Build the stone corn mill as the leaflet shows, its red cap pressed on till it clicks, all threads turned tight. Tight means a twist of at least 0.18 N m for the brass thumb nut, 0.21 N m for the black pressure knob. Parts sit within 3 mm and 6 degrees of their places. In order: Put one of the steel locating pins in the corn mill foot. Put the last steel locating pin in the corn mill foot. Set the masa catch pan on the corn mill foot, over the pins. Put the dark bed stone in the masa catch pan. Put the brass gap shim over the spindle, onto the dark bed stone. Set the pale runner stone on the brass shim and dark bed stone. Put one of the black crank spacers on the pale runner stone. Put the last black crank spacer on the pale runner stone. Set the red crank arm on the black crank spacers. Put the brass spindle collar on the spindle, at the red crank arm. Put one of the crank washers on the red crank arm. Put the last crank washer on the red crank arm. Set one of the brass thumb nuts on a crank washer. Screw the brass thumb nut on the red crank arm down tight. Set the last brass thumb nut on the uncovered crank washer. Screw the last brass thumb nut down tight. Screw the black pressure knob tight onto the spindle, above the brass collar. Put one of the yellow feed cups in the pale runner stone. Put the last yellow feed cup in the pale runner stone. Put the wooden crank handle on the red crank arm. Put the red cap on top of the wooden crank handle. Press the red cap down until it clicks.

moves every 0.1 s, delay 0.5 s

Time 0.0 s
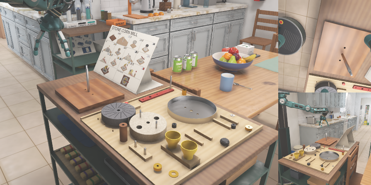C525 R406583533500600500592500538148t500416653i573542653m427542653e404519477

hold
R504505501502503500500
R511512503504509501500
R517516502507513502500
R521515499510514502500
R522515495512514502500
R524511491515513503500
R527508486519513504500
R529505482522512504500
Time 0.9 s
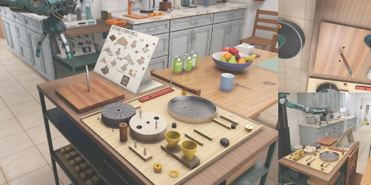C525 R410587534499600506596499527148t500416653i573542653m427542653e407527473

R530502479524509504500
R530500478525505505500
R526500481522501505500
R522500485517499503500
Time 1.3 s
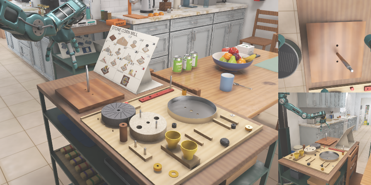C525 R421593531498596528600501507148t500416653i573542653m427542653e411549458

R518500490512498502500
R513500494508497502500
R507500497504498501500
hold
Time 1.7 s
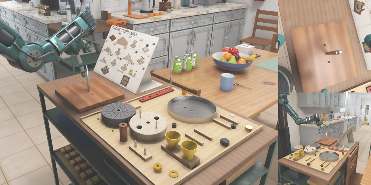C525 R433593523494580560600508499148t500416653i573542653m427542653e414563439

hold
R501499501
R506497507505503499500
R512495515511507498500
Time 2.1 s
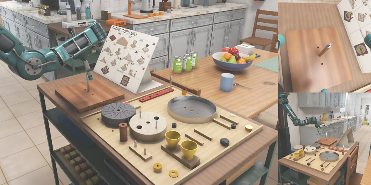C525 R439592520490571570599510504148t500416653i573542653m427542653e417565434

R517493521517512498500
R521491524522517499500
R522491526525520501500
R523490527526522504500
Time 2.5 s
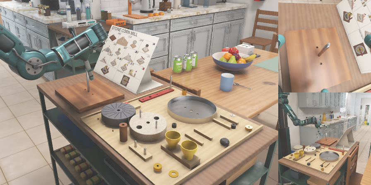C525 R440591521492569572600510502148t500416653i573542653m427542653e417565434

R522489526527523507500
R522489526526524510500
R522489525524522511500
R520487524521520511500
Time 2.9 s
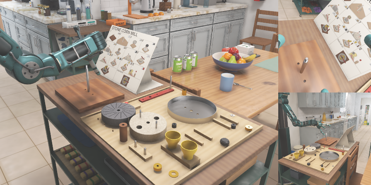C525 R449587532511544589598511483148t500416653i573542653m427542653e414568431

R517487521516516511500
R514489517512513509500
R511490513508510507500
R508492510506507505500
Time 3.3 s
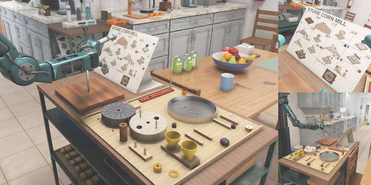C525 R460581544538513592585535460148t500416653i573542653m427542653e411567434

R505495506
hold
hold
hold
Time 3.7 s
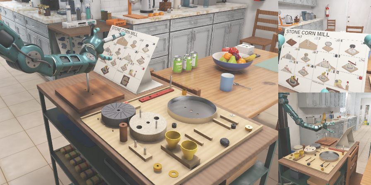C525 R467576552555503584569555453148t500416653i573542653m427542653e412561444

R506502490499496503500
R514505479497493505500
R524506469492493508500
R531505464487495510500
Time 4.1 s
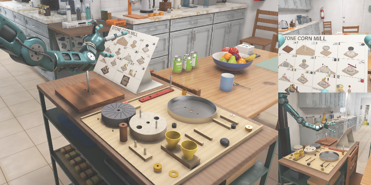C525 R468575553557501582567557452148t500416653i573542653m427542653e413558447

R535504464482503509500
R534502467479511508500
R530500473479516507500
R525499478481519505500
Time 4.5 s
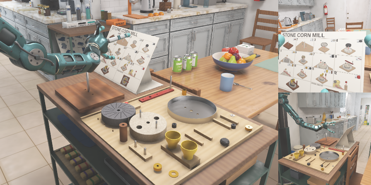C525 R474577546550510586566559454148t500416653i573542653m427542653e416562439

R522498481483521504500
R519498482484522504500
R518497482484522503500
R516497480484523504500
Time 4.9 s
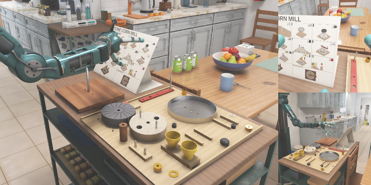C525 R489579531557540572552550431148t500416653i573542653m427542653e417566432

R516496478485526505500
R513496479486525504500
R509496481488521504500
R506496484491517503500
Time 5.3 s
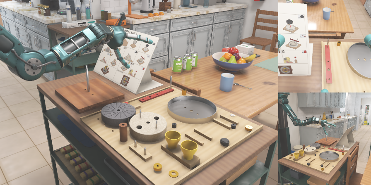C525 R498578522572557539525532408148t500416653i573542653m427542653e416564436

R504496487494514502500
R502497491496509502500
hold
R500500499
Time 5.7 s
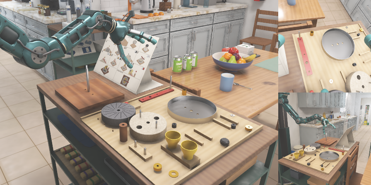C525 R504576512575566501490513401148t500416653i573542653m427542653e418557444

hold
hold
R504500492500501499500
R510499480501503499500
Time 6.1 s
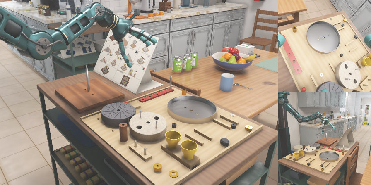C525 R505575508573567486476506403148t500416653i573542653m427542653e419553448

R517499467502506498500
R522499455504508497500
R526498448505510497500
R527497446506512496500
R527497446506513496500
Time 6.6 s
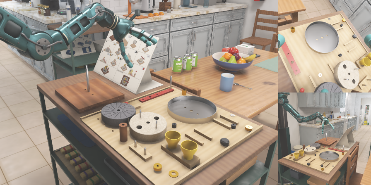C525 R507575504573567485474507404148t500416653i573542653m427542653e420555446

R527498446507513496500
R527497447507512496500
R525498449506511496500
R522498456505509497500
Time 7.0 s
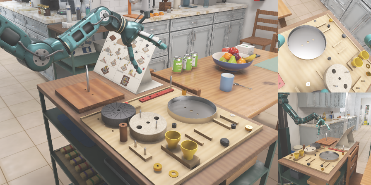C525 R518574482573565479461516409148t500416653i573542653m427542653e422560436

R518498464504507498500
R514498472502505499500
R511499479502503499500
R507499487501502499500
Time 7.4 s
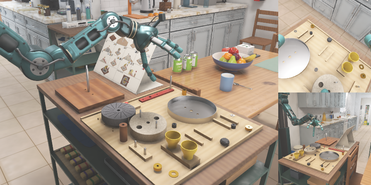C525 R529573459572563473446527420148t500416653i573542653m427542653e426563427

R502500494
hold
R500500500
hold
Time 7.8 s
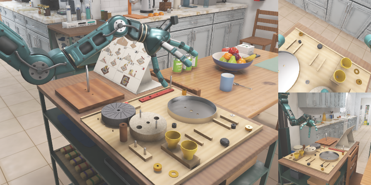C525 R536572446571563470441532426148t500416653i573542653m427542653e429563422

R498502500500500501500t500506500i495497500m505497500
R495505498501500502500t500512500i490494500m510494500
R493508497502500503500t500511500i490494500m510494500
R491510496502501503500t500509500i491495500m509495500
R490512496502501504500t500506500i491495500m509495500
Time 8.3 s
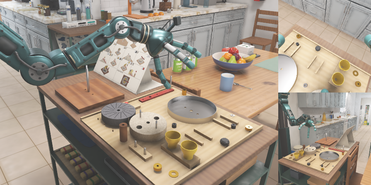C525 R537572444571563470440532427148t500416653i573542653m427542653e429563421

R489513496503501505500t500505500i491495500m509495500
R487515495503501507500t500505500i491495500m509495500
R486516494504501508500t500507500i491495500m509495500
R486517493504501509500t500508500i490494500m510494500
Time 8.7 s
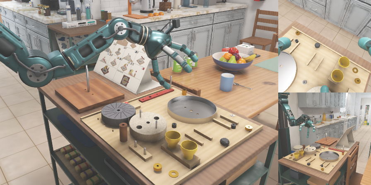C525 R534575443569566471439532428126t500429653i561535653m439535653e427564420

R485518493505501509500t500508500i490494500m510494500
R485517494505501509500t500508500i490494500m510494500
R486517494505501510500t500508500i490494500m510494500
R486517494505501510500t500508500i489494500m511494500
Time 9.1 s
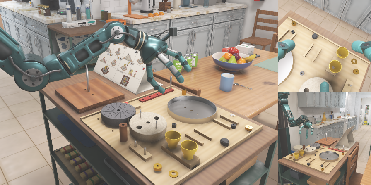C525 R528582441562574473435529430104t500436653i551529653m449529653e425567418

R486518493505501510500t500509500i489494500m511494500
R487517494505501510500t500512500i489494500m511494500
R487517494505501510500t500512500i489494500m511493500
R486518493505501510500t500513500i489493500m511493500
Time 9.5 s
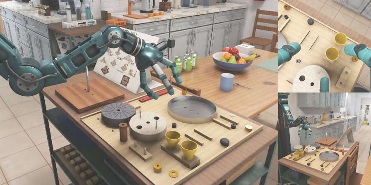C525 R521590439550584478430524433079t500446653i539522653m461522653e423568415

R485517493504501510500t500513499i495497499m506497499
R485517493504501510500t500513499i494497499m506497499
R485516494505501510500t500513500
R486515494505501509500t500504498i492495497m508495497
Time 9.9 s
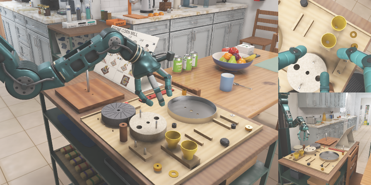C525 R515598436537592484426518435050t500460653i526515653m474515653e422570412

R487514494504501508500t500517491i475485485m525486485
R487513494503500507500t500503501i500500501m500500501
R488511495503500506500t500510497i492495495m508495495
R490511496502500506500t500492504i510506505m490506505
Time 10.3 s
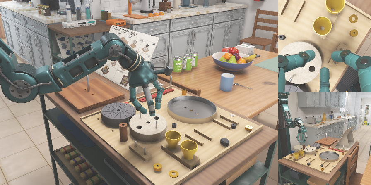C525 R508606433522597490423511438028t500476652i518511652m482510652e421571410

R492510497502501505500t500496503
R494510497502501504500
R495510497501500503500t500499501
R496509498501500503500
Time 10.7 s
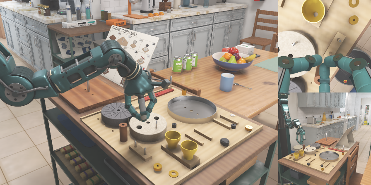C525 R502611431511599495421506438007t500485650i509505649m491505649e420572407

R496508499501500502500
R498508499501500502500
R499507499501500502500
R500506500
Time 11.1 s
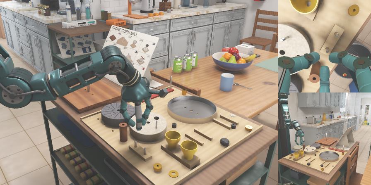C525 R499616429505600498421503439021t500481653i516509652m484509652e419572406

R499506500501500501500
R499505500
R500504499
R500504500
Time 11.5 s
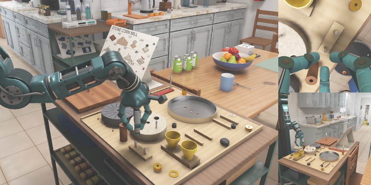C525 R498619429502600499421501439021t500481652i516510652m484509652e419572405

R500504500
R500504500
R500503500
R500503500
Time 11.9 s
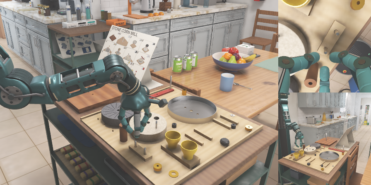C525 R498622429501600500421500439021t500481652i516510652m484509652e419572405

hold
R499502500
R500502500
R500502501
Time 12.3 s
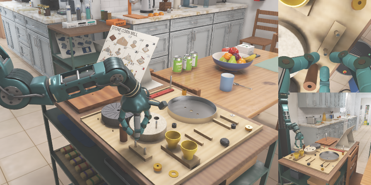C525 R498623429501600500421501439021t500481652i516510652m484509652e419572405

hold
R500500500
hold
R500500500500500501500
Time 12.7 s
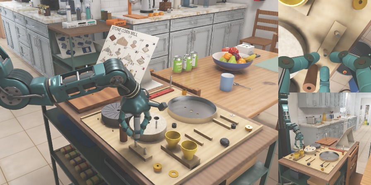C525 R498624429501600500421500439021t500481652i516510652m484509652e419573405

R500503499
R500508498
R499512498
R499512499
R500510500
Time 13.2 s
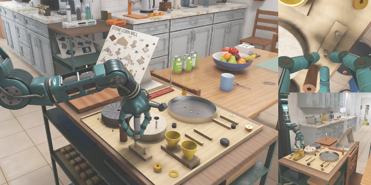C525 R498625429500600500421500439021t500481652i516510652m484509652e419572405

R500507500
R500505500
hold
hold
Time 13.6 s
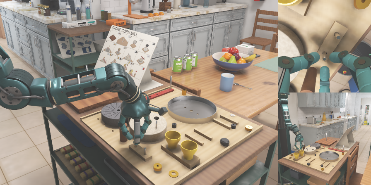C525 R497629428500600500421500439021t500481652i516510652m484509652e419573405

hold
Rt500505500i497498500m503498500
hold
Rt500505500i497498500
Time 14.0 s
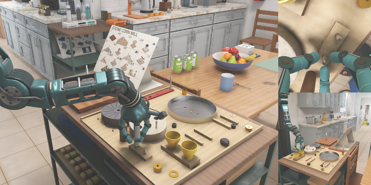C525 R497631428500600500421500439021t500481652i516510652m484509652e419573405

Rt500505500i496498500m503498500
Rt500505500m503498500
Rt500505500i496498500m503498500
Rt500505500i496498500m504498500
Rt500505500i496498500m504498500
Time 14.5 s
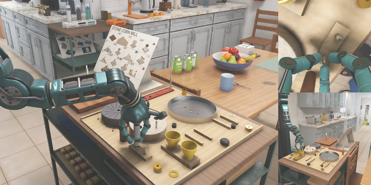C525 R497631428500600500421500439014t500486652i514508652m486508652e419573405

Rt500501499i499499499m501499499
Rt500504497i494497496m505497496
R500501500t500507496i490494494m509495494
Rt500508496i489494494m511494494
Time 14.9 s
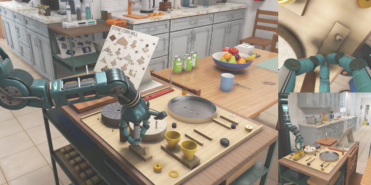C525 R497631428500600500421500439006t500491653i510506652m489506652e419573405

R500498500
R500494500
R500490500
R500487500
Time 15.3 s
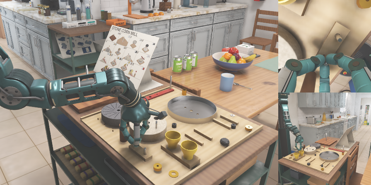C525 R497631428500600500421500439004t500492652i509505652m490506652e419573405

R500486500
R500485500
R500487500
R500491500
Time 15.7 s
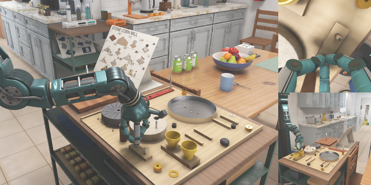C525 R498629428500600500421500439003t500493652i509505652m490506652e419573405

R500496500
hold
hold
R500498501
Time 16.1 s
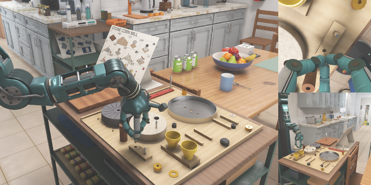C525 R498623428500600500421500439003t500493652i509505652m490506652e419572405

R499489503500498499500
R499481506501494496500
R499480517501488492500
R498482528500483490500
R498484533500481488500
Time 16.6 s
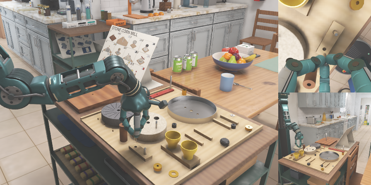C525 R498622428500600500421500439003t500493652i509505652m490506652e419572405

R499486532500482488500
R499489527499485490500
R500490522499488493500
R501491517499492495500
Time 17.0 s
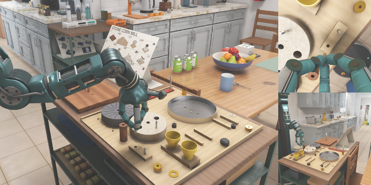C525 R497614434508600501429507429003t500493652i509505652m490506652e417573406

R501493514500494496500
R501496508
hold
hold
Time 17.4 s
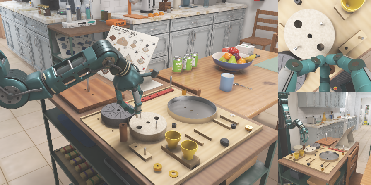C525 R497609447524597504451515414003t500493652i509505652m490506652e415574409

hold
hold
B500500499
B498500490
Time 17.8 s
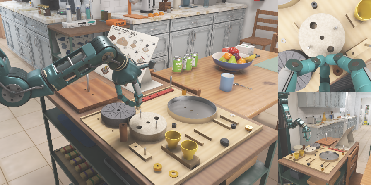C525 R498606452528596506458517411003t500493652i509505652m490506652e415573411

B494500473
B491500455
R499499497 B489501443
B487501440
B488501444
B490500455
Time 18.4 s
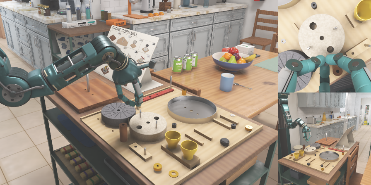C525 R499606449528596505456517412003t500493652i509505652m490506652e415573408

B494500471
R501501502i490495494m510495494 B499500488
R501501503 B509500499
B522500502
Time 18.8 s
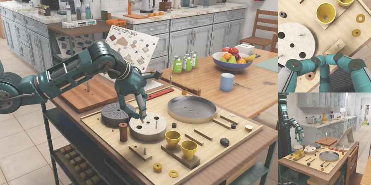C525 R502606423528596501442517420003t500493652i509505652m490506652e413573397

Ri490496494 B535500501
Ri490496494 B547500500
Ri490496494 B555500500
Ri490496494 B559500500
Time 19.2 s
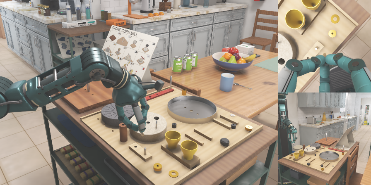C525 R502606412528596499436518425003t500493652i509505652m490506652e413573394

Ri490496494 B560500500
Ri490496494 B557500500
Ri490496495 B550500500
Ri490496495 B540500500
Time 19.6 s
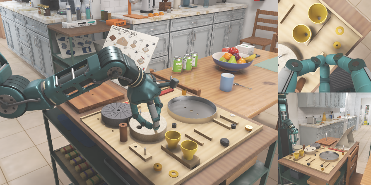C525 R518606415528596499437518425003t500493652i509505652m490506651e432574397

Ri490496495 B527500500
Ri489496495m510495495 B513500500
Ri489496495m510495495 B503500503
Ri489496494 B499500510
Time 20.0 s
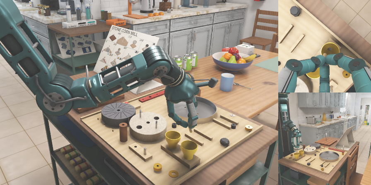C525 R544606418528596498436517425003t500493652i509505651m490506651e456573400

Ri490496494m510495494 B499500520
Ri490496494m510495494 B500500530
Ri490496495m510495494 B500500538
Ri490496494 B500500546
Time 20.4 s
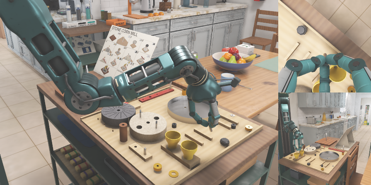C525 R555607420527596498436517425003t500493652i509505652m490506652e464573401

R499500501i490496494 B500500554
Ri489496494 B500500560
R498499501i490496495 B500500566
Ri490496495m510495495 B500500571
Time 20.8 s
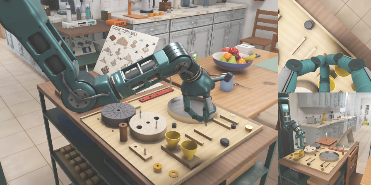C525 R551606429528596501442518421003t500493652i509505651m490506652e463573405

Ri490496495m510495495 B500500575
Ri489496495m510495495 B500500577
Ri489496495m510495494 B501500580
R499499500i489496495m510495494 B500500581
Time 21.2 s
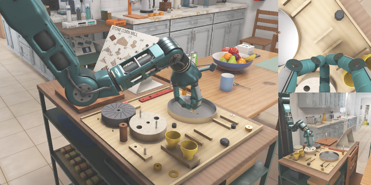C525 R543606453528596505456517412003t500493652i509505651m490506651e460574415

Ri489496494m510495494 B500500582
Ri489496494m510495494 B500500580
Ri489496494m510495494 B500500577
R500500500500499500500i490496494m510495494 B500500574
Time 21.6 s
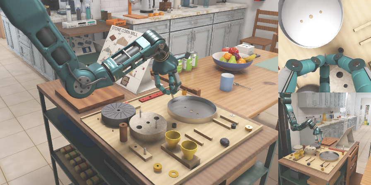C525 R526606483526596511477517404003t500493652i509505652m490506652e453573427

Ri490496494m510495494 B500500570
Ri490497494m510495494 B500500564
R501500499i490497495m510495495 B500500557
Ri490497495m510495495 B500500551
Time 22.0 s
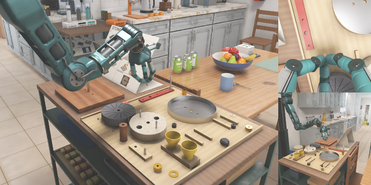C525 R501606510522596517501517402003t500493652i509505652m490506652e444573438

Ri489497495m510495495 B500500543
Ri489497495m511495494 B500500535
Ri489497495m511495494 B500500526
R501500500i489497494m511495494 B500500517
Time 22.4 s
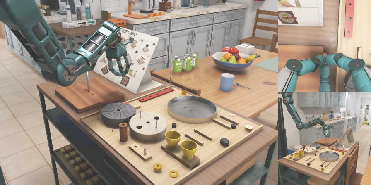C525 R475606527518596521523517404003t500493652i509505651m490506651e435573444

R502500499500501500500i489497494m510495494
Ri489497494m511495494
Ri490497495m511495494
Ri490497495m510495494
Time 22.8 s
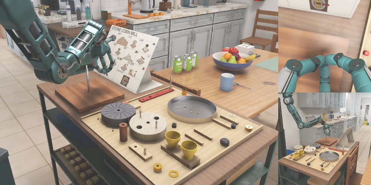C525 R458606534515596524534517408003t500493652i509505652m490506652e429573447

Ri489497495m510495494
Ri489497495m511495494
Ri489497495m510496495
Ri489497495m510496495
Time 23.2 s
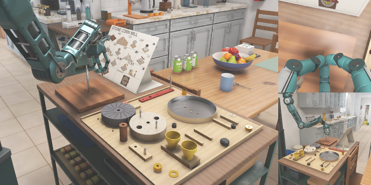C525 R456606535515596524535517408003t500493652i509505651m490506652e428573447

Ri489497494m510496494
Ri489497494m511496494
R500500499i489497494m511496494
R501503493503495499500i489497495m511496495
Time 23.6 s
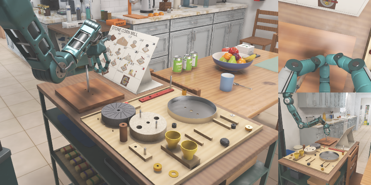C525 R456606535515596524535517408003t500493652i509505652m490506652e429573447

R503507485508489498500i489497495m511496495
R506511477511481496500i489497495m511495495
R508513472513473494500i489497494m511495494
R508514473513468492500i489497494m511495494
R509515477512466490500i489497494m511495494
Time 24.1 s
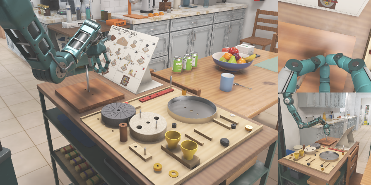C525 R456606535515596524536518408003t500493652i509505652m490506651e428574446

R511516483510464487500i489497495m511495494
R513516490508464485500i489497495m511495494
R514514500506464484500i489497495m511495494
R513511510505464483500i489497494m511495494
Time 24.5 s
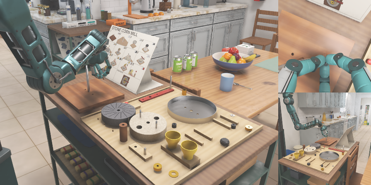C525 R458611525510589544565528429003t500493652i509505652m490506652e428579433

R511507517503463483500i489497494m511495494
R508504520502463482500i489497494m511495494
R506502520501463481500i489497495m511495494
R505501520501464481500i489497495m511495494
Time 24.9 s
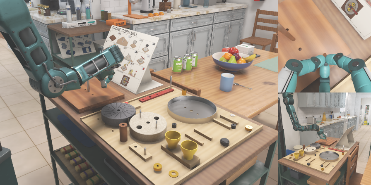C525 R463618519499580559595519476003t500493652i509505652m490506652e436576435

R503500520500464481500i489497495m511495494
R501500520500463481500i489497494m511495494
R496500517499463481500i489497494m511495494
R490499514499464481500i489497494m511495494
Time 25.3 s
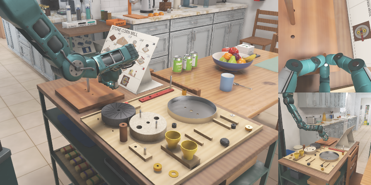C525 R467621526486579560595493531003t500493652i509505652m490506652e448565451

R485498507499464481500i489497494m511495493
R482496500499463482500i489497494m511495493
R481496494499463482500i489497495m511495494
R482496492499463482500i489497495m511496494
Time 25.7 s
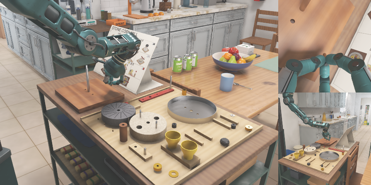C525 R468621534478584551558470575003t500493652i509505652m490506652e453548469

R483497490499463484500i489497494m511496494
R483498490499463485500i489497494m511496494
R482499490499463486500i489497494m511496494
R481499490500464487500i489497495m511496494
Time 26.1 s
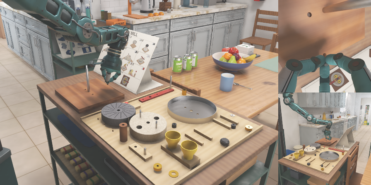C525 R461620536478590537500462592003t500493652i509505652m490506651e443551473

R483500491500469490500i489497495m511496494
R487501492499474492500i489497495m511496494
R491503494499480494500i489497494m511496494
R493505496500484496500i489497494m511496494
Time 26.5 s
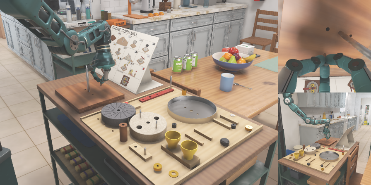C525 R454619531483595525443470576003t500493652i509505652m490506651e431561467

R495506498500489498500i489497494m511496494
R498506499500493499500i489497494m511496494
R499507499500496500500i489497495m511496494
R499507499500498500500i489497495m511496494
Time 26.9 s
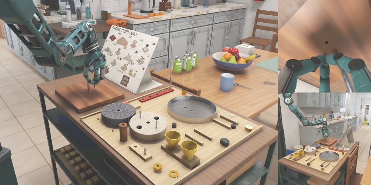C525 R447619527488598518412481543003t500493652i509505652m490506651e424567460

R500506500i489497495m511496494
R500505500i489497494m511496494
Ri489497494m511496494
Ri489497494m511496494
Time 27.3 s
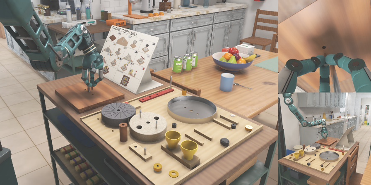C525 R446622527488598516406484529003t500493652i509505652m490506651e423569458

Ri489497494m511496494
Ri489497495m511496494
Rt500506496i490498495m510496495
R501502500t500505497i491498496m509497496
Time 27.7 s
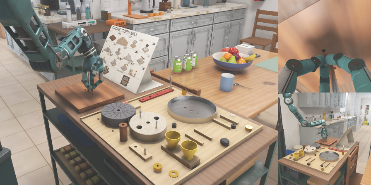C525 R446624526488598516405484528003t500493652i509505652m490506651e423569458

R501504500i491499496m508497496
R501505500t500504498i492499496m508497496
R501505500i492499496m508498496
R500506500i492499497m507498497
R500506500t500503498i493499497m507498497
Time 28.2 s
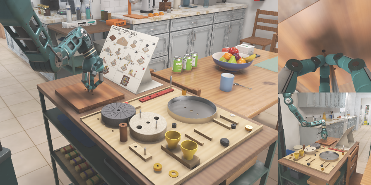C525 R446624526488598516405484528003t500493652i509505652m490506651e423569458

R500505500i493499497m507498497
R500503501i492499497m508498496
R500503501i493499497m508497496
R499503501i493499497m508498496
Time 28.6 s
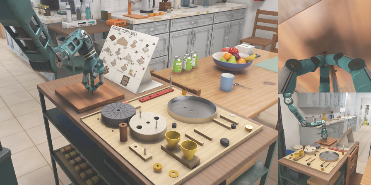C525 R446627526488598516405484528003t500492652i509505652m490506652e423569458

R499502501i493499497m507498497
R500502501t500503499i493499497m507498497
R500502501i493499497m507498497
R500503501i493499497m508497496
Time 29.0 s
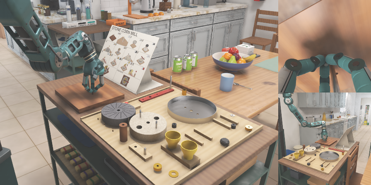C525 R446629527488598516405484528004t500492652i509505652m490506652e423569458

R500503501i493499497m508497496
R500502500i493499497m508497496
Ri493499497m507498496
Ri493499497m507498496
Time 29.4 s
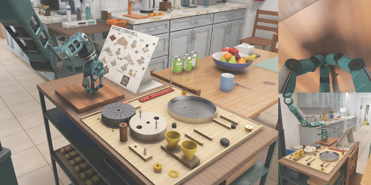C525 R446630527488598516405484528004t500492652i509505652m490506652e423568458

Ri493499497m507498497
Ri493499497m507498496
Rt500502499i496500498m504499498
Rt500501500i499500500m501500500
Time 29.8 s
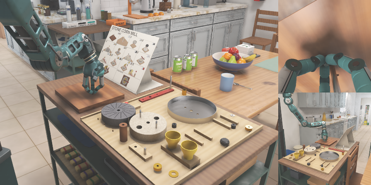C525 R446630527488598516405484528003t500492652i509505652m490506652e423568459

Rt500499500i501500500m499500500
Rt500498500i501501500m499501500
Rt500497500i502501500m498501500
Rt500497500i502501500m498501500
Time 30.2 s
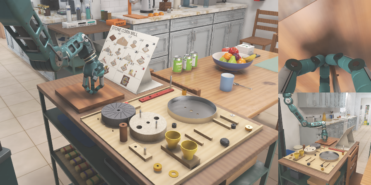C525 R446630527488598516405484528004t500492652i509505652m490506651e423568459

Rt500492500i505503500m495503500
R500500500i504502500m496502500
Rm498501500
Rm500500501
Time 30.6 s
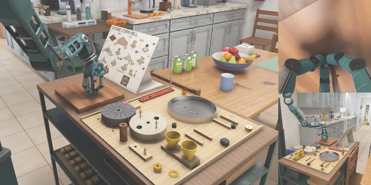C525 R446631527488598516405484528008t500490652i511506652m488507652e423568459

R500495499
R502482497
R508473489500501500500t500498501i501501501m499501500
R522477473500503500500
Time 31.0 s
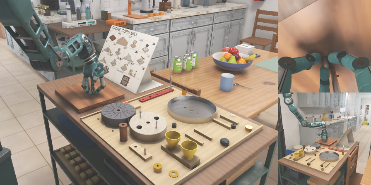C525 R446631527488598516405484528019t500483652i515509652m484509652e423568459

R533486458499504499500
R539495450498505499500
R540499447498507499500
R538499447498508499500
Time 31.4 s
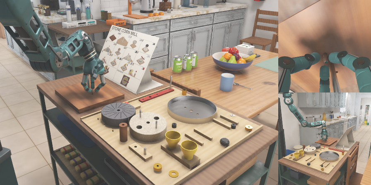C525 R447624525488598516406484529019t500482652i515509652m484509653e423569457

R535497447497509499500
R533494446497511499500
R531491445496512498500
R530488445496513498500
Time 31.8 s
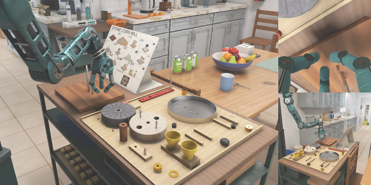C525 R463620505491598515408486536022t500481653i516509653m483510653e427575444

R528488445496513498500
R526491445496514499500
R525494444495515499500
R524497443495515499500
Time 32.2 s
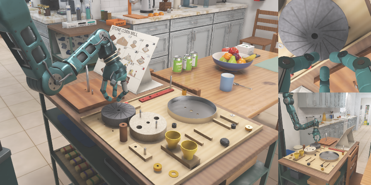C525 R478618481494599513415489551022t500481653i516509653m483510653e429578433

R523500442495515499500
R522503444496514499500
R520506448496513499500
R516508456497511500500
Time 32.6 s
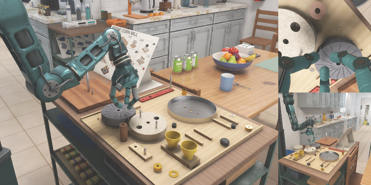C525 R490614457498600508427493568022t500481653i516509653m483510653e430579426

R513509466497508500500
R510511475498506500500
R506512483499504500500
R504512490499503499500
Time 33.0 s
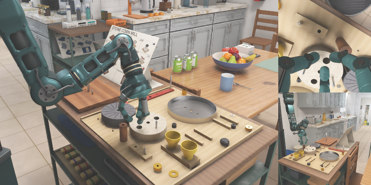C525 R500615432500600503444497583022t500481653i516509653m483510653e433579421

R502511495499502499500
R500510498499501500500
R500508500
R500506501
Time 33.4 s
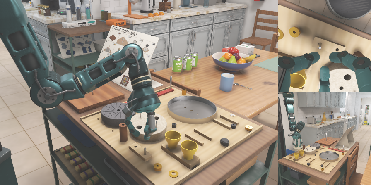C525 R505619420499600501452499588022t500481653i516509653m483510653e435579419

R500504500
R500502500
hold
hold
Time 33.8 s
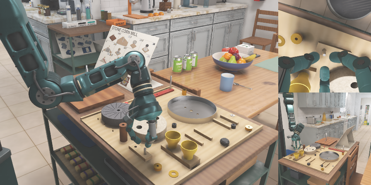C525 R505624419500600500454500589022t500481653i516509653m483510653e434579418

R501505500
R501510500
R500511500
R500511500
R500509500
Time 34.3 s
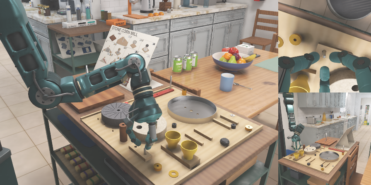C525 R505625419500600500454500589022t500481653i516509653m483510653e434579418

R500506500
R500503500500501499500
hold
R500501500500500500500
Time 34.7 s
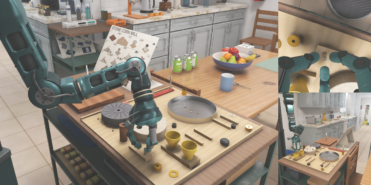C525 R505629419500600500454500589022t500481653i516509653m483510653e434579418

hold
Rt500506500i495497500m505497500
hold
Rt500506500i495497500
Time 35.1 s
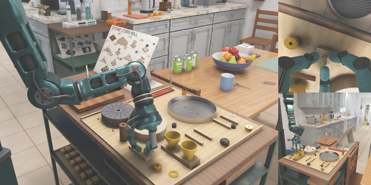C525 R505631419500600500455500589022t500481653i516509653m483510653e433580418

Rt500506500i495497500m505497500
Rt500506500i495497500m505497500
Rt500506500i495497500m505497500
Rt500502499i497498499m502499499
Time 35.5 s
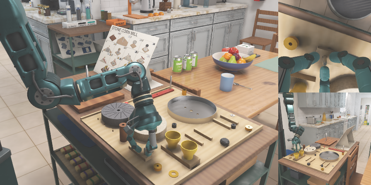C525 R505631419500600500454500589017t500483653i514508653m485509653e434580418

Rt500505497i493496496m506496496
Rt500508495i489494493m510494493
Rt500510495i488493492m512493493
R500498500t500509495
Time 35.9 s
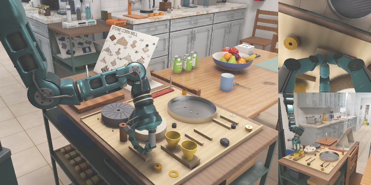C525 R505631419500600500454500589005t500490653i510506654m490506653e434580418

R500494500
R500490500
R500487500
R500486500
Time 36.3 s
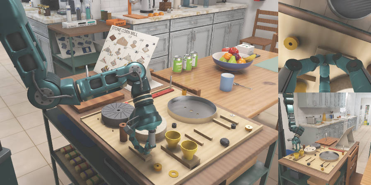C525 R505631419500600500454500589003t500491653i508505653m491505653e434580418

R500485500
R500487500
R500491500
R500495500
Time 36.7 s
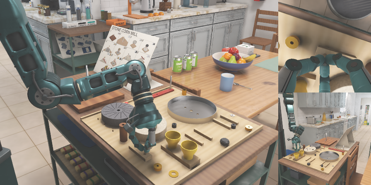C525 R505628419500600500454500589003t500491652i508505653m491505653e434579418

hold
hold
hold
R501490508501498500500
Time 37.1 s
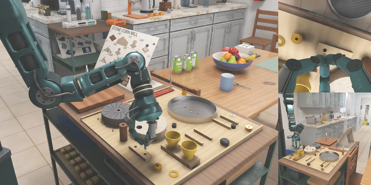C525 R505623419500600500454500589003t500491652i508505653m491505653e435579418

R503480517501496500500
R505478531502492499500
R505481544503489499500
R502483552504487499500
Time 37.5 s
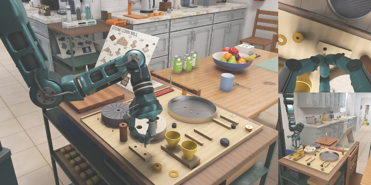C525 R505622419500600500454500589003t500491652i508505653m491505653e435579418

R500484555504486500500
R496486555504486500500
R492487555505486500500
R489488554505486500500
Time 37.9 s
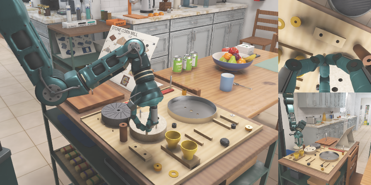C525 R507613431501600503445498583003t500491652i508505653m491505653e439578423

R487489553504486500500
R484490553503486500500
R482491553502487500500
R479492553502487500500
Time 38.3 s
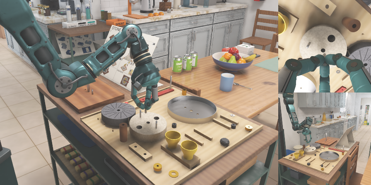C525 R505607456501600509428494569003t500491652i508505653m491505653e442575431

R477492552501486499500
R475494551500486498500
R473495549499486497500
R471496548499486497500
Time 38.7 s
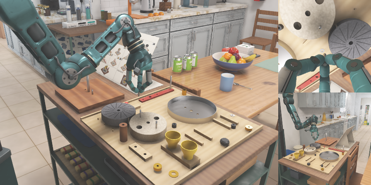C525 R498602479498599513415492553003t500491652i508505653m491505653e442573440

R469497548498486496500
R467498546498486495500
R465499545498486494500
R463500542497485493500
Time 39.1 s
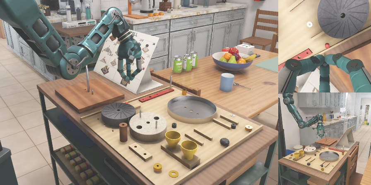C525 R487600502499599511406495534003t500491652i508505653m491505653e439569451

R461500540496485493500
R459500538497485492500
R457501536497484492500
R455501532497484492500
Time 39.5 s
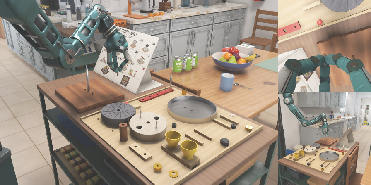C525 R473599522504600508401503513003t500491652i508505653m491505653e432565462

R454501529497484492500
R453502526497483492500
R452504523496482493500
R453509516494480495500
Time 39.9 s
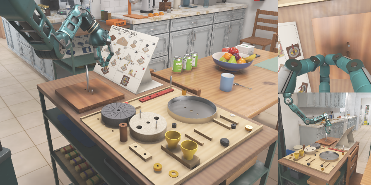C525 R455599539514599504402515489003t500491652i508505653m491505653e421560470

R460515509491480498500
R485522496489486504500
R509527485487492509500
R520528482489497510500
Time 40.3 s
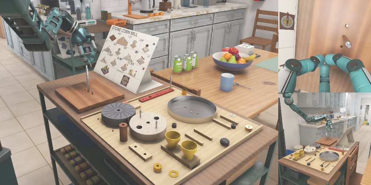C525 R434600550525597503410525463003t500491652i508505653m491505653e409554476

R519524485493499509500
R513520489495499507500
R507517493497499504500
R503514497499500502500
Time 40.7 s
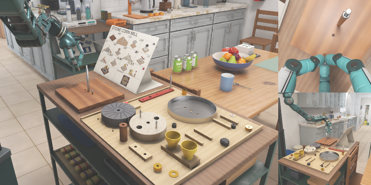C525 R426609549522597493420514441003t500491652i508505653m491505653e407553477

R501512498
R501509499
R501507500
R501505500
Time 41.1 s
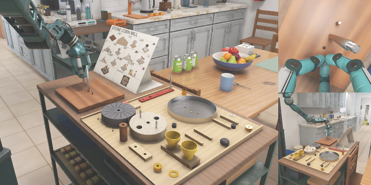C525 R432619544512598484421500439003t500491652i508505653m491505653e412554476

R500504500
hold
hold
hold
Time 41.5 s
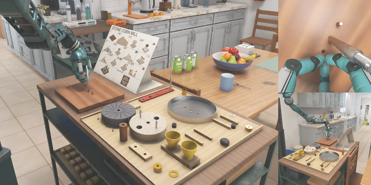C525 R432623543511598484421499439003t500491652i508505653m491505653e413554477

R500500500
hold
Rt500507496i489494493m511493493
R500502500i490495494m510494494
R501504500t500506497i490495494m509494495
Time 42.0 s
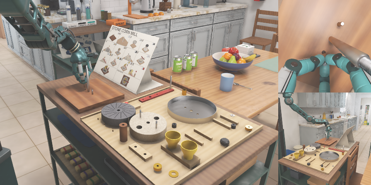C525 R432624543511598484421500439003t500491652i508505653m491505653e413553477

R501506500i491496495m508495495
R501506500i491496495
R501506500t500505497i492496495m507495495
R501505500i492496495
R500504500m507495496
R500503499
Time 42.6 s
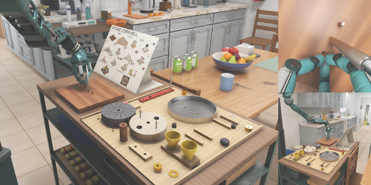C525 R432626543512598484421500439003t500491652i508505653m491505652e413553478

R501503500t500505498i492496496
R501503499i492496496m507495496
R501502499i492496496m507495496
R501502498i492496496
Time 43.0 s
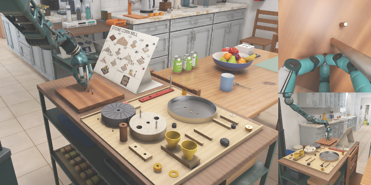C525 R433628543511598484421499439003t500491652i508505652m491505652e413552479

R501502499
R501503499
R501503499
hold
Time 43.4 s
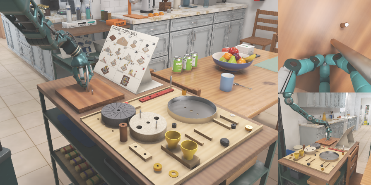C525 R433629543512598484421500439003t500490652i509505653m491505652e413552479

hold
Rt500503499i496498498m503498499
Rt500501500i499500500m501500500
Rt500499500i501500500m499500500
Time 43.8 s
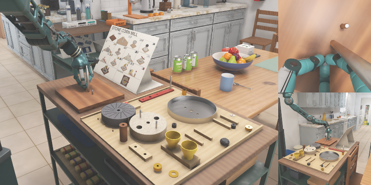C525 R433630543512598484421500439003t500491652i509505653m491505652e413551479

Rt500498500i501501500m499501500
Rt500497499i502501499m498501499
R500501500t500497500i502501500m497501500
Rt500494500i506503500m494503500
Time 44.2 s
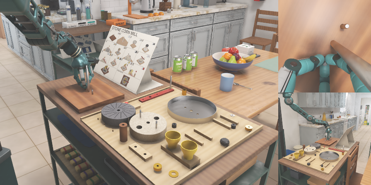C525 R433630543512598485421500439004t500490653i509505653m490506652e413551479

Ri505503500m496502500
Rt500496500
hold
R499492500m499500501
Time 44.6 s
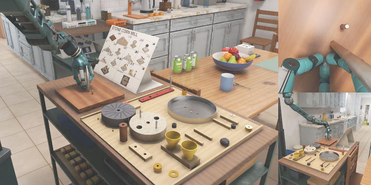C525 R433631542511598484421500439009t500487652i511506653m489507652e413552479

R497479499500501500500
R488474490501503499500t500496500i503502500m496502501
R472478477503506497500m497502500
R462488464504508496500
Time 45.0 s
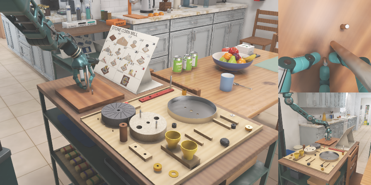C525 R433631542512598484421500439019t500482653i516509653m485509652e413551479

R461498456504509496500
R481504455504509496500
R516504460504509495500
R544503468504509495500
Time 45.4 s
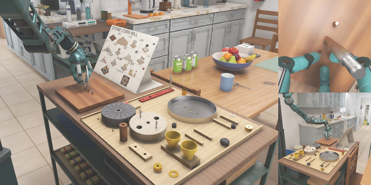C525 R428622538513598486418503443025t500479653i518510653m482510653e410560470

R558501476504508495500
R562500483504508494500
R561499487504507493500
R560498488504506493500
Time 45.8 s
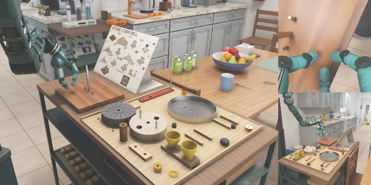C525 R421621520518598492412512455027t500478653i519511653m481511653e407572452

R561498488504505493500
R562498488504504493500
R562498488504502494500
R562498486504501494500
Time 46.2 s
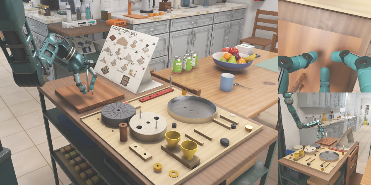C525 R448621512525597496408522467027t500478653i519511653m481511653e415577443

R561498484504501494500
R561498482504500494500
R560497480504499495500
R558497478504498496500
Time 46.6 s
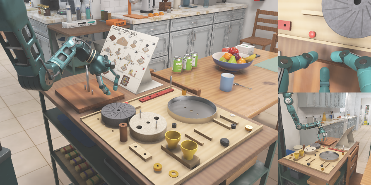C525 R475620507533594500409532474027t500478653i519511653m481511653e421578439

R555497476503497496500
R548498477503497497500
R538501481502498498500
R528505485502498499500
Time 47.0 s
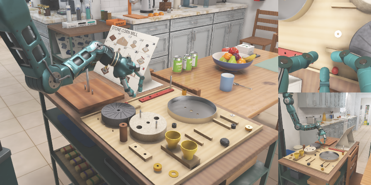C525 R502619499540592505411540476027t500478653i519511653m481511653e428577436

R520509489501498499500
R513510493501499499500
R508510496501499499500
R504510497
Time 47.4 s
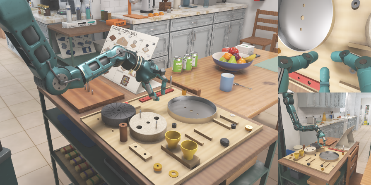C525 R523619490543590510414544475027t500478653i519511653m481511653e436576434

R502509499
R500507500
R499506500
hold
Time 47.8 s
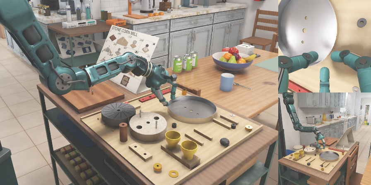C525 R530623487543589513415545474027t500478653i519511653m481511653e439576433

R500502500
hold
hold
hold
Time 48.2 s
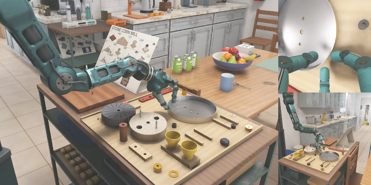C525 R531626486544589513415546473027t500478653i519511653m481511653e439576433

R500506500
R500513500500499501500
R500515501
R500514501
R500511500
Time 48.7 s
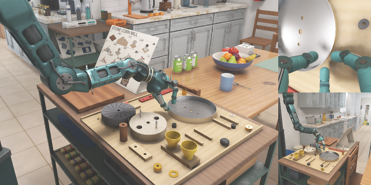C525 R531627486544589513415546473027t500478653i519511653m481511653e439576433

R500508500
R500504500
R500502500
hold
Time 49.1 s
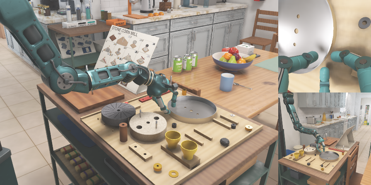C525 R531632486543589514415545473027t500478653i519511653m481511653e440575434

hold
Rt500503500i497498500m503498500
Rt500505500i495497500m505497500
Rt500505500
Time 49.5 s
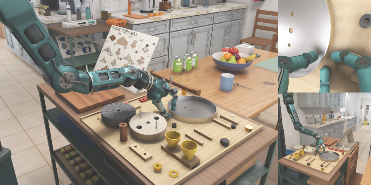C525 R531635487543589514415545473027t500478653i519511653m481511653e441575434

Rt500505500i495497500m505497500
Rt500505500i495497500m505497500
Rt500505500i495497500m505497500
Rt500505500i495497500m505497500
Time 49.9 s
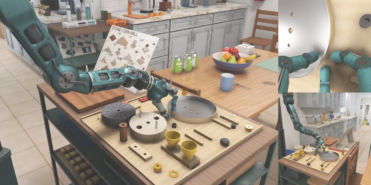C525 R531635486543589514415545473022t500480653i517510653m483510653e441575434

Rt500500499i495497500m505497500
Rt500499499i499499499m505497499
Rt500510496i490494494m510494494
Rt500526485i472484476m527484476
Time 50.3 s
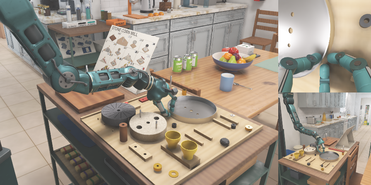C525 R531635486543589514415545473010t500486653i511506653m489506653e441575434

Rt500538472i460477456m539477455
Rt500541466i458476449m540477450
R501497500
R500495500i459476451
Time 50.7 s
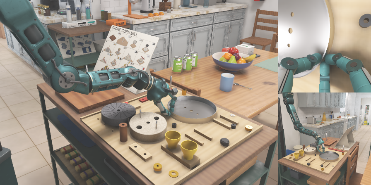C525 R530635486543589514415545473003t500486653i508504652m493504653e441575434

R500491500t500537471i462478458m537479458
R500488500t500540467i459477451m539477452
R500485500
R500483499
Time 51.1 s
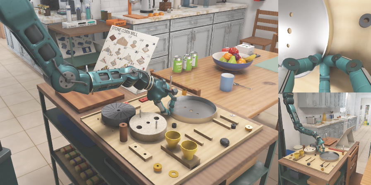C525 R530635486542590513414544473000t500488653i505503650m496502650e441575434

R500484500
R499485500
R499488500
R500492499
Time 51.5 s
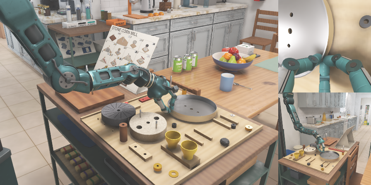C525 R531632487541590513414543472000t500488653i505503650m496502650e440575434

R500495499
R500497500501500497500
hold
hold
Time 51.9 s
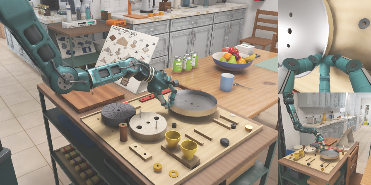C525 R531626487541590513414543472000t500488653i505503650m496502650e440575433

R494488501
R487478503
R474475508501501498500
R462478512
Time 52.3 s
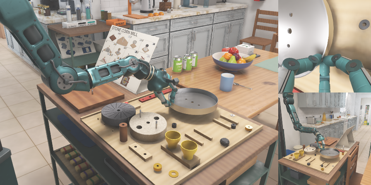C525 R531625487542590513415544473000t500488653i505503650m496502650e439576433

R454482515
R451485516
R450487517
R451487517501501499500
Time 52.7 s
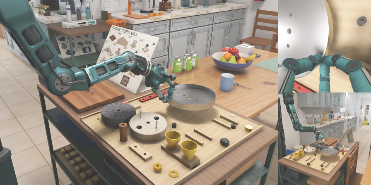C525 R525619488542590514415545473000t500488653i505503650m496502650e436577432

R451486518
R451484518
R451483518
R452483518
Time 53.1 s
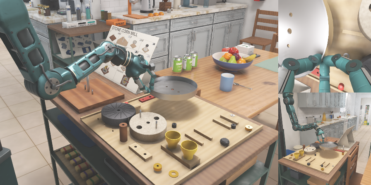C525 R504612495543589514415545473000t500488653i505503650m496502650e426579430

R452482518
R452481518
R453481518501499499500
R452482518
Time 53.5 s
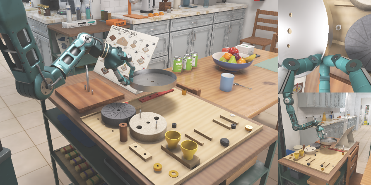C525 R483606503543589514414545474000t500488653i505503650m496502650e421580431

R451483518
R451483517
R451484516
R450486516501499499500
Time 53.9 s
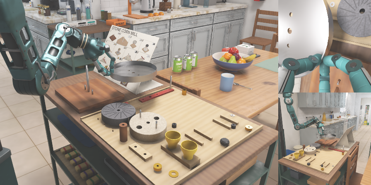C525 R462598511543589514415545474000t500488653i505503650m496502650e416579436

R451488515
R453490513
R459493511500499498500
R467498509
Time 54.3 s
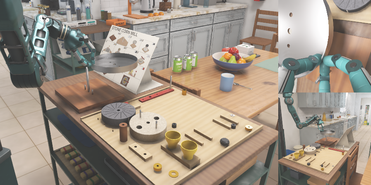C525 R441591518542589514415545474000t500488653i505503650m496502650e409576445

R477503506
R485507504
R491508502
R495508500
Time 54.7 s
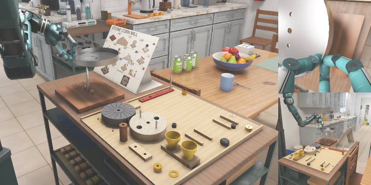C525 R421588524543589515415545473000t500488653i505503650m496502650e400571453

R498507500
R500506499
R500504499
R500502499
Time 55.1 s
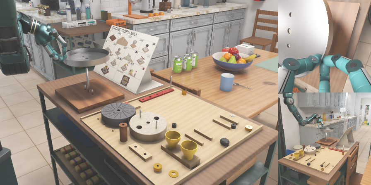C525 R413591526543589515415545472000t500488653i505503650m496502650e397570454

R500500500
hold
hold
hold
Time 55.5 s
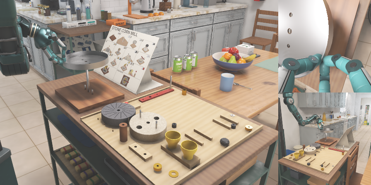C525 R413594526542589515415545472000t500488653i505503650m496502650e397570454

hold
hold
R500498499
hold
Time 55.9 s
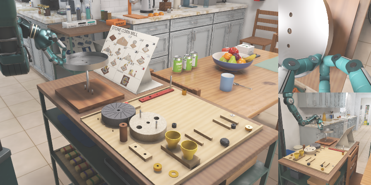C525 R413594526542589515415545472000t500488653i505503650m496502650e397570454

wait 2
R500500498501499499500
R500502497501499500500
R501503498
R501504499
R500505500
R499504500
R499504499
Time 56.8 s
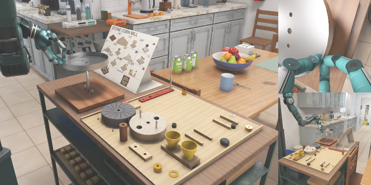C525 R413595525541590516415544472000t500488653i505503650m496502650e398571453

R500504499
R500504499
R500504499
R500505499
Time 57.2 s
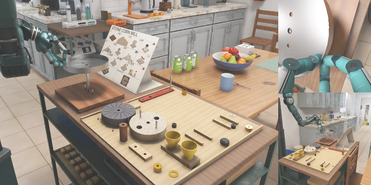C525 R413597526541590516415544472000t500488653i505503650m496502650e398571452

R499504500
R499504500
R500504500
R500504499
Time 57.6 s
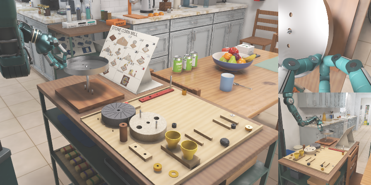C525 R413600525541590516415544472000t500488653i505503650m496502650e398571451

R500504499
R500504499
R500504499
R500504500
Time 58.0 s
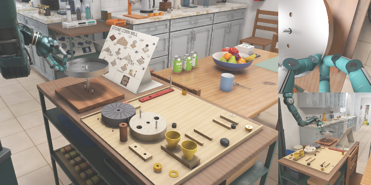C525 R413603525541590516415544472000t500488653i505503650m496502650e398572451

R500504500
R500504499
R500504499
R499504499
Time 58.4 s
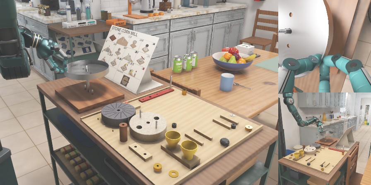C525 R413605525541590516415544472000t500488653i505503650m496502650e399572451

R499504499
R500504499
R500504500
R500504500
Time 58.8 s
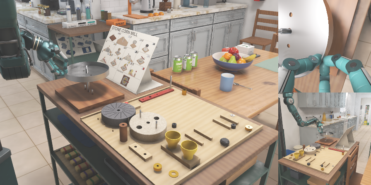C525 R413608525541590516415544472000t500488653i505503650m496502650e399572450

R500504500
R500504499
R500504499
R500504499
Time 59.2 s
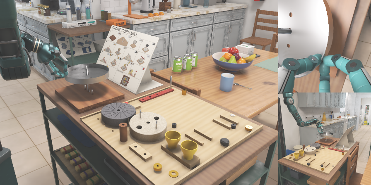C525 R413610525541590516415544472000t500488653i505503650m496502650e399572450

R500504499
R499504499
R499504499
R500504500
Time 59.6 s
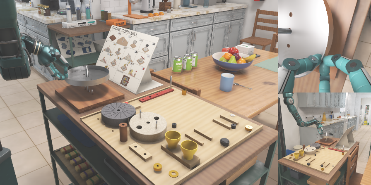C525 R413613525541590516415544472000t500488653i505503650m496502650e399572450

R500504500
R500504499
R500504499
R500504499
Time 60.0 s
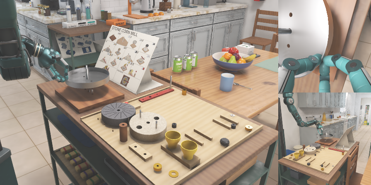C525 R413615525541590516415544472000t500488653i505503650m496502650e399572450

R500504499
R499504500
R499504500
R500504500
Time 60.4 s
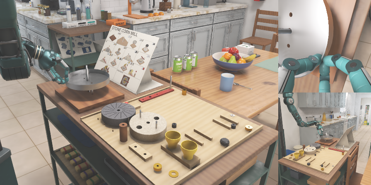C525 R413618525541590516415544472000t500488653i505503650m496502650e399572450

R500504499
R500504499
R500504499
R500504500
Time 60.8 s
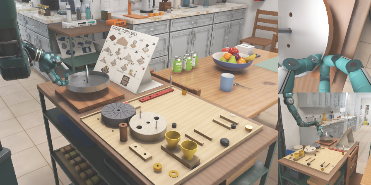C525 R413620525541590516415544472000t500488653i505503650m496502650e399572450

R500504500
R500504499
R500504499
R499504499
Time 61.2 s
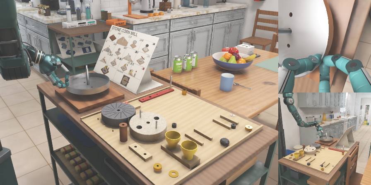C525 R413623525541590516415544472000t500488653i505503650m496502650e399572450

R499504500
R500503500
R500504499
R500504499
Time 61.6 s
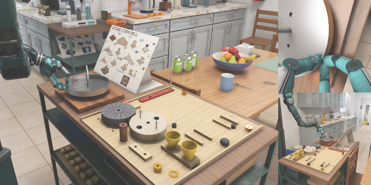C525 R413625525541590516415544472000t500488653i505503650m496502650e399572450

R500504500
R500504500
R500504499
R499503499
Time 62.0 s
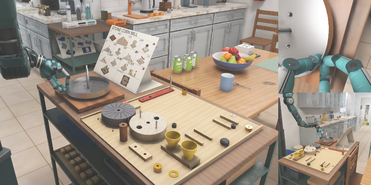C525 R413628525541590516415544472000t500488653i505503650m496502650e399572451

R499501499
hold
R500500499
hold
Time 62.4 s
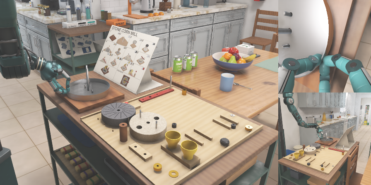C525 R413630525541590516415544472000t500488653i505503650m496502650e398571451

R501501499500500500500i460477452m539478453
Rt500531477i468482468m531482469
Rt500511492i490494491m509495492
R500501500t500495499i509505501m490506502
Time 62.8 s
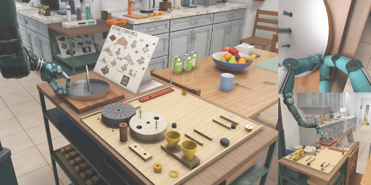C525 R413631525541590516415544472000t500488653i505503650m496502650e398571452

Rt500493500i511506502m488507503
Rt500493501
hold
Rt500499500i502501501
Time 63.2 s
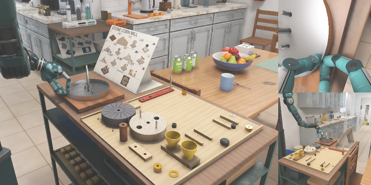C525 R413631525540590516414543472000t500488652i506503650m496502649e399571451

R500499500t500501500
R500493500
R500487500
R500485500
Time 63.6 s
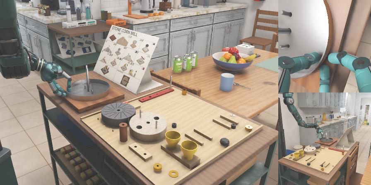C525 R413631525541590516415544472020t500480652i516509652m485509652e398571452

R501487499
R501492499
hold
hold
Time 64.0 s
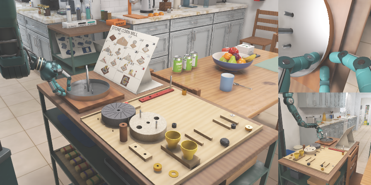C525 R413628525541590516415544472021t500481652i516509652m484509652e398572451

hold
hold
hold
R499500501
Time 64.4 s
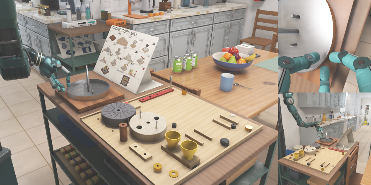C525 R413624525541590516415544472021t500481652i516509652m484509652e399572450

hold
R500500501
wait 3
Rt500491503i508505503m492505503
Rt500469506i526515506m473515506
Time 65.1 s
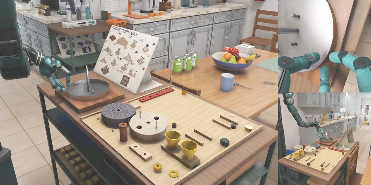C525 R413625526541590516415544472021t500481652i516509652m484509652e399572450

Rt500453503i545526503m455526503
Rt500447497i547527497m453527497
Ri534519494m467519494
Rt500481495m483510495
hold
Rt500497499
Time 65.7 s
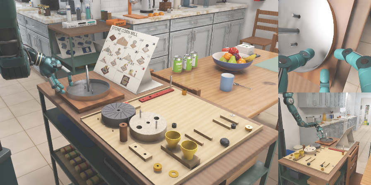C525 R413625526541590516415544472076t500452658i539523659m460523658e399572450

Rt500499500
hold
R503498496
R510493487499499502500
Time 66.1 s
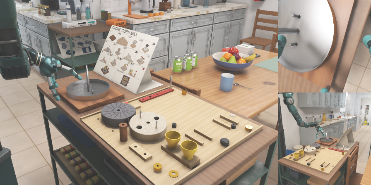C525 R413625526541590516415544472148t500417653i572542653m428542653e399572450

R519488476498499504500
R528484466498499505500
R536483459498500507500
R542485458497499508500
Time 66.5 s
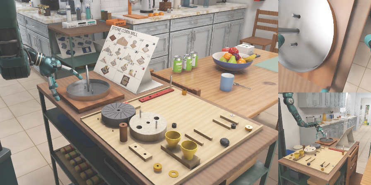C525 R413624525541590516415544472148t500415652i573542653m427542653e399572450

R545488460496499509500
R548493463496499509500
R551498466495499509500
R554502470495498509500
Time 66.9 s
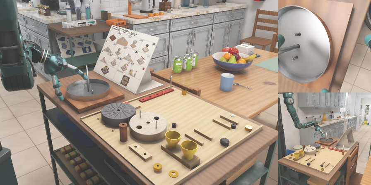C525 R425618511533593514412536469148t500415653i573542653m427542653e408579435

R555504473496498509500
R554504474496499508500
R550501477496499507500
R542497483497499506500
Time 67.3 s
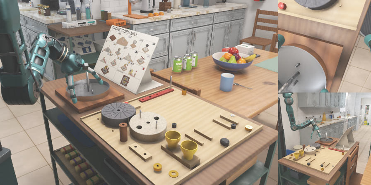C525 R445615495519598508408521466148t500415653i573542653m427542653e414582421

R533496488498500504500
R524502492498500502500
R515508495498500501500
R507511497499500501500
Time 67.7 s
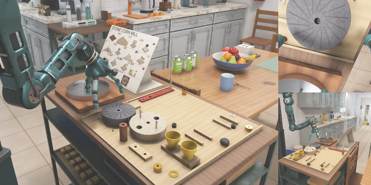C525 R468616484505600503408506462148t500416653i573542653m427542653e418582421

R503511498
R501510500
R500508500500500500500
R499506500
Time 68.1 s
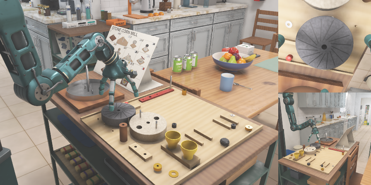C525 R479617480500600500408500462148t500415653i573542653m427542653e423581425

R499504500
R500502500
hold
hold
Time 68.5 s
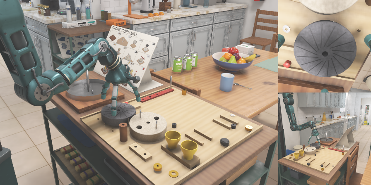C525 R480622479499600500408499462148t500415653i573542653m427542653e423581424

R499506500
R499512500
R499514500
R499512500500500499500
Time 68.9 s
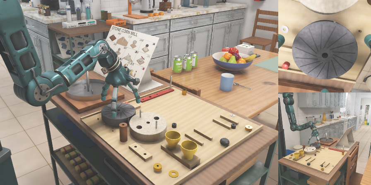C525 R480623479499600499408499462148t500415653i573542653m427542653e423581424

R500510500
R500507500
R500504500
R500502500
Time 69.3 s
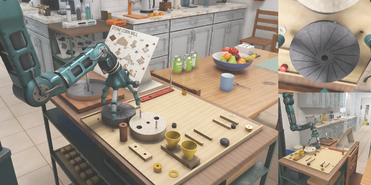C525 R480627479499600500408499462148t500415653i573542653m427542653e422581423

hold
hold
Rt500503500i498499500m502499500
Rt500509500i493496500m507496500
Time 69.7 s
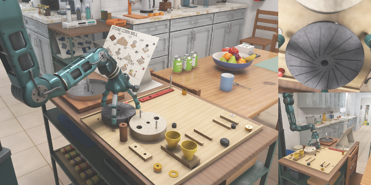C525 R479630479500600499408500462148t500415653i573542653m427542653e421581422

Rt500512500i490494500m510494500
Rt500510500i491495500m509495500
Rt500501501i501500500m499500500
Rt500516504i476486504m523486504
Rt500536503i450471498m549472498
Rt500552497i433461486m566462486
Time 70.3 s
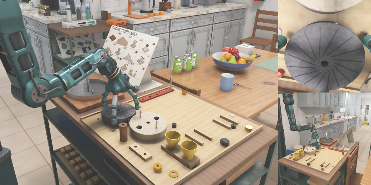C525 R479630479500600499408500462137t500423653i567539653m434538653e421581422

hold
R500498500
R500496500m565462485
R500492500
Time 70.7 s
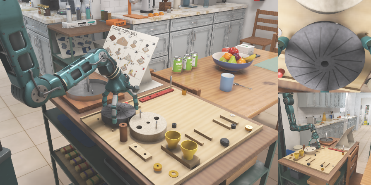C525 R479630479500600500408500462133t500425654i565538653m435537653e421581422

R500488500
R501483501500500500500
R501480501
R500477500
R500480500
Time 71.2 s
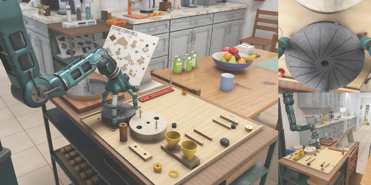C525 R479630479500600499408499462132t500426654i565537653m436537653e421581422

R500486500
R499490500
hold
hold
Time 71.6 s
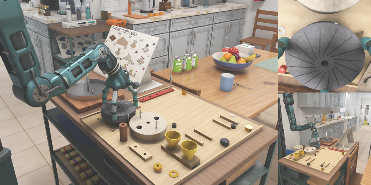C525 R480625479499600499408499462132t500426654i565537653m436537653e422581423

hold
R500496499
R500494499
R498485501
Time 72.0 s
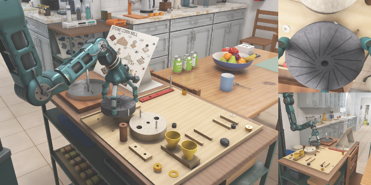C525 R480620479499600499408499462132t500426654i565537653m436537653e423581424

R494475506
R487470517500499500500
R480469526500498500500
R475471533
R473473537501499500500
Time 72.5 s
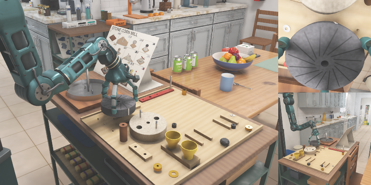C525 R479619480499600499408499462132t500426654i565537653m436537653e423581425

R472474538
R473473537500499500500
R474471535
R475469535501500500500
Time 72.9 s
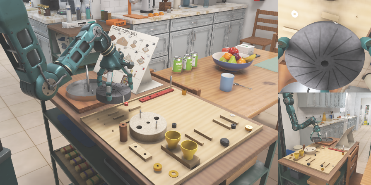C525 R472607490500600499408499460132t500426654i565537653m436537653e425579433

R475469536
R474471536
R474474535501501500500
R474478534
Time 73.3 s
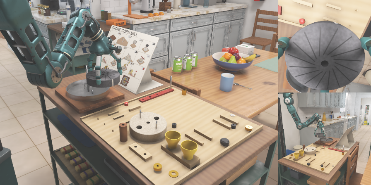C525 R460597506500600499409500459132t500426654i565537653m436537653e425574447

R477485529
R481491523
R487499515500501499500
R492504510
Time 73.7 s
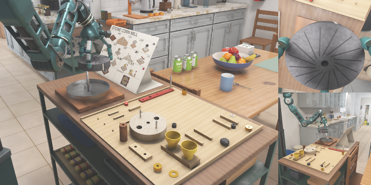C525 R449587522500600500408500460132t500426654i565537653m436537653e422566462

R496507504
R499506501
R500504498
R500501498501500500500
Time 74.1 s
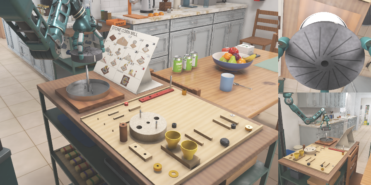C525 R440584534501600500408501461132t500426654i565537653m436537653e418560470

R500500499
R500499499
hold
hold
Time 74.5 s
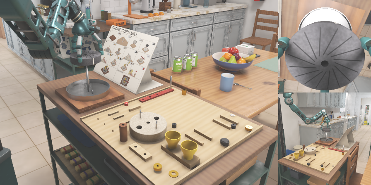C525 R439589535501600500408501461132t500426654i565537653m436537653e418561469

hold
hold
R499495498
R499494497
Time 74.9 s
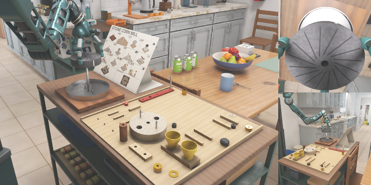C525 R439591535501600500408501461132t500426654i565537653m436537653e418562468

hold
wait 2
R500496498
R500498499500500501500
R500500500
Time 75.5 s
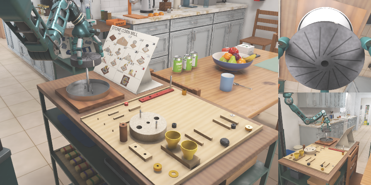C525 R439590535501600500408501461132t500426654i565537653m436537653e418562468

R500500500
R500500499
R500501498
R500501498
R500500498
R500500499
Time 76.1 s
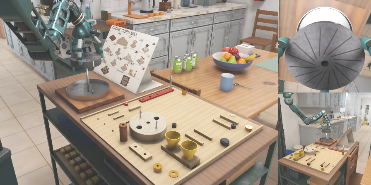C525 R439592535500600500408500461132t500426654i565537653m436537653e418562468

R499501499
R499501499
R500501499t500549497i434461485m566462485
R500501499
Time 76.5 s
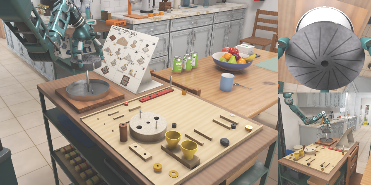C525 R439594535500600500408500461132t500426654i565537653m436537653e418563467

R500501498
R500500498
R500501499
R499501499
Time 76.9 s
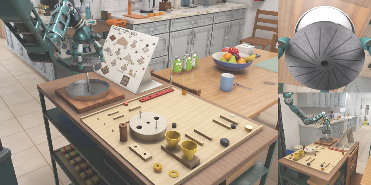C525 R439597535500600500408500461132t500426654i565537653m436537653e418563466

R499501498
R500500498
R500500499
R500501499
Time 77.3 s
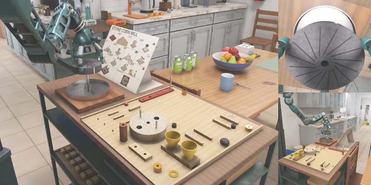C525 R439599535500600500408500461132t500425654i565537653m436537653e418564466

R500501499
R500501499
R500500499
R499501498
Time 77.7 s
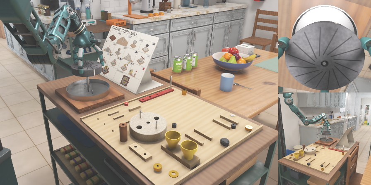C525 R439602535500600500408500461132t500425654i565537653m436537653e418564465

R499501498
R500501499
R500501499
R500501499
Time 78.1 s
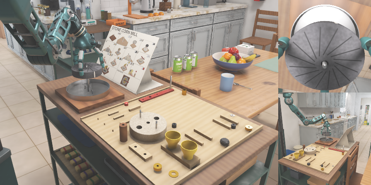C525 R439604535500600500408500461132t500425654i565537653m436537653e418565464

R500501499
R500500499
R499500498
R499501498
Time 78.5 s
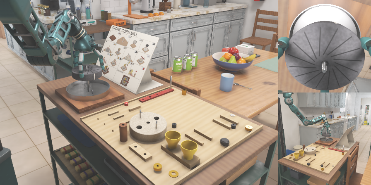C525 R439607535500600500408500461132t500425654i565537653m436537653e418565464

R500501499
R500501499
R500501499
R500501499
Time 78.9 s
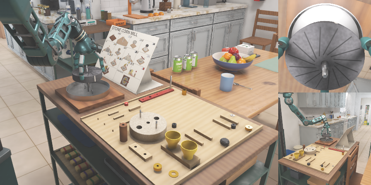C525 R439609535500600500408500461132t500425654i565537653m436537653e418566463

R500500499
R499500499
R499500499
R500501499
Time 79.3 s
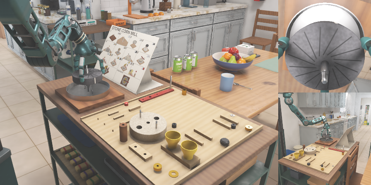C525 R439612535500600500408500461132t500425654i565537653m436537653e418566463

R500501498
R500501498
R500501499
R500501499
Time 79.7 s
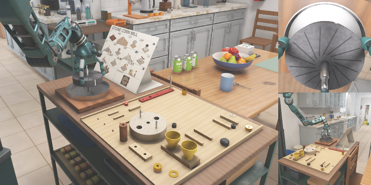C525 R439614535500600500408500461132t500425654i565537653m436537653e418566463

R500501499
R499501499
R499500499
R500500499
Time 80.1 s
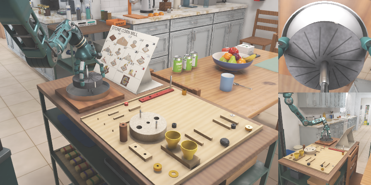C525 R439617535500600500408500461132t500425654i565537653m436537653e418567462

R500501498t500548497i433461484m566461484
R500501498
R500501499
R500501499
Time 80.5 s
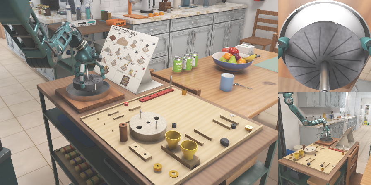C525 R439619535500600500408500461132t500425654i565537653m436537653e417567462

R500501499
R500501499
R500500499
R499498499
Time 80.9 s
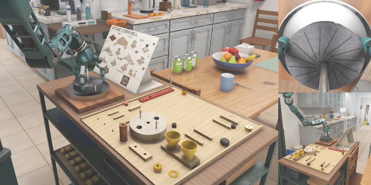C525 R439622535500600500408500461132t500425654i565537653m436537653e418567462

hold
hold
R500495499t500547498i436462487m564462487
R500499499t500522502i468481501m532481501
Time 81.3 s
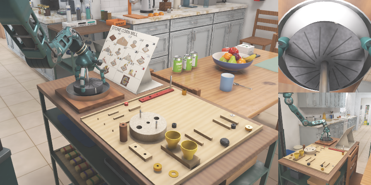C525 R439624535500600500408500461132t500425654i565537653m436537653e418567462

Rt500499500i500500501m500500501
Ri501500500m499500500
Rt500499500i501501500m499501500
Rt500498500i501501500m499501500
Rt500497500i503501500m497502500
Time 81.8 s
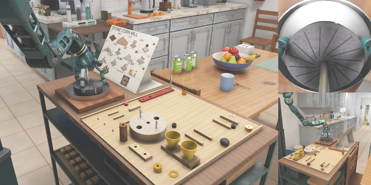C525 R439625535500600500408500461132t500425654i565537653m436537653e417567462

Rt500492499i505503500m495503500
Rm495503499
Rt500496499i503502499
hold
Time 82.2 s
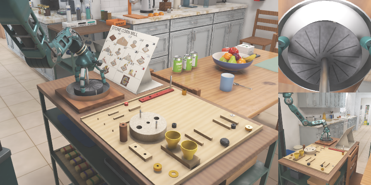C525 R439624535500600501408501461136t500423654i566538653m434538653e417567462

R500497499m499501500
R500492500
R500488500
R500488500
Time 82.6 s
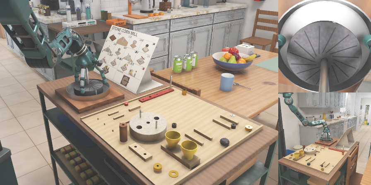C525 R439624535500600500408500461148t500415653i572541653m429541653e418567462

R500492500
hold
hold
hold
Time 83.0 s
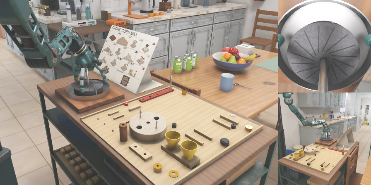C525 R439622535500600500408500461148t500415652i573542652m427542653e417567462

hold
hold
R501501501
hold
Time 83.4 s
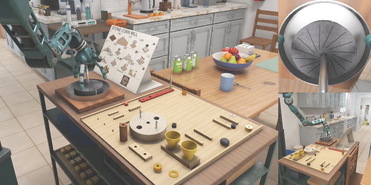C525 R439619535500600500408500461148t500415652i573542652m427542653e417567462

R500500501
hold
hold
hold
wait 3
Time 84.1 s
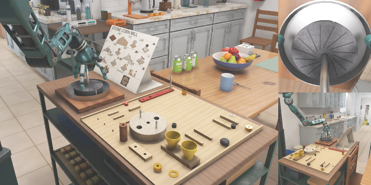C525 R439620535500600500408500461148t500415652i573542652m427542653e418566462

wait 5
R501497488504504499500t500503500i498499500m502499500
R503493475508508498500t500509500i493496500m507496500
R505491462512513498500t500513500i489494500m510494500
R508489454514516498500t500511500i490494500m509495499
R512490449515518498500t500508500i490494500m509495499
R515492449515520498500t500505500i490494500m509495500
R518494450515521499500t500504500i490494500m510494500
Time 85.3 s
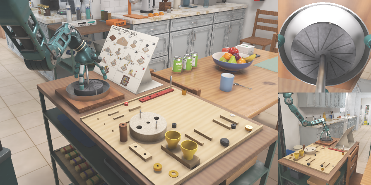C525 R440618530502600506406504467145t500419652i570540653m430540653e417571455

R520495451514521499500t500505500i490494500m511494500
R522496452513522498500t500507500i490494500m510494500
R523497453512523498500t500509500i490494500m510494500
R524498454510523498500t500509500i490494498m510494499
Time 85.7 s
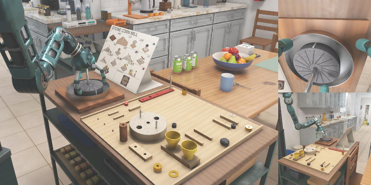C525 R445614510509596527401511494117t500432653i556533653m442533652e416580431

R526499456509523498500t500509500i490494493m510494495
R527500456508523498500t500508500i490494489m510494490
R528500457507523498500t500509500i489494487m511494486
R529500458505524499500t500512494i490494490m510494489
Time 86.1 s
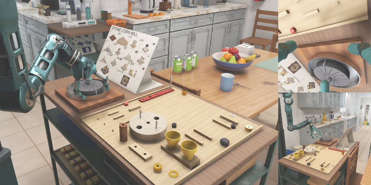C525 R455612489522588542405510530093t500440653i544526653m455526652e413582408

R531501457503524499500t500512491i491495495m510494494
R532502458502524500500t500511487i498499498m503498498
R532502458502524501500t500512489i496498499m503498499
R533501459501523503500t500510493m503498500
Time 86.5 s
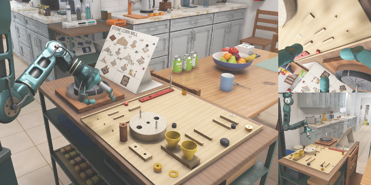C525 R467611470539582542421506561064t500451653i530518642m469518643e407580397

R533500458500523505500t500508497m503498500
R534500458499522506500t500504500i500500501m501500500
R535500458499522507500t500500501i491495496m509495495
R536499458500521509500t500494500i499500500m500500499
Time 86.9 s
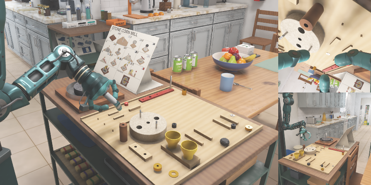C525 R482611451552580530448502586042t500467640i524514636m476514637e402580399

R536499458500520511500t500500499
R537498459500519513500t500504499i504502502m496502502
R538497460501518514500
R539498461502516515500
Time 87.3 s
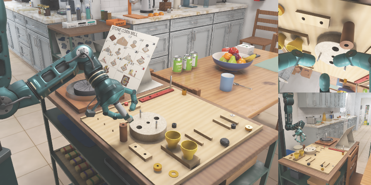C525 R496612432552585512479498598032t500474637i520512636m480512636e408582410

R538503462502515515500
R530517471502514515500
R521530481502512514500
R511533490502509512500
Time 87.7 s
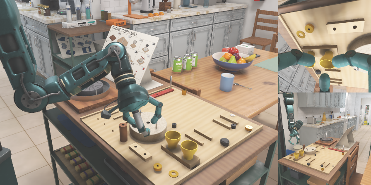C525 R512611413537593501509496600032t500475637i521512636m479512636e432580417

R505529495501506509500
R502524499501504507500
R500519500501503506500
R500515500500502504500
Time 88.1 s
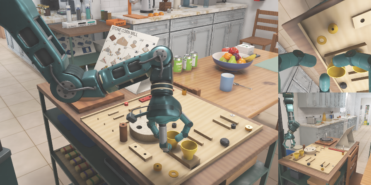C525 R525618400515599499530496595032t500476636i521512636m479512636e456571415

R501512500500502503500
R500509500
R500507500
R499505500
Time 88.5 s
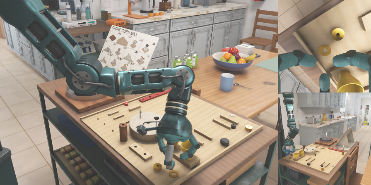C525 R526629399503600500537499593032t500476636i521512636m479512636e466565414

R500504500
hold
hold
hold
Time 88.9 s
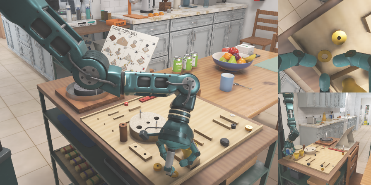C525 R526634399500600500539500592032t500476636i521512636m479512636e469562414

R499505500500499500500
R500510500
R500512501
R501510501
R501508500
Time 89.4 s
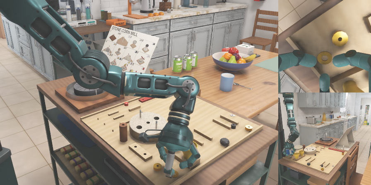C525 R526635399500600500539500592032t500476636i521512636m479512636e469562414

R500505500
R499503500
R499503500t500503500i498499500m502499501
Rt500505500i496498500m504498501
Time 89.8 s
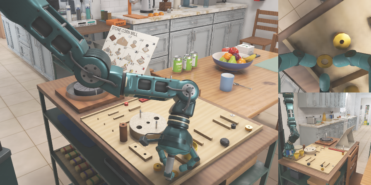C525 R526639399500600500538500592032t500476636i521512636m479512636e471560414

Rt500505500
Rt500504500i496497500m504498500
Rt500503500i496497500m504498500
Rt500499499i498499499m501499499
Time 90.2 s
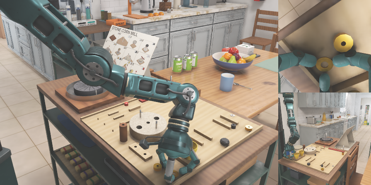C525 R527641399501600500538500592031t500476636i521512636m479512636e471560414

Rt500501498i496498497m504498497
Rt500502497i495497496m505497496
R499501499t500503498i496498497m504498497
R499498499
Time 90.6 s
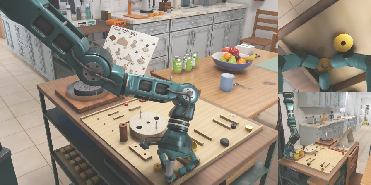C525 R527641399501600500538500593023t500481637i517510637m482510637e471560414

R499494499
R499491499t500502499i497498498m503498498
R499490500i498498499m503498499
R500488500
R500487500
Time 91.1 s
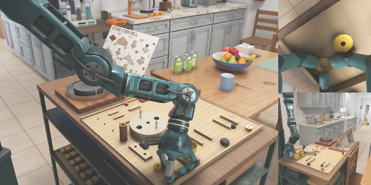C525 R527641399501600500538500593023t500480636i517510636m482510636e471560414

R500489500
R500493500
R500496500
hold
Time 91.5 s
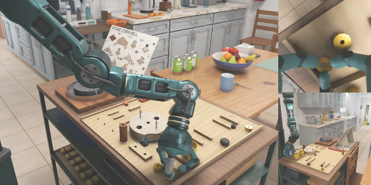C525 R526637399500600500538500592023t500480636i517510636m482510636e469562414

hold
hold
R497489500500496499500
R491479501500492497500
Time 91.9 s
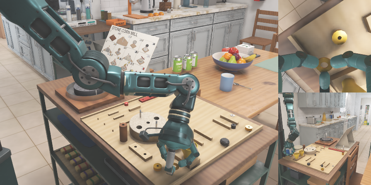C525 R526633399500600500538500592023t500480636i517510636m483510637e468562414

R479483512499487496500i498498498m503497498
R468491525499483496500i497497498m503497497
R466492537499480495500i497497498m503497497
R470491544499478495500t500503499i497497498m504496497
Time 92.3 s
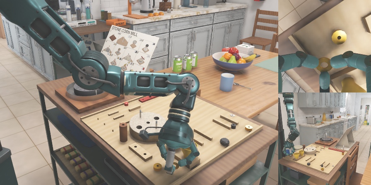C525 R526631399500600500536500593023t500480636i517510636m483510637e467564414

R474491547500477496500i497497498m504496498
R476491546500477496500i497497498m504496498
R477490545500477496500i497497497m504496497
R477489545500477497500i497497498m504496497
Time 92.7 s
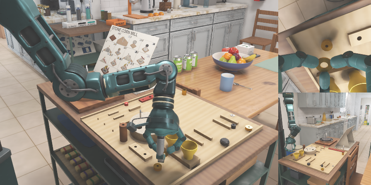C525 R515625408508600500513499599023t500480636i517510636m483510636e448575418

R477489545500477498500t500503498i497497498m503496497
R477490545500476498500i497497498m503496497
R477489545501476498500i497497498m503496497
R478489545501476498500i497497498m503496497
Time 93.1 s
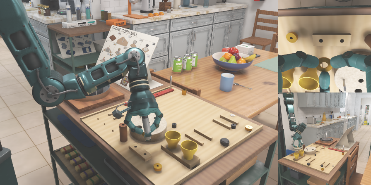C525 R504620429514599502478501598023t500480637i517510636m483510637e433580421

R478489544500476499500i497497498m503496497
R477489544500476499500i497497498m503496497
R476488545500476500500i497497498m503496498
R475488545500477500500i497497498m503496498
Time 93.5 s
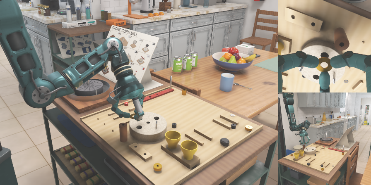C525 R494615449516598507445503584023t500480637i517510636m483510636e425581422

R475488545500478500500i497497498m503496498
R475488545499478501500i497497498m503496498
R474487545498478501500i497497498m503496498
R473486545498479501500i498497499m503497498
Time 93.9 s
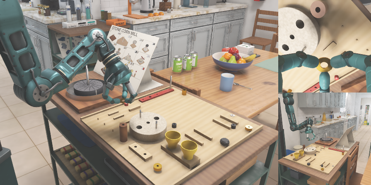C525 R483610468514598512419505558023t500480637i517510636m483510636e423581424

R472487545498480502500t500502498i498497499m502497498
R471487545498480502500i499498499m502497498
R470486545497481502500i499498498m502497498
R469486545497483502500i499498499m502497499
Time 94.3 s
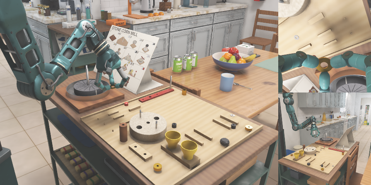C525 R472605488510599513404506528023t500480637i517510636m483510636e423579432

R468487545497485502500i498497499m502497498
R469489544496486502500i499497499m502497498
R474492538496489502500i499497499m502497498
R478495531497492501500i498497498m502497498
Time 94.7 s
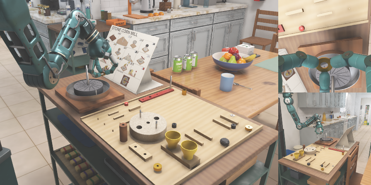C525 R458599507504599511400504498023t500480636i517510636m483510636e423575446

R484500523498494501500t500503499i498497498m503496498
R488504517499496501500t500502499i499497498m502497498
R492507511500497500500i499497499m502497499
R495508507500498500500i499497499m502497499
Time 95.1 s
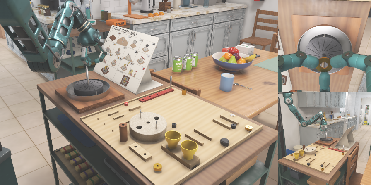C525 R445594526499600505403500477023t500480636i517510637m483510636e420567461

R498507504i499497499m502497498
R499506502i499497499m502497498
R500506500i499497499m502497498
R500505499i499497499m502497498
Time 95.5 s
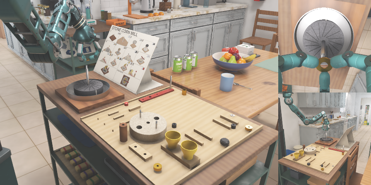C525 R439596534499600502404499470023t500480636i517510636m483510636e418563467

Ri499497499m502497498
Ri499497499m502497498
Ri499497499m502497499
Ri499497499m502497499
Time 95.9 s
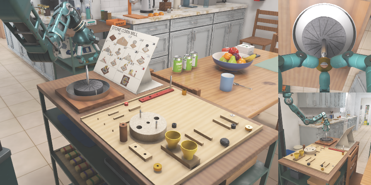C525 R438599535498600502405499470023t500480636i517510636m483510636e418563467

R501500500i499497499m502497498
R502502500499500500500i499497499m502497498
R502503501498500499500i499497499m502497498
R501505501i499497499m502497498
R500507500i499497499m502497498
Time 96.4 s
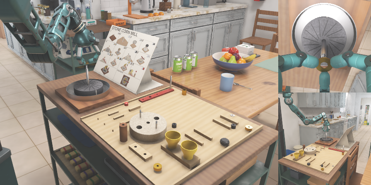C525 R438599535498600502405499470023t500480636i517510636m483510637e418563466

R500508499i499497499m502497498
R500508500i499497499m502497498
R500509500i499497499m502497498
R500510500i499497499m502497498
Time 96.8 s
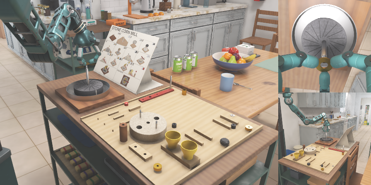C525 R439600535499600500405499470023t500480636i517510636m483510636e418563467

R500509500i499497498m502497498
R500509500i499497498m502497498
R500513500i499497499m502497499
R500518500i499497499m502497498
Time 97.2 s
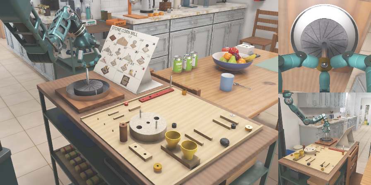C525 R439604535499600500405499470023t500480636i517510636m483510636e418564466

R500521500i499497499m502497498
R500523500i499497499m502497498
R500523499i499497499m502497499
R500521499i499497499m502497499
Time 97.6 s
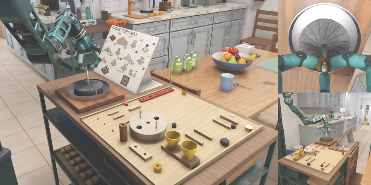C525 R439608535499600500405499470023t500480636i517510636m483510636e418564465

R500516500i499497499m502497499
R500510500i499497499m502497498
R500506500i499497499m502497498
R500503500i499497499m502497498
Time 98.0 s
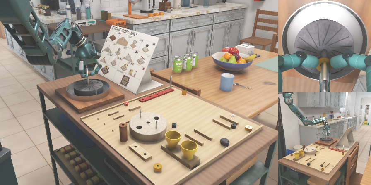C525 R439618535499600500405499470023t500480636i517510636m483510636e418565464

Ri499497499m502497498
R500500500i499497499m502497498
Ri499497499m502497498
Ri499497499m502497498
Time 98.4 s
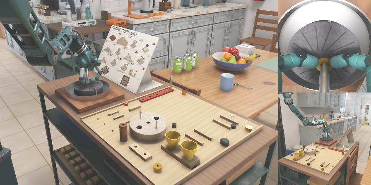C525 R439624535499600500405499470023t500480636i517510636m483510637e418565464

Ri499498499m501498499
Rt500501500i500499500m500499500
Rt500499500i501500500m499500500
Rt500498500i501501500m499501500
Rt500497500i502501500m498501500
Rt500494500i506503500m494503500
hold
Rt500496500
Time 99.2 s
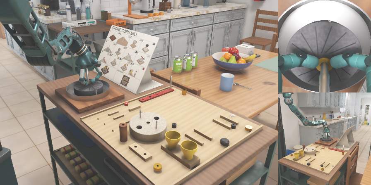C525 R439625535499600500405499470023t500480636i517510636m483510637e418565464

hold
hold
R500498500
R500490500
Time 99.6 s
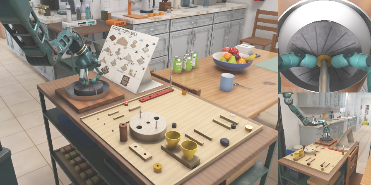C525 R439625535499600500405499470032t500475636i521512636m479512637e418565464

R500481500
R500471500
R500465500
R500466500
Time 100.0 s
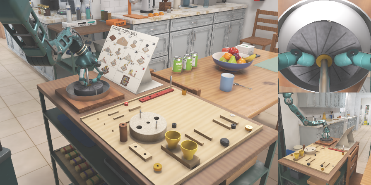C525 R439624535499600500405499470038t500473636i523513636m477514637e418565464

R500471500
R500476500
R500481500
R500490500
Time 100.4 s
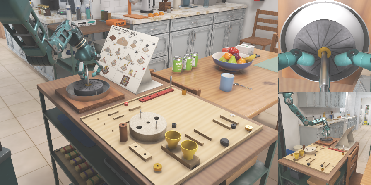C525 R439613535499600500405500470038t500473636i523514636m477514637e418565464

hold
hold
hold
Rt500494506i506503506m494503506
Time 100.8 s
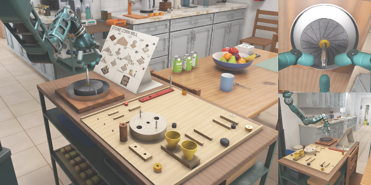C525 R439602535499600500405499470038t500473636i523514636m477514637e418563466

Rt500480514i521512515m479512515
Rt500459516i534519516m467519516
Rt500455510i538522510m462522510
Rt500467502i531518501m469518501
Rt500482498i518510498
hold
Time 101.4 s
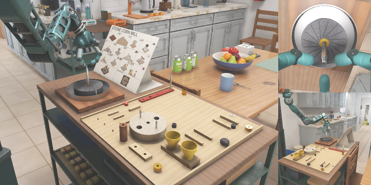C525 R439601535499600500405499470045t500469640i527515640m473515640e418563467

hold
hold
Rt500499500
B499500500
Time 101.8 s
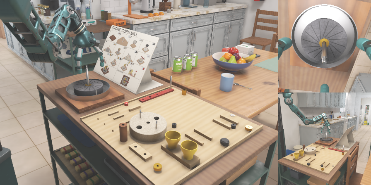C525 R439601535499600500405499470142t500421653i569540653m431540653e418563467

B492500500
B478500500
B463500500
R498496494 B451500500
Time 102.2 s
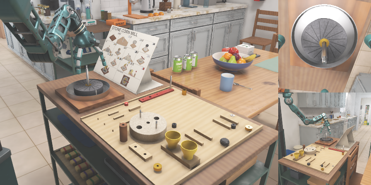C525 R439601535499600500405499470148t500416652i573542652m427542652e418563467

B445500500
B444500500
B449500500
B458500500
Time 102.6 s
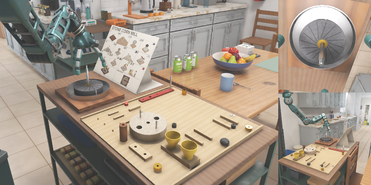C525 R437602531499600499405499470148t500415652i573542652m427542652e415563459

B472500500
B487500500
B495500494
B494500480
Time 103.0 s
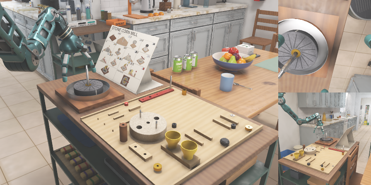C525 R428601506499600500405500470148t500415652i573542652m427542652e406563436

B488500462
R501499497 B482501447
B478501437
R500497495 B476501433
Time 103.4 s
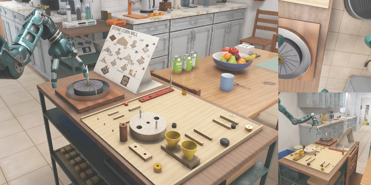C525 R424601496500600501405500470148t500415652i573542652m427542652e403563429

R500499499 B476501432
B477501436
B481501445
B485501458
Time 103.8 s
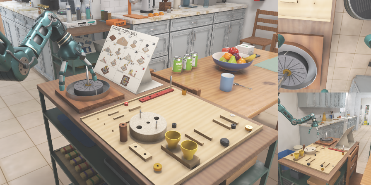C525 R439602487499600500402499482148t500415652i573542652m427542652e411563420

R500500501 B491500473
B497500490
R499501503 B508500497
B521500495
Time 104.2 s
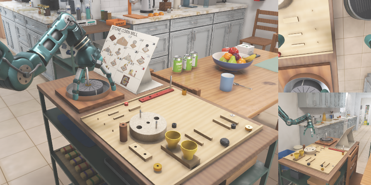C525 R459601466499600500400499502148t500415652i573542652m427542652e418563407

B535500490
B546500485
B554499482
B559499479
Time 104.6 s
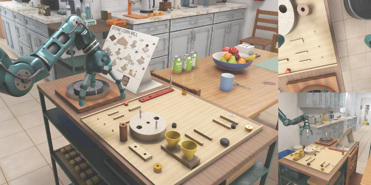C525 R465601457499600501400499509148t500415652i573542652m427542652e420563404

R501500499 B561499480
B560499481
B555499482
B547499484
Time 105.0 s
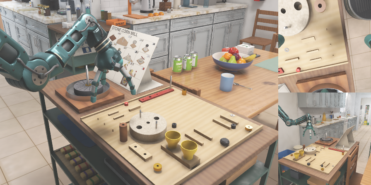C525 R480601467500600501401500512148t500415652i573542652m427542652e436563415

R499499499 B536500488
B524500493
B511500496
hold
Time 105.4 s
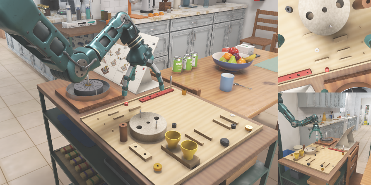C525 R507601479499600500402499518148t500415652i573542652m427542652e459563430

hold
hold
hold
hold
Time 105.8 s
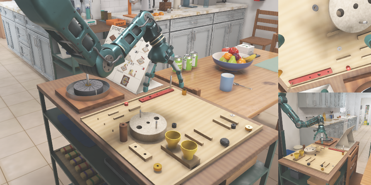C525 R522602486499600500402499521148t500415652i573542652m427542652e469563436

hold
hold
hold
hold
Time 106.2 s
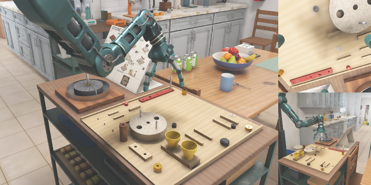C525 R521601484500600501402500521148t500415652i573542652m427542652e469563436

R496505490501495500500
R492511479501490500500
R487516469502484499500
R483518464503478499500
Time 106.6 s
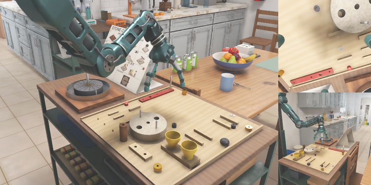C525 R522601485499600500402499521148t500415652i573542652m427542652e469563436

R482518461504474499500
R483516462504474499500
R486514468503478499500
R490513475502483499500
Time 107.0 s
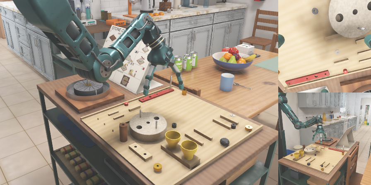C525 R519604479500600502401499511148t500415652i573542652m427542652e464571427

R493514482501487499500
R495515488501490499500
R497514494501494499500
R499512497501496500500
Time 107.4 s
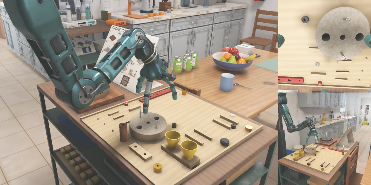C525 R512612463500600507403502474148t500415652i573542652m427542652e453580407

R500510499
R500509500
R500507500
R500505500
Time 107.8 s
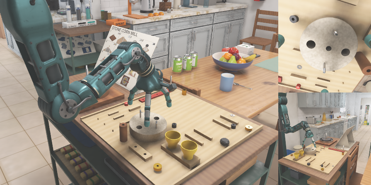C525 R509618456500600509410504457148t500415652i573542652m427542652e447581399

hold
R500501500
hold
hold
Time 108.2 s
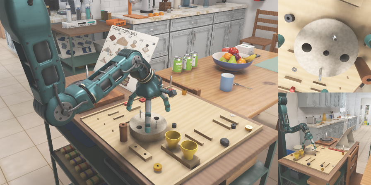C525 R509622455500600510411504454148t500415652i573542652m427542652e446581398

R500507501
R501515501499500500500
R500518500
R500517500
R500514499
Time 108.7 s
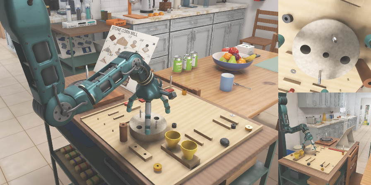C525 R509623455500600510411504454148t500415652i573542652m427542652e446582398

R500510499
R500505500
R500502500
hold
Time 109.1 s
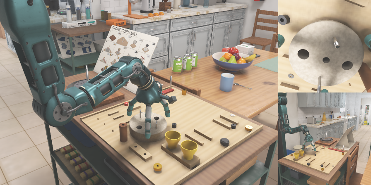C525 R509629455499600509411504454148t500415652i573542652m427542652e445582398

hold
R500500500t500504500i497498500m503498500
Rt500509500i492495500m508495500
Rt500512500i489494500m511494500
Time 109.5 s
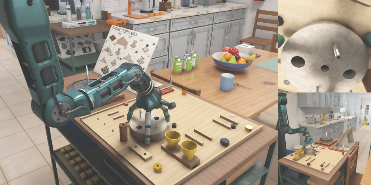C525 R509633455500600509411504454148t500415652i573542652m427542652e445582397

Rt500510500i490494500m511494500
Rt500503501i498499501m502499501
Rt500516504i474485504m525485504
Rt500536503i449471497m550471497
Rt500551498i432461485m567462485
Rt500551497m566462484
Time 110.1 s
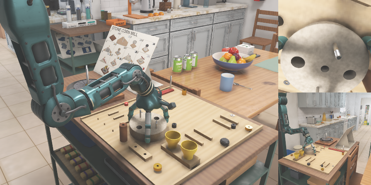C525 R509633455500600509411504454136t500424652i566538652m434538652e445582397

R501498501
R500496501
R500492501
R500488501
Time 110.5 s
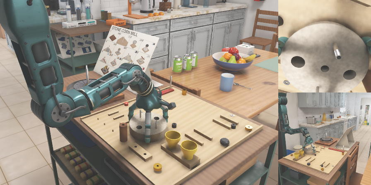C525 R509633455500600509411504454132t500426653i565537653m436537653e445582397

R501482501
R501479500
R500476499
R499479499
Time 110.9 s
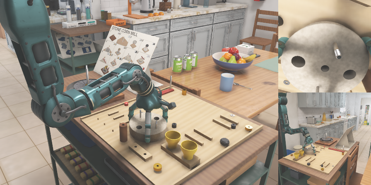C525 R509633455499600509411503454132t500426654i565537653m436537653e445582397

R500485500
R500490499
hold
hold
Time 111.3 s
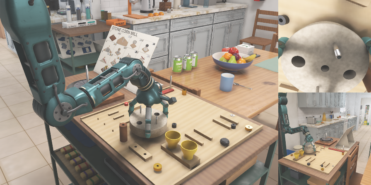C525 R509626455499600509411504454132t500426653i565537653m436537653e446582398

hold
hold
R499495500
R498495500
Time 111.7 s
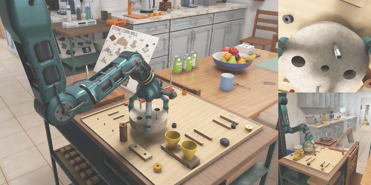C525 R509623455500600509411504454132t500426653i565537653m436537653e446581398

R498495499
hold
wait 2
R499486502
R498476508
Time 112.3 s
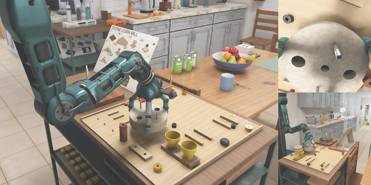C525 R509623456499600509411504454132t500426653i565537653m436537653e446581398

R497474522
R493480534500500499500
R485482541i433462484m567463484
R477482540t500550497i433462484m567463484
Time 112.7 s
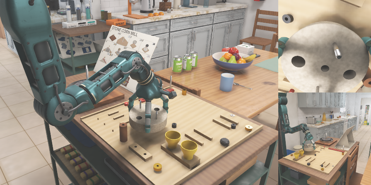C525 R509622455499600509411503454132t500426654i565537653m436537653e446581399

R471480536i433462484m567463484
R468478533500500499500i433462484m567463484
R467476531i433462484m567463484
R467476531499500500500i433462484m567463484
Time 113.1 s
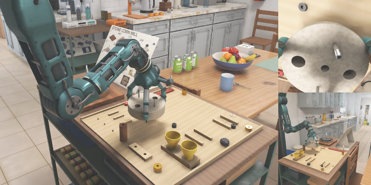C525 R505614469500600509411504455132t500426653i565537653m436537653e451580407

R468476531i433462484m567463484
R467476530i433462484m567463484
R467476529499500501500i433462484m567463484
R467476529i433462484m567463484
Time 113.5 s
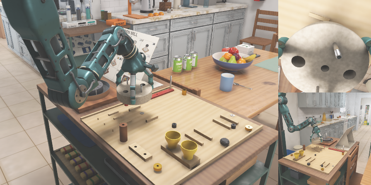C525 R492607484502600508411505455132t500426653i565537653m436537653e450578417

R467475529499500500500i433462484m567463484
R466476529499500500500i433462484m567463484
R467476530499500500500i433462484m567463484
R467476531499500501500i433462484m567463484
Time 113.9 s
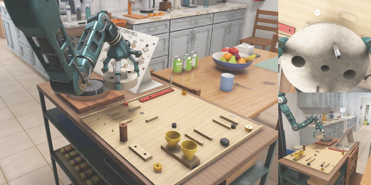C525 R478599498501600506411504455132t500426653i565537653m436537653e448573429

R467476531499500501500i433462484m567463484
R468476530499500500500i433462484m567463484
R469477529499500500500i433462484m567464484
R472477527i433462484m567464484
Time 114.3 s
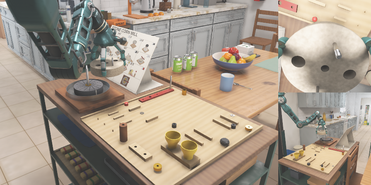C525 R463591511501600504411503455132t500426653i565537653m436537653e443565443

R477480522500501500500i433462484m567464484
R481483518i433462484m567464484
R486486513500500500500t500549497i433462484m567464484
R490487509i432462484m567464484
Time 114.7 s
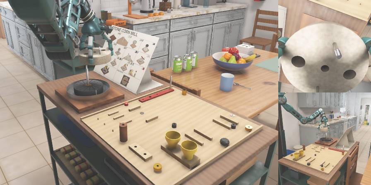C525 R449583525501600501411501455132t500426653i565537653m436537653e436553456

R495490504i432462484m567464484
R498492500i432462484m567464484
Ri432462484m567464484
Ri432462484m567464484
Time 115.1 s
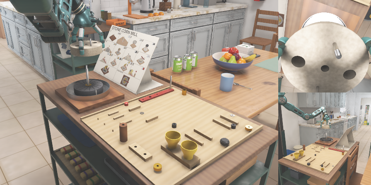C525 R440578534501600500410501456132t500426653i565537653m436537653e431543464

Ri432462484m567464484
Ri432462484m567464484
R501494497i432462484m567464484
R501493497i432462484m567464484
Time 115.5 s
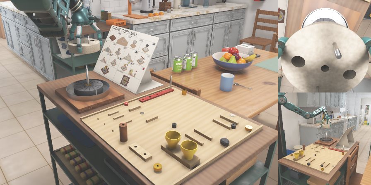C525 R439577535501600500410501456132t500426653i565537653m436537653e430541465

Ri432462484m568464484
R500494498500500500500i432462484m568464484
Ri432462484m568464484
Ri432462484m568464484
R500496498i432462484m568464484
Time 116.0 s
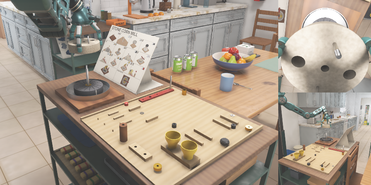C525 R439577535501600500410501456132t500426653i565537653m436537653e430541465

R500502498i432462484m568464484e500506501
R500510497i432462484m568464484e500515501
R500517497i432462484m568464484e500520501
R500520499i432462484m568464484e500520500
R500517499i432462484m568464484e500518501
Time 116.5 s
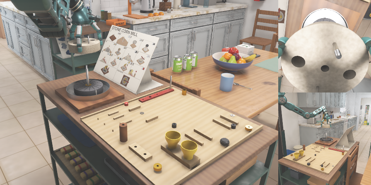C525 R439577535501600500410501456132t500426653i565537653m436537653e430541465

R500514498i432462484m568464484e500517501
R500509498i432462484m568464484e500515502
Ri432462484m568464484e500511503
R500495498i432462484m568464484
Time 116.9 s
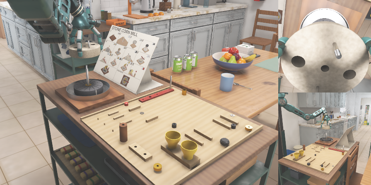C525 R439585535501600500410501456132t500426653i565537653m436537653e430549464

Ri432462484m568464484
Ri432462484m568464484
Ri432462484m568464484
Ri432462484m568464484
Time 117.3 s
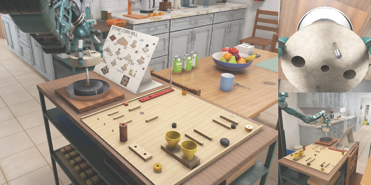C525 R439593535501600500410501456132t500426653i565537653m436537653e430556465

R500496499i432462483m568464483
R500498499i432462483m568464483
R500499499i432462483m568464483
R500500498i432462483m568464483
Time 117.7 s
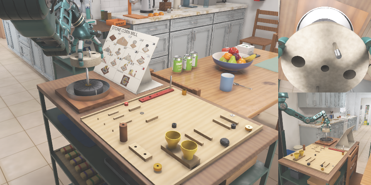C525 R439593535501600500410501456132t500426653i565537653m436537653e430557465

R500500498i432462483m568464483
R500500498i432462483m568464483
R500500498i432462483m568464483
R500500498i432462483m568464483
R499500498i432462483m568465483
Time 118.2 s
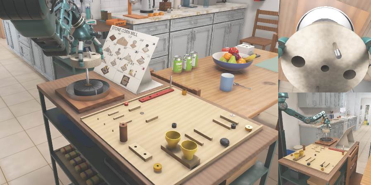C525 R439594535501600500410501456132t500426653i565537653m436537653e430557464

R499500498i432462483m568465483
R500500498i432462483m568465483
R500500499i432462483m568465483
R500500499i432462483m568465483
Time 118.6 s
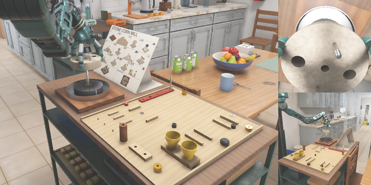C525 R439597535501600500410501456132t500426653i565537653m436537653e430558464

R500500498500500501500i432462483m568465483
R500500498i432462483m568465483
R500500498i432462483m568465483
R500500498i432462483m568465483
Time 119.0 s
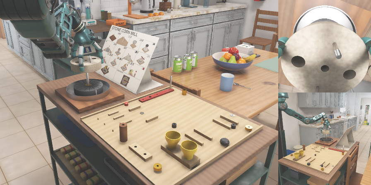C525 R439599535501600500410501456132t500426653i565537653m436537653e430559463

R500500498i432462483m568465483
R500500498i432462483m568465483
R500500498i432462483m568465483
R500500498i432462483m568465483
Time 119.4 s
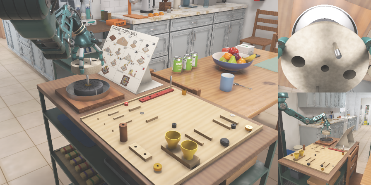C525 R439602535500600499410500456132t500426653i565537653m436537653e431559463

R500500498i432462483m569465483
R500500499t500548497i432462483m569465483
R499500499i432462483m569465483
R499499499i431462483m569465483
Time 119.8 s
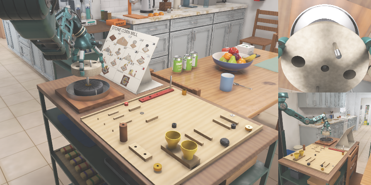C525 R439604535500600500410500456132t500426653i565537653m436537653e431560463

R500499498i432462483m569465483
R500500498i431462483m569465483
R500500498i431462483m569465483
R500500498i431462483m569465483
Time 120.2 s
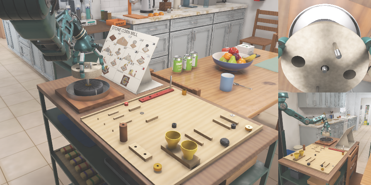C525 R439607535500600499410500456132t500426653i565537653m436537653e431560462

R500500498i431462483m569465483
R500500498i431462483m569465483
R500500499i431462483m569465483
R500500499i431462483m569465483
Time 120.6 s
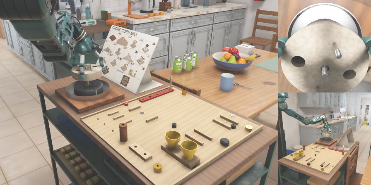C525 R439609535500600499410500456132t500426653i565537653m436537653e431561462

R500500499i431462483m569465483
R500500498i431462483m569465483
R500500498i431462483m569465483
R500500498i431462483m569465483
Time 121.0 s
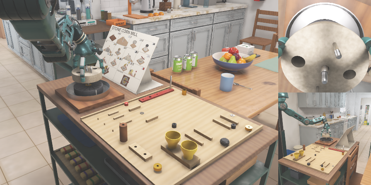C525 R439612535500600500410500456132t500426653i565537653m436537653e431561462

R499499499i431462483m569465483
R499500499i431462483m569465483
R500500499i431462483m569465483
R500500498i431462483m569465483
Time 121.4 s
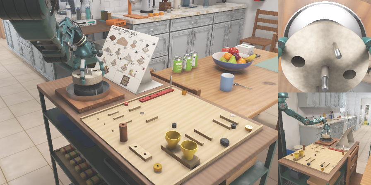C525 R439615535500600500410500456132t500426653i565537653m436537653e431562461

R500500498i431462483m569465483
R500500498i431462483m569465483
R500500498i431462483m569465483
R500500499i431462483m569465483
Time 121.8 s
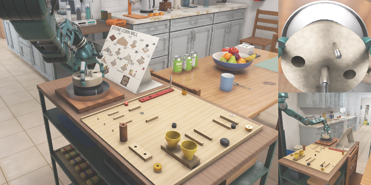C525 R439617535500600500410500456132t500426653i565537653m436537653e431562461

R499499499i431462483m569465483
R499497499i431462483m569465483
Ri431462483m569465483
Ri431462483m569465483
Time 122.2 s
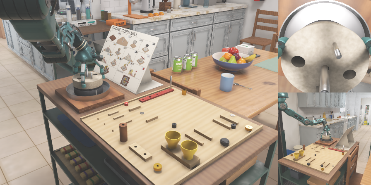C525 R439619535500600500410500456132t500426653i565537653m436537653e431562461

Ri431462483m569465483
R500495499i431462483m569465483
Ri431462483m569465483
Ri431462483m569465483
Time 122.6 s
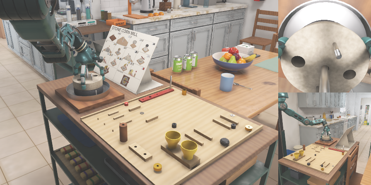C525 R439620535500600500410500456132t500426653i565537653m436537653e431562461

Ri431462483m569465483
R500495498i431462483m569465483
Ri431462483m569465483
Ri431462483m569465483
Ri431462483m569465483
R500499499t500538501i442468492m557471492
Rt500515502i477488503m523489503
Rt500499500i500500501m499500500
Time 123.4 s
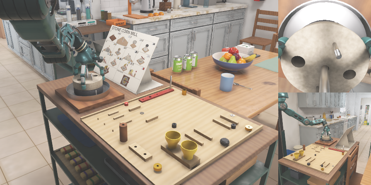C525 R439620535500600500410500456132t500426653i565537653m436537653e431562461

Rt500499500i501501500
Rt500499500i501501500m499501500
Rt500499500i501501500m499501500
Rt500495500i503502500m496502500
Rt500491499i505503500m494503500
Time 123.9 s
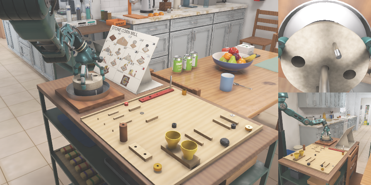C525 R439620535500600500410500456135t500424653i566538653m435538653e431561462

Rt500494500
hold
hold
hold
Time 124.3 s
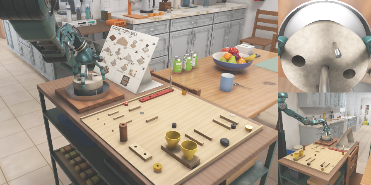C525 R439620535500600500410500456141t500421653i569540653m432539652e431561462

R500499499
R500493499
R500485500
R500476500500502500500
R501470500500503500500t500503500i498499500m502499500
R507466500499505500500t500508500i493496500m507496500
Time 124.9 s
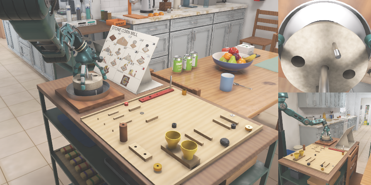C525 R439620535500600500410500456148t500415653i573542652m427542652e431562461

R514464499499507500500t500512500i490494500m511494500
R525473497499508500500t500510500i490494500m510494500
R535487494499509500500t500508500i490494500m510494500
R539499488500510500500t500505500i490494500m510494500
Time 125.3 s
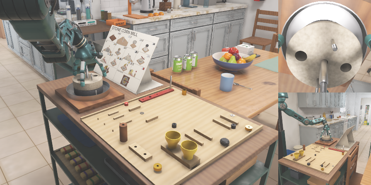C525 R439612535500600500410500457148t500415653i573542652m427542652e431561462

R537506482500510500500t500505499i490494500m510494500
R534509477499510499500t500506499i490494500m510494500
R532511476499510499500t500507500i490494500m510494500
R531513475500510500500t500508500i490494500m510494500
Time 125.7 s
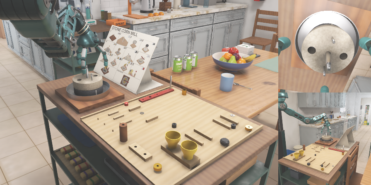C525 R447600534500600499406500467126t500428653i562536653m439535653e436558465

R531513475500510500500t500509500i490494500m510494500
R531512474499510500500t500509500i490494500m510494500
R531512474499511500500t500509500i489494500m510494500
R530512473500511500500t500509500i489494500m511494500
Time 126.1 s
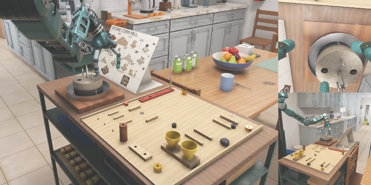C525 R463602526500600499402500482102t500436652i549528653m451528653e443565459

R530511473500510500500t500512500i489494500m511494500
R530509473500510500500t500512500i489494500m511494500
R531509473499510499500t500512500i490494500m510494500
R531508472499509499500t500512500i495497500m505497500
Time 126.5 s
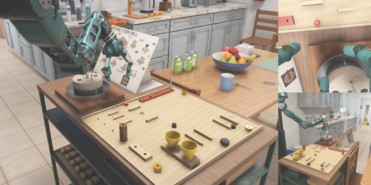C525 R477608515500600498400500497077t500446653i537522653m463522653e450572453

R531508472500509500500t500512500i496498500m504497500
R531507472500509500500t500512500
R531506472500508500500t500508497i486492494m514492494
R531505471500508500500t500502500i499499500m501499500
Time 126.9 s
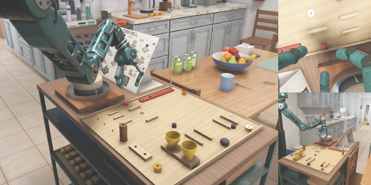C525 R490612503499600499401499513048t500460653i525514653m475514653e456577446

R531505471500508499500t500502500
R532505471500507499500i506503502
R531506471500506500500
R528506473500506500500
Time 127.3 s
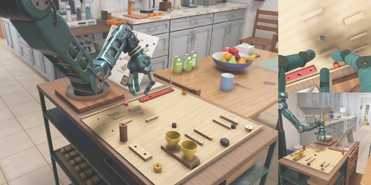C525 R504616491499600499404500527030t500475653i519511653m481511653e462580439

R526506477500505499500
R522506481500503499500
R518507483500503499500
R514507486
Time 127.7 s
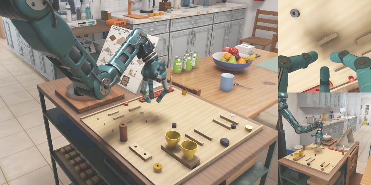C525 R518618478499600499407499537026t500478652i518511652m482510653e468582433

R512507489500502500500
R509508492
R506509494
R504508496500501499500
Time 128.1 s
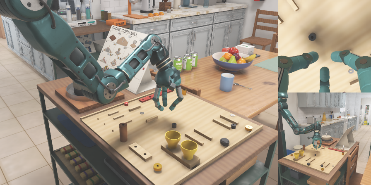C525 R529621469499600500410500543026t500478652i519511652m482511653e472582428

R503507497
R501506498
R500506500
R500505500
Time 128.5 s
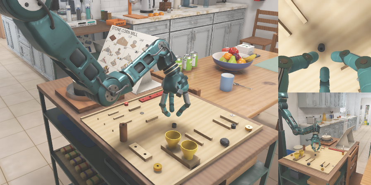C525 R533624464499600500411500546026t500478652i519511652m482511653e473583426

R500504500
R500504500
R500503500
hold
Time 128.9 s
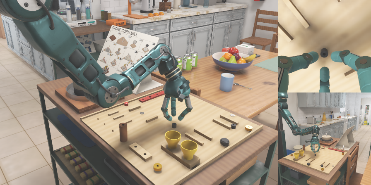C525 R534627463500600500411500546026t500478652i519511652m482511653e473583426

hold
hold
hold
R500500501
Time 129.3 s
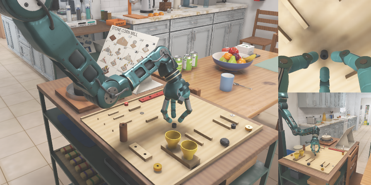C525 R534629463500600500411500546026t500478652i519511652m482511653e473584425

R500501502
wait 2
R501505501
R501510501
R501512501
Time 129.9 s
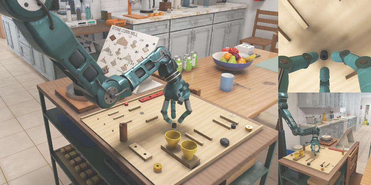C525 R534630463500600500411500546026t500478652i519511652m482511653e473583426

R500511500
R500508500
R500506500
R500504500
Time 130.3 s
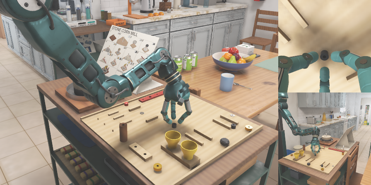C525 R535632464500600500411500546026t500478652i519511652m482511653e473583426

hold
hold
Rt500502500i498499500m503498500
Rt500504500i496498500m505497500
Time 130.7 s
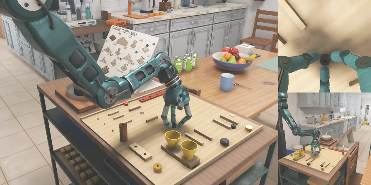C525 R535636464500600500411500546026t500478652i519511652m482511653e473583426

hold
Rt500504500i496498500m505497499
Rt500504501i496498500m505497500
Rt500504500i496498500m505497500
Rt500501499i498499499m502499499
Rt500505497i493496496m507496495
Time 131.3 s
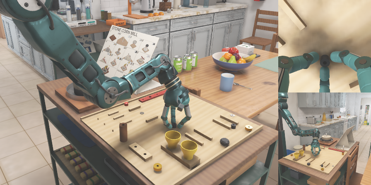C525 R535636464500600500411500546021t500481652i517510652m485509653e473584426

Rt500509495i488493493m512493492
Rt500510495i487492492m513492492
Rt500510495m512493493
R500497500i488493493
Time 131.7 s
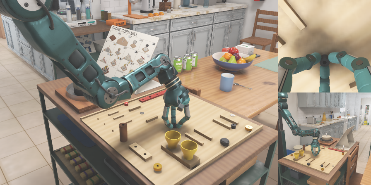C525 R535636464500600500411500546014t500484653i514508653m488507654e473584426

R500493500
R500488500i489493494
R500486500500500501500
R500485500
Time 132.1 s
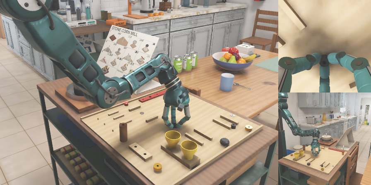C525 R535636464500600500411500546012t500484652i513507652m489506652e473584426

R500486500
R500489500
R500493500
R500497500
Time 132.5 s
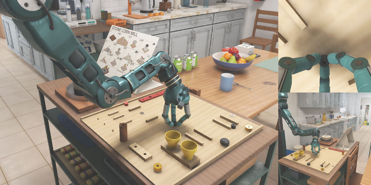C525 R535633464500600500411500546012t500485652i513507652m489506652e473583426

hold
hold
R495490503500498500500
R488480508500496500500
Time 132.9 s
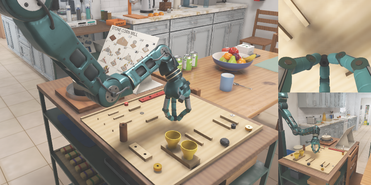C525 R535627464500600500411500546012t500485652i513507652m489506652e474583426

R475480518501493500500
R463485527501491500500
R456491532500488500500
R454494533500487500500t500510495i489493494m511492493
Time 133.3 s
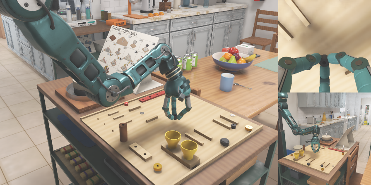C525 R535626464499600500411500546012t500485652i513507652m489506652e473583427

R455494533500486500500i489493494m511492493
R455493532500485500500i489492494m511492493
R456491531501484500500i489492494m511492493
R456489531501483500500i489492494m511492493
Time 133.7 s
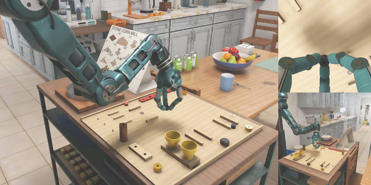C525 R522619473500600501406500535012t500485652i513507652m489506652e467584430

R456488531500483500500i489492494m511492493
R456487531500483500500i489492494m511492493
R457485531500483500500i489492494m511492493
R457484530500483500500i489492494m511492493
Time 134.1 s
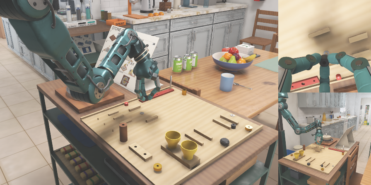C525 R502616487501600501401501514012t500485652i513507652m489506652e458584435

R457482530501484500500i489492493m511492493
R458481530501484501500i489492493m511492493
R459480529500485501500i489492493m511492493
R461481528500487500500i490492494m511491493
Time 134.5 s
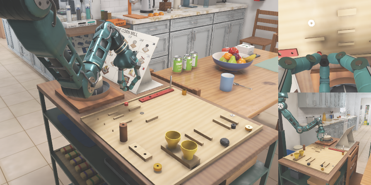C525 R482610501501600501401501488012t500485652i513507652m489506652e450581441

R466485524500489500500i490492494m511491493
R472489520500492500500i490492494m511491493
R479496515501494500500i490492494m511491493
R485502511501495500500i490492494m510491493
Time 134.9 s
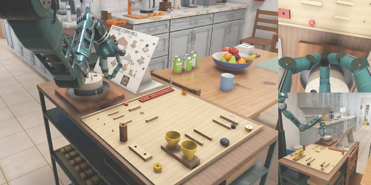C525 R464602514501600501407501464012t500485652i513507652m489506652e442575450

R490506507i490492494m510491493
R494508504500498501500i490492494m510491493
R498509502i490492494m510491493
R500508500i490492494m510491493
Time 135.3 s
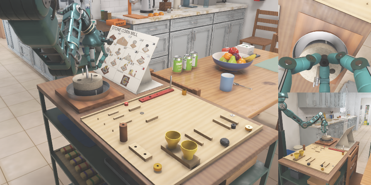C525 R449596524501600501413502450012t500485652i513507652m489506652e436569456

R500506500i490492494m510491493
R500505500i490492494m510491493
Ri490492494m510491493
Ri490492494m510491494
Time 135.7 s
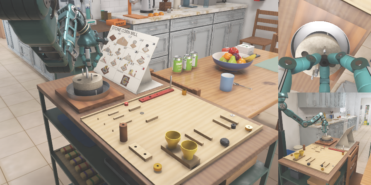C525 R445599526501600501416501446012t500485652i513507652m489506652e434569456

Ri490491494m510491494
Ri490491494m510491494
Ri490491494m510491493
R500502500500500499500i490491494m510490493
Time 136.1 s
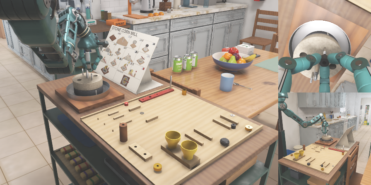C525 R445602526501600501416501446012t500485652i513507652m489506652e435570455

R501504500499500499500i490491494m510490493
R500505499499500499500i490491494m510491493
R500505500t500511495i490491494m510490493
R500506500i490491494m510490493
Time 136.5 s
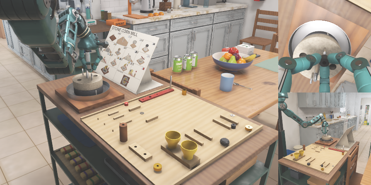C525 R445602526501600501416501446012t500485652i513507652m489506652e435570455

R500506500i490491494m510491494
R500506499i490491494m510491494
R500505500i490491494m510490494
R500505500i490491494m510490493
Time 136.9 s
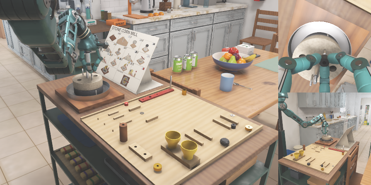C525 R446604526502600500416502446012t500485652i513507652m489506652e434570455

R500505500i490491494m510490493
R500506500i491491494m510490493
R500506500i491491494m510490493
R500506499i491491494m510490493
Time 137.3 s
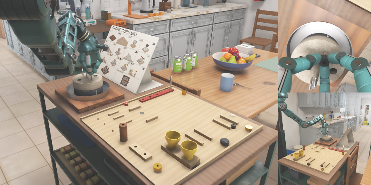C525 R446606526502600500416502446012t500485652i513507652m489506652e434571454

R501505500i491491494m510490493
R501505500i491491494m510490493
R500505500i491491494m510490493
R500506500i491491494m510490493
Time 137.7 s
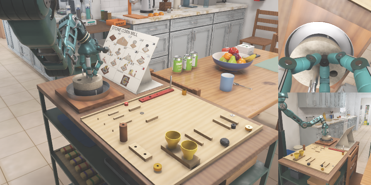C525 R446609526502600500416502446012t500485652i513507652m489506652e434571454

R500506500i491491494m509490493
R500506500t500511494i491491494m509490493
R500504500i491491494m509490493
Ri491491494m509490493
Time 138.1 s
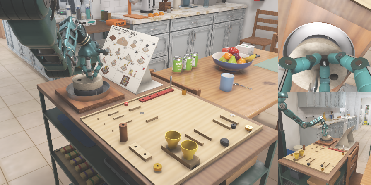C525 R446611526502600501416502446012t500485652i513507652m489506652e434572453

Rt500510495i491491494m509490494
Ri491491494m509490494
Ri491491494m509490494
Rt500505497i495495497m505495497
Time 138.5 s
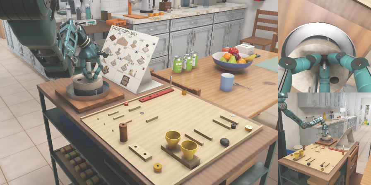C525 R446614526502600500416502446012t500485652i513507652m489506652e434572453

Rt500501500i499500500m501500500
Rt500499500i501500500m499500500
Rt500499500i501501500m498501500
Rt500498500i502501500m498501500
Rt500498500i503502500m497501500
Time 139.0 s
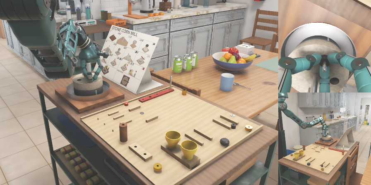C525 R446614526502600500416502446012t500485651i513507652m489506652e434572453

Rt500497500m497502500
Rt500499499i503502500m497502500
Ri503502500
Rm498501500
R500493500t500501500
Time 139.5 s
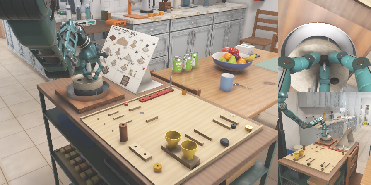C525 R446614526502600500416502446017t500482652i515509652m487507652e434572453

R500479500
R509468496500501500500t500499501i500500501m498501501
R524465489499502500500
R539472482498502500500m500500501
R552484477497503501500m499500500
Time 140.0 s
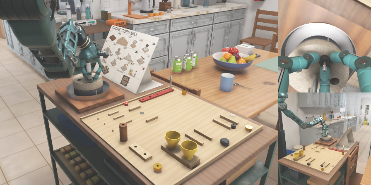C525 R446614526502600500416502446022t500481651i518510651m484509651e434572453

R558494474497504501500
R560498474498504501500
R559499474499504500500
R559498474499505500500
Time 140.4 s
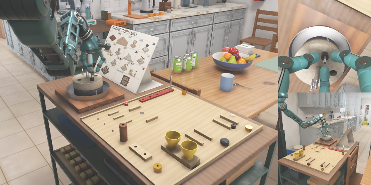C525 R452600523502600500415502448024t500480652i518511652m483510652e439571454

R559497475499505500500
R559495475499505500500
R559494476500505501500
R560493476501505501500
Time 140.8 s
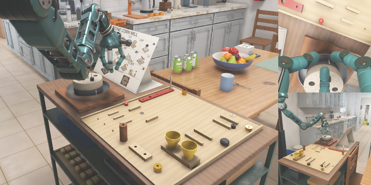C525 R478598512500600497412499453024t500480652i518511652m482510652e452574450

R560492476501505500500
R559491476501504499500
R558490476501504499500
R558491475501505499500
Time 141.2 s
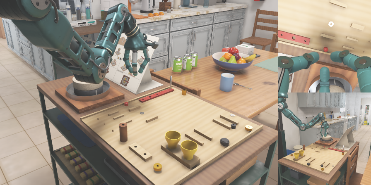C525 R503596501499600496409497460025t500480652i518511652m482510652e466573446

R558491474502505499500
R557490474502504498500
R557490473502504498500
R557490472502503498500
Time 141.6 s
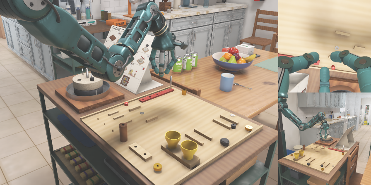C525 R530592491498600497406497466025t500480652i518511652m482510652e481568442

R555491472502503497500
R552491473502503497500
R545492477502503497500
R538493481
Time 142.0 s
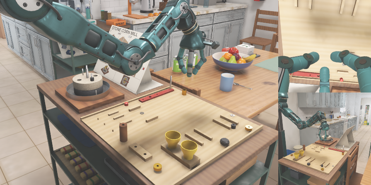C525 R555588480499600499404499472025t500480652i518510652m482510652e495559437

R528495486501501498500
R522495490
R514497494
R506499497
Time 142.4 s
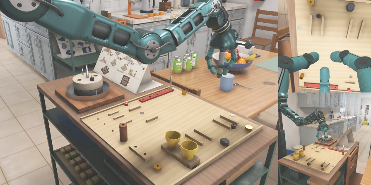C525 R579584468502600502403502477025t500480652i518510652m482510652e508546431

hold
hold
hold
hold
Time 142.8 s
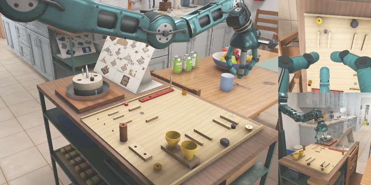C525 R591582463504600503402504478025t500480652i518510652m482510652e513535428

hold
R500502500e499505500
R500508500e499509500
R500514500e500515500
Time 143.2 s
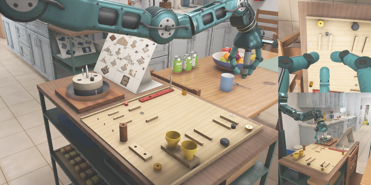C525 R592582462504600503402505478025t500480652i518510652m482510652e513535428

R500518500e500520500
R500523500e500524500
R501527500e499525500
R500529500e499526500
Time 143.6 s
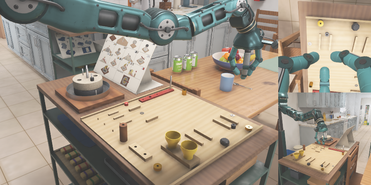C525 R592584462504600503402505478025t500480652i518510652m482510652e513537428

R500527500e499525500
R500523500e499523500
R500522500e500523500
R500522500e500523500
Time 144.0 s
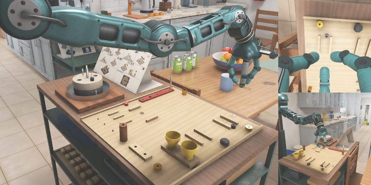C525 R592594462504600503402505478025t500480652i518510652m482510652e513547428

R500522500e500523500
R500522500e500523500
R500522500e499523500
R500522500e499523500
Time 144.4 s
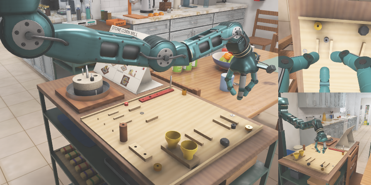C525 R592605462504600503402505478025t500480652i518510652m482510652e513557428

R500523500e500523500
R500522501e500523500
R500521501e500523500
R500519500e500522500
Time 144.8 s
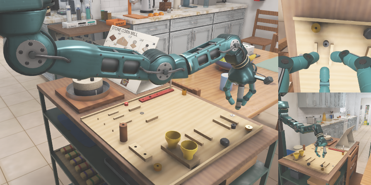C525 R592615462504600503402505478025t500480652i518510652m482510652e513568428

R500514500e500519500
R500508500
R500503500
hold
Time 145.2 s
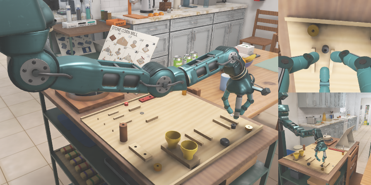C525 R592625462504600503402505478025t500480652i518510652m482510652e513577428

hold
hold
R500502500
R500507500
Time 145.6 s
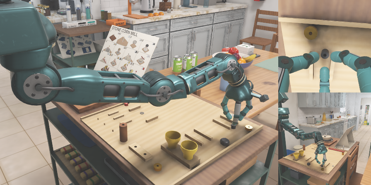C525 R592629462504600503402505478025t500480652i518510652m482510652e513582428

R500511501
R500513501
R500513501
R500511500
R500507500
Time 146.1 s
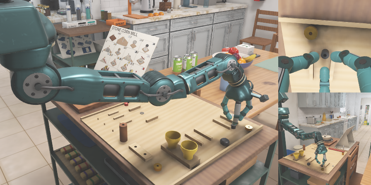C525 R592630462504600503402505478025t500480652i518510652m482510652e513582428

R500504500
hold
hold
Rt500502500i498499500m502499500
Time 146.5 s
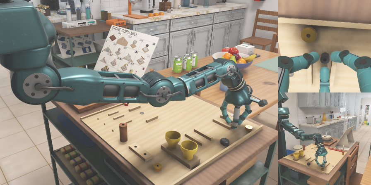C525 R592635463504600503402505478025t500480652i518510652m482510652e513583428

Rt500504500i496498500m503498500
hold
Rt500504500i496498500m504498500
Rt500504500i496498500m504498500
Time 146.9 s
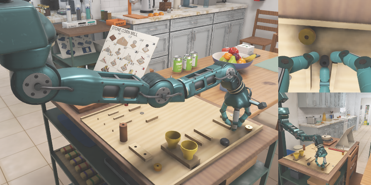C525 R592636462504600503402505478024t500480652i518510652m482510652e513584428

Rt500504500
Rt500502499i497498499m503498499
Rt500505497i492496496m508495496
Rt500509494i487493492m513493492
Rt500510495
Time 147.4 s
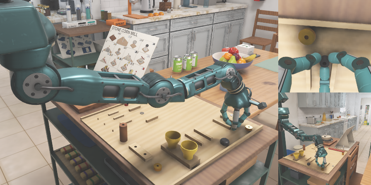C525 R592636462504600503402505478015t500485652i514508652m486508652e513584428

hold
R500497500
R500493500
R501489500
R500485500
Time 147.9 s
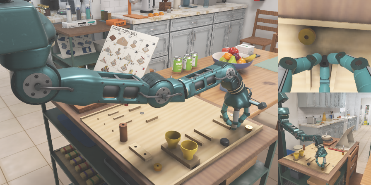C525 R592637463504600503402505478012t500485652i512507651m488507652e513584428

R500484500
R500486500
R500489500
R500493500
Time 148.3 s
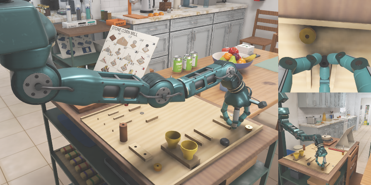C525 R592634463504600503402505478012t500485652i512507651m488507651e513583428

hold
R500499500
hold
Ri490493494
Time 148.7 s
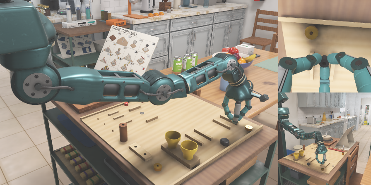C525 R592628463504600503402505478012t500485652i512507651m488507651e514581428

R500498500500501500500
R499490499500502499500
R497480498500504499500
R491472493499507499500t500510495i490493494m510493494
R485468489499509498500i490493494m510493494
R482469486499509498500i490492494m510493494
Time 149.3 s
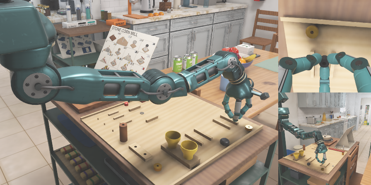C525 R592627462504600503402505479012t500485652i512507651m488507651e514581428

R482471486499509498500i490492494m510493494
R485475488499507498500i490492494m510492494
R487480491499505499500i490492494m510492494
R490484493499503499500i490492494m510492494
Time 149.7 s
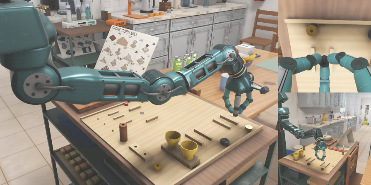C525 R589617460506600502401507486012t500485652i512507651m488507651e512584429

R492487494499502499500i490492494m510492494
R496492497i490492494m510492494
Ri490492494m510492494
R500500500i490492494m510492494
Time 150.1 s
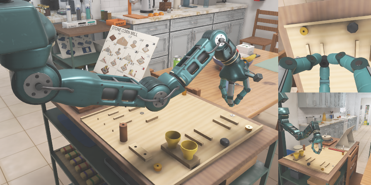C525 R583605455511599501401511498012t500485652i512507651m488507652e511588429

Ri490492494m510492494
Ri490492494m510492494 B499500501
Ri491492494m510492494 B492500510
Ri491492494m510492494 B479499527
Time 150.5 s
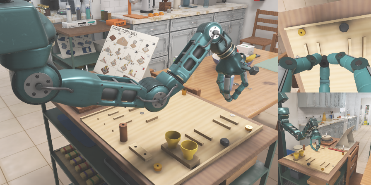C525 R580601453512599500401512500012t500485652i512507651m488507652e511588430

R497498500i491492494m510492494 B465499546
Ri491492494m510492494 B455498557
R495496499i491492494m510492494 B452497561
Ri491492494m510492494 B456498557
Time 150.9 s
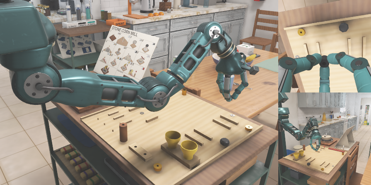C525 R579601454511599500401511499012t500485652i512507651m488507652e509588429

Ri491491494m510492494 B465498544
R505503500i491491494m510492494 B478499528
R504503501i491491494m510492494 B492500511
R504503500i491491494m510492494 B501500507
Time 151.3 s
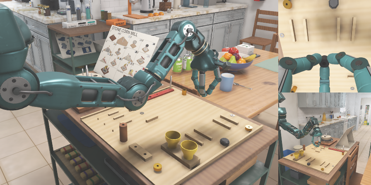C525 R550601466512599502402512484012t500485652i512507651m488507652e487588431

R503502501i491491494m510492494 B505500516
R500501502i491491494m510491494 B507500530
Ri491491494m510491494 B509500542
Ri491491494m510491494 B511500552
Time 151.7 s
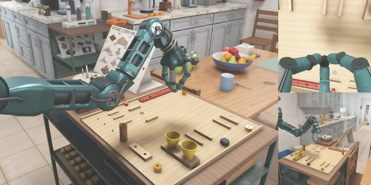C525 R534600470512599503404512474012t500485652i512507651m488507652e474588429

R499500502i491491494m510491494 B513500560
Ri491491494m510491494 B515501567
Ri491491494m510491494 B516501572
Ri491491494m510491494 B517501575
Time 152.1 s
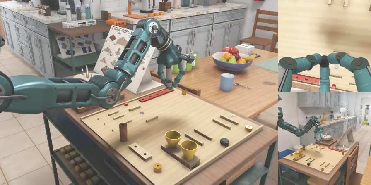C525 R527601482511599504406512467012t500485652i512507651m487507652e470588437

R498499500i491491494m510491494 B517501578
Ri491491495m510491494 B517501579
Ri491491495m510491494 B517501577
Ri491491494m510491494 B516501573
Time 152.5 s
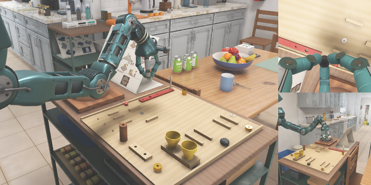C525 R503601510510599506415511449012t500486652i512507651m487507652e456588454

Rt500510495i491491494m509491494 B515501568
R501500499i491491494m509491494 B514501562
Ri491491494m509491494 B512501554
Ri491491494m509491494 B510500545
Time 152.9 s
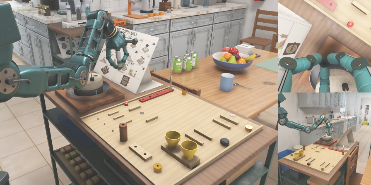C525 R468601536509599508429512431012t500486652i512507652m487507652e436588470

Ri491491494m509491494 B507500534
R502499499i491491494m509491494 B505500523
Ri491491494m509491494 B503500511
R502499499i491491494m509491494
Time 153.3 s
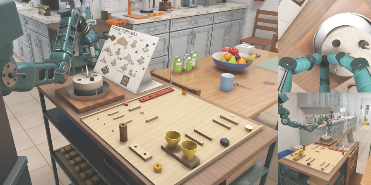C525 R437601550507599509443512418012t500486652i512507652m487507652e417588480

Ri491491494m509491494
Ri491491494m509491494
Ri491491494m509491494
Ri491491494m509491494
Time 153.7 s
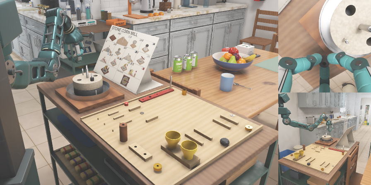C525 R424601554506599510450512414012t500486652i512507652m487507652e409588482

Rt500511495i491491494m509491494
Ri491491494m509491494
Ri491491494m509491494
R500500500i491491494m509491494
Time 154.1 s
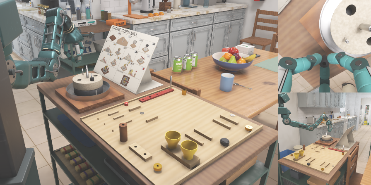C525 R424601554506599510450512414012t500486652i512507652m487507652e410588482

Ri491490494m509491494
R504498495500502501500i491490494m509491494
R510496487499505502500i491490494m509491494
R513494482498508503500i491490494m509491494
R513493482498510503500t500510495i491490494m509491494
R511494484498510502500i491490494m509491494
R509496487498508502500i491490494m509491494
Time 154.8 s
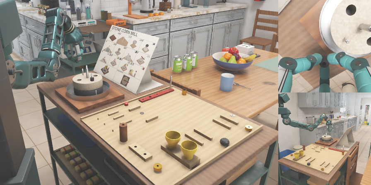C525 R425601553506599510449511415012t500486652i512507652m487507652e410588482

R506500491498506502500i492490494m509491494
R504505495499504501500i492490494m509491494
R502508498i492490494m509491494
R500508500i492490494m509491494
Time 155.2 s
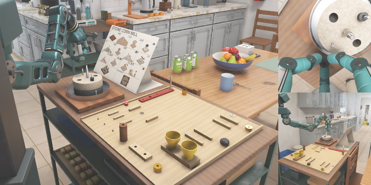C525 R430598546503600507438507422012t500486652i512507652m487507652e413589482

R499507500i492490494m509491494
R499505500i492490494m509491494
R500503500i492490494m509491494
Ri492490494m509491494
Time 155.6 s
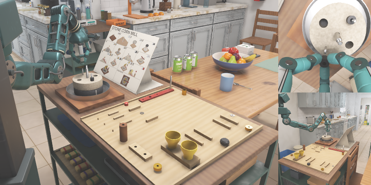C525 R432600543502600505433505426012t500486652i512507652m487507652e414590481

Ri492490494m509491494
Ri492490494m509491494
Ri492490494m509491494
R500501500499500500500i492490494m509491494
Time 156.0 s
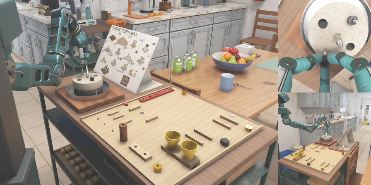C525 R432602543502600505433505426012t500486652i512507652m487507652e414592481

R500503501i492490494m509491494
R500504501499500501500i492490494m509491494
R500505500i492490494m508491494
R500505500i492490494m508491494
R500506500t500511494i492490494m508491494
R500506500i492490494m509491494
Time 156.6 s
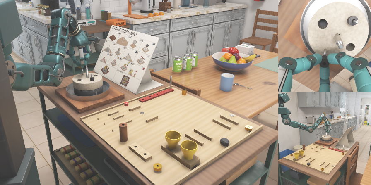C525 R432603543502600504433504426012t500486652i512507652m487507652e414592481

R500506500t500510495i492490494m509491494
R500505500i492490494m509491494
R500505500i492490494m509491494
R500505500i492490494m509491494
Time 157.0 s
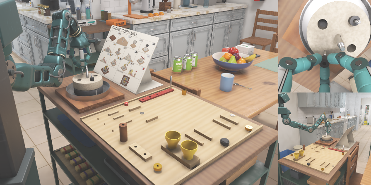C525 R432605543501600504433503426012t500486652i512507652m487507651e414593480

R500506500i492490494m509491494
R500506500i492490494m509491494
R500506500i492490494m509491494
R500505500i492490494m509491494
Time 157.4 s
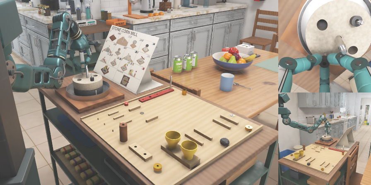C525 R432607543501600504433503426012t500486651i512507652m487507651e414595479

R500505500i492490494m509491494
R500506500i492490494m509491494
R500506500i492490494m509491494
R500506500i492490494m509491494
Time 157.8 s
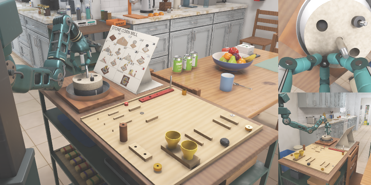C525 R432610543501600504433503426012t500486651i512507651m487507651e414596479

R500505499i492490494m509491494
Ri492490494m509491494
R500501500i492490494m509491494
Ri492490494m509491494
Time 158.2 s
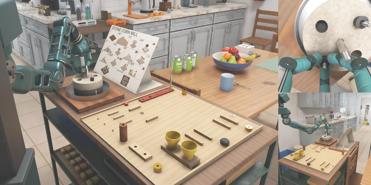C525 R432613543501600504433503426012t500486651i512507651m487507651e414598478

Ri492490494m509491494
Rt500507497i494493496m506493496
Rt500502499i498498499m502498499
Rt500499500i501500500m499500500
Rt500499500i501501500m499501500
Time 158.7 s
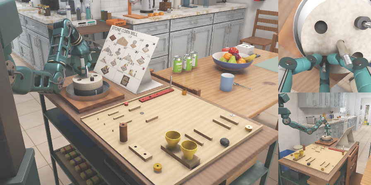C525 R432614543501600504433503426013t500485652i513507651m487508652e414599477

Rt500498500i502501500m498501500
Rt500498500i502501500m498501500
Rt500497499i503502500m497502500
hold
Rt500499500i503502501m497502501
Ri503502501
R499497500
R500483500m497502501
R500470501501503502500t500499500m499501500
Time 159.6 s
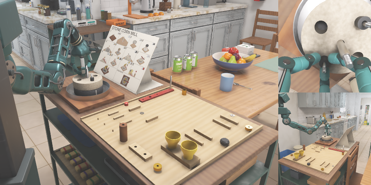C525 R432614543501600504433503426019t500482651i515508651m485509651e414599477

R500470503506511510500
R500477506511520518500t500495501i504502501m497502500
R502488509514527524500t500493501i505503501m496503501
R505496511515531527500
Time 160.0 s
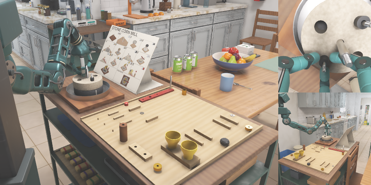C525 R432611543501600504433503426023t500481652i517510651m482510652e414597478

R509498511515533528500
R513498511515534528500
R518496510513534526500
R523496510511534525500
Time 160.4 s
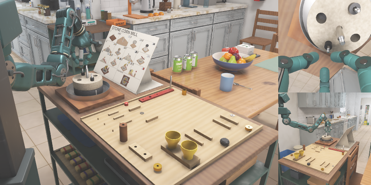C525 R431601546480596520415494447030t500477652i520512652m480512652e420592480

R528496510510533524500
R533496509509533522500
R536497507508532520500
R538499504507532519500
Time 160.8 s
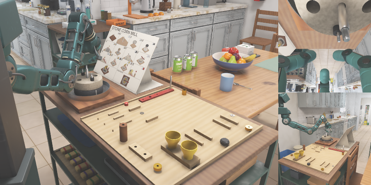C525 R436599552463575554408463489035t500474653i522513652m478513653e428597475

R540500502507532518500
R541501500506531517500
R543504497505531517500
R544505495505531516500
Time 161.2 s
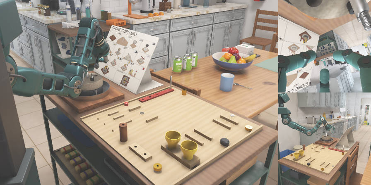C525 R450597557475555580429434523035t500474653i523513652m478513653e435600471

R543506492505530514500
R543507489504530513500
R542510486504531513500
R541510483504531513500
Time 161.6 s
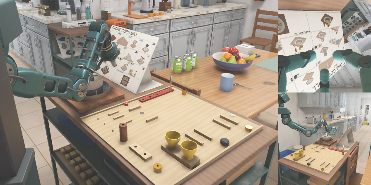C525 R469598557502544590465416542035t500474653i523513652m478513653e440601469

R540512480504530513500
R539511479504530512500
R537512477504531512500
R534512475505532512500
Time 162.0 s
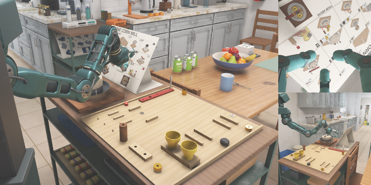C525 R489601553534542584504410544035t500474653i523513652m478513653e444601466

R531513474506532512500
R529513473507533513500
R526513473508534513500
R523513473510534514500
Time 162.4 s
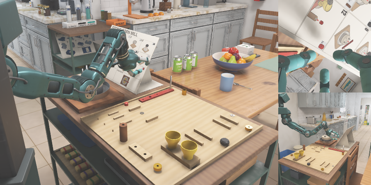C525 R507606543560547565538412528035t500474653i523513652m478513653e448599465

R518513476512535515500
R514512478513536516500
R508511484515537518500
R504510491518537519500
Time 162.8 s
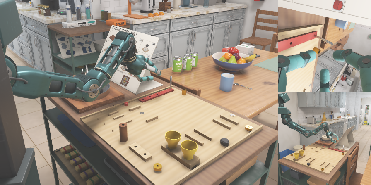C525 R521612530576555535561421494035t500474653i523513652m478513653e453597463

R498507501520536521500
R493505507521533522500
R490503512521530522500
R489503513519527522500
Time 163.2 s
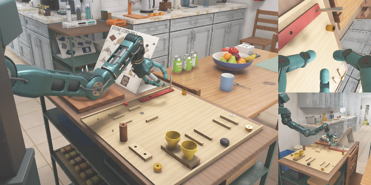C525 R527618521571570506561443446035t500474653i523513652m478513653e457594461

R490503513516522519500
R491503511512517515500
R493504509509512511500
R495506507507508508500
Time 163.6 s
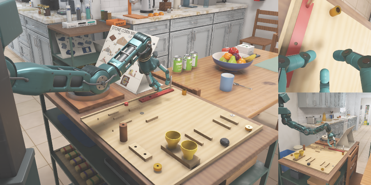C525 R524621523546589500536482408035t500474653i523513652m478513653e461588461

R496509504504505505500
R498509501502503503500
R499508500
R500507500
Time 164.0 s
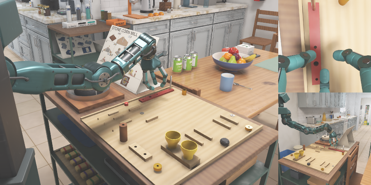C525 R520623528524597509510506401035t500474653i523513652m478513653e463586460

R500506500
R500505500
hold
hold
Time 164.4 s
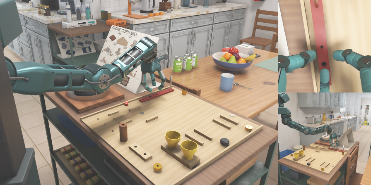C525 R518627529519598511505511401035t500474653i523513652m478513653e463587459

R500501500
R500505501
R500510502
R499511501
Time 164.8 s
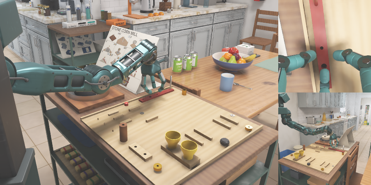C525 R519629529519598511505511401035t500474653i523513652m478513653e463588459

R500510501
R500508500
R499505499
R497502497
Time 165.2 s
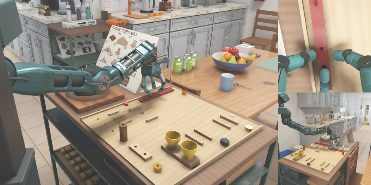C525 R519631530519598511505511401035t500474653i523513652m478513653e463588459

R495502494m498501500
R492502491
R490501488m496502501
R488501486m495503502
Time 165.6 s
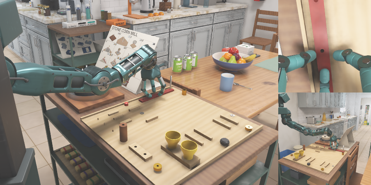C525 R518634530519597512505511401035t500474653i523513652m479512652e462589459

R488501486m494503502
R488501487
R489502488m494504502
R491502489
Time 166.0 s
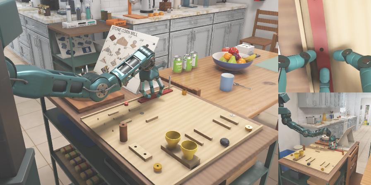C525 R515635526519597512505511401034t500474653i523513652m480511651e460597456

R493502491m494504502
R496502495
Rm493504502
R500499499
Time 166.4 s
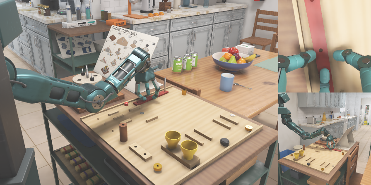C525 R510634521519597512505511401034t500474653i523513652m479512652e457605453

R500496499
R500492500m494503502
R500490500
R500492500m502499500
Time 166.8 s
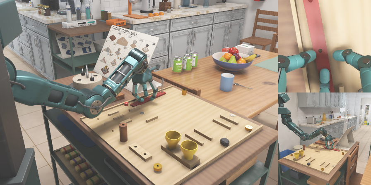C525 R509634518519597512505511401035t500474653i523513652m478512652e456608452

Rm505497499
hold
hold
R500495500
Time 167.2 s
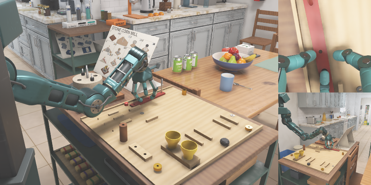C525 R509632518519598511505511401040t500474653i523513652m472516654e457607452

R499491500
R499493500
hold
hold
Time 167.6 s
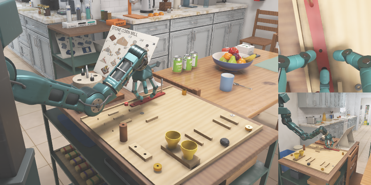C525 R509631518519598511505511401037t500474653i523513652m476514653e457606452

hold
Rt500492503i507504503m493504502
Rt500473505i524514505m477513504
Rt500458503i540523502m461523502
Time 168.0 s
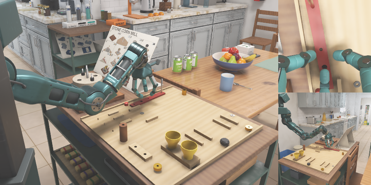C525 R508628518519597511505511401036t500474653i523513652m477514653e457605453

Rt500453497i542524497m459524497
Rt500468495i529517495m471517495
hold
Rt500495498
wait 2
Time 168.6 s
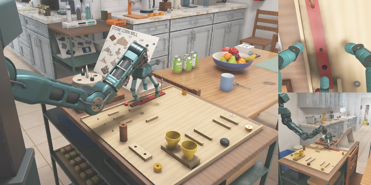C525 R508628518519597511505511401118t500432657i558534657m442534657e457605453

hold
R501500501500502501500t500507500i497498500m503498500
R501501502500504503500t500513500i492496500m508495500
R500501503499505504500t500512500i491495500m510494500
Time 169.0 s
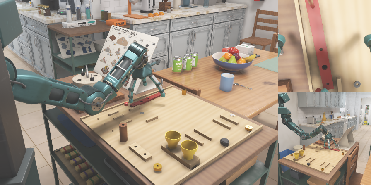C525 R508628518519597511505511401148t500416653i572542653m428542653e457605453

R500502503498506504500t500509500i491495500m509495500
R500501503499506504500t500505500i491495499m509495499
R500501502499507504500t500504500i491495500m509495500
R500501502499507504500t500504500i491495500m510494500
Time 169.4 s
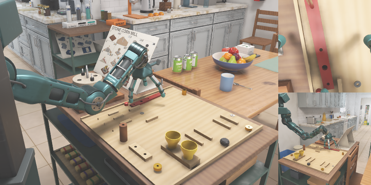C525 R509629519517598511502511401141t500423653i569540653m431540653e458604453

R500501502499506504500t500506500i490494500m511494500
R500501502498505503500t500507500i491495500m510494500
R500501502498505503500t500508500i491495500m510494500
R500501502499505503500t500508500i490494500m510494498
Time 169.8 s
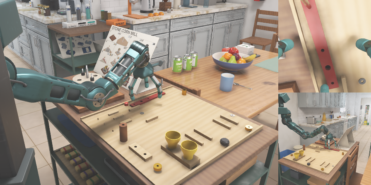C525 R509629520512599507492508401116t500433653i557533653m443533652e458601455

R500500502499505503500t500508500i490494497m510494494
R500500502499504502500t500508500i490494492m510494490
R500500502499503502500t500509500i490494487m511494486
R500500502499503502500t500512494i490494487m509495490
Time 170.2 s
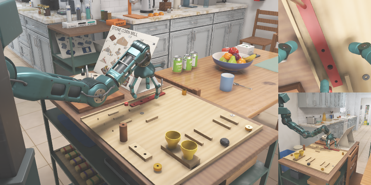C525 R508630520507600504483505402093t500441653i546527653m455526653e459598457

R500500501499503502500t500512490i497498493m503498494
R500501501500503501500t500511487i497498496m502499498
R501502500500503501500t500511489i498499498
R500502500499502501500t500509498i495497498m506496497
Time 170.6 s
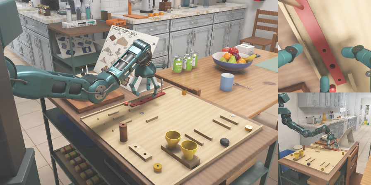C525 R508630521503600502477503403065t500451653i533519645m469518642e460596458

R500501500499502501500t500496504i499500500m501500500
R500502500t500498500i499500500
R500503500t500500495
R500503500t500505495
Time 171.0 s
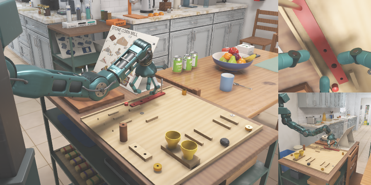C525 R508631522501600501472501404047t500467639i527516637m474515636e460594459

R500503500t500505497i492495496m508496496
Rt500500499i501500500m499500500
R500502500t500499500i502501501
R500502500t500499500m496502502
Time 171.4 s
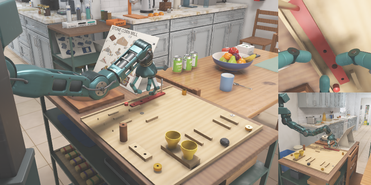C525 R508632522500600500470500405044t500468639i525515636m475514636e460594459

R500502500
R500502500
hold
R500501500
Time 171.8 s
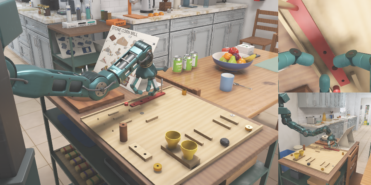C525 R509633522500600500470500405040t500470636i524514636m476514635e460594459

R500501500
hold
hold
hold
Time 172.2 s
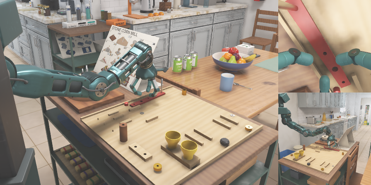C525 R509634522500600500470500405042t500470636i525515637m475515636e460594459

R499506500
R499512500
R499514500
R500513500
R500510500
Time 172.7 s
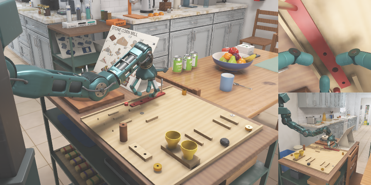C525 R509634522500600500470500405042t500470636i525515637m475515636e460594459

R500506500
R500504499t500500501
R500504499
hold
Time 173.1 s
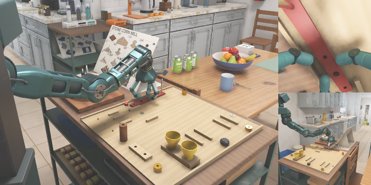C525 R508639522500600500470500405042t500470636i525515637m475515636e459597458

Rt500503501i497499500m502499500
Rt500505501i496497500m504498500
hold
R499504499t500504500i498499500m504498500
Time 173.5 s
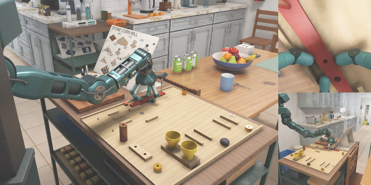C525 R508640522500600501470501405042t500471636i525515637m475515636e459597458

Rt500504499i500500499m504497500
Rt500504499m505497500
Rt500504499
Rt500504500m505497500
Rt500504500i499500500m503498499
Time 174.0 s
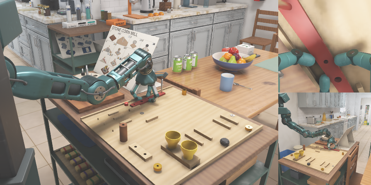C525 R509640522501600501470502405036t500474637i523513637m477513637e459597458

Rm500500499
Rt500504500
hold
Rt500504500
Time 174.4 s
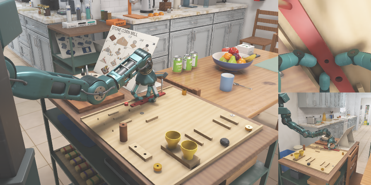C525 R509640522501600501470502405032t500477636i525514637m481511637e459597458

Rt500504499i499499499
hold
Rt500501498i496498498m503498498
Rt500505495i489493494m509495494
Rt500510493i482490490m515491490
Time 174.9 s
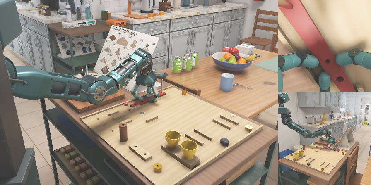C525 R509641522501600501470501405031t500480637i526515637m481511636e459597458

Rt500511493i481489489m514492490
R499500500
R499497500m511494492
R500494499m511494492
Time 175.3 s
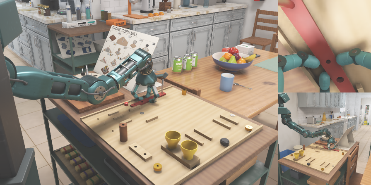C525 R509641522500600501470501405029t500482636i526515636m483510635e459597458

R500489500
R500485500m510495492
R500483500
R500484500i480488487m510496493
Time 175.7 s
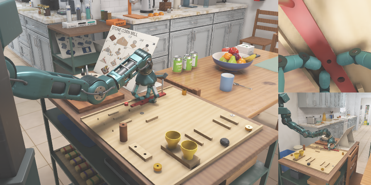C525 R508641522500600500470500405024t500485635i526515636m487508634e459597458

R500485500m509496494
R500489500m509497495
R500492500m509497496
Ri480487487m509497496
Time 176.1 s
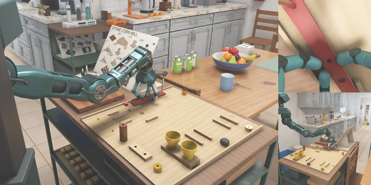C525 R508637522500600500470500405023t500486635i527515637m488507633e459596458

Ri479487487m509498495
Ri479487486m509498494
Ri479487486m509498494
R500498500t500506495i479487486m509498495
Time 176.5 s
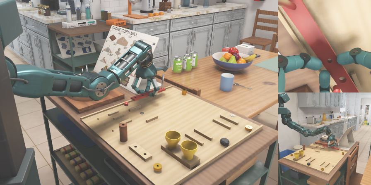C525 R508632522500600500470500405023t500486635i527516637m488507633e460594459

R500496500i479487486m509499495
R500494499i479487486m509499495
R499495499i479487486m509499495
R499498500i479487485m509499495
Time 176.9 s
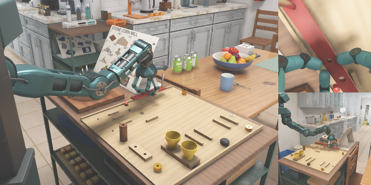C525 R508631522500600500470500405023t500486635i527516637m488507633e460594459

Ri479487485m509500495
Ri479487485m509500496
Ri479486485m509500496
R500496499t501506495i479486485m508500496
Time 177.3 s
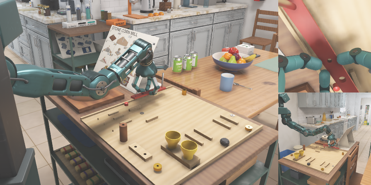C525 R508630522500600500470500405023t500486635i527516637m488507633e460593459

R500492499t501506495i479486485m508500496e500493500
R500486500t501506495i479486485m508501496e500486500
R500482500t501506495i479486484m508501496e500482500
R500478499i479486484m508501496e500480500
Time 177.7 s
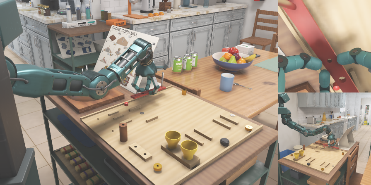C525 R508630522500600500470500405023t500486635i527516637m488507633e460593459

R500474499t501505495i479486484m508501496e500477501
R500472500t501505495i479486484m508502496e500476501
R499474500t501505496i479486484m508502497e500477501
R499477500t501505496i479486484m508502497e500479500
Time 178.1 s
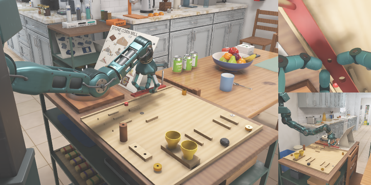C525 R508626522500600500470500405023t500486635i527516637m488507633e460588459

R499478500t501505496i479486484m508502497e500479500
R500478499t501505496i479486484m507502498e500479500
R500477499t501505496i479486484m507503498e500479500
R500479499t501505496i479486484m507503498e500480500
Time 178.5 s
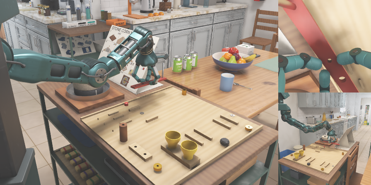C525 R509615522500600500470500405023t500486635i527516637m488507633e460578459

R499478500t501505496i479486484m507503498e500479500
R499477500t501505496i479486484m507503498e500478500
R500477500t501505496i479485484m507504498e500478500
R500479500t501505496i479485484m507504498e500480500
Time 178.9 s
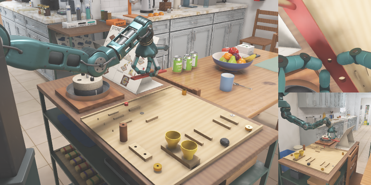C525 R508606522500600500470500405023t500486635i527516637m488507634e460569459

R500481499t501505496i479485483m508504498e500481500
R499478499t501505496i479485483m508504498e500480500
R499477500t501505496i479485483m508505498e500479500
R500477500t501505496i479485483m508505498e500479501
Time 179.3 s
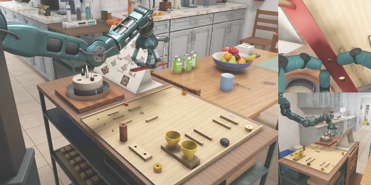C525 R508596522500600500470500405023t500486635i527516637m488507634e460559459

R500480500t501505496i479485483m508505498e500480500
R500479499t501505496i479485483m507505498e500480500
R499479499t501505496i479485483m507505498e500480500
R499479499t501505496i479485483m507505498e500480500
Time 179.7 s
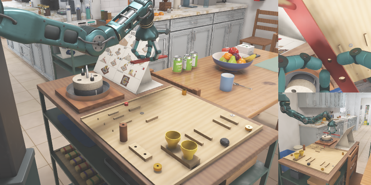C525 R508588522500600500470500405023t500486635i527516637m488507634e460550459

R499481500t501505496i479485483m507505498e499480500
R500485500t501505496i479485483m507505498e499482500
R500490500t501505496i479485483m507505498e499489500
Rt501505496i479485483m507505499
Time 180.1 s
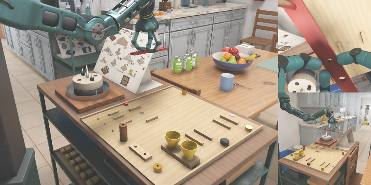C525 R508579522500600500470500405023t500486635i527516637m488507634e460542459

Rt501505496i479485483m507505499
Ri479484482m507505498
Rt501505496i479484483m507505498
Rt501505496i479484483m507505498
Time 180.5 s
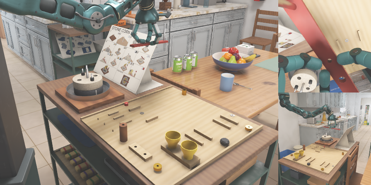C525 R508572522500600500470500405023t500486635i527516637m488507634e460534459

R499498499i479484482m507505498
R498502497499495499500i479484482m507505498
R496507494497489498500i479484482m507505498
R495512491495482497500t501505496i479484483m507505498
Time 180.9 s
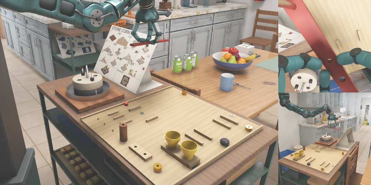C525 R509572522500600500470500405023t500486635i527516637m488507634e460534459

R494515489494477497500t501505496i479484483m507505499
R494516489494475497500i480484482m507505498
R494516491495474496500t501505496i480484483m507505498
R494516493497473496500t501505496i480484483m507505498
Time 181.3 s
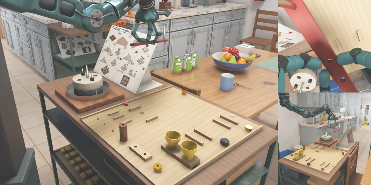C525 R508573521501600499475499403023t500486635i527516636m488507634e460536459

R493516495498472496500t501505495i480484483m507505498
R494515497499472496500t501505495i480484483m507505498
R494514499499472496500t501505495i480484483m507505498
R493514500500472496500t501505496i480484483m507505498
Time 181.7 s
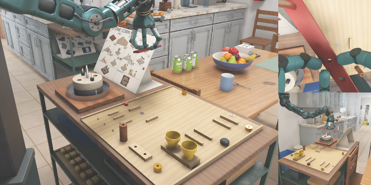C525 R506580516507599492509491401023t500486635i527516636m488507634e459539457

R492513502501472497500t501505496i480484483m507505498
R492513503502473497500t501505496i480484483m508505498
R492513503502473496500i480484483m508505498
R491513504503472496500i480484483m508505498
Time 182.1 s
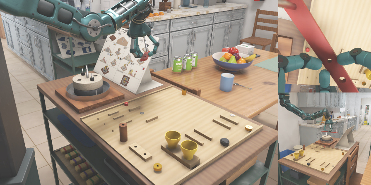C525 R504587515517598494548486414023t500486635i527516636m488507634e458542456

R490512506503472497500i480484483m508505498
R489512506503473497500i480484483m508505498
R489512506503473496500i480484483m508505498
R488513506502473496500i480484483m508505498
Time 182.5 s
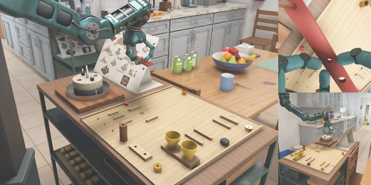C525 R500594516523597504579484441023t500486635i527516636m488507634e456545455

R488513506501473495500t501505495i480484483m508505498
R489512504500472495500t501505495i480484483m508505498
R490512503498472494500t501505496i480484484m508505498
R492511502496473493500t501505496i480484484m508505498
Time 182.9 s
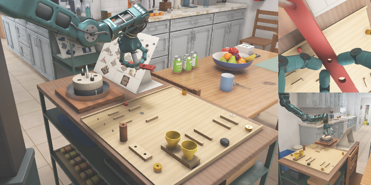C525 R496600519523596518595481477023t500486635i527516636m488507634e455546456

R494510500495474492500t501505496i480484484m508505498
R494508500494473491500t501505496i480484484m508505498
R493506501494473492500t501505496i480484484m508505498
R492504502494473493500t501505496i480484484m508505498
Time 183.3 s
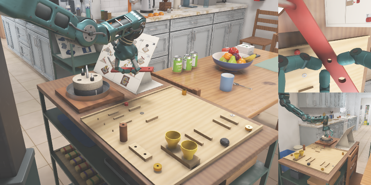C525 R491606521521594528595474518023t500486635i527516636m488507634e453545458

R490502503494472494500t501505496i480484484m508505498
R488499505495472495500t501505496i480484484m508505498
R487497505495473495500i480484484m508505498
R486497505495473496500i480484484m508505498
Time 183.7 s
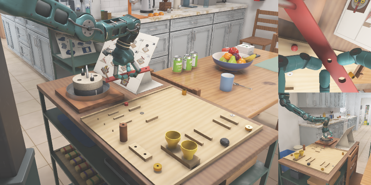C525 R488611522521594529576466556023t500486635i527516636m488507634e450541463

R485495506494473497500i480484484m508505498
R484493508494473497500i480484484m508505498
R483492508495473497500t501505495i480484483m508505497
R483490508495473497500t501505495i480484483m508505497
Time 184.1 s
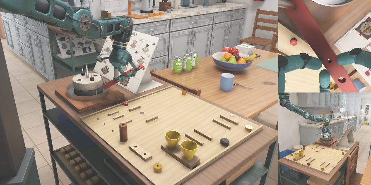C525 R484612523517594529542466584023t500486635i527516636m488507634e446540467

R481489507494474498500t501505496i480484484m508505498
R480488508494474498500t501505496i480484484m508505498
R480486508494475498500t501505496i480484484m508505498
R478485507494475498500t501505496i480484484m508505498
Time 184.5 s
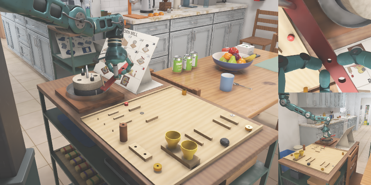C525 R477610526511596527503473596023t500486635i527516636m488507634e441539470

R477484506494475497500t501505496i480484484m508505498
R477484504493475497500t501505496i480484484m508505498
R477483502492476497500t501505496i480484484m508505498
R477484500491478497500t501505496i480484484m508505498
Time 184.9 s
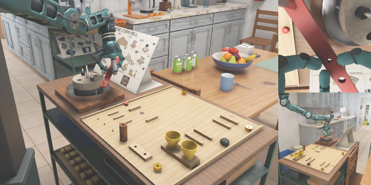C525 R469606530504598521463482591023t500486635i527516636m488507634e434540473

R478486499491479497500t501505496i480484484m508505498
R482489497492482497500t501505496i480484484m508505498
R486492497494486498500t501505496i480484484m508505498
R489497497495489498500t501505496i480484484m508505498
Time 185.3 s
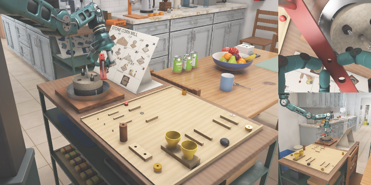C525 R459599532502599513431492572023t500486635i527516636m488507634e426542474

R492500497496492498500t501505496i480484484m508505498
R495504498497495499500t501505496i480484484m508505498
R498506499t501505496i480484484m508505498
R499507499t501505496i480484484m508505498
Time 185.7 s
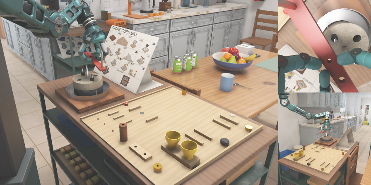C525 R450594531505600501413504549023t500486635i527516636m488507634e419545474

R500506499t501505496i480484484m508505498
R500504500t501505496i480484484m508505498
R500502500t501505496i480484484m508505498
Rt501505496i480484484m508505498
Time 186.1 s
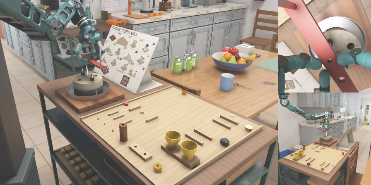C525 R448595530507600497408508539023t500486635i527516636m488507634e417546474

Rt501505496i480484484m508505498
R500499499t501505496i480484484m508505498
Rt501505496i480484484m508505498
Rt501505496i480484484m508505498
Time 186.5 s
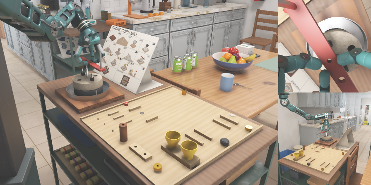C525 R447598530507600497409508540023t500486635i527516636m488507634e417546473

R500500499499498498500t501505496i480484484m508505498
R500502499499497497500t501505496i480484484m508505498
R500504499t501505496i480484484m508505498
R500504500500500499500t501505496i480484484m508505498
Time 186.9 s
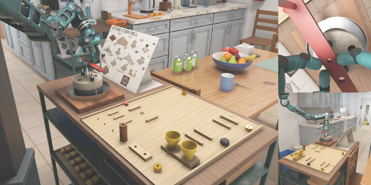C525 R447598530507600497409508540023t500486635i527516636m488507634e417547473

R500505499t501505496i480484484m508505498
R499504500t501505496i480484484m508505498
R499504500t501505496i480484484m508505498
R500504500t501505496i480484484m508505498
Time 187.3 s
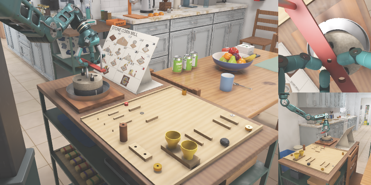C525 R448600529510599496408510537023t500486635i527516636m488507634e416548473

R500505499t501505496i480484484m508505498
R500504499t501505496i480484484m508505498
R500504499t501505496i480484484m508505498
R500504500t501505496i480484484m508505498
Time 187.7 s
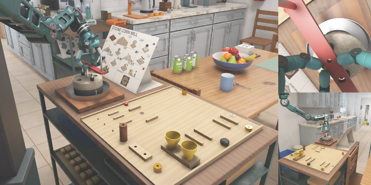C525 R448602529510599496408511537023t500486635i527516636m488507634e416548473

R500505500t501505496i480484484m508505498
R499504500t501505496i480484484m508505498
R499504499i480484484m508505498
R500504499i480484484m508505498
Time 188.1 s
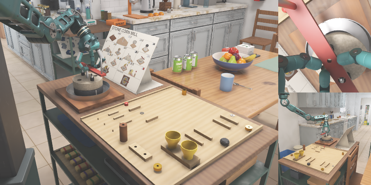C525 R448605529510599496408511537023t500486635i527516636m488507634e416548472

R500505499t501505495i480484483m508505497
R500505499i480484484m508505498
R500504499i480484484m508505498
R500504499t501505495i480484484m508505498
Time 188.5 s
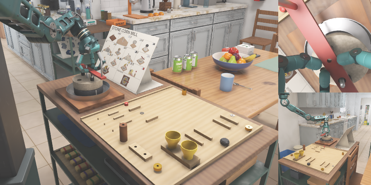C525 R448607529510599496408511538023t500486635i527516636m488507634e416548473

R500505499t501505495i480484484m508505498
R500505499t501505495i480484484m508505498
R500505499t501505495i480484484m508505498
R500505499t501505495i480484484m508505498
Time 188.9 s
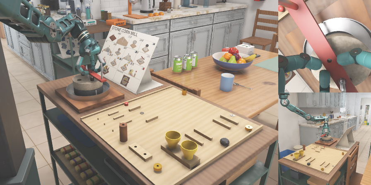C525 R448610529510599496408511538023t500486635i527516636m488507633e416547473

R500505499t501505495i480484484m508505498
R500504499t501505495i480484484m508505498
Rt501505495i480484484m508505498
Rt501505495i480484484m508505498
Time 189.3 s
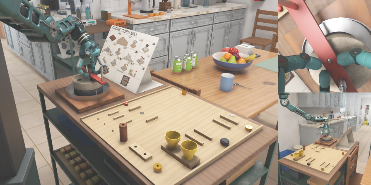C525 R448612529510599496408511538023t500486635i527516636m488507633e416547473

Rt501505496i480484484m508505498
Rt501505496i480484484m508505498
R500501499t500504497i485488490m505503499
Rt500501499i495496498m502501500
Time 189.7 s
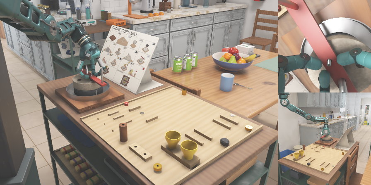C525 R448614529510599496408511538023t500486635i527516636m488507633e416546474

Rt500499500i500500501m499500500
Rt500498500i501501501m499501500
Rt500497500i501501502m498501500
Rt500497500i502501503m497502500
Rt500491501i505503509m491505501
Rt500485503i509505514m485509504
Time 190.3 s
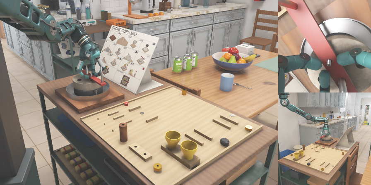C525 R448614529510599496408511538023t500486635i527516636m488507634e416546474

Rt500485504i507504511m487508505
Ri502501503
hold
hold
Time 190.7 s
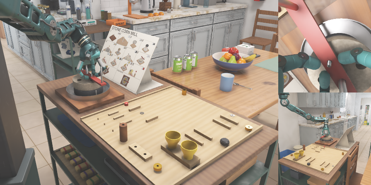C525 R448614529510599496408511538030t500482635i530517639m485509634e416546474

R500499501i502501500
R500492501i502501500
R500483500i502501500
R500479499i499500499
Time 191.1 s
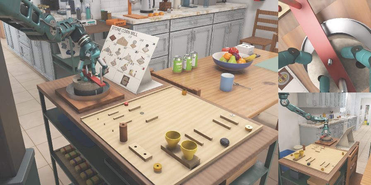C525 R448614529510599496408511537055t500467639i535520650m471517638e416546474

R500478500i497498497
R500480500i496498495
R500484500i496498494
R500492500i497498494
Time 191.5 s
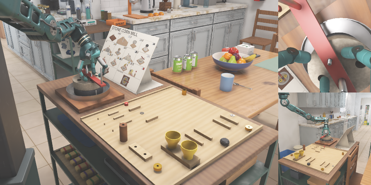C525 R448611529510599496408511537056t500466639i536521649m471517639e416547473

Ri497499495
hold
hold
Rt500499500m499501501
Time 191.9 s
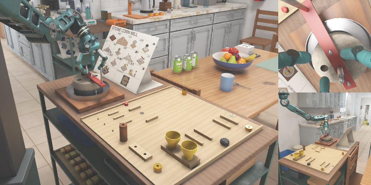C525 R448603529510599496408511537054t500466639i533519645m471517639e416548473

Rt500493506i506504506m493504507
Rt500478513i521512513m479512514
Rt500464513i534520513m467519513
Rt500461507i532518507m469518507
Rt500472500i524514500m476514500
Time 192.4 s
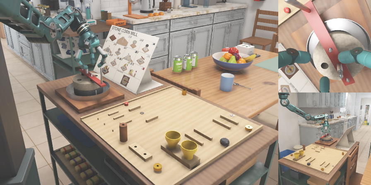C525 R448601529510599496408511537052t500466639i529517639m471517639e416548473

hold
Rt500495499
Ri502501500
hold
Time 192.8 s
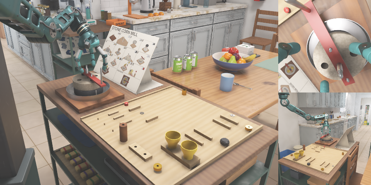C525 R448601529510599496408511537124t500430654i561535654m439535654e416548473

hold
B498500497
B489500487
B475501471
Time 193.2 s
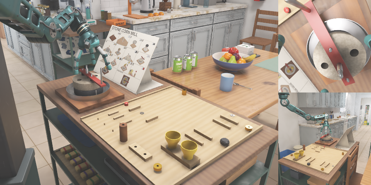C525 R448601529510599496408511537148t500415652i573542652m427542652e416548473

R502498496 B461502455
B450503443
R503496493 B444503436
R501498496501500500500 B441504433
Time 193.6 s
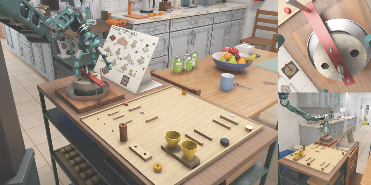C525 R450602528510599496408511539148t500415652i573542653m427542652e418548471

B442504434
B448503442
R498500503 B457502453
B469501466
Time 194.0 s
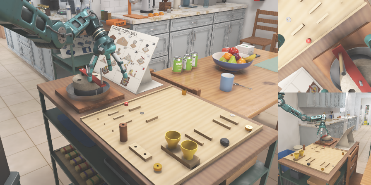C525 R475601498509599494416511553148t500415652i573542653m427542652e433548448

R499501504 B483501481
B497500492
R499503506 B507500489
B513500476
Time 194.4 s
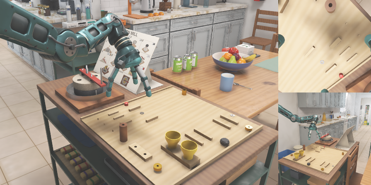C525 R496601461508599493427510567148t500415652i573542653m427542652e446548419

B518500462
R502500498 B522499450
B527499440
R502500499 B531498433
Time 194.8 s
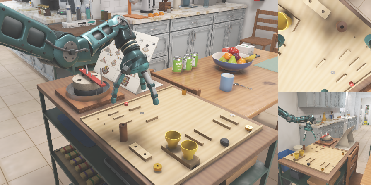C525 R500601454508599493430511571148t500415652i573542653m427542652e449548415

R502501501 B533498428
B535498425
B536498424
B535497424
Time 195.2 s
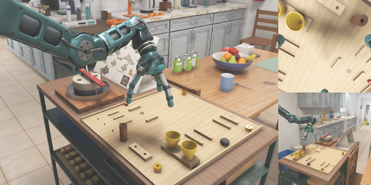C525 R519601449507599492441511580148t500415652i573542653m427542652e463548417

B533498426
B531498434
B528498441
R499499501 B523499450
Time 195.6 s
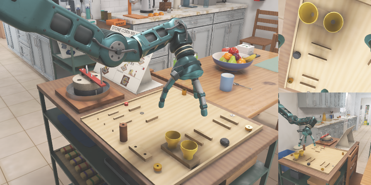C525 R547601436505599490459511591148t500415652i573542653m427542652e485548417

B518499463
R498499500 B512499475
R498499500 B506499487
R498499501
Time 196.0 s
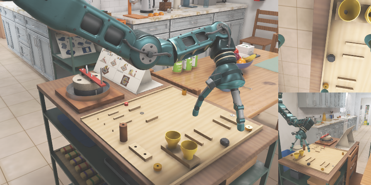C525 R570601417503599490479511597148t500415652i573542653m427542652e505548412

hold
hold
hold
hold
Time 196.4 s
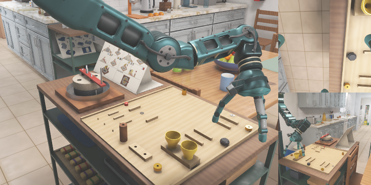C525 R578602409502599489487511599148t500415652i573542653m427542652e513548409

hold
hold
hold
B501500500
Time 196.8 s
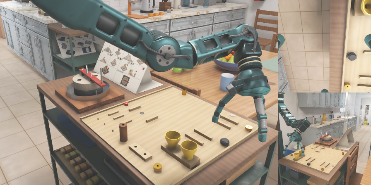C525 R578601409502599489487511599148t500415652i573542653m427542652e513548409

B504500500
B508500500
B507500501
hold
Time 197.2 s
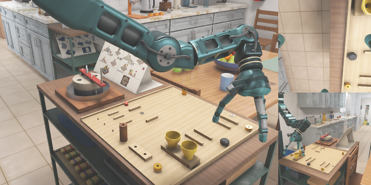C525 R578601409502599489487511599148t500415652i573542653m427542652e513548409

hold
hold
hold
hold
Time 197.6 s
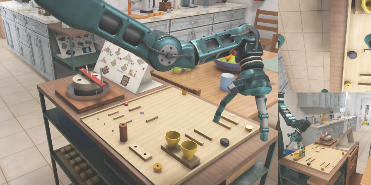C525 R580601411502599489487511599148t500415652i573542653m427542652e515548410

hold
hold
hold
hold
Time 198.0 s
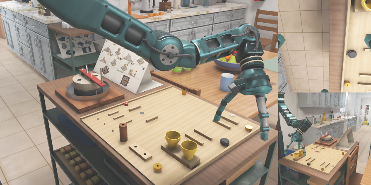C525 R579601411502599489487511599148t500415652i573542653m427542652e515548411

R500502509503503497500t500502500i499499500m501499500
R502505520507507494500t500507500i494497500m506497500
R503507531510512491500t500512500i490494500m510494500
R503507537512515489500t500511500i490495500m510494500
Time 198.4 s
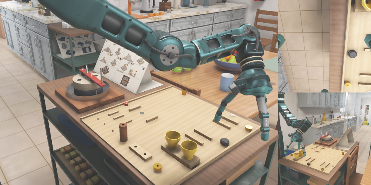C525 R580601411502599489487511599148t500415652i573542653m427542652e515548410

R502506541513517488500t500509500i491495500m510494500
R502505543515519488500t500506500i491495500m510494500
R501503543515521488500t500504500i491495500m510494500
R501501542515522488500t500505500i491495500m510494500
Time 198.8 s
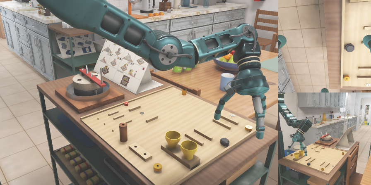C525 R581603419510600498498502600138t500423653i567539653m433539653e514548412

R501499541515523489500t500507500i491495500m510494500
R500497540515525490500t500508500i491495500m510494500
R499495539515526491500t500508500i490494500m510494500
R498493538515527492500t500508500i490494500m510494500
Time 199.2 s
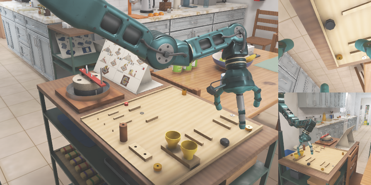C525 R582605438529595513524480595113t500433653i556532653m446531653e511549417

R496492536515528493500t500508500i490494500m510494500
R495491535515529493500t500508500i489494500m511494500
R494490533515530494500t500510500i489494500m511494500
R493488533515530494500t500512500i489494500m511494500
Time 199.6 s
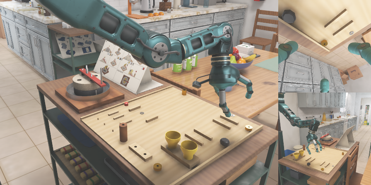C525 R582604456549585518551455573090t500442653i545526653m457525653e507549423

R492486532515529494500t500512500i489494500m505497500
R492485532516529495500t500513500i495497500m505497500
R491484531517529496500t500513500i496497500
R490484531518528496500t500503499i495497498m505497498
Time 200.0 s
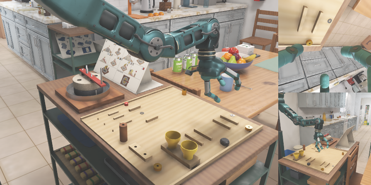C525 R580600472564576511569436534064t500452653i533519653m470517653e504547429

R489485528519528498500t500508497i487492495m513493495
R488486526520529500500t500504500i499500500m501500500
R488488525521529501500t500509498i493496497m507496497
R487489525522529502500t500498501i506504502m494504502
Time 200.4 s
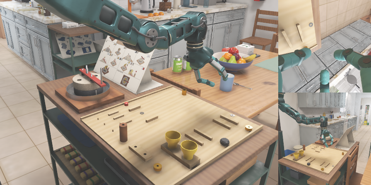C525 R577593485572569498569429486041t500468653i524514653m477513653e501542437

R486490525523528504500t500499501
R486491525523527506500
R487491525523525508500
R487490527524524509500
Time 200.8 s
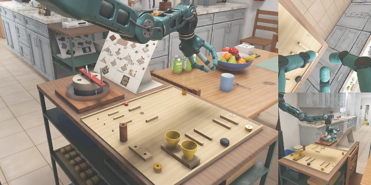C525 R571587497569571487551439439026t500475652i517510651m483510651e498538443

R488490527525523509500
R488489527525522510500
R489487528525521511500
R491485529525519512500
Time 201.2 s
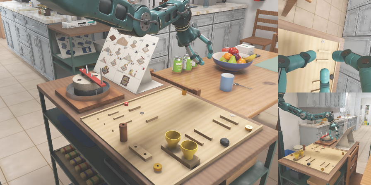C525 R565583508557581487523470407034t500474653i521512652m479512652e496534447

R492484527523516511500
R494485524521513510500
R496487519517510509500
R497488515514508507500
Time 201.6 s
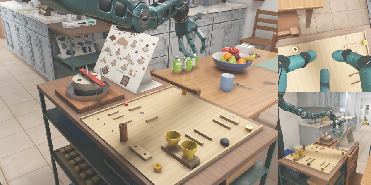C525 R559579521541591503491507401034t500474653i522513652m478513652e495532448

R498490512511506505500
R498493509508505504500
R499496505
hold
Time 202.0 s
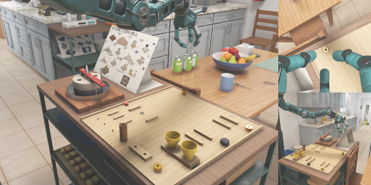C525 R556572532529593524468533411034t500474653i522513652m478513652e495531449

R500500500501500500500
hold
hold
hold
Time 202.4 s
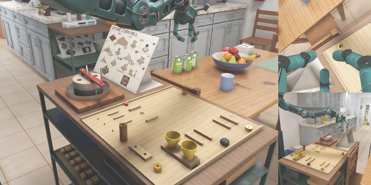C525 R555569536525591534459541419034t500474653i522513652m478513652e495531449

R500503500
R500507500e500506500
R500512500e500513500
R500517499e500518500
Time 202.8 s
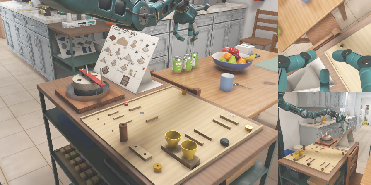C525 R555569537525590534459542419034t500474653i522513652m478513652e495531449

R500520500e500518500
R500523500e500518500
R500521500e500518500
R500519500e500518500
R500517500e501517500
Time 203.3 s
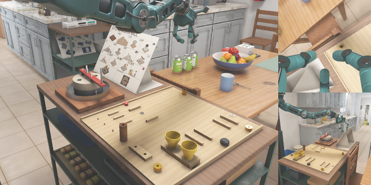C525 R555573537525590534459542419034t500474653i522513652m478513652e495536449

R500516500e500517500
R500516500e501517500
R500517500e501517500
R500517500e501517500
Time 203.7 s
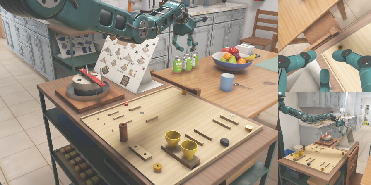C525 R555582536525590534459542419034t500474653i522513652m478513652e495544449

R500516500e501517500
R500516500e500517500
R500517500e500517500
R500517500e500517500
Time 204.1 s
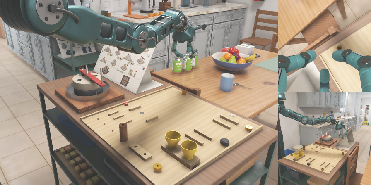C525 R555590536525590534459542419034t500474653i522513652m478513652e495552449

R500517500e500518500
R500519500e500519500
R500519500e500519500
R500518499e500518500
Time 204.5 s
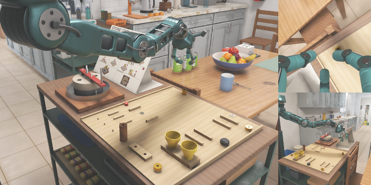C525 R555597537525590534459542419034t500474653i522513652m478513652e495559449

R500515499e501516500
R500515500e501515500
R500516500e501516501
R500517500e500517500
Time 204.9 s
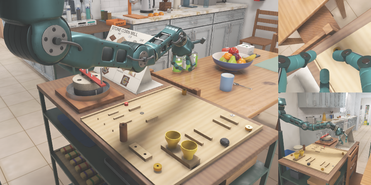C525 R555605537525590534459542419034t500474653i522513652m478513652e495567449

R500516500e500517500
R500517500e500517500
R500517500e500517500
R500517500e500517500
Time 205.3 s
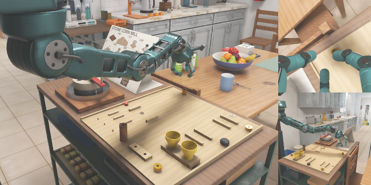C525 R555612536525590534459542419034t500474653i522513652m478513652e495574449

R500516500e500517500
R500514500e501517501
R500510500e501515501
R500505500e501509501
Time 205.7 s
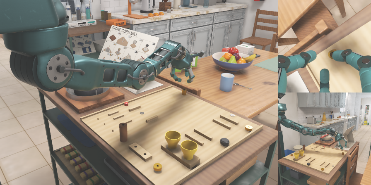C525 R555620536525590534459542419034t500474653i522513652m478513652e495582449

hold
hold
hold
hold
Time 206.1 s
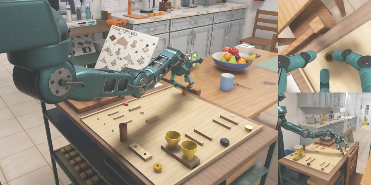C525 R555627537525590534459542419034t500474653i522513652m478513652e495589449

R500507500
R501513500499499500500
R501516500
R501513500
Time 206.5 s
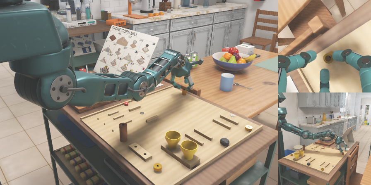C525 R555627537525590534459542419034t500474653i522513652m478513652e495590449

R500511500
R499508500
R500505500
hold
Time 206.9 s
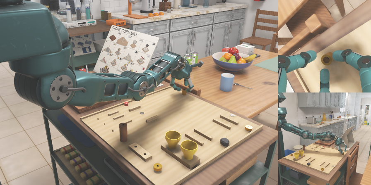C525 R555632537525591534460541418034t500474653i522513652m478513652e495589449

hold
Rm499500501
Rt500505500i496498500m503498501
hold
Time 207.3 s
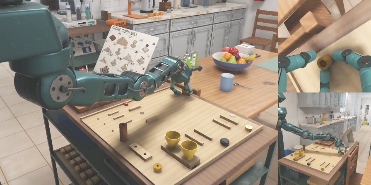C525 R555635537525591534460542418034t500474653i522513652m479512652e495590449

R500502500t500505500i496498500m504498500
Rt500505500i496498500m504498500
Rt500505500i496498500m504498500
Rt500505500i496498500m504498500
Rt500501500i499500500m500500501
Rt500504498i495497498m504498498
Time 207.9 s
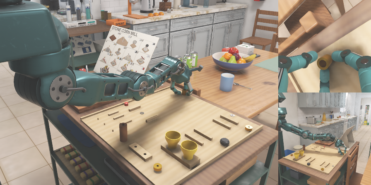C525 R555635537525591534460541418027t500479653i519511652m481511652e495590449

Rt500507496i491495495m508495495
Rt500508496i490494495m509495495
R500498500
R500495500
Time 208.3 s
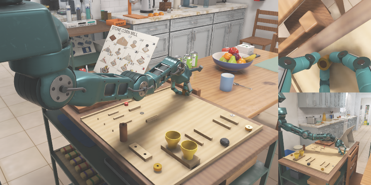C525 R555635537525591534460541418019t500483653i516509653m485509653e495590449

R500491500
R500487500
R500484500
R500484500
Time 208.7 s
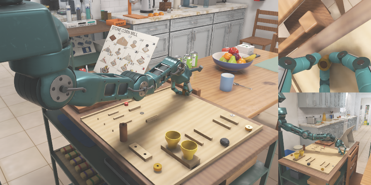C525 R555635537525591534460541418017t500484652i515509652m486508652e495590449

R500487500
R500490500
R500494500
hold
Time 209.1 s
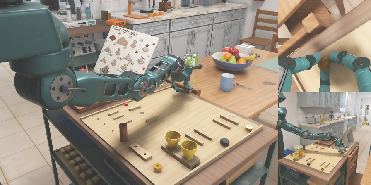C525 R555631536525591534460541418017t500484652i515509652m486508652e495589449

hold
hold
R494489500500499500500
R486479499500497500500
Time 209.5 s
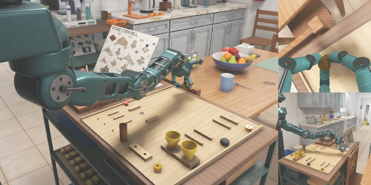C525 R555626536525591534460541418017t500484652i515509652m486508652e495589449

R471478499499494500500
R457483499498491500500
R449487499498490500500t500505498i490495495m509496496
R445490498499488500500i490495495m509496496
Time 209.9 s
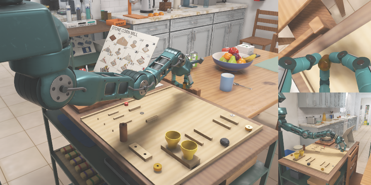C525 R554624537525591534460541418017t500484652i515509652m486508652e495589449

R444491499499487500500i490495495m509497496
R445491499498486500500i490495495m509497496
R446489500498485500500m509497496
R447488500498485500500m509497496
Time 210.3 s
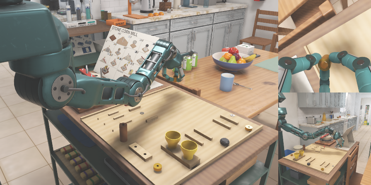C525 R538616536521591535470540413017t500484652i515509652m486508652e488598449

R447487500497485500500m509497496
R447486501497485500500i490495494m509497496
R448484501498484500500i490495494m509497496
R449484501498484501500i490495495m509497496
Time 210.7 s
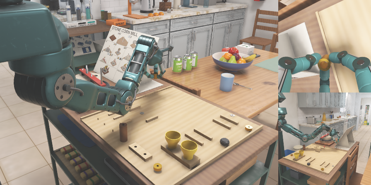C525 R514612535515592537489539409017t500484652i515509652m486508652e480605450

R449483501498485501500i490495495m509497496
R449481501499485500500i490495495m509497496
R450479500499485500500i490495495m509497496
R450478500498486500500i490495495m509497496
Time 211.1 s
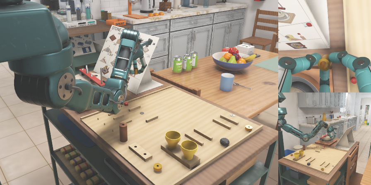C525 R490606535507593537511536407017t500484652i515509652m486508652e472604453

R452478501498487500500i490495495m509497496
R455480501499489501500i490495495m509497496
R462485500499491501500i490495495m509497496
R469490500499493501500i490495495m509497496
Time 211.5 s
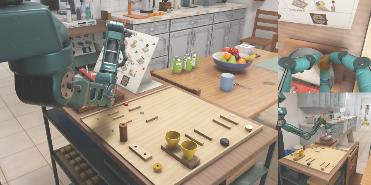C525 R468598535499594535532534411017t500484652i515509652m486508652e465600458

R477496500500495500500i490495495m509497496
R483502500500497500500i490495495m509497496
R489506500500498501500i490495495m509497496
R493508500500498501500i490495495m509497496
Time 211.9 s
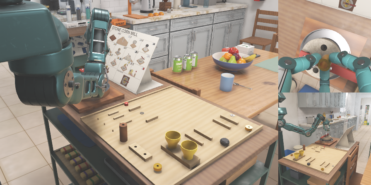C525 R448590535493594533546532417017t500484652i515509652m486508652e456593462

R497508500i490495495m509497496
R499507500i490496495m509497496
R500505500i490496495m509497496
R501504500i490496495m509497496
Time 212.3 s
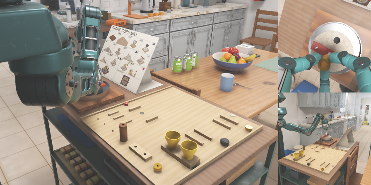C525 R440590535491594532551532420017t500484652i515509652m486508652e452593463

Ri490496495m509497496
Ri490496495m509498496
R500500499i489496495m509498496
Ri489496495m509498496
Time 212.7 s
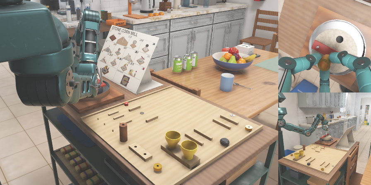C525 R439593535490594532551532421017t500484652i515509652m486508652e452596462

Ri489496495m509498496
R500501499499500500500i489496495m509498496
R500503498498500501500i489496495m509498496
R500505498i489496495m510498496
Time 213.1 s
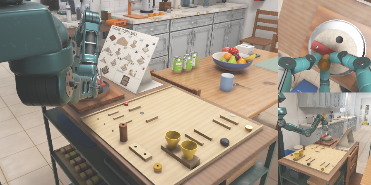C525 R439593535490594532551532421017t500484652i515509652m486508652e452596461

R500506499500500501500i489496495m510498496
R500505500i489496495m510498496
R500505500i489496495m510498496
R500505499i489496495m510498496
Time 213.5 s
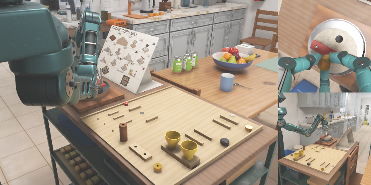C525 R439594535489595531551532420017t500484652i515509652m486508652e452596461

R500505499i489496495m510498496
R500505500i489496495m510498496
R500506500i489496495m510498496
R500506500i489496495m510498496
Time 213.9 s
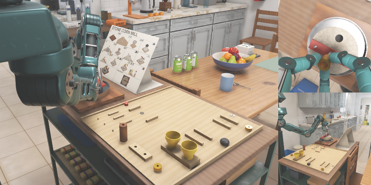C525 R439597535489595530551532420017t500484652i515509652m486508652e452598460

R500505500i489496495m510498496
R500505500i489496495m510498496
R500505500i489496495m510498496
R500505500i489496495m510498496
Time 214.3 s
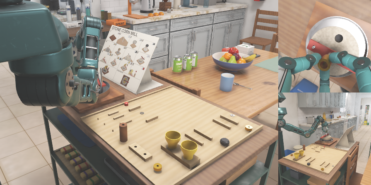C525 R439599535489595530551532420017t500484652i515509652m486508652e452600459

R500506499i489496495m510498496
R500506499i489496495m510498496
R500505500i489496495m510498496
R500505500i489496495m510498496
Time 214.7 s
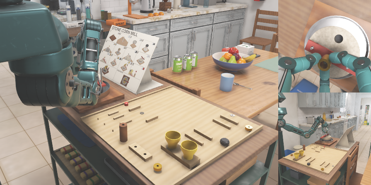C525 R439602535489595531551532420017t500484652i515509652m486508652e452601459

R500505500i489496495m510498496
R500505500i489496495m510498496
R500506500i489496495m510498496
R500506499i489496495m510498496
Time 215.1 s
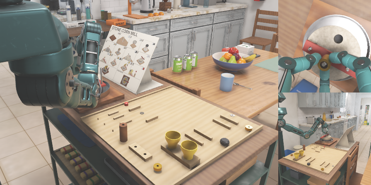C525 R439604535489595531551532420017t500484652i515509652m486508652e452603458

R500504499i489496495m510498496
Ri489496495m510498496
Ri490496496m510498496
Ri490496496m510498496
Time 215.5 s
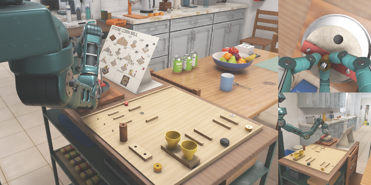C525 R439607535489595531551532420017t500484652i515509652m486508652e452605457

Rt500504498i491496496m509498496
Rt500502499i496498498m504499498
Rt500499500i500500499m499500500
Ri501500500
Rt500498500i501501500m498501500
Rt500498500i502501500m497502500
Rt500496500i503502500m495503501
Ri504502500m495503501
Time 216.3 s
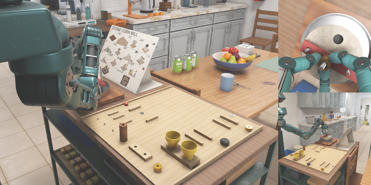C525 R439607534489594531551532420018t500483652i516509652m486508651e452605456

Ri504502500m495503501
Rm498501501
Ri503502501
R500489501t500499500i501501501
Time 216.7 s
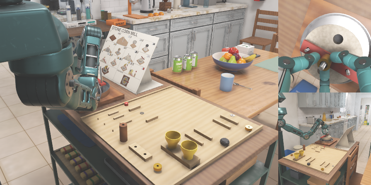C525 R439608534489595531551532420021t500481652i517510652m485509651e452605456

R501475500i499500501
R512467498500501499500t500498500
R529467496499504498500t500498500i500500501m498501500
R545480494499506498500t500497500i502501500m497502500
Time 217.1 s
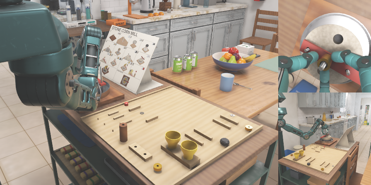C525 R439608534489595530551532420029t500478652i521512651m480511652e452605456

R558496493499507497500
R563507492499507496500t500498500
R563512491499508495500
R561513490499509495500
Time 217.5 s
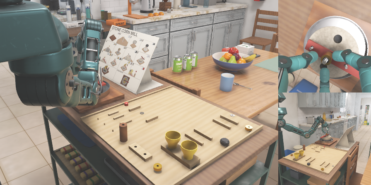C525 R442597534490595531550531419030t500477652i521512652m480511652e455597461

R561513489500509495500
R561513488500509495500
R561513487499510494500
R560513486500510494500
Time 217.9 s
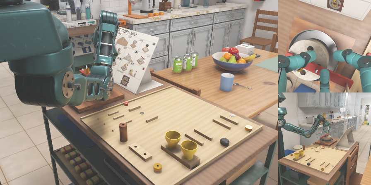C525 R468596531498595530543528414036t500474652i523513652m477513652e468598458

R559513485500509494500
R558513483500509494500
R559513481501509494500
R559512480501509493500
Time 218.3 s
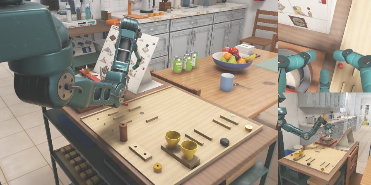C525 R495602526509595529532525409036t500474652i523513652m477513652e479600453

R558512479501509493500
R558511479501509494500
R558510479501508494500
R558508478502508493500
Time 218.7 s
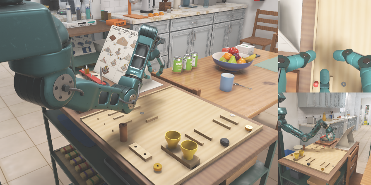C525 R521607520521594527521522405036t500474652i523513652m477513652e489603446

R559508478502507493500
R559506477502507494500
R559505477502506494500
R557505477502506494500
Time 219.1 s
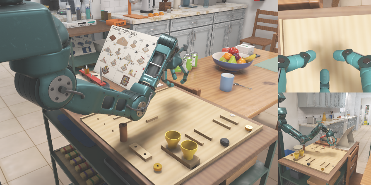C525 R548613511533591524510522403036t500474652i523513652m477513652e497604439

R555504478502505495500
R547505481502504496500
R538507484502503497500
R527509489501502497500
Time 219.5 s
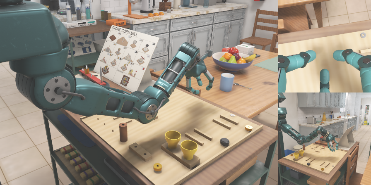C525 R574616501543587523502524403036t500474652i523513652m477513652e506600432

R519511492501501498500
R512511496501501498500
R509511496
R505509498
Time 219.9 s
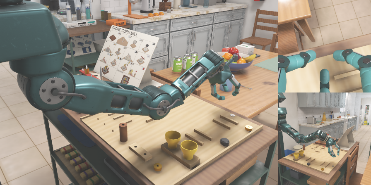C525 R597618492550584522497527404036t500474652i523513652m477513652e515592427

R502508500
R500506501
R499505501
hold
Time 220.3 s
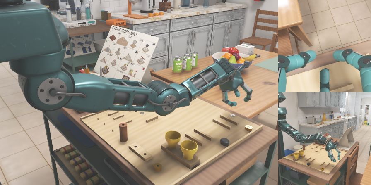C525 R605623489553582522495528404036t500474652i523513652m477513652e517589425

R499502500
R500500500
hold
hold
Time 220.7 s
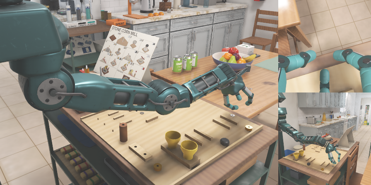C525 R606626488553582522495528404036t500474652i523513652m477513652e517589425

R497505499
R492511497
R493514498
R497512499
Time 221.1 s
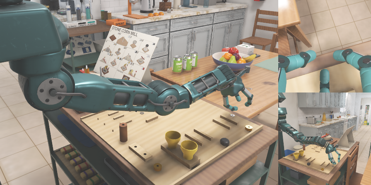C525 R605627489553582522495528404036t500474652i523513652m477513652e517589425

R499508500
R500506500
R498504502
R496501504501500500500
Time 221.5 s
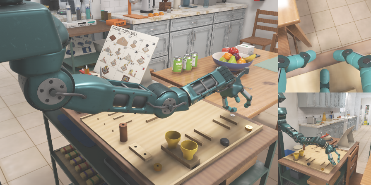C525 R603630488553582522496528404036t500474652i523513652m477513652e515594425

R493501505
R491501506m499501501
R489500508
R487500508m498501501
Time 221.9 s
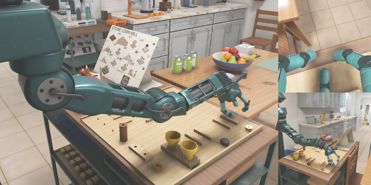C525 R603633488553582522495528404036t500474652i523513652m478513652e515595425

R485501508m498501501
R484501507
R482501506m497502501
R481501504
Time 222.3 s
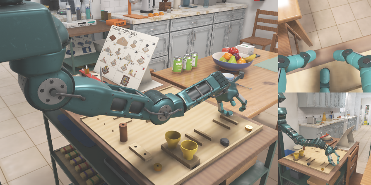C525 R600633490553582522495529404035t500474652i523513652m478512652e512598425

R481501502
R481501501m496502501
R481501499
R482501497
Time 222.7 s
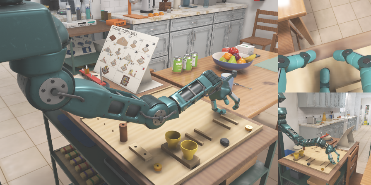C525 R593633493553582522496529404035t500474652i523513652m479512652e508604426

R483501495
R485501495m496503502
R487501495
R488501494m495503502
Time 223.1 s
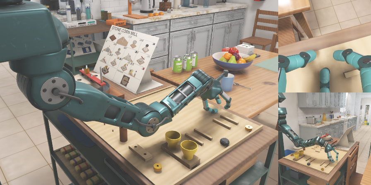C525 R585633494553581523496529404035t500474652i523513652m478513652e502611426

R490501494
R493501495
R496501497
hold
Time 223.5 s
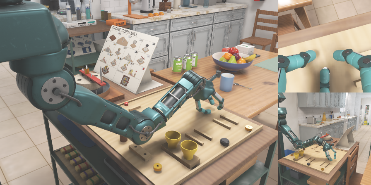C525 R578633492554581523496529404036t500474652i523513652m478513652e498617424

R500500500
R501497501
R501491501
R501486500m498501500
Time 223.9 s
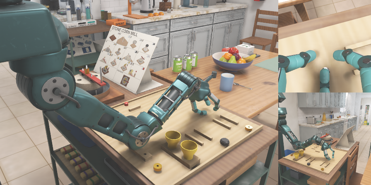C525 R573633490553581523496529405036t500474652i523513652m477513653e496620422

R501481500m502499499
R501478500m503498499
R500484500m503498499
hold
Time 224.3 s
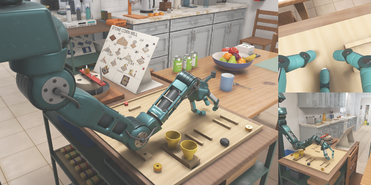C525 R573632490553582522495529404038t500474652i523513652m475515654e496619423

R500499500
hold
hold
R500496500
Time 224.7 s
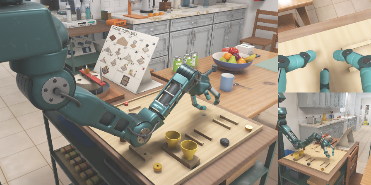C525 R573624490553582522496529404037t500474652i523513652m476514653e498616425

R500492500
R500493500
R500497500
hold
hold
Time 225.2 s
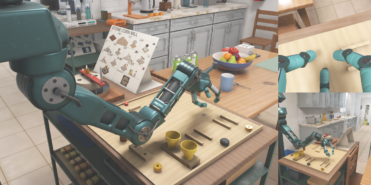C525 R573623490553582522495529404036t500474652i523513652m477513653e498616425

hold
Rt500495502i504502502m496502502
Rt500479505i518510505m483510505
Rt500462505i535520504m465520504
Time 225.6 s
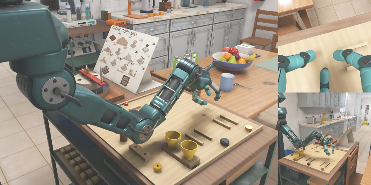C525 R573621490553582522495529404036t500474652i523513652m477513653e499615425

Rt500455499i543525498m457525498
Rt500462495i534519495m466520495
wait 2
Rm498501499
Rt500500499
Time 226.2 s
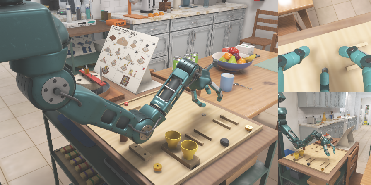C525 R573621490553582522495529404092t500445658i547527658m453527658e499615425

Rt500503500i499500500m501500500
R500501499499500502500t500512500i495497500m506497500
R499502499498500504500t500513500i490494500m510494500
R499502500498500505500t500510500i490494500
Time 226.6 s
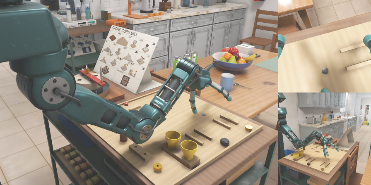C525 R573621490553582522495529404148t500415653i572542653m427542653e499615425

R499502500498500505500t500506499i491495499m509495499
R500503500497501506500t500505500i491495500m509495500
R500503500497501507500t500504500i491495500m509495500
R499504500497500508500t500505500i490494500m510494500
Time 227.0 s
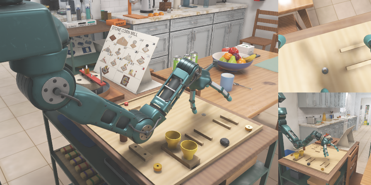C525 R573621490552583521495528404141t500423653i569540653m431540653e500614426

R499504499496500508500t500507500i490494500m509495500
R499504499496501509500t500508500i490494500m510494500
R499504500496501509500t500508500i490494500m510494500
R499504500496501509500t500508500i490494496m510494498
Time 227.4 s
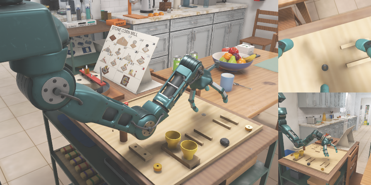C525 R573622490544588518492524403116t500433653i557533653m443533653e502610427

R499504500497501508500t500508500i490494492m510494493
R499504500497501508500t500508500i490494487m510494488
R499504500497501507500t500510497i490494487m511494486
R499503500498501506500t500512492i490494491m510494490
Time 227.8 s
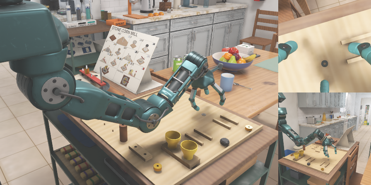C525 R572625489533594512488517402093t500441653i545526653m454526653e506604429

R499503499498502506500t500512489i491495496m509495495
R498503499498502506500t500512487i491495499m508495498
R498502499498501505500t500511491i496498500m505497500
R498502499499501504500t500509495i496498500m504498500
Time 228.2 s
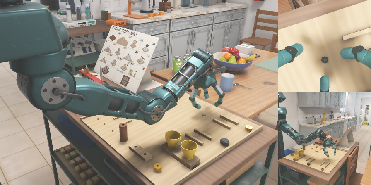C525 R571627489521598506485510402064t500451652i531518642m468518644e509598431

R498502499499501504500t500506499i496498500m504498500
R499503499499501504500t500505500m504498500
R499502499499501504500t500504500
R499502500499501503500t500506500
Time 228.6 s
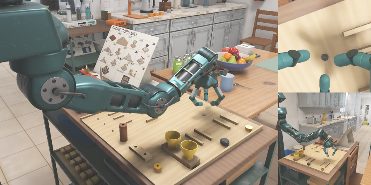C525 R570628488512599503482505402037t500467639i520512636m479512636e511593432

R499503500499501503500t500505500
R500503500500501502500t500502499i497498499m503498499
R500503499500501502500t500500499i500500501m501500500
R500503499500501502500t500501500i501500500
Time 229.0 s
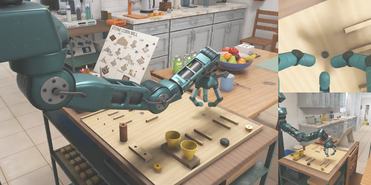C525 R570629488506600501481502402025t500476637i516509636m483510636e512590432

R500502500500501502500m499501501
R500503500m499501500
R500503500
R500503500
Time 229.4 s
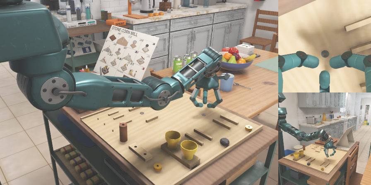C525 R569630488502600500479500402019t500480636i515508636m485509636e513588432

R500503500
R500503500
R500503500
hold
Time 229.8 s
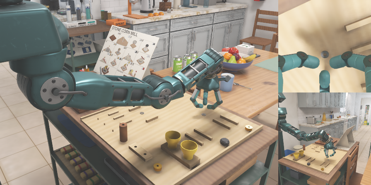C525 R569632488500600500478500402020t500481636i516509636m485509636e513587432

R500502500
R500502500
R499502500
hold
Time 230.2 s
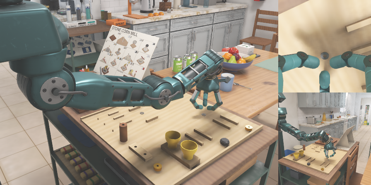C525 R569633488500600500478500402020t500482636i516509636m484509636e513588432

R500501501
hold
R500501500
hold
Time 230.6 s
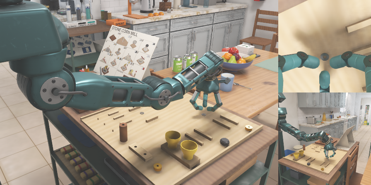C525 R569634488500600500478500402020t500482636i516509636m484509636e513588432

hold
hold
R500506499
R500511499
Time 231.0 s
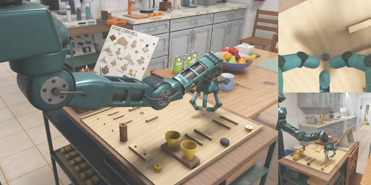C525 R569634488500600500478500402020t500482636i516509636m484509636e513588432

R500512499
R500511500
R500509500
R500506500
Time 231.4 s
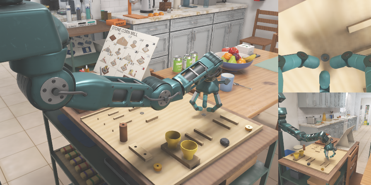C525 R569635488500600500478500402020t500482636i516509636m484509636e513589432

R500503500
hold
Rt500503500i498499500m502499500
Rt500505500i496498500m504498500
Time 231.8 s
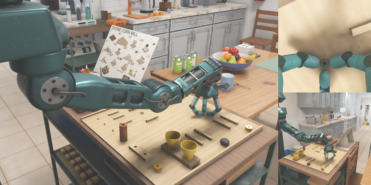C525 R569640488500600500478500402020t500482636i516509636m484509636e513590432

hold
R500501500t500504500i496498500m504498500
Rt500504500i496498500m504498500
Rt500500499i498499499m502499499
Rt500502497i496498496m504498496
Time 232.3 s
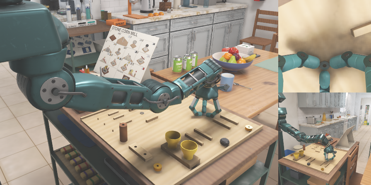C525 R569641488500600500478500402018t500483636i515509636m485509636e512590432

hold
Ri496498497m504498497
R500497500t500502499
R500493500
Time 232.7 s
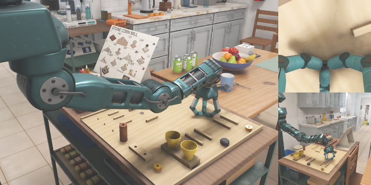C525 R569641488500600500478500402012t500487637i513507637m488507637e512590432

R501490500
R500490500
R500489500
R500487500
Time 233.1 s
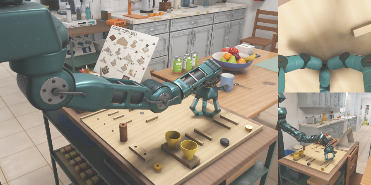C525 R569641488500600500478500402012t500486636i513507636m488507636e512590432

R500488500
R500492500
R500496500
hold
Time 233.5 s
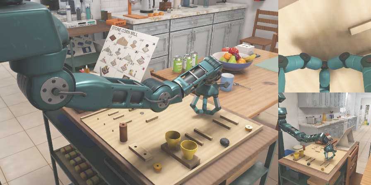C525 R569637487500600500478500402012t500486636i513507636m488507636e513589432

hold
hold
R500498500
R500496500
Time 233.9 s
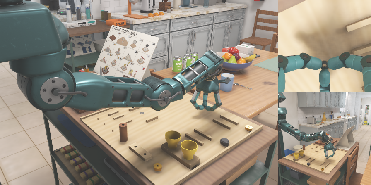C525 R569633487500600500478500402012t500486636i513507636m488507636e513588432

R500496500
hold
hold
hold
R500498500
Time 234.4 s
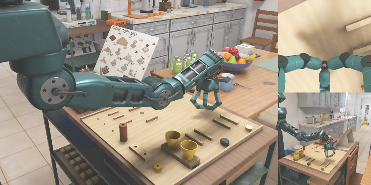C525 R569632487500600500478500402012t500486636i513507636m488507636e513588432

R500492500e500493500
R500484500e500485500
R500477500e500480500
R500477500e500480500
R500480500e500481500
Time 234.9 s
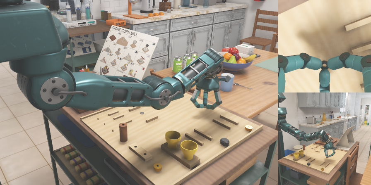C525 R569631487500600500478500402012t500486636i513507636m488507636e513588432

R500482500e500482500
R500484500e499483500
R500483500e499482500
R500481500e500481500
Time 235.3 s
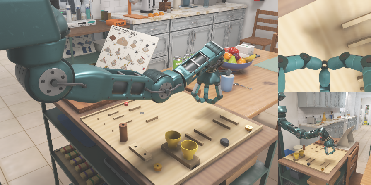C525 R569622487500600500478500402012t500486636i513507636m488507636e514580432

R500481500e500482500
R500484500e499484500
R500490500e499486499
Re499492499
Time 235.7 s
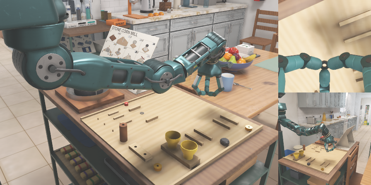C525 R569615487500600500478500402012t500486636i513507636m488507636e514572432

hold
hold
hold
hold
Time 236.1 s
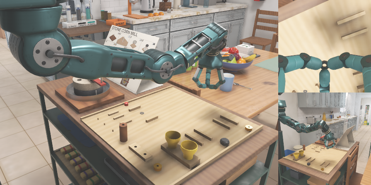C525 R569608487500600500478500402012t500486636i513507636m488507636e513565432

R487497504500498500500
R474495508500495500500
R461495512500492500500
R453493514500489500500
R449493516500487500500
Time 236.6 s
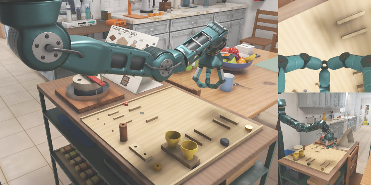C525 R569608488500600500478500402012t500486636i513507636m488507636e513564432

R449492517500485500500
R449491517500484501500
R450491518500483501500
R451491519500483501500
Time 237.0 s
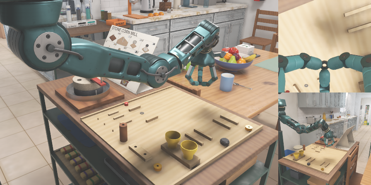C525 R556606491500600500487500401012t500486636i513507636m488507636e506574435

R451491521500483501500
R452490522500482501500
R454489524500481500500
R456488526500481500500
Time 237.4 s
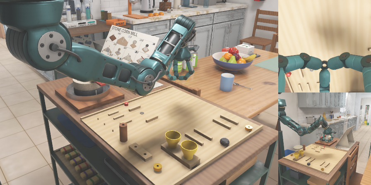C525 R534603498500600501510501401012t500486636i513507636m488507636e497580440

R457488528500482501500
R456489528500482501500
R455491525500482501500
R452493520500482501500i497497498m503497498
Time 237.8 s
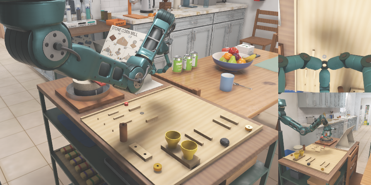C525 R513598508500600501536501407012t500486636i513507636m488507636e488578447

R450495516501482500500i497497498m503497498
R448498511501483500500i497497498m503497498
R447502507500484501500i497497498m503497498
R448506505500485501500i497497498m503497498
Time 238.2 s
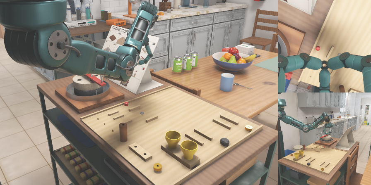C525 R493594519500600500561500421012t500486636i513507636m488507636e480571456

R451509503500487501500i497497498m503497498
R461511501500490500500i497497498m503497498
R470513501500492500500i497497498m503497498
R481515501500494501500t500503498i497497497m503497497
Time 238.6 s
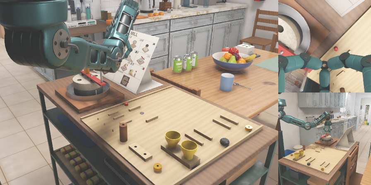C525 R471592525499600501580501440012t500486636i513507636m488507636e468569461

R489515500500496501500i497497497m503497497
R494514500500497500500i497497497m503497497
R497511500500498500500i497497498m503497498
R499509500i497497498m503497498
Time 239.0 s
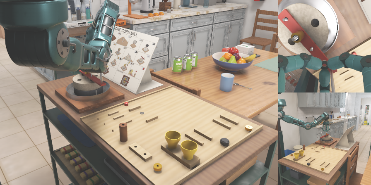C525 R451596527499600500589501455012t500486636i513507636m488507636e459571461

R500507500i497497498m503497498
R500506500i497497498m503497498
R500504500i497497498m503497498
Ri497497498m503497498
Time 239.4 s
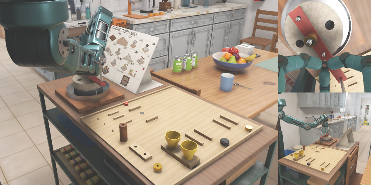C525 R446603527499600500592501461012t500486636i513507636m488507636e457574460

Ri497497497m503497497
R501500500i497497497m503497497
Ri497497497m503497497
Ri497497498m503497498
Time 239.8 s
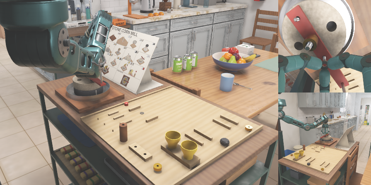C525 R446606527498600500592501461012t500486636i513507636m488507636e457575460

Ri497497498m503496498
R499500499i497497498m503496498
R499502498i497497498m503496498
R499504497499500500500i497497498m503496497
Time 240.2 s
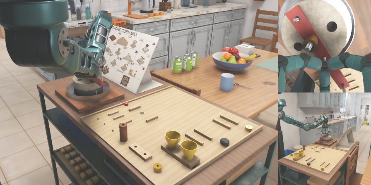C525 R446606527498600500592501461012t500486636i513507636m488507636e457575460

R500505498i497497498m503496497
R500506499i497497498m503496497
R500506500i497497498m503496497
R500506500i497497498m503496497
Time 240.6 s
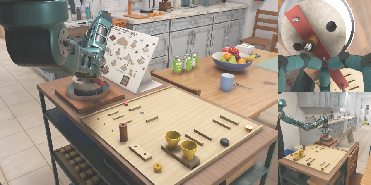C525 R446606527498600500592501461012t500486636i513507636m488507636e456576460

R500506500i497497498m503496497
R500506500i497497498m503496497
R500505500i497497498m503496497
R500505500i497497498m503496497
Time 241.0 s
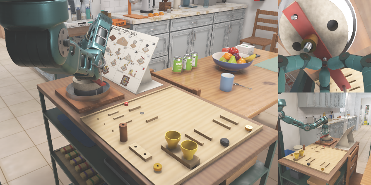C525 R446609526498600499592501461012t500486636i513507636m488507636e456577459

R500504500i497497497m503496497
Ri497497497m503496497
R500501500i497497498m503496497
Ri497497498m503496497
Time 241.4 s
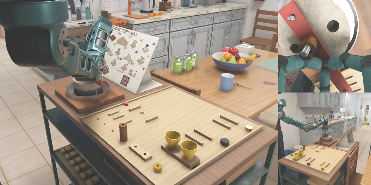C525 R446611526498600499592501461012t500486636i513507636m488507636e456578458

Ri497497498m503496497
Rt500502499i498497498m503496497
Rt500501500i499498499m501498499
Rt500499500i500500501m500500501
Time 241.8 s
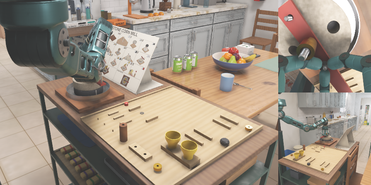C525 R446613526498600499592501461012t500486636i513507636m488507636e456578458

Ri501501500m499501500
Rt500498500i502501500m498501500
Rt500497500i503502500m497502500
Rt500496500i504502500m496502500
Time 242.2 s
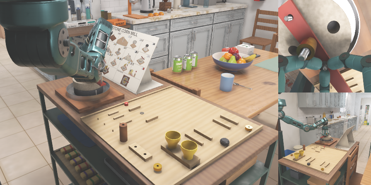C525 R446613526498600499592501461012t500486636i513507636m488507636e456578458

Rt500496500
Rm497502500
R501491500500501500500m499501500
R502477500501503500500t500499501i500500501
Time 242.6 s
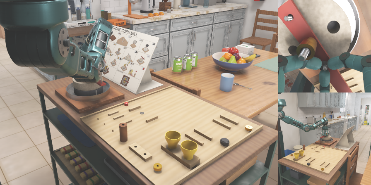C525 R446613526498600499592501461014t500485636i514508636m487508636e456578458

R511466501502508500500t500501500i499499499m502499499
R525462504503516500500t500504499i496498498m504497498
R539468504504521501500t500501500i499499500m501499500
R549479502504524501500t500502499i497498499m503498499
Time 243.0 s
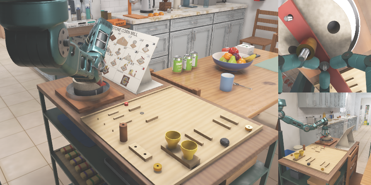C525 R446612526498600499592501461022t500481635i517510636m483510636e456578458

R551495494503525500500t500499501i501501502m499501502
R548510484502525500500
R543521475502526500500m498501501
R538526469501526500500
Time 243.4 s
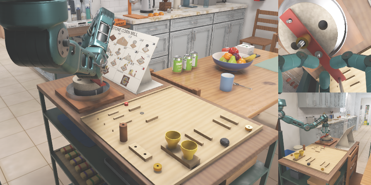C525 R453598527498600503584503446018t500482635i515509635m485508635e462574460

R534529465500525500500
R532531463499523501500
R531532462497522501500
R530532462496520501500
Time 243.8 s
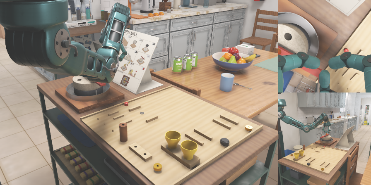C525 R475598523499600508558507419019t500482636i515509636m485509636e470583452

R526530466496516501500
R521528471497512500500
R516525478497509500500
R511521485497506501500
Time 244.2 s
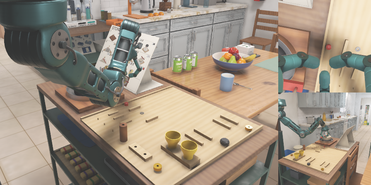C525 R490611508501600508524507403019t500482636i515509637m484509636e473598438

R507518491498504501500
R504515495499502500500
R501512498499501500500
R500510499
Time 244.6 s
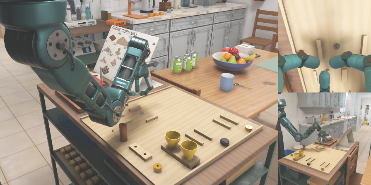C525 R501624494501600503502503400019t500482636i515509637m484509636e474605427

R500508500
R500506500
R500503500
R500501500
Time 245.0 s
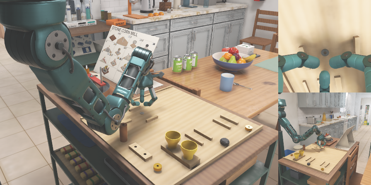C525 R503631490500600500496500400020t500482636i515509637m484509636e473607424

hold
hold
R500506501
R500511501500501499500
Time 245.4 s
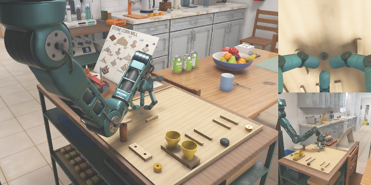C525 R503634490500600500496500400020t500482636i515509637m484509636e472608423

R500513501
R500511501
R500509500
R500506500
R500504500
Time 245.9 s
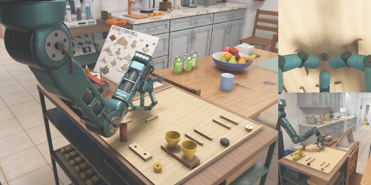C525 R503636490500600500496500400020t500482636i515509637m484509636e472609423

hold
hold
Rt500503500i498499500m502499500
Rt500505500i496498500m504498500
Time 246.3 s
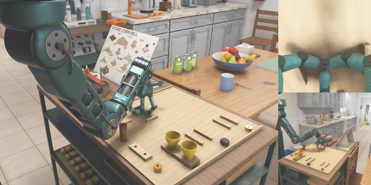C525 R503641491500600500495500400020t500482636i515509637m484509636e471610422

hold
Rt500504500i496498500m504498500
Rt500499500i500500501m500500501
Rt500501499i497498498m502499498
Rt500502498i496497497m504498497
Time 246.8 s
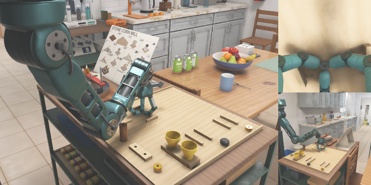C525 R504641491501600500495500400017t500483636i515508636m485509636e471610421

R500498500
R500494499
R500491500
R500490500
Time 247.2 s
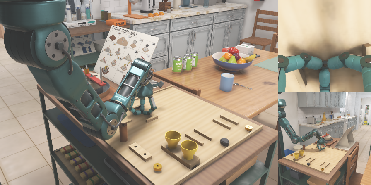C525 R503641491501600500495500400012t500486636i512507637m487507637e471610421

R500488500
R500487500
R500489500
R500492500
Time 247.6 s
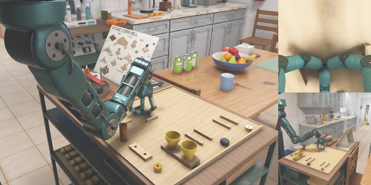C525 R503639490501600500495500400012t500486636i512507636m487507636e471609422

hold
R500499500
hold
hold
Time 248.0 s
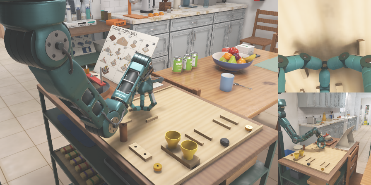C525 R503634491501600500495500400012t500486636i512507636m487507636e472608424

R497487503500498500500
R493474507500496501500
R485467518499494501500
R476466527498491501500
R470466534498489500500
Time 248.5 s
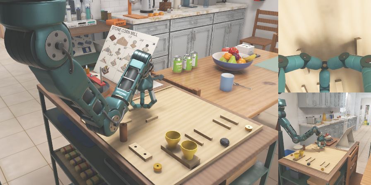C525 R503633491500600500495500400012t500486636i512507636m487507636e472608424

R468468537499488500500
R467469538499487501500
R467469537500487501500
R468468536500487501500
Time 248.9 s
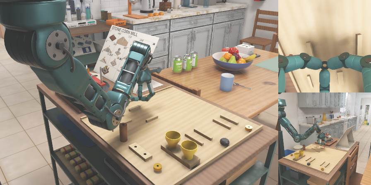C525 R499622496500600499502499400012t500486636i512507636m487507636e474601434

R467468535500487501500
R463470534501487500500
R458474531501487500500
R454478528502488500500
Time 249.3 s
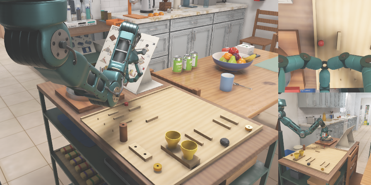C525 R484608512500600496521496402012t500486636i512507636m487507636e470588449

R452480525502489500500
R451483523502490500500
R453486520502491500500
R459489517502493501500
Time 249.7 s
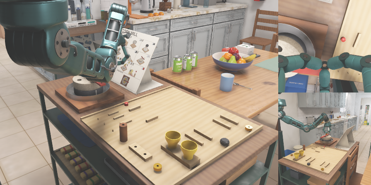C525 R469595527500600496540496408012t500486636i512507636m487507636e463572461

R467491513502495501500
R475493509501497500500
R482495507501498500500
R491498504
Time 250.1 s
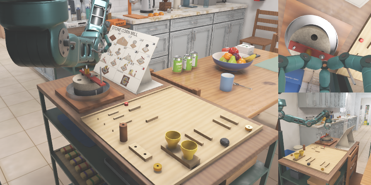C525 R447586537501600498555498416012t500486636i512507636m487507636e452559467

R497500501
hold
hold
hold
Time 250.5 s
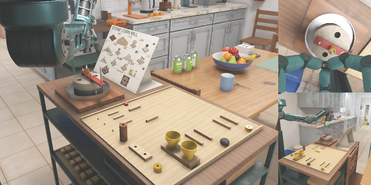C525 R434583543501600499560499420012t500486636i512507636m487507636e445551468

R500504499e500505500
R500511500e500513500
R500519500e500520500
R501525500e500525500
R501528500e500527499
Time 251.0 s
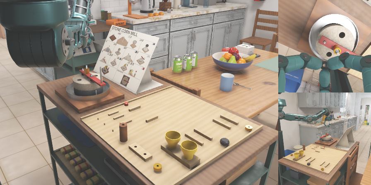C525 R432583543500600500561500420012t500486636i512507636m487507636e445551468

R500527500e500526499
R500524500e500524500
R500521500e500522500
R500520500e500521500
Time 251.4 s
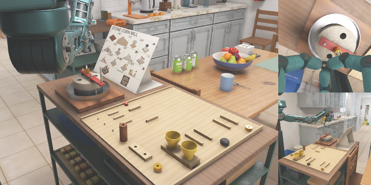C525 R432589543500600500561500420012t500486636i512507636m487507636e445559468

R500515500e500518501
R500508500
hold
hold
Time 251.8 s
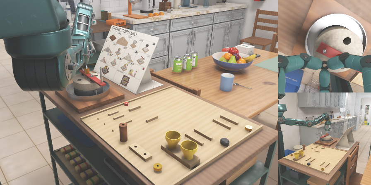C525 R432601543500600500561500420012t500486636i512507636m487507636e445570468

hold
hold
hold
R500501500
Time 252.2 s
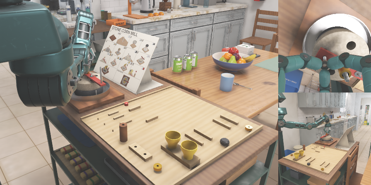C525 R432606543500600500561500420012t500486636i512507636m487507636e445574468

R500503500500500499500
R500505500
R500506500
R501506500
R501506499
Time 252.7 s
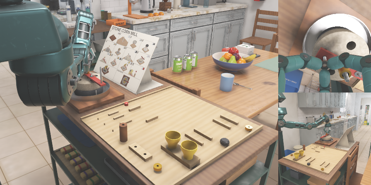C525 R432606543500600500561500420012t500486636i512507636m487507636e445574468

R500505499
R500505500
R500506500
R500506500
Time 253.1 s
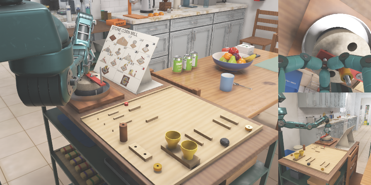C525 R432609543501600500561499420012t500486636i512507636m487507636e445576468

R500505500
R500505500
hold
hold
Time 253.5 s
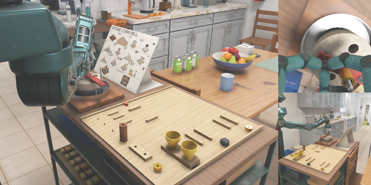C525 R432611543501600500561499420012t500486636i512507636m487507636e445577468

R500500500
hold
hold
hold
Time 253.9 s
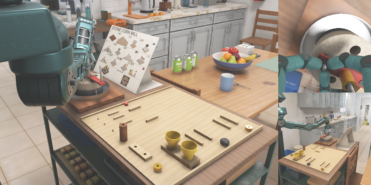C525 R432612543501600500561500420012t500486636i512507636m487507636e445578468

Ri497498498m502499499
Rt500501500i499500500m501500500
Rt500499500i501500500m499500500
Rt500498500i501501500m499501500
Rt500497500i502501500m498501500
Rt500497500i503502500m497502500
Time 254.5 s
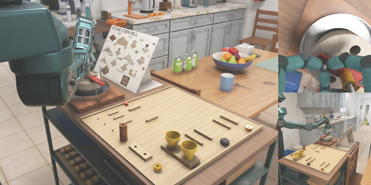C525 R432612543501600500561499420012t500486636i512507636m487507636e445578468

Rt500496500i503502500m497502500
Rm498501500
hold
hold
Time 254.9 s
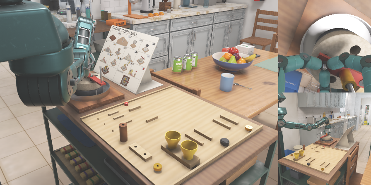C525 R432612543501600500561499420013t500485636i513507636m487508636e445578468

R500499500
R500496500
R500493500
R500491499
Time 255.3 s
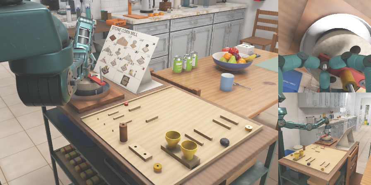C525 R432612543501600500561499420021t500481636i516509636m484509636e445578468

R500491499i501500500
hold
hold
hold
Rt500497504i503502504m497502504
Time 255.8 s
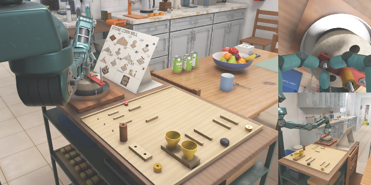C525 R432610543501600500561499420021t500481636i516509636m484509636e445577468

Rt500482513i516509513m484509513
Rt500459518i536521518m463521518
Rt500449513i544526513m455526513
Rt500457504i538522504m462522504
Rt500473498i525514498m476514498
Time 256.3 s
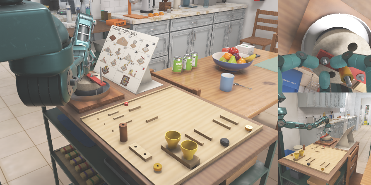C525 R432609543501600500561499420022t500480636i517510636m484509636e445576468

Ri512507497m488507497
hold
R501499500t500500499m499501499
R510498501501499499500t500511500i495497500m505497500
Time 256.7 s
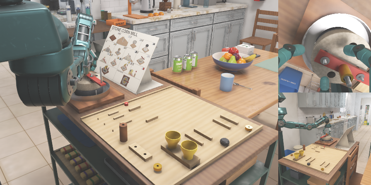C525 R432609543501600500561499420113t500434655i555532656m444532655e445576468

R523496502502499497500t500514500i490494500m510494500
R539495503504498496500i490494500m510494500
R552493505505497494500t500507499i491495499m509495499
R559491505505497493500t500504500i491495500m510495500
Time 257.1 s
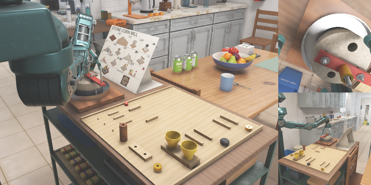C525 R432609543501600500561499420148t500416653i573542653m427542653e445576468

R562490504505497493500t500504500i490494500m510494500
R563490502506496492500t500505500i490494500m511494500
R563490499506496491500t500507500i490494500m510494500
R562490496505497491500t500508500i490494500m510494500
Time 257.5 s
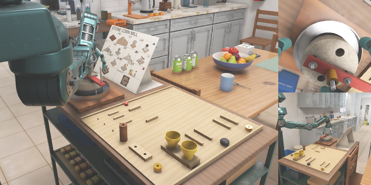C525 R445607545506600505563500422126t500430653i562536653m438536653e452576468

R562490495504497491500t500508500i490494500m510494500
R562490493504496490500t500508500i490494500m510494500
R561489490504496489500t500508500i490494500m510494500
R560489488504496489500t500508500i490494500m510494500
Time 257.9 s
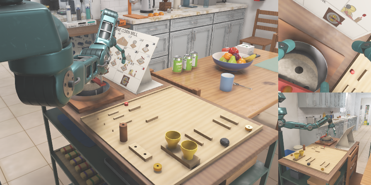C525 R472602547517598514567499426104t500436653i551529653m450529652e465574467

R560488487503495489500t500511500i489494500m511494500
R559488485503495489500t500512500i489494500m511494500
R558488482503495488500t500512500i490494500m509495500
R557489480502495487500t500512500i495497500m505497500
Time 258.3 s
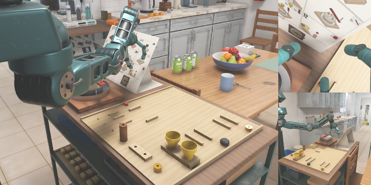C525 R500598545529593522570494429079t500446653i539522653m462522653e478573463

R557488479501495487500t500513500i497498500m503498500
R556488477500494487500t500502499i497498499m503498499
R555488475500493486500t500503498i493496497m507496497
R554488474500493485500t500504500i499500500m501500500
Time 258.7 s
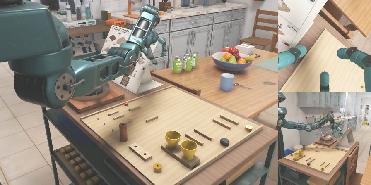C525 R527593539542586529574486434051t500459653i526515653m474515653e489572458

R552488472499493485500t500503500i499499500m501499500
R550489470497492484500t500504499i496498498m504498498
R549490469496490483500t500501501i502501501m498501501
R547492469494488482500t500501500i499500500m499500500
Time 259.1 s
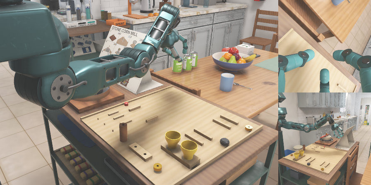C525 R552587530556575535575472440036t500469652i521512652m479512652e500570451

R544494469492486481500t500504499i497498499m503498499
R539499471488483479500t500501500i503501501m497502501
R533505475485479477500m497502501
R521514486482476478500
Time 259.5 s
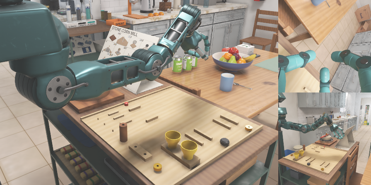C525 R575582517567562541573453450027t500474651i517510651m483510651e510570443

R507524498479474481500
R495530508478472483500
R488532512478472485500
R484532511479471486500
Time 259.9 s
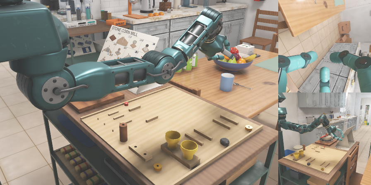C525 R594580505573547550564427476028t500476652i518511652m482511651e517569435

R484531508480470487500
R485530503480469488500
R485528500480468488500
R486527495480467488500
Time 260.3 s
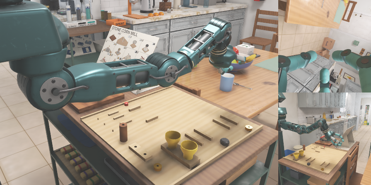C525 R596591504562545564541411523033t500475652i521512653m479512652e516570435

R488526491481466488500
R493522485481465488500
R497519479481465488500
R502514474482466488500
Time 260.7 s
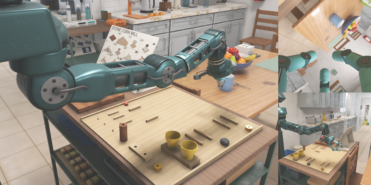C525 R589604507540556573504420559033t500475652i521512653m479512652e515572436

R507511470483467487500
R513507467483468486500
R517505465483470486500
R520504463483473487500
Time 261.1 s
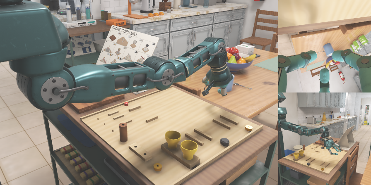C525 R584615502514571568456443569033t500475652i521512653m479512652e516573435

R521504461483475487500
R521503463483477487500
R521503465484480488500
R519503470486484490500
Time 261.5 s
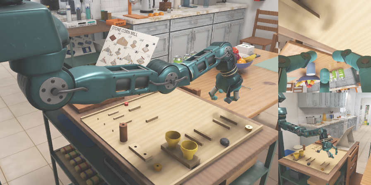C525 R588620488500586551417472548033t500475652i521512653m479512652e519574430

R515504476488488492500
R511505482491491494500
R509505487493493496500
R506506491495496497500
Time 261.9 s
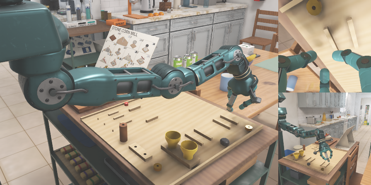C525 R597622471503596528402498518033t500475652i521512653m479512652e521577425

R503508495498498498500
R501509497499499499500
R501507499
R500506500
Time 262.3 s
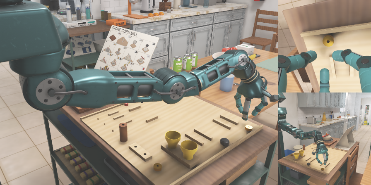C525 R604624461510599513401511500033t500475652i521512653m479512652e522578423

R500505501
R500503501
hold
R499500500
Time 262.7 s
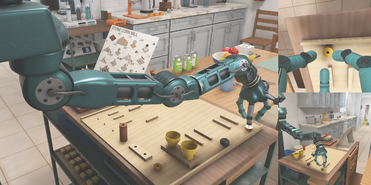C525 R605627459513599510401513496033t500475652i521512653m479512652e522580422

hold
hold
R500501500
R500505499
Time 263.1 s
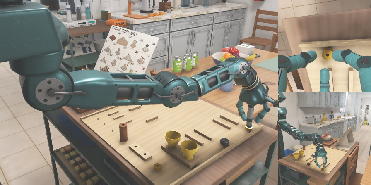C525 R605629459513599510401513496033t500475652i521512653m479512652e522580422

R500509498500500501500
R500511498
R500511499
R500510500
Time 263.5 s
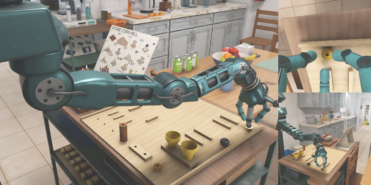C525 R605629459513599510401513496033t500475652i521512653m479512652e522581422

R500506500
R500504500
R501503500
hold
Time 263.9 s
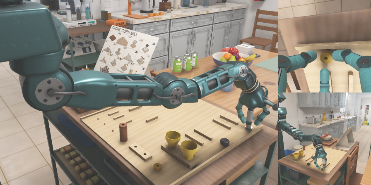C525 R605633458512599510401512496033t500475652i521512653m479512652e522582422

hold
Ri502501500
Rt500504500i496498500m504498500
hold
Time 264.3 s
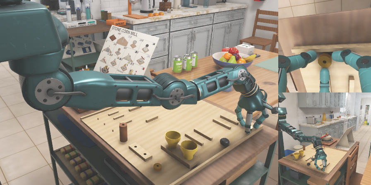C525 R605635458512599510401512497032t500475652i521512652m479512652e522581422

Rt500504500
Rt500505500i496498500m504498500
Rt500505500i496498500m504498500
Rt500505500i501500500m499500500
Rt500501499i498499499m502499499
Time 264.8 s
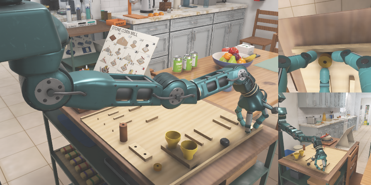C525 R605635458512599510401513497027t500477652i518511652m481511652e522581422

R498503500t500506497i492495496m508495496
Rt500510495i486492493m515492493
Rt500514494i483490491m517490491
R499501500
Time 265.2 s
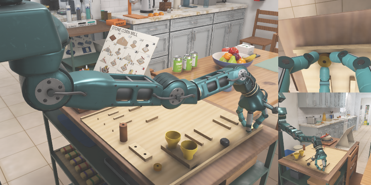C525 R605635458513599510401513496023t500480653i517510653m483510653e522581422

R499497500
R499492500t500511495i483490491
R499488500t500508496i484491491
R500485500t500510495i489493493m512493493
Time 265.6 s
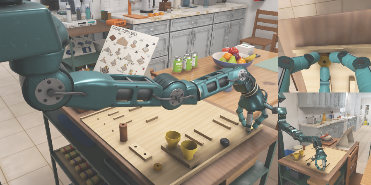C525 R605635458512599510401513496020t500482652i516509652m485509652e522582422

R500484500t500506497i494496497m507496497
R500486500
R500490500m507495496
R500495500m507495496
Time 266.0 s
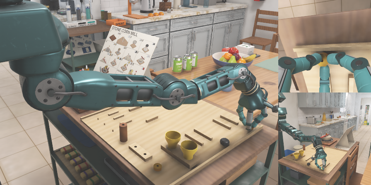C525 R605632458512599510401512496012t500485651i512507651m488507651e522582422

R500498500
Rm507494496
Rm507494496
Ri494495497m507494496
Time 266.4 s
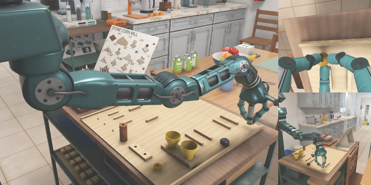C525 R605627458512599510401512496013t500485651i512507651m487507651e522580422

R498498501500502500500i494495497m507494496
R495494503499505499500i494495497m507494496
R491493504498508499500i494495496m506494496
R488497505498510498500i494495496m506494496
R488499505498510498500i494495496m506494496
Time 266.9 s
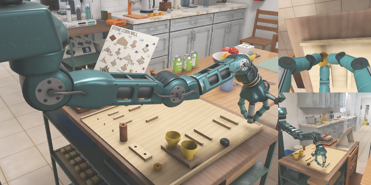C525 R605626458512599510401512496013t500485651i512507651m487507651e522580422

R489500504499509499500i495495497m506493496
R493498503499506500500i495495497m506493496
Ri495495497m506493496
R499499500500501500500t500507496i495494497m506493496
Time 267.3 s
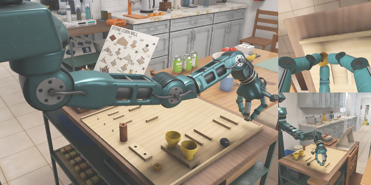C525 R602624460515599507401514507013t500485651i512507651m487507651e520583425

Ri495494497m506493496
Ri495494497m506493496
R500499500i495494497m506493496
R500496500i495494497m506493496e500495500
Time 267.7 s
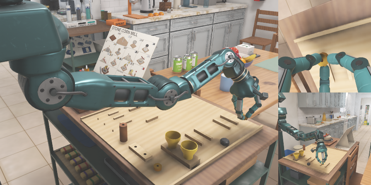C525 R599624461516599504402515516013t500485651i512507651m487507651e518585427

R500491500i495494496m505493496e500491500
R500487500i495494497m505493496e500487500
R500484500i495494497m505492496e500484500
R500479500i496494497m505492496e500480500
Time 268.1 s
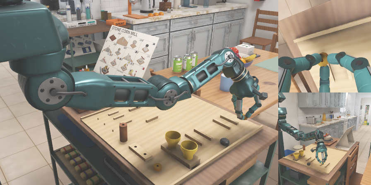C525 R598624461516599504403515516013t500484651i512507651m487507651e517585427

R500476500t500508496i496494497m505492496e500478500
R500474500i496494497m505492496e501477500
R500477500i496494497m505492496e500479500
R500480500i496494497m505492497e500481500
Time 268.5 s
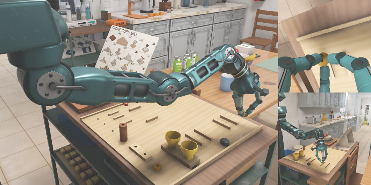C525 R598619461516599504403515516013t500485651i512507651m487507651e517580427

R500482500i496494497m505492497e500482500
R500483500i496494497m505492497e500482500
R500481500i496494497m505492496e500481500
R500481500i496494497m505492496e500481500
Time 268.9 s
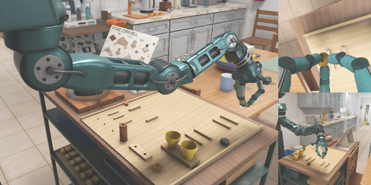C525 R598608461516599504403515516013t500485651i512507651m487507651e518570428

R500481500i496494498m505492496e500482500
R500483500i497494498m505492497e500483500
R500482500i497494498m505492497e500483500
R500483500i496494497m505492496e500483500
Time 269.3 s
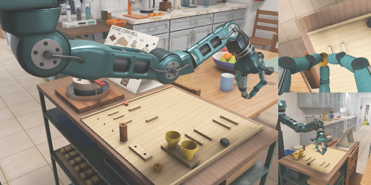C525 R598600461516599504403515516013t500485651i512507651m487508651e518562428

R500482500t500509496i496494497m505491496e500483500
R499484500i496494497m505491496e500484500
R500482500t500509495i496494497m505491496e499483500
R500483500i496494497m505491496e500483500
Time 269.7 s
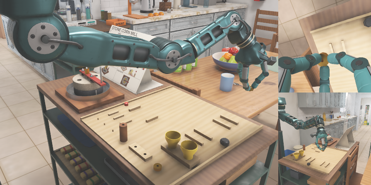C525 R598592461516599504403515516013t500485651i513507651m487508651e518554428

R500484500i496494497m505491496e500484500
R500484500t500510495i496493497m505491496e500484500
R500484500i496493497m505491496e500484500
R500483500i496493497m505491496e500484500
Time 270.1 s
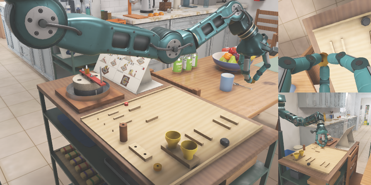C525 R598585461516599504403515516013t500485651i512507651m487507651e518547428

R499484500i496493497m505490496e500484500
R500483500i496493497m506490496e499482500
R500481500i496493496m506490495e500481500
R500482500t500511494i496493497m506490495e500482500
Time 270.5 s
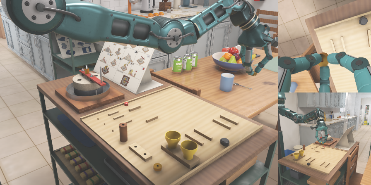C525 R599578461516599504403515516013t500485651i512507651m487508651e518540428

R500483500i496493497m506490495e500483500
R500483500i496493497m506490495e500483500
R500482500i495492497m506489495e500483500
R500484500i495492497m506489495e500484500
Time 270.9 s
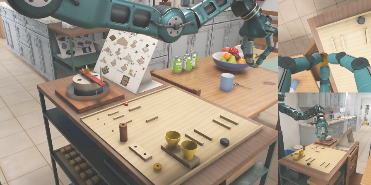C525 R598570461516599504403515516013t500485651i512507651m487508651e518532428

R499484500t500512494i495492497m506489495e499484500
R499483500i495492496m507489495e499483500
R500484500i495492496m507489495e499483500
R500489500t500512493i494492496m507488494e499485499
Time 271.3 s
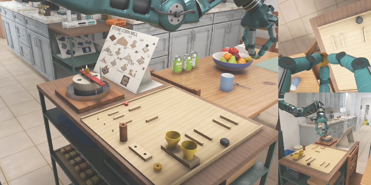C525 R599562461516599504403515516013t500485651i513507651m487507651e518525428

R500493499t500513493i494491496m508488494e499491499
Ri494491496m508488494
Ri494491496m508488494
Ri494491496m508488494
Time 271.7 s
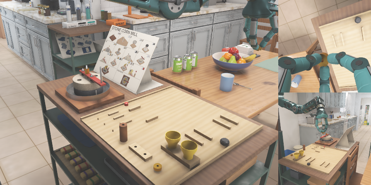C525 R598555461516599504403515516013t500485651i512507651m487507651e518517428

Ri494491496m508488494
Ri494491496m508488494
Ri494491496m508488494 B499500500
Ri494491496m508488494 B492500500
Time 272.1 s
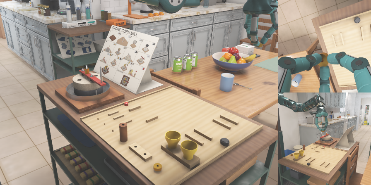C525 R598554461516599504403515516013t500485651i512507651m487507651e517515427

Ri494491496m508488494 B478500500
Ri494491496m508488494 B463500500
Ri494491496m507488494 B451500500
R493493495i494491496m507488494 B445500500
Ri494491496m507488494 B445500500
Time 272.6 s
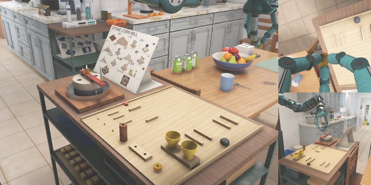C525 R598554460516599504402515516013t500485651i512507651m487507651e516515427

Ri494491495m507488494 B449500500
Ri494491495m507488494 B458500500
Ri495491495m507488494 B471500500
Ri495491496m507488494 B487500501
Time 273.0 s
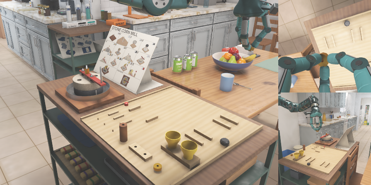C525 R582554448516599504403515516013t500485651i512507651m487507651e501515415

Ri495491496m507488494 B495500507
Ri495491496m507488494 B494500520
R501502503i495491496m507488494 B488499537
R496498501i495491496m507488494 B482499552
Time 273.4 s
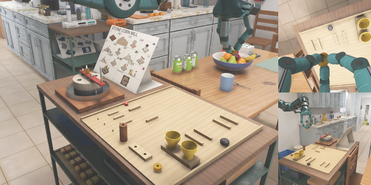C525 R567553436516599504403515516013t500485651i512507651m487507651e487515403

Ri495491496m507488494 B478499562
R494495498i495491496m507488494 B476499567
Ri495490496m507488494 B476498568
Rt499513492i496490496m507488494 B477499564
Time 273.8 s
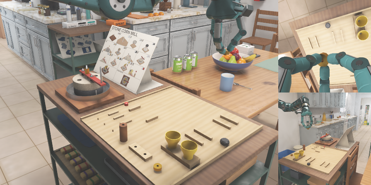C525 R561555444515599505402515511013t500485651i512507651m487507651e481515406

Ri496490496m507488494 B480499554
Ri496490497m507488495 B485499542
Rt499512493i496490496m507488494 B491499528
R501500500i496490496m507488494 B497500512
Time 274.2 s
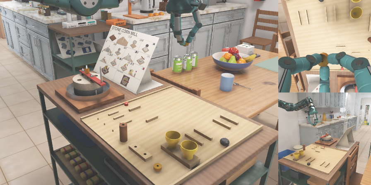C525 R529553466515599508402515491013t500485651i512507651m487507651e460515414

R503501500t499513493i496490496m507488494 B506500504
Ri496490497m507488495 B519500505
Ri496490497m507488495 B533500510
Ri496490497m507488495 B544500515
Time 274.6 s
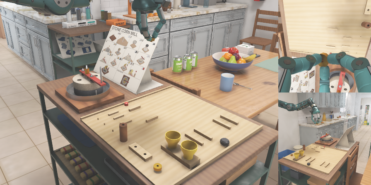C525 R507553478514599510404515478013t500485650i512507651m487507651e445515416

Ri496490496m508488494 B553501519
Ri496490496m508488494 B559501522
Ri496490496m508488494 B562501521
Ri496490496m508488494 B561501520
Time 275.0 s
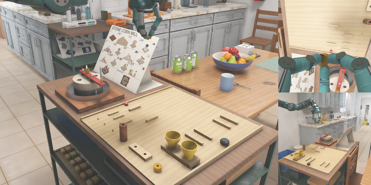C525 R508553485513599511404516476013t500485650i513507651m487508651e448515424

Ri496490496m508488494 B557501520
Ri496490496m508488494 B551501517
Ri496490496m508488494 B542501513
Ri496490496m508488494 B531500510
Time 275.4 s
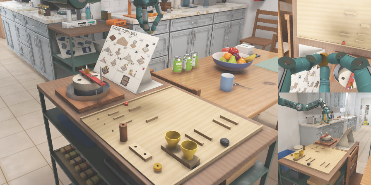C525 R511554516513599511406515471013t500485650i512507651m487508651e454515449

Rt499513493i496490496m508488494 B518500505
Rt499513493i496490496m508488494
Rt499513493i496490496m508488494
Ri496490496m508488494
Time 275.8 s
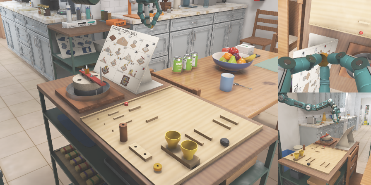C525 R512554542512599511407515466013t500485650i512507651m487508651e458515472

Ri496490496m508488494
Ri496490496m508488494
Rt499513493i496490497m508488494
Rt499513493i496490497m508488494
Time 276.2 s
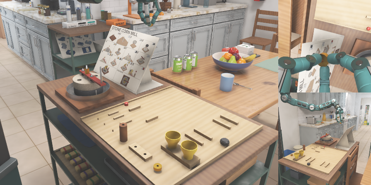C525 R512554547512599511408515465013t500485650i512507651m487508651e459515477

Rt499513493i496490497m508488494
Rt499513493i496490496m508488494
Rt499513493i496490496m508488494
R498502500501502502500t499513493i496490496m508488494
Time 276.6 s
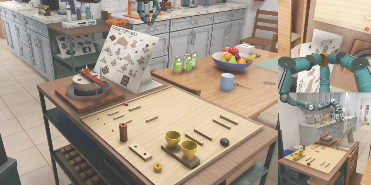C525 R512554547512599511408515465013t500485650i512507651m487508651e459515477

R495509500503507506500t499513493i496490496m508488494
R492517499506513511500t499513493i496490496m508488494
R489521498508520515500t499513493i496490496m508488494
R486523498510525518500t499513493i496490496m508488494
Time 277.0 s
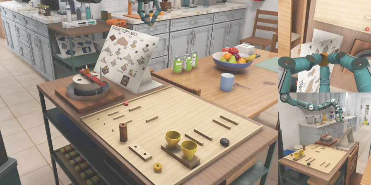C525 R512553546512599512408515465013t500485650i512507651m487508651e459515477

R485524498510527519500t499513493i496490496m508488494
R486524499509529519500t499513493i496490496m508488494
R487522501509531519500t499513493i496490496m508488494
R488521501508533518500t499513493i496490496m508488494
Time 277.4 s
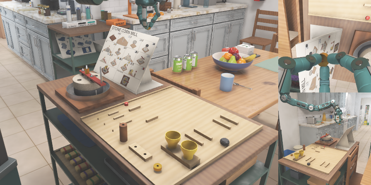C525 R508560546500598518401503484013t500485650i512507651m487508651e460516476

R489520500506535517500t499513493i496490496m508488494
R489519500504535516500t499513493i496490496m508488494
R490519499503536515500t499513493i496490497m508488494
R489518499502537514500t499513493i496490497m508488494
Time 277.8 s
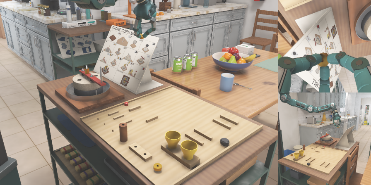C525 R501570547484592537407474525013t500485650i512507651m487508651e461520473

R488517499500537513500t499513493i496490496m508488494
R485517499498537511500t499513493i496490496m508488494
R481515500496537510500t499513493i496490496m508488494
R476514500495536509500t499513493i496490496m508488494
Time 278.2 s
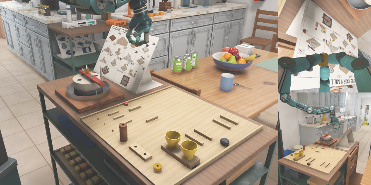C525 R497579547486585551441451564013t500485650i512507651m487508651e461524472

R474511500495536507500t499513493i496490496m508488494
R473510497494536507500t499513493i496490496m508488494
R474509494494536507500t499513493i496490496m508488494
R476508492495536507500t499513493i496490496m508488494
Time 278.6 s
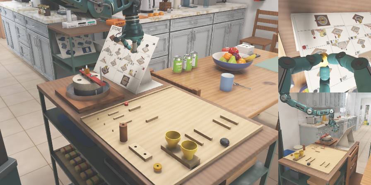C525 R490587546502585553493447585013t500485651i512507651m487507651e457526473

R477508490495536508500t499513493i496490496m508488494
R478507488495536510500t499513493i496490496m508488494
R477505486495535511500t499513493i496490496m508488494
R476504485495534513500t499513493i496490497m508488494
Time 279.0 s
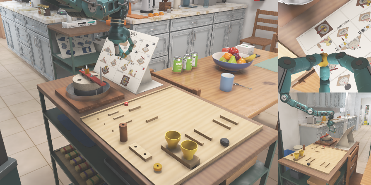C525 R479591545518590540544456578013t500485651i512507651m487507651e451527475

R475501485495533514500t499513493i496490497m508488494
R475500484494531515500t499513493i496490496m508488494
R474500483493528516500t499513493i496490496m508488494
R475500484493523515500t499513493i496490496m508488494
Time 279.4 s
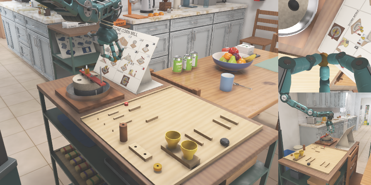C525 R469594539522595521584471546013t500485650i512507651m487507651e448532474

R478500486493518513500t499513493i496490496m508488494
R482501489494514510500t499513493i496490496m508488494
R487503492495510508500t499513493i496490496m508488494
R490506493496506506500t499513493i496490496m508488494
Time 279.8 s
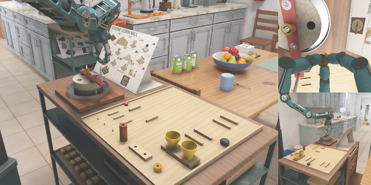C525 R457595532506600505600494504013t500485651i512507651m487507651e447539469

R495508496498503503500t499513493i496490496m508488494
R497509498499502502500t499513493i496490496m508488494
R499509499t499513493i496490496m508488494
R500507500500500500500t499513493i496490496m508488494
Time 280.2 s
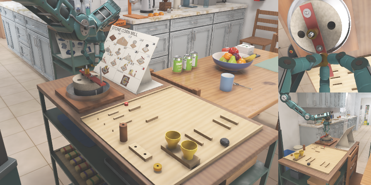C525 R448596527490599496598509481013t500485651i512507651m487507651e446544465

R501505500t499513493i496490497m508488494
R500503500t499513493i496490497m508488494
Rt499513493i496490496m508488494
Rt499513493i496490496m508488494
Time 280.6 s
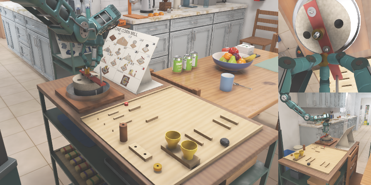C525 R447599525486599494597512478013t500485650i512507651m487507651e446545464

R500500500t499513493i496490496m508488494
Rt499513493i496490496m508488494
R501499500501502502500t499513493i496490496m508488494
R503498500504505508500t499513493i496490496m508488494
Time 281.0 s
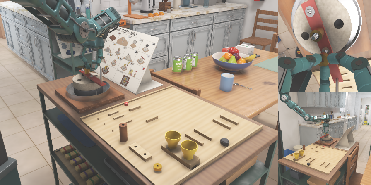C525 R447601526487599494597512478013t500485651i512507651m487507651e446545464

R504499499506508513500t499513493i496490496m508488494
R504500498507509515500t499513493i496490496m508488494
R503502498507509515500t499513493i496490496m508488494
R502503499506508512500t499513493i496490496m508488494
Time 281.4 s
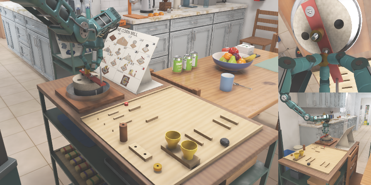C525 R447601526485599495596513477013t500485651i512507651m487507651e446545464

R501502500504506509500t499513493i496490496m508488494
Rt499513493i496490496m508488494
Rt499513493i496490497m508488494
Rt499513493i496490497m508488494
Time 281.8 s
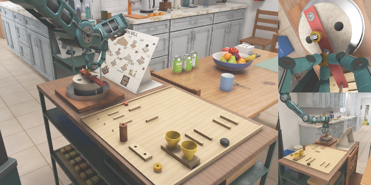C525 R448601525465593507588535467013t500485650i512507651m487507651e451549458

Rt499513493i496490496m508488494
Rt499513493i496490496m508488494
R500502500499500501500t499513493i496490496m508488494
R500504500498500502500t499513493i496490496m508488494
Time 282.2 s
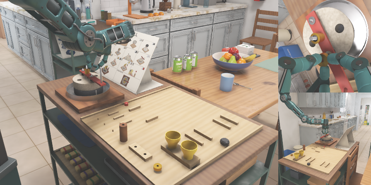C525 R448601526458590513583543464013t500485650i512507651m487507651e452550456

R501505500t499513493i496490496m508488494
R501506500t499513493i496490496m508488494
R500506500t499513493i496490496m508488494
R500505499t499513493i496490496m508488494
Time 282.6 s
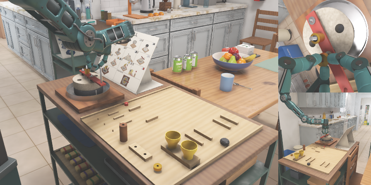C525 R448602526458590512583543464013t500485650i512507651m487507651e453549456

R500505500t499513493i496490496m508488494
R500505500t499513493i496490496m508488494
Rt499513493i496490497m508488494
Rt499514492i496490496m508488494
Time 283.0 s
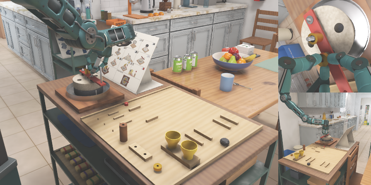C525 R448604526457590511582544463013t500485650i512507651m487507651e453548457

Rt499513493i496490497m508488494
Rt499513493i496490496m508488494
Rt499509495i497494498m506493496
Rt500503499i499498499m502497499
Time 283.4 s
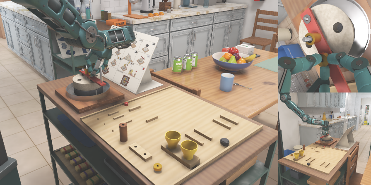C525 R448606525457590511582544464013t500485651i512507651m487507651e454547458

Rt500499500i501500500m499500500
Rt500498500i501501500m499501500
Rt500498500i502501500m498501500
Rt500497500i502501500m498501500
Rt500493500i507504500m494503500
Rt500490501i507504501m494504501
Rt500493501i506504501
Rt500497501m497502501
R500500500500498498500t500500501
R499499501500492494500
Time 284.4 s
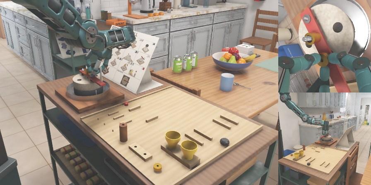C525 R448606525457590511582544463019t500482651i515509651m484509651e454548458

R497499502501485489500m499501500
R495499502501478483500
R495499502501473479500
R495500501501474480500
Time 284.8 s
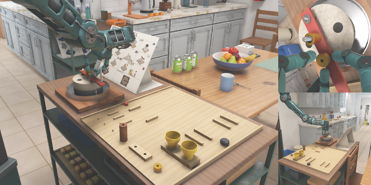C525 R448606525457590511582544464034t500474652i521512652m479512652e454547458

R496501501500478483500
R497501500500482487500
R498500500500487490500
R499500500500493495500
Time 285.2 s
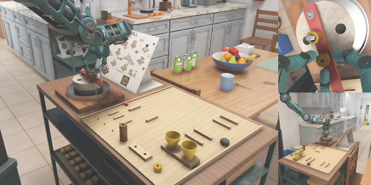C525 R447606526474597503596526488034t500474652i522513652m478513652e449543464

hold
R500500500500500500500
hold
hold
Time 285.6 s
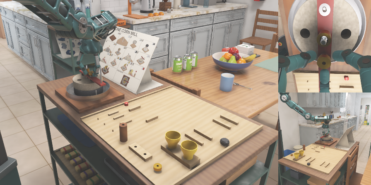C525 R446606526497600500598503519035t500474652i522513652m478513652e443542468

R499500500500499500500
Rt500503499i496498499m504498499
R500500500500500500500t500502500i499499500m501499500
R500500500500505500500t500504500i497498500m503498500
R501500500500521500500t500504501i497499501m503498501
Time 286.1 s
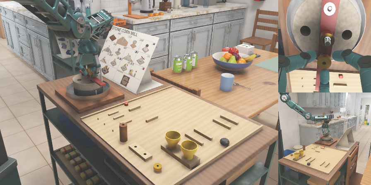C525 R446606526500600500597500523035t500474652i522513652m478513652e442542468

R501500499501538500500t500500501i500500501m501500500
R500500499501546500500t500504498i495497498m506497498
R499500499500545500500t500506497i492496496m508496496
R499500499500528500500t500504498i495497498m505497498
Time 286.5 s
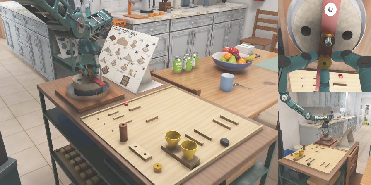C525 R446606526500600499598500521030t500477652i520511652m479512652e442543468

R499500500500506500500t500498500i502501500m499501500
R500500501500481500500t500496501i505503501m495503501
R500500501500462500500t500498501i503502501m497502501
R500500500500453500500i502501501m498501501
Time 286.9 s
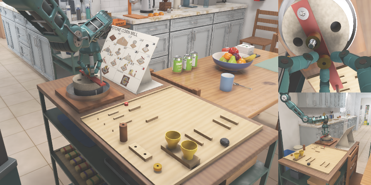C525 R446606526500600500592500460022t500480652i516509651m484509651e440554457

R500500500500455500500t500502500i499499501m501499501
R500499500500472501500i499499500m501499500
R499499500499494500500t500506498i493496497m507496497
R500500500500519500500t500501500i499500500m501500500
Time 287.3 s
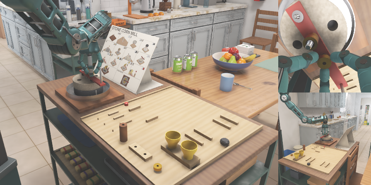C525 R446607526501600500598499480028t500477652i519511652m481511652e441551460

R500500499500538500500t500504499i494497498m506497498
R501500499500547500500t500508496i490494495m511493494
R500500500500545500500t500508496i491495495m510494495
R500500500501528500500t500502499i497499499m502499499
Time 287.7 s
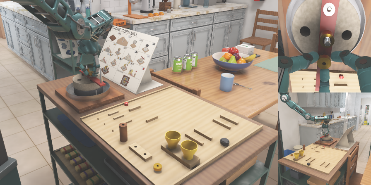C525 R446606526500600500598500521024t500480652i518510652m482510652e442543467

R500500500501506500500t500498501i501501501m497502501
R501500500500481500500t500497501i502501501m497502501
R501500500500462500500t500499500i501500500m498501501
R500500501500454500500
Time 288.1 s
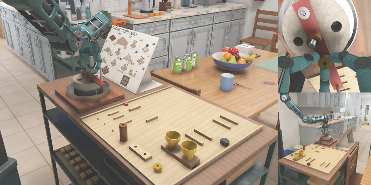C525 R446607526500600499592500460020t500481651i516509651m484509651e440554457

R499500501500455500500t500503500i499499500m501499500
R499499500499472500500t500502499i497499499m503498499
R500499499499494500500t500506497i492495496m509495496
R500500499500519500500t500510495i487492493m513492493
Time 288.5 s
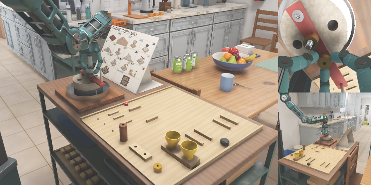C525 R446607526500600500598500480025t500478652i518510652m482511652e441551460

R501500499501538500500t500507497i491495495m509495495
R501499499501547500500t500507497i491495495m510494495
R500499499500545500500t500506497i492496496m508495496
R500499499500528500500t500502499i497498499m503498499
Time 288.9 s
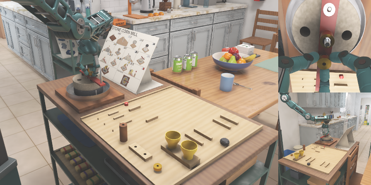C525 R446607526500600499598500521022t500480652i516509651m483510652e442543467

R500499500500506500500t500499500i501500500m499500500
R500499500500481500500t500499500m499501500
R500500500500462500500t500501500m500500499
R501500500500453500500t500501500m501500500
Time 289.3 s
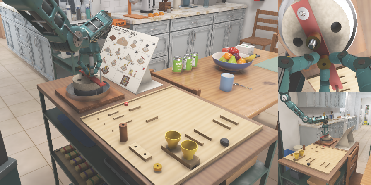C525 R446607526500600499592499460020t500481651i515509651m484509651e440554457

R500500500500455500500t500499501i501500501m500500501
R499499500500473501500t500504499i495497498m505497498
R499499500500495501500t500509496i488493494m511493494
R500499500500519500500t500509495i487493493m512493493
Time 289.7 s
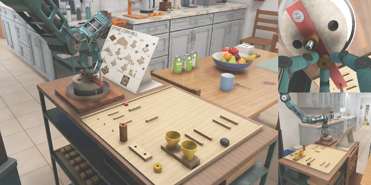C525 R446607526501600500598499480024t500479652i516510651m482510652e441551461

R501500499500538499500t500506497i491495496m508495496
R501499499500546500500t500506497m509495496
R500499499501545500500t500505498i493496497m507496497
R499499500501528500500t500502499i497499499m502499499
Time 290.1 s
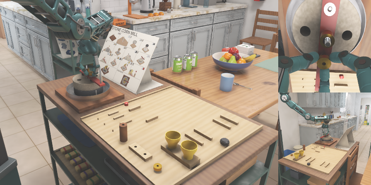C525 R446607526500600500598500521021t500480652i516509651m484509651e442543467

R499499500500506500500t500499500i500500499m499500500
R500499500500481500500t500499500i501501500m499501500
R500500500500462500500t500501500i499500500m501500500
R500500500500453500500i499499500
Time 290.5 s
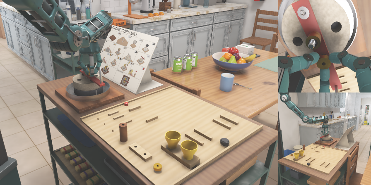C525 R446607526500600500592499460020t500480651i515509651m484509651e440554457

R500500500499455500500t500498501i500500501m498501501
R500499500499472501500t500502499i496498498m504498498
R500499500500494501500t500507497i490494495m510494495
R500500500500519500500t500511496i487492493m513492494
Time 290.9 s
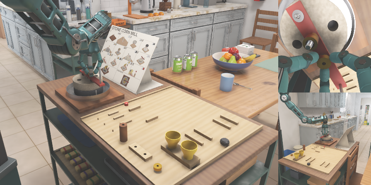C525 R446607526501600500598499480024t500479651i517510651m483510651e441551460

R500500500500538499500t500507497i491495495m509495496
R500500499500547500500
R499500499501545500500t500507497i492495496
R499499500501528500500t500508497i490494495m510494495
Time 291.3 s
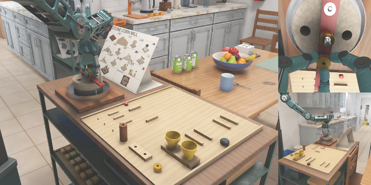C525 R446607526500600500598500521021t500480651i515509651m484509651e442543467

R499499500500510500500t500507497i492495496m508495496
R500500500500502500500
hold
hold
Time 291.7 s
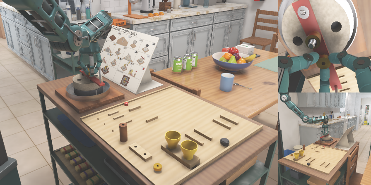C525 R446607526500600500592500460020t500480651i515508651m485509651e440554457

hold
hold
R499500501500499500500t500505498i494496497m506496497
R498500501500495500500t500501499i498499499m502499499
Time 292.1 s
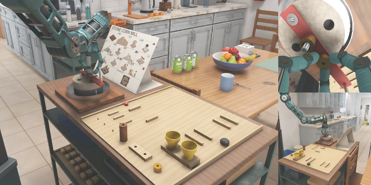C525 R446607526500600500588500452020t500480651i515509651m485509651e439555455

R499500500500479500500t500499500i501500500m499500500
R499500500500462500500
R499500501500454500500
R499500501499455500500t500499501m500500501
R500499500499473500500t500503499i494497498m505497498
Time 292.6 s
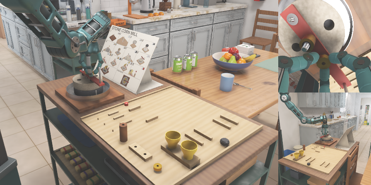C525 R446607526500600500588500453020t500480651i515509651m485509651e439555456

R500499500500494500500t500508497i489494495m511494495
R500500500500519500500t500511495i485491492m516491492
R500500500500538500500t500506497i491495495m510494495
R500500500501547500500t500505498
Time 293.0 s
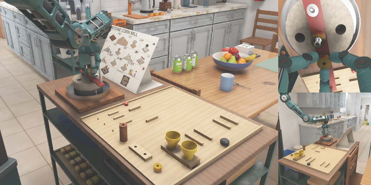C525 R446607526500600500600500507023t500479651i517510652m483510651e442545466

R499500500501545500500t500504499i493496497m507496497
R499499500501528500500t500502499i498499499m503499499
R499500500500506500500t500500499i501500500m499500500
R500500500500481500500t500499500
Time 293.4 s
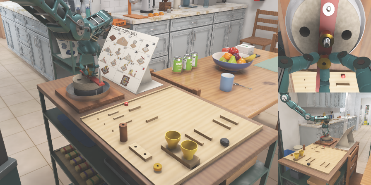C525 R446607526501600499600499503020t500481651i515509651m484509651e441548463

R500500500500462500500t500500499
R500500501500453500500t500501500
R500500501499455500500t500499502i501501501m499501501
R499499500499473500500t500497501
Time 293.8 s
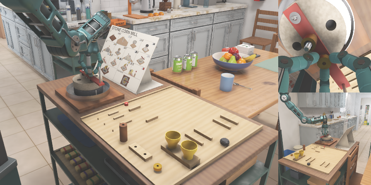C525 R446607526500600500588500453022t500480651i516509652m483510652e439555456

R499499500500494500500t500502499i495497498m506496497
R500500499500519500500t500507496i488493494m513493493
R501500499500538500500t500507497i489494494m512493494
R500500499500547500500i491495495m510494495
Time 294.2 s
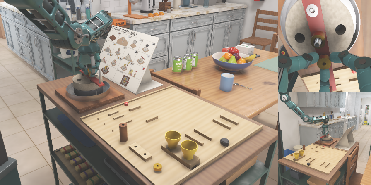C525 R446607526501600500600499507023t500480651i517510652m482510652e442545466

R500499500501545500500t500504499i493496497m508495497
R499499500501528500500t500501500i498499499m503498499
R499499500500506500500t500499500i501500500m499500500
R500500500500481500500t500499500i501501500
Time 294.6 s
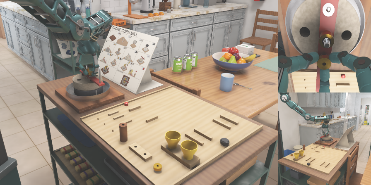C525 R446607526501600499600499502021t500480651i515509651m484509651e441548463

R501500500500462500500t500501499i499499499m501500499
R501500501500453500500
R499500501500455501500t500499502i500500501m499501501
R499499500499472501500t500500501i498499500m503499499
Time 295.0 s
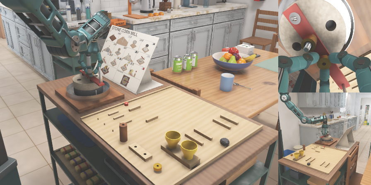C525 R445607526500600500588499453022t500480651i516509651m483510652e439555456

R499499499500494500500t500505498i492495496m509495496
R500500499500519499500t500509496i488493493m514492493
R500500499500538500500t500506497i491495495m510494495
R500500500500547500500
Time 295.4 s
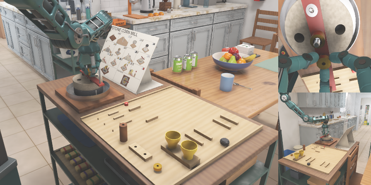C525 R446607526501600500600499507023t500479651i516509651m482510652e442545466

R500499500500545500500t500503499i494497498m507496497
R499499500501528500500t500501500i498499499m503499499
R499500500501506500500t500499500i501500500m499500500
R500500500500481500500m499501500
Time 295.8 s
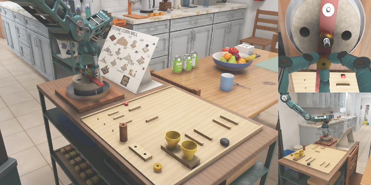C525 R446607526501600500600499503020t500481651i514508651m484509651e441548463

R500500500500462500500t500501500m501500500
R500500500500453500500t500501500
R500500500499455500500t500500501i502501501m499501500
R499499500499472501500i498499500m503498499
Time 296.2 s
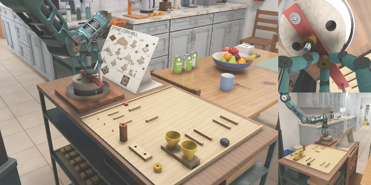C525 R446607526500600500588500453022t500480651i515509651m483510652e439555456

R499499500500494501500t500506498i492495497m509495496
R500500500500519500500t500510495i486492493m514492493
R501500499500538499500t500507497i490495495m510494495
R500500499500547500500t500505498i492496496m509495496
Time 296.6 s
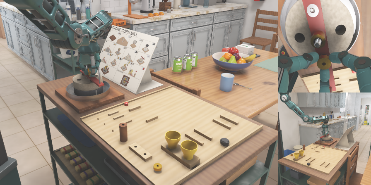C525 R446607526501600500600499507023t500479651i516509651m482510652e442545466

R499499500501545500500t500503499i494497497m507496497
R499499500501528500500t500501499i498499499m502499499
R499500500500506500500t500500499i501500500m499500500
R500500500500481500500t500499500m499501500
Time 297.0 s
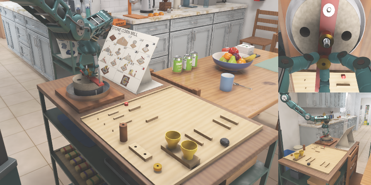C525 R446607526500600499600500503020t500481651i514508651m484509651e441548463

R500500500500462500500t500501500
R501500501500453500500t500500501
R500500500500455500500t500498501i501501501m499500500
R499499500499472501500t500503499i495497498m506497498
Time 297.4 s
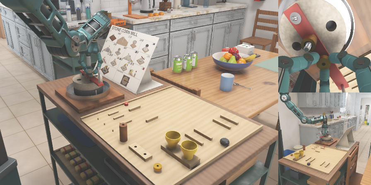C525 R446607526500600500588500453022t500480651i515509652m483510652e439555456

R500499500499494500500t500509496i489493494m512493494
R500500500500519500500t500512495i484491492m516491492
R500500499501538500500i486492492
R500499499500547500500
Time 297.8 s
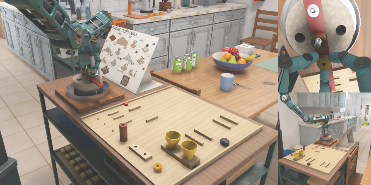C525 R446607526501600500600499507024t500479652i516509652m481511652e442545466

R500499499500545500500i488493494m513493494
R499499500501528500500t500510496i489493494m512493494
R499500500501510500500t500509496i489494494m511494494
R499500500500502500500t500508497i490494495m510494495
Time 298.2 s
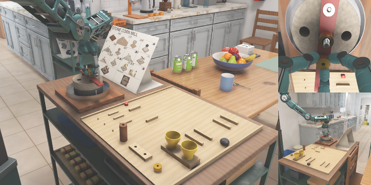C525 R446607526500600500600500503019t500481651i514508651m484509651e441548463

Rt500507497i491495495m509495496
Rt500506497i492495496m508495496
Rt500505498i494496497m506496497
R499500500500499500500t500502499i498499499m502499499
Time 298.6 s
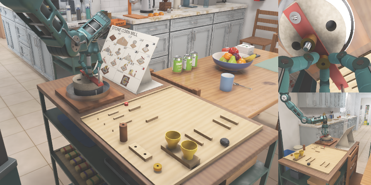C525 R446607526500600500588500453019t500481651i514508651m484509651e439555456

Rt500499500i501500500m499500500
R499500500500499500500
R499500499500496500500t500498500i501501500m499501500
R499500499500480500500t500497500i502501500m498501500
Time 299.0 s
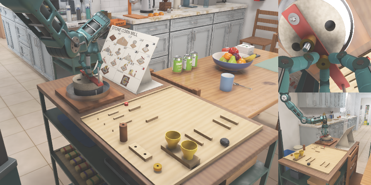C525 R446607526500600500588500452020t500480652i514508651m484509651e439555456

R499500500500463500500t500501500i499499499m501500499
R500500501500454500500
R500500501499456500500t500501501i499499501m501500501
R500499500500473500500t500499500i500500501m499500500
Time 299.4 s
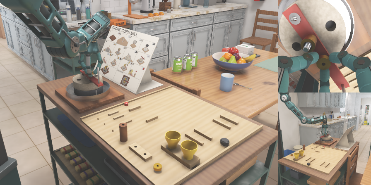C525 R445607526500600500589500454023t500479652i516509652m482510652e439555456

R500499500500494500500t500504498i494497497m506497498
R500500500500520500500t500509496i488493493m512493494
R501500501500540500500
R502500500500549500500t500510496i487493493m513492493
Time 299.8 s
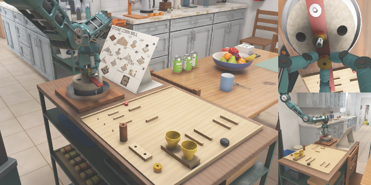C525 R445607526500600500600500507024t500479652i516509652m482510651e442545466

R502499501501547500500t500507497i491495495m510494495
R501499501501529500500t500503499i497498499m503498499
R500500501500507500500t500499500i501500500m499500500
R500500501500480500500t500499500i501501500m499501500
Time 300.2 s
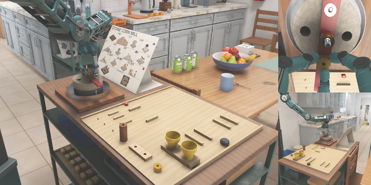C525 R445607526501600500600500501020t500481651i514508651m484510651e441549462

R500500501500460500500t500501500i500500499m501500500
R501500500500451500500t500501500
R500500500500453500500t500498501i501501502m498501501
R499500499499471500500t500503499i497498500m505497498
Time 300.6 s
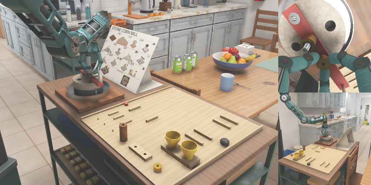C525 R446607526500600500587500450021t500480651i514508651m483510651e439555456

R500500499499493500500t500509497i491495496m511494495
R500500500500520500500t500511495i488493493m513492493
R501499500501540500500t500508497i493496496m509495496
R501499499501549500500t500507497
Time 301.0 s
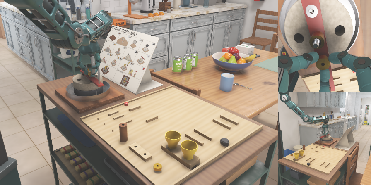C525 R446607526501600500600499506023t500479652i515509650m482511652e442545466

R500499500500547500500t500505498i495497498m507496497
R499499500500529500500t500502499i498499499m502499499
R499499500501506500500t500499500i500500499m499500500
R500500500500480500500t500499500i501500500
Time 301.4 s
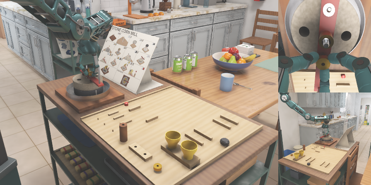C525 R446607526501600499600499501020t500480652i513508651m483510651e441548463

R501500500500460500500t500500499i499500500
R501500501500451500500t500501500
R500500500499453501500
R499499499499471501500m501499500
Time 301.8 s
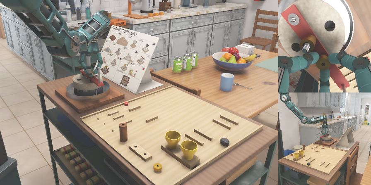C525 R446607526500600499587499450022t500479652i514508651m482510652e439555456

R499499499500490500500i500500499
Rt500502499
R500500499500500500500m501499499
Ri499499499
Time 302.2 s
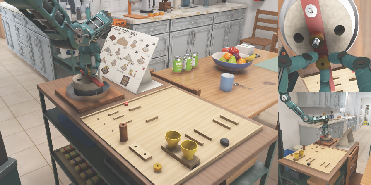C525 R446607526501600500600499506023t500478652i514508651m482511652e442544466

hold
hold
hold
Rt500502499i499500500m502499499
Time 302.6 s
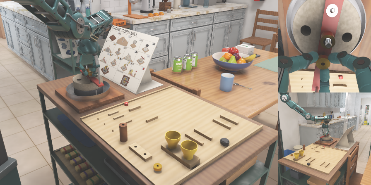C525 R446607526500600500597500523023t500479652i515509651m482510652e442543468

R500500500500504500500t500505498i495497498m507496497
R501500500500522500500t500508497i491495496m510494496
R501500500500540500500
R500500499500549500500t500508497m510494495
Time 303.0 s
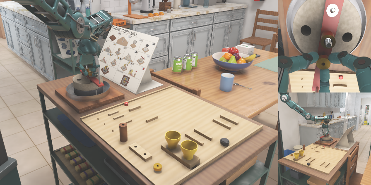C525 R446607526500600500597500523023t500479652i515509651m482510651e442542468

R500500499501547500500t500506498i493496497m508495496
R500500500501529500500t500502499i498499499m503498499
R499500500500506500500t500499500i501500500m499500500
R500500501500480500500t500498500i501501500m499501500
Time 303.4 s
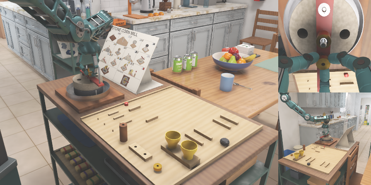C525 R446607526500600499600500492020t500480651i514508650m483510651e441548463

R500500501500460500500t500500499i499500500m501500500
R500500501500451500500t500501500
R500500500500453500500t500498501i501501502m499501501
R500499499499471500500t500502499i497498499m504498498
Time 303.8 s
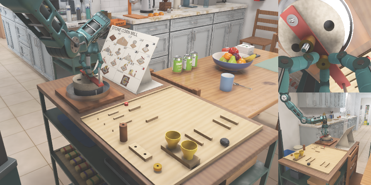C525 R446607526500600500587500451022t500480652i515508651m482510652e439555456

R499499499499494500500t500508497i491495495m510494495
R500500500500520500500t500511496i487493493m514492493
R500500500501540500500t500508497i491495495m509495496
R500499499501549500500t500508497i491495495m510494495
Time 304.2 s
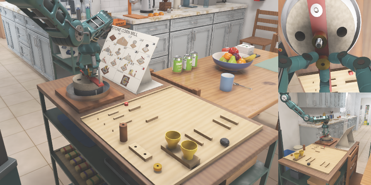C525 R446607526500600500599499514024t500478652i515509652m482511652e442545466

R500499499500547500500t500506498i493496497m507496497
R499500500500529500500t500502499i498499499m503499499
R499500501501506500500t500499500i501500500m499500500
R500500501500480500500m499501500
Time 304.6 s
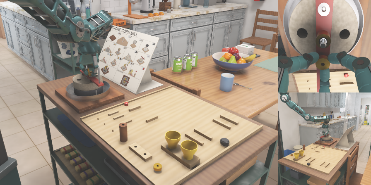C525 R446607526501600500600499492020t500480651i514508651m484509651e441548463

R500500500500460500500m501500500
R500500501500451500500t500501500
R500500501499453500500t500499501i501501501m499500501
R500499500499471501500t500504499i495497498m505497498
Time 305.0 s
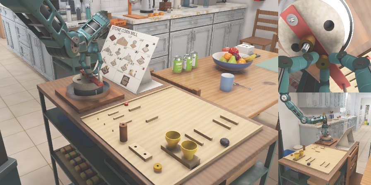C525 R446607526500600500587500451022t500479652i515509651m483510651e439555456

R499499499500494501500t500509496i489494494m511494494
R500500499500520500500t500511495i487493493m513492493
R501500499500540499500m512493494
R500499499500549500500
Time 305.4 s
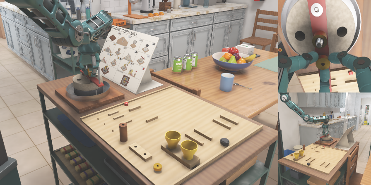C525 R446607526501600500599499514023t500478652i515509651m482510652e442544466

R499499500501547500500t500510496i488493494m512493494
R499499500501529500500t500511495i487492493m513492493
R499499500501510500500
R500500500500502500500
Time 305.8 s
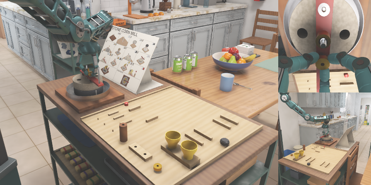C525 R446607526501600499600499492019t500480651i513508651m484509651e441548463

hold
Rt500508497i490494495m510494495
R499500500500499500500t500503499i497498499m504498499
R498500500t500499500i501500500m499500500
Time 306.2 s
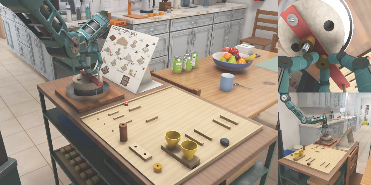C525 R446607526500600500586500449019t500480651i513508651m484509651e439556455

R497500500500499500500t500499500m499501500
R497500499500495500500t500498500i501501500m499501500
R498500499500479500500t500497500i501501500m498501500
R499500500500461500500t500501500i498499499m501499499
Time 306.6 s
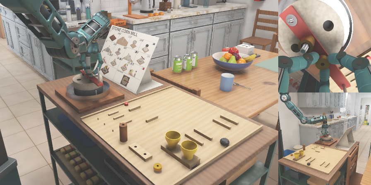C525 R446607526500600500586500449020t500480652i513508651m484509651e439556455

R500500501499452500500t500503500i497498499
R500500500499453500500t500501501i501500501m501500501
R500499500500471501500i500500501m499501500
R499499500500494501500t500503498i494497497m505497498
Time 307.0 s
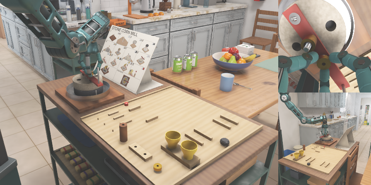C525 R445607526501600500593499462025t500477652i516509652m482511652e439554457

R501500500500520500500t500509496i487493493m511493494
R502500500500540499500
R502500500500549500500t500510495i487492492m513492493
R501499501501547500500t500507497i490494495m510494496
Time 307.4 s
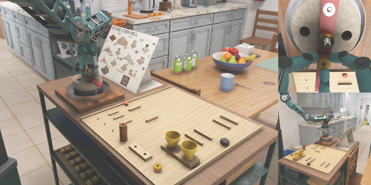C525 R445607526500600500598500522025t500478652i517510653m482511652e442544467

R501499501501529500500t500502499i497498499m503498499
R500500501500506500500t500499500i501500500m499500500
R500500501500481500500t500499500i501501500m499501500
R500500501500460500500i500500499m500500499
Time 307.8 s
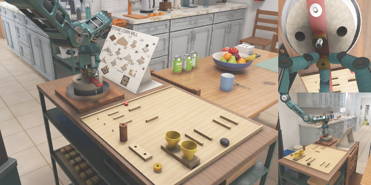C525 R446607526500600499597499474020t500480651i514508651m484509651e440552460

R501500501500451500500t500501500i499500500
R500500500500453500500t500498501i502501501m499501501
R499500499499471501500t500503499i496498499m505497499
R500500499499494500500t500508497i491495496m510494496
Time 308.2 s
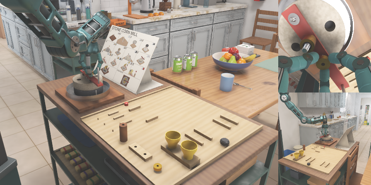C525 R446607526500600500592499461023t500479651i515509651m482510651e440553458

R500499499500520500500t500510496i489494494m512493494
R500499499501540500500t500508497i493496496m509495496
R501500499500549500500i493496496m509495496
R500499500500547500500t500506498i495497497m507496497
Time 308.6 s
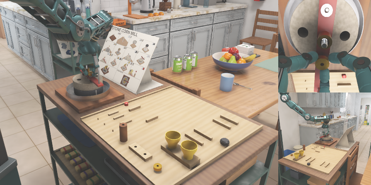C525 R446607526500600500598500522024t500478652i515509651m481511652e442543468

R499499500501529500500t500502499i498499499m502499499
R499500500501506500500t500499500i501500500m499500500
R500500501500480500500
R500500501500460500500
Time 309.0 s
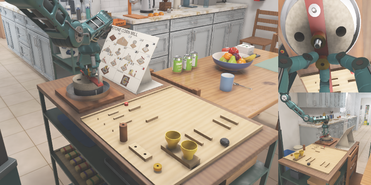C525 R446607526500600499596499474020t500479652i512507651m483510651e441551460

R500500501500451500500t500501500
R499500500499453500500m501499500
R499499499499470500500
Rm502499499
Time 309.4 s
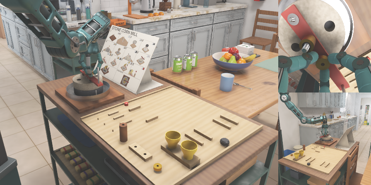C525 R446607526500600500592500462023t500478652i514508651m482511652e440554457

hold
Ri499499500m502499499
Ri501500501m501500500
Rt500505498i496498498m504498498
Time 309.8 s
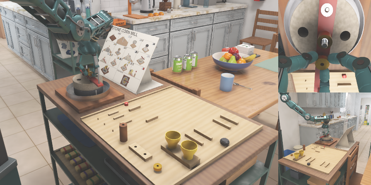C525 R446607526501600500597500522023t500477652i514508651m482511652e442543468

R500500501500504500500t500509496i491495495m509495496
R500500500500522500500t500510496i489494494m511494495
R501500500501540500500
R501500499501549500500
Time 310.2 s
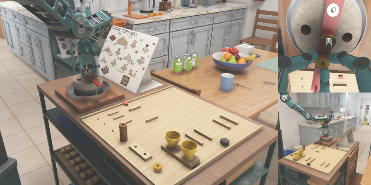C525 R446607526501600500597500523023t500477652i514508651m482510651e442542468

R500500500501547500500t500507497i493496496m508495496
R499500500500529500500t500502499i498499499m503498499
R499500501500506500500t500499500i501500500m499500500
R500500501500480500500t500499500i501501500m499501500
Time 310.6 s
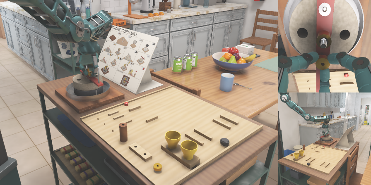C525 R446607526501600500600499492020t500479652i513507650m483510651e441548463

R500500501500460500500t500501500i499499500m501500500
R500500501500451500500t500501500
R500500500500453500500t500501501i503502502m498501501
R499500499499471501500t500501500i500500501m501499500
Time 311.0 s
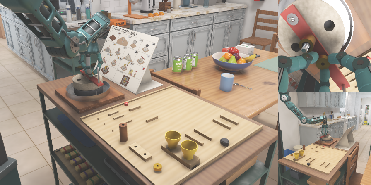C525 R446607526500600500587499451022t500478652i514508651m482510651e439555456

R499499499499494501500t500506498i494496497m507496497
R500499500500520500500t500509496i489494494m511494495
R501500500500540499500t500504498i495497497m506497497
R501500499500549500500t500505498m506496497
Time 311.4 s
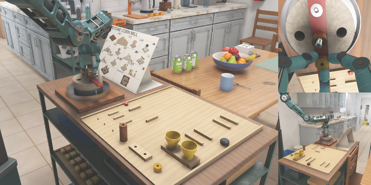C525 R446607526501600500599499514023t500477652i514508651m481511652e442545466

R500499499501547500500t500504498
R499499500501529500500t500501499i499499499m502499499
R499500500500506500500t500499500i501500500m499500500
R500500500500480500500m499501500
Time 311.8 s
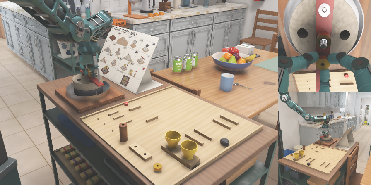C525 R446607526501600499600499492020t500479652i512507651m482510651e441548463

R500500500500460500500
R500500501500451500500m501500500
R500500500500453500500t500499501i502501502
R499499500499471501500m503498501
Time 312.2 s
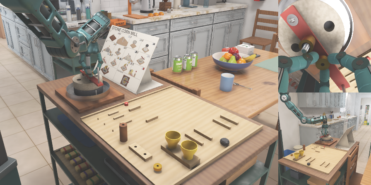C525 R446607526500600500587500451022t500479651i514508651m481511652e439555456

R499499499499493501500t500502499i498499499m502499499
R500500499500520500500t500509497i491495495m509495496
R501500500500540499500t500510496i489493494m510494495
R500500500500549500500t500507497i492495496m508495496
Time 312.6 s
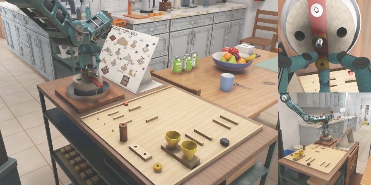C525 R446607526501600500599499514024t500477652i514508652m481511652e442545466

R500499500501547500500i491495496m509495496
R499499499501530500500t500508497i490495495m510494495
R499500500i490494495m511494495
hold
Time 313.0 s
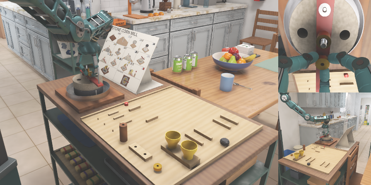C525 R446607526501600499600499493020t500480652i513508651m483510651e441548463

R500500500500500500500t500507497i490495495m510494495
Ri491495496m509495496
Rt500505498i494497497m507496497
R499500500500499500500t500502499i498499499m502499499
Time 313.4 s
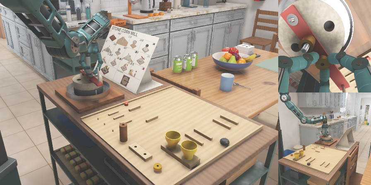C525 R446607526500600500586500449020t500480652i513507651m483510651e439555455

R498500500t500499500i501500500m499500500
R498500499500498500500t500499500
R498500499500495500500t500498500i501501500m499501500
R498500499500480500500t500497500i501501500m498501500
R499500499500463500500t500501500i499499499m501500500
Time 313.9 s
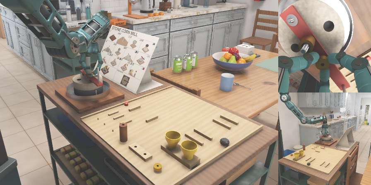C525 R446607526500600500586500449020t500480652i513507652m483510652e439555455

R500500500500455500500
R500500501499456500500t500501501i501500500m501499501
R499499500499472500500t500499500i499500500m500500501
R499499500500494500500t500504498i493496497m506497497
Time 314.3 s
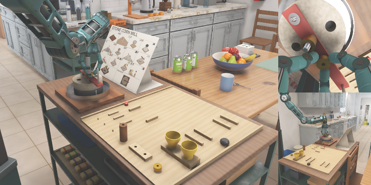C525 R445607526500600500590500456024t500478652i515509652m481511652e439554457

R501500500500520500500t500509496i487493494m512493494
R502500500500540500500i488493494m512493494
R502499500500549500500t500508497i487493493m512493494
R502499501501548500500t500506497i491495495m509495495
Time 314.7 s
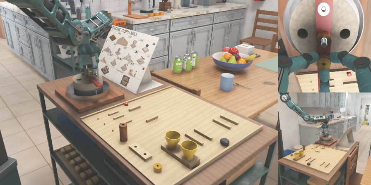C525 R445607526500600500599500517024t500478652i516509652m482511652e441544466

R501499501501529500500t500502499i497498498m503498498
R500499500501506500500t500499500i501500500m499500500
R501500500500480500500t500499500i501501500m499501500
R501500500500460500500
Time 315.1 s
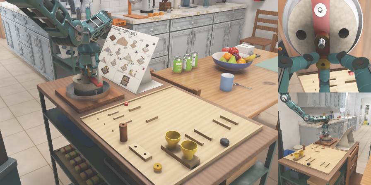C525 R445607526501600499598499480020t500481651i514508651m483510651e440552459

R500500501500451500500m501500500
R500500500499453500500t500499501i499500500
R500500499499471500500t500505499i493496497m508496497
R500499499500494500500t500510496i487493494m513493494
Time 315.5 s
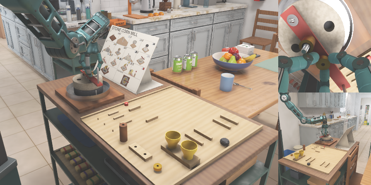C525 R446607526500600500588500453022t500479651i515508652m482510652e440554457

R500499499500520500500
R500500500500540500500t500507497i493496496m508495496
R500500499500549500500m507496496
R500499500501547500500t500505498i495497497m506497497
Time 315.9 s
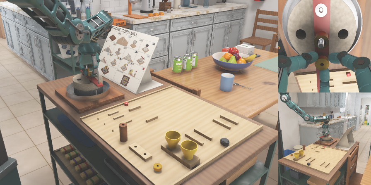C525 R446607526500600500599500517024t500477652i514508651m482510652e442543467

R499500500501529500500t500502499i498499499m502499499
R499500501501506500500t500499500i501500500m499500500
R500500501500480500500
R500500501499460500500
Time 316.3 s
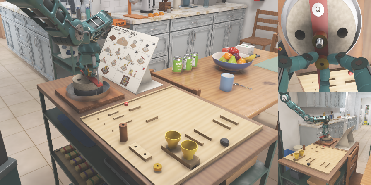C525 R446607526501600499598499480019t500478652i512507651m484509651e440552459

R500500501500451500500
R499500500500453501500
R499499499499470501500
Rt500501500m502499500
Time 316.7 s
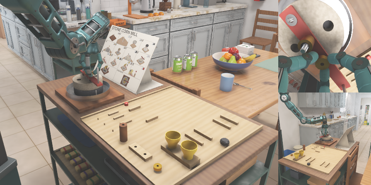C525 R446607526501600500588499452022t500477652i513508651m483510651e440554457

hold
R500500500500500500500i499499500
R500500500t500502499
Ri500500501
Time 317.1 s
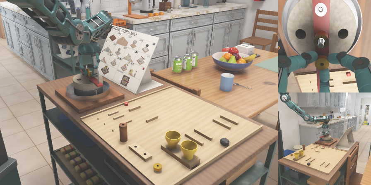C525 R446607526500600500599500517023t500477652i513508651m482510651e442543467

R500500500500501500500t500504498i496498498m505497498
R500500500500505500500t500507498i492495496m509495496
R500500500500521500500t500508497i490494494m510494495
R501500500500540499500i491495495
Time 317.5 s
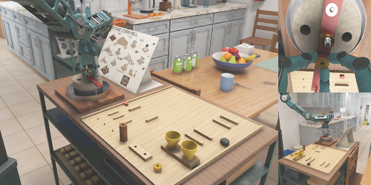C525 R446607526500600500598500521022t500477652i514508651m483510652e442543468

R500500500501549499500t500508497i491495495m510494495
R500500500501547500500t500506498i494496497m507496497
R500500500501529501500t500502499i498499499m502499499
R499500501500506500500t500499500i501500500m499500500
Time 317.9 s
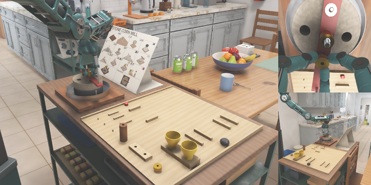C525 R446607526500600499599500514020t500478652i513507651m484509651e442545465

R500501501500480500500t500498500m499501500
R500501501500460500500t500500499m501500500
R500500501500451500500t500501500
R499499500500453500500t500501501i502501501m499501501
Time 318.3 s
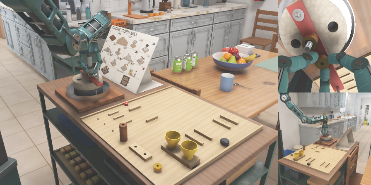C525 R446607526500600500587500450020t500478652i513507651m484509651e439556455

R499499500500471500500t500501500i499499500m503498499
R500500500499494500500t500506498i493496497m509495496
R500500500500520500500t500510495i486492492m515491492
R501500500500540500500t500509496i489493493m512493493
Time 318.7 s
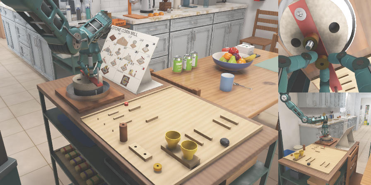C525 R446607526501600500599500485023t500477651i514508651m482510652e441548463

R500500499500549500500i490494494m511493494
R500499500501547500500t500505498i495497497m506496497
R499499500501529500500t500502499i498499499m502499499
R499500501500506500500t500499500i501500500m499500500
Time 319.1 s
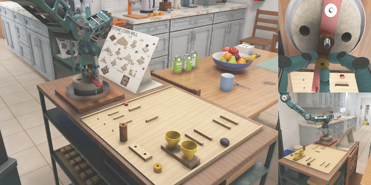C525 R446607526501600500599499514020t500478652i513507651m484509652e442546465

R500500501500480500500t500499500
R500500501500460500500t500501500
R500500500500451500500t500501500
R499500500500453501500t500499501i501500501
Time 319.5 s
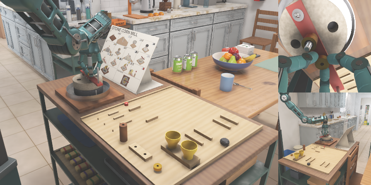C525 R446607526500600500587500450020t500478651i512507651m484509651e439556455

R499500500499471501500t500503499i496498499m506497498
R500499500499494500500t500509497i490494495m512493495
R500499500500520499500t500512495i486492492m515491492
R500500499501540500500t500509496i489494494m511493494
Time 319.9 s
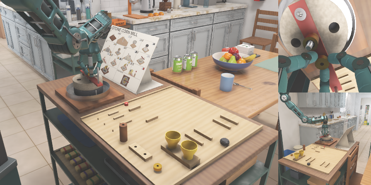C525 R446607526501600500599499485023t500477652i513508651m482510652e441548463

R500500499501549500500t500507497i493496496m508495496
R500500500500547500500
R499499500500530500500t500508497i491495495m510494495
Rt500507497i493496496m509495496
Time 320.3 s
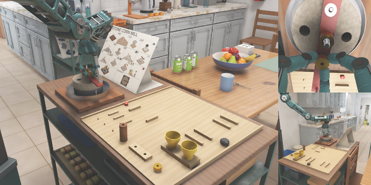C525 R446607526500600499599500514020t500478652i512507651m484509651e442546465

hold
R500500501501500500500i492495495m509494495
Rt500509496i490494494m511493494
R499500501500500500500t500510496i489493494m513492493
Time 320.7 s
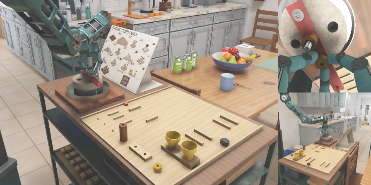C525 R446607526500600499587499450020t500478652i512507651m484509651e439556455

R499500501t500511495i488493493
Rt500509496i490494494m512493494
Rt500506497i493496496m508495496
R499500500500499500500t500501499i498499499m502499499
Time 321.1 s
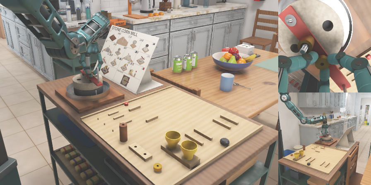C525 R446607526500600500585500447020t500478652i512507651m484509651e439556455

R498500500t500499500i501500500m499500500
R497500500500498500500t500499500i501501500m499501500
R497500499500492500500t500498500i501501500m499501500
R498500499500474500500t500497500i502501499m498501499
R499500500500457500500t500501501i501501501m499501501
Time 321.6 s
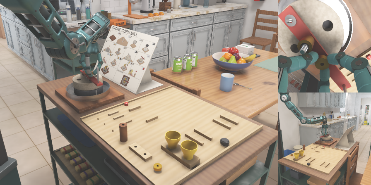C525 R446607526500600500584500447020t500478651i512507651m484509651e439556455

R499500501500449500500t500502500i497498499m503498499
R499500500499453500500t500506498i491495497m508495497
R500499500499474501500t500509496i486492493m514492494
R500499500500499501500t500510496i485491492m515491493
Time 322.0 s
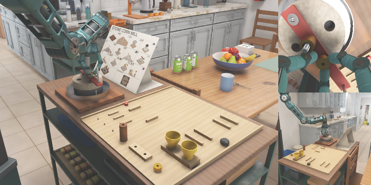C525 R445607526501600500590500456025t500476651i515509652m482510652e439554457

R501500500500526500500
R501500500500544499500m513493493
R501500501500552500500t500508497i489494494m511494494
R502500502501547500500t500505498i493496496m507496496
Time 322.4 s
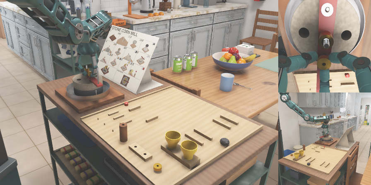C525 R445607526501600500598500521021t500478651i514508651m483510651e442543467

R501500502501526500500t500501499i498499499m502499499
R500500501501501500500t500499500i501500500m499500500
R500500501500474500500t500499500i501501500
R501500502500455499500t500501500i499500500m501499500
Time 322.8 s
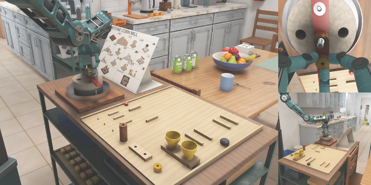C525 R446607526501600499598499478019t500479651i513507651m485509651e440552459

R500500501500448500500
R499500500499454501500t500499501i500500501m501500500
R499499500499474501500t500503499i494497497m508496496
R500499499500499500500t500508496i489494493m513492493
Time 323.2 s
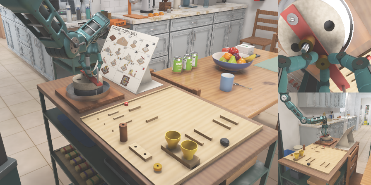C525 R446607526500600500589500455022t500477651i514508651m483510651e440554457

R500500499500525499500t500507497i492495495m510494495
R501500499500544500500t500507497m508495496
R500499499500552500500i494496497
R499499499500547500500t500504498i496498498m506497497
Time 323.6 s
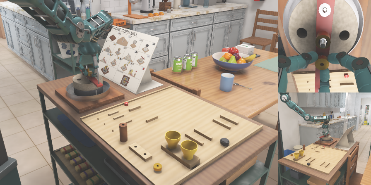C525 R446607526500600500598500521023t500477652i513508652m482510652e442542468

R499499500501526500500t500501500i499499500m501499500
R499500501501501500500t500499500i501500500m499500500
R500500501500474500500t500499500
R500500501499455500500t500501499i498499499m502499499
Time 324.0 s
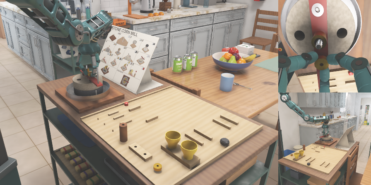C525 R446607526500600500598500478020t500477651i511506650m484509651e440552459

R500500501499448500500t500498501i503502502m498501501
R499500500500454501500i502501501m500500501
R499499499500474501500t500503499i496497498m506497498
R499499499500492500500t500501500i505503500m499500500
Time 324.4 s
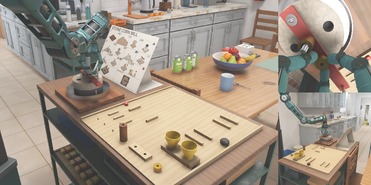C525 R446607526501600500589499455022t500477651i513507651m482510652e440553458

Rt500502501i506503501
R500500500500500500500t500502501i507504502
R500500500
Rt500501500i498499500m503498500
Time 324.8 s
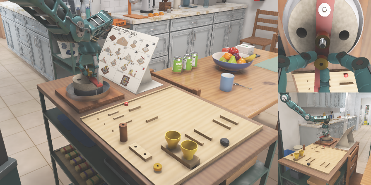C525 R446607526500600500598500521025t500475652i514508652m482511652e442543468

Rt500503499i496498499m504498499
R501500500500507500500t500508497i490494496m509495496
R501500500500527500500t500512495i487492493m513493493
R501501500500545500500
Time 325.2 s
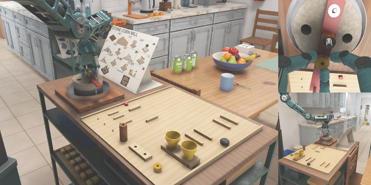C525 R446607526500600500597500524028t500477653i519511652m481511652e442542468

R500500500500552500500t500510496i494497497m509495496
R500500500501546500500t500506498i497498499m506496498
R500500501501526500500t500501500i499500500m502499500
R499500501500501500500t500499500i501500500m500500499
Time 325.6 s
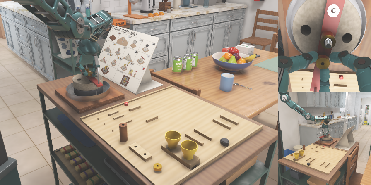C525 R446607526500600500599500515021t500478652i514508651m483510652e442546465

R500501501500474499500t500498500i501501500m499500500
R500501501500455500500t500501499i499500499m501499499
R500500501499448500500t500501500m501500500
R500499500499454500500t500504500i502501502m499501501
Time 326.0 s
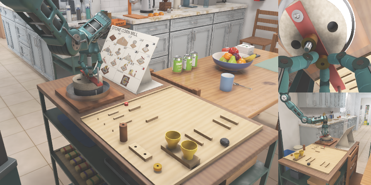C525 R446607526500600500586500449021t500479652i513508651m483510652e439556455

R499499499500474501500t500503499i499500500m504498499
R500500499500499500500t500508496i493496497m510494495
R501500499500526500500t500511495i488493493m515491492
R501500500500545500500t500507497i493496497m510494495
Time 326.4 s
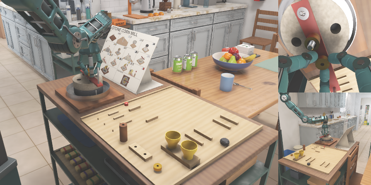C525 R446607526501600500600499491023t500477652i514508651m482510652e442547464

R500499499500552500500t500507497
R499499500501546500500t500505498i496498498m507496497
R499500500501526500500t500501499i499499499m502499499
R499500500500501500500t500499500i500500499m499500500
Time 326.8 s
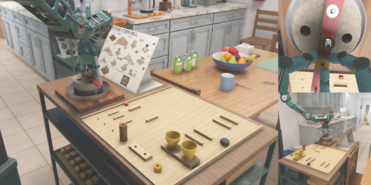C525 R446607526501600500599499515021t500479652i512507650m482510652e442546465

R500500500500474500500t500499500i501501500
R500500501500455500500i500500499
R500500501500448500500i499500500
R500500500499454500500t500499500i503502502m502499500
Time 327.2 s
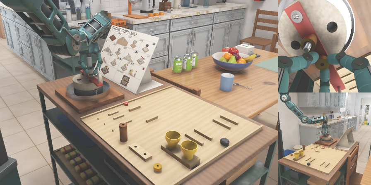C525 R446607526500600500586500449020t500479652i512507651m482510652e439556455

R499499499499474501500t500503499i500500501m504498498
R499499499500499501500t500508497i493496497m509495496
R500500500500526500500i492495495m510495495
R501500500500545499500t500506498i494497497m508496497
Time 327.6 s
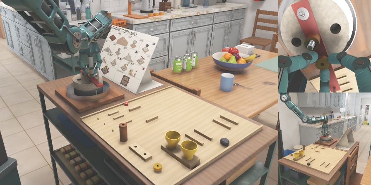C525 R446607526501600500600499491023t500477652i513508650m481511652e442547464

R501499499500552500500t500507498i494497497m509495496
R500499499501546500500t500508497i493496496m511494495
R499500500501527500500t500510496i490495495m513493494
Rt500507497i493496496m510494495
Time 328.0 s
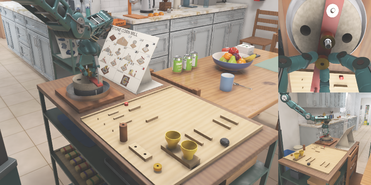C525 R446607526500600500599500515021t500479652i513507651m483510651e442546465

hold
R500500501
Rt500504498i496498498m506496497
R499500500t500501500i499499500m502499500
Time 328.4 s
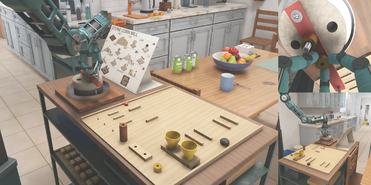C525 R446607526500600500586500449020t500479652i513507651m483510651e439556455

R498500499500499500500t500499500i501500500m499500500
R497500499t500499500i501501500m499501500
R497500499500493500500t500498500i501501500m499501500
R499500499499474500500t500497500i502501500m498501500
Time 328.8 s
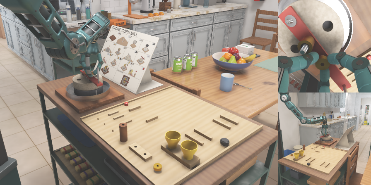C525 R446607526500600500585500447020t500479652i513507651m483510651e439556455

R500500500499456500500t500502500i498499499m501499500
R500500501500449500500i496498499
R499500500500454501500t500502501i501501501m502499501
R499499500500474501500t500499500i500500501m501499500
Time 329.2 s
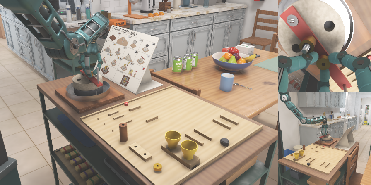C525 R445607526500600500587500451025t500478652i515509652m481511652e439556455

R500499500500499500500t500504498i494496497m507496497
R501500500500526499500t500510495i487493493m513492493
R502500500500545500500t500508497i489494494m511494494
R503499501500552500500t500508496i488493493m513493493
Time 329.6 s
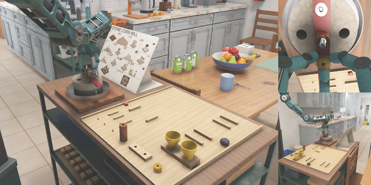C525 R445607526500600500599500517023t500479652i515509652m482511652e441545466

R502499501501546500500t500505498i492495496m509495496
R501499501501526500500t500501499i498499499m502499499
R500499500500501500500t500499500i501501500m499500500
R501500500500474500500t500498500i502501500m499501500
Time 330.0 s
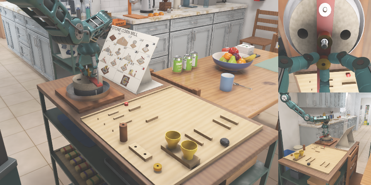C525 R445608526501600500599499487020t500481651i514508651m483510652e441550461

R501500501500456500500t500501500i500500499m501500500
R500500501500448500500t500501500i499500500
R499500499499454500500t500499501i501501501m501499500
R499499499499474501500t500504499i495497498m507496497
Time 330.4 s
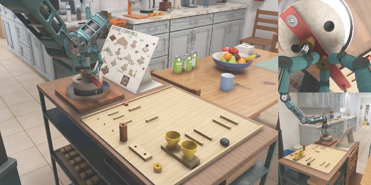C525 R446607526500600500587500450022t500480651i514508651m482510652e439555456

R500499499500499500500t500509496i489494494m512493493
R501500500500525500500t500511495i487493493m514492492
R501500500500544500500t500508496i490494494m511494494
R500499499501552500500i490494495
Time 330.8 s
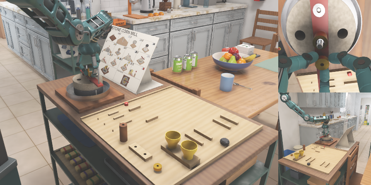C525 R446607526501600500599499516023t500478652i515509651m482511652e442544467

R499499499501547500500t500505498i494496497m507496497
R499499500500526500500t500501499i498499499m502499499
R499500501500501500500t500499500i501500500m499500500
R500500501500475500500t500499500i501501500m499501500
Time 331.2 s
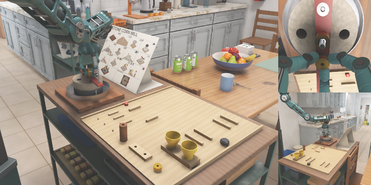C525 R446607526501600499599499488019t500480651i513507650m484509651e441549462

R500500500500456500500t500501500i499500499m501499499
R500500501500448500500m502499499
R500500500500453500500i499499500
R500499499500473501500m503499499
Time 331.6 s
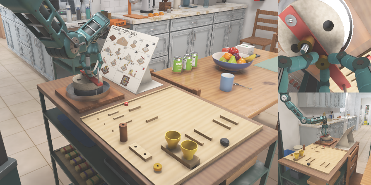C525 R446607526500600500587500450022t500479651i514508651m483510651e439555456

hold
R500499499499499500500t500502499
Ri498499499
R500500500m503499500
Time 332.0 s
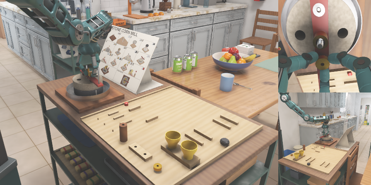C525 R446607526501600500599499516022t500478652i514508650m482510651e442544466

Rt500503500
Rt500501500i499500500m501500500
Rt500503499i496497498m504498498
R500500500500508500500t500507497i491495496m509495496
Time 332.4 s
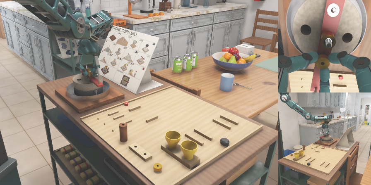C525 R446607526500600500597500524022t500478651i515508651m483510651e442542468

R500501500500527500500t500508497i490494495m510494495
R500501500501544500500t500509497i490494495m510494495
R500500500501552500500t500509496i489494494m511493494
R499500500501547500500t500506498i493496497m508496497
R499500501500526500500t500501499i498499499m502499499
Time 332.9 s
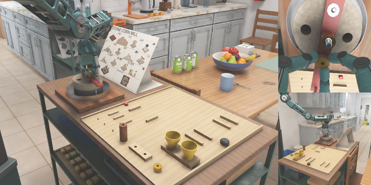C525 R446607526500600499598500519021t500479652i514508651m484509651e442543468

R499501501500501500500t500499500i501500500m499500500
R500501501500474500500t500498500i501501500m499501500
R500501501500456500500t500499500i500500499m501500500
R500500501500448500500t500501500
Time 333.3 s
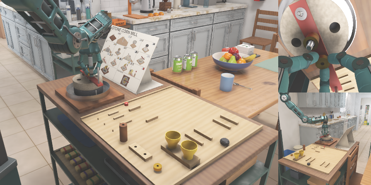C525 R446607526500600500588500453020t500479652i513508651m484509651e439555456

R500499500500454500500t500500501i501500501m501500500
R500499500500474501500t500505498i495497498m506496497
R500500500500499500500t500510496i489493495m512493494
R500500500500525500500t500509496
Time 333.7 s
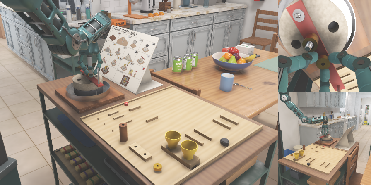C525 R446607526500600500598499480024t500477652i515508651m482510652e441551461

R500500499500544500500t500507497i492496496m508495496
R500500499500552500500
R499499500500547500500t500504499i496497498m505497498
R499500500501526500500t500501500i499499500m501499500
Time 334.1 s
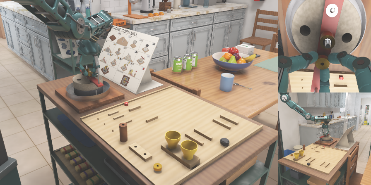C525 R446607526500600500598500520020t500479652i513508651m484509651e442543467

R499500501501501500500t500499500i501500500m499500500
R500500501500475500500t500498500
R500501501499456500500t500500499i499499499m501499499
R500501501499448500500
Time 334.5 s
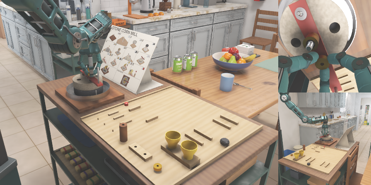C525 R446607526500600499588499453020t500479652i513507651m484509651e439555456

R500499500500453501500t500500501i501501501m500500501
R499499500500474501500t500505499i496497498m506497498
R499499499500499500500t500510496i490494494m512493494
R500500499500525499500t500510496i489493494
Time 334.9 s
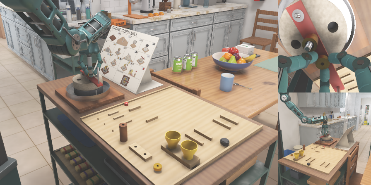C525 R446607526501600500598499480023t500477652i514508651m482510652e441551461

R501500499500544500500
R500499499500552500500t500508497i491495496
R500499500501547500500i492495496m509495496
R499499501501527500500t500509496i490494494m511494494
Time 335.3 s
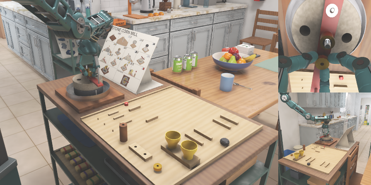C525 R446607526500600500598500520020t500478652i513507651m484509651e442543467

R499500501t500507497i493496496m508495496
Ri492495495m509494495
Rt500509496i490494494m511493494
Rt500510495i488493493m513492493
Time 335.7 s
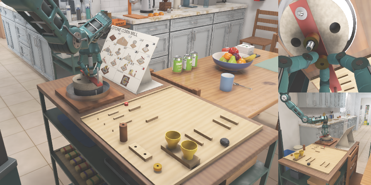C525 R446607526500600500588499453019t500479652i512507651m484509651e439555456

Rt500506498i494496497m507496497
R498500500500499500500t500501500i499500500m501500500
Rt500499500i501501500m499500500
R497500499500498500500t500498500i501501500m499501500
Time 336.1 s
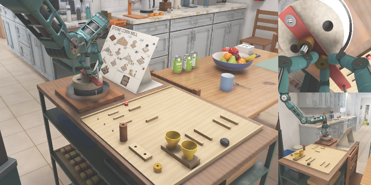C525 R446607526500600500584500446019t500479651i512507650m484509651e439556455

R497500499500489500500t500497500i501501500m498501500
R498501500500469500500t500497500i502501500m498501500
R499501500499454500500t500503500i497498499m501499500
R500500500499448500500
R500499500500457501500t500503501i501501501m502499501
R499499500500479501500t500499500i501501500m499500500
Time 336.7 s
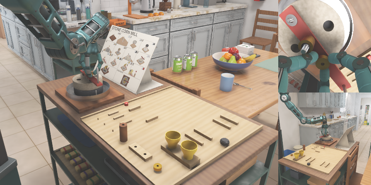C525 R445607526500600500586500449024t500477652i515509651m482510652e439556455

R499499500500505500500t500503499i495497498m505497498
R501499501500530499500t500508496i489494494m511494494
R503500501500547500500t500509496i488493494m512493494
R503500501500553500500t500507497i492495496m509495495
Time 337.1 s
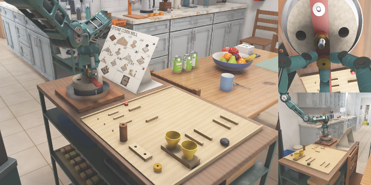C525 R445608526501600500599499513023t500478652i515509651m482510652e442545466

R502499501501543500500t500504499i496498498m505497498
R500499501501521500500t500501500i501500500m501500500
R500500501500495500500t500499500i501501500m499501500
R500500501500470500500t500498500i501501500m499501500
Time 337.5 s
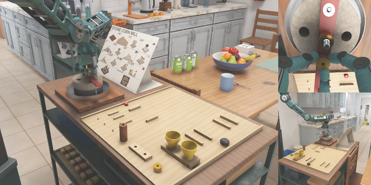C525 R445607526501600500600499494020t500480651i513508651m484509651e441550461

R500500501500454500500t500500499i499500500m500500499
R500501500500448500500
R499500500499457500500t500503501i502501502m499500501
R499499500499478501500t500503499i497498499m505497498
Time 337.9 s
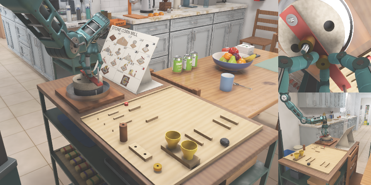C525 R446607526500600500586500449022t500479652i514508651m483510652e439555456

R500499499500504500500t500508497i491495495m511493495
R501500499500531500500t500509495i488493493m514492493
R501500499500547500500t500507497i493496496m509495496
R500499499501552500500
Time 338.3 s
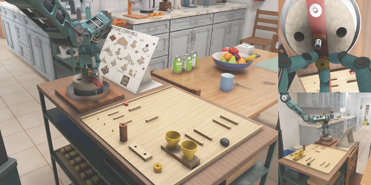C525 R446608526501600500599499512024t500478652i514508651m481511652e442544467

R499499500501543500500t500504498i496498498m505497498
R499499500500522500500t500501500i499500500m501500500
R500500501500495500500t500499500i501500500m499500500
R500500501500469500500t500499500i501501500m499501500
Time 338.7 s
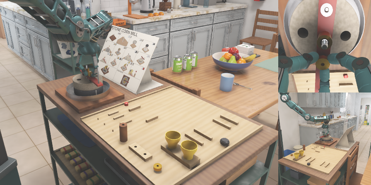C525 R446608526500600499600500493020t500479651i513507650m483510651e441550461

R500500501500453500500t500500499i499500499m501500499
R500500501500448500500
R499500500500457500500t500503501i502501502m499501501
R499499499500479501500t500501500i500500501m502499499
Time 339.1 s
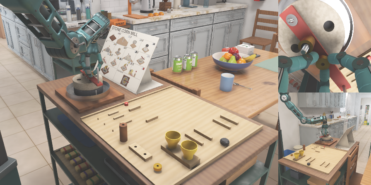C525 R446607526500600500586500448022t500478652i514508651m482510652e439555456

R500499499499505500500t500506498i494496497m509495496
R501500499500531500500t500510495i487492492m515491492
R501500500500547500500t500511495i487493493
R500500499500552500500i489494494
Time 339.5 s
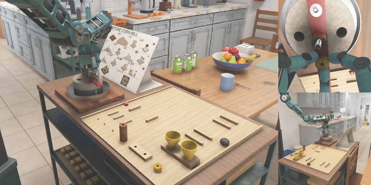C525 R446607526501600500599499513023t500477651i514508650m481511652e442544467

R499499500501543500500
R499499500501522500500i490494494
Rt500507497i495497497m508495496
hold
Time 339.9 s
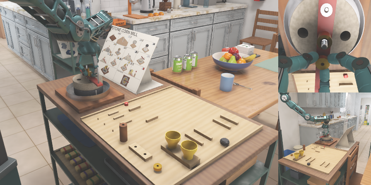C525 R446608526500600500600500493020t500479651i512507650m483510651e441550461

Ri494496497m509494496
Rt500504498i496497498m505497498
R499500500t500501500i499500500m501500500
R498500499500499500500t500499500i501500500m499500500
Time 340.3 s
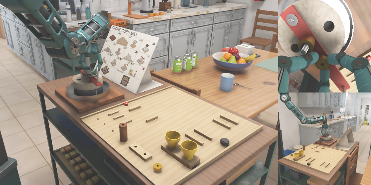C525 R446607526500600500585500447019t500479651i512507650m483510651e439556455

R497500499t500498500i501501500m499501500
R497500499500490500500t500498500i502501500m499501500
R498501499499471500500t500498500m498501500
R500501500499456500500t500500501m500500501
R500500501500450500500t500504499i494497498m505497498
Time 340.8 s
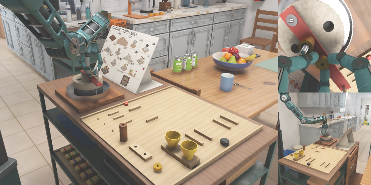C525 R446607526500600500585500447022t500478652i513507651m482510652e439556455

R500499500500459501500t500512495i486492493m514492493
R499499500500480501500t500521490i475486484m526485484
Rt500524487i471483478m530483479
Rt500519491i477487484m524486485
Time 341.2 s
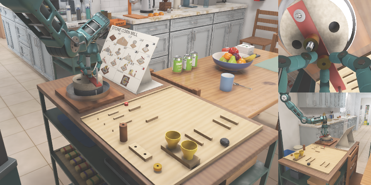C525 R445608525501600500597499474027t500476652i516509652m480511652e440551460

R500499500500511500500t500519490
R502499501500530499500m522487486
R503499501500544499500m522487486
R503499501500549500500i479487485
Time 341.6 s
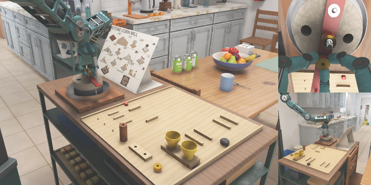C525 R445608526500600500598500520019t500480651i512507650m484509650e441544467

R502499502501541500500
R502499502501522500500
Rt500522488i479487484m524485483
Rt500525486i476485481m527483480
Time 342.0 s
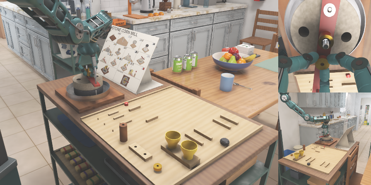C525 R445608526501600499600499491018t500479651i511506650m484509650e441551461

Rt500527484i473484477m530481476
R500500500500500500500t500528483i472483476m532480474
Ri478486481m532480474
Ri479487482m532479474
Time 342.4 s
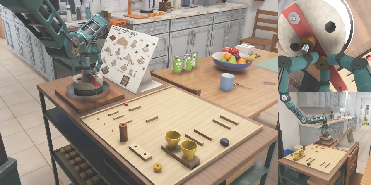C525 R446608526500600500584500446018t500479651i510506650m484509651e439556455

Ri479487482m532479473
Rt500519490i486491489m523485485
Rt500505498i496498498m506496497
R498498500500499499500t500499500i501500500m499500500
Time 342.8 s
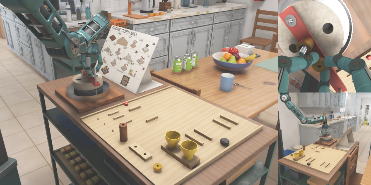C525 R446608526500600500584500446014t500480651i506503648m484509651e439556455

Rt500499500
R497499499500499500500t500498500i501501499m499500500
R496500498500499500500t500498499i501501499m500500499
Rt500497500i502501499m499501499
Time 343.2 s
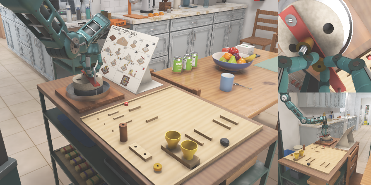C525 R446608526500600499584500446014t500480651i506504648m483510651e439556455

R498500499500499500500
R498500499500493500500t500501500
R499500499500475500500t500502500
R500500500500458500500t500500502i506504504m500500502
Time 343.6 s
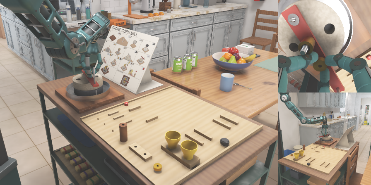C525 R445607526500600500585500447021t500477651i509505649m481511652e438556455

R500500501500451500500t500498501i503502503m500500501
R499500501499457500500t500512494i486492492m517490491
R499499501499476501500t500530484i466480473m535480474
Rt500538474i459476457m542476459
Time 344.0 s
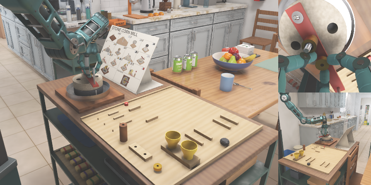C525 R445608525501600500590499456024t500476651i512507649m480512651e439554457

Ri462478461m540477462
R501498496500509500500t500537474i467481466
R501498495500530499500i470482468
R500497495500542499500i470483469
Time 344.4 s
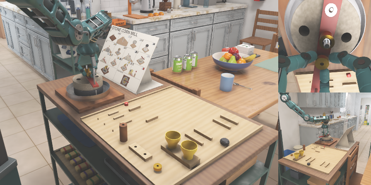C525 R444608526500600500598500518019t500478651i511507649m484509650e441544467

R499497495500529500500
Ri471483470m539476462
R501498498501503500500t500537474i472483471m539476462
Rm539476462
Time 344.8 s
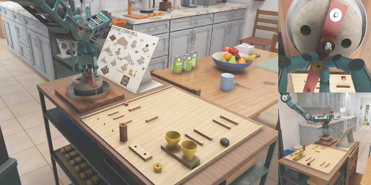C525 R445608527500600500600500509012t500479650i504502646m485509649e441547464

Ri473484472m538475462
Rt500526485i481489483m528482478
R500497497500500500500t500507498i495497497m508495497
R499498497500499499500t500499500i501500500m500500501
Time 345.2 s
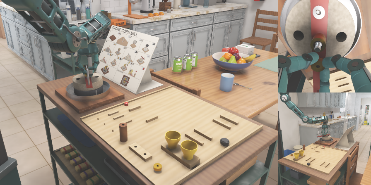C525 R444608526500600499597500476012t500479650i503502646m485509649e440552459

R498498496t500499500m499500500
R496499495500500500500t500499499i501500499m499501499
R495500495t500499499i500500499m499501499
R494500495499500500500t500500499
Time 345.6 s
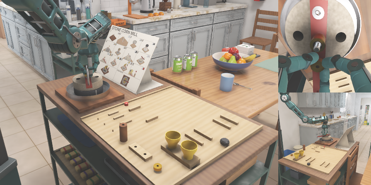C525 R444608526500600500597500476012t500479650i503502646m485509649e440552459

R495500496i497499497
R496500497500494500500t500496502i506503504m498501503
R497500498500475500500t500505499i495497499m505497499
R498500499500465500500t500519492i479488486m522487487
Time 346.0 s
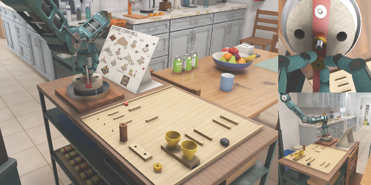C525 R443607525500600500597500477019t500475651i508504648m483510650e439553458

R499500500500478501500t500533481i463478465m536479469
Rt500535476i460477455m536479464
Rt500535476i461477457m535480466
R499499498500508500500i462478459m534480468
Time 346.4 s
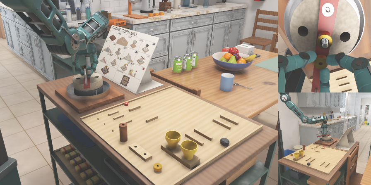C525 R442607524501600500599499486025t500473651i513507651m481511651e439552460

R499499499500530499500
R500499499500543499500
R499499499500529500500
Rt500532480i464479464m531482473
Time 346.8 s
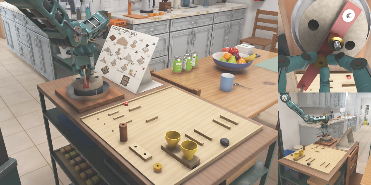C525 R442608524500600500599500514016t500477650i510506649m488507647e440548463

Rt500535477i462477460m533480469
Ri462477459m534480468
Rt500524486i472483476m524486481
Rt500506498i492495496m507496497
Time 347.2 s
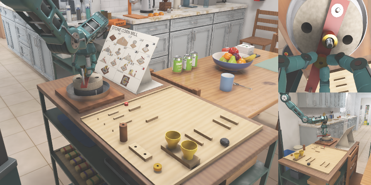C525 R442608524500600500596500473016t500477650i510506649m488507647e438555456

R499499500t500499500i501500500m500500501
R498500501500499500500t500499500m499500500
R497501501i500500499
R496500500500499500500m500500499
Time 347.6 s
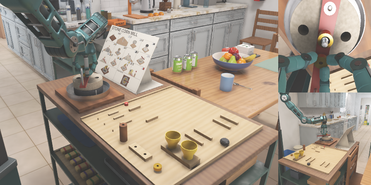C525 R441608524500600500595500470016t500477650i510506649m488507648e438555456

R496500500
Rm501499499
R497500500500493500500t500499502i504502502m494504503
R498500500500473500500t500500502
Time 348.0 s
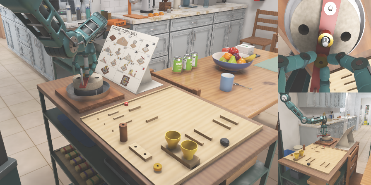C525 R441607524500600500596500471021t500475650i512507650m486508649e438555456

R499500500500462500500t500504502m494503503
R499500500499475500500t500509501
Rt500509496i486492493m512493495
R500500500500500500500t500522487i468482478m532482480
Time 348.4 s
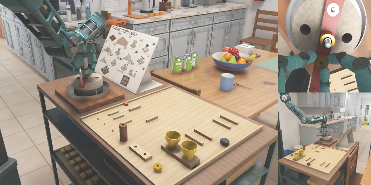C525 R440607524500600500596500472022t500475650i513507650m485509649e437555457

R501500499500509500500t500526483i464479471m536479474
R501499499500530500500t500525485m532482477
R501499498500542500500t500527483i464479468m534480473
R500499497500528501500t500529480i462478463m539477465
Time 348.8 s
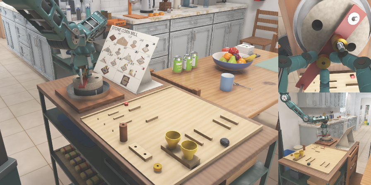C525 R440607524500600500599500511026t500480653i516509652m479512652e438549463

R500499497500510501500t500532477i459476457m542475459
Ri459476456m543475458
hold
R501498497500504500500
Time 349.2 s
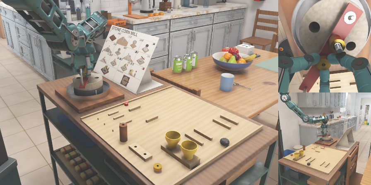C525 R440608525501600500599499483017t500483650i512507651m483510651e437555457

R501498497500513500500
R501498497500519500500
R501498497500513500500
R501498498500505500500
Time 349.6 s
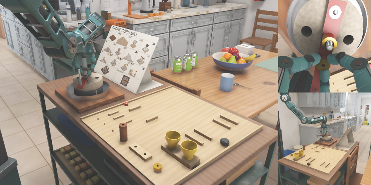C525 R439608524500600500595500467016t500483649i511507650m483510650e437556456

Rt500531478m543474457
hold
hold
R502498497500511500500
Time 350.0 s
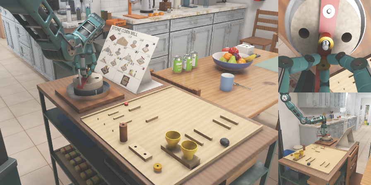C525 R439608524500600500587500451016t500483649i511507650m483510650e436558453

R502498497500519500500m543474456
R501498498501514500500m543474456
Ri460477457m543474456
R502498498m543474456
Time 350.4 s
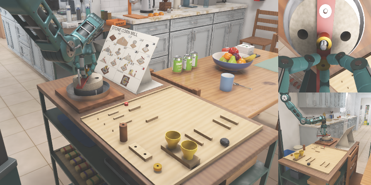C525 R439608524500600499587500450016t500483649i511506650m483510650e436558453

Rt500531479m543474456
R502498498500503500500m543474456
R502498498500510500500m543473456
R502498498500516500500m543473456
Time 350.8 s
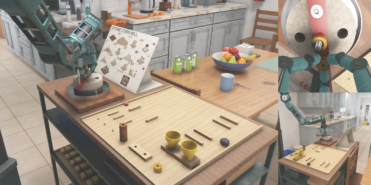C525 R439608524500600500577500436016t500483649i511506650m483510650e435560450

R502498498500512499500m543473456
Rm543473455
R502498498500502500500m543473455
Rt499530479m543473455
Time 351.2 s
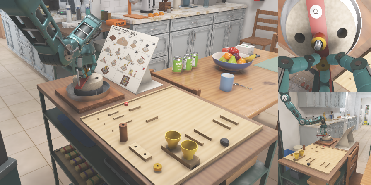C525 R439608524500600500573500432016t500483649i511506650m483510650e434561449

R501499499500500500500m542473455
Rm542473455
Rt499530480m543473455
Rt499530480m542473455
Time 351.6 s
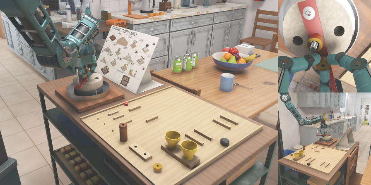C525 R439608524500600499566500425016t500483649i511506650m483510650e433561448

Rt499526484i464479466m539475464
Rt500512495i482490489m519487489
R502498498501500500500t500499500i499500500m501500500
Ri501500500m499500500
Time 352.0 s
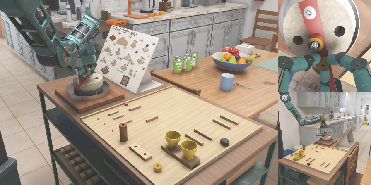C525 R439608524500600499567499425016t500483649i511506650m483510650e433561449

R500499498500500500500t500499499i501501499
R499500498t500499499i501501499m499501499
R498500499500499500500t500499499i502501499m498501500
R497499499t500499499m498501500
R498499499500498500500m499500500
R499500500500482500500
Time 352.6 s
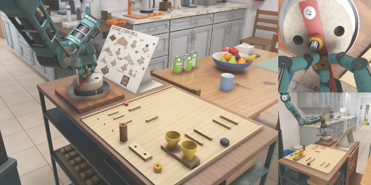C525 R439607524500600500567500426021t500480650i513507651m481511651e433561448

R500500500500460500500t500495503i503502501m499501501
R500500500500448500500t500497502i498499500m502499500
R500500501500447500500t500513495i480488488m520488489
R500499501500465501500t500530483i464479470m537479472
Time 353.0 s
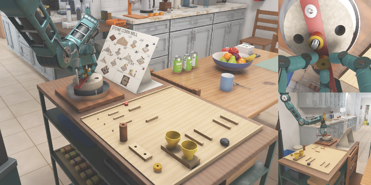C525 R439607524500600500568500426026t500478649i516509651m479512651e433562448

R499499500499487501500t500536476i459476458m539477462
Rt500535476i461477460m536479466
R498498499500501499500i462478461m535480467
R500498499
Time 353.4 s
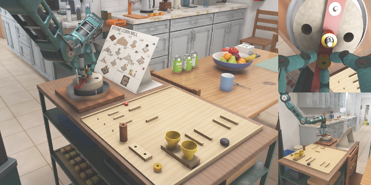C525 R439608523501600500597499477028t500475651i516509651m480511651e437554458

R504498500
R507498500
R508498500
R509498501
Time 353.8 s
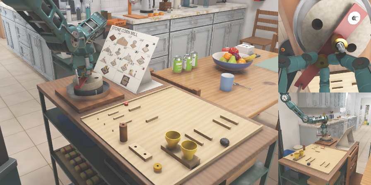C525 R439608524500600500600500498017t500478650i512507649m488507648e438552460

R509498502i463478462m533480468
R508499502
Ri464478463m532480469
Ri464478464m532480470
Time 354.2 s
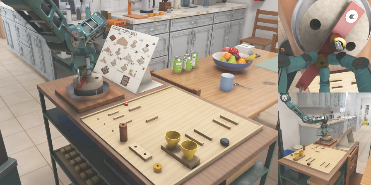C525 R440608524500600500600500498016t500478650i512507649m488507647e439551461

R504499501i464477464m532480470
Ri465477464m531480470
Rt500537475i465477463m531480469
R507499503i465477463m531480469
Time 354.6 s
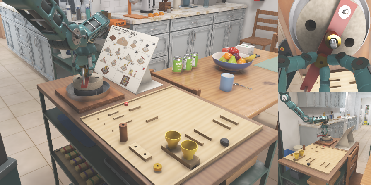C525 R442608524500600499600500499016t500477650i511506649m489506647e440550461

R510499504i465477464m531480470
R510499504i465477464m531480470
R507499503i465476464m531479470
Ri466476464m531479470
Ri466476464m531479470
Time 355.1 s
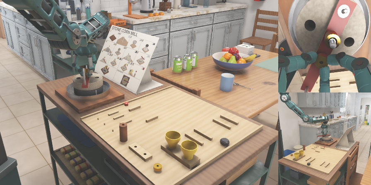C525 R442608524499600499600501499015t500477650i511506649m489506647e440550462

Ri466476464m531479470
R507499504i466476464m530479470
R510499506i466476464m530479470
R510498506i467476464m530479470
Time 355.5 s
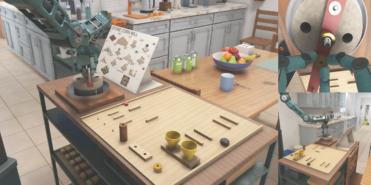C525 R444608525500600499600500499015t500477650i511506649m489506647e441549462

Rt500537474i467476465m530479470
R505499504i467475465m530479470
Ri467475465m530479471
Ri467475465m530478471
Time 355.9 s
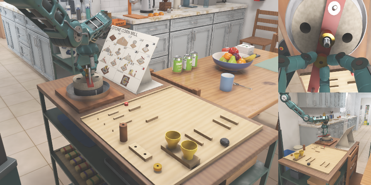C525 R445608525500600499600500499015t500477650i510506648m489506647e441548463

R501501501500500500500i467475465m529478471
Ri467475466m529478471
R502500501i467475465m529478471
Ri468475466m529478471
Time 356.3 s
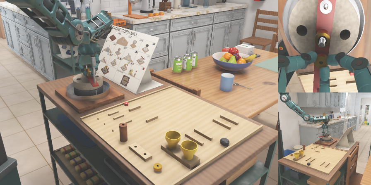C525 R445608525500600499600500499015t500477650i510506648m489506647e442547464

R500500500500500500500i468475466m529478472
Ri468475466m529478472
Rt500538474i468475466m529478472
Ri468475466m529478472
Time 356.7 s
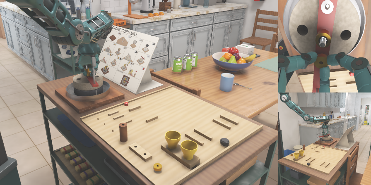C525 R445608525499600499600501500015t500477650i510506648m489506648e442547464

Rt500537474i468475466m528478472
R500500500500500500500i468474466m528478472
Ri468474466m528478472
Rt500538473i468474466m528478472
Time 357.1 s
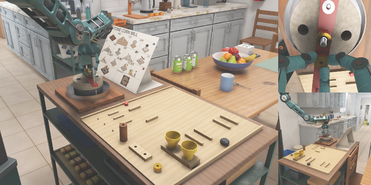C525 R445608525498600499600502501015t500477650i511506648m489506648e442547464

Ri469474467m528478473
Rt500527485i476483481m520485484
Rt500507497i494495496m505496497
Rt500499500i500500501m499500500
Rt500499500i501500500
Rt500499500i501501500m499501500
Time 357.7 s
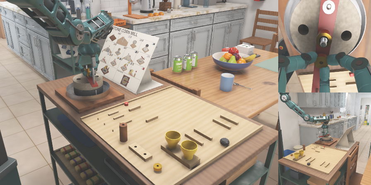C525 R445608525498600499600502501016t500477650i511506649m489507648e442547464

Rt500499499
hold
Rm500500499
R501496501500502499500
R506482502501506498500
R515474501501509499500t500495503i509505503m492505504
R532483495500514500500t500501501i502501500m499500502
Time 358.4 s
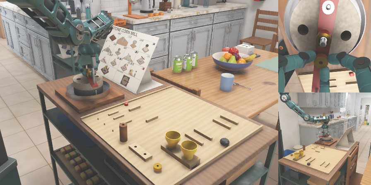C525 R445608525498600499600502501022t500473650i513507649m486508649e442547464

R544497485500518500500t500510497i490494494m511494496
R544508470500521500500t500501501i505503502m496502502
R538512459500523500500t500498502i508505503
R531511452500524500500t500497502
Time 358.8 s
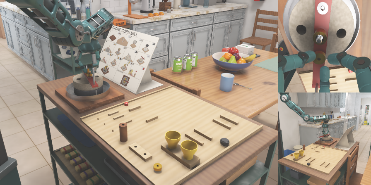C525 R448602526500600500600500493025t500472650i514508650m485509649e443548463

R527510449499524499500t500500501
R524509448499524499500
R524509447499524500500
R523509447499524500500
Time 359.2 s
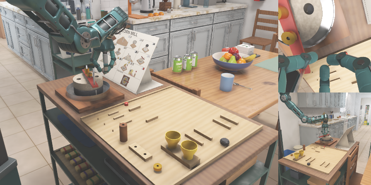C525 R466603514499600500593500463028t500474652i518510651m483510651e449555452

R522509446499524500500
R522508446500523499500
R522508445500522499500
R522508445499522500500
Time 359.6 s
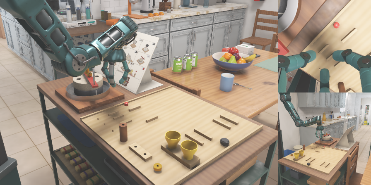C525 R478607492499600500574500432034t500474653i522513652m478512652e448565433

R522509445499521500500
R523509444499519499500
R524509443499518499500
R525508443499517500500
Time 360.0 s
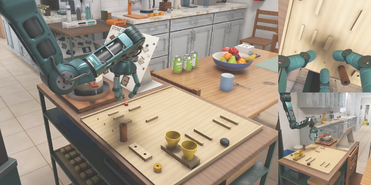C525 R488611468500600500545500411034t500474653i522513652m478513652e442571418

R525508442499516500500
R525508442499514499500
R523509446500511499500
R520510454500508499500
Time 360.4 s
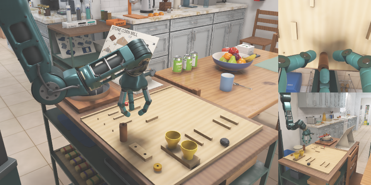C525 R498614443500600500516500401034t500474653i522513652m478513652e439572409

R517511463499506499500
R513512473499504500500
R508513482499502500500
R505513489
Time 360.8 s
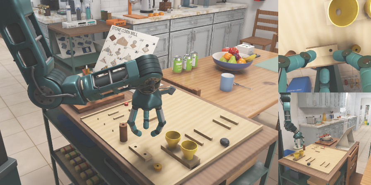C525 R509618418500600501495501400034t500474653i522513652m478513652e443572403

R502512494499501499500
R501510497
R500508499
R500506500500500500500
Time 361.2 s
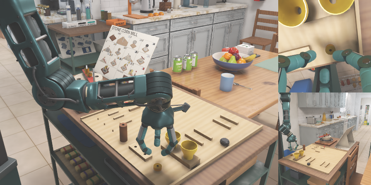C525 R515624406500600500488500401034t500474653i522513652m478513652e448570400

R500504501
R500502501
hold
hold
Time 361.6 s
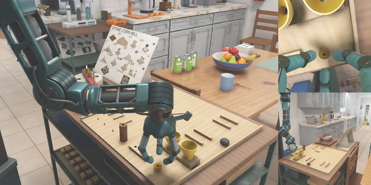C525 R515628404500600500487500401034t500474653i522513652m478513652e448570399

R499505500
R498511500500500501500
R498513500
R500511500
R500509500
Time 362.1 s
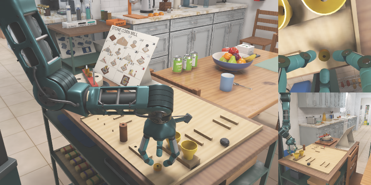C525 R515629404500600500487500401034t500474653i522513652m478513652e448570399

R500507500
R500504500
hold
hold
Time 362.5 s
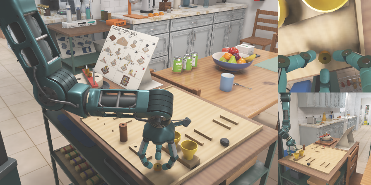C525 R515634404499600500487500401034t500474653i522513652m478513652e448570399

Rt500503500i498499500m502499500
Rt500506500i496498500m504498500
hold
Rt500506500i496498500m504498500
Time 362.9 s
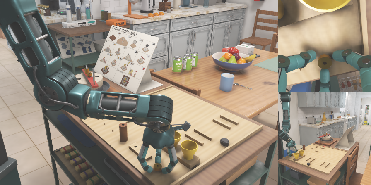C525 R515636404500600500487500401034t500474653i522513652m478513652e448570399

Rt500505500i496498500m504498500
Rt500506500i496498500m504498500
Rt500502499i499499499m501499499
Rt500506497i493496496m507496496
Rt500510494i487492492m514492492
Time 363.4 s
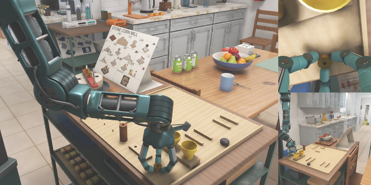C525 R515636404500600500487500401025t500480653i518511652m482510652e448570399

Rt500513493i484491491m516491491
hold
R500497500i484491492
R500493500t500511495
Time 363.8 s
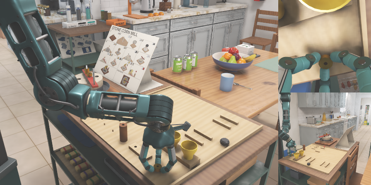C525 R515636404500600500487500401021t500483653i517510652m483510652e448570399

R500489500
R500486500
R500485500
R500486500
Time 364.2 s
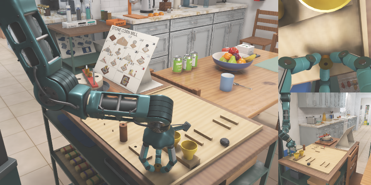C525 R515636404500600500487500401019t500484652i517510652m484509651e448570399

R500489500
R500493500
R500496500
hold
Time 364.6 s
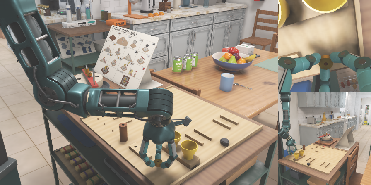C525 R515630404500600500487500401019t500484652i517510652m484509651e448570399

hold
hold
R496489506500499500500
R491477515500497499500i484491491m515493492
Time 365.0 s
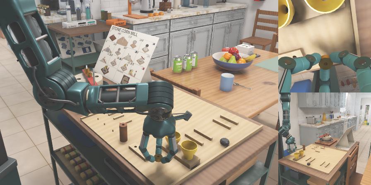C525 R515627404500600500487500401019t500484652i517510652m484509651e448570399

R483475528500494499500m515493492
R476477540501492499500m515493492
R472480548501490499500m515493492
R471483550500490499500m515493492
R470485550501489499500m515493492
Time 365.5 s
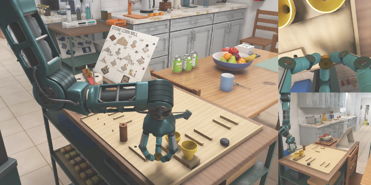C525 R514623406500600500488500401019t500484652i517510652m484509651e446571400

R471485550501488500500m515493492
R472484550501488500500m515493492
R473483550501488500500m515493492
R474482550502487500500m515493492
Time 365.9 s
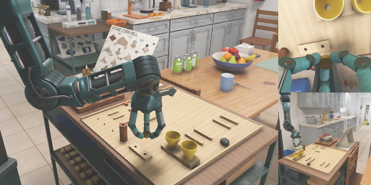C525 R503614423502600500501500400019t500484652i517510652m484509651e437573405

R474480550502487500500m515493492
R474480550501487500500m516493492
R475480550501486500500m516493492
R475479550501486500500m516494492
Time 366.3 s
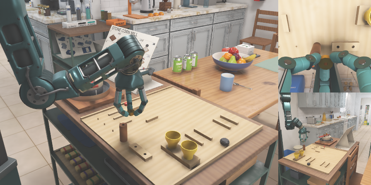C525 R490607445503600501519500402019t500484652i517510652m484509651e433574409

R476478550501487500500i483491491m515494492
R476478550501487501500i483491491m516494492
R475479550500487501500i483491491m516494492
R474479550500488500500i483491491m516494492
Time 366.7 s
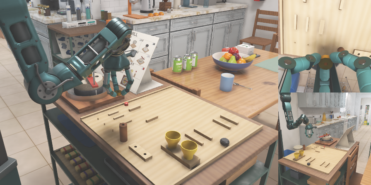C525 R478598467504600502538501407019t500484652i517510652m485509651e437572417

R474479550500488500500i483491491m516494492
R473480550500488501500i483491491m516494492
R472480550500488501500i483491491m516494492
R472480550500489500500i483491491m516494492
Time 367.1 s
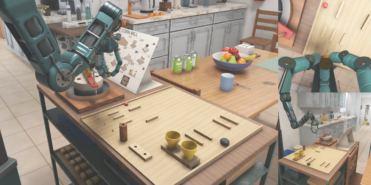C525 R467589488503600503556501417019t500484652i517510652m485509651e441568431

R472480550500490500500i483491491m516494493
R473481548500491500500i483491491m516494493
R474482545500492500500i483491491m516494492
R478485538500494500500i483491491m516494492
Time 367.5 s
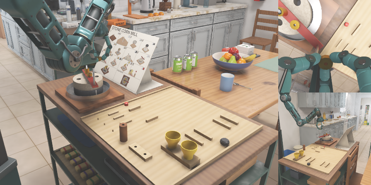C525 R455580510502600502570500429019t500484652i517510652m485509651e442559450

R483488530500495500500i483491491m516494492
R487491522i483491491m516494492
R491493516500498500500i483491491m516494492
R495496509i483491491m516494492
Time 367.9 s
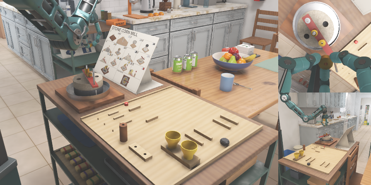C525 R443572532502600501580499440019t500484652i517510652m485509652e439545467

Ri483491491m516494492
Ri483491491m516495492
Ri483491491m516495492
Ri483491491m516495492
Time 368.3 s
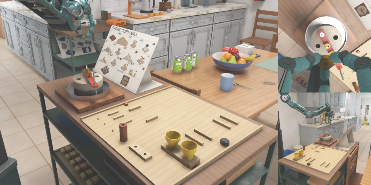C525 R435567544502600500583498445019t500484652i517510652m485509652e436535475

Ri483491491m516495492
R500502500i483491491m516495492
R500506500i483491491m516495492e500507499
R500513499i483491491m516495492e500515500
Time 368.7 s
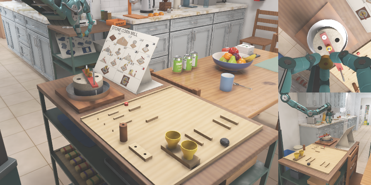C525 R434567546502600500584498446019t500484652i517510652m485509652e436534476

R500519499i483491491m516495492e500521500
R500524500i483491491m516495492e500523499
R500527501i483491491m516495492e500524498
R500525500i483491491m516495492e500523499
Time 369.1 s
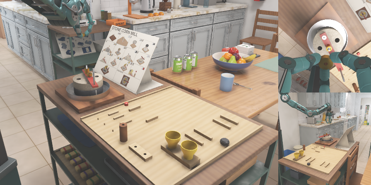C525 R435568546502600501584499446019t500484652i517510652m485509652e436535476

R500521500i483491491m516495492e500522499
R500521500i483491491m516495492e500522499
R500521500i483491491m516495492e500522500
R500521500i483491491m516495492e500522500
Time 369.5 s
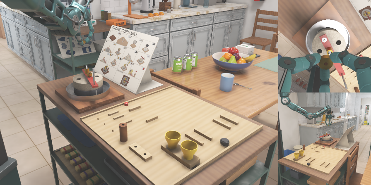C525 R435578545502600500584498446019t500484652i517510652m485509652e436545476

R500522500i483491491m516495492e500522499
R500521500i483491491m517495492e500521499
R500520500t501511495i483491491m517495492e500521499
R500519500t501511495i483491491m517495492e501521500
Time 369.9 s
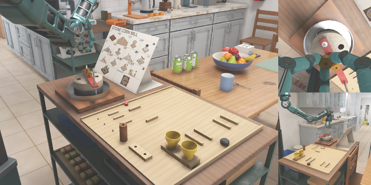C525 R435588545502600500584498446019t500484652i517510652m485509652e436554475

R500515500t501511495i483491491m516495492e501520501
R500508500t501511495i483491491m516495492e501512501
Rt501511495i483491491m517495492
Rt501511495i483491490m517495492
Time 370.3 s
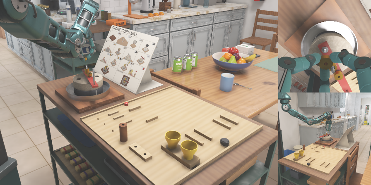C525 R435598545502600500584498446019t500484652i517510652m485509652e436564475

Rt501511495i482491490m517495492
Rt501511495i482491490m516496492
Rt501511495i483491491m517496492
R500501500500500501500t501511495i483491491m517495492
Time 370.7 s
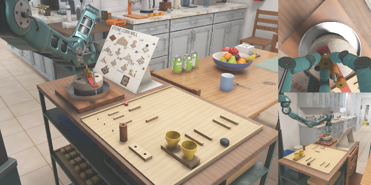C525 R435602546502600500584499446019t500484652i517510652m485509652e436569476

R500503499500500502500t501511495i483491491m517496492
R501505498500500502500t501511495i483491491m517496492
R501505498t501511495i483491491m517496492
R500505499t501511495i483491491m517496492
R499506500t501511495i483491491m517496492
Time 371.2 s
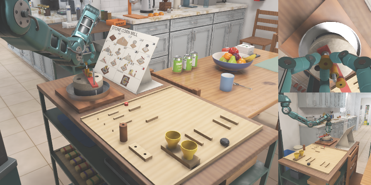C525 R434602546502600500584499446019t500484652i516510651m485509652e436569476

R499506500t501511495i483491491m517496492
R500505500t501511495i483491491m517496492
R500505500t501511495i483491491m517496492
R500504500t501511495i483491491m517496492
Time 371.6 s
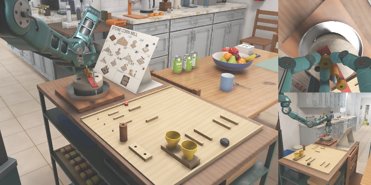C525 R435604545500600500584500446019t500484652i516510651m485509652e436570475

R500503500t501511495i483491491m517496492
Rt501511495i483491491m516496492
Rt501511495i483491491m516496492
Rt501511495i483491491m516496492
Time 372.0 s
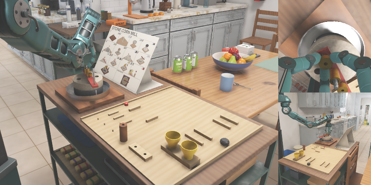C525 R435606545500600500584500446019t500484652i517510651m485509652e436571474

R500502499499513500500t500505498i491496496m508498497
R500501500499536500500t500499500i499500500m500500501
R500501500499552500500i501500500m499500500
R500501500500558500500
R500501500501546500500
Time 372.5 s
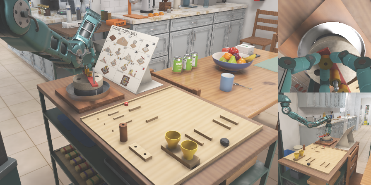C525 R434607545500600501584501446019t500484652i517510651m485509651e436571474

R500500500501521500500t500500499i500500499m499500500
R501500500500493500500t500496500i503502500m497502500
R501500500500466499500t500495500m496502500
R501500500500451499500t500499500i500500499m500500499
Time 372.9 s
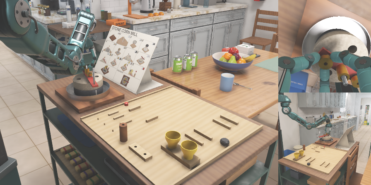C525 R435607545500600500532500405023t500482652i518511652m483510652e431578470

R501500500500446500500t500499500i498499500m501500500
R501499501500457501500t500503501i497498501m503498501
R500499501501479501500t500503500
R500500500500508500500t500501500i499499500m500500501
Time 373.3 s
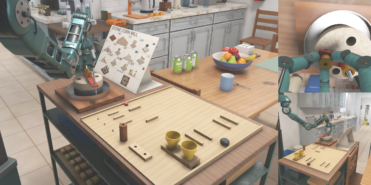C525 R435607545500600500536500407029t500478652i521512652m481511652e432578470

R500500500500535500500t500502499i496498498m504498498
R500500500500550500500t500502499i497498498
R500500500500555500500t500501499i499499499m502499498
R500500500500543500500t500496500i504502501m497502500
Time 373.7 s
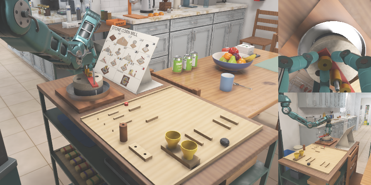C525 R435607545500600500582501443025t500480653i519511653m482511653e436571474

R499500500500520500500t500495500i504503501m496502500
R499500500500492499500t500495501i504502501m496502501
R500500500500466499500
R501500500500450500500t500502499i497498499m503498499
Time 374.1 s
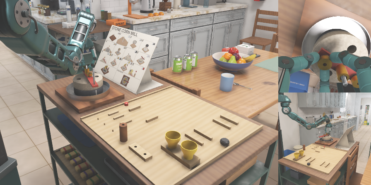C525 R435607545500600500530500405022t500481652i517510651m483510652e431578470

R501500500500445501500t500507497i491495496m509495496
R500500501501457501500t500505500i496498500m504498500
R500500501501480501500i498499501m498501501
R500499500500508500500t500498501i500500501m500500501
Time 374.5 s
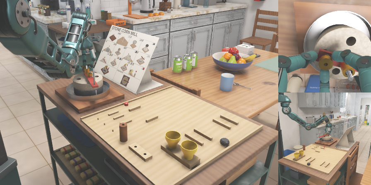C525 R435607545501600500536500407032t500475653i521512652m479512653e432578470

R500500500499534500500t500503498i494496497m507496497
R499501499499550500500t500504497i492496495m509495495
R499500500500555500500t500500501i501501501m500500501
R499499501501543500500t500494501i507504501m495503501
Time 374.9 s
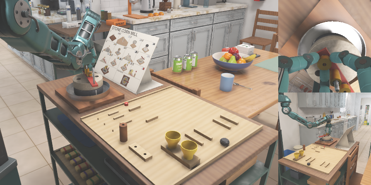C525 R435607545500600501582501442024t500480652i517510652m482510652e436572474

R499499501501520499500t500493501i508504501m494503501
R500501500500492499500t500495500
R501501500500466499500t500499500i501501500m499501500
R501500500500450500500t500501500i499499500m502499500
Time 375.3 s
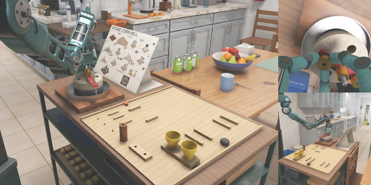C525 R435607545499600499531500405022t500480651i516509651m483510652e431578470

R501499500500445500500t500506498i493496497m508495497
R500499500500457501500t500504500i497498500m504498500
R500500501500480501500t500504501i497498501m503498501
R500500500500508500500t500502501m498501501
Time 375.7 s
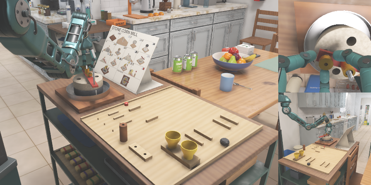C525 R435607545500600500536500407035t500474652i523513652m478513653e432578470

R500500500500535500500t500499500i501500500m501499499
R500500499500550500500t500501500i499499500m501500500
R500500500500554500500
R499500501501542500500t500496500i503502500m497502500
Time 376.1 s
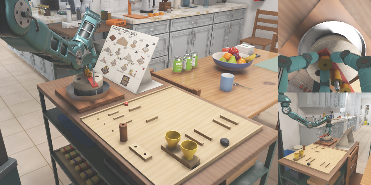C525 R435607545500600500582500443026t500479652i519511652m482510652e436571474

R499500501501520500500
R500500500500493500500t500496500
R500500499499466499500
R501500499500450499500t500502499i498499499m503498499
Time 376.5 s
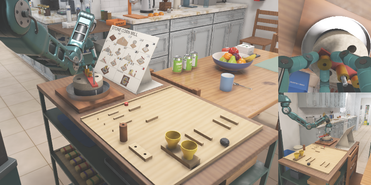C525 R435607545500600500531500405025t500480653i518510652m482510653e431578470

R501500500500445500500t500507498i492495497m508495497
R500499501500457501500t500505500i496498500m504498500
R500499501500480501500i498499501
R500500500500508500500t500499500i500500501m501499500
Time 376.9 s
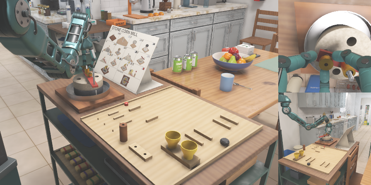C525 R435607545500600500536500407032t500475652i521512652m479512652e432578470

R500500500500534500500t500504498i494496497m507496496
R500500500500550500500t500506497i492495495m509495495
R500500500500555500500t500507497i490494494m511494494
R499500500501543500500t500508496i489493493m513493493
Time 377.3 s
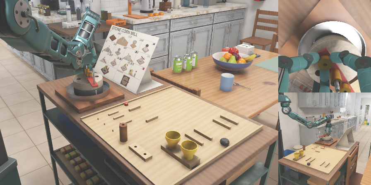C525 R435607545500600500582500443024t500480652i518510652m482510652e436571474

R499499501501521500500i488493493m514492492
Ri488493494
Rt500506497i491495495m511493494
Rt500507497i489494494m513493493
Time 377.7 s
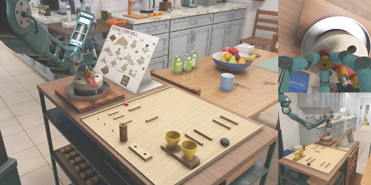C525 R435607545500600499531500405020t500482651i516509651m484509651e431578470

R499499500t500503498i494497497m507496497
Rt500501500i499500500m501500500
R500499499500487500500t500499500i501500500m499500500
R500499499500465499500t500498500i501501500m499501500
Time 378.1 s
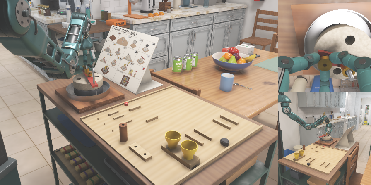C525 R435607545499600500513500401020t500482650i516509651m484509651e430579469

R501500500500450500500t500501499i499499499m501499499
R501501500500446500500
R501500500500458500500t500499502i502501501m498501501
R500500500500480501500t500501500i496498499m504498499
R500500500500508501500t500506498i490494496m511494496
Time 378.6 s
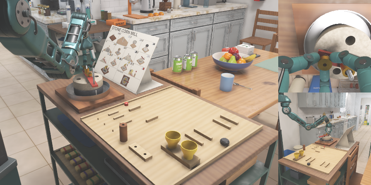C525 R435607545500600500528500404023t500481651i517510651m483510652e432578470

R499500499500534500500t500509496i487493494m514492493
R497500498500550500500
R496500498500555500500
R496500499500543500500t500504498i494497497m506496497
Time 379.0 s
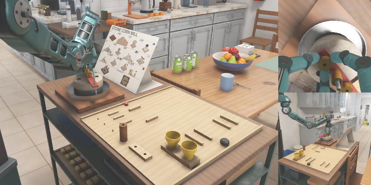C525 R435607545500600500581500442024t500480652i518510651m482510652e436572474

R497500500500520500500t500499500i499500500m500500501
R499500500500493500500i501500500m499501500
R500500500500467499500t500498500i501501500m499501500
R501500500500451499500t500501500i499500500m500500499
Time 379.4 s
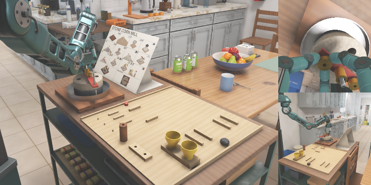C525 R435607545500600500541500409020t500482651i516509651m484509651e431579470

R501500500500445500500
R500499501500457501500t500499501i502501501m499501501
R500499501500480501500t500502499i496498498m505497498
R501500500500508500500t500507497i490494495m511494495
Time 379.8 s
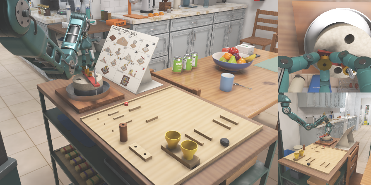C525 R434607545500600500527500404023t500480651i517510651m483510652e431579470

R501500499500534500500t500509496i487492493m514492493
R500500499500550500500t500506498i491495496m510494495
R499500500500555500500i491495496m511494495
R499500501501543500500t500503499i495497498m505497498
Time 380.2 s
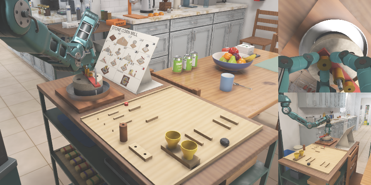C525 R434607545500600500581500442025t500480652i518510652m482510652e436572474

R499500501501520500500t500500499i499500500m500500501
R500500500500492499500t500499500i501500500m499500500
R500500500500466499500t500498500i501501500m499501500
R500500500500451500500t500501500i499499499m501500499
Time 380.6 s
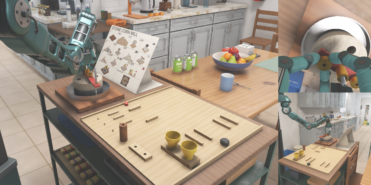C525 R434607545500600500540500409020t500481651i515509651m484509651e431579470

R501500500500445500500
R500499500500457500500t500499501i502501501m499500500
R500499500500480501500t500502499i496498499m505497498
R500500500500508501500t500507497i490494495m511494495
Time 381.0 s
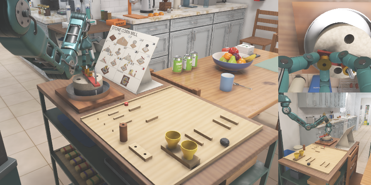C525 R434607545500600500527500404023t500480651i517510651m483510652e431579470

R500500500500534500500t500509496i487493494m513492494
R500500500500550500500
R499500500500555500500t500508497i488493494m513492494
R499500500500543500500t500504498i494497497m507496497
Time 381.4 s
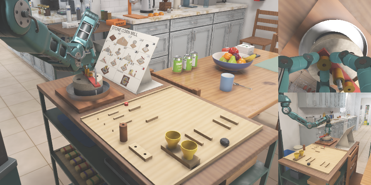C525 R434607545500600500581500442024t500480652i518510652m482510652e436572474

R499500501501520499500t500499500i501500500m500500499
R500499501500492499500m499501500
R500500500500466500500t500498500i501501500m499501500
R500500500500451500500t500501500i499499500m501500500
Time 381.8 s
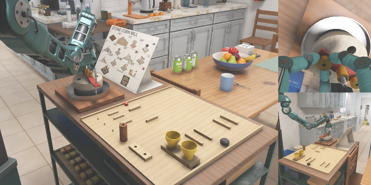C525 R434607545499600500540500409020t500481651i515509651m484509651e431579470

R501500500500445500500
R501499500500457500500t500502501i502501501m498501501
R500499500501480501500t500501499i496498498m504498498
R500500500500508501500t500506497i490494495m511494495
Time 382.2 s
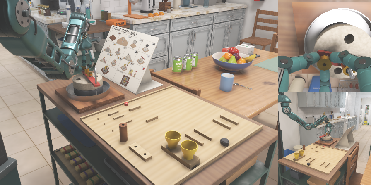C525 R434607545500600500527500404023t500480651i517510651m483510651e431579470

R500500500499534500500t500507496i487493493m513492493
R500500500500550500500i489494495m512493494
R499500500501555500500t500507497i489493494m512493494
R499499500501543500500t500503498i494497497m506496497
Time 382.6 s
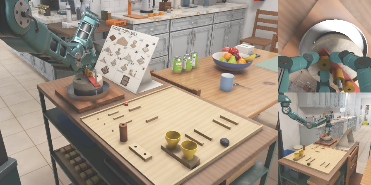C525 R434607545500600500581500442024t500480652i518510652m482510652e436572474

R499499500500520500500t500499500i500500501m500500501
R500499501500492499500i501501500m499501500
R500500500500466499500t500498500i501501500m499501500
R500500500500451500500t500501500i499499499m501499499
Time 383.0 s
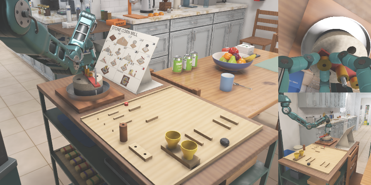C525 R434607545499600500540500409020t500482650i515509651m484509651e431579469

R501500500500445500500
R500500500500457500500t500501502i502501501m499501501
R500500500500480501500t500498501i499499500m501499500
R500500500500508500500t500503499i492496497m508495497
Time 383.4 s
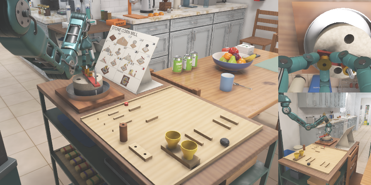C525 R434607545500600500527500404023t500480650i517510652m482510652e431579470

R500500500500534500500t500507497i488493495m512493495
R500500499500550500500t500506498i491495496m509495496
R499499500500555500500t500507497i491495496m510494495
R499499501501543500500t500508496i490494495
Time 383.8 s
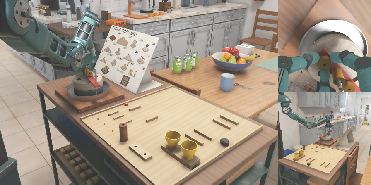C525 R434607545500600500581500442024t500480652i518510652m482510652e436572474

R499499501501521500500t500509496m511493494
R500499501i488493494m512493494
hold
hold
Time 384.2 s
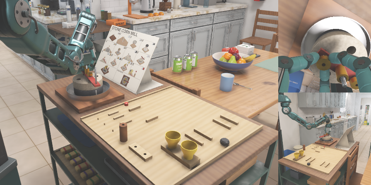C525 R434607544500600500541500409020t500480652i515509651m484509651e431579470

Rt500504498i494497497m506496497
R499499501500496500500t500501500i501500500m500500501
R499499501500483500500t500499500m499501500
R500500501500468499500t500498500i501501500m499501500
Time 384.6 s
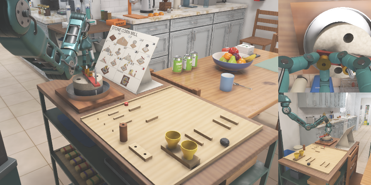C525 R434607545499600500512500401020t500481651i515509651m484509651e429580469

R500500501500461500500t500498499i501500499m498501499
R500500500500460500500t500501499i499499499m501500499
R501500500500460500500t500502500
R501500500500463500500t500499502i502501501m499501501
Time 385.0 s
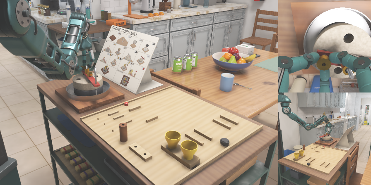C525 R434607545500600500518500402022t500480652i516509652m484509652e430579469

R500499500500477501500t500501502
R500500500500497501500t500500499i498499500m503498499
R499500499500524500500t500507497i490494496m511494496
R498500499500546500500t500507497i489494496m511494495
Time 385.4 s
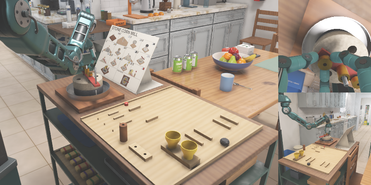C525 R434607545501600500569500427024t500479651i517510651m482510652e435574473

R497500499500556500500t500510496i487492493m514492493
R496500499500555500500t500508497i489494495m511494495
R497500500501535500500t500503499i497498499m503498499
R498500500500508500500t500499500i501500500m499501500
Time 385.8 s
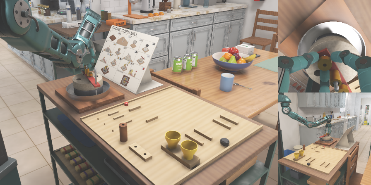C525 R434607545500600500582500443024t500480652i517510652m483510652e435573473

R499500500500477499500t500498500i501501500m498501500
R499500500500454499500t500501500i499499500m500500499
R500500501500444500500t500501499i499499499
R500500501500446501500t500498501i501500500m500500501
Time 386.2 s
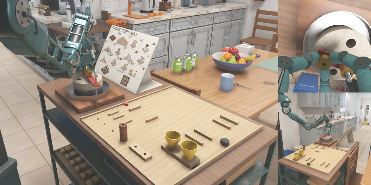C525 R434607544500600500520500402020t500481651i516509651m485509651e429580469

R500499501500466501500t500502499i494497497m504498498
R500499501500493500500t500508497i488493494m511494495
R500500500500523500500t500512495i483490492m515491492
R499500500500546500500i485491492
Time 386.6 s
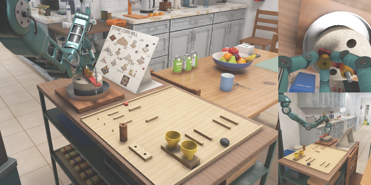C525 R433607544501600500558500419023t500480652i518510652m484509651e434576472

R499499500500556500500t500508497i487493494m512493494
R499499500501555500500t500506497i490494495m510494495
R499499501501535500500t500502499i496498498m503498498
R499499501501509500500t500499500i501500500m499500500
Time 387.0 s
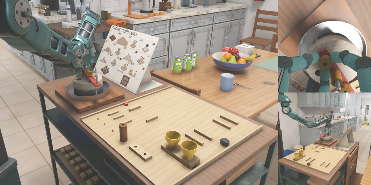C525 R433607544500600500582500443020t500482651i516509651m484509651e435574473

R499500500500478499500t500499500m499501500
R500500500500454499500
R501500500500444500500
R500500500500446500500
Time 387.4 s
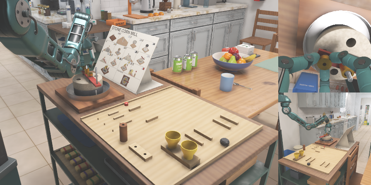C525 R433607544499600500521500402020t500481651i516509652m485509651e429580469

R500499501501466501500t500501500i498499499m501500500
R500499501500488501500
R500500500500498500500t500501500
Ri497499499m502499499
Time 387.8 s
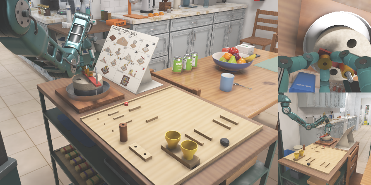C525 R433607544500600500558500419024t500480651i518510652m483510651e434576472

hold
Rt500500501i501500500m499500500
R500500500500501500500t500501500i497498499m503498499
R500500500500505500500t500505498i491495496m509495496
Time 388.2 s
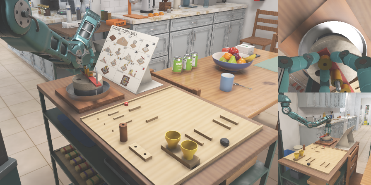C525 R433607545500600500586500450024t500481651i518510652m483510652e436571474

R500500500500525500500t500510495i485491492m515491492
R500500500500546500500t500508496i488493494m512493494
R499500500500556500500t500506497i491495495m510494495
R499499500500554500500t500505498i492496497m508495497
R499499500500534500500t500502499i497498499m503498499
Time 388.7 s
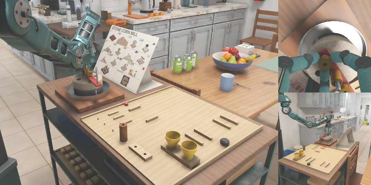C525 R433607544500600500586500448023t500481652i518510652m483510652e436572474

R499500501500508500500t500499500i501500500m499500500
R499500500500477500500t500499500
R500500500500453500500t500501499i499499499
R501500500500443500500t500501500
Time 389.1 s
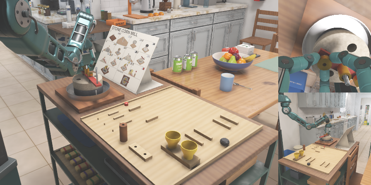C525 R433607544500600500535500406020t500482651i516509651m484509651e430580469

R500500500500446500500t500498501i501501501m498501501
R500499501501466500500t500502499i495497498m505497498
R500499500500492500500t500507497i489494495m511494495
R500500499500523500500t500511495i484491492m516491492
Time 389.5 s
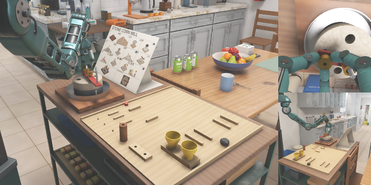C525 R433607544500600500540500408024t500480651i518511652m484510651e432578470

R500500500500547500500
R499500500500557500500
R499500500500554500500t500506498i490494495m510494495
R499500501501534500500t500502499i496498498m503498498
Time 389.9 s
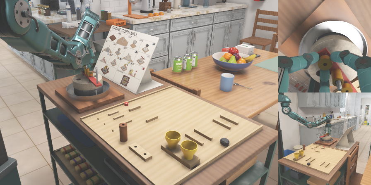C525 R433607545500600500586500449023t500481651i517510652m483510652e435572474

R499500501501508500500t500499500i501500500m499500500
R500500500500477500500t500499500m499501500
R500500500499454499500m501500500
R501500500500444499500t500501500
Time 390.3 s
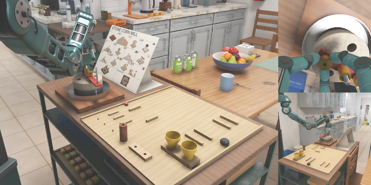C525 R433607544500600500535500406020t500482651i516509651m485509651e430579469

R500500500500445500500t500497501i501500500m499501500
R500499500500466501500t500502500i494497498m505497498
R500499500500493501500t500507497i488493494m511493494
R501500500500523500500t500511495i484491492m515491492
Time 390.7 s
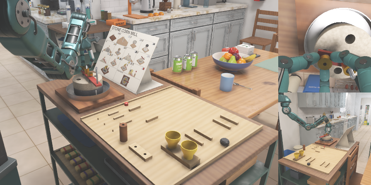C525 R433607544500600500540500408023t500480651i518510652m483510651e432578470

R500500500500546500500
R499500500500557500500
R499500500501555500500
R499499501501534500500
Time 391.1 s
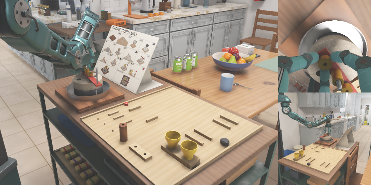C525 R433607544500600500586500448023t500480651i517510652m484510651e435572474

R499499501501512500500
hold
hold
R500499500t500506498i490494495m510494495
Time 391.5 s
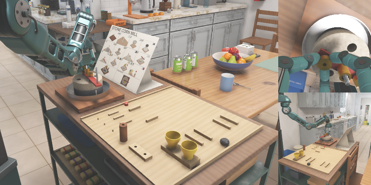C525 R433607544500600499535500406020t500482650i516509651m485509651e430580469

R500499500499496499500t500502499i496498498m504498498
R500500501499483499500t500499500i501500500m499500500
R500500501500468500500t500499500m499501500
R501500500500461500500t500498500i501501500m499501500
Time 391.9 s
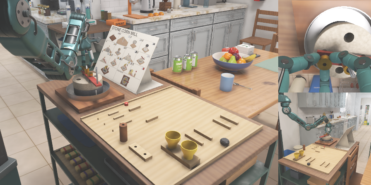C525 R433607544499600501515501401020t500482650i516509651m485509651e429580469

R501500500500459500500t500501500i498499500m501499500
R501500500500459501500
R501500500500462501500t500499502i499500501m498501501
R500499500500477500500t500499501i499499500m501499500
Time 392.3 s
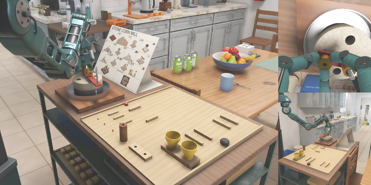C525 R433607545500600500539500408023t500480651i518510652m483510651e431579470

R500500500500497500500t500504498i492495496m508496496
R499500499500524500500t500510495i486492492m514492493
R498500498500546500500t500500501i501500501m500500501
R496500498500556500500t500501500i497498499m502499499
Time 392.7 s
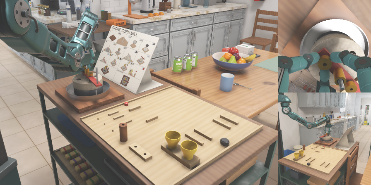C525 R433607544500600500585500447024t500480652i518510652m482510652e436572474

R496500498500555500500t500503499i495497498m504498498
R497500500501534500500t500502499i497498499m502499499
R499500501501508500500t500500499i499499499m499501500
R500500500500478500500t500499499i500500499m498501500
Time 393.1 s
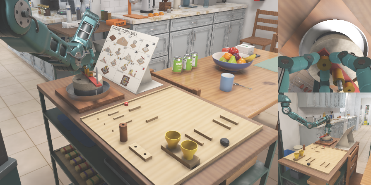C525 R433607544500600500566500425021t500481651i516509652m484509651e434576472

R500500499499455499500t500501499i498499498m499500500
R500500500500444500500t500501500i498499499
R500500501500446501500t500497501i501500500m500500501
R500499501501466501500t500500501i496498499m501499500
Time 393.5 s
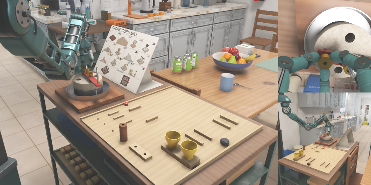C525 R433607544500600501523501403022t500480652i518510653m484509651e429580469

R499499501501492500500t500506498i490494496m508496497
R500500500500523500500t500511495i484491492m513492493
R499500499500547500500t500507497i488493494m510494495
R499500499500557500500t500507496i486492492m512493493
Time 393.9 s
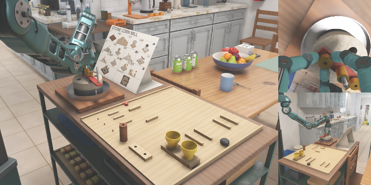C525 R433607544500600500583500444025t500479652i519511652m483510651e435573474

R499500499500555500500t500506498i489494495m510494495
R498500500500535500500t500502499i496498498m503498498
R499500500501509500500t500499500i501500500m499500500
R499500499500478500500m499501500
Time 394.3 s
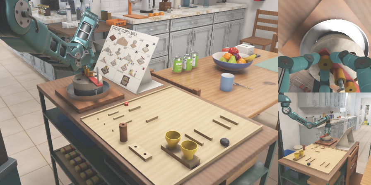C525 R433607544500600500566500425020t500482651i517510652m485509651e433576471

R499500499500454499500
R500500500500444500500t500501500
R501500501500446501500
R500499502501466501500i498499499
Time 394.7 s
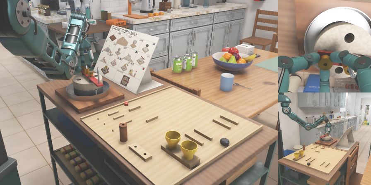C525 R433607544500600500522500403022t500481651i518510652m484509651e429580469

R499499501501488500500
R500499500500498500500m501499500
Ri498499500
hold
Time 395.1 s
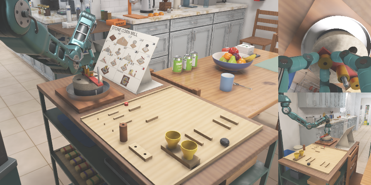C525 R433607544500600500583500444024t500480651i519511652m484509651e435573474

Rm502499500
R500500500i497499499
Rt500498501i499499500m500500501
R500500499500501500500t500503499i493496497m506497497
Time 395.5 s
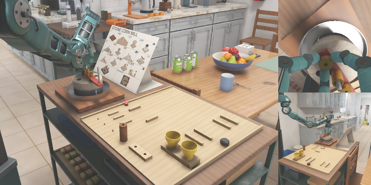C525 R432607544500600500589500453023t500481651i518511652m483510651e436571475

R500501500500514500500t500508497i487493494m512493494
R500501500500537500500t500510496i485492492m513492492
R500500499500552500500t500504498i492495496m508495496
R499500499500558500500t500504498i491495496
R499500500500545500500t500502499i495497498m504498498
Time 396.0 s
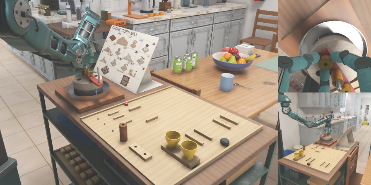C525 R432607544500600500588500453024t500480651i518510652m483510652e436571475

R499500500500521500500t500501500i499500500m500500501
R499500499500492499500t500499500i501500500m499500500
R499501499500464499500t500499500i501501500m499501500
R500501500499447500500i499500499m500500499
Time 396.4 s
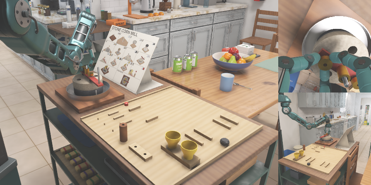C525 R433607544500600500548500412020t500482651i516509652m484509651e431579469

R501500501500442500500
R500499501501455501500i497498499m502499500
R500499500501479501500t500505498i491495496m507496497
R500499500500508500500t500509496i486492493m514492493
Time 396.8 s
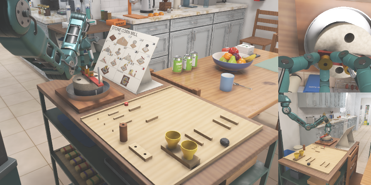C525 R432607544500600500535500406023t500481651i518510652m483510652e431579469

R500500500499536500500t500508497m513493494
R500500500500553500500m512493494
R500500499500558500500t500508497i487493493m513493493
R499500500501546500500t500504498i493496497m507496497
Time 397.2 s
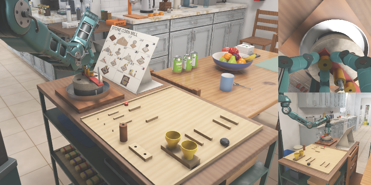C525 R432607544500600500587500452023t500480651i517510652m483510652e435572474

R499500500501522500500t500500499i499500500m499500500
R499500500500492499500t500499500i501500500
R499500500499464499500t500498500i501501500m498501500
R500500499500447500500t500501500i499499500m501500500
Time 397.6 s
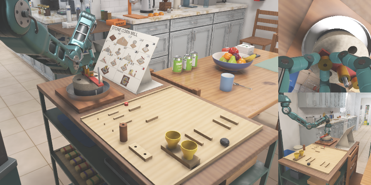C525 R433607544500600500548500413020t500482651i516509651m484509651e431579469

R501500500500442500500t500501500i498499499
R501500501500455500500t500499502i501500500m499501501
R500499501500479501500t500501500i494497498m504498498
R500499500500508501500t500506497i489493494m511494494
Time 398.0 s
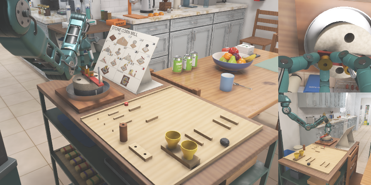C525 R432607544500600500535500406023t500481651i518510652m483510652e431579470

R500500499500536500500i489494495m511494495
R500500499500553500500t500504498i493496496m508495496
R499500500500559500500t500504498i491495496m509495496
R499500500501547500500t500506498i490494495m511494495
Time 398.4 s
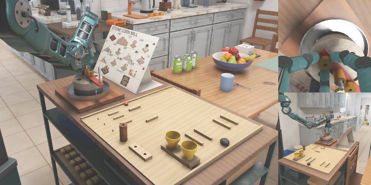C525 R433608544500600500588500452024t500480652i518510652m482510652e435571475

R499499500501522499500t500507497i488493494m512493494
R499499500500506499500t500508497i486492493m514492493
R499499501500501500500t500506497i489493494m511494494
Rt500505498i490494495m510495495
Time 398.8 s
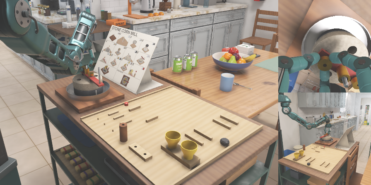C525 R433608544499600499549500413020t500481651i516509651m484509651e431579470

Rt500504499i491495496m509495496
Rt500503498i492495496m508495496
R500499500t500502499i496498498m504498498
R500500499500499500500t500500499i500500499m500500499
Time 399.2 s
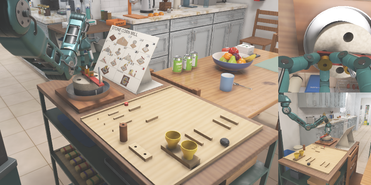C525 R433608544500600500519500402020t500482651i516509651m484509651e429580469

R500500499500487500500t500499500i501500500m499500500
R500500499500471500500t500498500i501501500m499501500
R501500499500462500500m499501500
R501500500500460500500t500498502i502501501m498501501
R500500501500459500500t500500501i498499500m502499500
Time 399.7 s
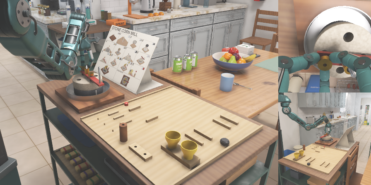C525 R433607544500600500520500402022t500481651i516510651m483510651e429580469

R500499501500459500500t500504499i493496498m507496498
R500499500500472500500t500509496i488493494m512493494
Rt500511495i485491492m515491492
R501500500500516500500t500507497i489493494m511494494
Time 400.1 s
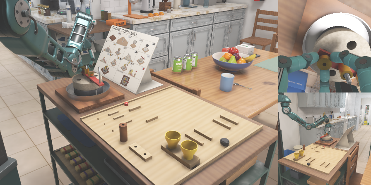C525 R433608544500600500565500424026t500479651i518510652m482511652e433577471

R501500500500541500500t500505498i490495495m509495496
R500500500500555500500
R499500500500557500500
R499500500501541500500t500503499i496498498m504498498
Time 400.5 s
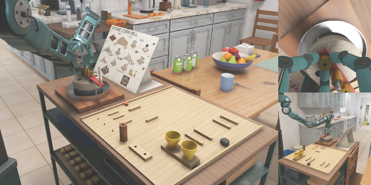C525 R433608544500600500590500456020t500481651i516509651m484509651e436571475

R499500500501516500500t500499500i501500500m500500499
R500500500500486500500m499501500
R500500499499459500500m501500500
R501500499500445500500m501500500
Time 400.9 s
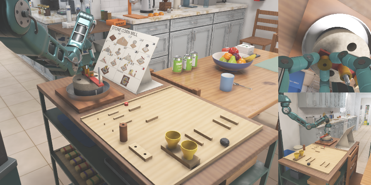C525 R433607544500600500539500408020t500481651i516509651m484509651e431579469

R500500501501442500500t500497501i502501501m499501501
R500499501500459500500t500499501i499499500m500500501
R500499501500484501500t500505498i493496497m506496497
R500500500500515500500t500511496i486492493m513492493
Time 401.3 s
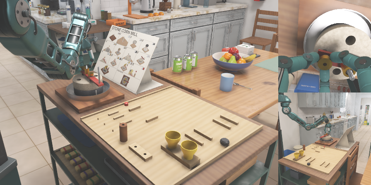C525 R433608544500600500551500414023t500479651i517510652m483510651e432578470

R500500499500541500500t500511495i486492492m514492492
R500500499500554500500t500506498i491495496m509495496
R499500500500557500500m509495496
R499500500501541500500t500503499i496498498m504498498
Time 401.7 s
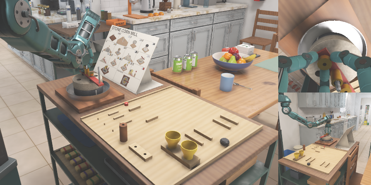C525 R433608544500600500590500456023t500479652i517510652m483510652e436571475

Rt500500499i500500499m500500499
R500500500500486500500t500499500i501500500m499501500
R500500500499459500500t500501500i499500500m501500500
R501500500500445500500t500501500
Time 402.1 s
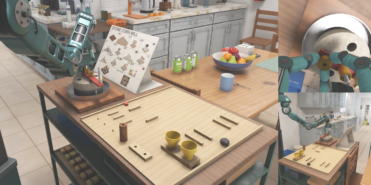C525 R433607544500600500539500408020t500481651i516509651m484509651e431579469

R501499501500442500500t500501500m501500500
R500499501500459500500i498499499
R499499500501483501500t500501499
Ri498499499
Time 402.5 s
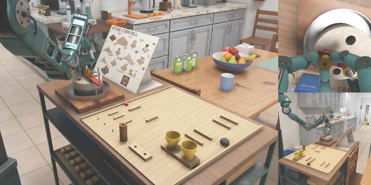C525 R433608544500600500551500414023t500480651i517510652m483510651e432578470

R500500500500500500500
Rm502499499
hold
Rt500497501i499500500m499500500
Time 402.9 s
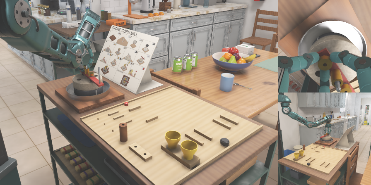C525 R433608544500600500590500457023t500480651i517510652m483510652e436571475

Rt500500501i496498499m503498499
R501499500500501500500t500504499i492495497m508496497
R501500500500518500500t500506498i491495496m509495496
R500500500500541500500t500504499i493496497m507496497
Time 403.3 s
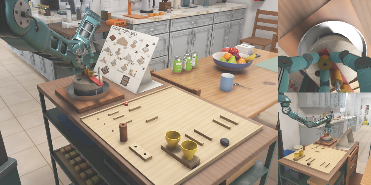C525 R433608544500600500590500457023t500480651i517510652m483510652e436571475

R499500499500554500500t500504498i492495496m509495496
R499500499500557500500t500505498
R499500500500541500500t500502499i496498498m504498498
Rt500499500i501500500m499500500
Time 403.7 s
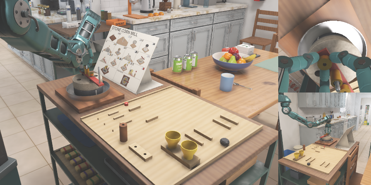C525 R433608544500600500585500447021t500480651i516509652m484509651e435572474

R500500500500486500500m499501500
R500500500500459500500
R501500500500445500500
R500500500500443500500t500497501i501501500m499501501
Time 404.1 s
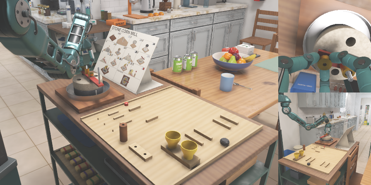C525 R433607544500600500527500404021t500481651i516509652m484509651e430580469

R500500500500459500500t500501500i497498499m502499500
Rt500506498i491495496m508495496
R500499500500515500500t500512495i485491492m514492492
R500499500500541500500i485491492m514492492
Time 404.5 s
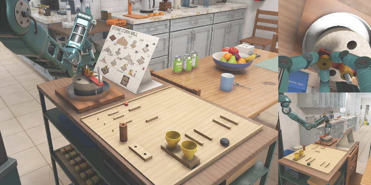C525 R433608544500600500569500427024t500479651i518510652m483510651e434576472

R499500500500554500500
R499500500501558500500t500508497i487492493m512493494
R499499500501541500500t500503498i494497497m505497497
Rt500499500i501500500m499500500
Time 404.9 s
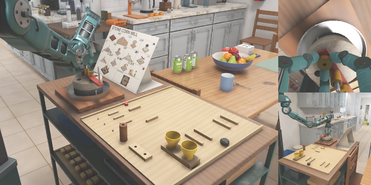C525 R433608544500600500585499448020t500481651i516509651m484509651e435572474

R500500500500486500500t500499500m499501500
R500500500500459500500
R501500500500445500500t500501500
R501499500500443500500t500497501i501501500m498501501
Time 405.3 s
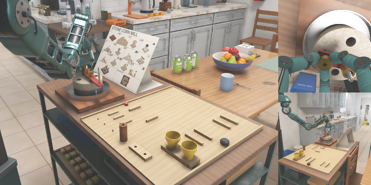C525 R433608544500600500527500404020t500481651i516509651m485509651e430580469

R500499500500460500500t500499501i499499500m500500501
Rt500504499i493496497m506496498
R500500500500514500500t500510496i486492494m513493494
R500500500500541500500t500511495i486492492m514492492
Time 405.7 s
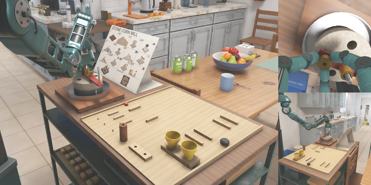C525 R433608544500600500569500428023t500480651i518510652m483510651e434576471

R500500500500555500500t500505497i491495495m509495495
R499500500500557500500t500506498i490494495m510494495
R499500500501541500500t500507497i488493494m511494494
R499500500501518500500t500509496i486492493m513493493
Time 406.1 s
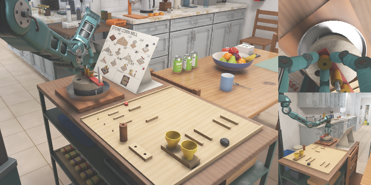C525 R433608544500600500585500448021t500481651i516509651m484509651e435572474

hold
Rt500505498i491495495m508496496
Rt500504499i491495496
R500500500t500502499i496498498m503498498
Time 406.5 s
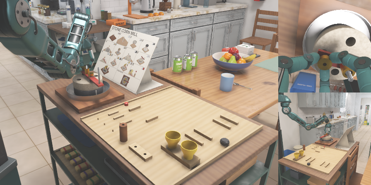C525 R433608544500600500527500404020t500481651i516509651m485509651e430580469

R501500501500499500500t500500499i499500500m501500500
R501500500500482500500t500499500i501500500m499500500
R501500500500459500500t500501500
R501500500500446500500t500501500m501500500
R501500501500443500500t500497501i501501501m499501501
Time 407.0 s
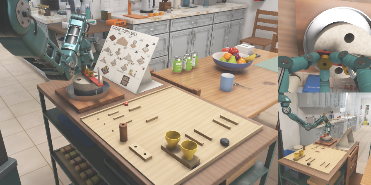C525 R433608544500600500524500403020t500481651i516509651m485509651e429581468

R500499501500460501500t500501500i496498499m503498499
Rt500506498i490494496m509495496
R500500499500514500500t500512495i485491492m515491492
R499500499500541500500t500508497i489494494m512493494
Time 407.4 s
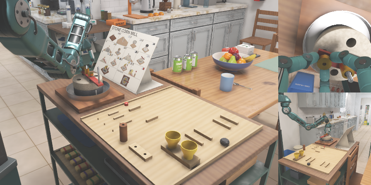C525 R433608544500600500560500420023t500480651i517510652m483510651e434576471

R498500498500555500500t500505498i492495496m509495496
R497500498500557500500m508495496
R498500499500541500500t500502499i496498498m503498498
Rt500500499i499500500m499500500
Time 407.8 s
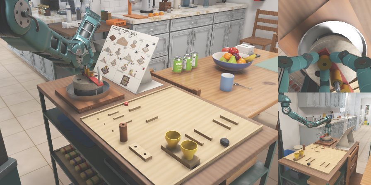C525 R433608544500600500588500452021t500481651i516509652m484509652e435572474

R499500499500486499500t500499500i501500500
R499500499500459499500i499500500
R500500500500445500500
R501500501500443500500t500498501i501500500m499501501
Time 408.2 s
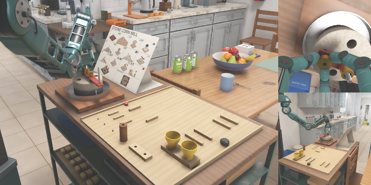C525 R433608544499600500531500405020t500481651i516509652m485509651e430580468

R500500501500459501500t500501500i496498498m502499499
R499500501500484501500t500507497i490494495m509495496
R500499500500515500500t500512495i484491492m515492492
R500499499500541500500t500508497i487493494m511494495
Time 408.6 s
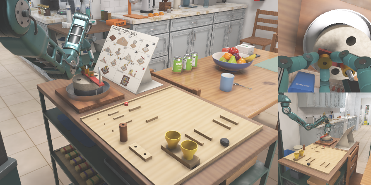C525 R432608543501600500559500420024t500479651i518510652m484509651e433577471

R500500499500554500500t500505498i490494495m509495496
R499500500500558500500
R499500500501541500500t500503499i495497498m504498498
Rt500501500i499500500m499500500
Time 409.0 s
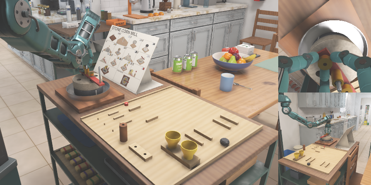C525 R432608544500600500588500453021t500481651i517510652m485509651e435573473

R500500500500486499500t500499500i501500500
R500500500499460499500t500501500i499499500
R501500500500446500500t500500499i499499499
R501500500500443500500t500498501i499500500m499501501
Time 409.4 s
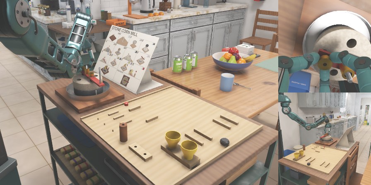C525 R432608543499600500531500405020t500481651i517510652m485508651e430581468

R500499501501459500500t500502499i495497497m504498498
Rt500508497i489494495m510494495
R500500500500514500500t500511495i485491492m514492492
R500500499499541500500t500506497i490494495m510494495
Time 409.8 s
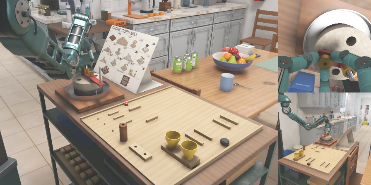C525 R432608543500600500559499419023t500480652i518510652m484509651e433577471

R500499499500555500500t500506498
R500500500500558500500
R499500500501541500500t500503499i495497498m504498498
R499500500501516500500t500500499i501500500m499500500
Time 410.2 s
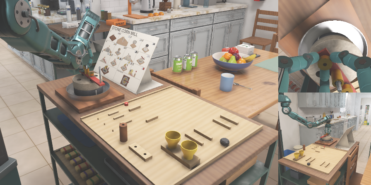C525 R432608544500600500588500453021t500481651i516509651m484509651e435573473

R500500500500486500500t500499500
R500500500499459500500t500501500i499499500
R501500500500445499500t500501500
R501500500501443500500t500497501i501501500m499501501
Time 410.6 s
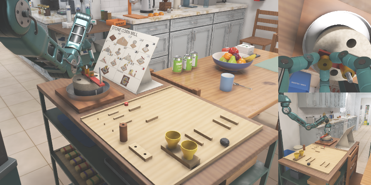C525 R432608544500600500530500405020t500481651i516509651m485509651e429581468

R500500500500460501500t500501500i496498498m503499499
R500499500500484501500t500507497i490494495m509495496
R500499500500514500500t500512495i484491492m515491492
R500499500500541500500t500508497i488493494m511494494
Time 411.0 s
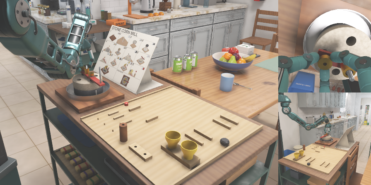C525 R432608543500600499560499420023t500480651i518510652m484509651e433577471

R500499500500555500500t500505498i491495495m509495495
R499500500500558500500t500505498m509495496
R499500500501541500500t500503499i496498498m504498498
Rt500500499i499500500m499500500
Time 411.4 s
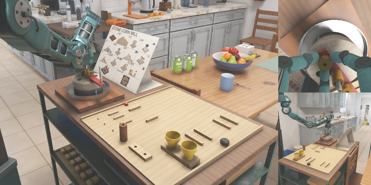C525 R432608543500600500588500453021t500481651i516509651m484509651e435573473

R500499500500485499500t500499500i501500500
R500500500499459499500t500501500i499500500
R501500500500445500500t500501500
R501500500500443501500t500497501i501501500m499501501
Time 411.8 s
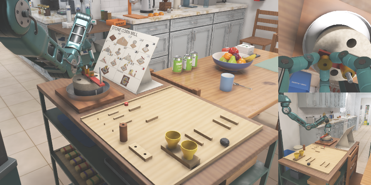C525 R432608543500600500530500405020t500481651i517510651m485509651e430581468

R500500500500459501500t500501500i497498499m502499500
Rt500506498i491495496m509495496
R500499500500515500500t500512495i485491492m515491492
R500499500500541500500t500508497i488493494m511493494
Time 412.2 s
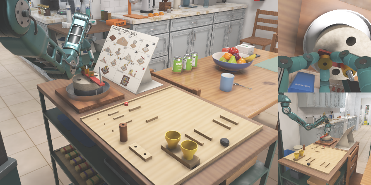C525 R432608543501600500559499419023t500480651i518510652m484509651e433577471

R500499500500555500500t500505498i491495496m508495496
R499500500500558500500i490494495m509495495
R499500500501541500500t500507497i489494495m510494495
R499499500501517500500i488493494m511494494
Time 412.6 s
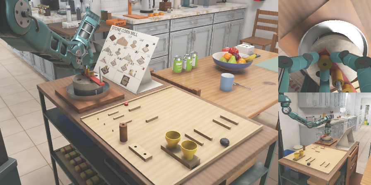C525 R432608543500600500588500453021t500481651i516510651m484509652e435573473

Rt500505498i491495496m507496496
Rt500503498i493496496m506497497
Rt500503499i494496497m505497498
R500500500t500502500i497498499m503499499
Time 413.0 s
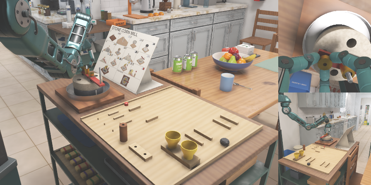C525 R432608543500600500530500405020t500481651i516509651m485509651e430581468

R501500500500499500500t500501500i499500500m501500500
R501500500500488500500t500499500i501500500m499500500
R501500500499472500500t500498500i501501500m499501500
R501500500499463500500t500498499i502501499m498501499
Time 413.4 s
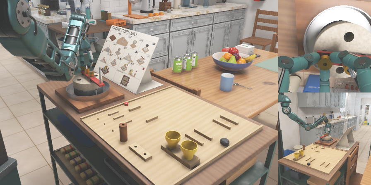C525 R432608543500600501523501403021t500481651i517510651m485509651e429581468

R501500500500461500500t500501499i500500499m501500499
R500500500500461500500
R500500500500461500500t500498501i501501501m499501501
R500500500501473500500t500497501i498499501m501500501
Rt500497501m498501501
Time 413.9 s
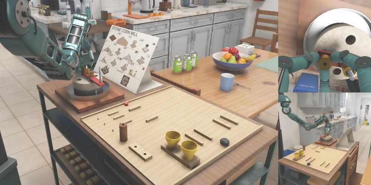C525 R432608543500600500549500413024t500479652i518510652m483510652e432578470

R501500500500516500500t500502500i497498499m503498499
R501500500499541500500t500508498i492495496m509495496
R500500499499555501500t500511496i489494494m513492493
R499500500500557500500t500511495i488493493m513492493
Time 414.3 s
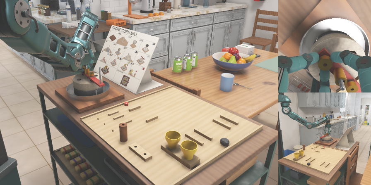C525 R432608543500600500588500453026t500479651i519511652m483510652e435572474

R499499500501541500500t500504498i495497497m506497497
R499499500t500498501i501501501m499500501
R499499500500486500500t500497501i502501501m498501501
R500500500500459499500t500499500i500500501m499500500
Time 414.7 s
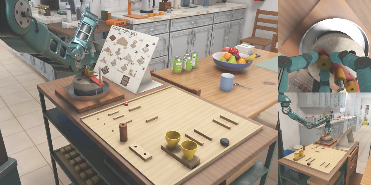C525 R433608543500600499566499425021t500480652i516509651m484509651e433578470

R501500500500445499500
R500500501500442500500i500500501m500500501
R500499501500459501500i499499500m501500500
Rt500505498i492496496m507496497
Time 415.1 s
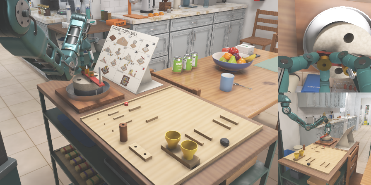C525 R433608543499600500527500404023t500479652i517510651m484509652e430580469

R500500500500514500500t500510496i486492492m513492493
R500500499500541500500
R500500499500555500500m513493493
R499500500500558500500
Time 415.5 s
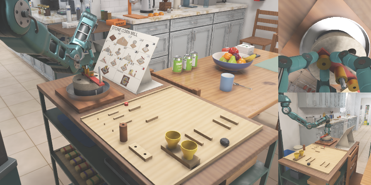C525 R433608544500600500587500450025t500478652i518510653m483510652e435572474

R499500500501541500500t500504499i495497498m505497498
Rt500499500i501500500m499500500
R500500500500486499500t500499500m499501500
R500500500499459499500t500501500i499499500m501500500
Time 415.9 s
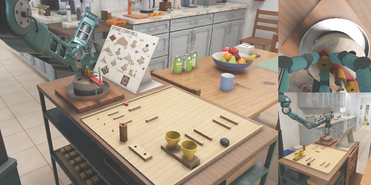C525 R433608543500600500566500425020t500481651i515509651m484509652e433578470

R501500500500445500500t500501500i499499500m501500500
R501499501500442501500t500498501i501501501m500500501
R500499501500459501500t500502499i496498498m504498498
Rt500507497i489494495m510494495
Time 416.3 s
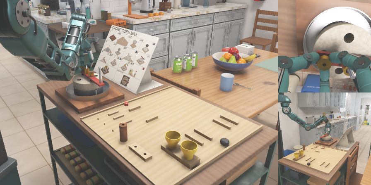C525 R433608544500600501528501404023t500479651i517510652m484509652e430580469

R500500499500515500500t500511495i485491492m515492492
R501500499500541499500t500507498i490494495m510494495
R500500499500555500500t500506498
R499500500500558500500i490494495m510494495
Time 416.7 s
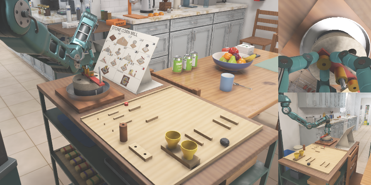C525 R433608544500600500587500451024t500478652i517510652m483510652e436571475

R500500500501541500500t500507497i489494494m511494494
R500500500501517500500
R500500500500504499500t500505498i492495496m508495496
Rt500503499i494496497m506496497
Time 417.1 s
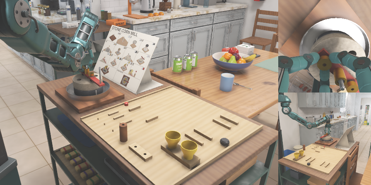C525 R433608543500600499566500425020t500480651i515509652m485509652e433578470

hold
Ri494497497m506497497
Rt500502499i497498499m503498499
R500499500500499500500t500500499i499500500m499500500
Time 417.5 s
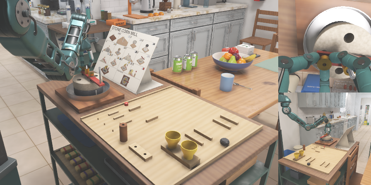C525 R433608544499600500524501403020t500481651i515509652m485509651e429581468

Rt500499500i501500500
R500500500500498500500t500498500i501501500m499501500
R500500500500488500500t500498500i502501499m498501499
R500500500500473500500t500497500i503502500m497502500
R501500500500464500500t500498500
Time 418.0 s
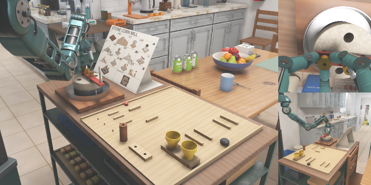C525 R433608544500600500524500403022t500480651i516509652m484509652e429581468

R501500501500461500500t500499501i501501501m499501501
R500500501500460500500t500502500i496498499m503498499
R500500500500461501500t500499501i500500501m499500501
R500499500500473501500t500504500i496498500
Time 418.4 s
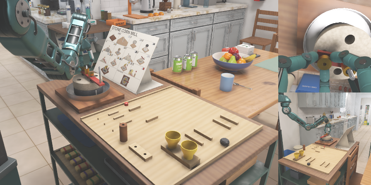C525 R432608544500600500544500410027t500477651i518511652m482511651e431579469

R501499500500489500500i497498501m498501501
Rt500505500i495497500
R500500500500502500500t500504501i497498500
R499500500500513500500t500507497i490494494m510494495
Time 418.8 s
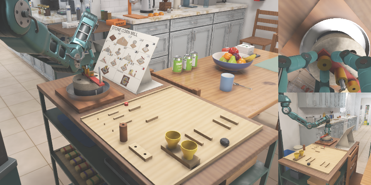C525 R433608544500600500586500450027t500477652i518510652m482511652e435572474

R499501499500527500500t500513493i481489488m519489490
R499501498500536500500t500518490i476486483m524486486
R498500498500539500500t500519489i474485481m526485484
R497500497500540500500t500522487i470483477m529483480
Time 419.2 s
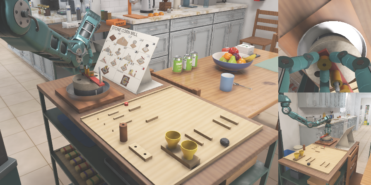C525 R433608544500600500591500458024t500480653i516509653m480512653e436571475

R497499498500540500500t500524485i468481474m532481476
R497499499500529500500t500526483i466480471m534480473
R498499499500513500500m533481474
hold
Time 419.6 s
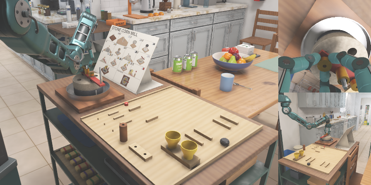C525 R433608544500600500561500421018t500483651i514508651m483510651e433578470

Rm534481474
Rt500523486i469482475m531482477
R498499499t500511495i484491491m515491492
R498499499500499500500t500499500i500500501m501500500
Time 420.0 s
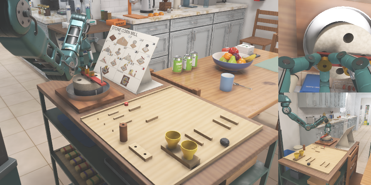C525 R432608543500600500524500403017t500484650i514508651m484510651e429581468

Rt500499500i501500500m499500500
R499499499500498500500t500499500i501501500m499501500
R499500499500486500500t500499499i501501499m499501499
R500500499500470500500t500497499i502501499m497502499
R500500500500460500500t500497499i502501499
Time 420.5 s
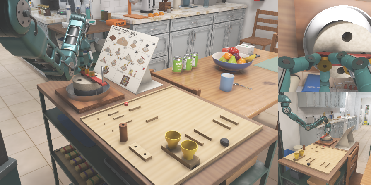C525 R432608543500600500524500403018t500483651i514508652m483510651e429581468

R501500500500456500500t500496501i503502500m498501501
R500499501500455500500t500498501i499500500m500500501
R500499501500456501500t500509497i486492494m513493495
R500500500500469501500t500501501i499499501m500500501
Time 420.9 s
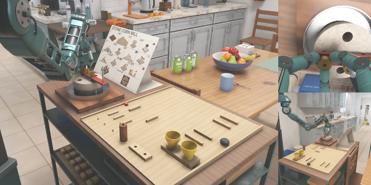C525 R432608543500600500539500408024t500480651i517510652m481511651e431580469

Rt500501502i503502502m501499502
Rt500505498i492495496m507496497
R500500500500502500500t500518491i476486485m523487486
R500500500500513500500t500522488i471483480m527484481
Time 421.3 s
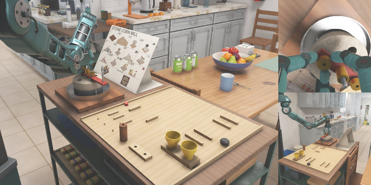C525 R432608543500600500587500451029t500477651i518510651m479512651e435571474

R500499500500527500500
R500499500500536500500t500521489i472484480m527485482
R500499500500540500500i471483479
R499499499500540500500t500521488i470483478m527484481
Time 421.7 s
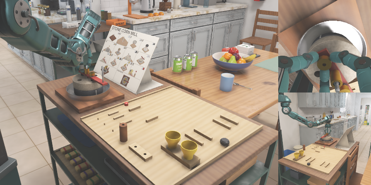C525 R432608543500600500595500468021t500480651i515509651m484510651e436570475

R499499499500539500500t500524486i467481475m530483478
R499499500500528500500t500526485i465480472m532482475
R499499500500512499500
Ri465479471
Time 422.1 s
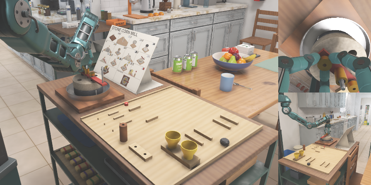C525 R432608543500600500574500432018t500482650i515509651m485509650e433577471

hold
Rt500523486i467481474m529483478
Rt500511495i484490491m514492492
R500499499500499500500t500499500i500500501m500500501
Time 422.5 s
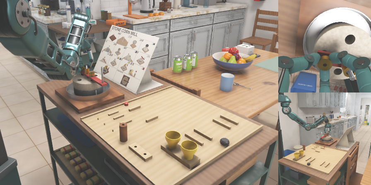C525 R432608543499600500534500406018t500483650i515509651m485508650e430581468

Ri501500500m499500500
R501500500500499500500t500499500i501501500m499501500
R501500500500488500500t500499499i501501499m499501499
R501500500500473500500t500498499i502501499m498501499
R501500500500464500500t500498499
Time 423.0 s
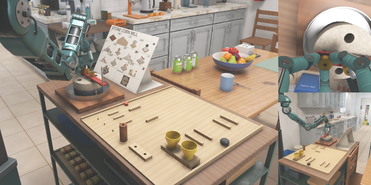C525 R432608543500600500535500406020t500481651i516509652m484509651e430581468

R500500500500461500500t500496502i502501501m498501502
R500500500500460501500t500501500i494497498m504498499
R500500500500460501500t500496502i502501501m497502502
R500499500500472500500t500503501i497498501m502499501
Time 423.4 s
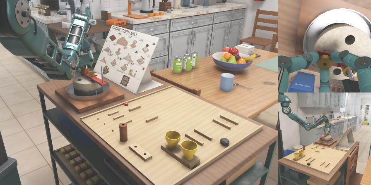C525 R432608543500600500552500415025t500479650i518510652m482510651e432579469

Rt500502501i502501501
R500500500t500504500m504498500
R500500500500502500500t500505500i502501500m504498500
R500500500500513500500
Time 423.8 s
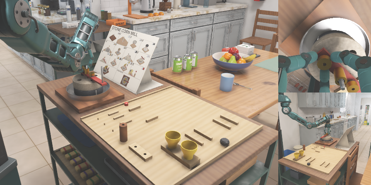C525 R432608543500600500591500459025t500477651i517510651m483510651e436572474

R500500500500527500500t500502499i496498499m504498498
R500500500500536500500t500510494i485491492m515491491
R500501500500540500500t500514492i480489489m518489488
R500500499500540500500t500516492i478487487m521488487
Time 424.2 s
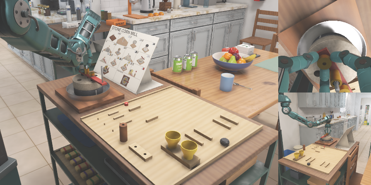C525 R432608543500600500595500468024t500480652i519511652m484510653e436570475

R500500499500539500500t500518490i474485483m523487484
R500500499500528500500t500520489i473484482m524486483
R500499499500512500500t500523487i470482478m527484479
Rt500525485i466480475m530483476
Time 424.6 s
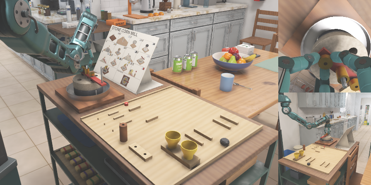C525 R432608543500600500568500427019t500483651i517510652m486508651e433577471

Rt500527483i465479471m532482473
Rt500524486i467481476m529483477
Rt500511495i484491492m514492492
R501500499500499500500t500499500i500500501m500500501
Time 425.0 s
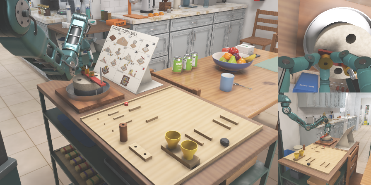C525 R432608543500600500534500406018t500483651i517510651m487507651e430581468

R502500500t500499500i501500500m499501500
R503500501500498500500t500499500i501501500
R502500501500483500500t500499499i502501499m499501499
R501500500499462500500t500501499i500500499m501500499
R501500500500449500500
R501500500500446500500t500497502i501500501m498501501
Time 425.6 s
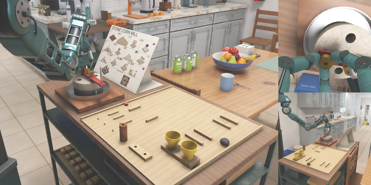C525 R432608543500600501534501406020t500481651i518510652m486508652e430581468

R500499500500462501500i498499501
R500499500500484501500
R500500500t500499500i496498500
R500500500500502500500i496498500
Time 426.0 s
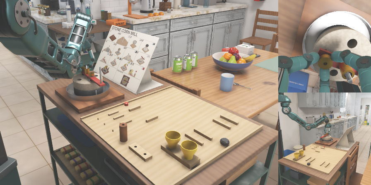C525 R432608543500600500567499425023t500480651i519511651m484509651e434576472

R500500500500513500500t500503499i497498499m502499499
R499500499500527500500t500516494i483490490m517490491
R498500499500536500500t500526486i471483478m530483479
R498500499500539500500t500529482i465480471m534480472
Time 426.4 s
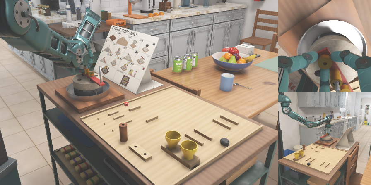C525 R433608543500600500593500462026t500477653i518511652m483510652e436570475

R498499498500540500500t500527483
R498499498500540500500i467481473m534480472
R498499498500529500500t500526484
hold
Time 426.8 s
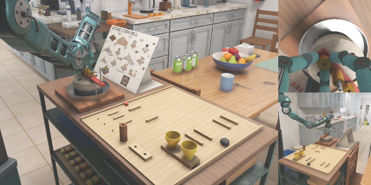C525 R433608543500600500579500438020t500481652i515509652m485509651e434576472

R497499498500503500500
hold
Rt500524486i469483477m531483476
R497499498t500512495i485491492m516491492
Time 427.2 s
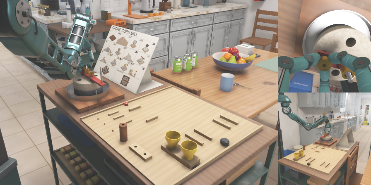C525 R432608543500600500533500405018t500482651i515508651m485509651e430581468

R498499499499499499500t500499500i500500501m500500501
R499499500i501500500m499500500
R500499501500498500500t500501499i499499499m502499499
R501500501500497500500t500501499i499499499m501499499
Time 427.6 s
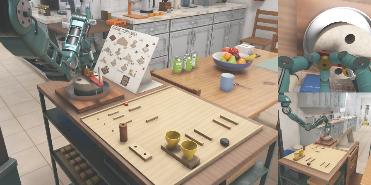C525 R433608543499600501528501404018t500482651i515509651m485508651e430581468

R501500500500497500500t500499501i499500500m501500500
R500500500500498500500t500508497i487493494m513493494
Rt500517492i477487486m523487486
Rt500515493i480488488m520488488
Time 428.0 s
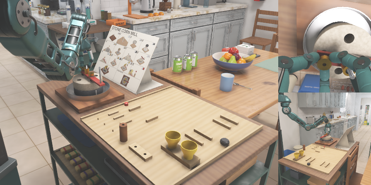C525 R432608543500600500529500404023t500480651i517510652m483510652e430581468

R500499500500501500500t500515492i479488486m522487486
Rt500516492i477487485m524486484
Rt500515492i478488486m523487485
Ri479488487
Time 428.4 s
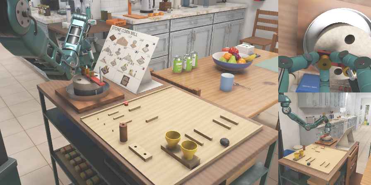C525 R433608544500600500532501405020t500481651i516509652m484509652e430580468

Rt500514493m522487486
hold
hold
R499499500500499500500
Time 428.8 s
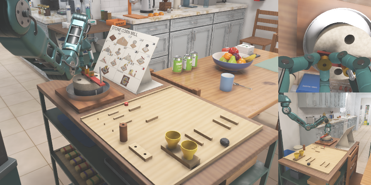C525 R433608544500600500531500405019t500482651i515509651m484509652e430580468

R499499499500498500500
R499499499500497500500
Ri480489487
R499500500500499500500
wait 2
R499499499500499500500
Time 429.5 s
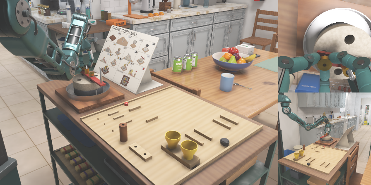C525 R432608543500600500534500406019t500482651i515509651m484509652e430580468

R499499499500498500500
hold
hold
Rt500511495i484492491m517490490
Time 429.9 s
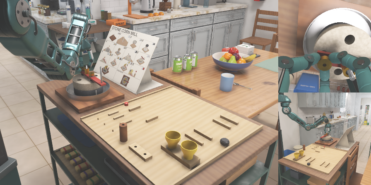C525 R432608543500600500535500406019t500482651i515509651m484509652e430580468

Rt500504498i494497497m506497497
Rt500499500i501500500m499500500
Rt500499500
Rt500498500i501501500m499501500
Rt500498500i501501500m498501500
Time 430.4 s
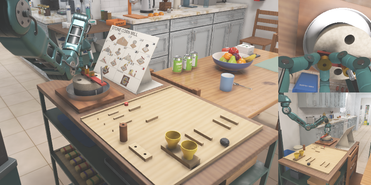C525 R432608543500600500536500407019t500482651i515509651m484509652e430580468

Rt500495500i505503500m494503500
Rt500494501i506504500
Rt500496501i505503500
Rt500498501
R500498500m499501500
R501486500501498499500t500499500
R503473502503494497500
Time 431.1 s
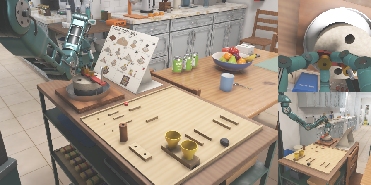C525 R432608543500600500536500407030t500477651i520511652m480512652e430580468

R509474507508483492500
R514482513514473487500
R518489517517468483500
R522493518518469481500
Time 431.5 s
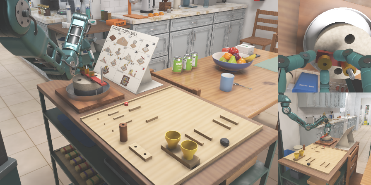C525 R432607543500600500537500407037t500473652i523514652m477513652e430580469

R534496517516474481500
R546499514513480480500
R554502509510485480500
R557503505508487480500
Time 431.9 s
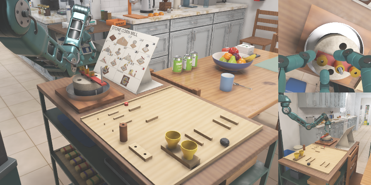C525 R437597548512598518563507423038t500473652i523514652m477514652e432579469

R559503501506489480500
R559504497504491480500
R559505493503492481500
R560506490502492481500
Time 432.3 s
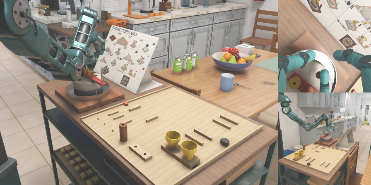C525 R454595555528585545587498451038t500473652i523514652m477514652e439581466

R560507487500492482500
R559508483499492482500
R557509479498492482500
R555511475496492483500
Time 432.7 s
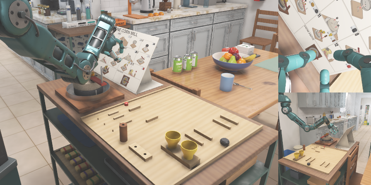C525 R480597556542570557590475464038t500473652i523514652m477514652e448582462

R553512471495492484500
R552512468494492484500
R550514465493491485500
R547514463493490485500
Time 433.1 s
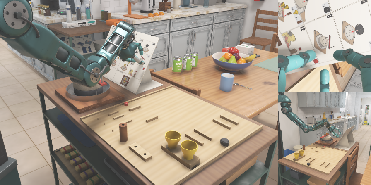C525 R506600550552557564584451475038t500473652i523514652m477514652e458582456

R544515460492488485500
R540515458491487484500
R536515456490485484500
R532516456489483484500
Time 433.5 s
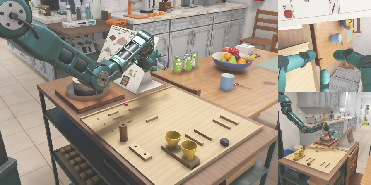C525 R530605537557548566572431489038t500473652i523514652m477514652e467581450

R527515455489481484500
R522515454487479483500
R517515455486477483500
R512514457485475483500
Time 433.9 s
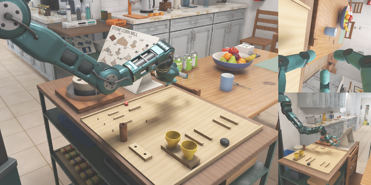C525 R549612519554544572553416510038t500473652i523514652m477514652e474581441

R508512459483473483500
R505511461482472483500
R503510464481470483500
R501509466480469483500
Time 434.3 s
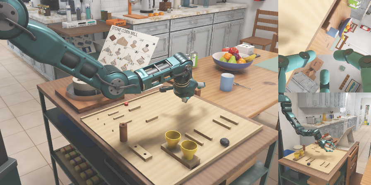C525 R560618499543545579524411538038t500473652i523514652m477514652e481579431

R502505469478469483500
R503503470477469483500
R505500471476469483500
R506499471475470484500
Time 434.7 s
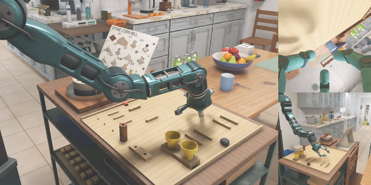C525 R563624481522556580481423560038t500473652i523514652m477514652e485578425

R508498469474471486500
R511497467474472487500
R513495467474475488500
R513495468476479490500
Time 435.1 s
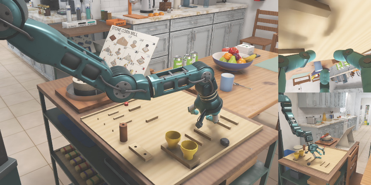C525 R564627467505577563435454560038t500473652i523514652m477514652e486577423

R511495473479483492500
R510496478483486494500
R508498484487490495500
R506501487490493496500
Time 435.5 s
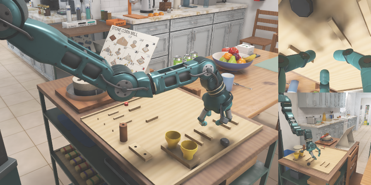C525 R568626452503595531407491536038t500473652i523514652m477514652e487575423

R503504492493495498500
R502507495496497499500
R501508498
R500508499
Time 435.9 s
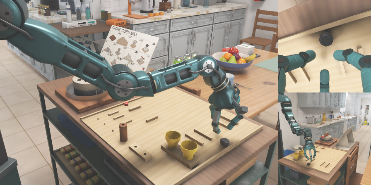C525 R574625440509599503401509512038t500473652i523514652m477514652e487575423

R500506500500500500500
R500504500
R500502501
hold
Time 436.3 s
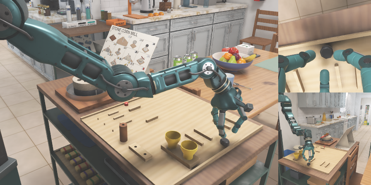C525 R575627437513599495401513504038t500473652i523514652m477514652e487576423

hold
hold
R499505499
R499510498
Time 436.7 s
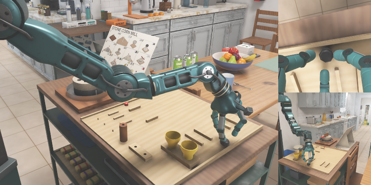C525 R575629437513599495401513504038t500473652i523514652m477514652e487576423

R499512498499500500500
R500511499
R500509500
R500506500
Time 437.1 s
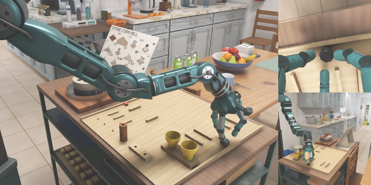C525 R575630437513599495401513504038t500473652i523514652m477514652e487576423

R500504500
hold
hold
Rt500502500i498499500m502499500
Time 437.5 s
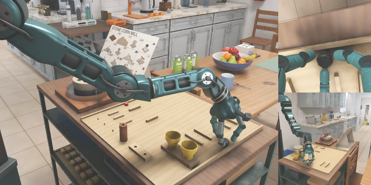C525 R575635436513599494401513504038t500473652i523514652m477514652e487576423

Rt500504500i497498500m504498500
hold
Rt500504500i497498500m504498500
Rt500504500i497498500m504498500
Rt500504500i496498500m504498500
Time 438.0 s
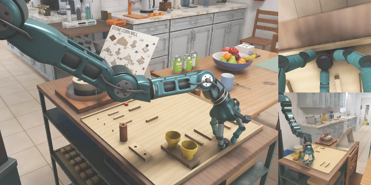C525 R575636436513599494401513504037t500473652i523513652m477513652e487576423

Rt500502499i498499499m502499499
Rt500506497i492495496m508495496
Rt500511495i486492493m514492492
Rt500513494i485491492m516491491
Rm515491492
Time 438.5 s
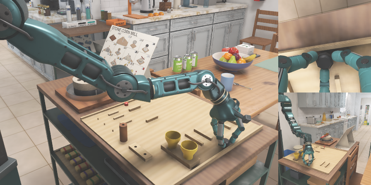C525 R575635436513599494401513504028t500478653i520511653m481511653e487576423

R500497500t500512495
R500493500
R500489500
R500486500
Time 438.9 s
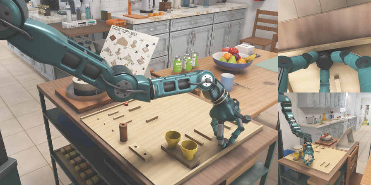C525 R575636436513599494401513504025t500479652i518511652m483510651e487576423

R500485500
R500485500
R500488500
R500493500
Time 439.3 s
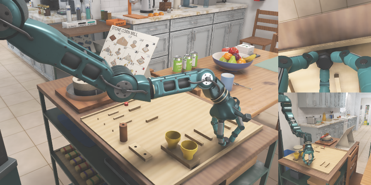C525 R575633436513599494401513504025t500479652i518511651m483510651e487576423

R500497500
hold
hold
R500497500
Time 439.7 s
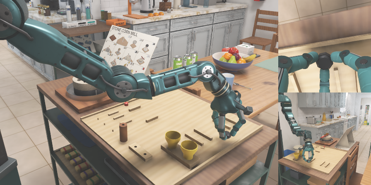C525 R575627436513599494401513504025t500479652i518511651m483510651e487576423

R500495500
hold
R499499500
hold
hold
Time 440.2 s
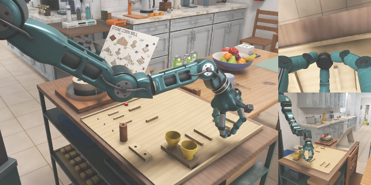C525 R575626436513599494401513504025t500479652i518511651m483510651e487576423

hold
R500496500i486491493m514491493e500497500
R500490500e500491500
R500483500e500484500
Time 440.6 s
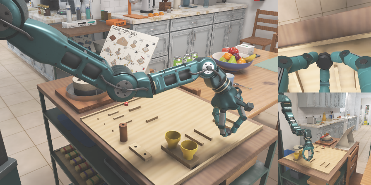C525 R575625436513599494401513504025t500479652i518511651m483510651e487576423

R500478500e500481500
R500476500e500481500
R500479500e500482500
R500482500i486491493m513491493e499482500
R500482500i486491493m513491493e499482500
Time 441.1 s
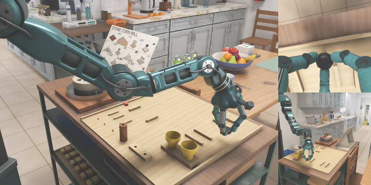C525 R575622436513599494401513504025t500479652i518511651m483510652e487572423

R500483500i486491493m513491493e499482500
R500483500i487491493m513491493e499482500
R500482500i487491493m513491493e499482500
R500482500i487490493m513491493e499482500
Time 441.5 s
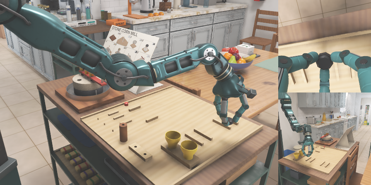C525 R575612436513599494401513504025t500479652i518511651m483510652e487564423

R500482500i487490493m513491493e499482500
R500482500i487490493m513491493e499482500
R500482500i487490493m513491493e499482500
R499482500i487490493m513491493e499482500
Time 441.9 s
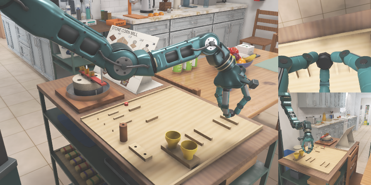C525 R575605436513599494401513504025t500479652i518511651m483510652e487556423

R499483500i487490493m513491493e499482500
R500486500i487490493m513490493e499482500
R500492500i487490493m513490493e499487500
Ri487490493m513490493e499494500
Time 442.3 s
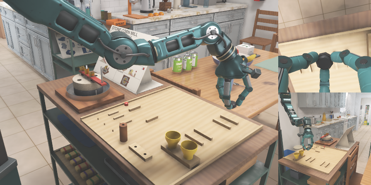C525 R575597436513599494401513504025t500479652i518511651m483510652e487548423

Ri487490493m513490493
Ri487490493m513490493
Ri487490493m513490493
Ri487490493m513490493
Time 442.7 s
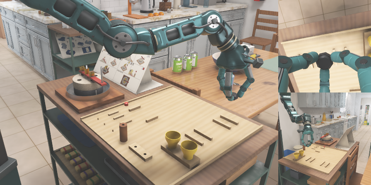C525 R575590436513599494401513504025t500479652i518511651m483510652e487541423

R496501505502502501500i487490493m513490493
R490505513505506503500i487490493m513490493
R482510521509510506500i487490493m513490493
R476513529511514509500i487490493m513490493
R472514534513516510500i487490493m513490493
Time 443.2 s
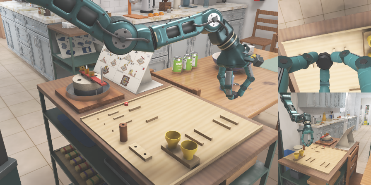C525 R575590436513599494401513504025t500479652i518511651m483510652e487541423

R471513537513518511500i487490493m513490493
R471512537512520511500i487490493m513490493
R472511538511520511500i487490493m513490493
R472511538511521511500i487490493m513490493
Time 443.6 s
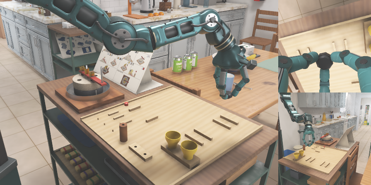C525 R569593443506600503401505516025t500479652i518511651m483510652e485542425

R473510538511522510500i487490493m513490493
R473510538509523510500i487490493m513490493
R473510538508524510500i487489493m513490493
R474509539507525510500i487489493m513490493
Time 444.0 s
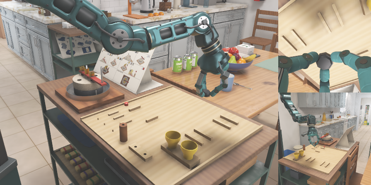C525 R556599459494597521411485542025t500479652i518511651m483510652e483543430

R474510539506525510500i487489493m513490493
R475509539506525509500i487489493m513490493
R474510538505526509500i487489493m512490493
R473511538504526509500i487489493m512490493
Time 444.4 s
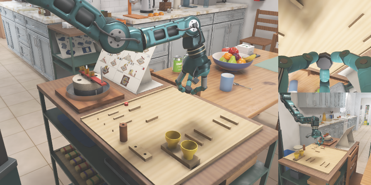C525 R544603476489592539433465565025t500479652i518511651m483510652e479543436

R473511538503526509500i487489493m512490493
R471510538502526509500i487489493m512490493
R470509536502526509500i487489493m512490493
R469508534502526509500i487489493m512490493
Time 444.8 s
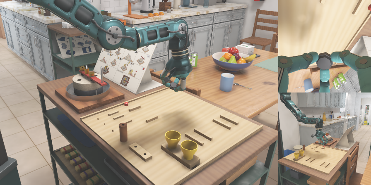C525 R532607494494586550467451581025t500479652i518510652m483510652e475543443

R468505532501527509500i487489492m512489493
R466502530499528509500i487489492m512489493
R464499527498528510500i487489492m512489493
R463496525498528510500i488489493m512489493
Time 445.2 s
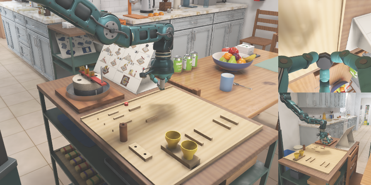C525 R520612511503584554507446584025t500479652i518510652m483510652e471540452

R462492523497528511500i488489493m512489493
R460489520496526512500i488489493m512489493
R459485517495525512500i488489493m512489493
R458482515495523512500i488489493m512489493
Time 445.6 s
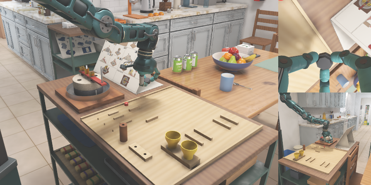C525 R505614524514585550547450572025t500479652i518510651m483510652e465538460

R457478514495520513500i488489493m512489493
R455476511494518513500i488489493m512489493
R454475507493516513500t500513494i488489493m512489493
R453476503492513513500i488489493m512489493
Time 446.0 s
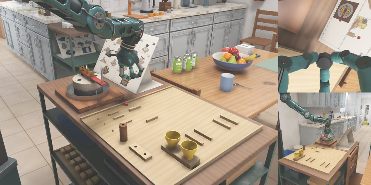C525 R488611533518591539580464548025t500479652i518510651m483510652e457537465

R454477500492511512500i488489493m512489493
R458481497492509511500i488489493m512489493
R465486495492507509500i488489493m512489493
R473490495493505507500i488489493m512489493
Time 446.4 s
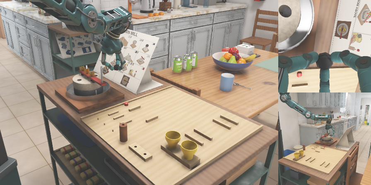C525 R468601538510596526596484524025t500479652i518510651m483510652e450538469

R479494495495503506500i488489493m512489493
R486500496496502504500i488489493m512489493
R492505497497501502500i488489493m512489493
R495507499i488489493m512489493
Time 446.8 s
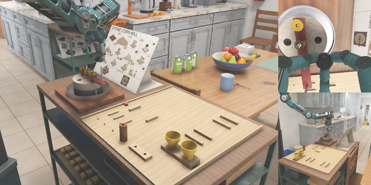C525 R449592538497599513600502510025t500479652i518510651m482510652e445539470

R498508500i488489493m512489493
R500507500i488489493m512489493
R501505500i488489493m512489493
R500503500i488489493m512489493
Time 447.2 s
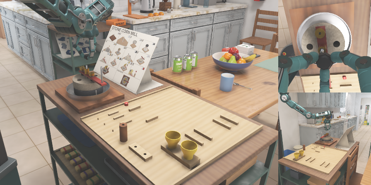C525 R440590535490599506599510505025t500479652i518510651m482510652e443539470

R500501500i488489493m512489493
R500500500i488489493m512489493
Ri488489493m512489493
Ri488489493m512489493
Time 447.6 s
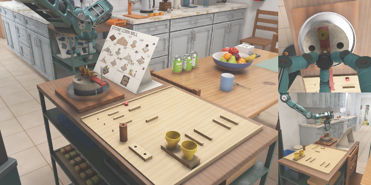C525 R439593535490599505599510505025t500479652i518510651m482510652e443539470

R500501500i488489493m511489493
R500503500499500501500i488489493m511489493
R500504499i488489493m511489493
R500505500i488489493m511489493
R500506499i488489493m511489493
R500505500i488489493m511489493
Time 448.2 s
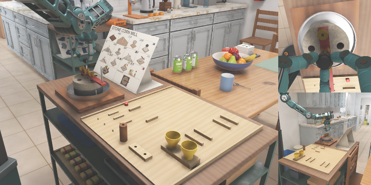C525 R439594535490599505599510505025t500479652i518510651m482510652e442540470

R500506500i488489493m511489493
R500506500i488489493m511489493
R500506500i488489493m511489493
R500505500i488489493m511489493
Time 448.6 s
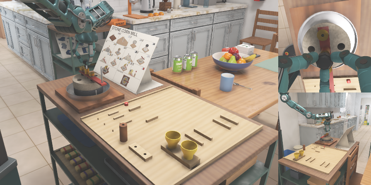C525 R439596535489599504599511504025t500479652i518510651m482510652e443539471

R500503500i489489493m511489493
Ri489489493m511489493
Ri489489493m511489493
Ri488489493m511489493
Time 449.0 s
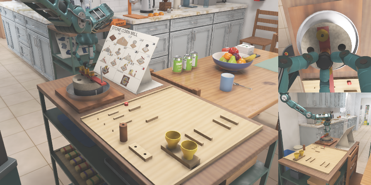C525 R439599535489599504599511504025t500479652i518510651m482510652e443539471

R500501501500500499500t500510496i491491495m508491495
R499501501498500494500t500503499i497497499m503497499
R498501501496499489500t500500501i499500500m501499500
R498501501496500492500t500505498i493496497m508496497
R499502501498505497500t500511496i486492494m514492493
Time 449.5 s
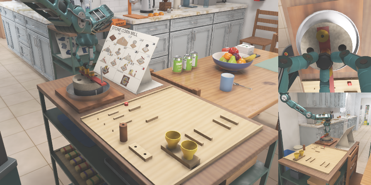C525 R439600535489599504599511504025t500479652i518510651m482510651e443539471

R500502501500521499500t500512494i484491492m517490491
R500501500500538500500
R500501500500547500500i486492493
R499501501500549500500m515491492
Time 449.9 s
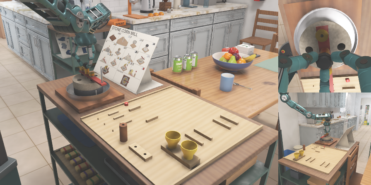C525 R439600535499600501600501505027t500478652i519511652m481511652e440538472

R499501501500549500500
R500501501501549500500
R500501501501549500500t500510496i488493494m513492493
R500501501500546500500t500507497i491495496m510494495
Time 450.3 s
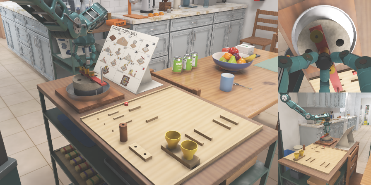C525 R439600535500600500594500466025t500478652i518510651m483510652e438548465

R500501501500528500500t500502499i497498499m503498499
R500501501501505499500t500499500i501500500m499500500
R500501501500477499500t500499500
R500501500499454500500t500498500i501501500m499501500
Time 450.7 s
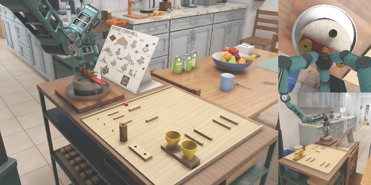C525 R439600535500600500547500412025t500479651i518510651m482510652e432556456

R500501501500443500500t500498500i501501500m498501500
R500500501500441501500t500501500i499500500m499500500
R501499501500441501500
R500498501501445501500t500501501i499499501m502499500
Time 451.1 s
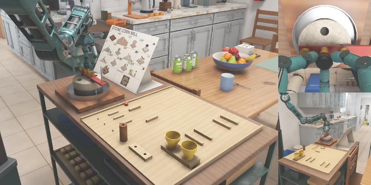C525 R439600535500600500522500402028t500477652i519511652m481511652e431557455

R500499500501466501500t500501500i498499499m502499499
R500500500500493500500t500505498i492496497m508495497
R501500500500523499500t500510495i487492493m514492493
R501500500500546500500t500507497i490494495m511494495
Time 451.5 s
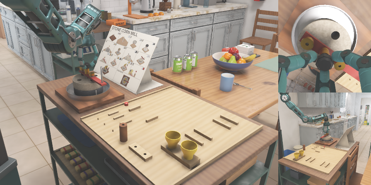C525 R439600535500600499587499451030t500476652i520512652m480512652e438547465

R500500500500557500500
R500499499500559500500t500508497i490494495m512493494
R500499499500559500500t500509496i488493494m513492493
R500500500500555500500t500507497i490494495m511494495
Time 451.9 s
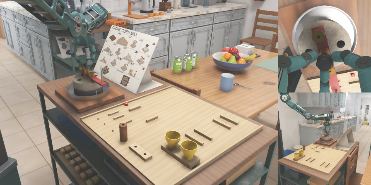C525 R439600535500600500599500483027t500477652i518511652m481511652e438545467

R499499500501534500500t500502499i497498499m504498499
R499499500501508500500t500499500i501500500m499500500
R500500500500477500500t500498500i501501500m499501500
R500500500499453499500t500498500i501501500m498501500
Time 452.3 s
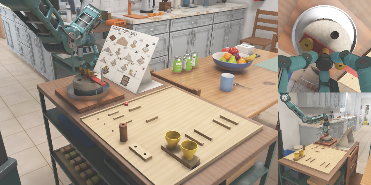C525 R439600535500600499553500415026t500478651i518510651m482511652e433556456

R501500500500443500500t500498500i501501500m498501500
R500500500500441501500t500501500i499500500m501500500
R500500501500441501500t500502500i498499499
R500499501501446500500t500500501i499499500
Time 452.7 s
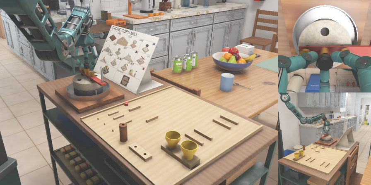C525 R439600535499600500522500402029t500477651i519511652m481511652e432557455

R500499500501467501500t500503501i498499501m502499500
R500499500500493501500t500503499i495497498m506497497
R500500500499523500500t500508497i489494495m512493495
R500501500500546499500t500508496i487492493m513492493
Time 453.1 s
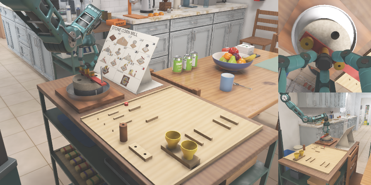C525 R439600535500600499587499451031t500476651i520511652m480512652e438547465

R500500499500556499500t500506497i491495495m510494495
R499500499500559500500t500507497i490494496m511493495
R499500500500559500500t500509496i489493494m512493494
R499499500501555500500t500510496i487492494m514492493
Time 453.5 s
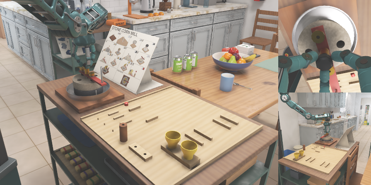C525 R439600535500600500599500483027t500478652i519511652m481511652e439544467

R499499501501535500500
hold
hold
hold
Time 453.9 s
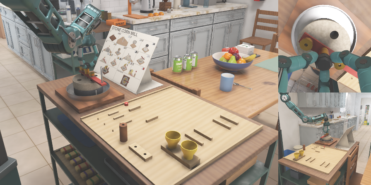C525 R439600535500600499554499416025t500478651i518510651m482510651e433556457

Rt500505498i494496497m507496497
R499499501500495499500t500499500i499500500m501500500
R500500501500475499500i501500500m499500500
R500500501499454500500t500498500i501501500m499501500
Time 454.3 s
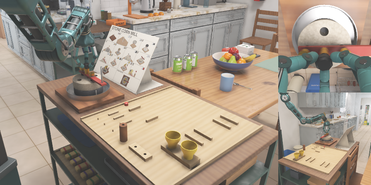C525 R439600535499600500514500401025t500478651i518510651m482510651e430558454

R500500501500443500500t500498500i501501500m498501500
R500500501500441501500t500501500i499499500m500500499
R501500500500441501500
R500499500500446501500t500501501m499500501
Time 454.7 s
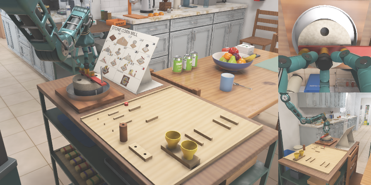C525 R439600535500600500529500404028t500477652i519511652m481511652e431557455

R499499500500467501500t500499500m500500501
R500499500500492500500t500504498i493496497m506497498
R501500500500523499500t500509496i487493494m512493494
R501500500500546499500
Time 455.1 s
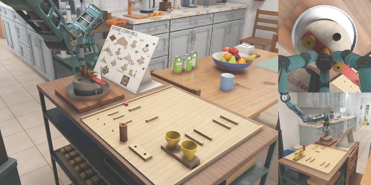C525 R439600535500600500592500461030t500477652i520511652m480511651e438548465

R500500499500557500500t500506498i491495496
R500500499500559500500t500507498i490494495m511493495
R499500499500559500500t500508497i488493494m513492494
R499500499501555500500t500507497i491495495m510494495
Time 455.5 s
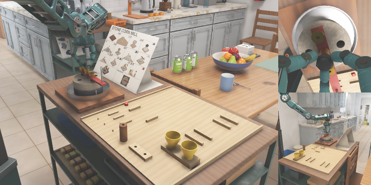C525 R439600535500600500597500475026t500478651i517510651m481511652e438545467

R499499500501534500500t500502499i497498499m504498499
R499499500501508499500t500499500i501500500m499500500
R499500500500477499500t500498500i501501500m499501500
R499500500499454500500t500498500i501501500m498501500
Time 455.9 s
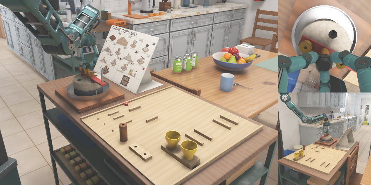C525 R439600535500600499544499410025t500478651i517510651m481511652e433556457

R500500500500444500500t500498500m498501500
R501500501501441500500t500501500i498499500m501500500
R501500501500441500500t500502500i497498499
R500499501500445501500t500500501i498499500
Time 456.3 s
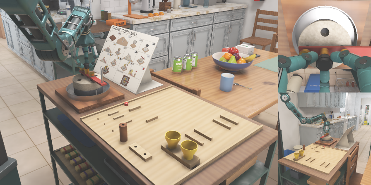C525 R439600535500600500530500405029t500476651i519511652m480512652e431557455

R499499500500467501500i498499499m502499499
R499499500500493500500t500505498i492495496m508496497
R500500500500523500500t500510496i485491493m514492494
R500500500500546500500t500511495i484491492m515492493
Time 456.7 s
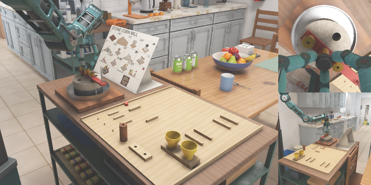C525 R439600535501600500592499461030t500476652i519511652m479512652e438547465

R499500499500557500500t500509496
R499500499500559500500
R499500500500559500500
R499499500501555499500t500507497i489494495m510494495
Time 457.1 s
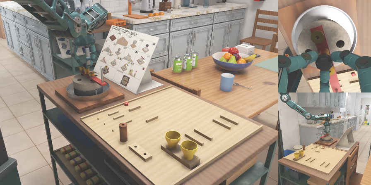C525 R439600535500600500597500475026t500478651i517510651m481511651e439545467

R499499501501534499500t500502499i496498498m504498498
R499499501501508499500t500499500i501500500m499500500
R499500501500478499500t500499500
R500500501500454500500t500498500i501500500m499501500
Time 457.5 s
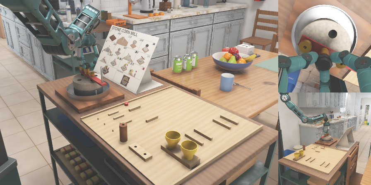C525 R439600535499600499544499410025t500478651i517510651m482511651e433556457

R500500501500443500500t500498500i501500499m498501500
R500500500500441500500t500501500i498499499m501500500
R501500501500441500500t500502500
R500499501501445501500t500500501i501501501m500500501
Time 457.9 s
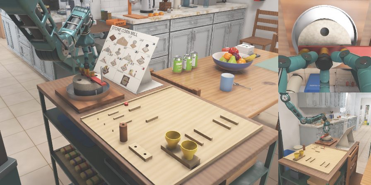C525 R439600535500600500529500404029t500477651i519511652m481511651e431557455

R499499500500467501500t500498501i500500501
R500499500500493501500t500503499i494497498m506497498
R501500500500523500500t500510496i487492494m513492494
R501500500500547499500t500513495i484491492m517490492
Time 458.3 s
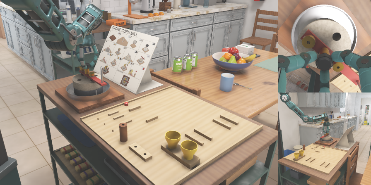C525 R439601535501600500592499461029t500476651i520511652m480511652e438547465

R500500499500557500500
R500500499500559500500t500510496m515491492
R500500499500559500500
R500500500501555499500
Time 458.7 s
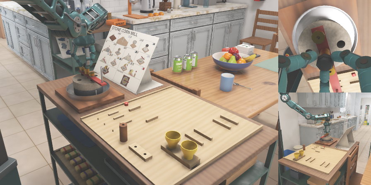C525 R439600535500600500597500475027t500478651i518510652m481511652e439545467

R499499500501534499500
R499499500501512500500
R500499500500502500500
R500499500
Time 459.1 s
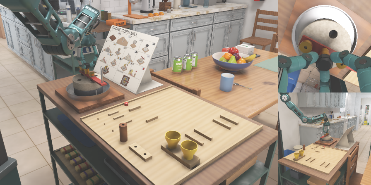C525 R439600535499600499543500410025t500478651i517510651m482511652e433556456

Rt500507497i489494495m511493494
Rt500502499i496498498m504498498
R500499500500496500500t500499500i501500500m499500500
R499500500500481500500t500499500i501501500
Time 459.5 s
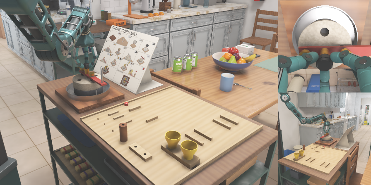C525 R439600535499600500514500401025t500478651i517510651m482511652e430558454

R500500500500465500500t500498500i501501500m499501500
R500500500500457500500t500498500i501501500m498501500
R501500500500455500500
R501500501500455500500t500500499i501500499
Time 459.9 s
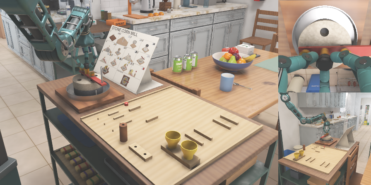C525 R439600535500600500516500401028t500477651i518511652m480511652e430558454

R500500501500455500500t500500501i501500500
R500500500500455500500t500501500i497498499m504498499
R500499500500458501500t500499501i500500501m501499500
R500499500500474501500t500503501i498499501m503498500
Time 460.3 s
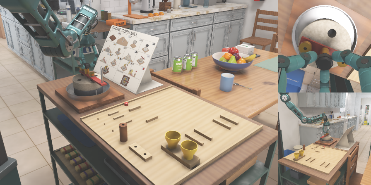C525 R439600535500600500569500427032t500475651i521512652m479512652e435553459

R500500500500496500500i501501501
R501500500500524499500t500501500i499500500m500500501
R500500500500546500500t500502499i495497498m505497498
R500500499500556500500t500506497i490494495m510494495
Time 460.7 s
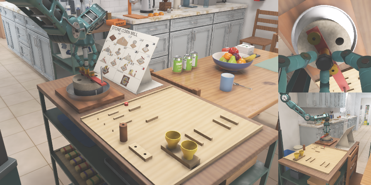C525 R439600535500600500599500485031t500476652i520512652m480512652e439543469

R499500500500558500500t500509496i487493494m513492493
R500500500500559500500
R500499501501555500500t500506497i492495496m509495496
R500499501501534500500t500502499i497498499m503498499
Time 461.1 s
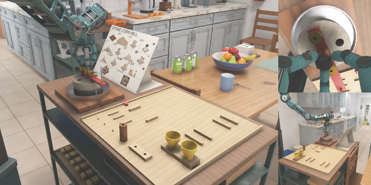C525 R439600535500600500591500458029t500477652i519511652m480512653e438548464

R500499501501507500500t500499500i501500500m499500500
R500500500500477500500t500498501i501501500m499501500
R500500500499454500500t500497501i502501500m499501500
R501500501499443500500t500497500m498501500
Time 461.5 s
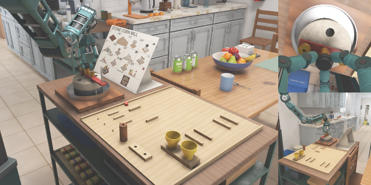C525 R439601535500600500528500404026t500478652i518510651m482511652e431557455

R500500501500441500500t500500499i500500499m500500499
R500500500500441500500t500501500i500500499m499500500
R499499500500445501500t500502501i499499501m502499501
R500499500500466501500t500503501i498499501m502499501
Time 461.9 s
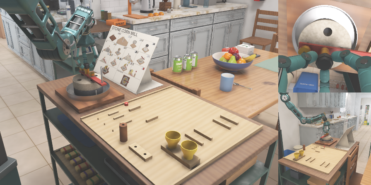C525 R439600535500600500550500414030t500476652i520511652m480511652e433556457

R500500500500493501500t500501499i499500500m501499499
R501500500500523500500t500506497i493496496m508495496
R501500500500546500500t500509496i489493494m512493494
R500500499500557500500t500507498i491495497m510494496
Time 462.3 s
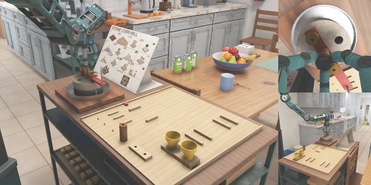C525 R439600535500600500599500483031t500476652i520512652m479512652e439543468

R499500499500559500500t500508497i491495496m511494495
R499500500500559500500t500510496i489494495m512493494
R499500500500555499500t500508497i491495496m510494496
R499499500501534499500t500502499i497498499m503498499
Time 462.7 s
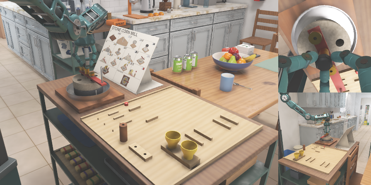C525 R439601535500600499591500458026t500478651i518510651m481511652e438548465

R499499501501507500500t500499500i501500500m499500500
R499500501500477500500t500498500i501501500m499501500
R499500500499454500500t500498500i501501500m499501500
R500500500500443500500t500497500i501501500m498501500
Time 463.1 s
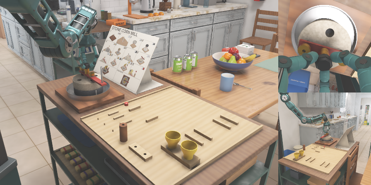C525 R439601535500600499527499404026t500478652i518510651m482511652e431557455

R501500501500441500500t500501500i500500499m500500499
R501500501500441500500
R500499500500445501500i499499501m502499501
R500499500500467501500i499500500m501499500
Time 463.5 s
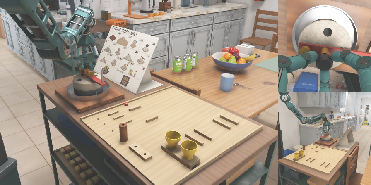C525 R439600535500600499550499414030t500476652i520511652m480511652e433555457

R500499500500493501500t500505498i493496497m507496497
R500500500500523500500t500510496i487493494m513492493
R500501500500546499500t500507497i491495496m510494495
R500500500500557499500
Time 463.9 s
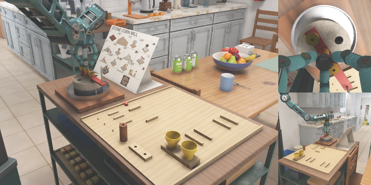C525 R439601535500600500598500483030t500476652i520511651m480512652e439543468

R500500500501559500500t500507497i491495496m511494495
R500500500501559500500t500508497i489494495m513493494
R500500500500555500500t500510496i487493494m514492493
R500499500501534500500
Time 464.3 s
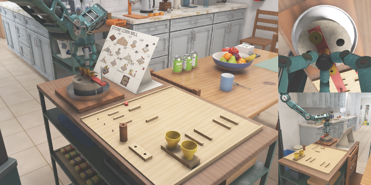C525 R439601535500600499591499459026t500478651i518510651m481511651e438548465

R500499500501512500500
Rt500507497i490494495m512493494
Rt500505498i492495496m509495496
Rt500504498i494497497m507496497
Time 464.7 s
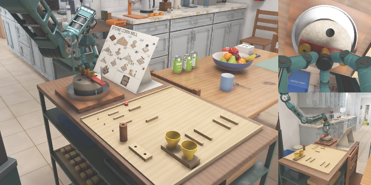C525 R439601535500600500527500404026t500479651i518510651m481511651e431557455

Rt500502499i498499499m502499499
R500500500500496500500t500500499i501500500m499500500
R500500500499476500500t500499500
R500500500499454500500t500498500i501501500m499501500
R501500500500443500500t500498500i501501500
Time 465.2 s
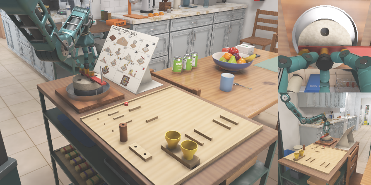C525 R439601535500600500517501401026t500478651i518510651m481511652e430558454

R500500501500441501500t500501500i499499500m501500500
R500500501500441501500
R500499501500446501500t500500501i499500501m501499501
R500499500501467501500t500502502i501501501m502499501
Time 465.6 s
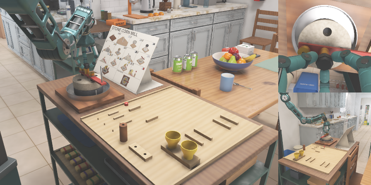C525 R439601535500600499550499413030t500477651i520512652m480512652e433556457

R500500500501493500500t500502499i495497498m505497498
R501500500500523499500t500507497i489494495m511493494
R501500500499546499500
R500500499500556500500i492495496
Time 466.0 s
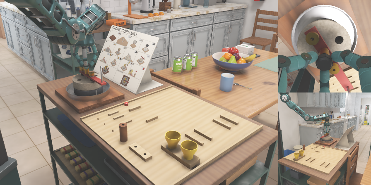C525 R439601535500600500598500482030t500477652i520512652m480512652e439543468

R499500499501559500500t500507497i491495495m511493494
R499500499500559500500t500508496i489494494m513492493
R499499500500555500500t500507497i491495496m510494495
R499499500501534500500t500502499i497498499m503498499
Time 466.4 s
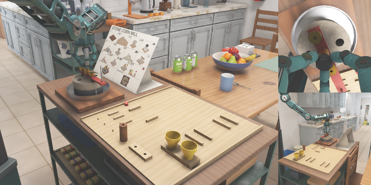C525 R439601535500600499591499458026t500478651i518510651m481511652e438548465

R499499500501507500500t500499500i501500500m499500500
R499499500500477500500t500498500i501501500m499501500
R500500500499454499500t500498500i501501500m498501500
R500500500500444499500t500498500i501501500m498501500
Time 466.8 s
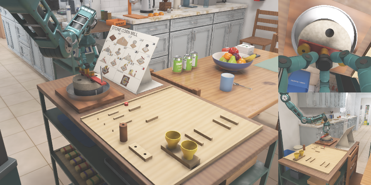C525 R439601535500600499527499404025t500479651i518510651m482511652e431557455

R500500500500441501500t500501500i499500500m501500500
R501500501500441501500
R500499501500446501500t500500501i501501500
R500499500500467501500i498499499m502499499
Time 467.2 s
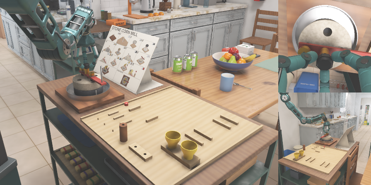C525 R439601535500600500550499413030t500476651i520511652m480512652e433556457

R500499500500492500500t500505498i492495497m509495496
R501500500500523499500t500510496i486492494m515492493
R500501500500546499500t500511495i486492493m515491492
R500500500500557500500t500507497i490494495m512493494
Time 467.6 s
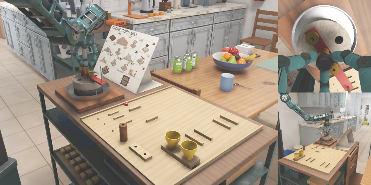C525 R439601535500600500598500481030t500476652i520511652m480512652e439543468

R499500500501559500500t500508496i489493494m513492493
R499500500501559500500t500509496i488493494m514492493
R499500500500555500500t500507497i491495495m511494495
R499499501500533500500t500502500i497498499m504498499
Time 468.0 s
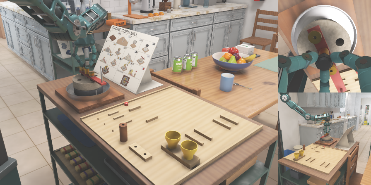C525 R439601535500600499591499458025t500478651i517510651m482511651e438548464

R499499501501507500500t500499500i501500500m499500500
R500500501500477500500t500498500m499501500
R500501500499454500500t500498500i501500500
R500500501500444500500m499501500
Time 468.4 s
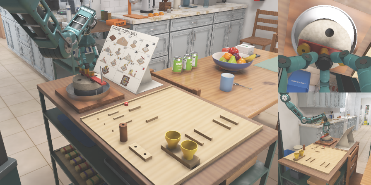C525 R439601535500600499527500404025t500478651i517510651m482511651e431557455

R500500501500441501500t500498501i501500500m500500501
R500500500500441501500t500499501i502501501m498501501
R500499500500445501500t500500501i499500501
R500499500500466501500t500504501i498499501
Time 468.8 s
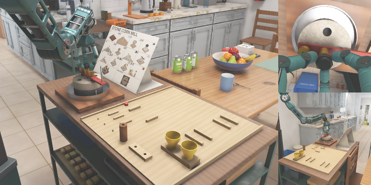C525 R439601535500600499550499413030t500476651i520511652m480511652e433556457

R500499500500493500500t500502500i499500500m501499500
R500500500500523499500t500504499i495497498m507496498
R501501499500546500500t500508496i489494494m514492494
R500500499500556500500t500511495i485491493m517490492
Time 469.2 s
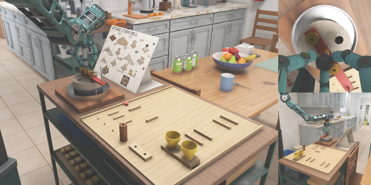C525 R439601535500600500598500482033t500475652i521512652m479512653e439543468

R500500499500559500500t500511495i486492493
R499500499501560500500t500509496i488493494m513492493
R499499499501555500500t500508497i489494495m512493494
R499499500501534500500t500507497i490494495
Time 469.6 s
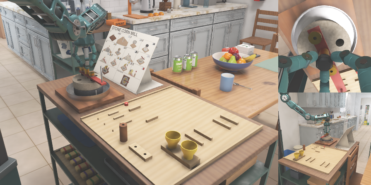C525 R439601535500600500591500458026t500478652i518510652m481511652e438548464

Rm511493495
R499499500500502499500
Rt500506498i491495496
Rm510494495
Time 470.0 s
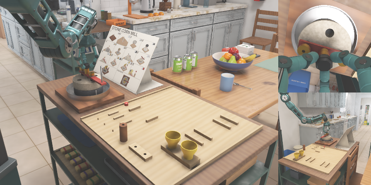C525 R439601535499600500527500404025t500479652i517510651m482511652e431557455

Rt500504498i493496497m508495496
Rt500502499i498499499m503498499
R499499500500496500500t500499500i501500500m499500500
R499500500500475500500t500499500m499501500
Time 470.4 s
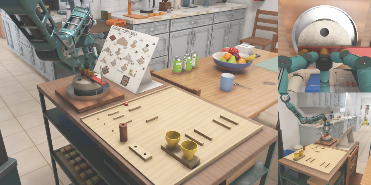C525 R439601535500600500516500401026t500479652i518510652m481511652e430558454

R500500500500454500500t500498500i501501500m498501500
R501500500500444500500t500498500i501501500m498501500
R501500501500442500500t500500499i500500499m499500500
R501500501500442500500t500501500
R500499501500446501500i498499500m502499500
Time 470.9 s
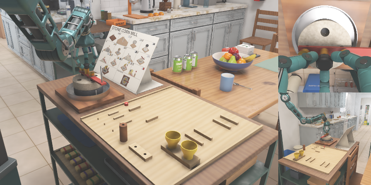C525 R439601535500600500532500405029t500477652i519511652m480511652e432557455

R500499500500466501500t500500501i499499500m503498499
R500499500500492501500t500505498i492495497m509495496
R500500500500523500500t500510496i486492494m515491493
R500500500500547499500t500511495i485491492m516491492
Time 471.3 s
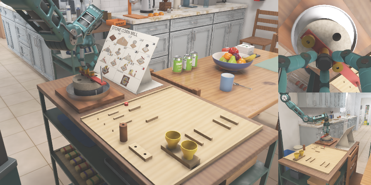C525 R439601535501600500592499462031t500476652i520511652m479512652e438547465

R499500499500557499500i487492493
R499500500501558500500
R499500500501559500500
R499499500500555500500t500507497i490494495m511493495
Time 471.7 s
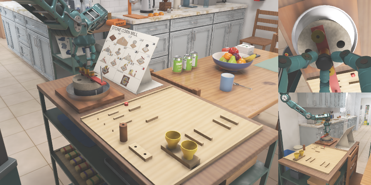C525 R439601535500600500597500476026t500478651i518510651m481511652e439544468

R499499501500534500500t500502499i497498498m504498498
R499500501501507500500t500499500i501500500m499500500
R499500500500477500500t500498500
R500500500499454499500t500498500i501500500m499501500
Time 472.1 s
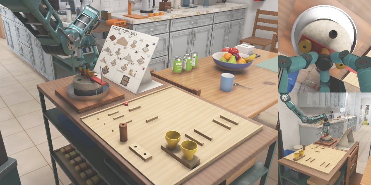C525 R439601535500600500545500411025t500479651i517510651m482511652e433556456

R501500501500443500500t500498500i501500500m498501500
R500500501500441501500t500501500i498499500m500500499
R500500501500441500500t500502500m501500500
R500499501500445500500t500500501i499500501m501499501
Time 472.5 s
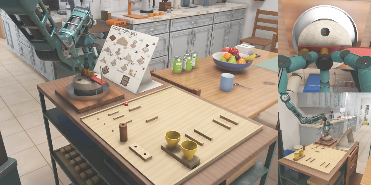C525 R439601535500600500531500405029t500477651i519511652m481511652e432557455

R500499500500467501500t500502501i501501500m502499501
R499499500500493501500t500501500i497498499m502499499
R500500500500523500500t500506498i491495496m508495496
R501501500500546500500
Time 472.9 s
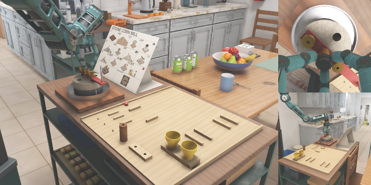C525 R439601535501600500593499462030t500476651i519511652m480512651e438547465

R500500499500557500500t500503498i493496497m507496497
R499500499500559500500t500504498i493496497m508495496
R499500499500559500500t500506497i491495495m510494495
R499500499501555499500t500505498i492496496m508495496
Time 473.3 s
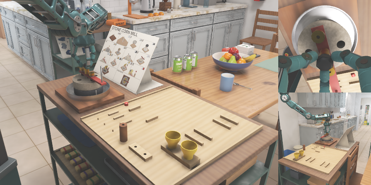C525 R439601535500600500597500476027t500478652i518510652m480511652e439544468

R499499500501534499500t500501500i497499499m502499499
R499499500501508500500t500499500i501500500m499500500
R499500500500478500500t500498500i501501500m499501500
R499500500500454499500t500498500i501501500m498501500
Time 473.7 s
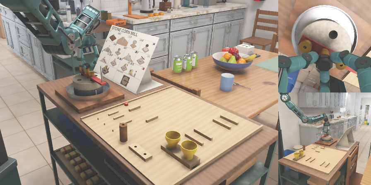C525 R439601535499600499545499411026t500478651i517510651m481511652e433556457

R500500500500443499500t500498500i501501500m498501500
R501500501500441500500t500501500i499499500m501500500
R501500501500441501500t500502500
R500499501500446501500t500500501m501499501
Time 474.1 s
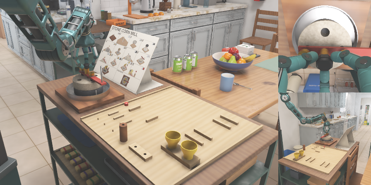C525 R439601535499600500531500405029t500476651i519511652m480512652e432557455

R500499501500467501500m501499500
R500499500500493500500t500504499i492496497m507496497
R500500499500523499500t500510496i487492493m514492493
R500500499500546500500t500511495i485491492m515491492
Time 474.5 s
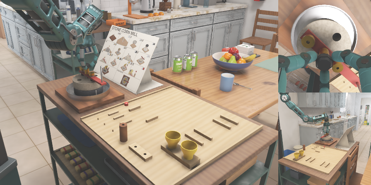C525 R439601535500600500593500463030t500476652i519511652m480512652e438547465

R499500499500556500500
R499499500500559500500
R499499500501560500500
R499499500501556499500
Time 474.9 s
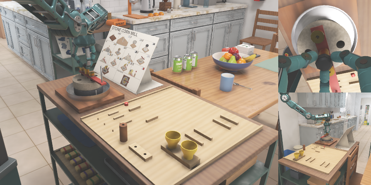C525 R439601535500600500597500476026t500478652i517510651m481511652e438544467

R499499501501535499500
hold
R499499501501502500500
hold
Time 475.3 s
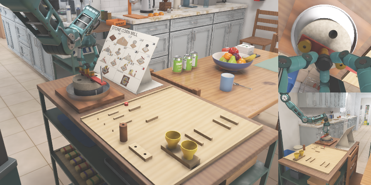C525 R439601535499600499545499411025t500478651i517510651m482511651e433556456

Rt500507497i490494495m510494495
Rt500502499i497498499m503498499
R499499501500495499500t500499500i501500500m499500500
R499499501500475499500t500499500m499501500
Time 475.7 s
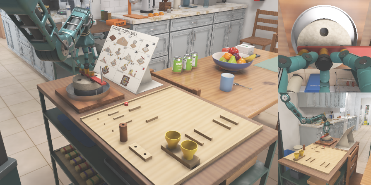C525 R439601535499600500516500401025t500478651i517510651m482511651e430558454

R500500501500454500500t500498500i501501500m499501500
R501500501500444501500m498501500
R500500501500442501500t500501500i498499499m501500500
R500500501500441500500i497498499
R500499501500445500500t500500501i499499501m500500501
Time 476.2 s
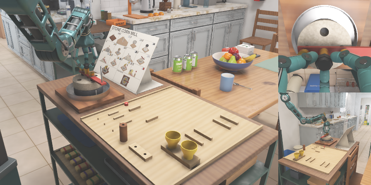C525 R439601535500600500523500403028t500477651i519511652m481511652e431557455

R500498501500466501500t500500501i501501501
R499499500500493501500t500503499i495497498m505497498
R500500499500523500500t500508496i489494494m512493494
R501501499500546499500t500511495i485491492m516491492
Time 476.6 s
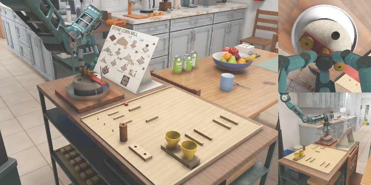C525 R439601535500600500588500452030t500476651i520511652m480512652e438547465

R500500499500557500500t500508497i488493494m513493494
R500500499500559500500t500509496i487492493m514492493
R499500499500560500500
R499499499501555499500t500506497i490494495m511494495
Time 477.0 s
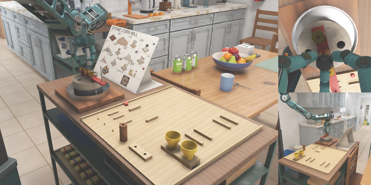C525 R439601535500600500599500484028t500478652i519511652m480511652e439544467

R499499500501534499500t500502500i496498499m504498499
R499499500501508500500t500499500i501500500m499500500
R499500499500478500500t500498500i501501500
R499500499500454499500t500498500i501501500m498501500
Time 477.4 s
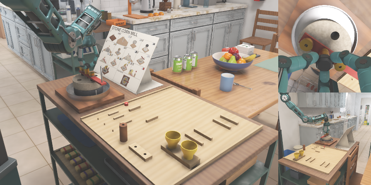C525 R439601535500600499555499416025t500479651i517510651m481511651e433556457

R500500500500444500500m498501500
R501500501500442500500t500502500i498499500m501500500
R501499502501441500500t500503500i497498499
R500499501500445501500t500497501i501500500m501500501
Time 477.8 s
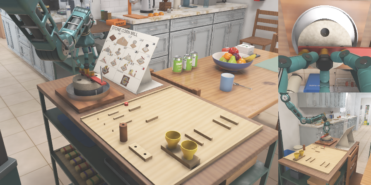C525 R439601535499600500523500403028t500477651i519511652m480511652e432557455

R500499500500466501500t500499500i498499499m501499499
R500499500500493501500t500505498i492495496m508495496
R501500500500523500500t500511496i486492493m514492493
R500500500500546499500t500511496i485491493m515491493
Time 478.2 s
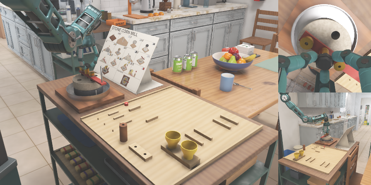C525 R439601535501600500588499452030t500476651i520511652m480512652e438547465

R499500499500557499500t500505498i491495497m510494496
R499500500500559500500t500506497i491495496
R499500500500559500500t500508497i489494495m511493495
R499500500501555500500t500506498i491495496m509495496
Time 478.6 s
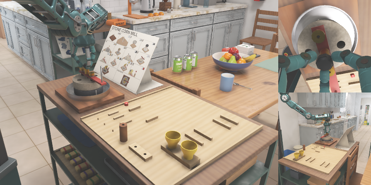C525 R439601535500600500599500484027t500478651i518510651m481511651e439544467

R499500501501534500500t500502500i497498499m503498499
R499500501501507499500t500499500i501500500m499500500
R499500500500477499500t500498500i501501500
R500501500499454500500t500498500i501501500m499501500
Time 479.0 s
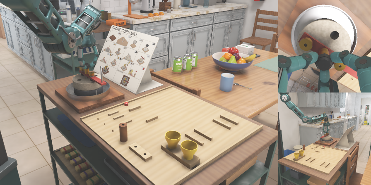C525 R439601535500600499554499416026t500478651i517510651m481511652e433556457

R501501501500443500500t500498500m498501500
R500500501500441500500t500502499i498499499m500500499
R500499501500441500500m501500500
R500499501500445501500t500500501i499499501m501499501
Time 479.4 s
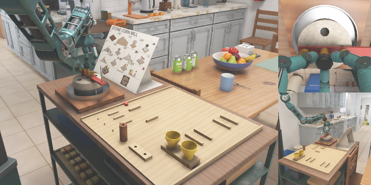C525 R439601535500600500523500403028t500477651i519511652m480511652e431557455

R500499500500466501500t500501501i501501500m502499501
R500499500500493500500t500499500i498499499m502499499
R501500500500523500500t500505498i492495496m508495496
R501501500500546500500t500507497i489494495m510494495
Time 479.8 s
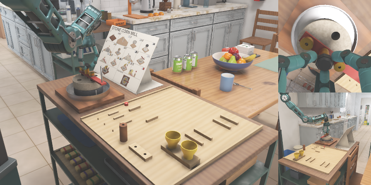C525 R439601535501600500588499452030t500476651i520511652m480512651e438547465

R500500499500557500500t500505498i492496497m508495496
R499500499500559500500t500505498i492495497m509495496
R499500499500559499500t500507497i490494495m511494494
R499500500501555499500t500508497i489493494m512493494
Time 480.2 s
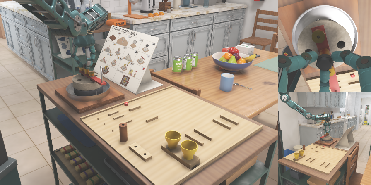C525 R439601535500600500599500484029t500476652i519511652m480511652e439544468

R499499500501534500500t500509496i487493493m514492493
R499499500501512500500
hold
hold
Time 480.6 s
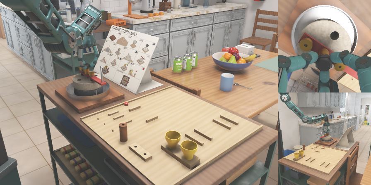C525 R439601535499600499554499416026t500478651i517510651m481511652e433556457

Rt500506497i490495495m510494495
R499499500500496499500t500502499i497498498m504498498
R499499500500476500500t500499500i501500500m499500500
R499500500499454500500t500499500m499501500
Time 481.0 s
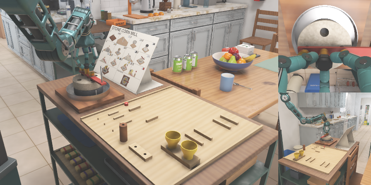C525 R439601535499600500515500401025t500479651i517510651m481511651e430558454

R500500500500443500500t500499500i501501500m498501500
R500500500500441500500t500498501i503502501m498501501
R500500501500442500500
R500499501500446501500t500501500i497498499m503498499
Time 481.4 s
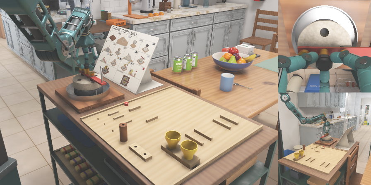C525 R439601535500600500522500403027t500478651i518510651m481511651e432557455

R500499501500466501500t500506498i490494496m510494496
R500499500500493501500t500511496i484491493m515491493
R501500500500523500500t500510496i486492493m515491493
R500500500500546499500i486492493
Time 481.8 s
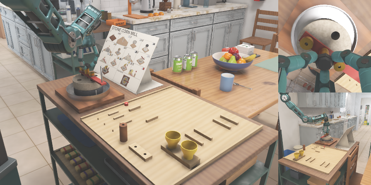C525 R439601535501600500588499452032t500476651i521512652m479512652e437548465

R500500500500557499500m514492493
R500500500501559500500
R500500500501559500500
R500500500500555500500t500506497i490494495m511494495
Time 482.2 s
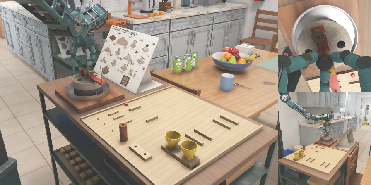C525 R439601535500600500599500484026t500479651i518510651m481511651e439544467

R500499500501534500500t500502499i497498498m504498498
R500500500501507500500t500499500i501500500m499500500
R500500500500477500500t500499500
R500500500499454500500t500498500i501501500m499501500
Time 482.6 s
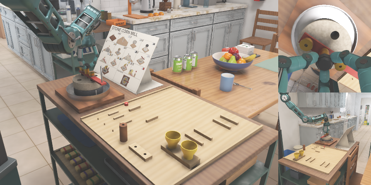C525 R439601535500600500554500416025t500479651i518510651m481511651e433556456

R500500500500444500500
R500500501500441500500t500498501i501501500
R500500501500441500500t500503500i495497499m505497498
R500499501500445501500t500508498i489494496m512493495
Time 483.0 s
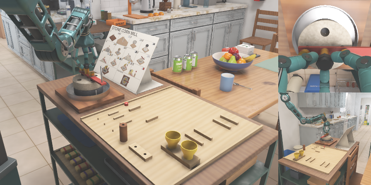C525 R439601535500600500523500403028t500478651i519511651m480512652e432557455

R500499500500466501500t500511496i485492493m515491493
R500499500500493501500t500507497i489494495m511493495
R500499500500523500500t500505498i491495496m509495496
R500500500500546499500i492495496
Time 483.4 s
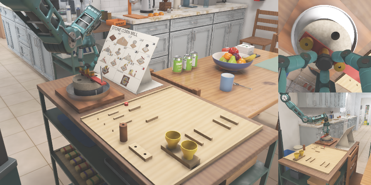C525 R439601535501600500587499451031t500476651i520512651m479512652e438547465

R499500499500557499500
R499500499500559500500
R499500500500559500500t500507497i489494495m511494495
R499499500501554500500t500506498i491495496m509495496
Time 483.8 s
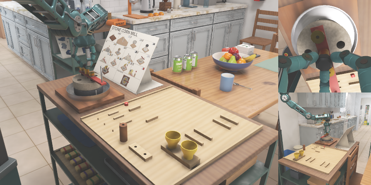C525 R439601535500600500599500484026t500478651i518510651m482511651e439544467

R499499500501534500500t500502499i497498499m503498499
R499499501501508499500t500499500i501500500m499500500
R499500501500477499500t500498500i501501500m499501500
R500500500499454500500t500498500i501501500m499501500
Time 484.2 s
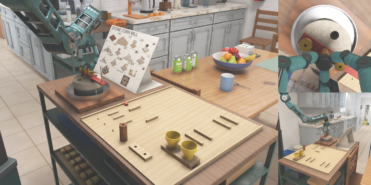C525 R439601535500600499554499416026t500478651i518511651m482510651e433556456

R501500500500444500500
R501500501500442500500t500498501m499501501
R501500500500441500500t500499501i501501501m498501501
R500500500500445501500t500500501i499500501m500500501
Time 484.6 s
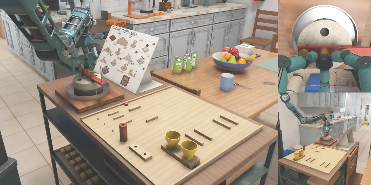C525 R439601535500600500522500403029t500477651i520512652m481511651e431557455

R500500500500466501500t500504501i497499501m503498501
R500499500500493501500t500501500i499499500m502499500
R500500500500523500500t500505498i494496497m507496497
R500500500500546499500t500508496i488493494m512493493
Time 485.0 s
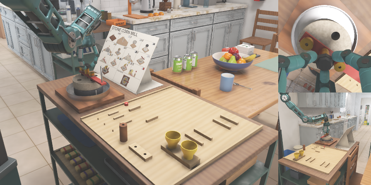C525 R439601535501600500587499451032t500475652i521512652m479512652e437548465

R500500499500556500500t500510495i487492493m515491492
R500499500500559500500t500508497i490494495m511493495
R500499500500559500500t500509496i488493494m512493494
R500499500501555500500t500510496i487492493m514492493
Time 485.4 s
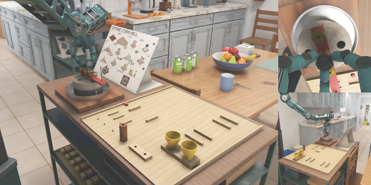C525 R439601535500600500599500483030t500477653i519511653m479512653e439545467

R499499500501535500500
hold
Rt500508496i489493494m511493494
Rt500506498i491495496m509495496
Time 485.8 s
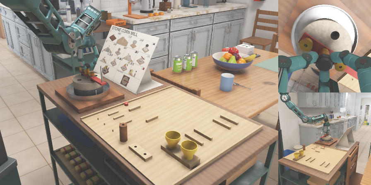C525 R439601535500600499554499416026t500478651i518510651m481511652e433556456

hold
hold
hold
R500499501
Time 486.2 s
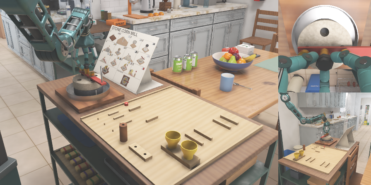C525 R439602535500600500515500401025t500479651i518510651m482511652e430558454

Rt500505498i492495496m508496497
Ri492494496m508495496
Rt500506497i491494495m509495495
R500499500i490494495m510494495
Ri491494495m509495495
Rt500503499i496498498m504498498
R500499500500498500500t500499500i501500500m499500500
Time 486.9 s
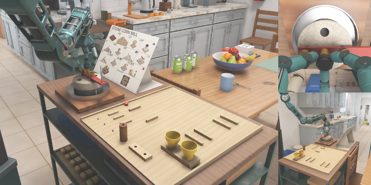C525 R439601535500600500515500401026t500478651i518510651m481511652e430558454

R500499500500480500500i501501500m499501500
R500499499500458500500t500498500i501501500m498501500
R501500500500445500500t500497500i502501500m498501500
R501501501500442500500t500499500i499500500m499500500
R501501501500441500500t500501500
R500500500500443500500t500500501i500500501
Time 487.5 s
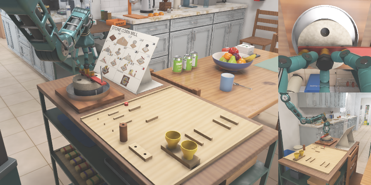C525 R439601535500600500527500404029t500477652i520511652m480512652e431557455

R499499500500462501500t500503501i498499501m503498501
R499499500500487501500t500501500i498499499m502499499
R501500500500517500500t500507498i490494496m509495497
R501500500500543499500t500510495i485491492m514492493
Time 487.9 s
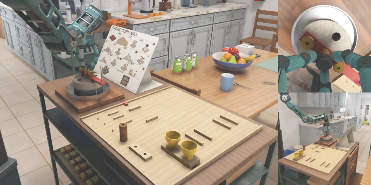C525 R439602535501600500590499457032t500476652i520512652m479512652e437548464

R500500499500555500500t500508496i488493494m512493494
R499499499500558500500t500508496m512493494
R499499499500559500500t500509497i487493494m513493494
R499499499501558500500t500510496i486492493m514492493
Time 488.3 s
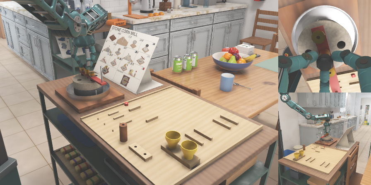C525 R439601535500600500598500478028t500478652i519511652m480511652e439544468

R499499500501540500500i485491493m515491493
R499499500501516499500i486492493m514492493
Rt500509497i487493494m513492494
R499499501t500508497i489493495m511493495
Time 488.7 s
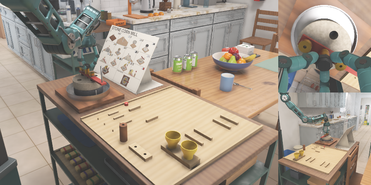C525 R439602535500600499548499412025t500479651i518510652m481511652e433556457

Rt500506498i491495496m509494496
Rt500502499i496498498m504498498
R499499500500498500500t500499500i500500499m500500499
R499499500500480500500t500499500i501500500m499500500
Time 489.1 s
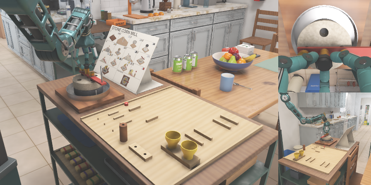C525 R439601535500600500515500401025t500479652i518510652m481511652e430558454

R499500500500458500500t500498500i501500500m499501500
R500500500500445500500t500498500i501501500m498501500
R501500500500442500500t500500499i500500499m499500500
R501500501500441501500
R500500501500443501500t500500501i501500500
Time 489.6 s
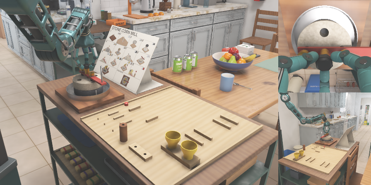C525 R439601535500600500520500402028t500478652i519511652m480511652e431557455

R500499501500462501500t500500501i499499500m501499500
R500499500500487500500t500505498i493496497m507496497
R501499500500517499500t500510496i487492494m514492494
R501500500500543499500t500511495i485491493m516491492
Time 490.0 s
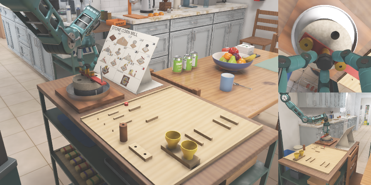C525 R439601535501600500585499447031t500476652i521512652m479512652e437548464

R500500500500556500500t500506497i491495496m511494495
R500499500501559500500t500505498i492495497m509495496
R500499499500559500500t500507497i490494495m510494495
R499500499500557500500t500508497i489494495m512493494
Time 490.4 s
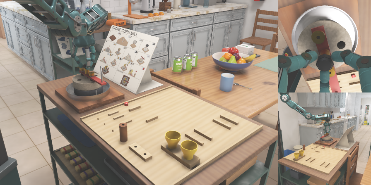C525 R439601535500600500599500486028t500478651i518511651m480512652e439544468

R498500500501539500500t500510496i487493493m514492493
R499500501501516500500i488493494
R499500502m512492494
R499500502500501500500
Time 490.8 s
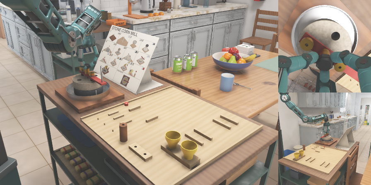C525 R439601535500600500557499418026t500478651i517510651m481511651e433556457

hold
hold
R499500501
hold
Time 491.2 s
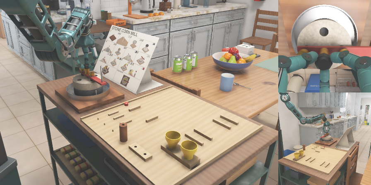C525 R439601535499600500515500401025t500478651i517510651m482510651e430558454

Ri489492494m511492494
Ri489492494m511492494
Ri490492494m511492494
Rt500505498i495496498m505496498
R499500502t500499500i500500501m500500501
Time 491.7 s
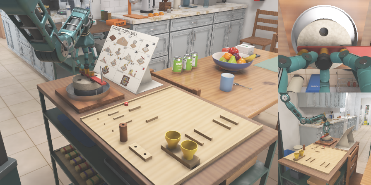C525 R439601535500600501515501401025t500478651i517510651m482510651e430558454

R499500502499499500500i501500500m499501500
R499500502499498500500t500498500i501501499m499501499
R499501501500484500500t500498500i501501499m499501499
R500501500500462500500t500497500i502501499m498501499
R501500500499447500500
R501500501500442500500t500498501i503502501m498501501
R500500501500441501500t500502500i499499500m502499500
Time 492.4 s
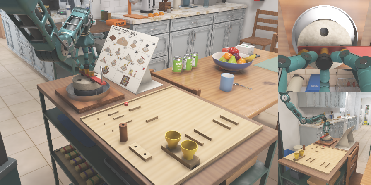C525 R439601535500600500516500401029t500476651i519511651m480512652e430558454

R500500501500442501500t500511496i487493495m513492495
R500499500501457501500t500504500i498499501m502499501
Rt500499502i504502502m497502502
Rt500506498i491495496m510494495
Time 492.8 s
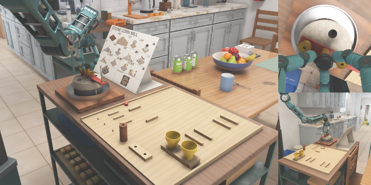C525 R439601535501600500576499435034t500473652i521512651m478513651e436552460

Rt500517491i478487487m523487486
R501500501500516499500t500519491i477486487m523486487
R501499501499538499500i477487487
R501499500500553500500t500518491i477486486m524486486
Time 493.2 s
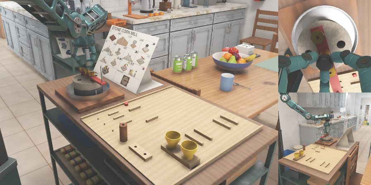C525 R439601535499600500599501489030t500477652i520511652m480512652e439542469

R500499498500559500500t500520489i475485483m529483481
R499499498500560500500t500522488i473484481m532481477
R499499498501560500500
R498499499502545500500i472484481
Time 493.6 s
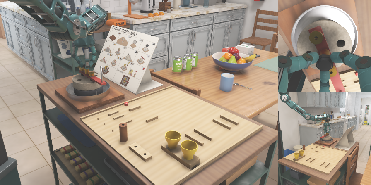C525 R439601535500600500593499464024t500480651i517510651m481511651e438547465

R499499502502521499500t500525486i473485481m529483478
Rm528483480
R500499504500503500500
hold
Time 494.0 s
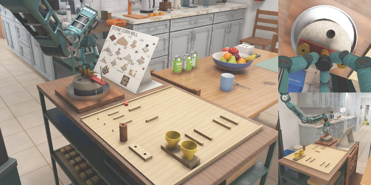C525 R439601535499600499533499405023t500478651i516509650m483510651e432557455

R500500501500500500500t500526486m528482479
Rm528482479
Ri474484482m527482480
Ri474484482m527482480
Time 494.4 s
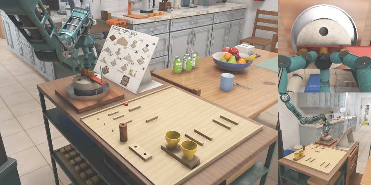C525 R439601534500600500516500401024t500477652i516509650m483510651e430558454

Ri474484482m527482480
R500500500500500500500i474483482m527482480
Ri474483482m527481480
Ri475483482m526481480
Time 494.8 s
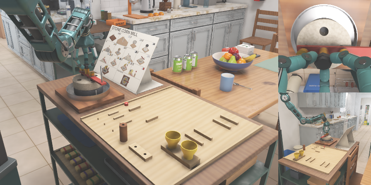C525 R439601534500600500518500402024t500477652i516509650m484509651e430558454

Ri475483482m526481480
R500500500500500500500i475483482m526481480
Ri475483482m526481480
Ri475482482m526481480
Ri475482482m526480480
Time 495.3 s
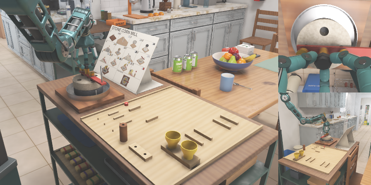C525 R439601534500600501519501402023t500477652i516509650m484509651e431559453

Rt500521490i481486488m520485486
Rt500507497i493495496m507494496
Rt500499500i501500500m499500500
Rt500499500
Rt500499500i501501500m499501500
Rt500499500i501501500m498501500
Rt500496500i505503500m494503500
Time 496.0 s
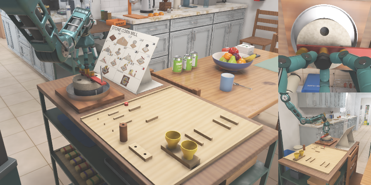C525 R439601534500600501521501402024t500476652i516509650m484509651e431559453

Rt500494500i508504501m492504500
Rt500496500m494503501
Rt500499500i504502501
Rt500501500
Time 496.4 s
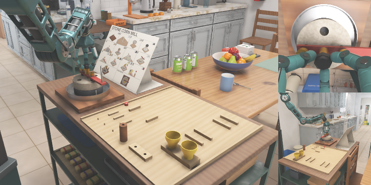C525 R439601534499600501519501402029t500474652i518511651m481511651e431559453

hold
hold
R501486500t500494500i506504500m494503500
R504471498500502500500t500491500i509505500m492505500
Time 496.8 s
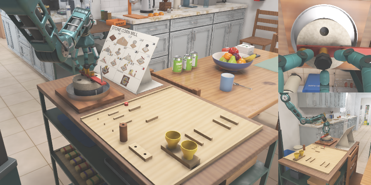C525 R439601534500600500519501402043t500470652i525515652m474515652e431559453

R516466487501506500500
R528471472502509500500
R537478461502511500500
R542484456501513500500
R543492454500514499500
R542499454500515499500
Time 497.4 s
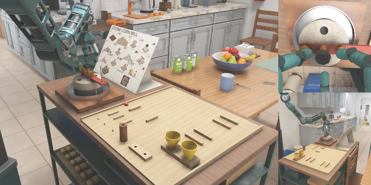C525 R441593533500600501517501401056t500463652i531518652m469518652e432558454

R540506455500515499500
R539512455500516499500
R537517454500516500500
R535520455500516500500
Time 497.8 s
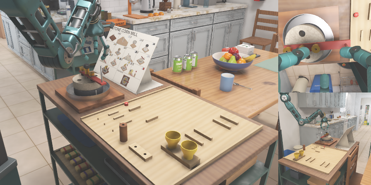C525 R457584517500600505499505400062t500461652i534520652m466519652e437564443

R534524456500517499500
R533526457500517499500
R533524457499516500500
R534522456499516500500
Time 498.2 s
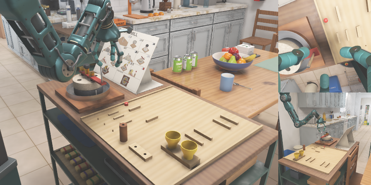C525 R475588497502600505476506403062t500461652i534520652m466519652e439569430

R535520455499516500500
R536517453498516500500
R537512453498515500500
R537508453499514501500
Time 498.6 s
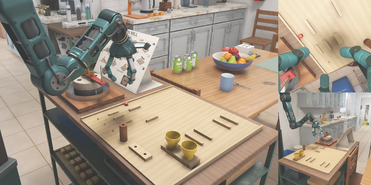C525 R490598478503600505453506412062t500461652i534520652m466519652e437572418

R536506454499513501500
R534505456498511501500
R529505463498509501500
R523507471499507500500
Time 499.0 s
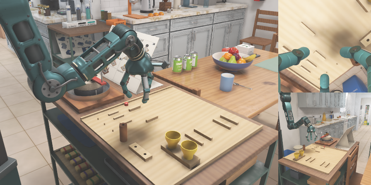C525 R505606458503600503433504426062t500461652i534520652m466519652e438572413

R516509479499505500500
R511511486499503500500
R507511491499502500500
R505510495500502500500
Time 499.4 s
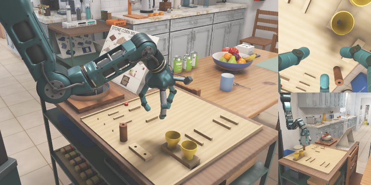C525 R521609438501600501420501440062t500461652i534520652m466519652e446571411

R502509498
R500508500
R499507500
R500505500
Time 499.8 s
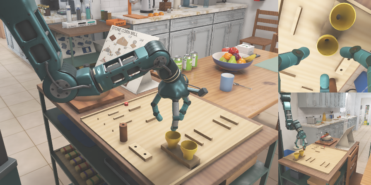C525 R528613429500600500416500445062t500461652i534520652m466519652e449570409

hold
hold
hold
R500505499
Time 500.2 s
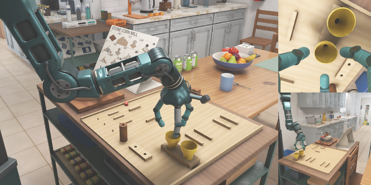C525 R529617428500600500416500446062t500461652i534520652m466519652e449570409

R500511498
R500513499
R500512500
R499509500
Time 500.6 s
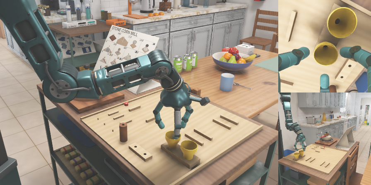C525 R529618428500600500416500446062t500461652i534520652m466519652e449570409

R500506500
R500504500
R500502500
hold
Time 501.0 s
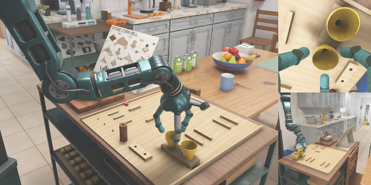C525 R529623428500600500416500446062t500461652i534520652m466519652e449570409

hold
Rt500504500i496498500m504498500
hold
Rt500504500m504498500
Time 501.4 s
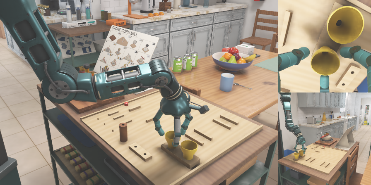C525 R529625428500600500416500446062t500461652i534520652m466519652e449570409

Rt500504500i497498500m504498500
Rt500504500i497498500m504498500
Rt500504500i497498500m504498500
Rt500504500i497498500m501499500
Rt500502499i497498499m504498498
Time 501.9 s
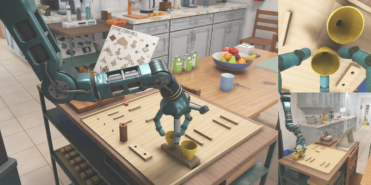C525 R529625428500600500416500446054t500465652i531518652m470518652e449570409

Rt500505498i493496498m508495497
Rt500508497i489494496m512493495
R500498500m511494496
R500495500
R500491500m510494497
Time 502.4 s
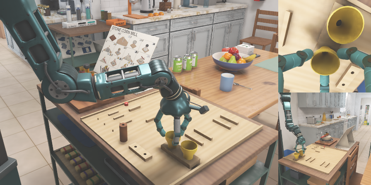C525 R529625428500600500416500446048t500468653i529517652m472516653e449570409

R499487500
R500485500
R500485500
R500487500
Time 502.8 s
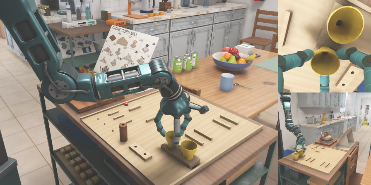C525 R529624428500600500416500446046t500469652i528516652m473515652e449570409

R500491500
R500495500
hold
hold
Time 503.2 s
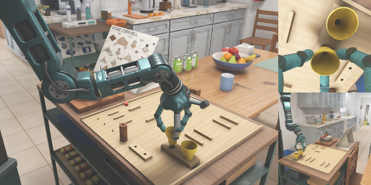C525 R529619428500600500416500446046t500469652i528516652m473515652e449570409

hold
R496490506500498500500
R491480514500495500500
R483480527500490500500
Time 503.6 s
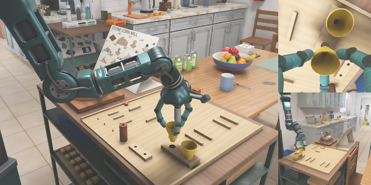C525 R529615428500600500416500446046t500469652i528516652m473515652e449570409

R475485538500487500500
R471490545500485500500
R470493546500483500500
R472493547500481500500
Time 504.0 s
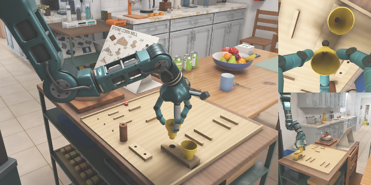C525 R527611431500600500418500443046t500469652i528516652m473515652e449570409

R473492546500481500500
R475490546500480500500
R476488546501479501500
R477486546501479501500
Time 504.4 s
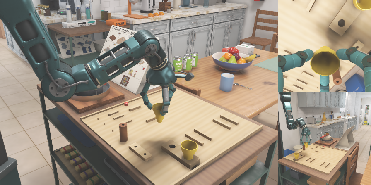C525 R515606449501600500432500426046t500469652i528516652m473515652e445571414

R478485545500479500500
R478484544500478500500
R478483544501478501500
R477484544501478501500
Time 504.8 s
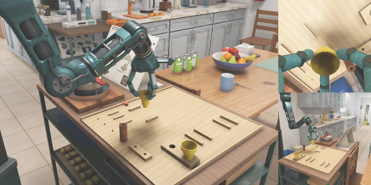C525 R503602469501600500458500409046t500469652i528516652m473515652e445570420

R475485544500478500500
R473487543500478500500
R471488542500478501500
R468490540501479501500
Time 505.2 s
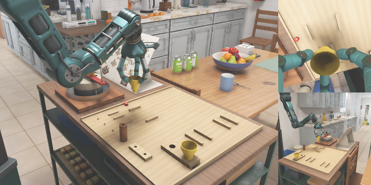C525 R493595489501600500490500401046t500469652i528516652m473515652e448566430

R466491539501479500500
R464493538500480500500
R462495538500481500500
R461497537500482501500
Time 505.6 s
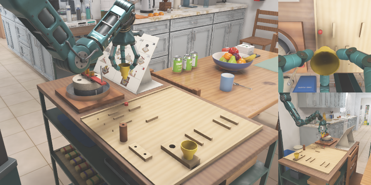C525 R482589508501600499523499403046t500469652i528516652m473515652e450560443

R463499535500483501500
R468502530501486500500
R475504524501490500500
R482506517501493500500
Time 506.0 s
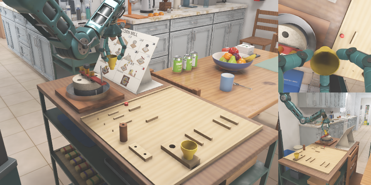C525 R466586524501600500552499414046t500469652i528516652m473515652e447553455

R487508512501494500500
R491509508500496501500
R495509505500498501500
R498508503501499500500
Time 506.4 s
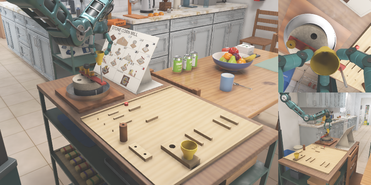C525 R451587538501600500569499427046t500469652i528516652m473515652e442546465

R500508500
R500506499
R501504500
hold
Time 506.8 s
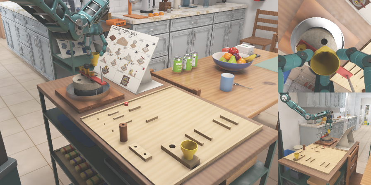C525 R447591542500600500573500432046t500469652i528516652m473515652e441543468

hold
R500500500
hold
hold
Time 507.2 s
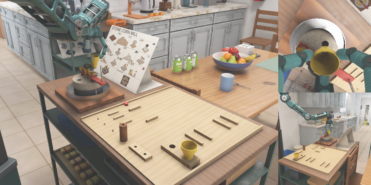C525 R447594542501600500574500432046t500469652i528516652m473515652e440544467

R500502499
R500504498
R500505499
R500505500
R500505500
R500506500
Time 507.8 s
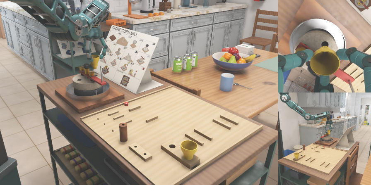C525 R447594542501600500574500432046t500469652i528516652m473515652e440544467

R500506500
R500506499
R500505499
R500505500
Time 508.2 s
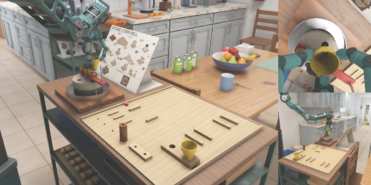C525 R447596542501600500574500432046t500469652i528516652m473515652e440545467

R500506500
R500506500
R500506500
R500505500
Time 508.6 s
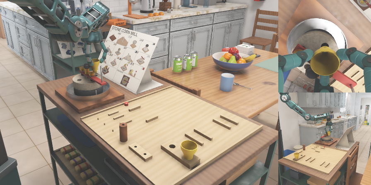C525 R447599541501600500574500432046t500469652i528516652m473515652e440545466

R500505500
R500505500
R500505500
R500505500
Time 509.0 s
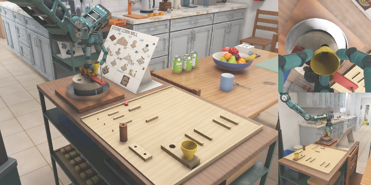C525 R447602541501600500574500432046t500469652i528516652m473515652e440545466

R500506500
R500506500
R500505500
R500503500
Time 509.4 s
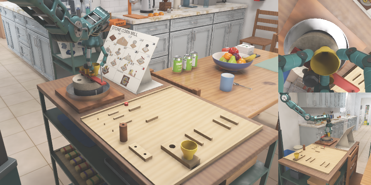C525 R447604541501600500574500432046t500469652i528516652m473515652e440545466

hold
hold
R500502500499500500500t500504499i494496498m506496498
Rt500501500i499499500m501499500
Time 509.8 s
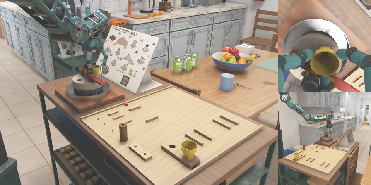C525 R447606542501600500574500432046t500469652i528516652m473515652e440545466

Rt500499500i501500500m499500500
Rt500498500i501501500m499501500
Rt500498500i502501500m498501500
R500500500t500497500i502501500m498501500
Rt500497500i503502500m497502500
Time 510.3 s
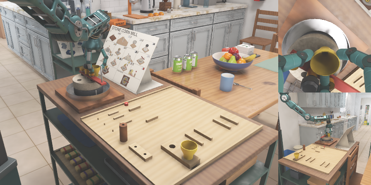C525 R447606542500600500574500432046t500469652i528516652m473516652e440544467

Rt500497500i502501500m496502500
Rt500498500
Rt500498500i501501500
R501494500
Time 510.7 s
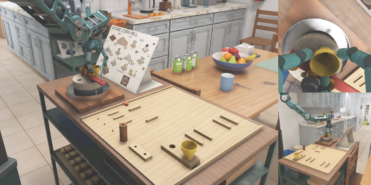C525 R447607541500600500574499432052t500466652i530518652m471517652e440545467

R502481499
R510471494500502500500t500499500i501501500m498501500
R526470485500506500500
R540475475500509500500
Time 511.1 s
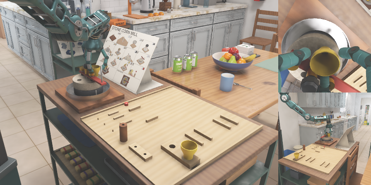C525 R447607541501600500574499432058t500463652i532519652m468519652e440545467

R549483467500510500500
R550492461499511500500
R546499457499513500500
R541502453499514500500
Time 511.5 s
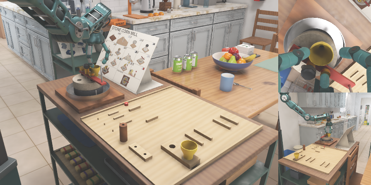C525 R452596539501600500571500429061t500461652i533519652m466519652e442546464

R537504450500514500500
R535505449500515500500
R534507448499515500500
R533508448499516500500
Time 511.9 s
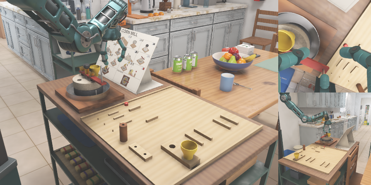C525 R473592522500600500557500418062t500461652i534519652m466520652e451553454

R531508448499516499500
R530508447499516499500
R530509447499516500500
R530509447499517500500
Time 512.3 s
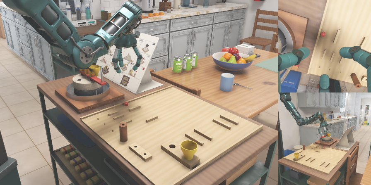C525 R489594500500600500538500407062t500461652i534519652m466520652e454560439

R530508448500517500500
R530509447500516500500
R531509447499516500500
R530509447499516500500
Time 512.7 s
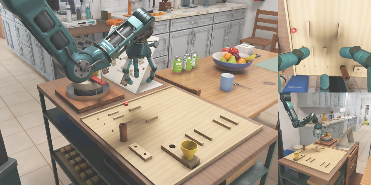C525 R503598477500600500514500401062t500461652i534519652m466520652e454565426

R530508447499515499500
R530509447499514499500
R530510448500513499500
R527510453500512499500
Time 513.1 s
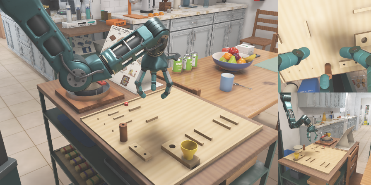C525 R517601454499600500489500401062t500461652i534519652m466520652e456566416

R521511461499510500500
R517512470499507500500
R512513479499505499500
R508512487500504499500
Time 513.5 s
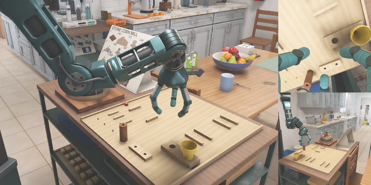C525 R530606430500600500467500406062t500461652i534519652m466520652e461565408

R504512492
R502511495500501500500
R501509498499501500500
R501507500
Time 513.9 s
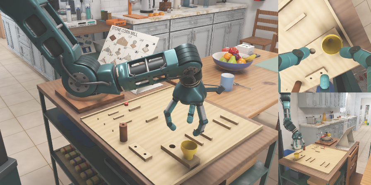C525 R538611416500600500456500410062t500461652i534519652m466520652e465562403

R500506500
R500504500
hold
hold
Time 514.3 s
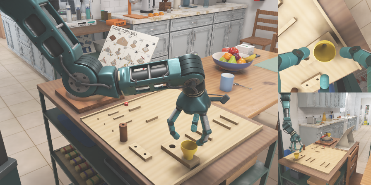C525 R540616414500600500454500411062t500461652i534519652m466520652e466562402

R499506501501500499500
R499512501
R499514501
R500512500
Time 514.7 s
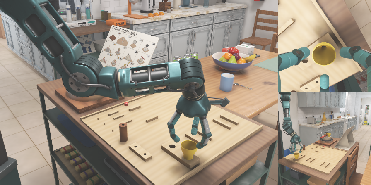C525 R540618414500600499454499411062t500461652i534519652m466520652e466562402

R500510500
R500507500
R500504500
R500502500
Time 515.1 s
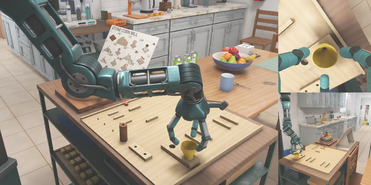C525 R539622414501600500454500411062t500461652i534519652m466520652e465562402

hold
hold
Rt500502500i498499500m502499500
Rt500504500i496498500m504498500
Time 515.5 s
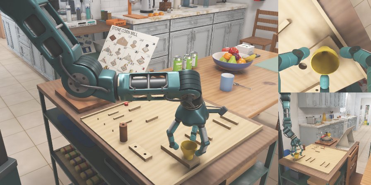C525 R540625414501600500454500411062t500461652i534519652m466520652e465562402

hold
Rt500504500i497498500m504498500
Rt500504500i497498500m504498500
Rt500504500i497498500m504498500
Rt500504500i497498500m504498500
Rt500501500i499499500m501499500
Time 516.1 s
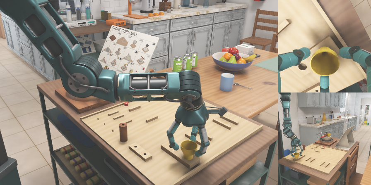C525 R540625414501600500454500411056t500464652i531518652m468518652e465562402

Rt500503499i495497498m505497498
Rt500507498i490494497m510495497
Rt500508497i489494496m511494496
R500496500
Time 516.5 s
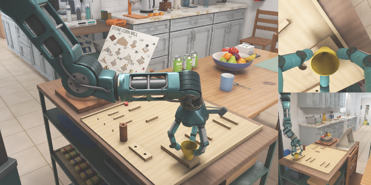C525 R540625414501600500454500411048t500468652i529517652m472516653e465562402

R500492500
R500489500
R500487500
R499485500
R500485500
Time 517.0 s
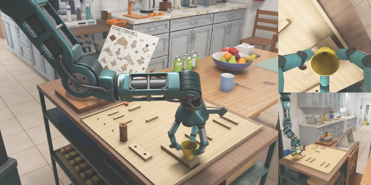C525 R539625414501600500454500411046t500469652i527516652m473516652e465562402

R500489500
R500493500
hold
R500499500
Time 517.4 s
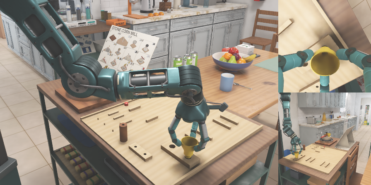C525 R539620414501600500454501411046t500469652i527516652m473516652e465562402

hold
hold
R495489506500498500500
R487480512500497501500
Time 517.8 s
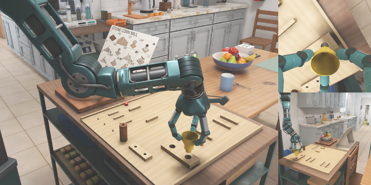C525 R539616414501600500454500411046t500469652i527516652m473516652e465562402

R474483523500495501500
R463491534500493500500
R456496540500492501500
R455496541500491501500
R455495540500490501500
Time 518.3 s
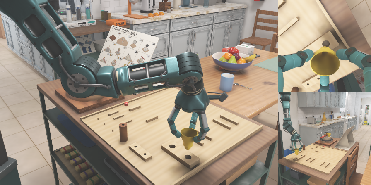C525 R537611416500600500456500410046t500469652i527516652m473516652e464563403

R456494539500489501500
R456492540500489501500
R456490540500489501500
R457489540501488501500
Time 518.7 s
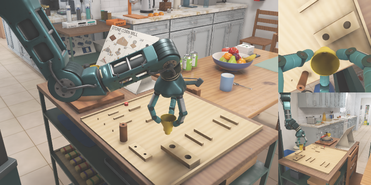C525 R519608433500600500467500406046t500469652i527516652m473516652e450569408

R457489539501487501500
R457489539500487501500
R458488539500487500500
R458488540501487500500
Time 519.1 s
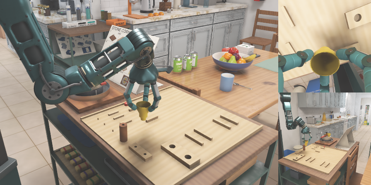C525 R499605450500600499483499401046t500469652i527516652m473516652e439572411

R459488540501488501500
R459487541501487501500
R460488542500487501500
R461488543500488501500
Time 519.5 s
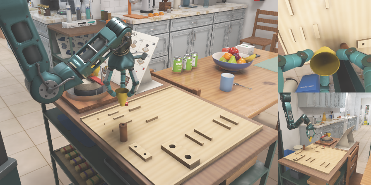C525 R480600467500600499503499400046t500469652i527516652m473516652e434573415

R462487544501488500500
R463487545501488500500
R465488547501488501500
R468488548501489501500
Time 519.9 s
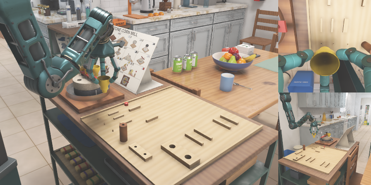C525 R462594484500600499522499402046t500469652i527516652m473516652e434572422

R471490547501491500500
R475493541501493500500
R480497534501494501500
R486502524501495501500
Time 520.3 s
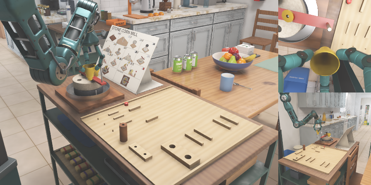C525 R445589504500600499539499408046t500469652i527516652m473516652e433567437

R490506517502496500500
R493509511
R496509507501499500500
R499508503
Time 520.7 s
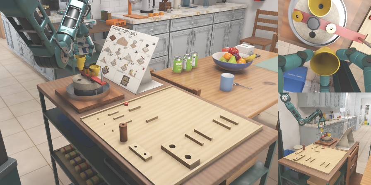C525 R434586522500600499550499413046t500469652i527516652m473516652e431560451

R500507501
R500506500
R500505500
hold
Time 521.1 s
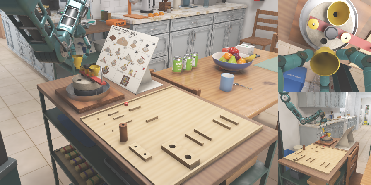C525 R431589528500600500553500415046t500469652i527516652m473516652e430559453

hold
hold
R500501500
R501503500
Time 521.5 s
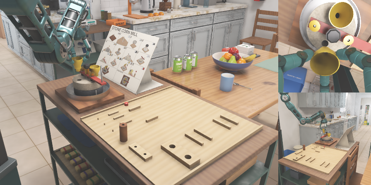C525 R430592528500600501553501415046t500469652i527516652m473516652e429559453

R501505499
R500505500
R500505500
R500505500
R500506500
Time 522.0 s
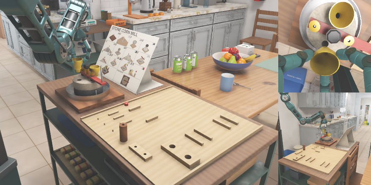C525 R430593528500600501554500416046t500469652i527516652m473516652e429559452

R500506500
R500505500
R500505500
R500505500
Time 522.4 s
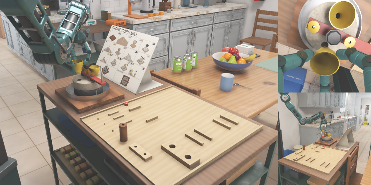C525 R431595528500600501553501415046t500469652i527516652m473516652e429560452

R500506500
R500506500
R500506500
R500505499
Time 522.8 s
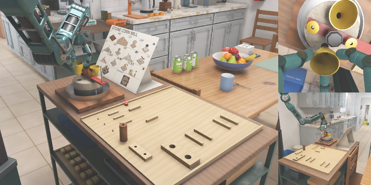C525 R431598528500600501553501415046t500469652i527516652m473516652e429560451

R500505499
R500505500
R500506500t500507498i491493497m510493496
R500506500
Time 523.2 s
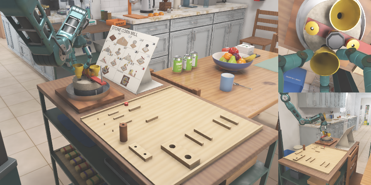C525 R431600528500600501553501415046t500469652i527516652m473516652e429561450

R500505500
R500505500
R500505500i491493497m509493497
R500505500i491493497m509493497
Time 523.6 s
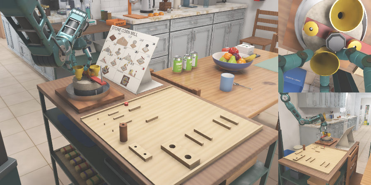C525 R431603528500600501553501415046t500469652i527516652m473516652e429561450

R500505500i491493497m509493497
Ri491493497m509493496
Ri491493497m510493496
Ri491493497m509493497
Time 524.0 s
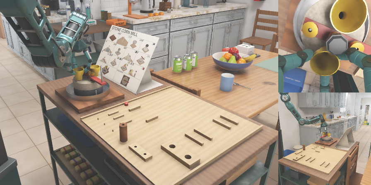C525 R431605528500600501553501415046t500469652i527516652m473516652e429562449

Ri491493497m509493497
Rt500505499i494495498m507495498
Rt500501500i498499500m502499500
Rt500499500i501500500m499500500
Rt500499500i501501500m499501500
Rt500498500i502501500m499501500
R500501500t500498500i502501500m498501500
Rt500496500i503502500m497502500
hold
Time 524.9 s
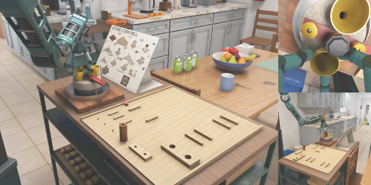C525 R430606528500600501553501415047t500468652i528516652m472516652e429562449

Rt500497500i502501500m497501500
hold
R501497500
R501484499
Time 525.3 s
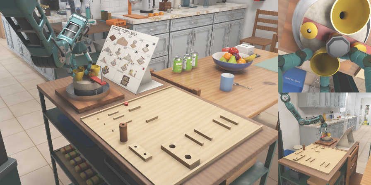C525 R430607528500600501553500415052t500466652i530517652m470517652e429562449

R502473494500502500500t500503500i498499500m503498500
R509475476500507500500t500508500i493496500m508496500
R515484457499511500500t500501500i498499500m502499500
R520495446499514500500t500505499i493496498m507496498
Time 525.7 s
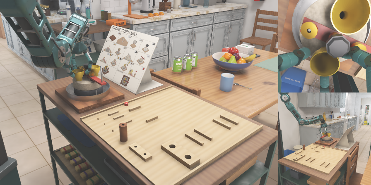C525 R431606528500600501553501416058t500462652i532519652m467519652e429562449

R525504443499516500500t500503500i497498500m503498500
R529510445499518500500
R532512449499519500500t500503501i498499501m501499501
R535513452499519500500t500502499i497498499m504498499
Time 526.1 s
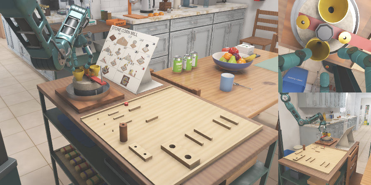C525 R434597518500600501546501411048t500467652i528516652m472516652e429565443

R537513454499519500500t500502500i499499500m501499500
R537512454499519500500t500503499i497498499m503498499
R537511454499519500500t500505499i494496498m506496498
R537510453499519499500t500499501i501500501m499501501
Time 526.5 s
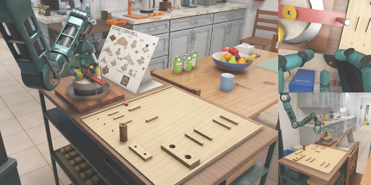C525 R447599495500600501521501402042t500471652i525515652m475514652e428572423

R537508452499519499500t500498501
R535506452499518499500
R533506454499515499500
R528507461499512499500
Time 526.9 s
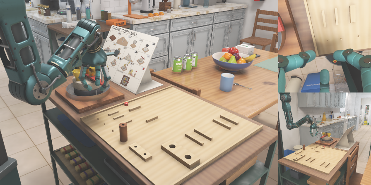C525 R463604475499600501492501400033t500474651i521512651m479512651e425574410

R522509469499509500500
R516511477499507500500
R512512484499505499500
R507512490500503499500
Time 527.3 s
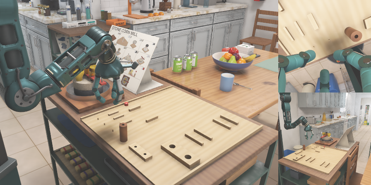C525 R478607454500600500466500406038t500472652i524514653m476514653e421575404

R503512495500502500500
R501511498
R500508499
R500506500
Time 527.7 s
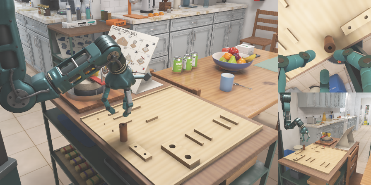C525 R486612444500600500456500410038t500472652i524514653m476514653e420575404

R500505501
hold
hold
R500501500
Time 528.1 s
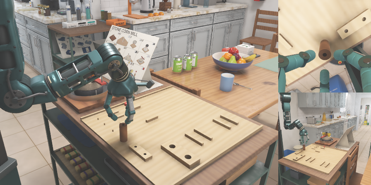C525 R487616442499600500454500411038t500472652i524514653m476514653e419574404

R500506499500501499500
R499512499
R499514500
R499513500
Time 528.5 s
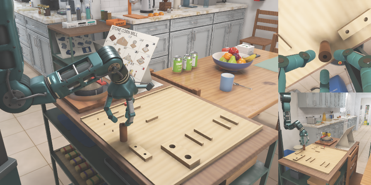C525 R487618442500600500454500411038t500472652i524514653m476514653e419574404

R500511500
R500508500
R500504500
R500502500
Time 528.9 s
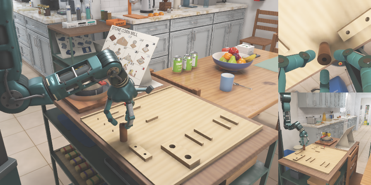C525 R487622442500600500453500412038t500472652i524514653m476514653e417574403

hold
hold
Rt500503500i497498500m503498500
Rt500505500i495497500m505497500
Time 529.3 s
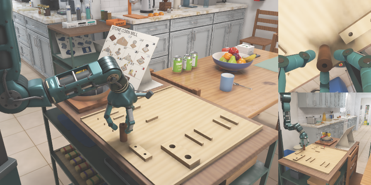C525 R487625442500600500453500412038t500472652i524514653m476514653e417574403

hold
Rt500505500i495497500m505497500
Rt500505500i495497500m505497500
Rt500505500i495497500m505497500
Rt500501500i498499499m502499499
Rt500504498i493496496m507496496
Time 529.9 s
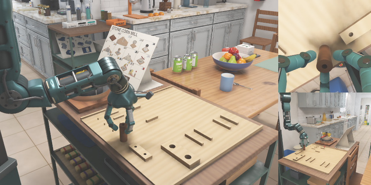C525 R487626442500600500453500412031t500476652i521512653m479512653e417574403

Rt500509496i488493493m512493493
Rt500511494i486492492m515492492
Rt500511495
R500497500m513492493
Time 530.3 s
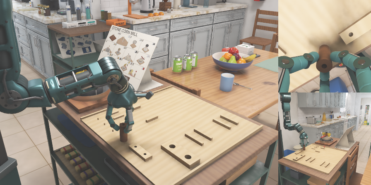C525 R487626442500600500453500412024t500480653i517510654m482510654e417574403

R500493500
R500489500i488493494
R500486500
R500485500
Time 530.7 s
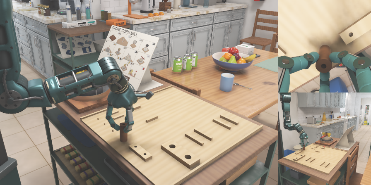C525 R487626442500600500453500412021t500480652i516509652m484509652e417574403

R500485500
R500489500
R500493500
hold
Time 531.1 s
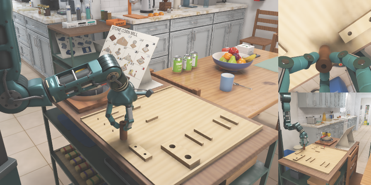C525 R487622442501600500453500412021t500480652i516509652m484509652e417574403

hold
hold
R499488504500499500500
R497476509500497500500
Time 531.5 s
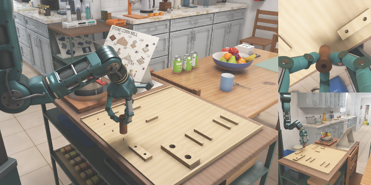C525 R487617442500600500453500412021t500480652i516509652m484509652e418574403

R492473522500494500500
R487476536500492501500
R484477544501491501500
R483478547501490500500
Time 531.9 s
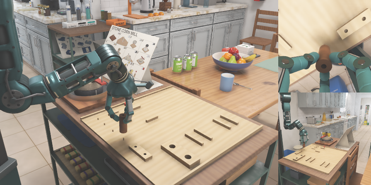C525 R486616442500600500453500411021t500480652i516509652m484509652e419574404

R483478547501488500500
R482476546501487501500
R482474544501487501500
R483472543501487500500t500511495i488492494m512491493
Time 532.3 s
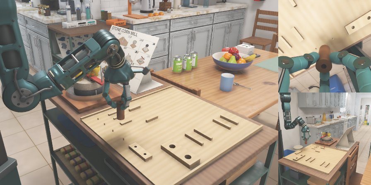C525 R482604454500600500462500407021t500480652i516509652m484509652e425574407

R483470541501487500500i489492494m512491493
R484468540502488501500i489492494m512491493
R485468539502489501500i488492494m512491493
R487470535501490500500i489492494m512491493
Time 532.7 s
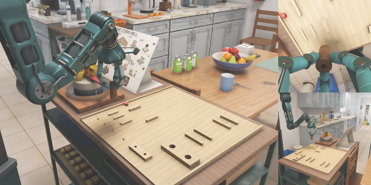C525 R474594474500600501480501402021t500480652i516509652m484509652e434572418

R489475530501492500500i489492494m512491494
R490482525501494500500i489492494m512491494
R492490520500496500500i489492494m512491494
R494497515500497500500i489492494m512491493
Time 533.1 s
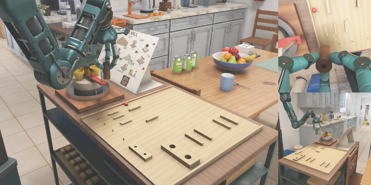C525 R467581492500600502498502400021t500480652i516509652m484509652e440567434

R496503510501498501500i489492494m512491493
R498508505501498501500i489492494m512491493
R500509502i489491494m512491493
R501507500i489491494m512491493
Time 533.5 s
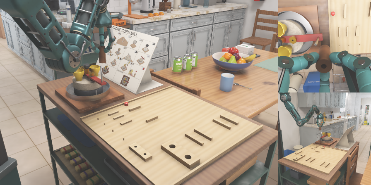C525 R462571505500600503510503401021t500480652i516509652m484509652e442561446

R500505500i489491494m512491493
R500504500i489491494m512491493
R500503500i489491494m512491493
Ri489491494m512491493
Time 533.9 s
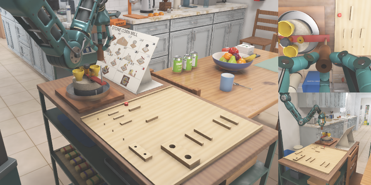C525 R460573509499600503513503401021t500480652i516509652m484509652e442561446

Ri489491494m512491493
Ri489491494m512491493
R500500500500500499500i489491494m511491493
R499501499i489491494m511491493
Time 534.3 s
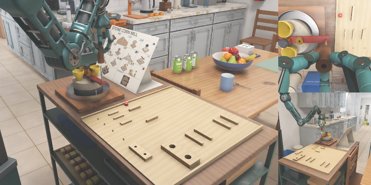C525 R460575509499600503513503401021t500480652i516509652m484509652e441562445

R499503499499500499500i489491494m511491494
R500505499i489491494m511491494
R500506500i489491494m511491494
R500506500i489491494m511490494
R500506500i489491494m511490494
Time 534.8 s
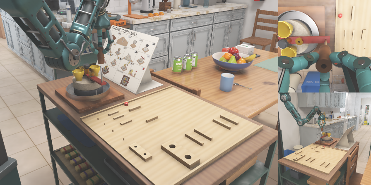C525 R460576509500600503513503401021t500480652i516509652m484509652e441562444

R500505500i489491494m511490494
R500505500i490491494m511490493
R500505500i490491494m511490493
R500506499i490491494m511490493
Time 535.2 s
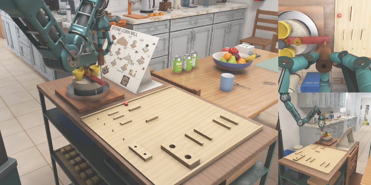C525 R460578508500600502513502401021t500480652i516509652m484509652e440563444

R500506499i490491494m511490494
R500506500i490491494m511490494
R500506500i490491494m511490494
R500505500i490491494m511490493
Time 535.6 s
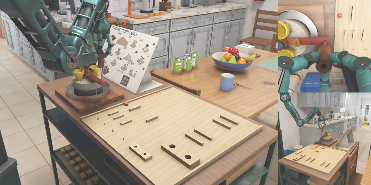C525 R460580508500600502513502401021t500480652i516509652m484509652e440563442

R500505500i490491494m511490493
R500506500i490491494m511490493
R500506500i490491495m511490494
R500505500i490491494m511490494
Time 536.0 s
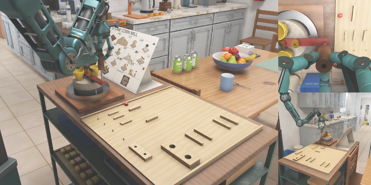C525 R460583508500600502513502401021t500480652i516509652m484509652e439564441

R500505500t500512494i490490494m511490494
R500506500i490490494m511490494
R500506500i490490494m511490494
R500505500t500511495i490490494m511490494
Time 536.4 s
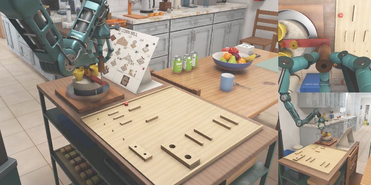C525 R460586508500600502513502401021t500480652i516509652m484509652e438565440

R500505500i490490494m511490493
R500505500i490490494m511490493
R500506500i490490494m511490494
R500506500i490490494m511490494
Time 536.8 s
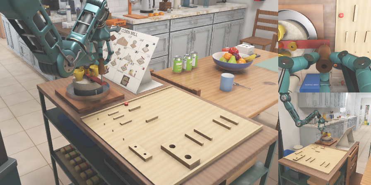C525 R460588508500600502513502401021t500481652i516509652m484509652e438566439

R500506500i490490494m511490494
R500505500i490490494m511490494
R500505499i490490494m511490494
R500505499i490490494m511490494
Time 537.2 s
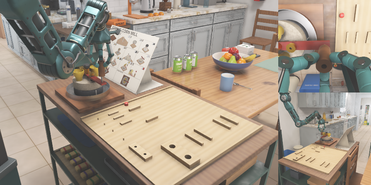C525 R460590508500600503513502401021t500481652i516509652m484509652e437566438

R500506500i490490494m511490494
R500506500i490490494m511490494
R500505500i490490494m511490494
R500505500i490490494m511490493
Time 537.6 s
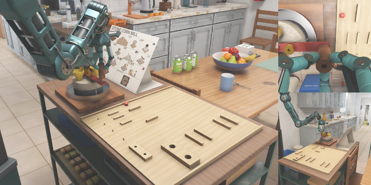C525 R460593508500600502513502401021t500481652i516509652m484509652e437567437

R500506500i490490494m511490493
R500506500i490490494m511490494
R500504500i490490494m511490494
Ri490490494m511490494
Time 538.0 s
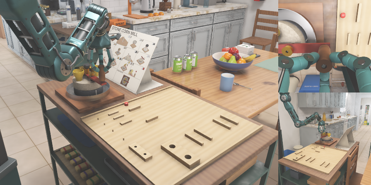C525 R460595508500600502513502401021t500481652i516509652m484509652e436567436

R500502499i490490494m511490494
Ri490490494m510490494
R500500500i490490495m510490494
Ri490490495m510490494
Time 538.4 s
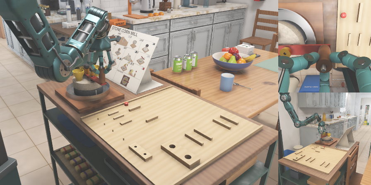C525 R460598509500600503513503401021t500481652i516509652m484509652e436567435

Ri490490494m510490494
Ri490490494m510490494
Ri490490494m510490494
Rt500506497i494494497m506494497
Rt500501500i499499500m501499500
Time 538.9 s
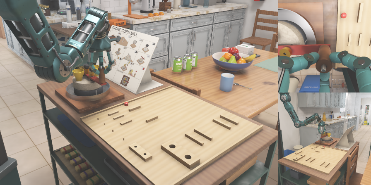C525 R460598508500600503513503401021t500481652i516509652m484509652e436567435

Rt500499500i501500500m499500500
Rt500499500i501501500m499501500
Rt500498500i502501500m498501500
Rt500498500i502501500m498501500
Rt500495500i505503500m495503500
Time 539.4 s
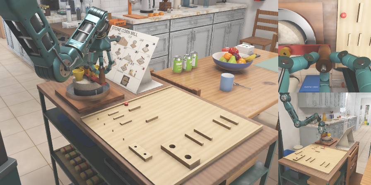C525 R460597508500600503513502401023t500479652i517510653m483510653e436567435

Rt500496500
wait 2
R500494500
R500481500
R506472499500501500500
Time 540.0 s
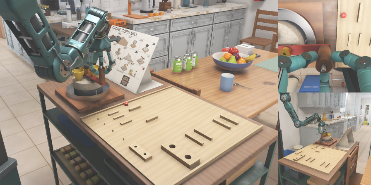C525 R460598508500600502513502401032t500475652i521512653m479512653e436567435

R519470496500504500500
R531486494499507501500t500505500i495497500m505497500
R539516495499510501500
R540540498499512500500t500505500i495497500m505497500
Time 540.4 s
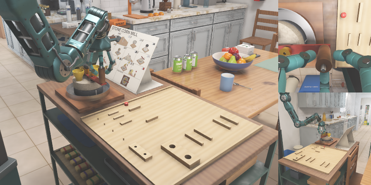C525 R460596508500600502513502401036t500473652i523513653m477513653e437567436

R533551502499513499500t500505500i495497500m505497500
R525551504499512499500t500505500i495497500m505497500
R517546505499510499500t500505500i495497500m505497500
R511538504500508499500t500505500i495497499m505497499
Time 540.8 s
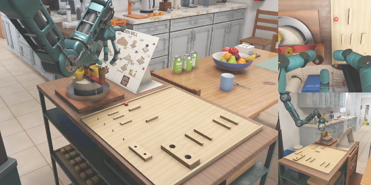C525 R470588507500600502506502400032t500476652i521512653m479512653e443564439

R506530502501506499500t500505500i495497499m505497499
R504524501501504499500t500505500i495497500m505497500
R502518500500503499500t500505500
R501513500t500505500i496498500m504498500
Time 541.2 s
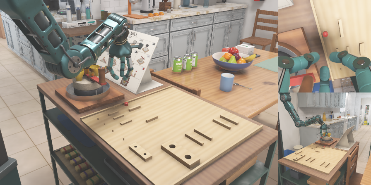C525 R483608507500600500487500401018t500482652i515509653m485509653e444564437

R500511501t500505500i495497500m505497500
R499509501t500505500
R500506500t500503498i495497497m505497497
R500504500t500505497i493496496m507496496
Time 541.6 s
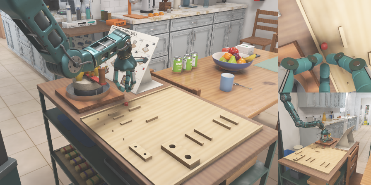C525 R486621508500600500479500402006t500488652i509505653m490506653e444564437

Rt500506497i493496496m507496496
hold
hold
Rt500505498
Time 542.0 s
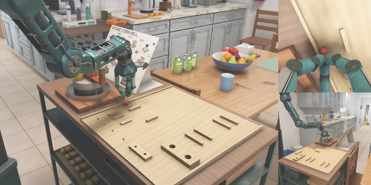C525 R486625509501600500478500402000t500492653i507504654m493504654e444564437

R499503500
R499511500
R499515500
R499513500
R500510500
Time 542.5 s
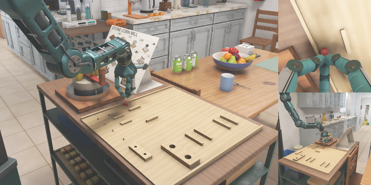C525 R486626509501600500479500402000t500492653i507504653m493504653e444564438

R500507500
R501504499
R502502497
R504501495t500508497i490494495m510494495
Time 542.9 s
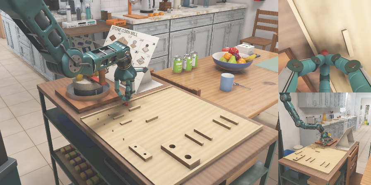C525 R486631509501600500478500402000t500492653i507504653m493504653e444564438

R504501494
R504502495t500507496
R502502497t500507496
R501501498
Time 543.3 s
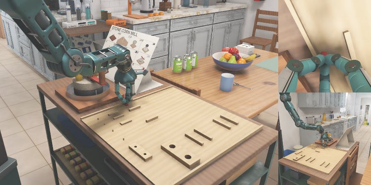C525 R486633508501600500479500402000t500492653i507504653m493504653e445564438

R500498499
R500494499
R500490500t500508496i490494494m510494494
R500491500t500509496i489493493m511493493
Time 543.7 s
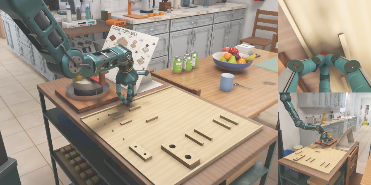C525 R488633507501600500478500402000t500493653i506504654m494504654e445564437

R500495500t500510495i487493492m512493492
Rt500511494i486492491m514492491
hold
Rt500512494i484491490m516491490
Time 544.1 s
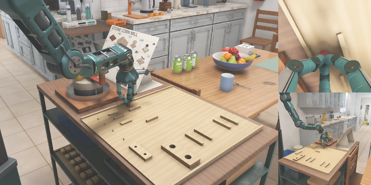C525 R488631506501600500478500402000t500493653i506504654m494504654e445565436

R500499500500502500500t500510494i486492491m514492491
R500495502500506501500t500501497i496498495m504498495
R500494502500507501500t500489499i508505498m492505498
R500497502500505500500t500485500i513508500m487508500
R500501501500503500500i512507501m488507501
R500504500
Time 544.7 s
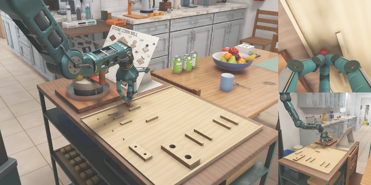C525 R488629506501600500478500402000t500493653i506504653m494504653e445565436

R500505500
R500505500
R500503500
Rt500501500
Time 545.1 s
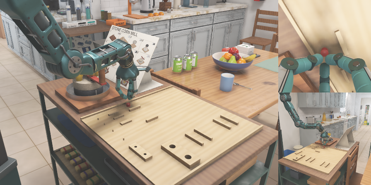C525 R488628507500600500470500405018t500481652i514508652m486508652e444565437

hold
hold
R501505500
R501511500
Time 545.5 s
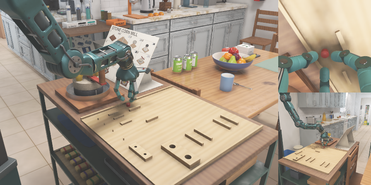C525 R488630507500600500469500405028t500478653i519511653m481511653e444565437

R501512500
R500511500
R500508500
R500506500
R500503500
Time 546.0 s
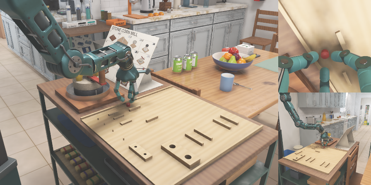C525 R488631507500600500469500405027t500479653i519511653m481511653e445564437

R500502500
R500501500
Rt500505500i495497500m505497500
hold
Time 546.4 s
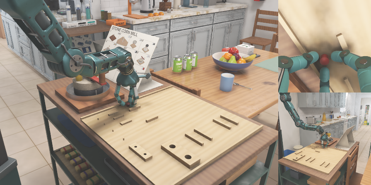C525 R488636507500600500469500405027t500479653i519511653m481511653e445564438

Rt500505500
Rt500505500i495497500m505497500
Rt500505500i495497500m505497500
Rt500501500i499499500m501499500
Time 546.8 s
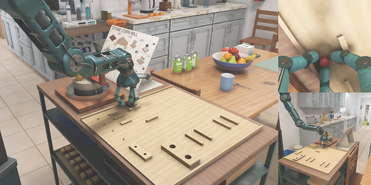C525 R488636507500600500469500405026t500480653i519511653m481511653e445564438

Rt500504497i494497496m506496496
Rt500508495i489494493m511494493
Rt500511494i486492491m514492491
Ri487492492
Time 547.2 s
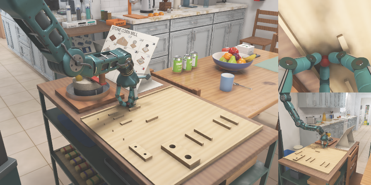C525 R488636507500600500469500405015t500485653i514508653m486508653e445564438

R500498500m513492493
R500495500
R500491500
R500488500
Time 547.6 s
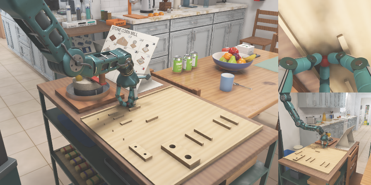C525 R488637507500600500470500405013t500486652i513507652m487508652e445564438

R500485500
R500485500
R500487500
R500491500
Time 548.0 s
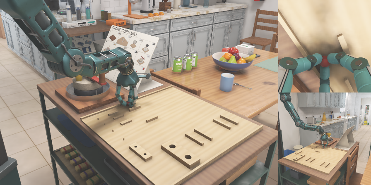C525 R488635507500600500470500405013t500486652i513507652m487508652e445564438

R500495500
hold
hold
hold
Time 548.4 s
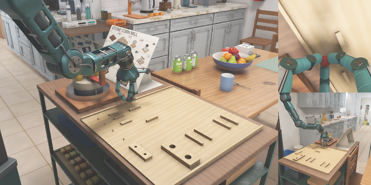C525 R488628507500600500470500405013t500486652i513507652m487508652e444565437

R498486500501498500500
R496471499501496500500
R490459498500493500500
R483452497500489500500
R477449497500486500500
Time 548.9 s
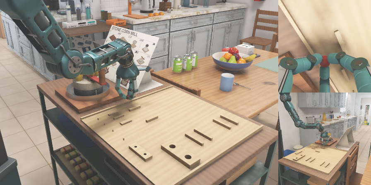C525 R488627507500600500469500405013t500486652i513507652m487508652e444565437

R473449497500484500500
R471451501499483501500
R470453505499483501500
R471461507499485501500
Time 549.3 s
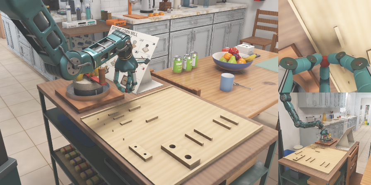C525 R485613506500600501477501403013t500486652i513507652m487508652e443566435

R473471507499488502500
R476482506499491502500
R481493505499493501500
R488504503499495501500
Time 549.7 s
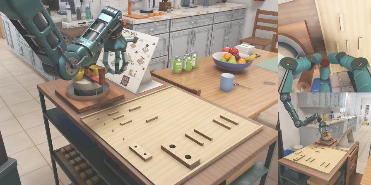C525 R473592506500600501501501400013t500486652i513507652m487508652e442564439

R495511501499497501500
R499512500
R500509500
R500506500
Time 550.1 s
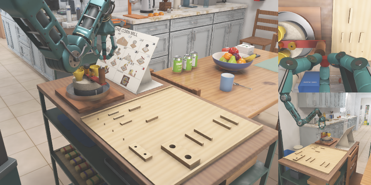C525 R462581508499600500518500402013t500486652i513507652m487508652e441562444

R500505500
hold
hold
hold
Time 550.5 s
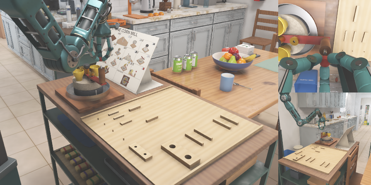C525 R460585509498600499522499402013t500486652i513507652m487508652e440563443

R501501500
R502503500
R501505500
R500505500
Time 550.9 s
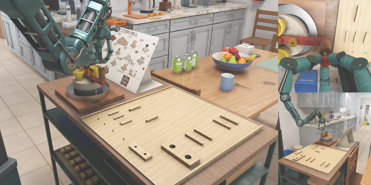C525 R460586509498600499521500402013t500486652i513507652m487508652e440564442

R500505500
R500505500
R500506500
R500506500
R500505500i488493493m513491492
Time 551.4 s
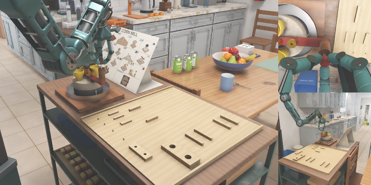C525 R460588509498600499521500402013t500486652i513507652m487508652e440564441

R500504500
R500503500
hold
hold
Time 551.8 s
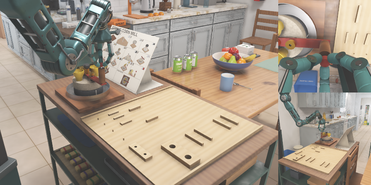C525 R460590509498600499521500402013t500486652i513507652m487508652e439564440

hold
Rt500505498i494496497m507496497
Rt500499500i499500500m501500500
Ri501500500m499500500
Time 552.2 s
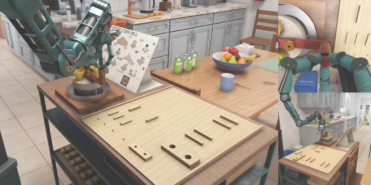C525 R460592509498600499521500402013t500486652i513507652m487508652e439565440

Rt500498500i501501500m499501500
Rt500498500i502501500m498501500
Rt500497500i502501500m498501500
Rt500495500i504502500m496502500
hold
Ri503502500
hold
R500498500t500499500
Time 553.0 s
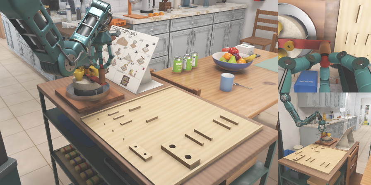C525 R460592509498600499521500402018t500483652i515509652m485509652e439565440

R500496500
R500493500
R500490500m499500500
R500489500
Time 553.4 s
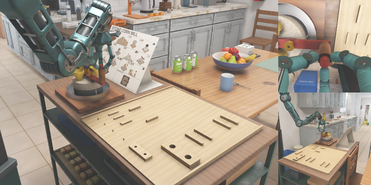C525 R460592509498600499521500402026t500479652i518511652m482511652e439565440

R500490500
R500494500
hold
R500499500
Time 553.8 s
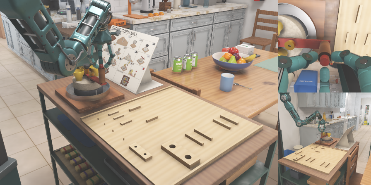C525 R460590509498600499521500402027t500478652i519511652m481511652e439564441

hold
hold
Rt500504500i496498500m504497500
hold
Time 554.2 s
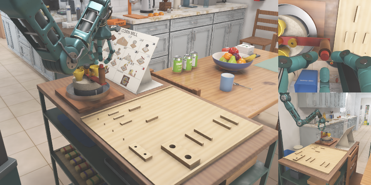C525 R460586509498600499521500402028t500478652i519511652m481511652e440564442

Rt500504500i496498500m504497500
Rt500504500i496498500m505497500
Rt500504500i496498500m505497500
Rt500504500i496498500m505497500
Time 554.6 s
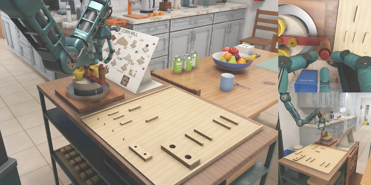C525 R460586509498600499521500402026t500479652i519511652m481511653e440563442

Rt500504500i496498500m505497500
Rt500504500i496498500m505497500
Rt500504500i496498500m505497499
Rt500504500i496497500m505497499
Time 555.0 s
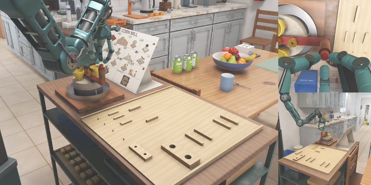C525 R460586509498600499521500402014t500484652i514508652m487507653e440563442

Rt500504500i496497500
Rt500505500i495497500
R500502500499500500500t500503500i497498499m502499499
R500504500t500504498i494496497m507496497
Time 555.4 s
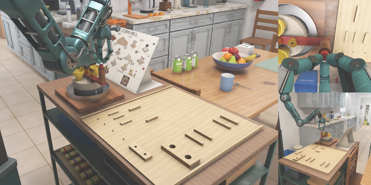C525 R460586509498600499521500402004t500489652i509505653m493504653e440563442

R500505501t500505497i493496496
R500506500500500501500
R500505500m507496496
R500507500
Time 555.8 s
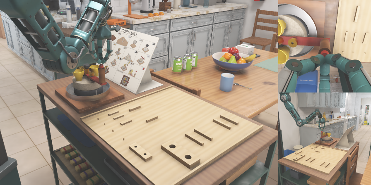C525 R460587509498600499521499402000t500492653i507504654m493504653e440563442

R500508500
R500510500
R500510501
hold
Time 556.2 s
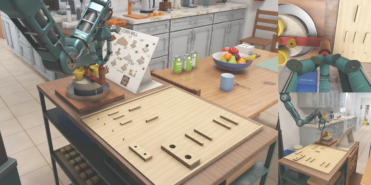C525 R460588509497600499521499402000t500492653i507504654m494504654e440563442

hold
R500507501
R500504501t500504498
R500502501
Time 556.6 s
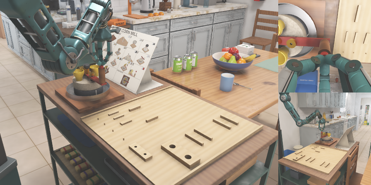C525 R460588509497600499521500402000t500492653i507504653m494504653e440564442

R500500500
R500498500
R500498500
R500498500t500504498m506496497
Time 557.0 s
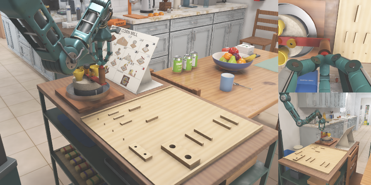C525 R460588509497600499521499402000t500492653i507504653m494504653e440564442

hold
hold
hold
Rt500502498i496498497m504498497
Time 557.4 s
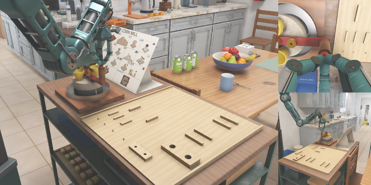C525 R460588509497600498521499402000t500492653i507504653m494504653e440563442

Rt500495499i503502498m497502498
Rt500488500i510506499m489506499
Rt500486500i512507500m487508500
hold
Rt500496500
Rm498501500
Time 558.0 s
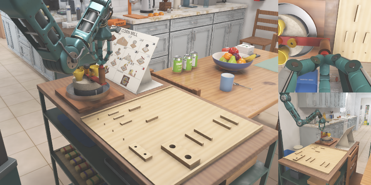C525 R460587509497600498521499402001t500491652i508504653m493504653e440563442

hold
R500501500
R500503500
R499506500
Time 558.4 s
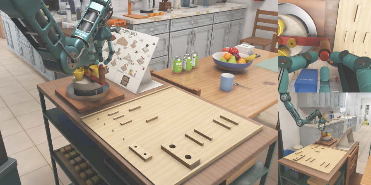C525 R460587509497600498521499402028t500477652i519511653m481511653e440563442

R499508500
R500508500
R500506500
R500504500
R500502500
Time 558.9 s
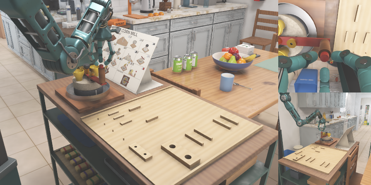C525 R460589509497600498521499402028t500477652i519511653m481511652e440564442

hold
Rt500503500i497498500m502499500
Rt500505500i495497500m504498500
Rt500505500m504498500
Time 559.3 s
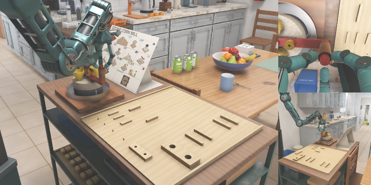C525 R460591509497600498521499402028t500477652i519511653m481511652e439564441

Rt500505500i495497500m504497500
Rt500505500i495497500m504497500
Rt500505500i495497500m504497500
Rt500500499i499500499m505497500
Rt500503498i494497497m504498498
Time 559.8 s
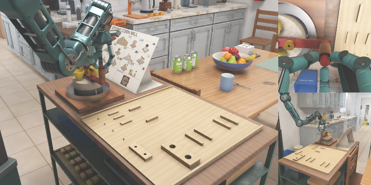C525 R460592509497600498521499402021t500482652i516509653m483510653e439564440

Rt500507496i490494494m508495495
hold
hold
hold
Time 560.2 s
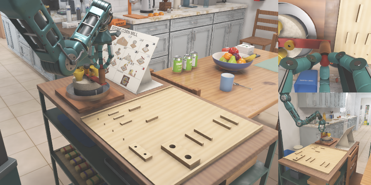C525 R460591509497600498521499402015t500484653i514508654m487508654e439564441

Rt500505498i492495496m506496496
R500499500i493496497m505497497
Rt500504499i494496497
R500498500m504497498
Ri494496497
Ri495496497
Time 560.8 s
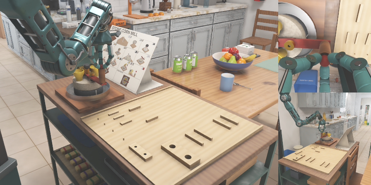C525 R460592509497600498521499402014t500485652i513507653m487508652e439564440

Rt500504498
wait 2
Rt500502499i496497498m503498498
Rt500501500i499499500m501500500
Rt500499500i501500500m499500500
Rt500499500i501501500m499501500
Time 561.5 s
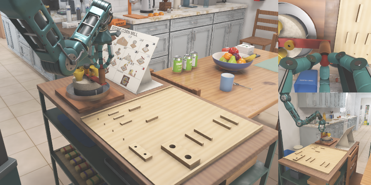C525 R460591509497600498521499402015t500484653i513508653m486508653e439564441

Rt500498500i502501500m498501500
Rt500497500i502501500m498501500
Rt500496500i504503500m496502500
Ri503502499
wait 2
R500497500
R500488500
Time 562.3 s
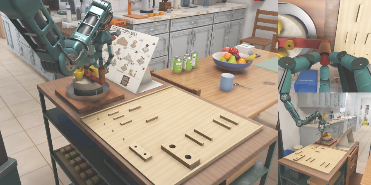C525 R460591509497600498521499402020t500481653i516509653m484509653e439564441

R498479497t500497500i503502500m498501500
R494477489501500502500t500491500i507504500m493504500
R491479483502501503500t500486500i512507500m488507500
R491482481503502503500t500486500i512507500m488507500
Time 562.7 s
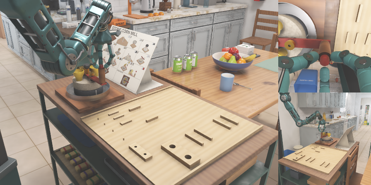C525 R460591509497600498521499402026t500479653i518511653m481511653e440564441

R491485484502502503500
R492487488501502503500
R494491491501501502500
R497496496
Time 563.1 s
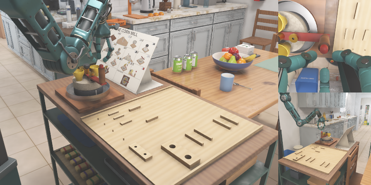C525 R458581505495600500521501402041t500471653i525514653m476514653e440564441

R499499499
hold
hold
hold
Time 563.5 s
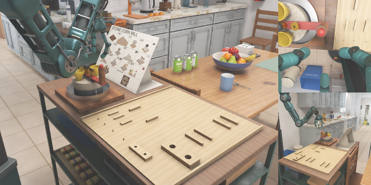C525 R455576499491600504518505402059t500462653i533519653m467519653e440565438

hold
hold
hold
hold
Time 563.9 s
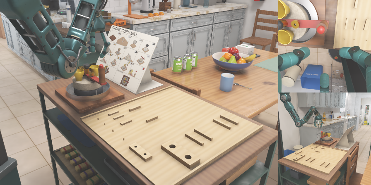C525 R454575499491600504518505402060t500462653i533519653m467519653e440565438

hold
hold
hold
hold
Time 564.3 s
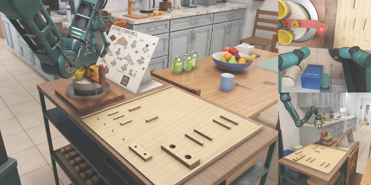C525 R454575499491600504518505402060t500462653i533519653m467519653e440565438

done
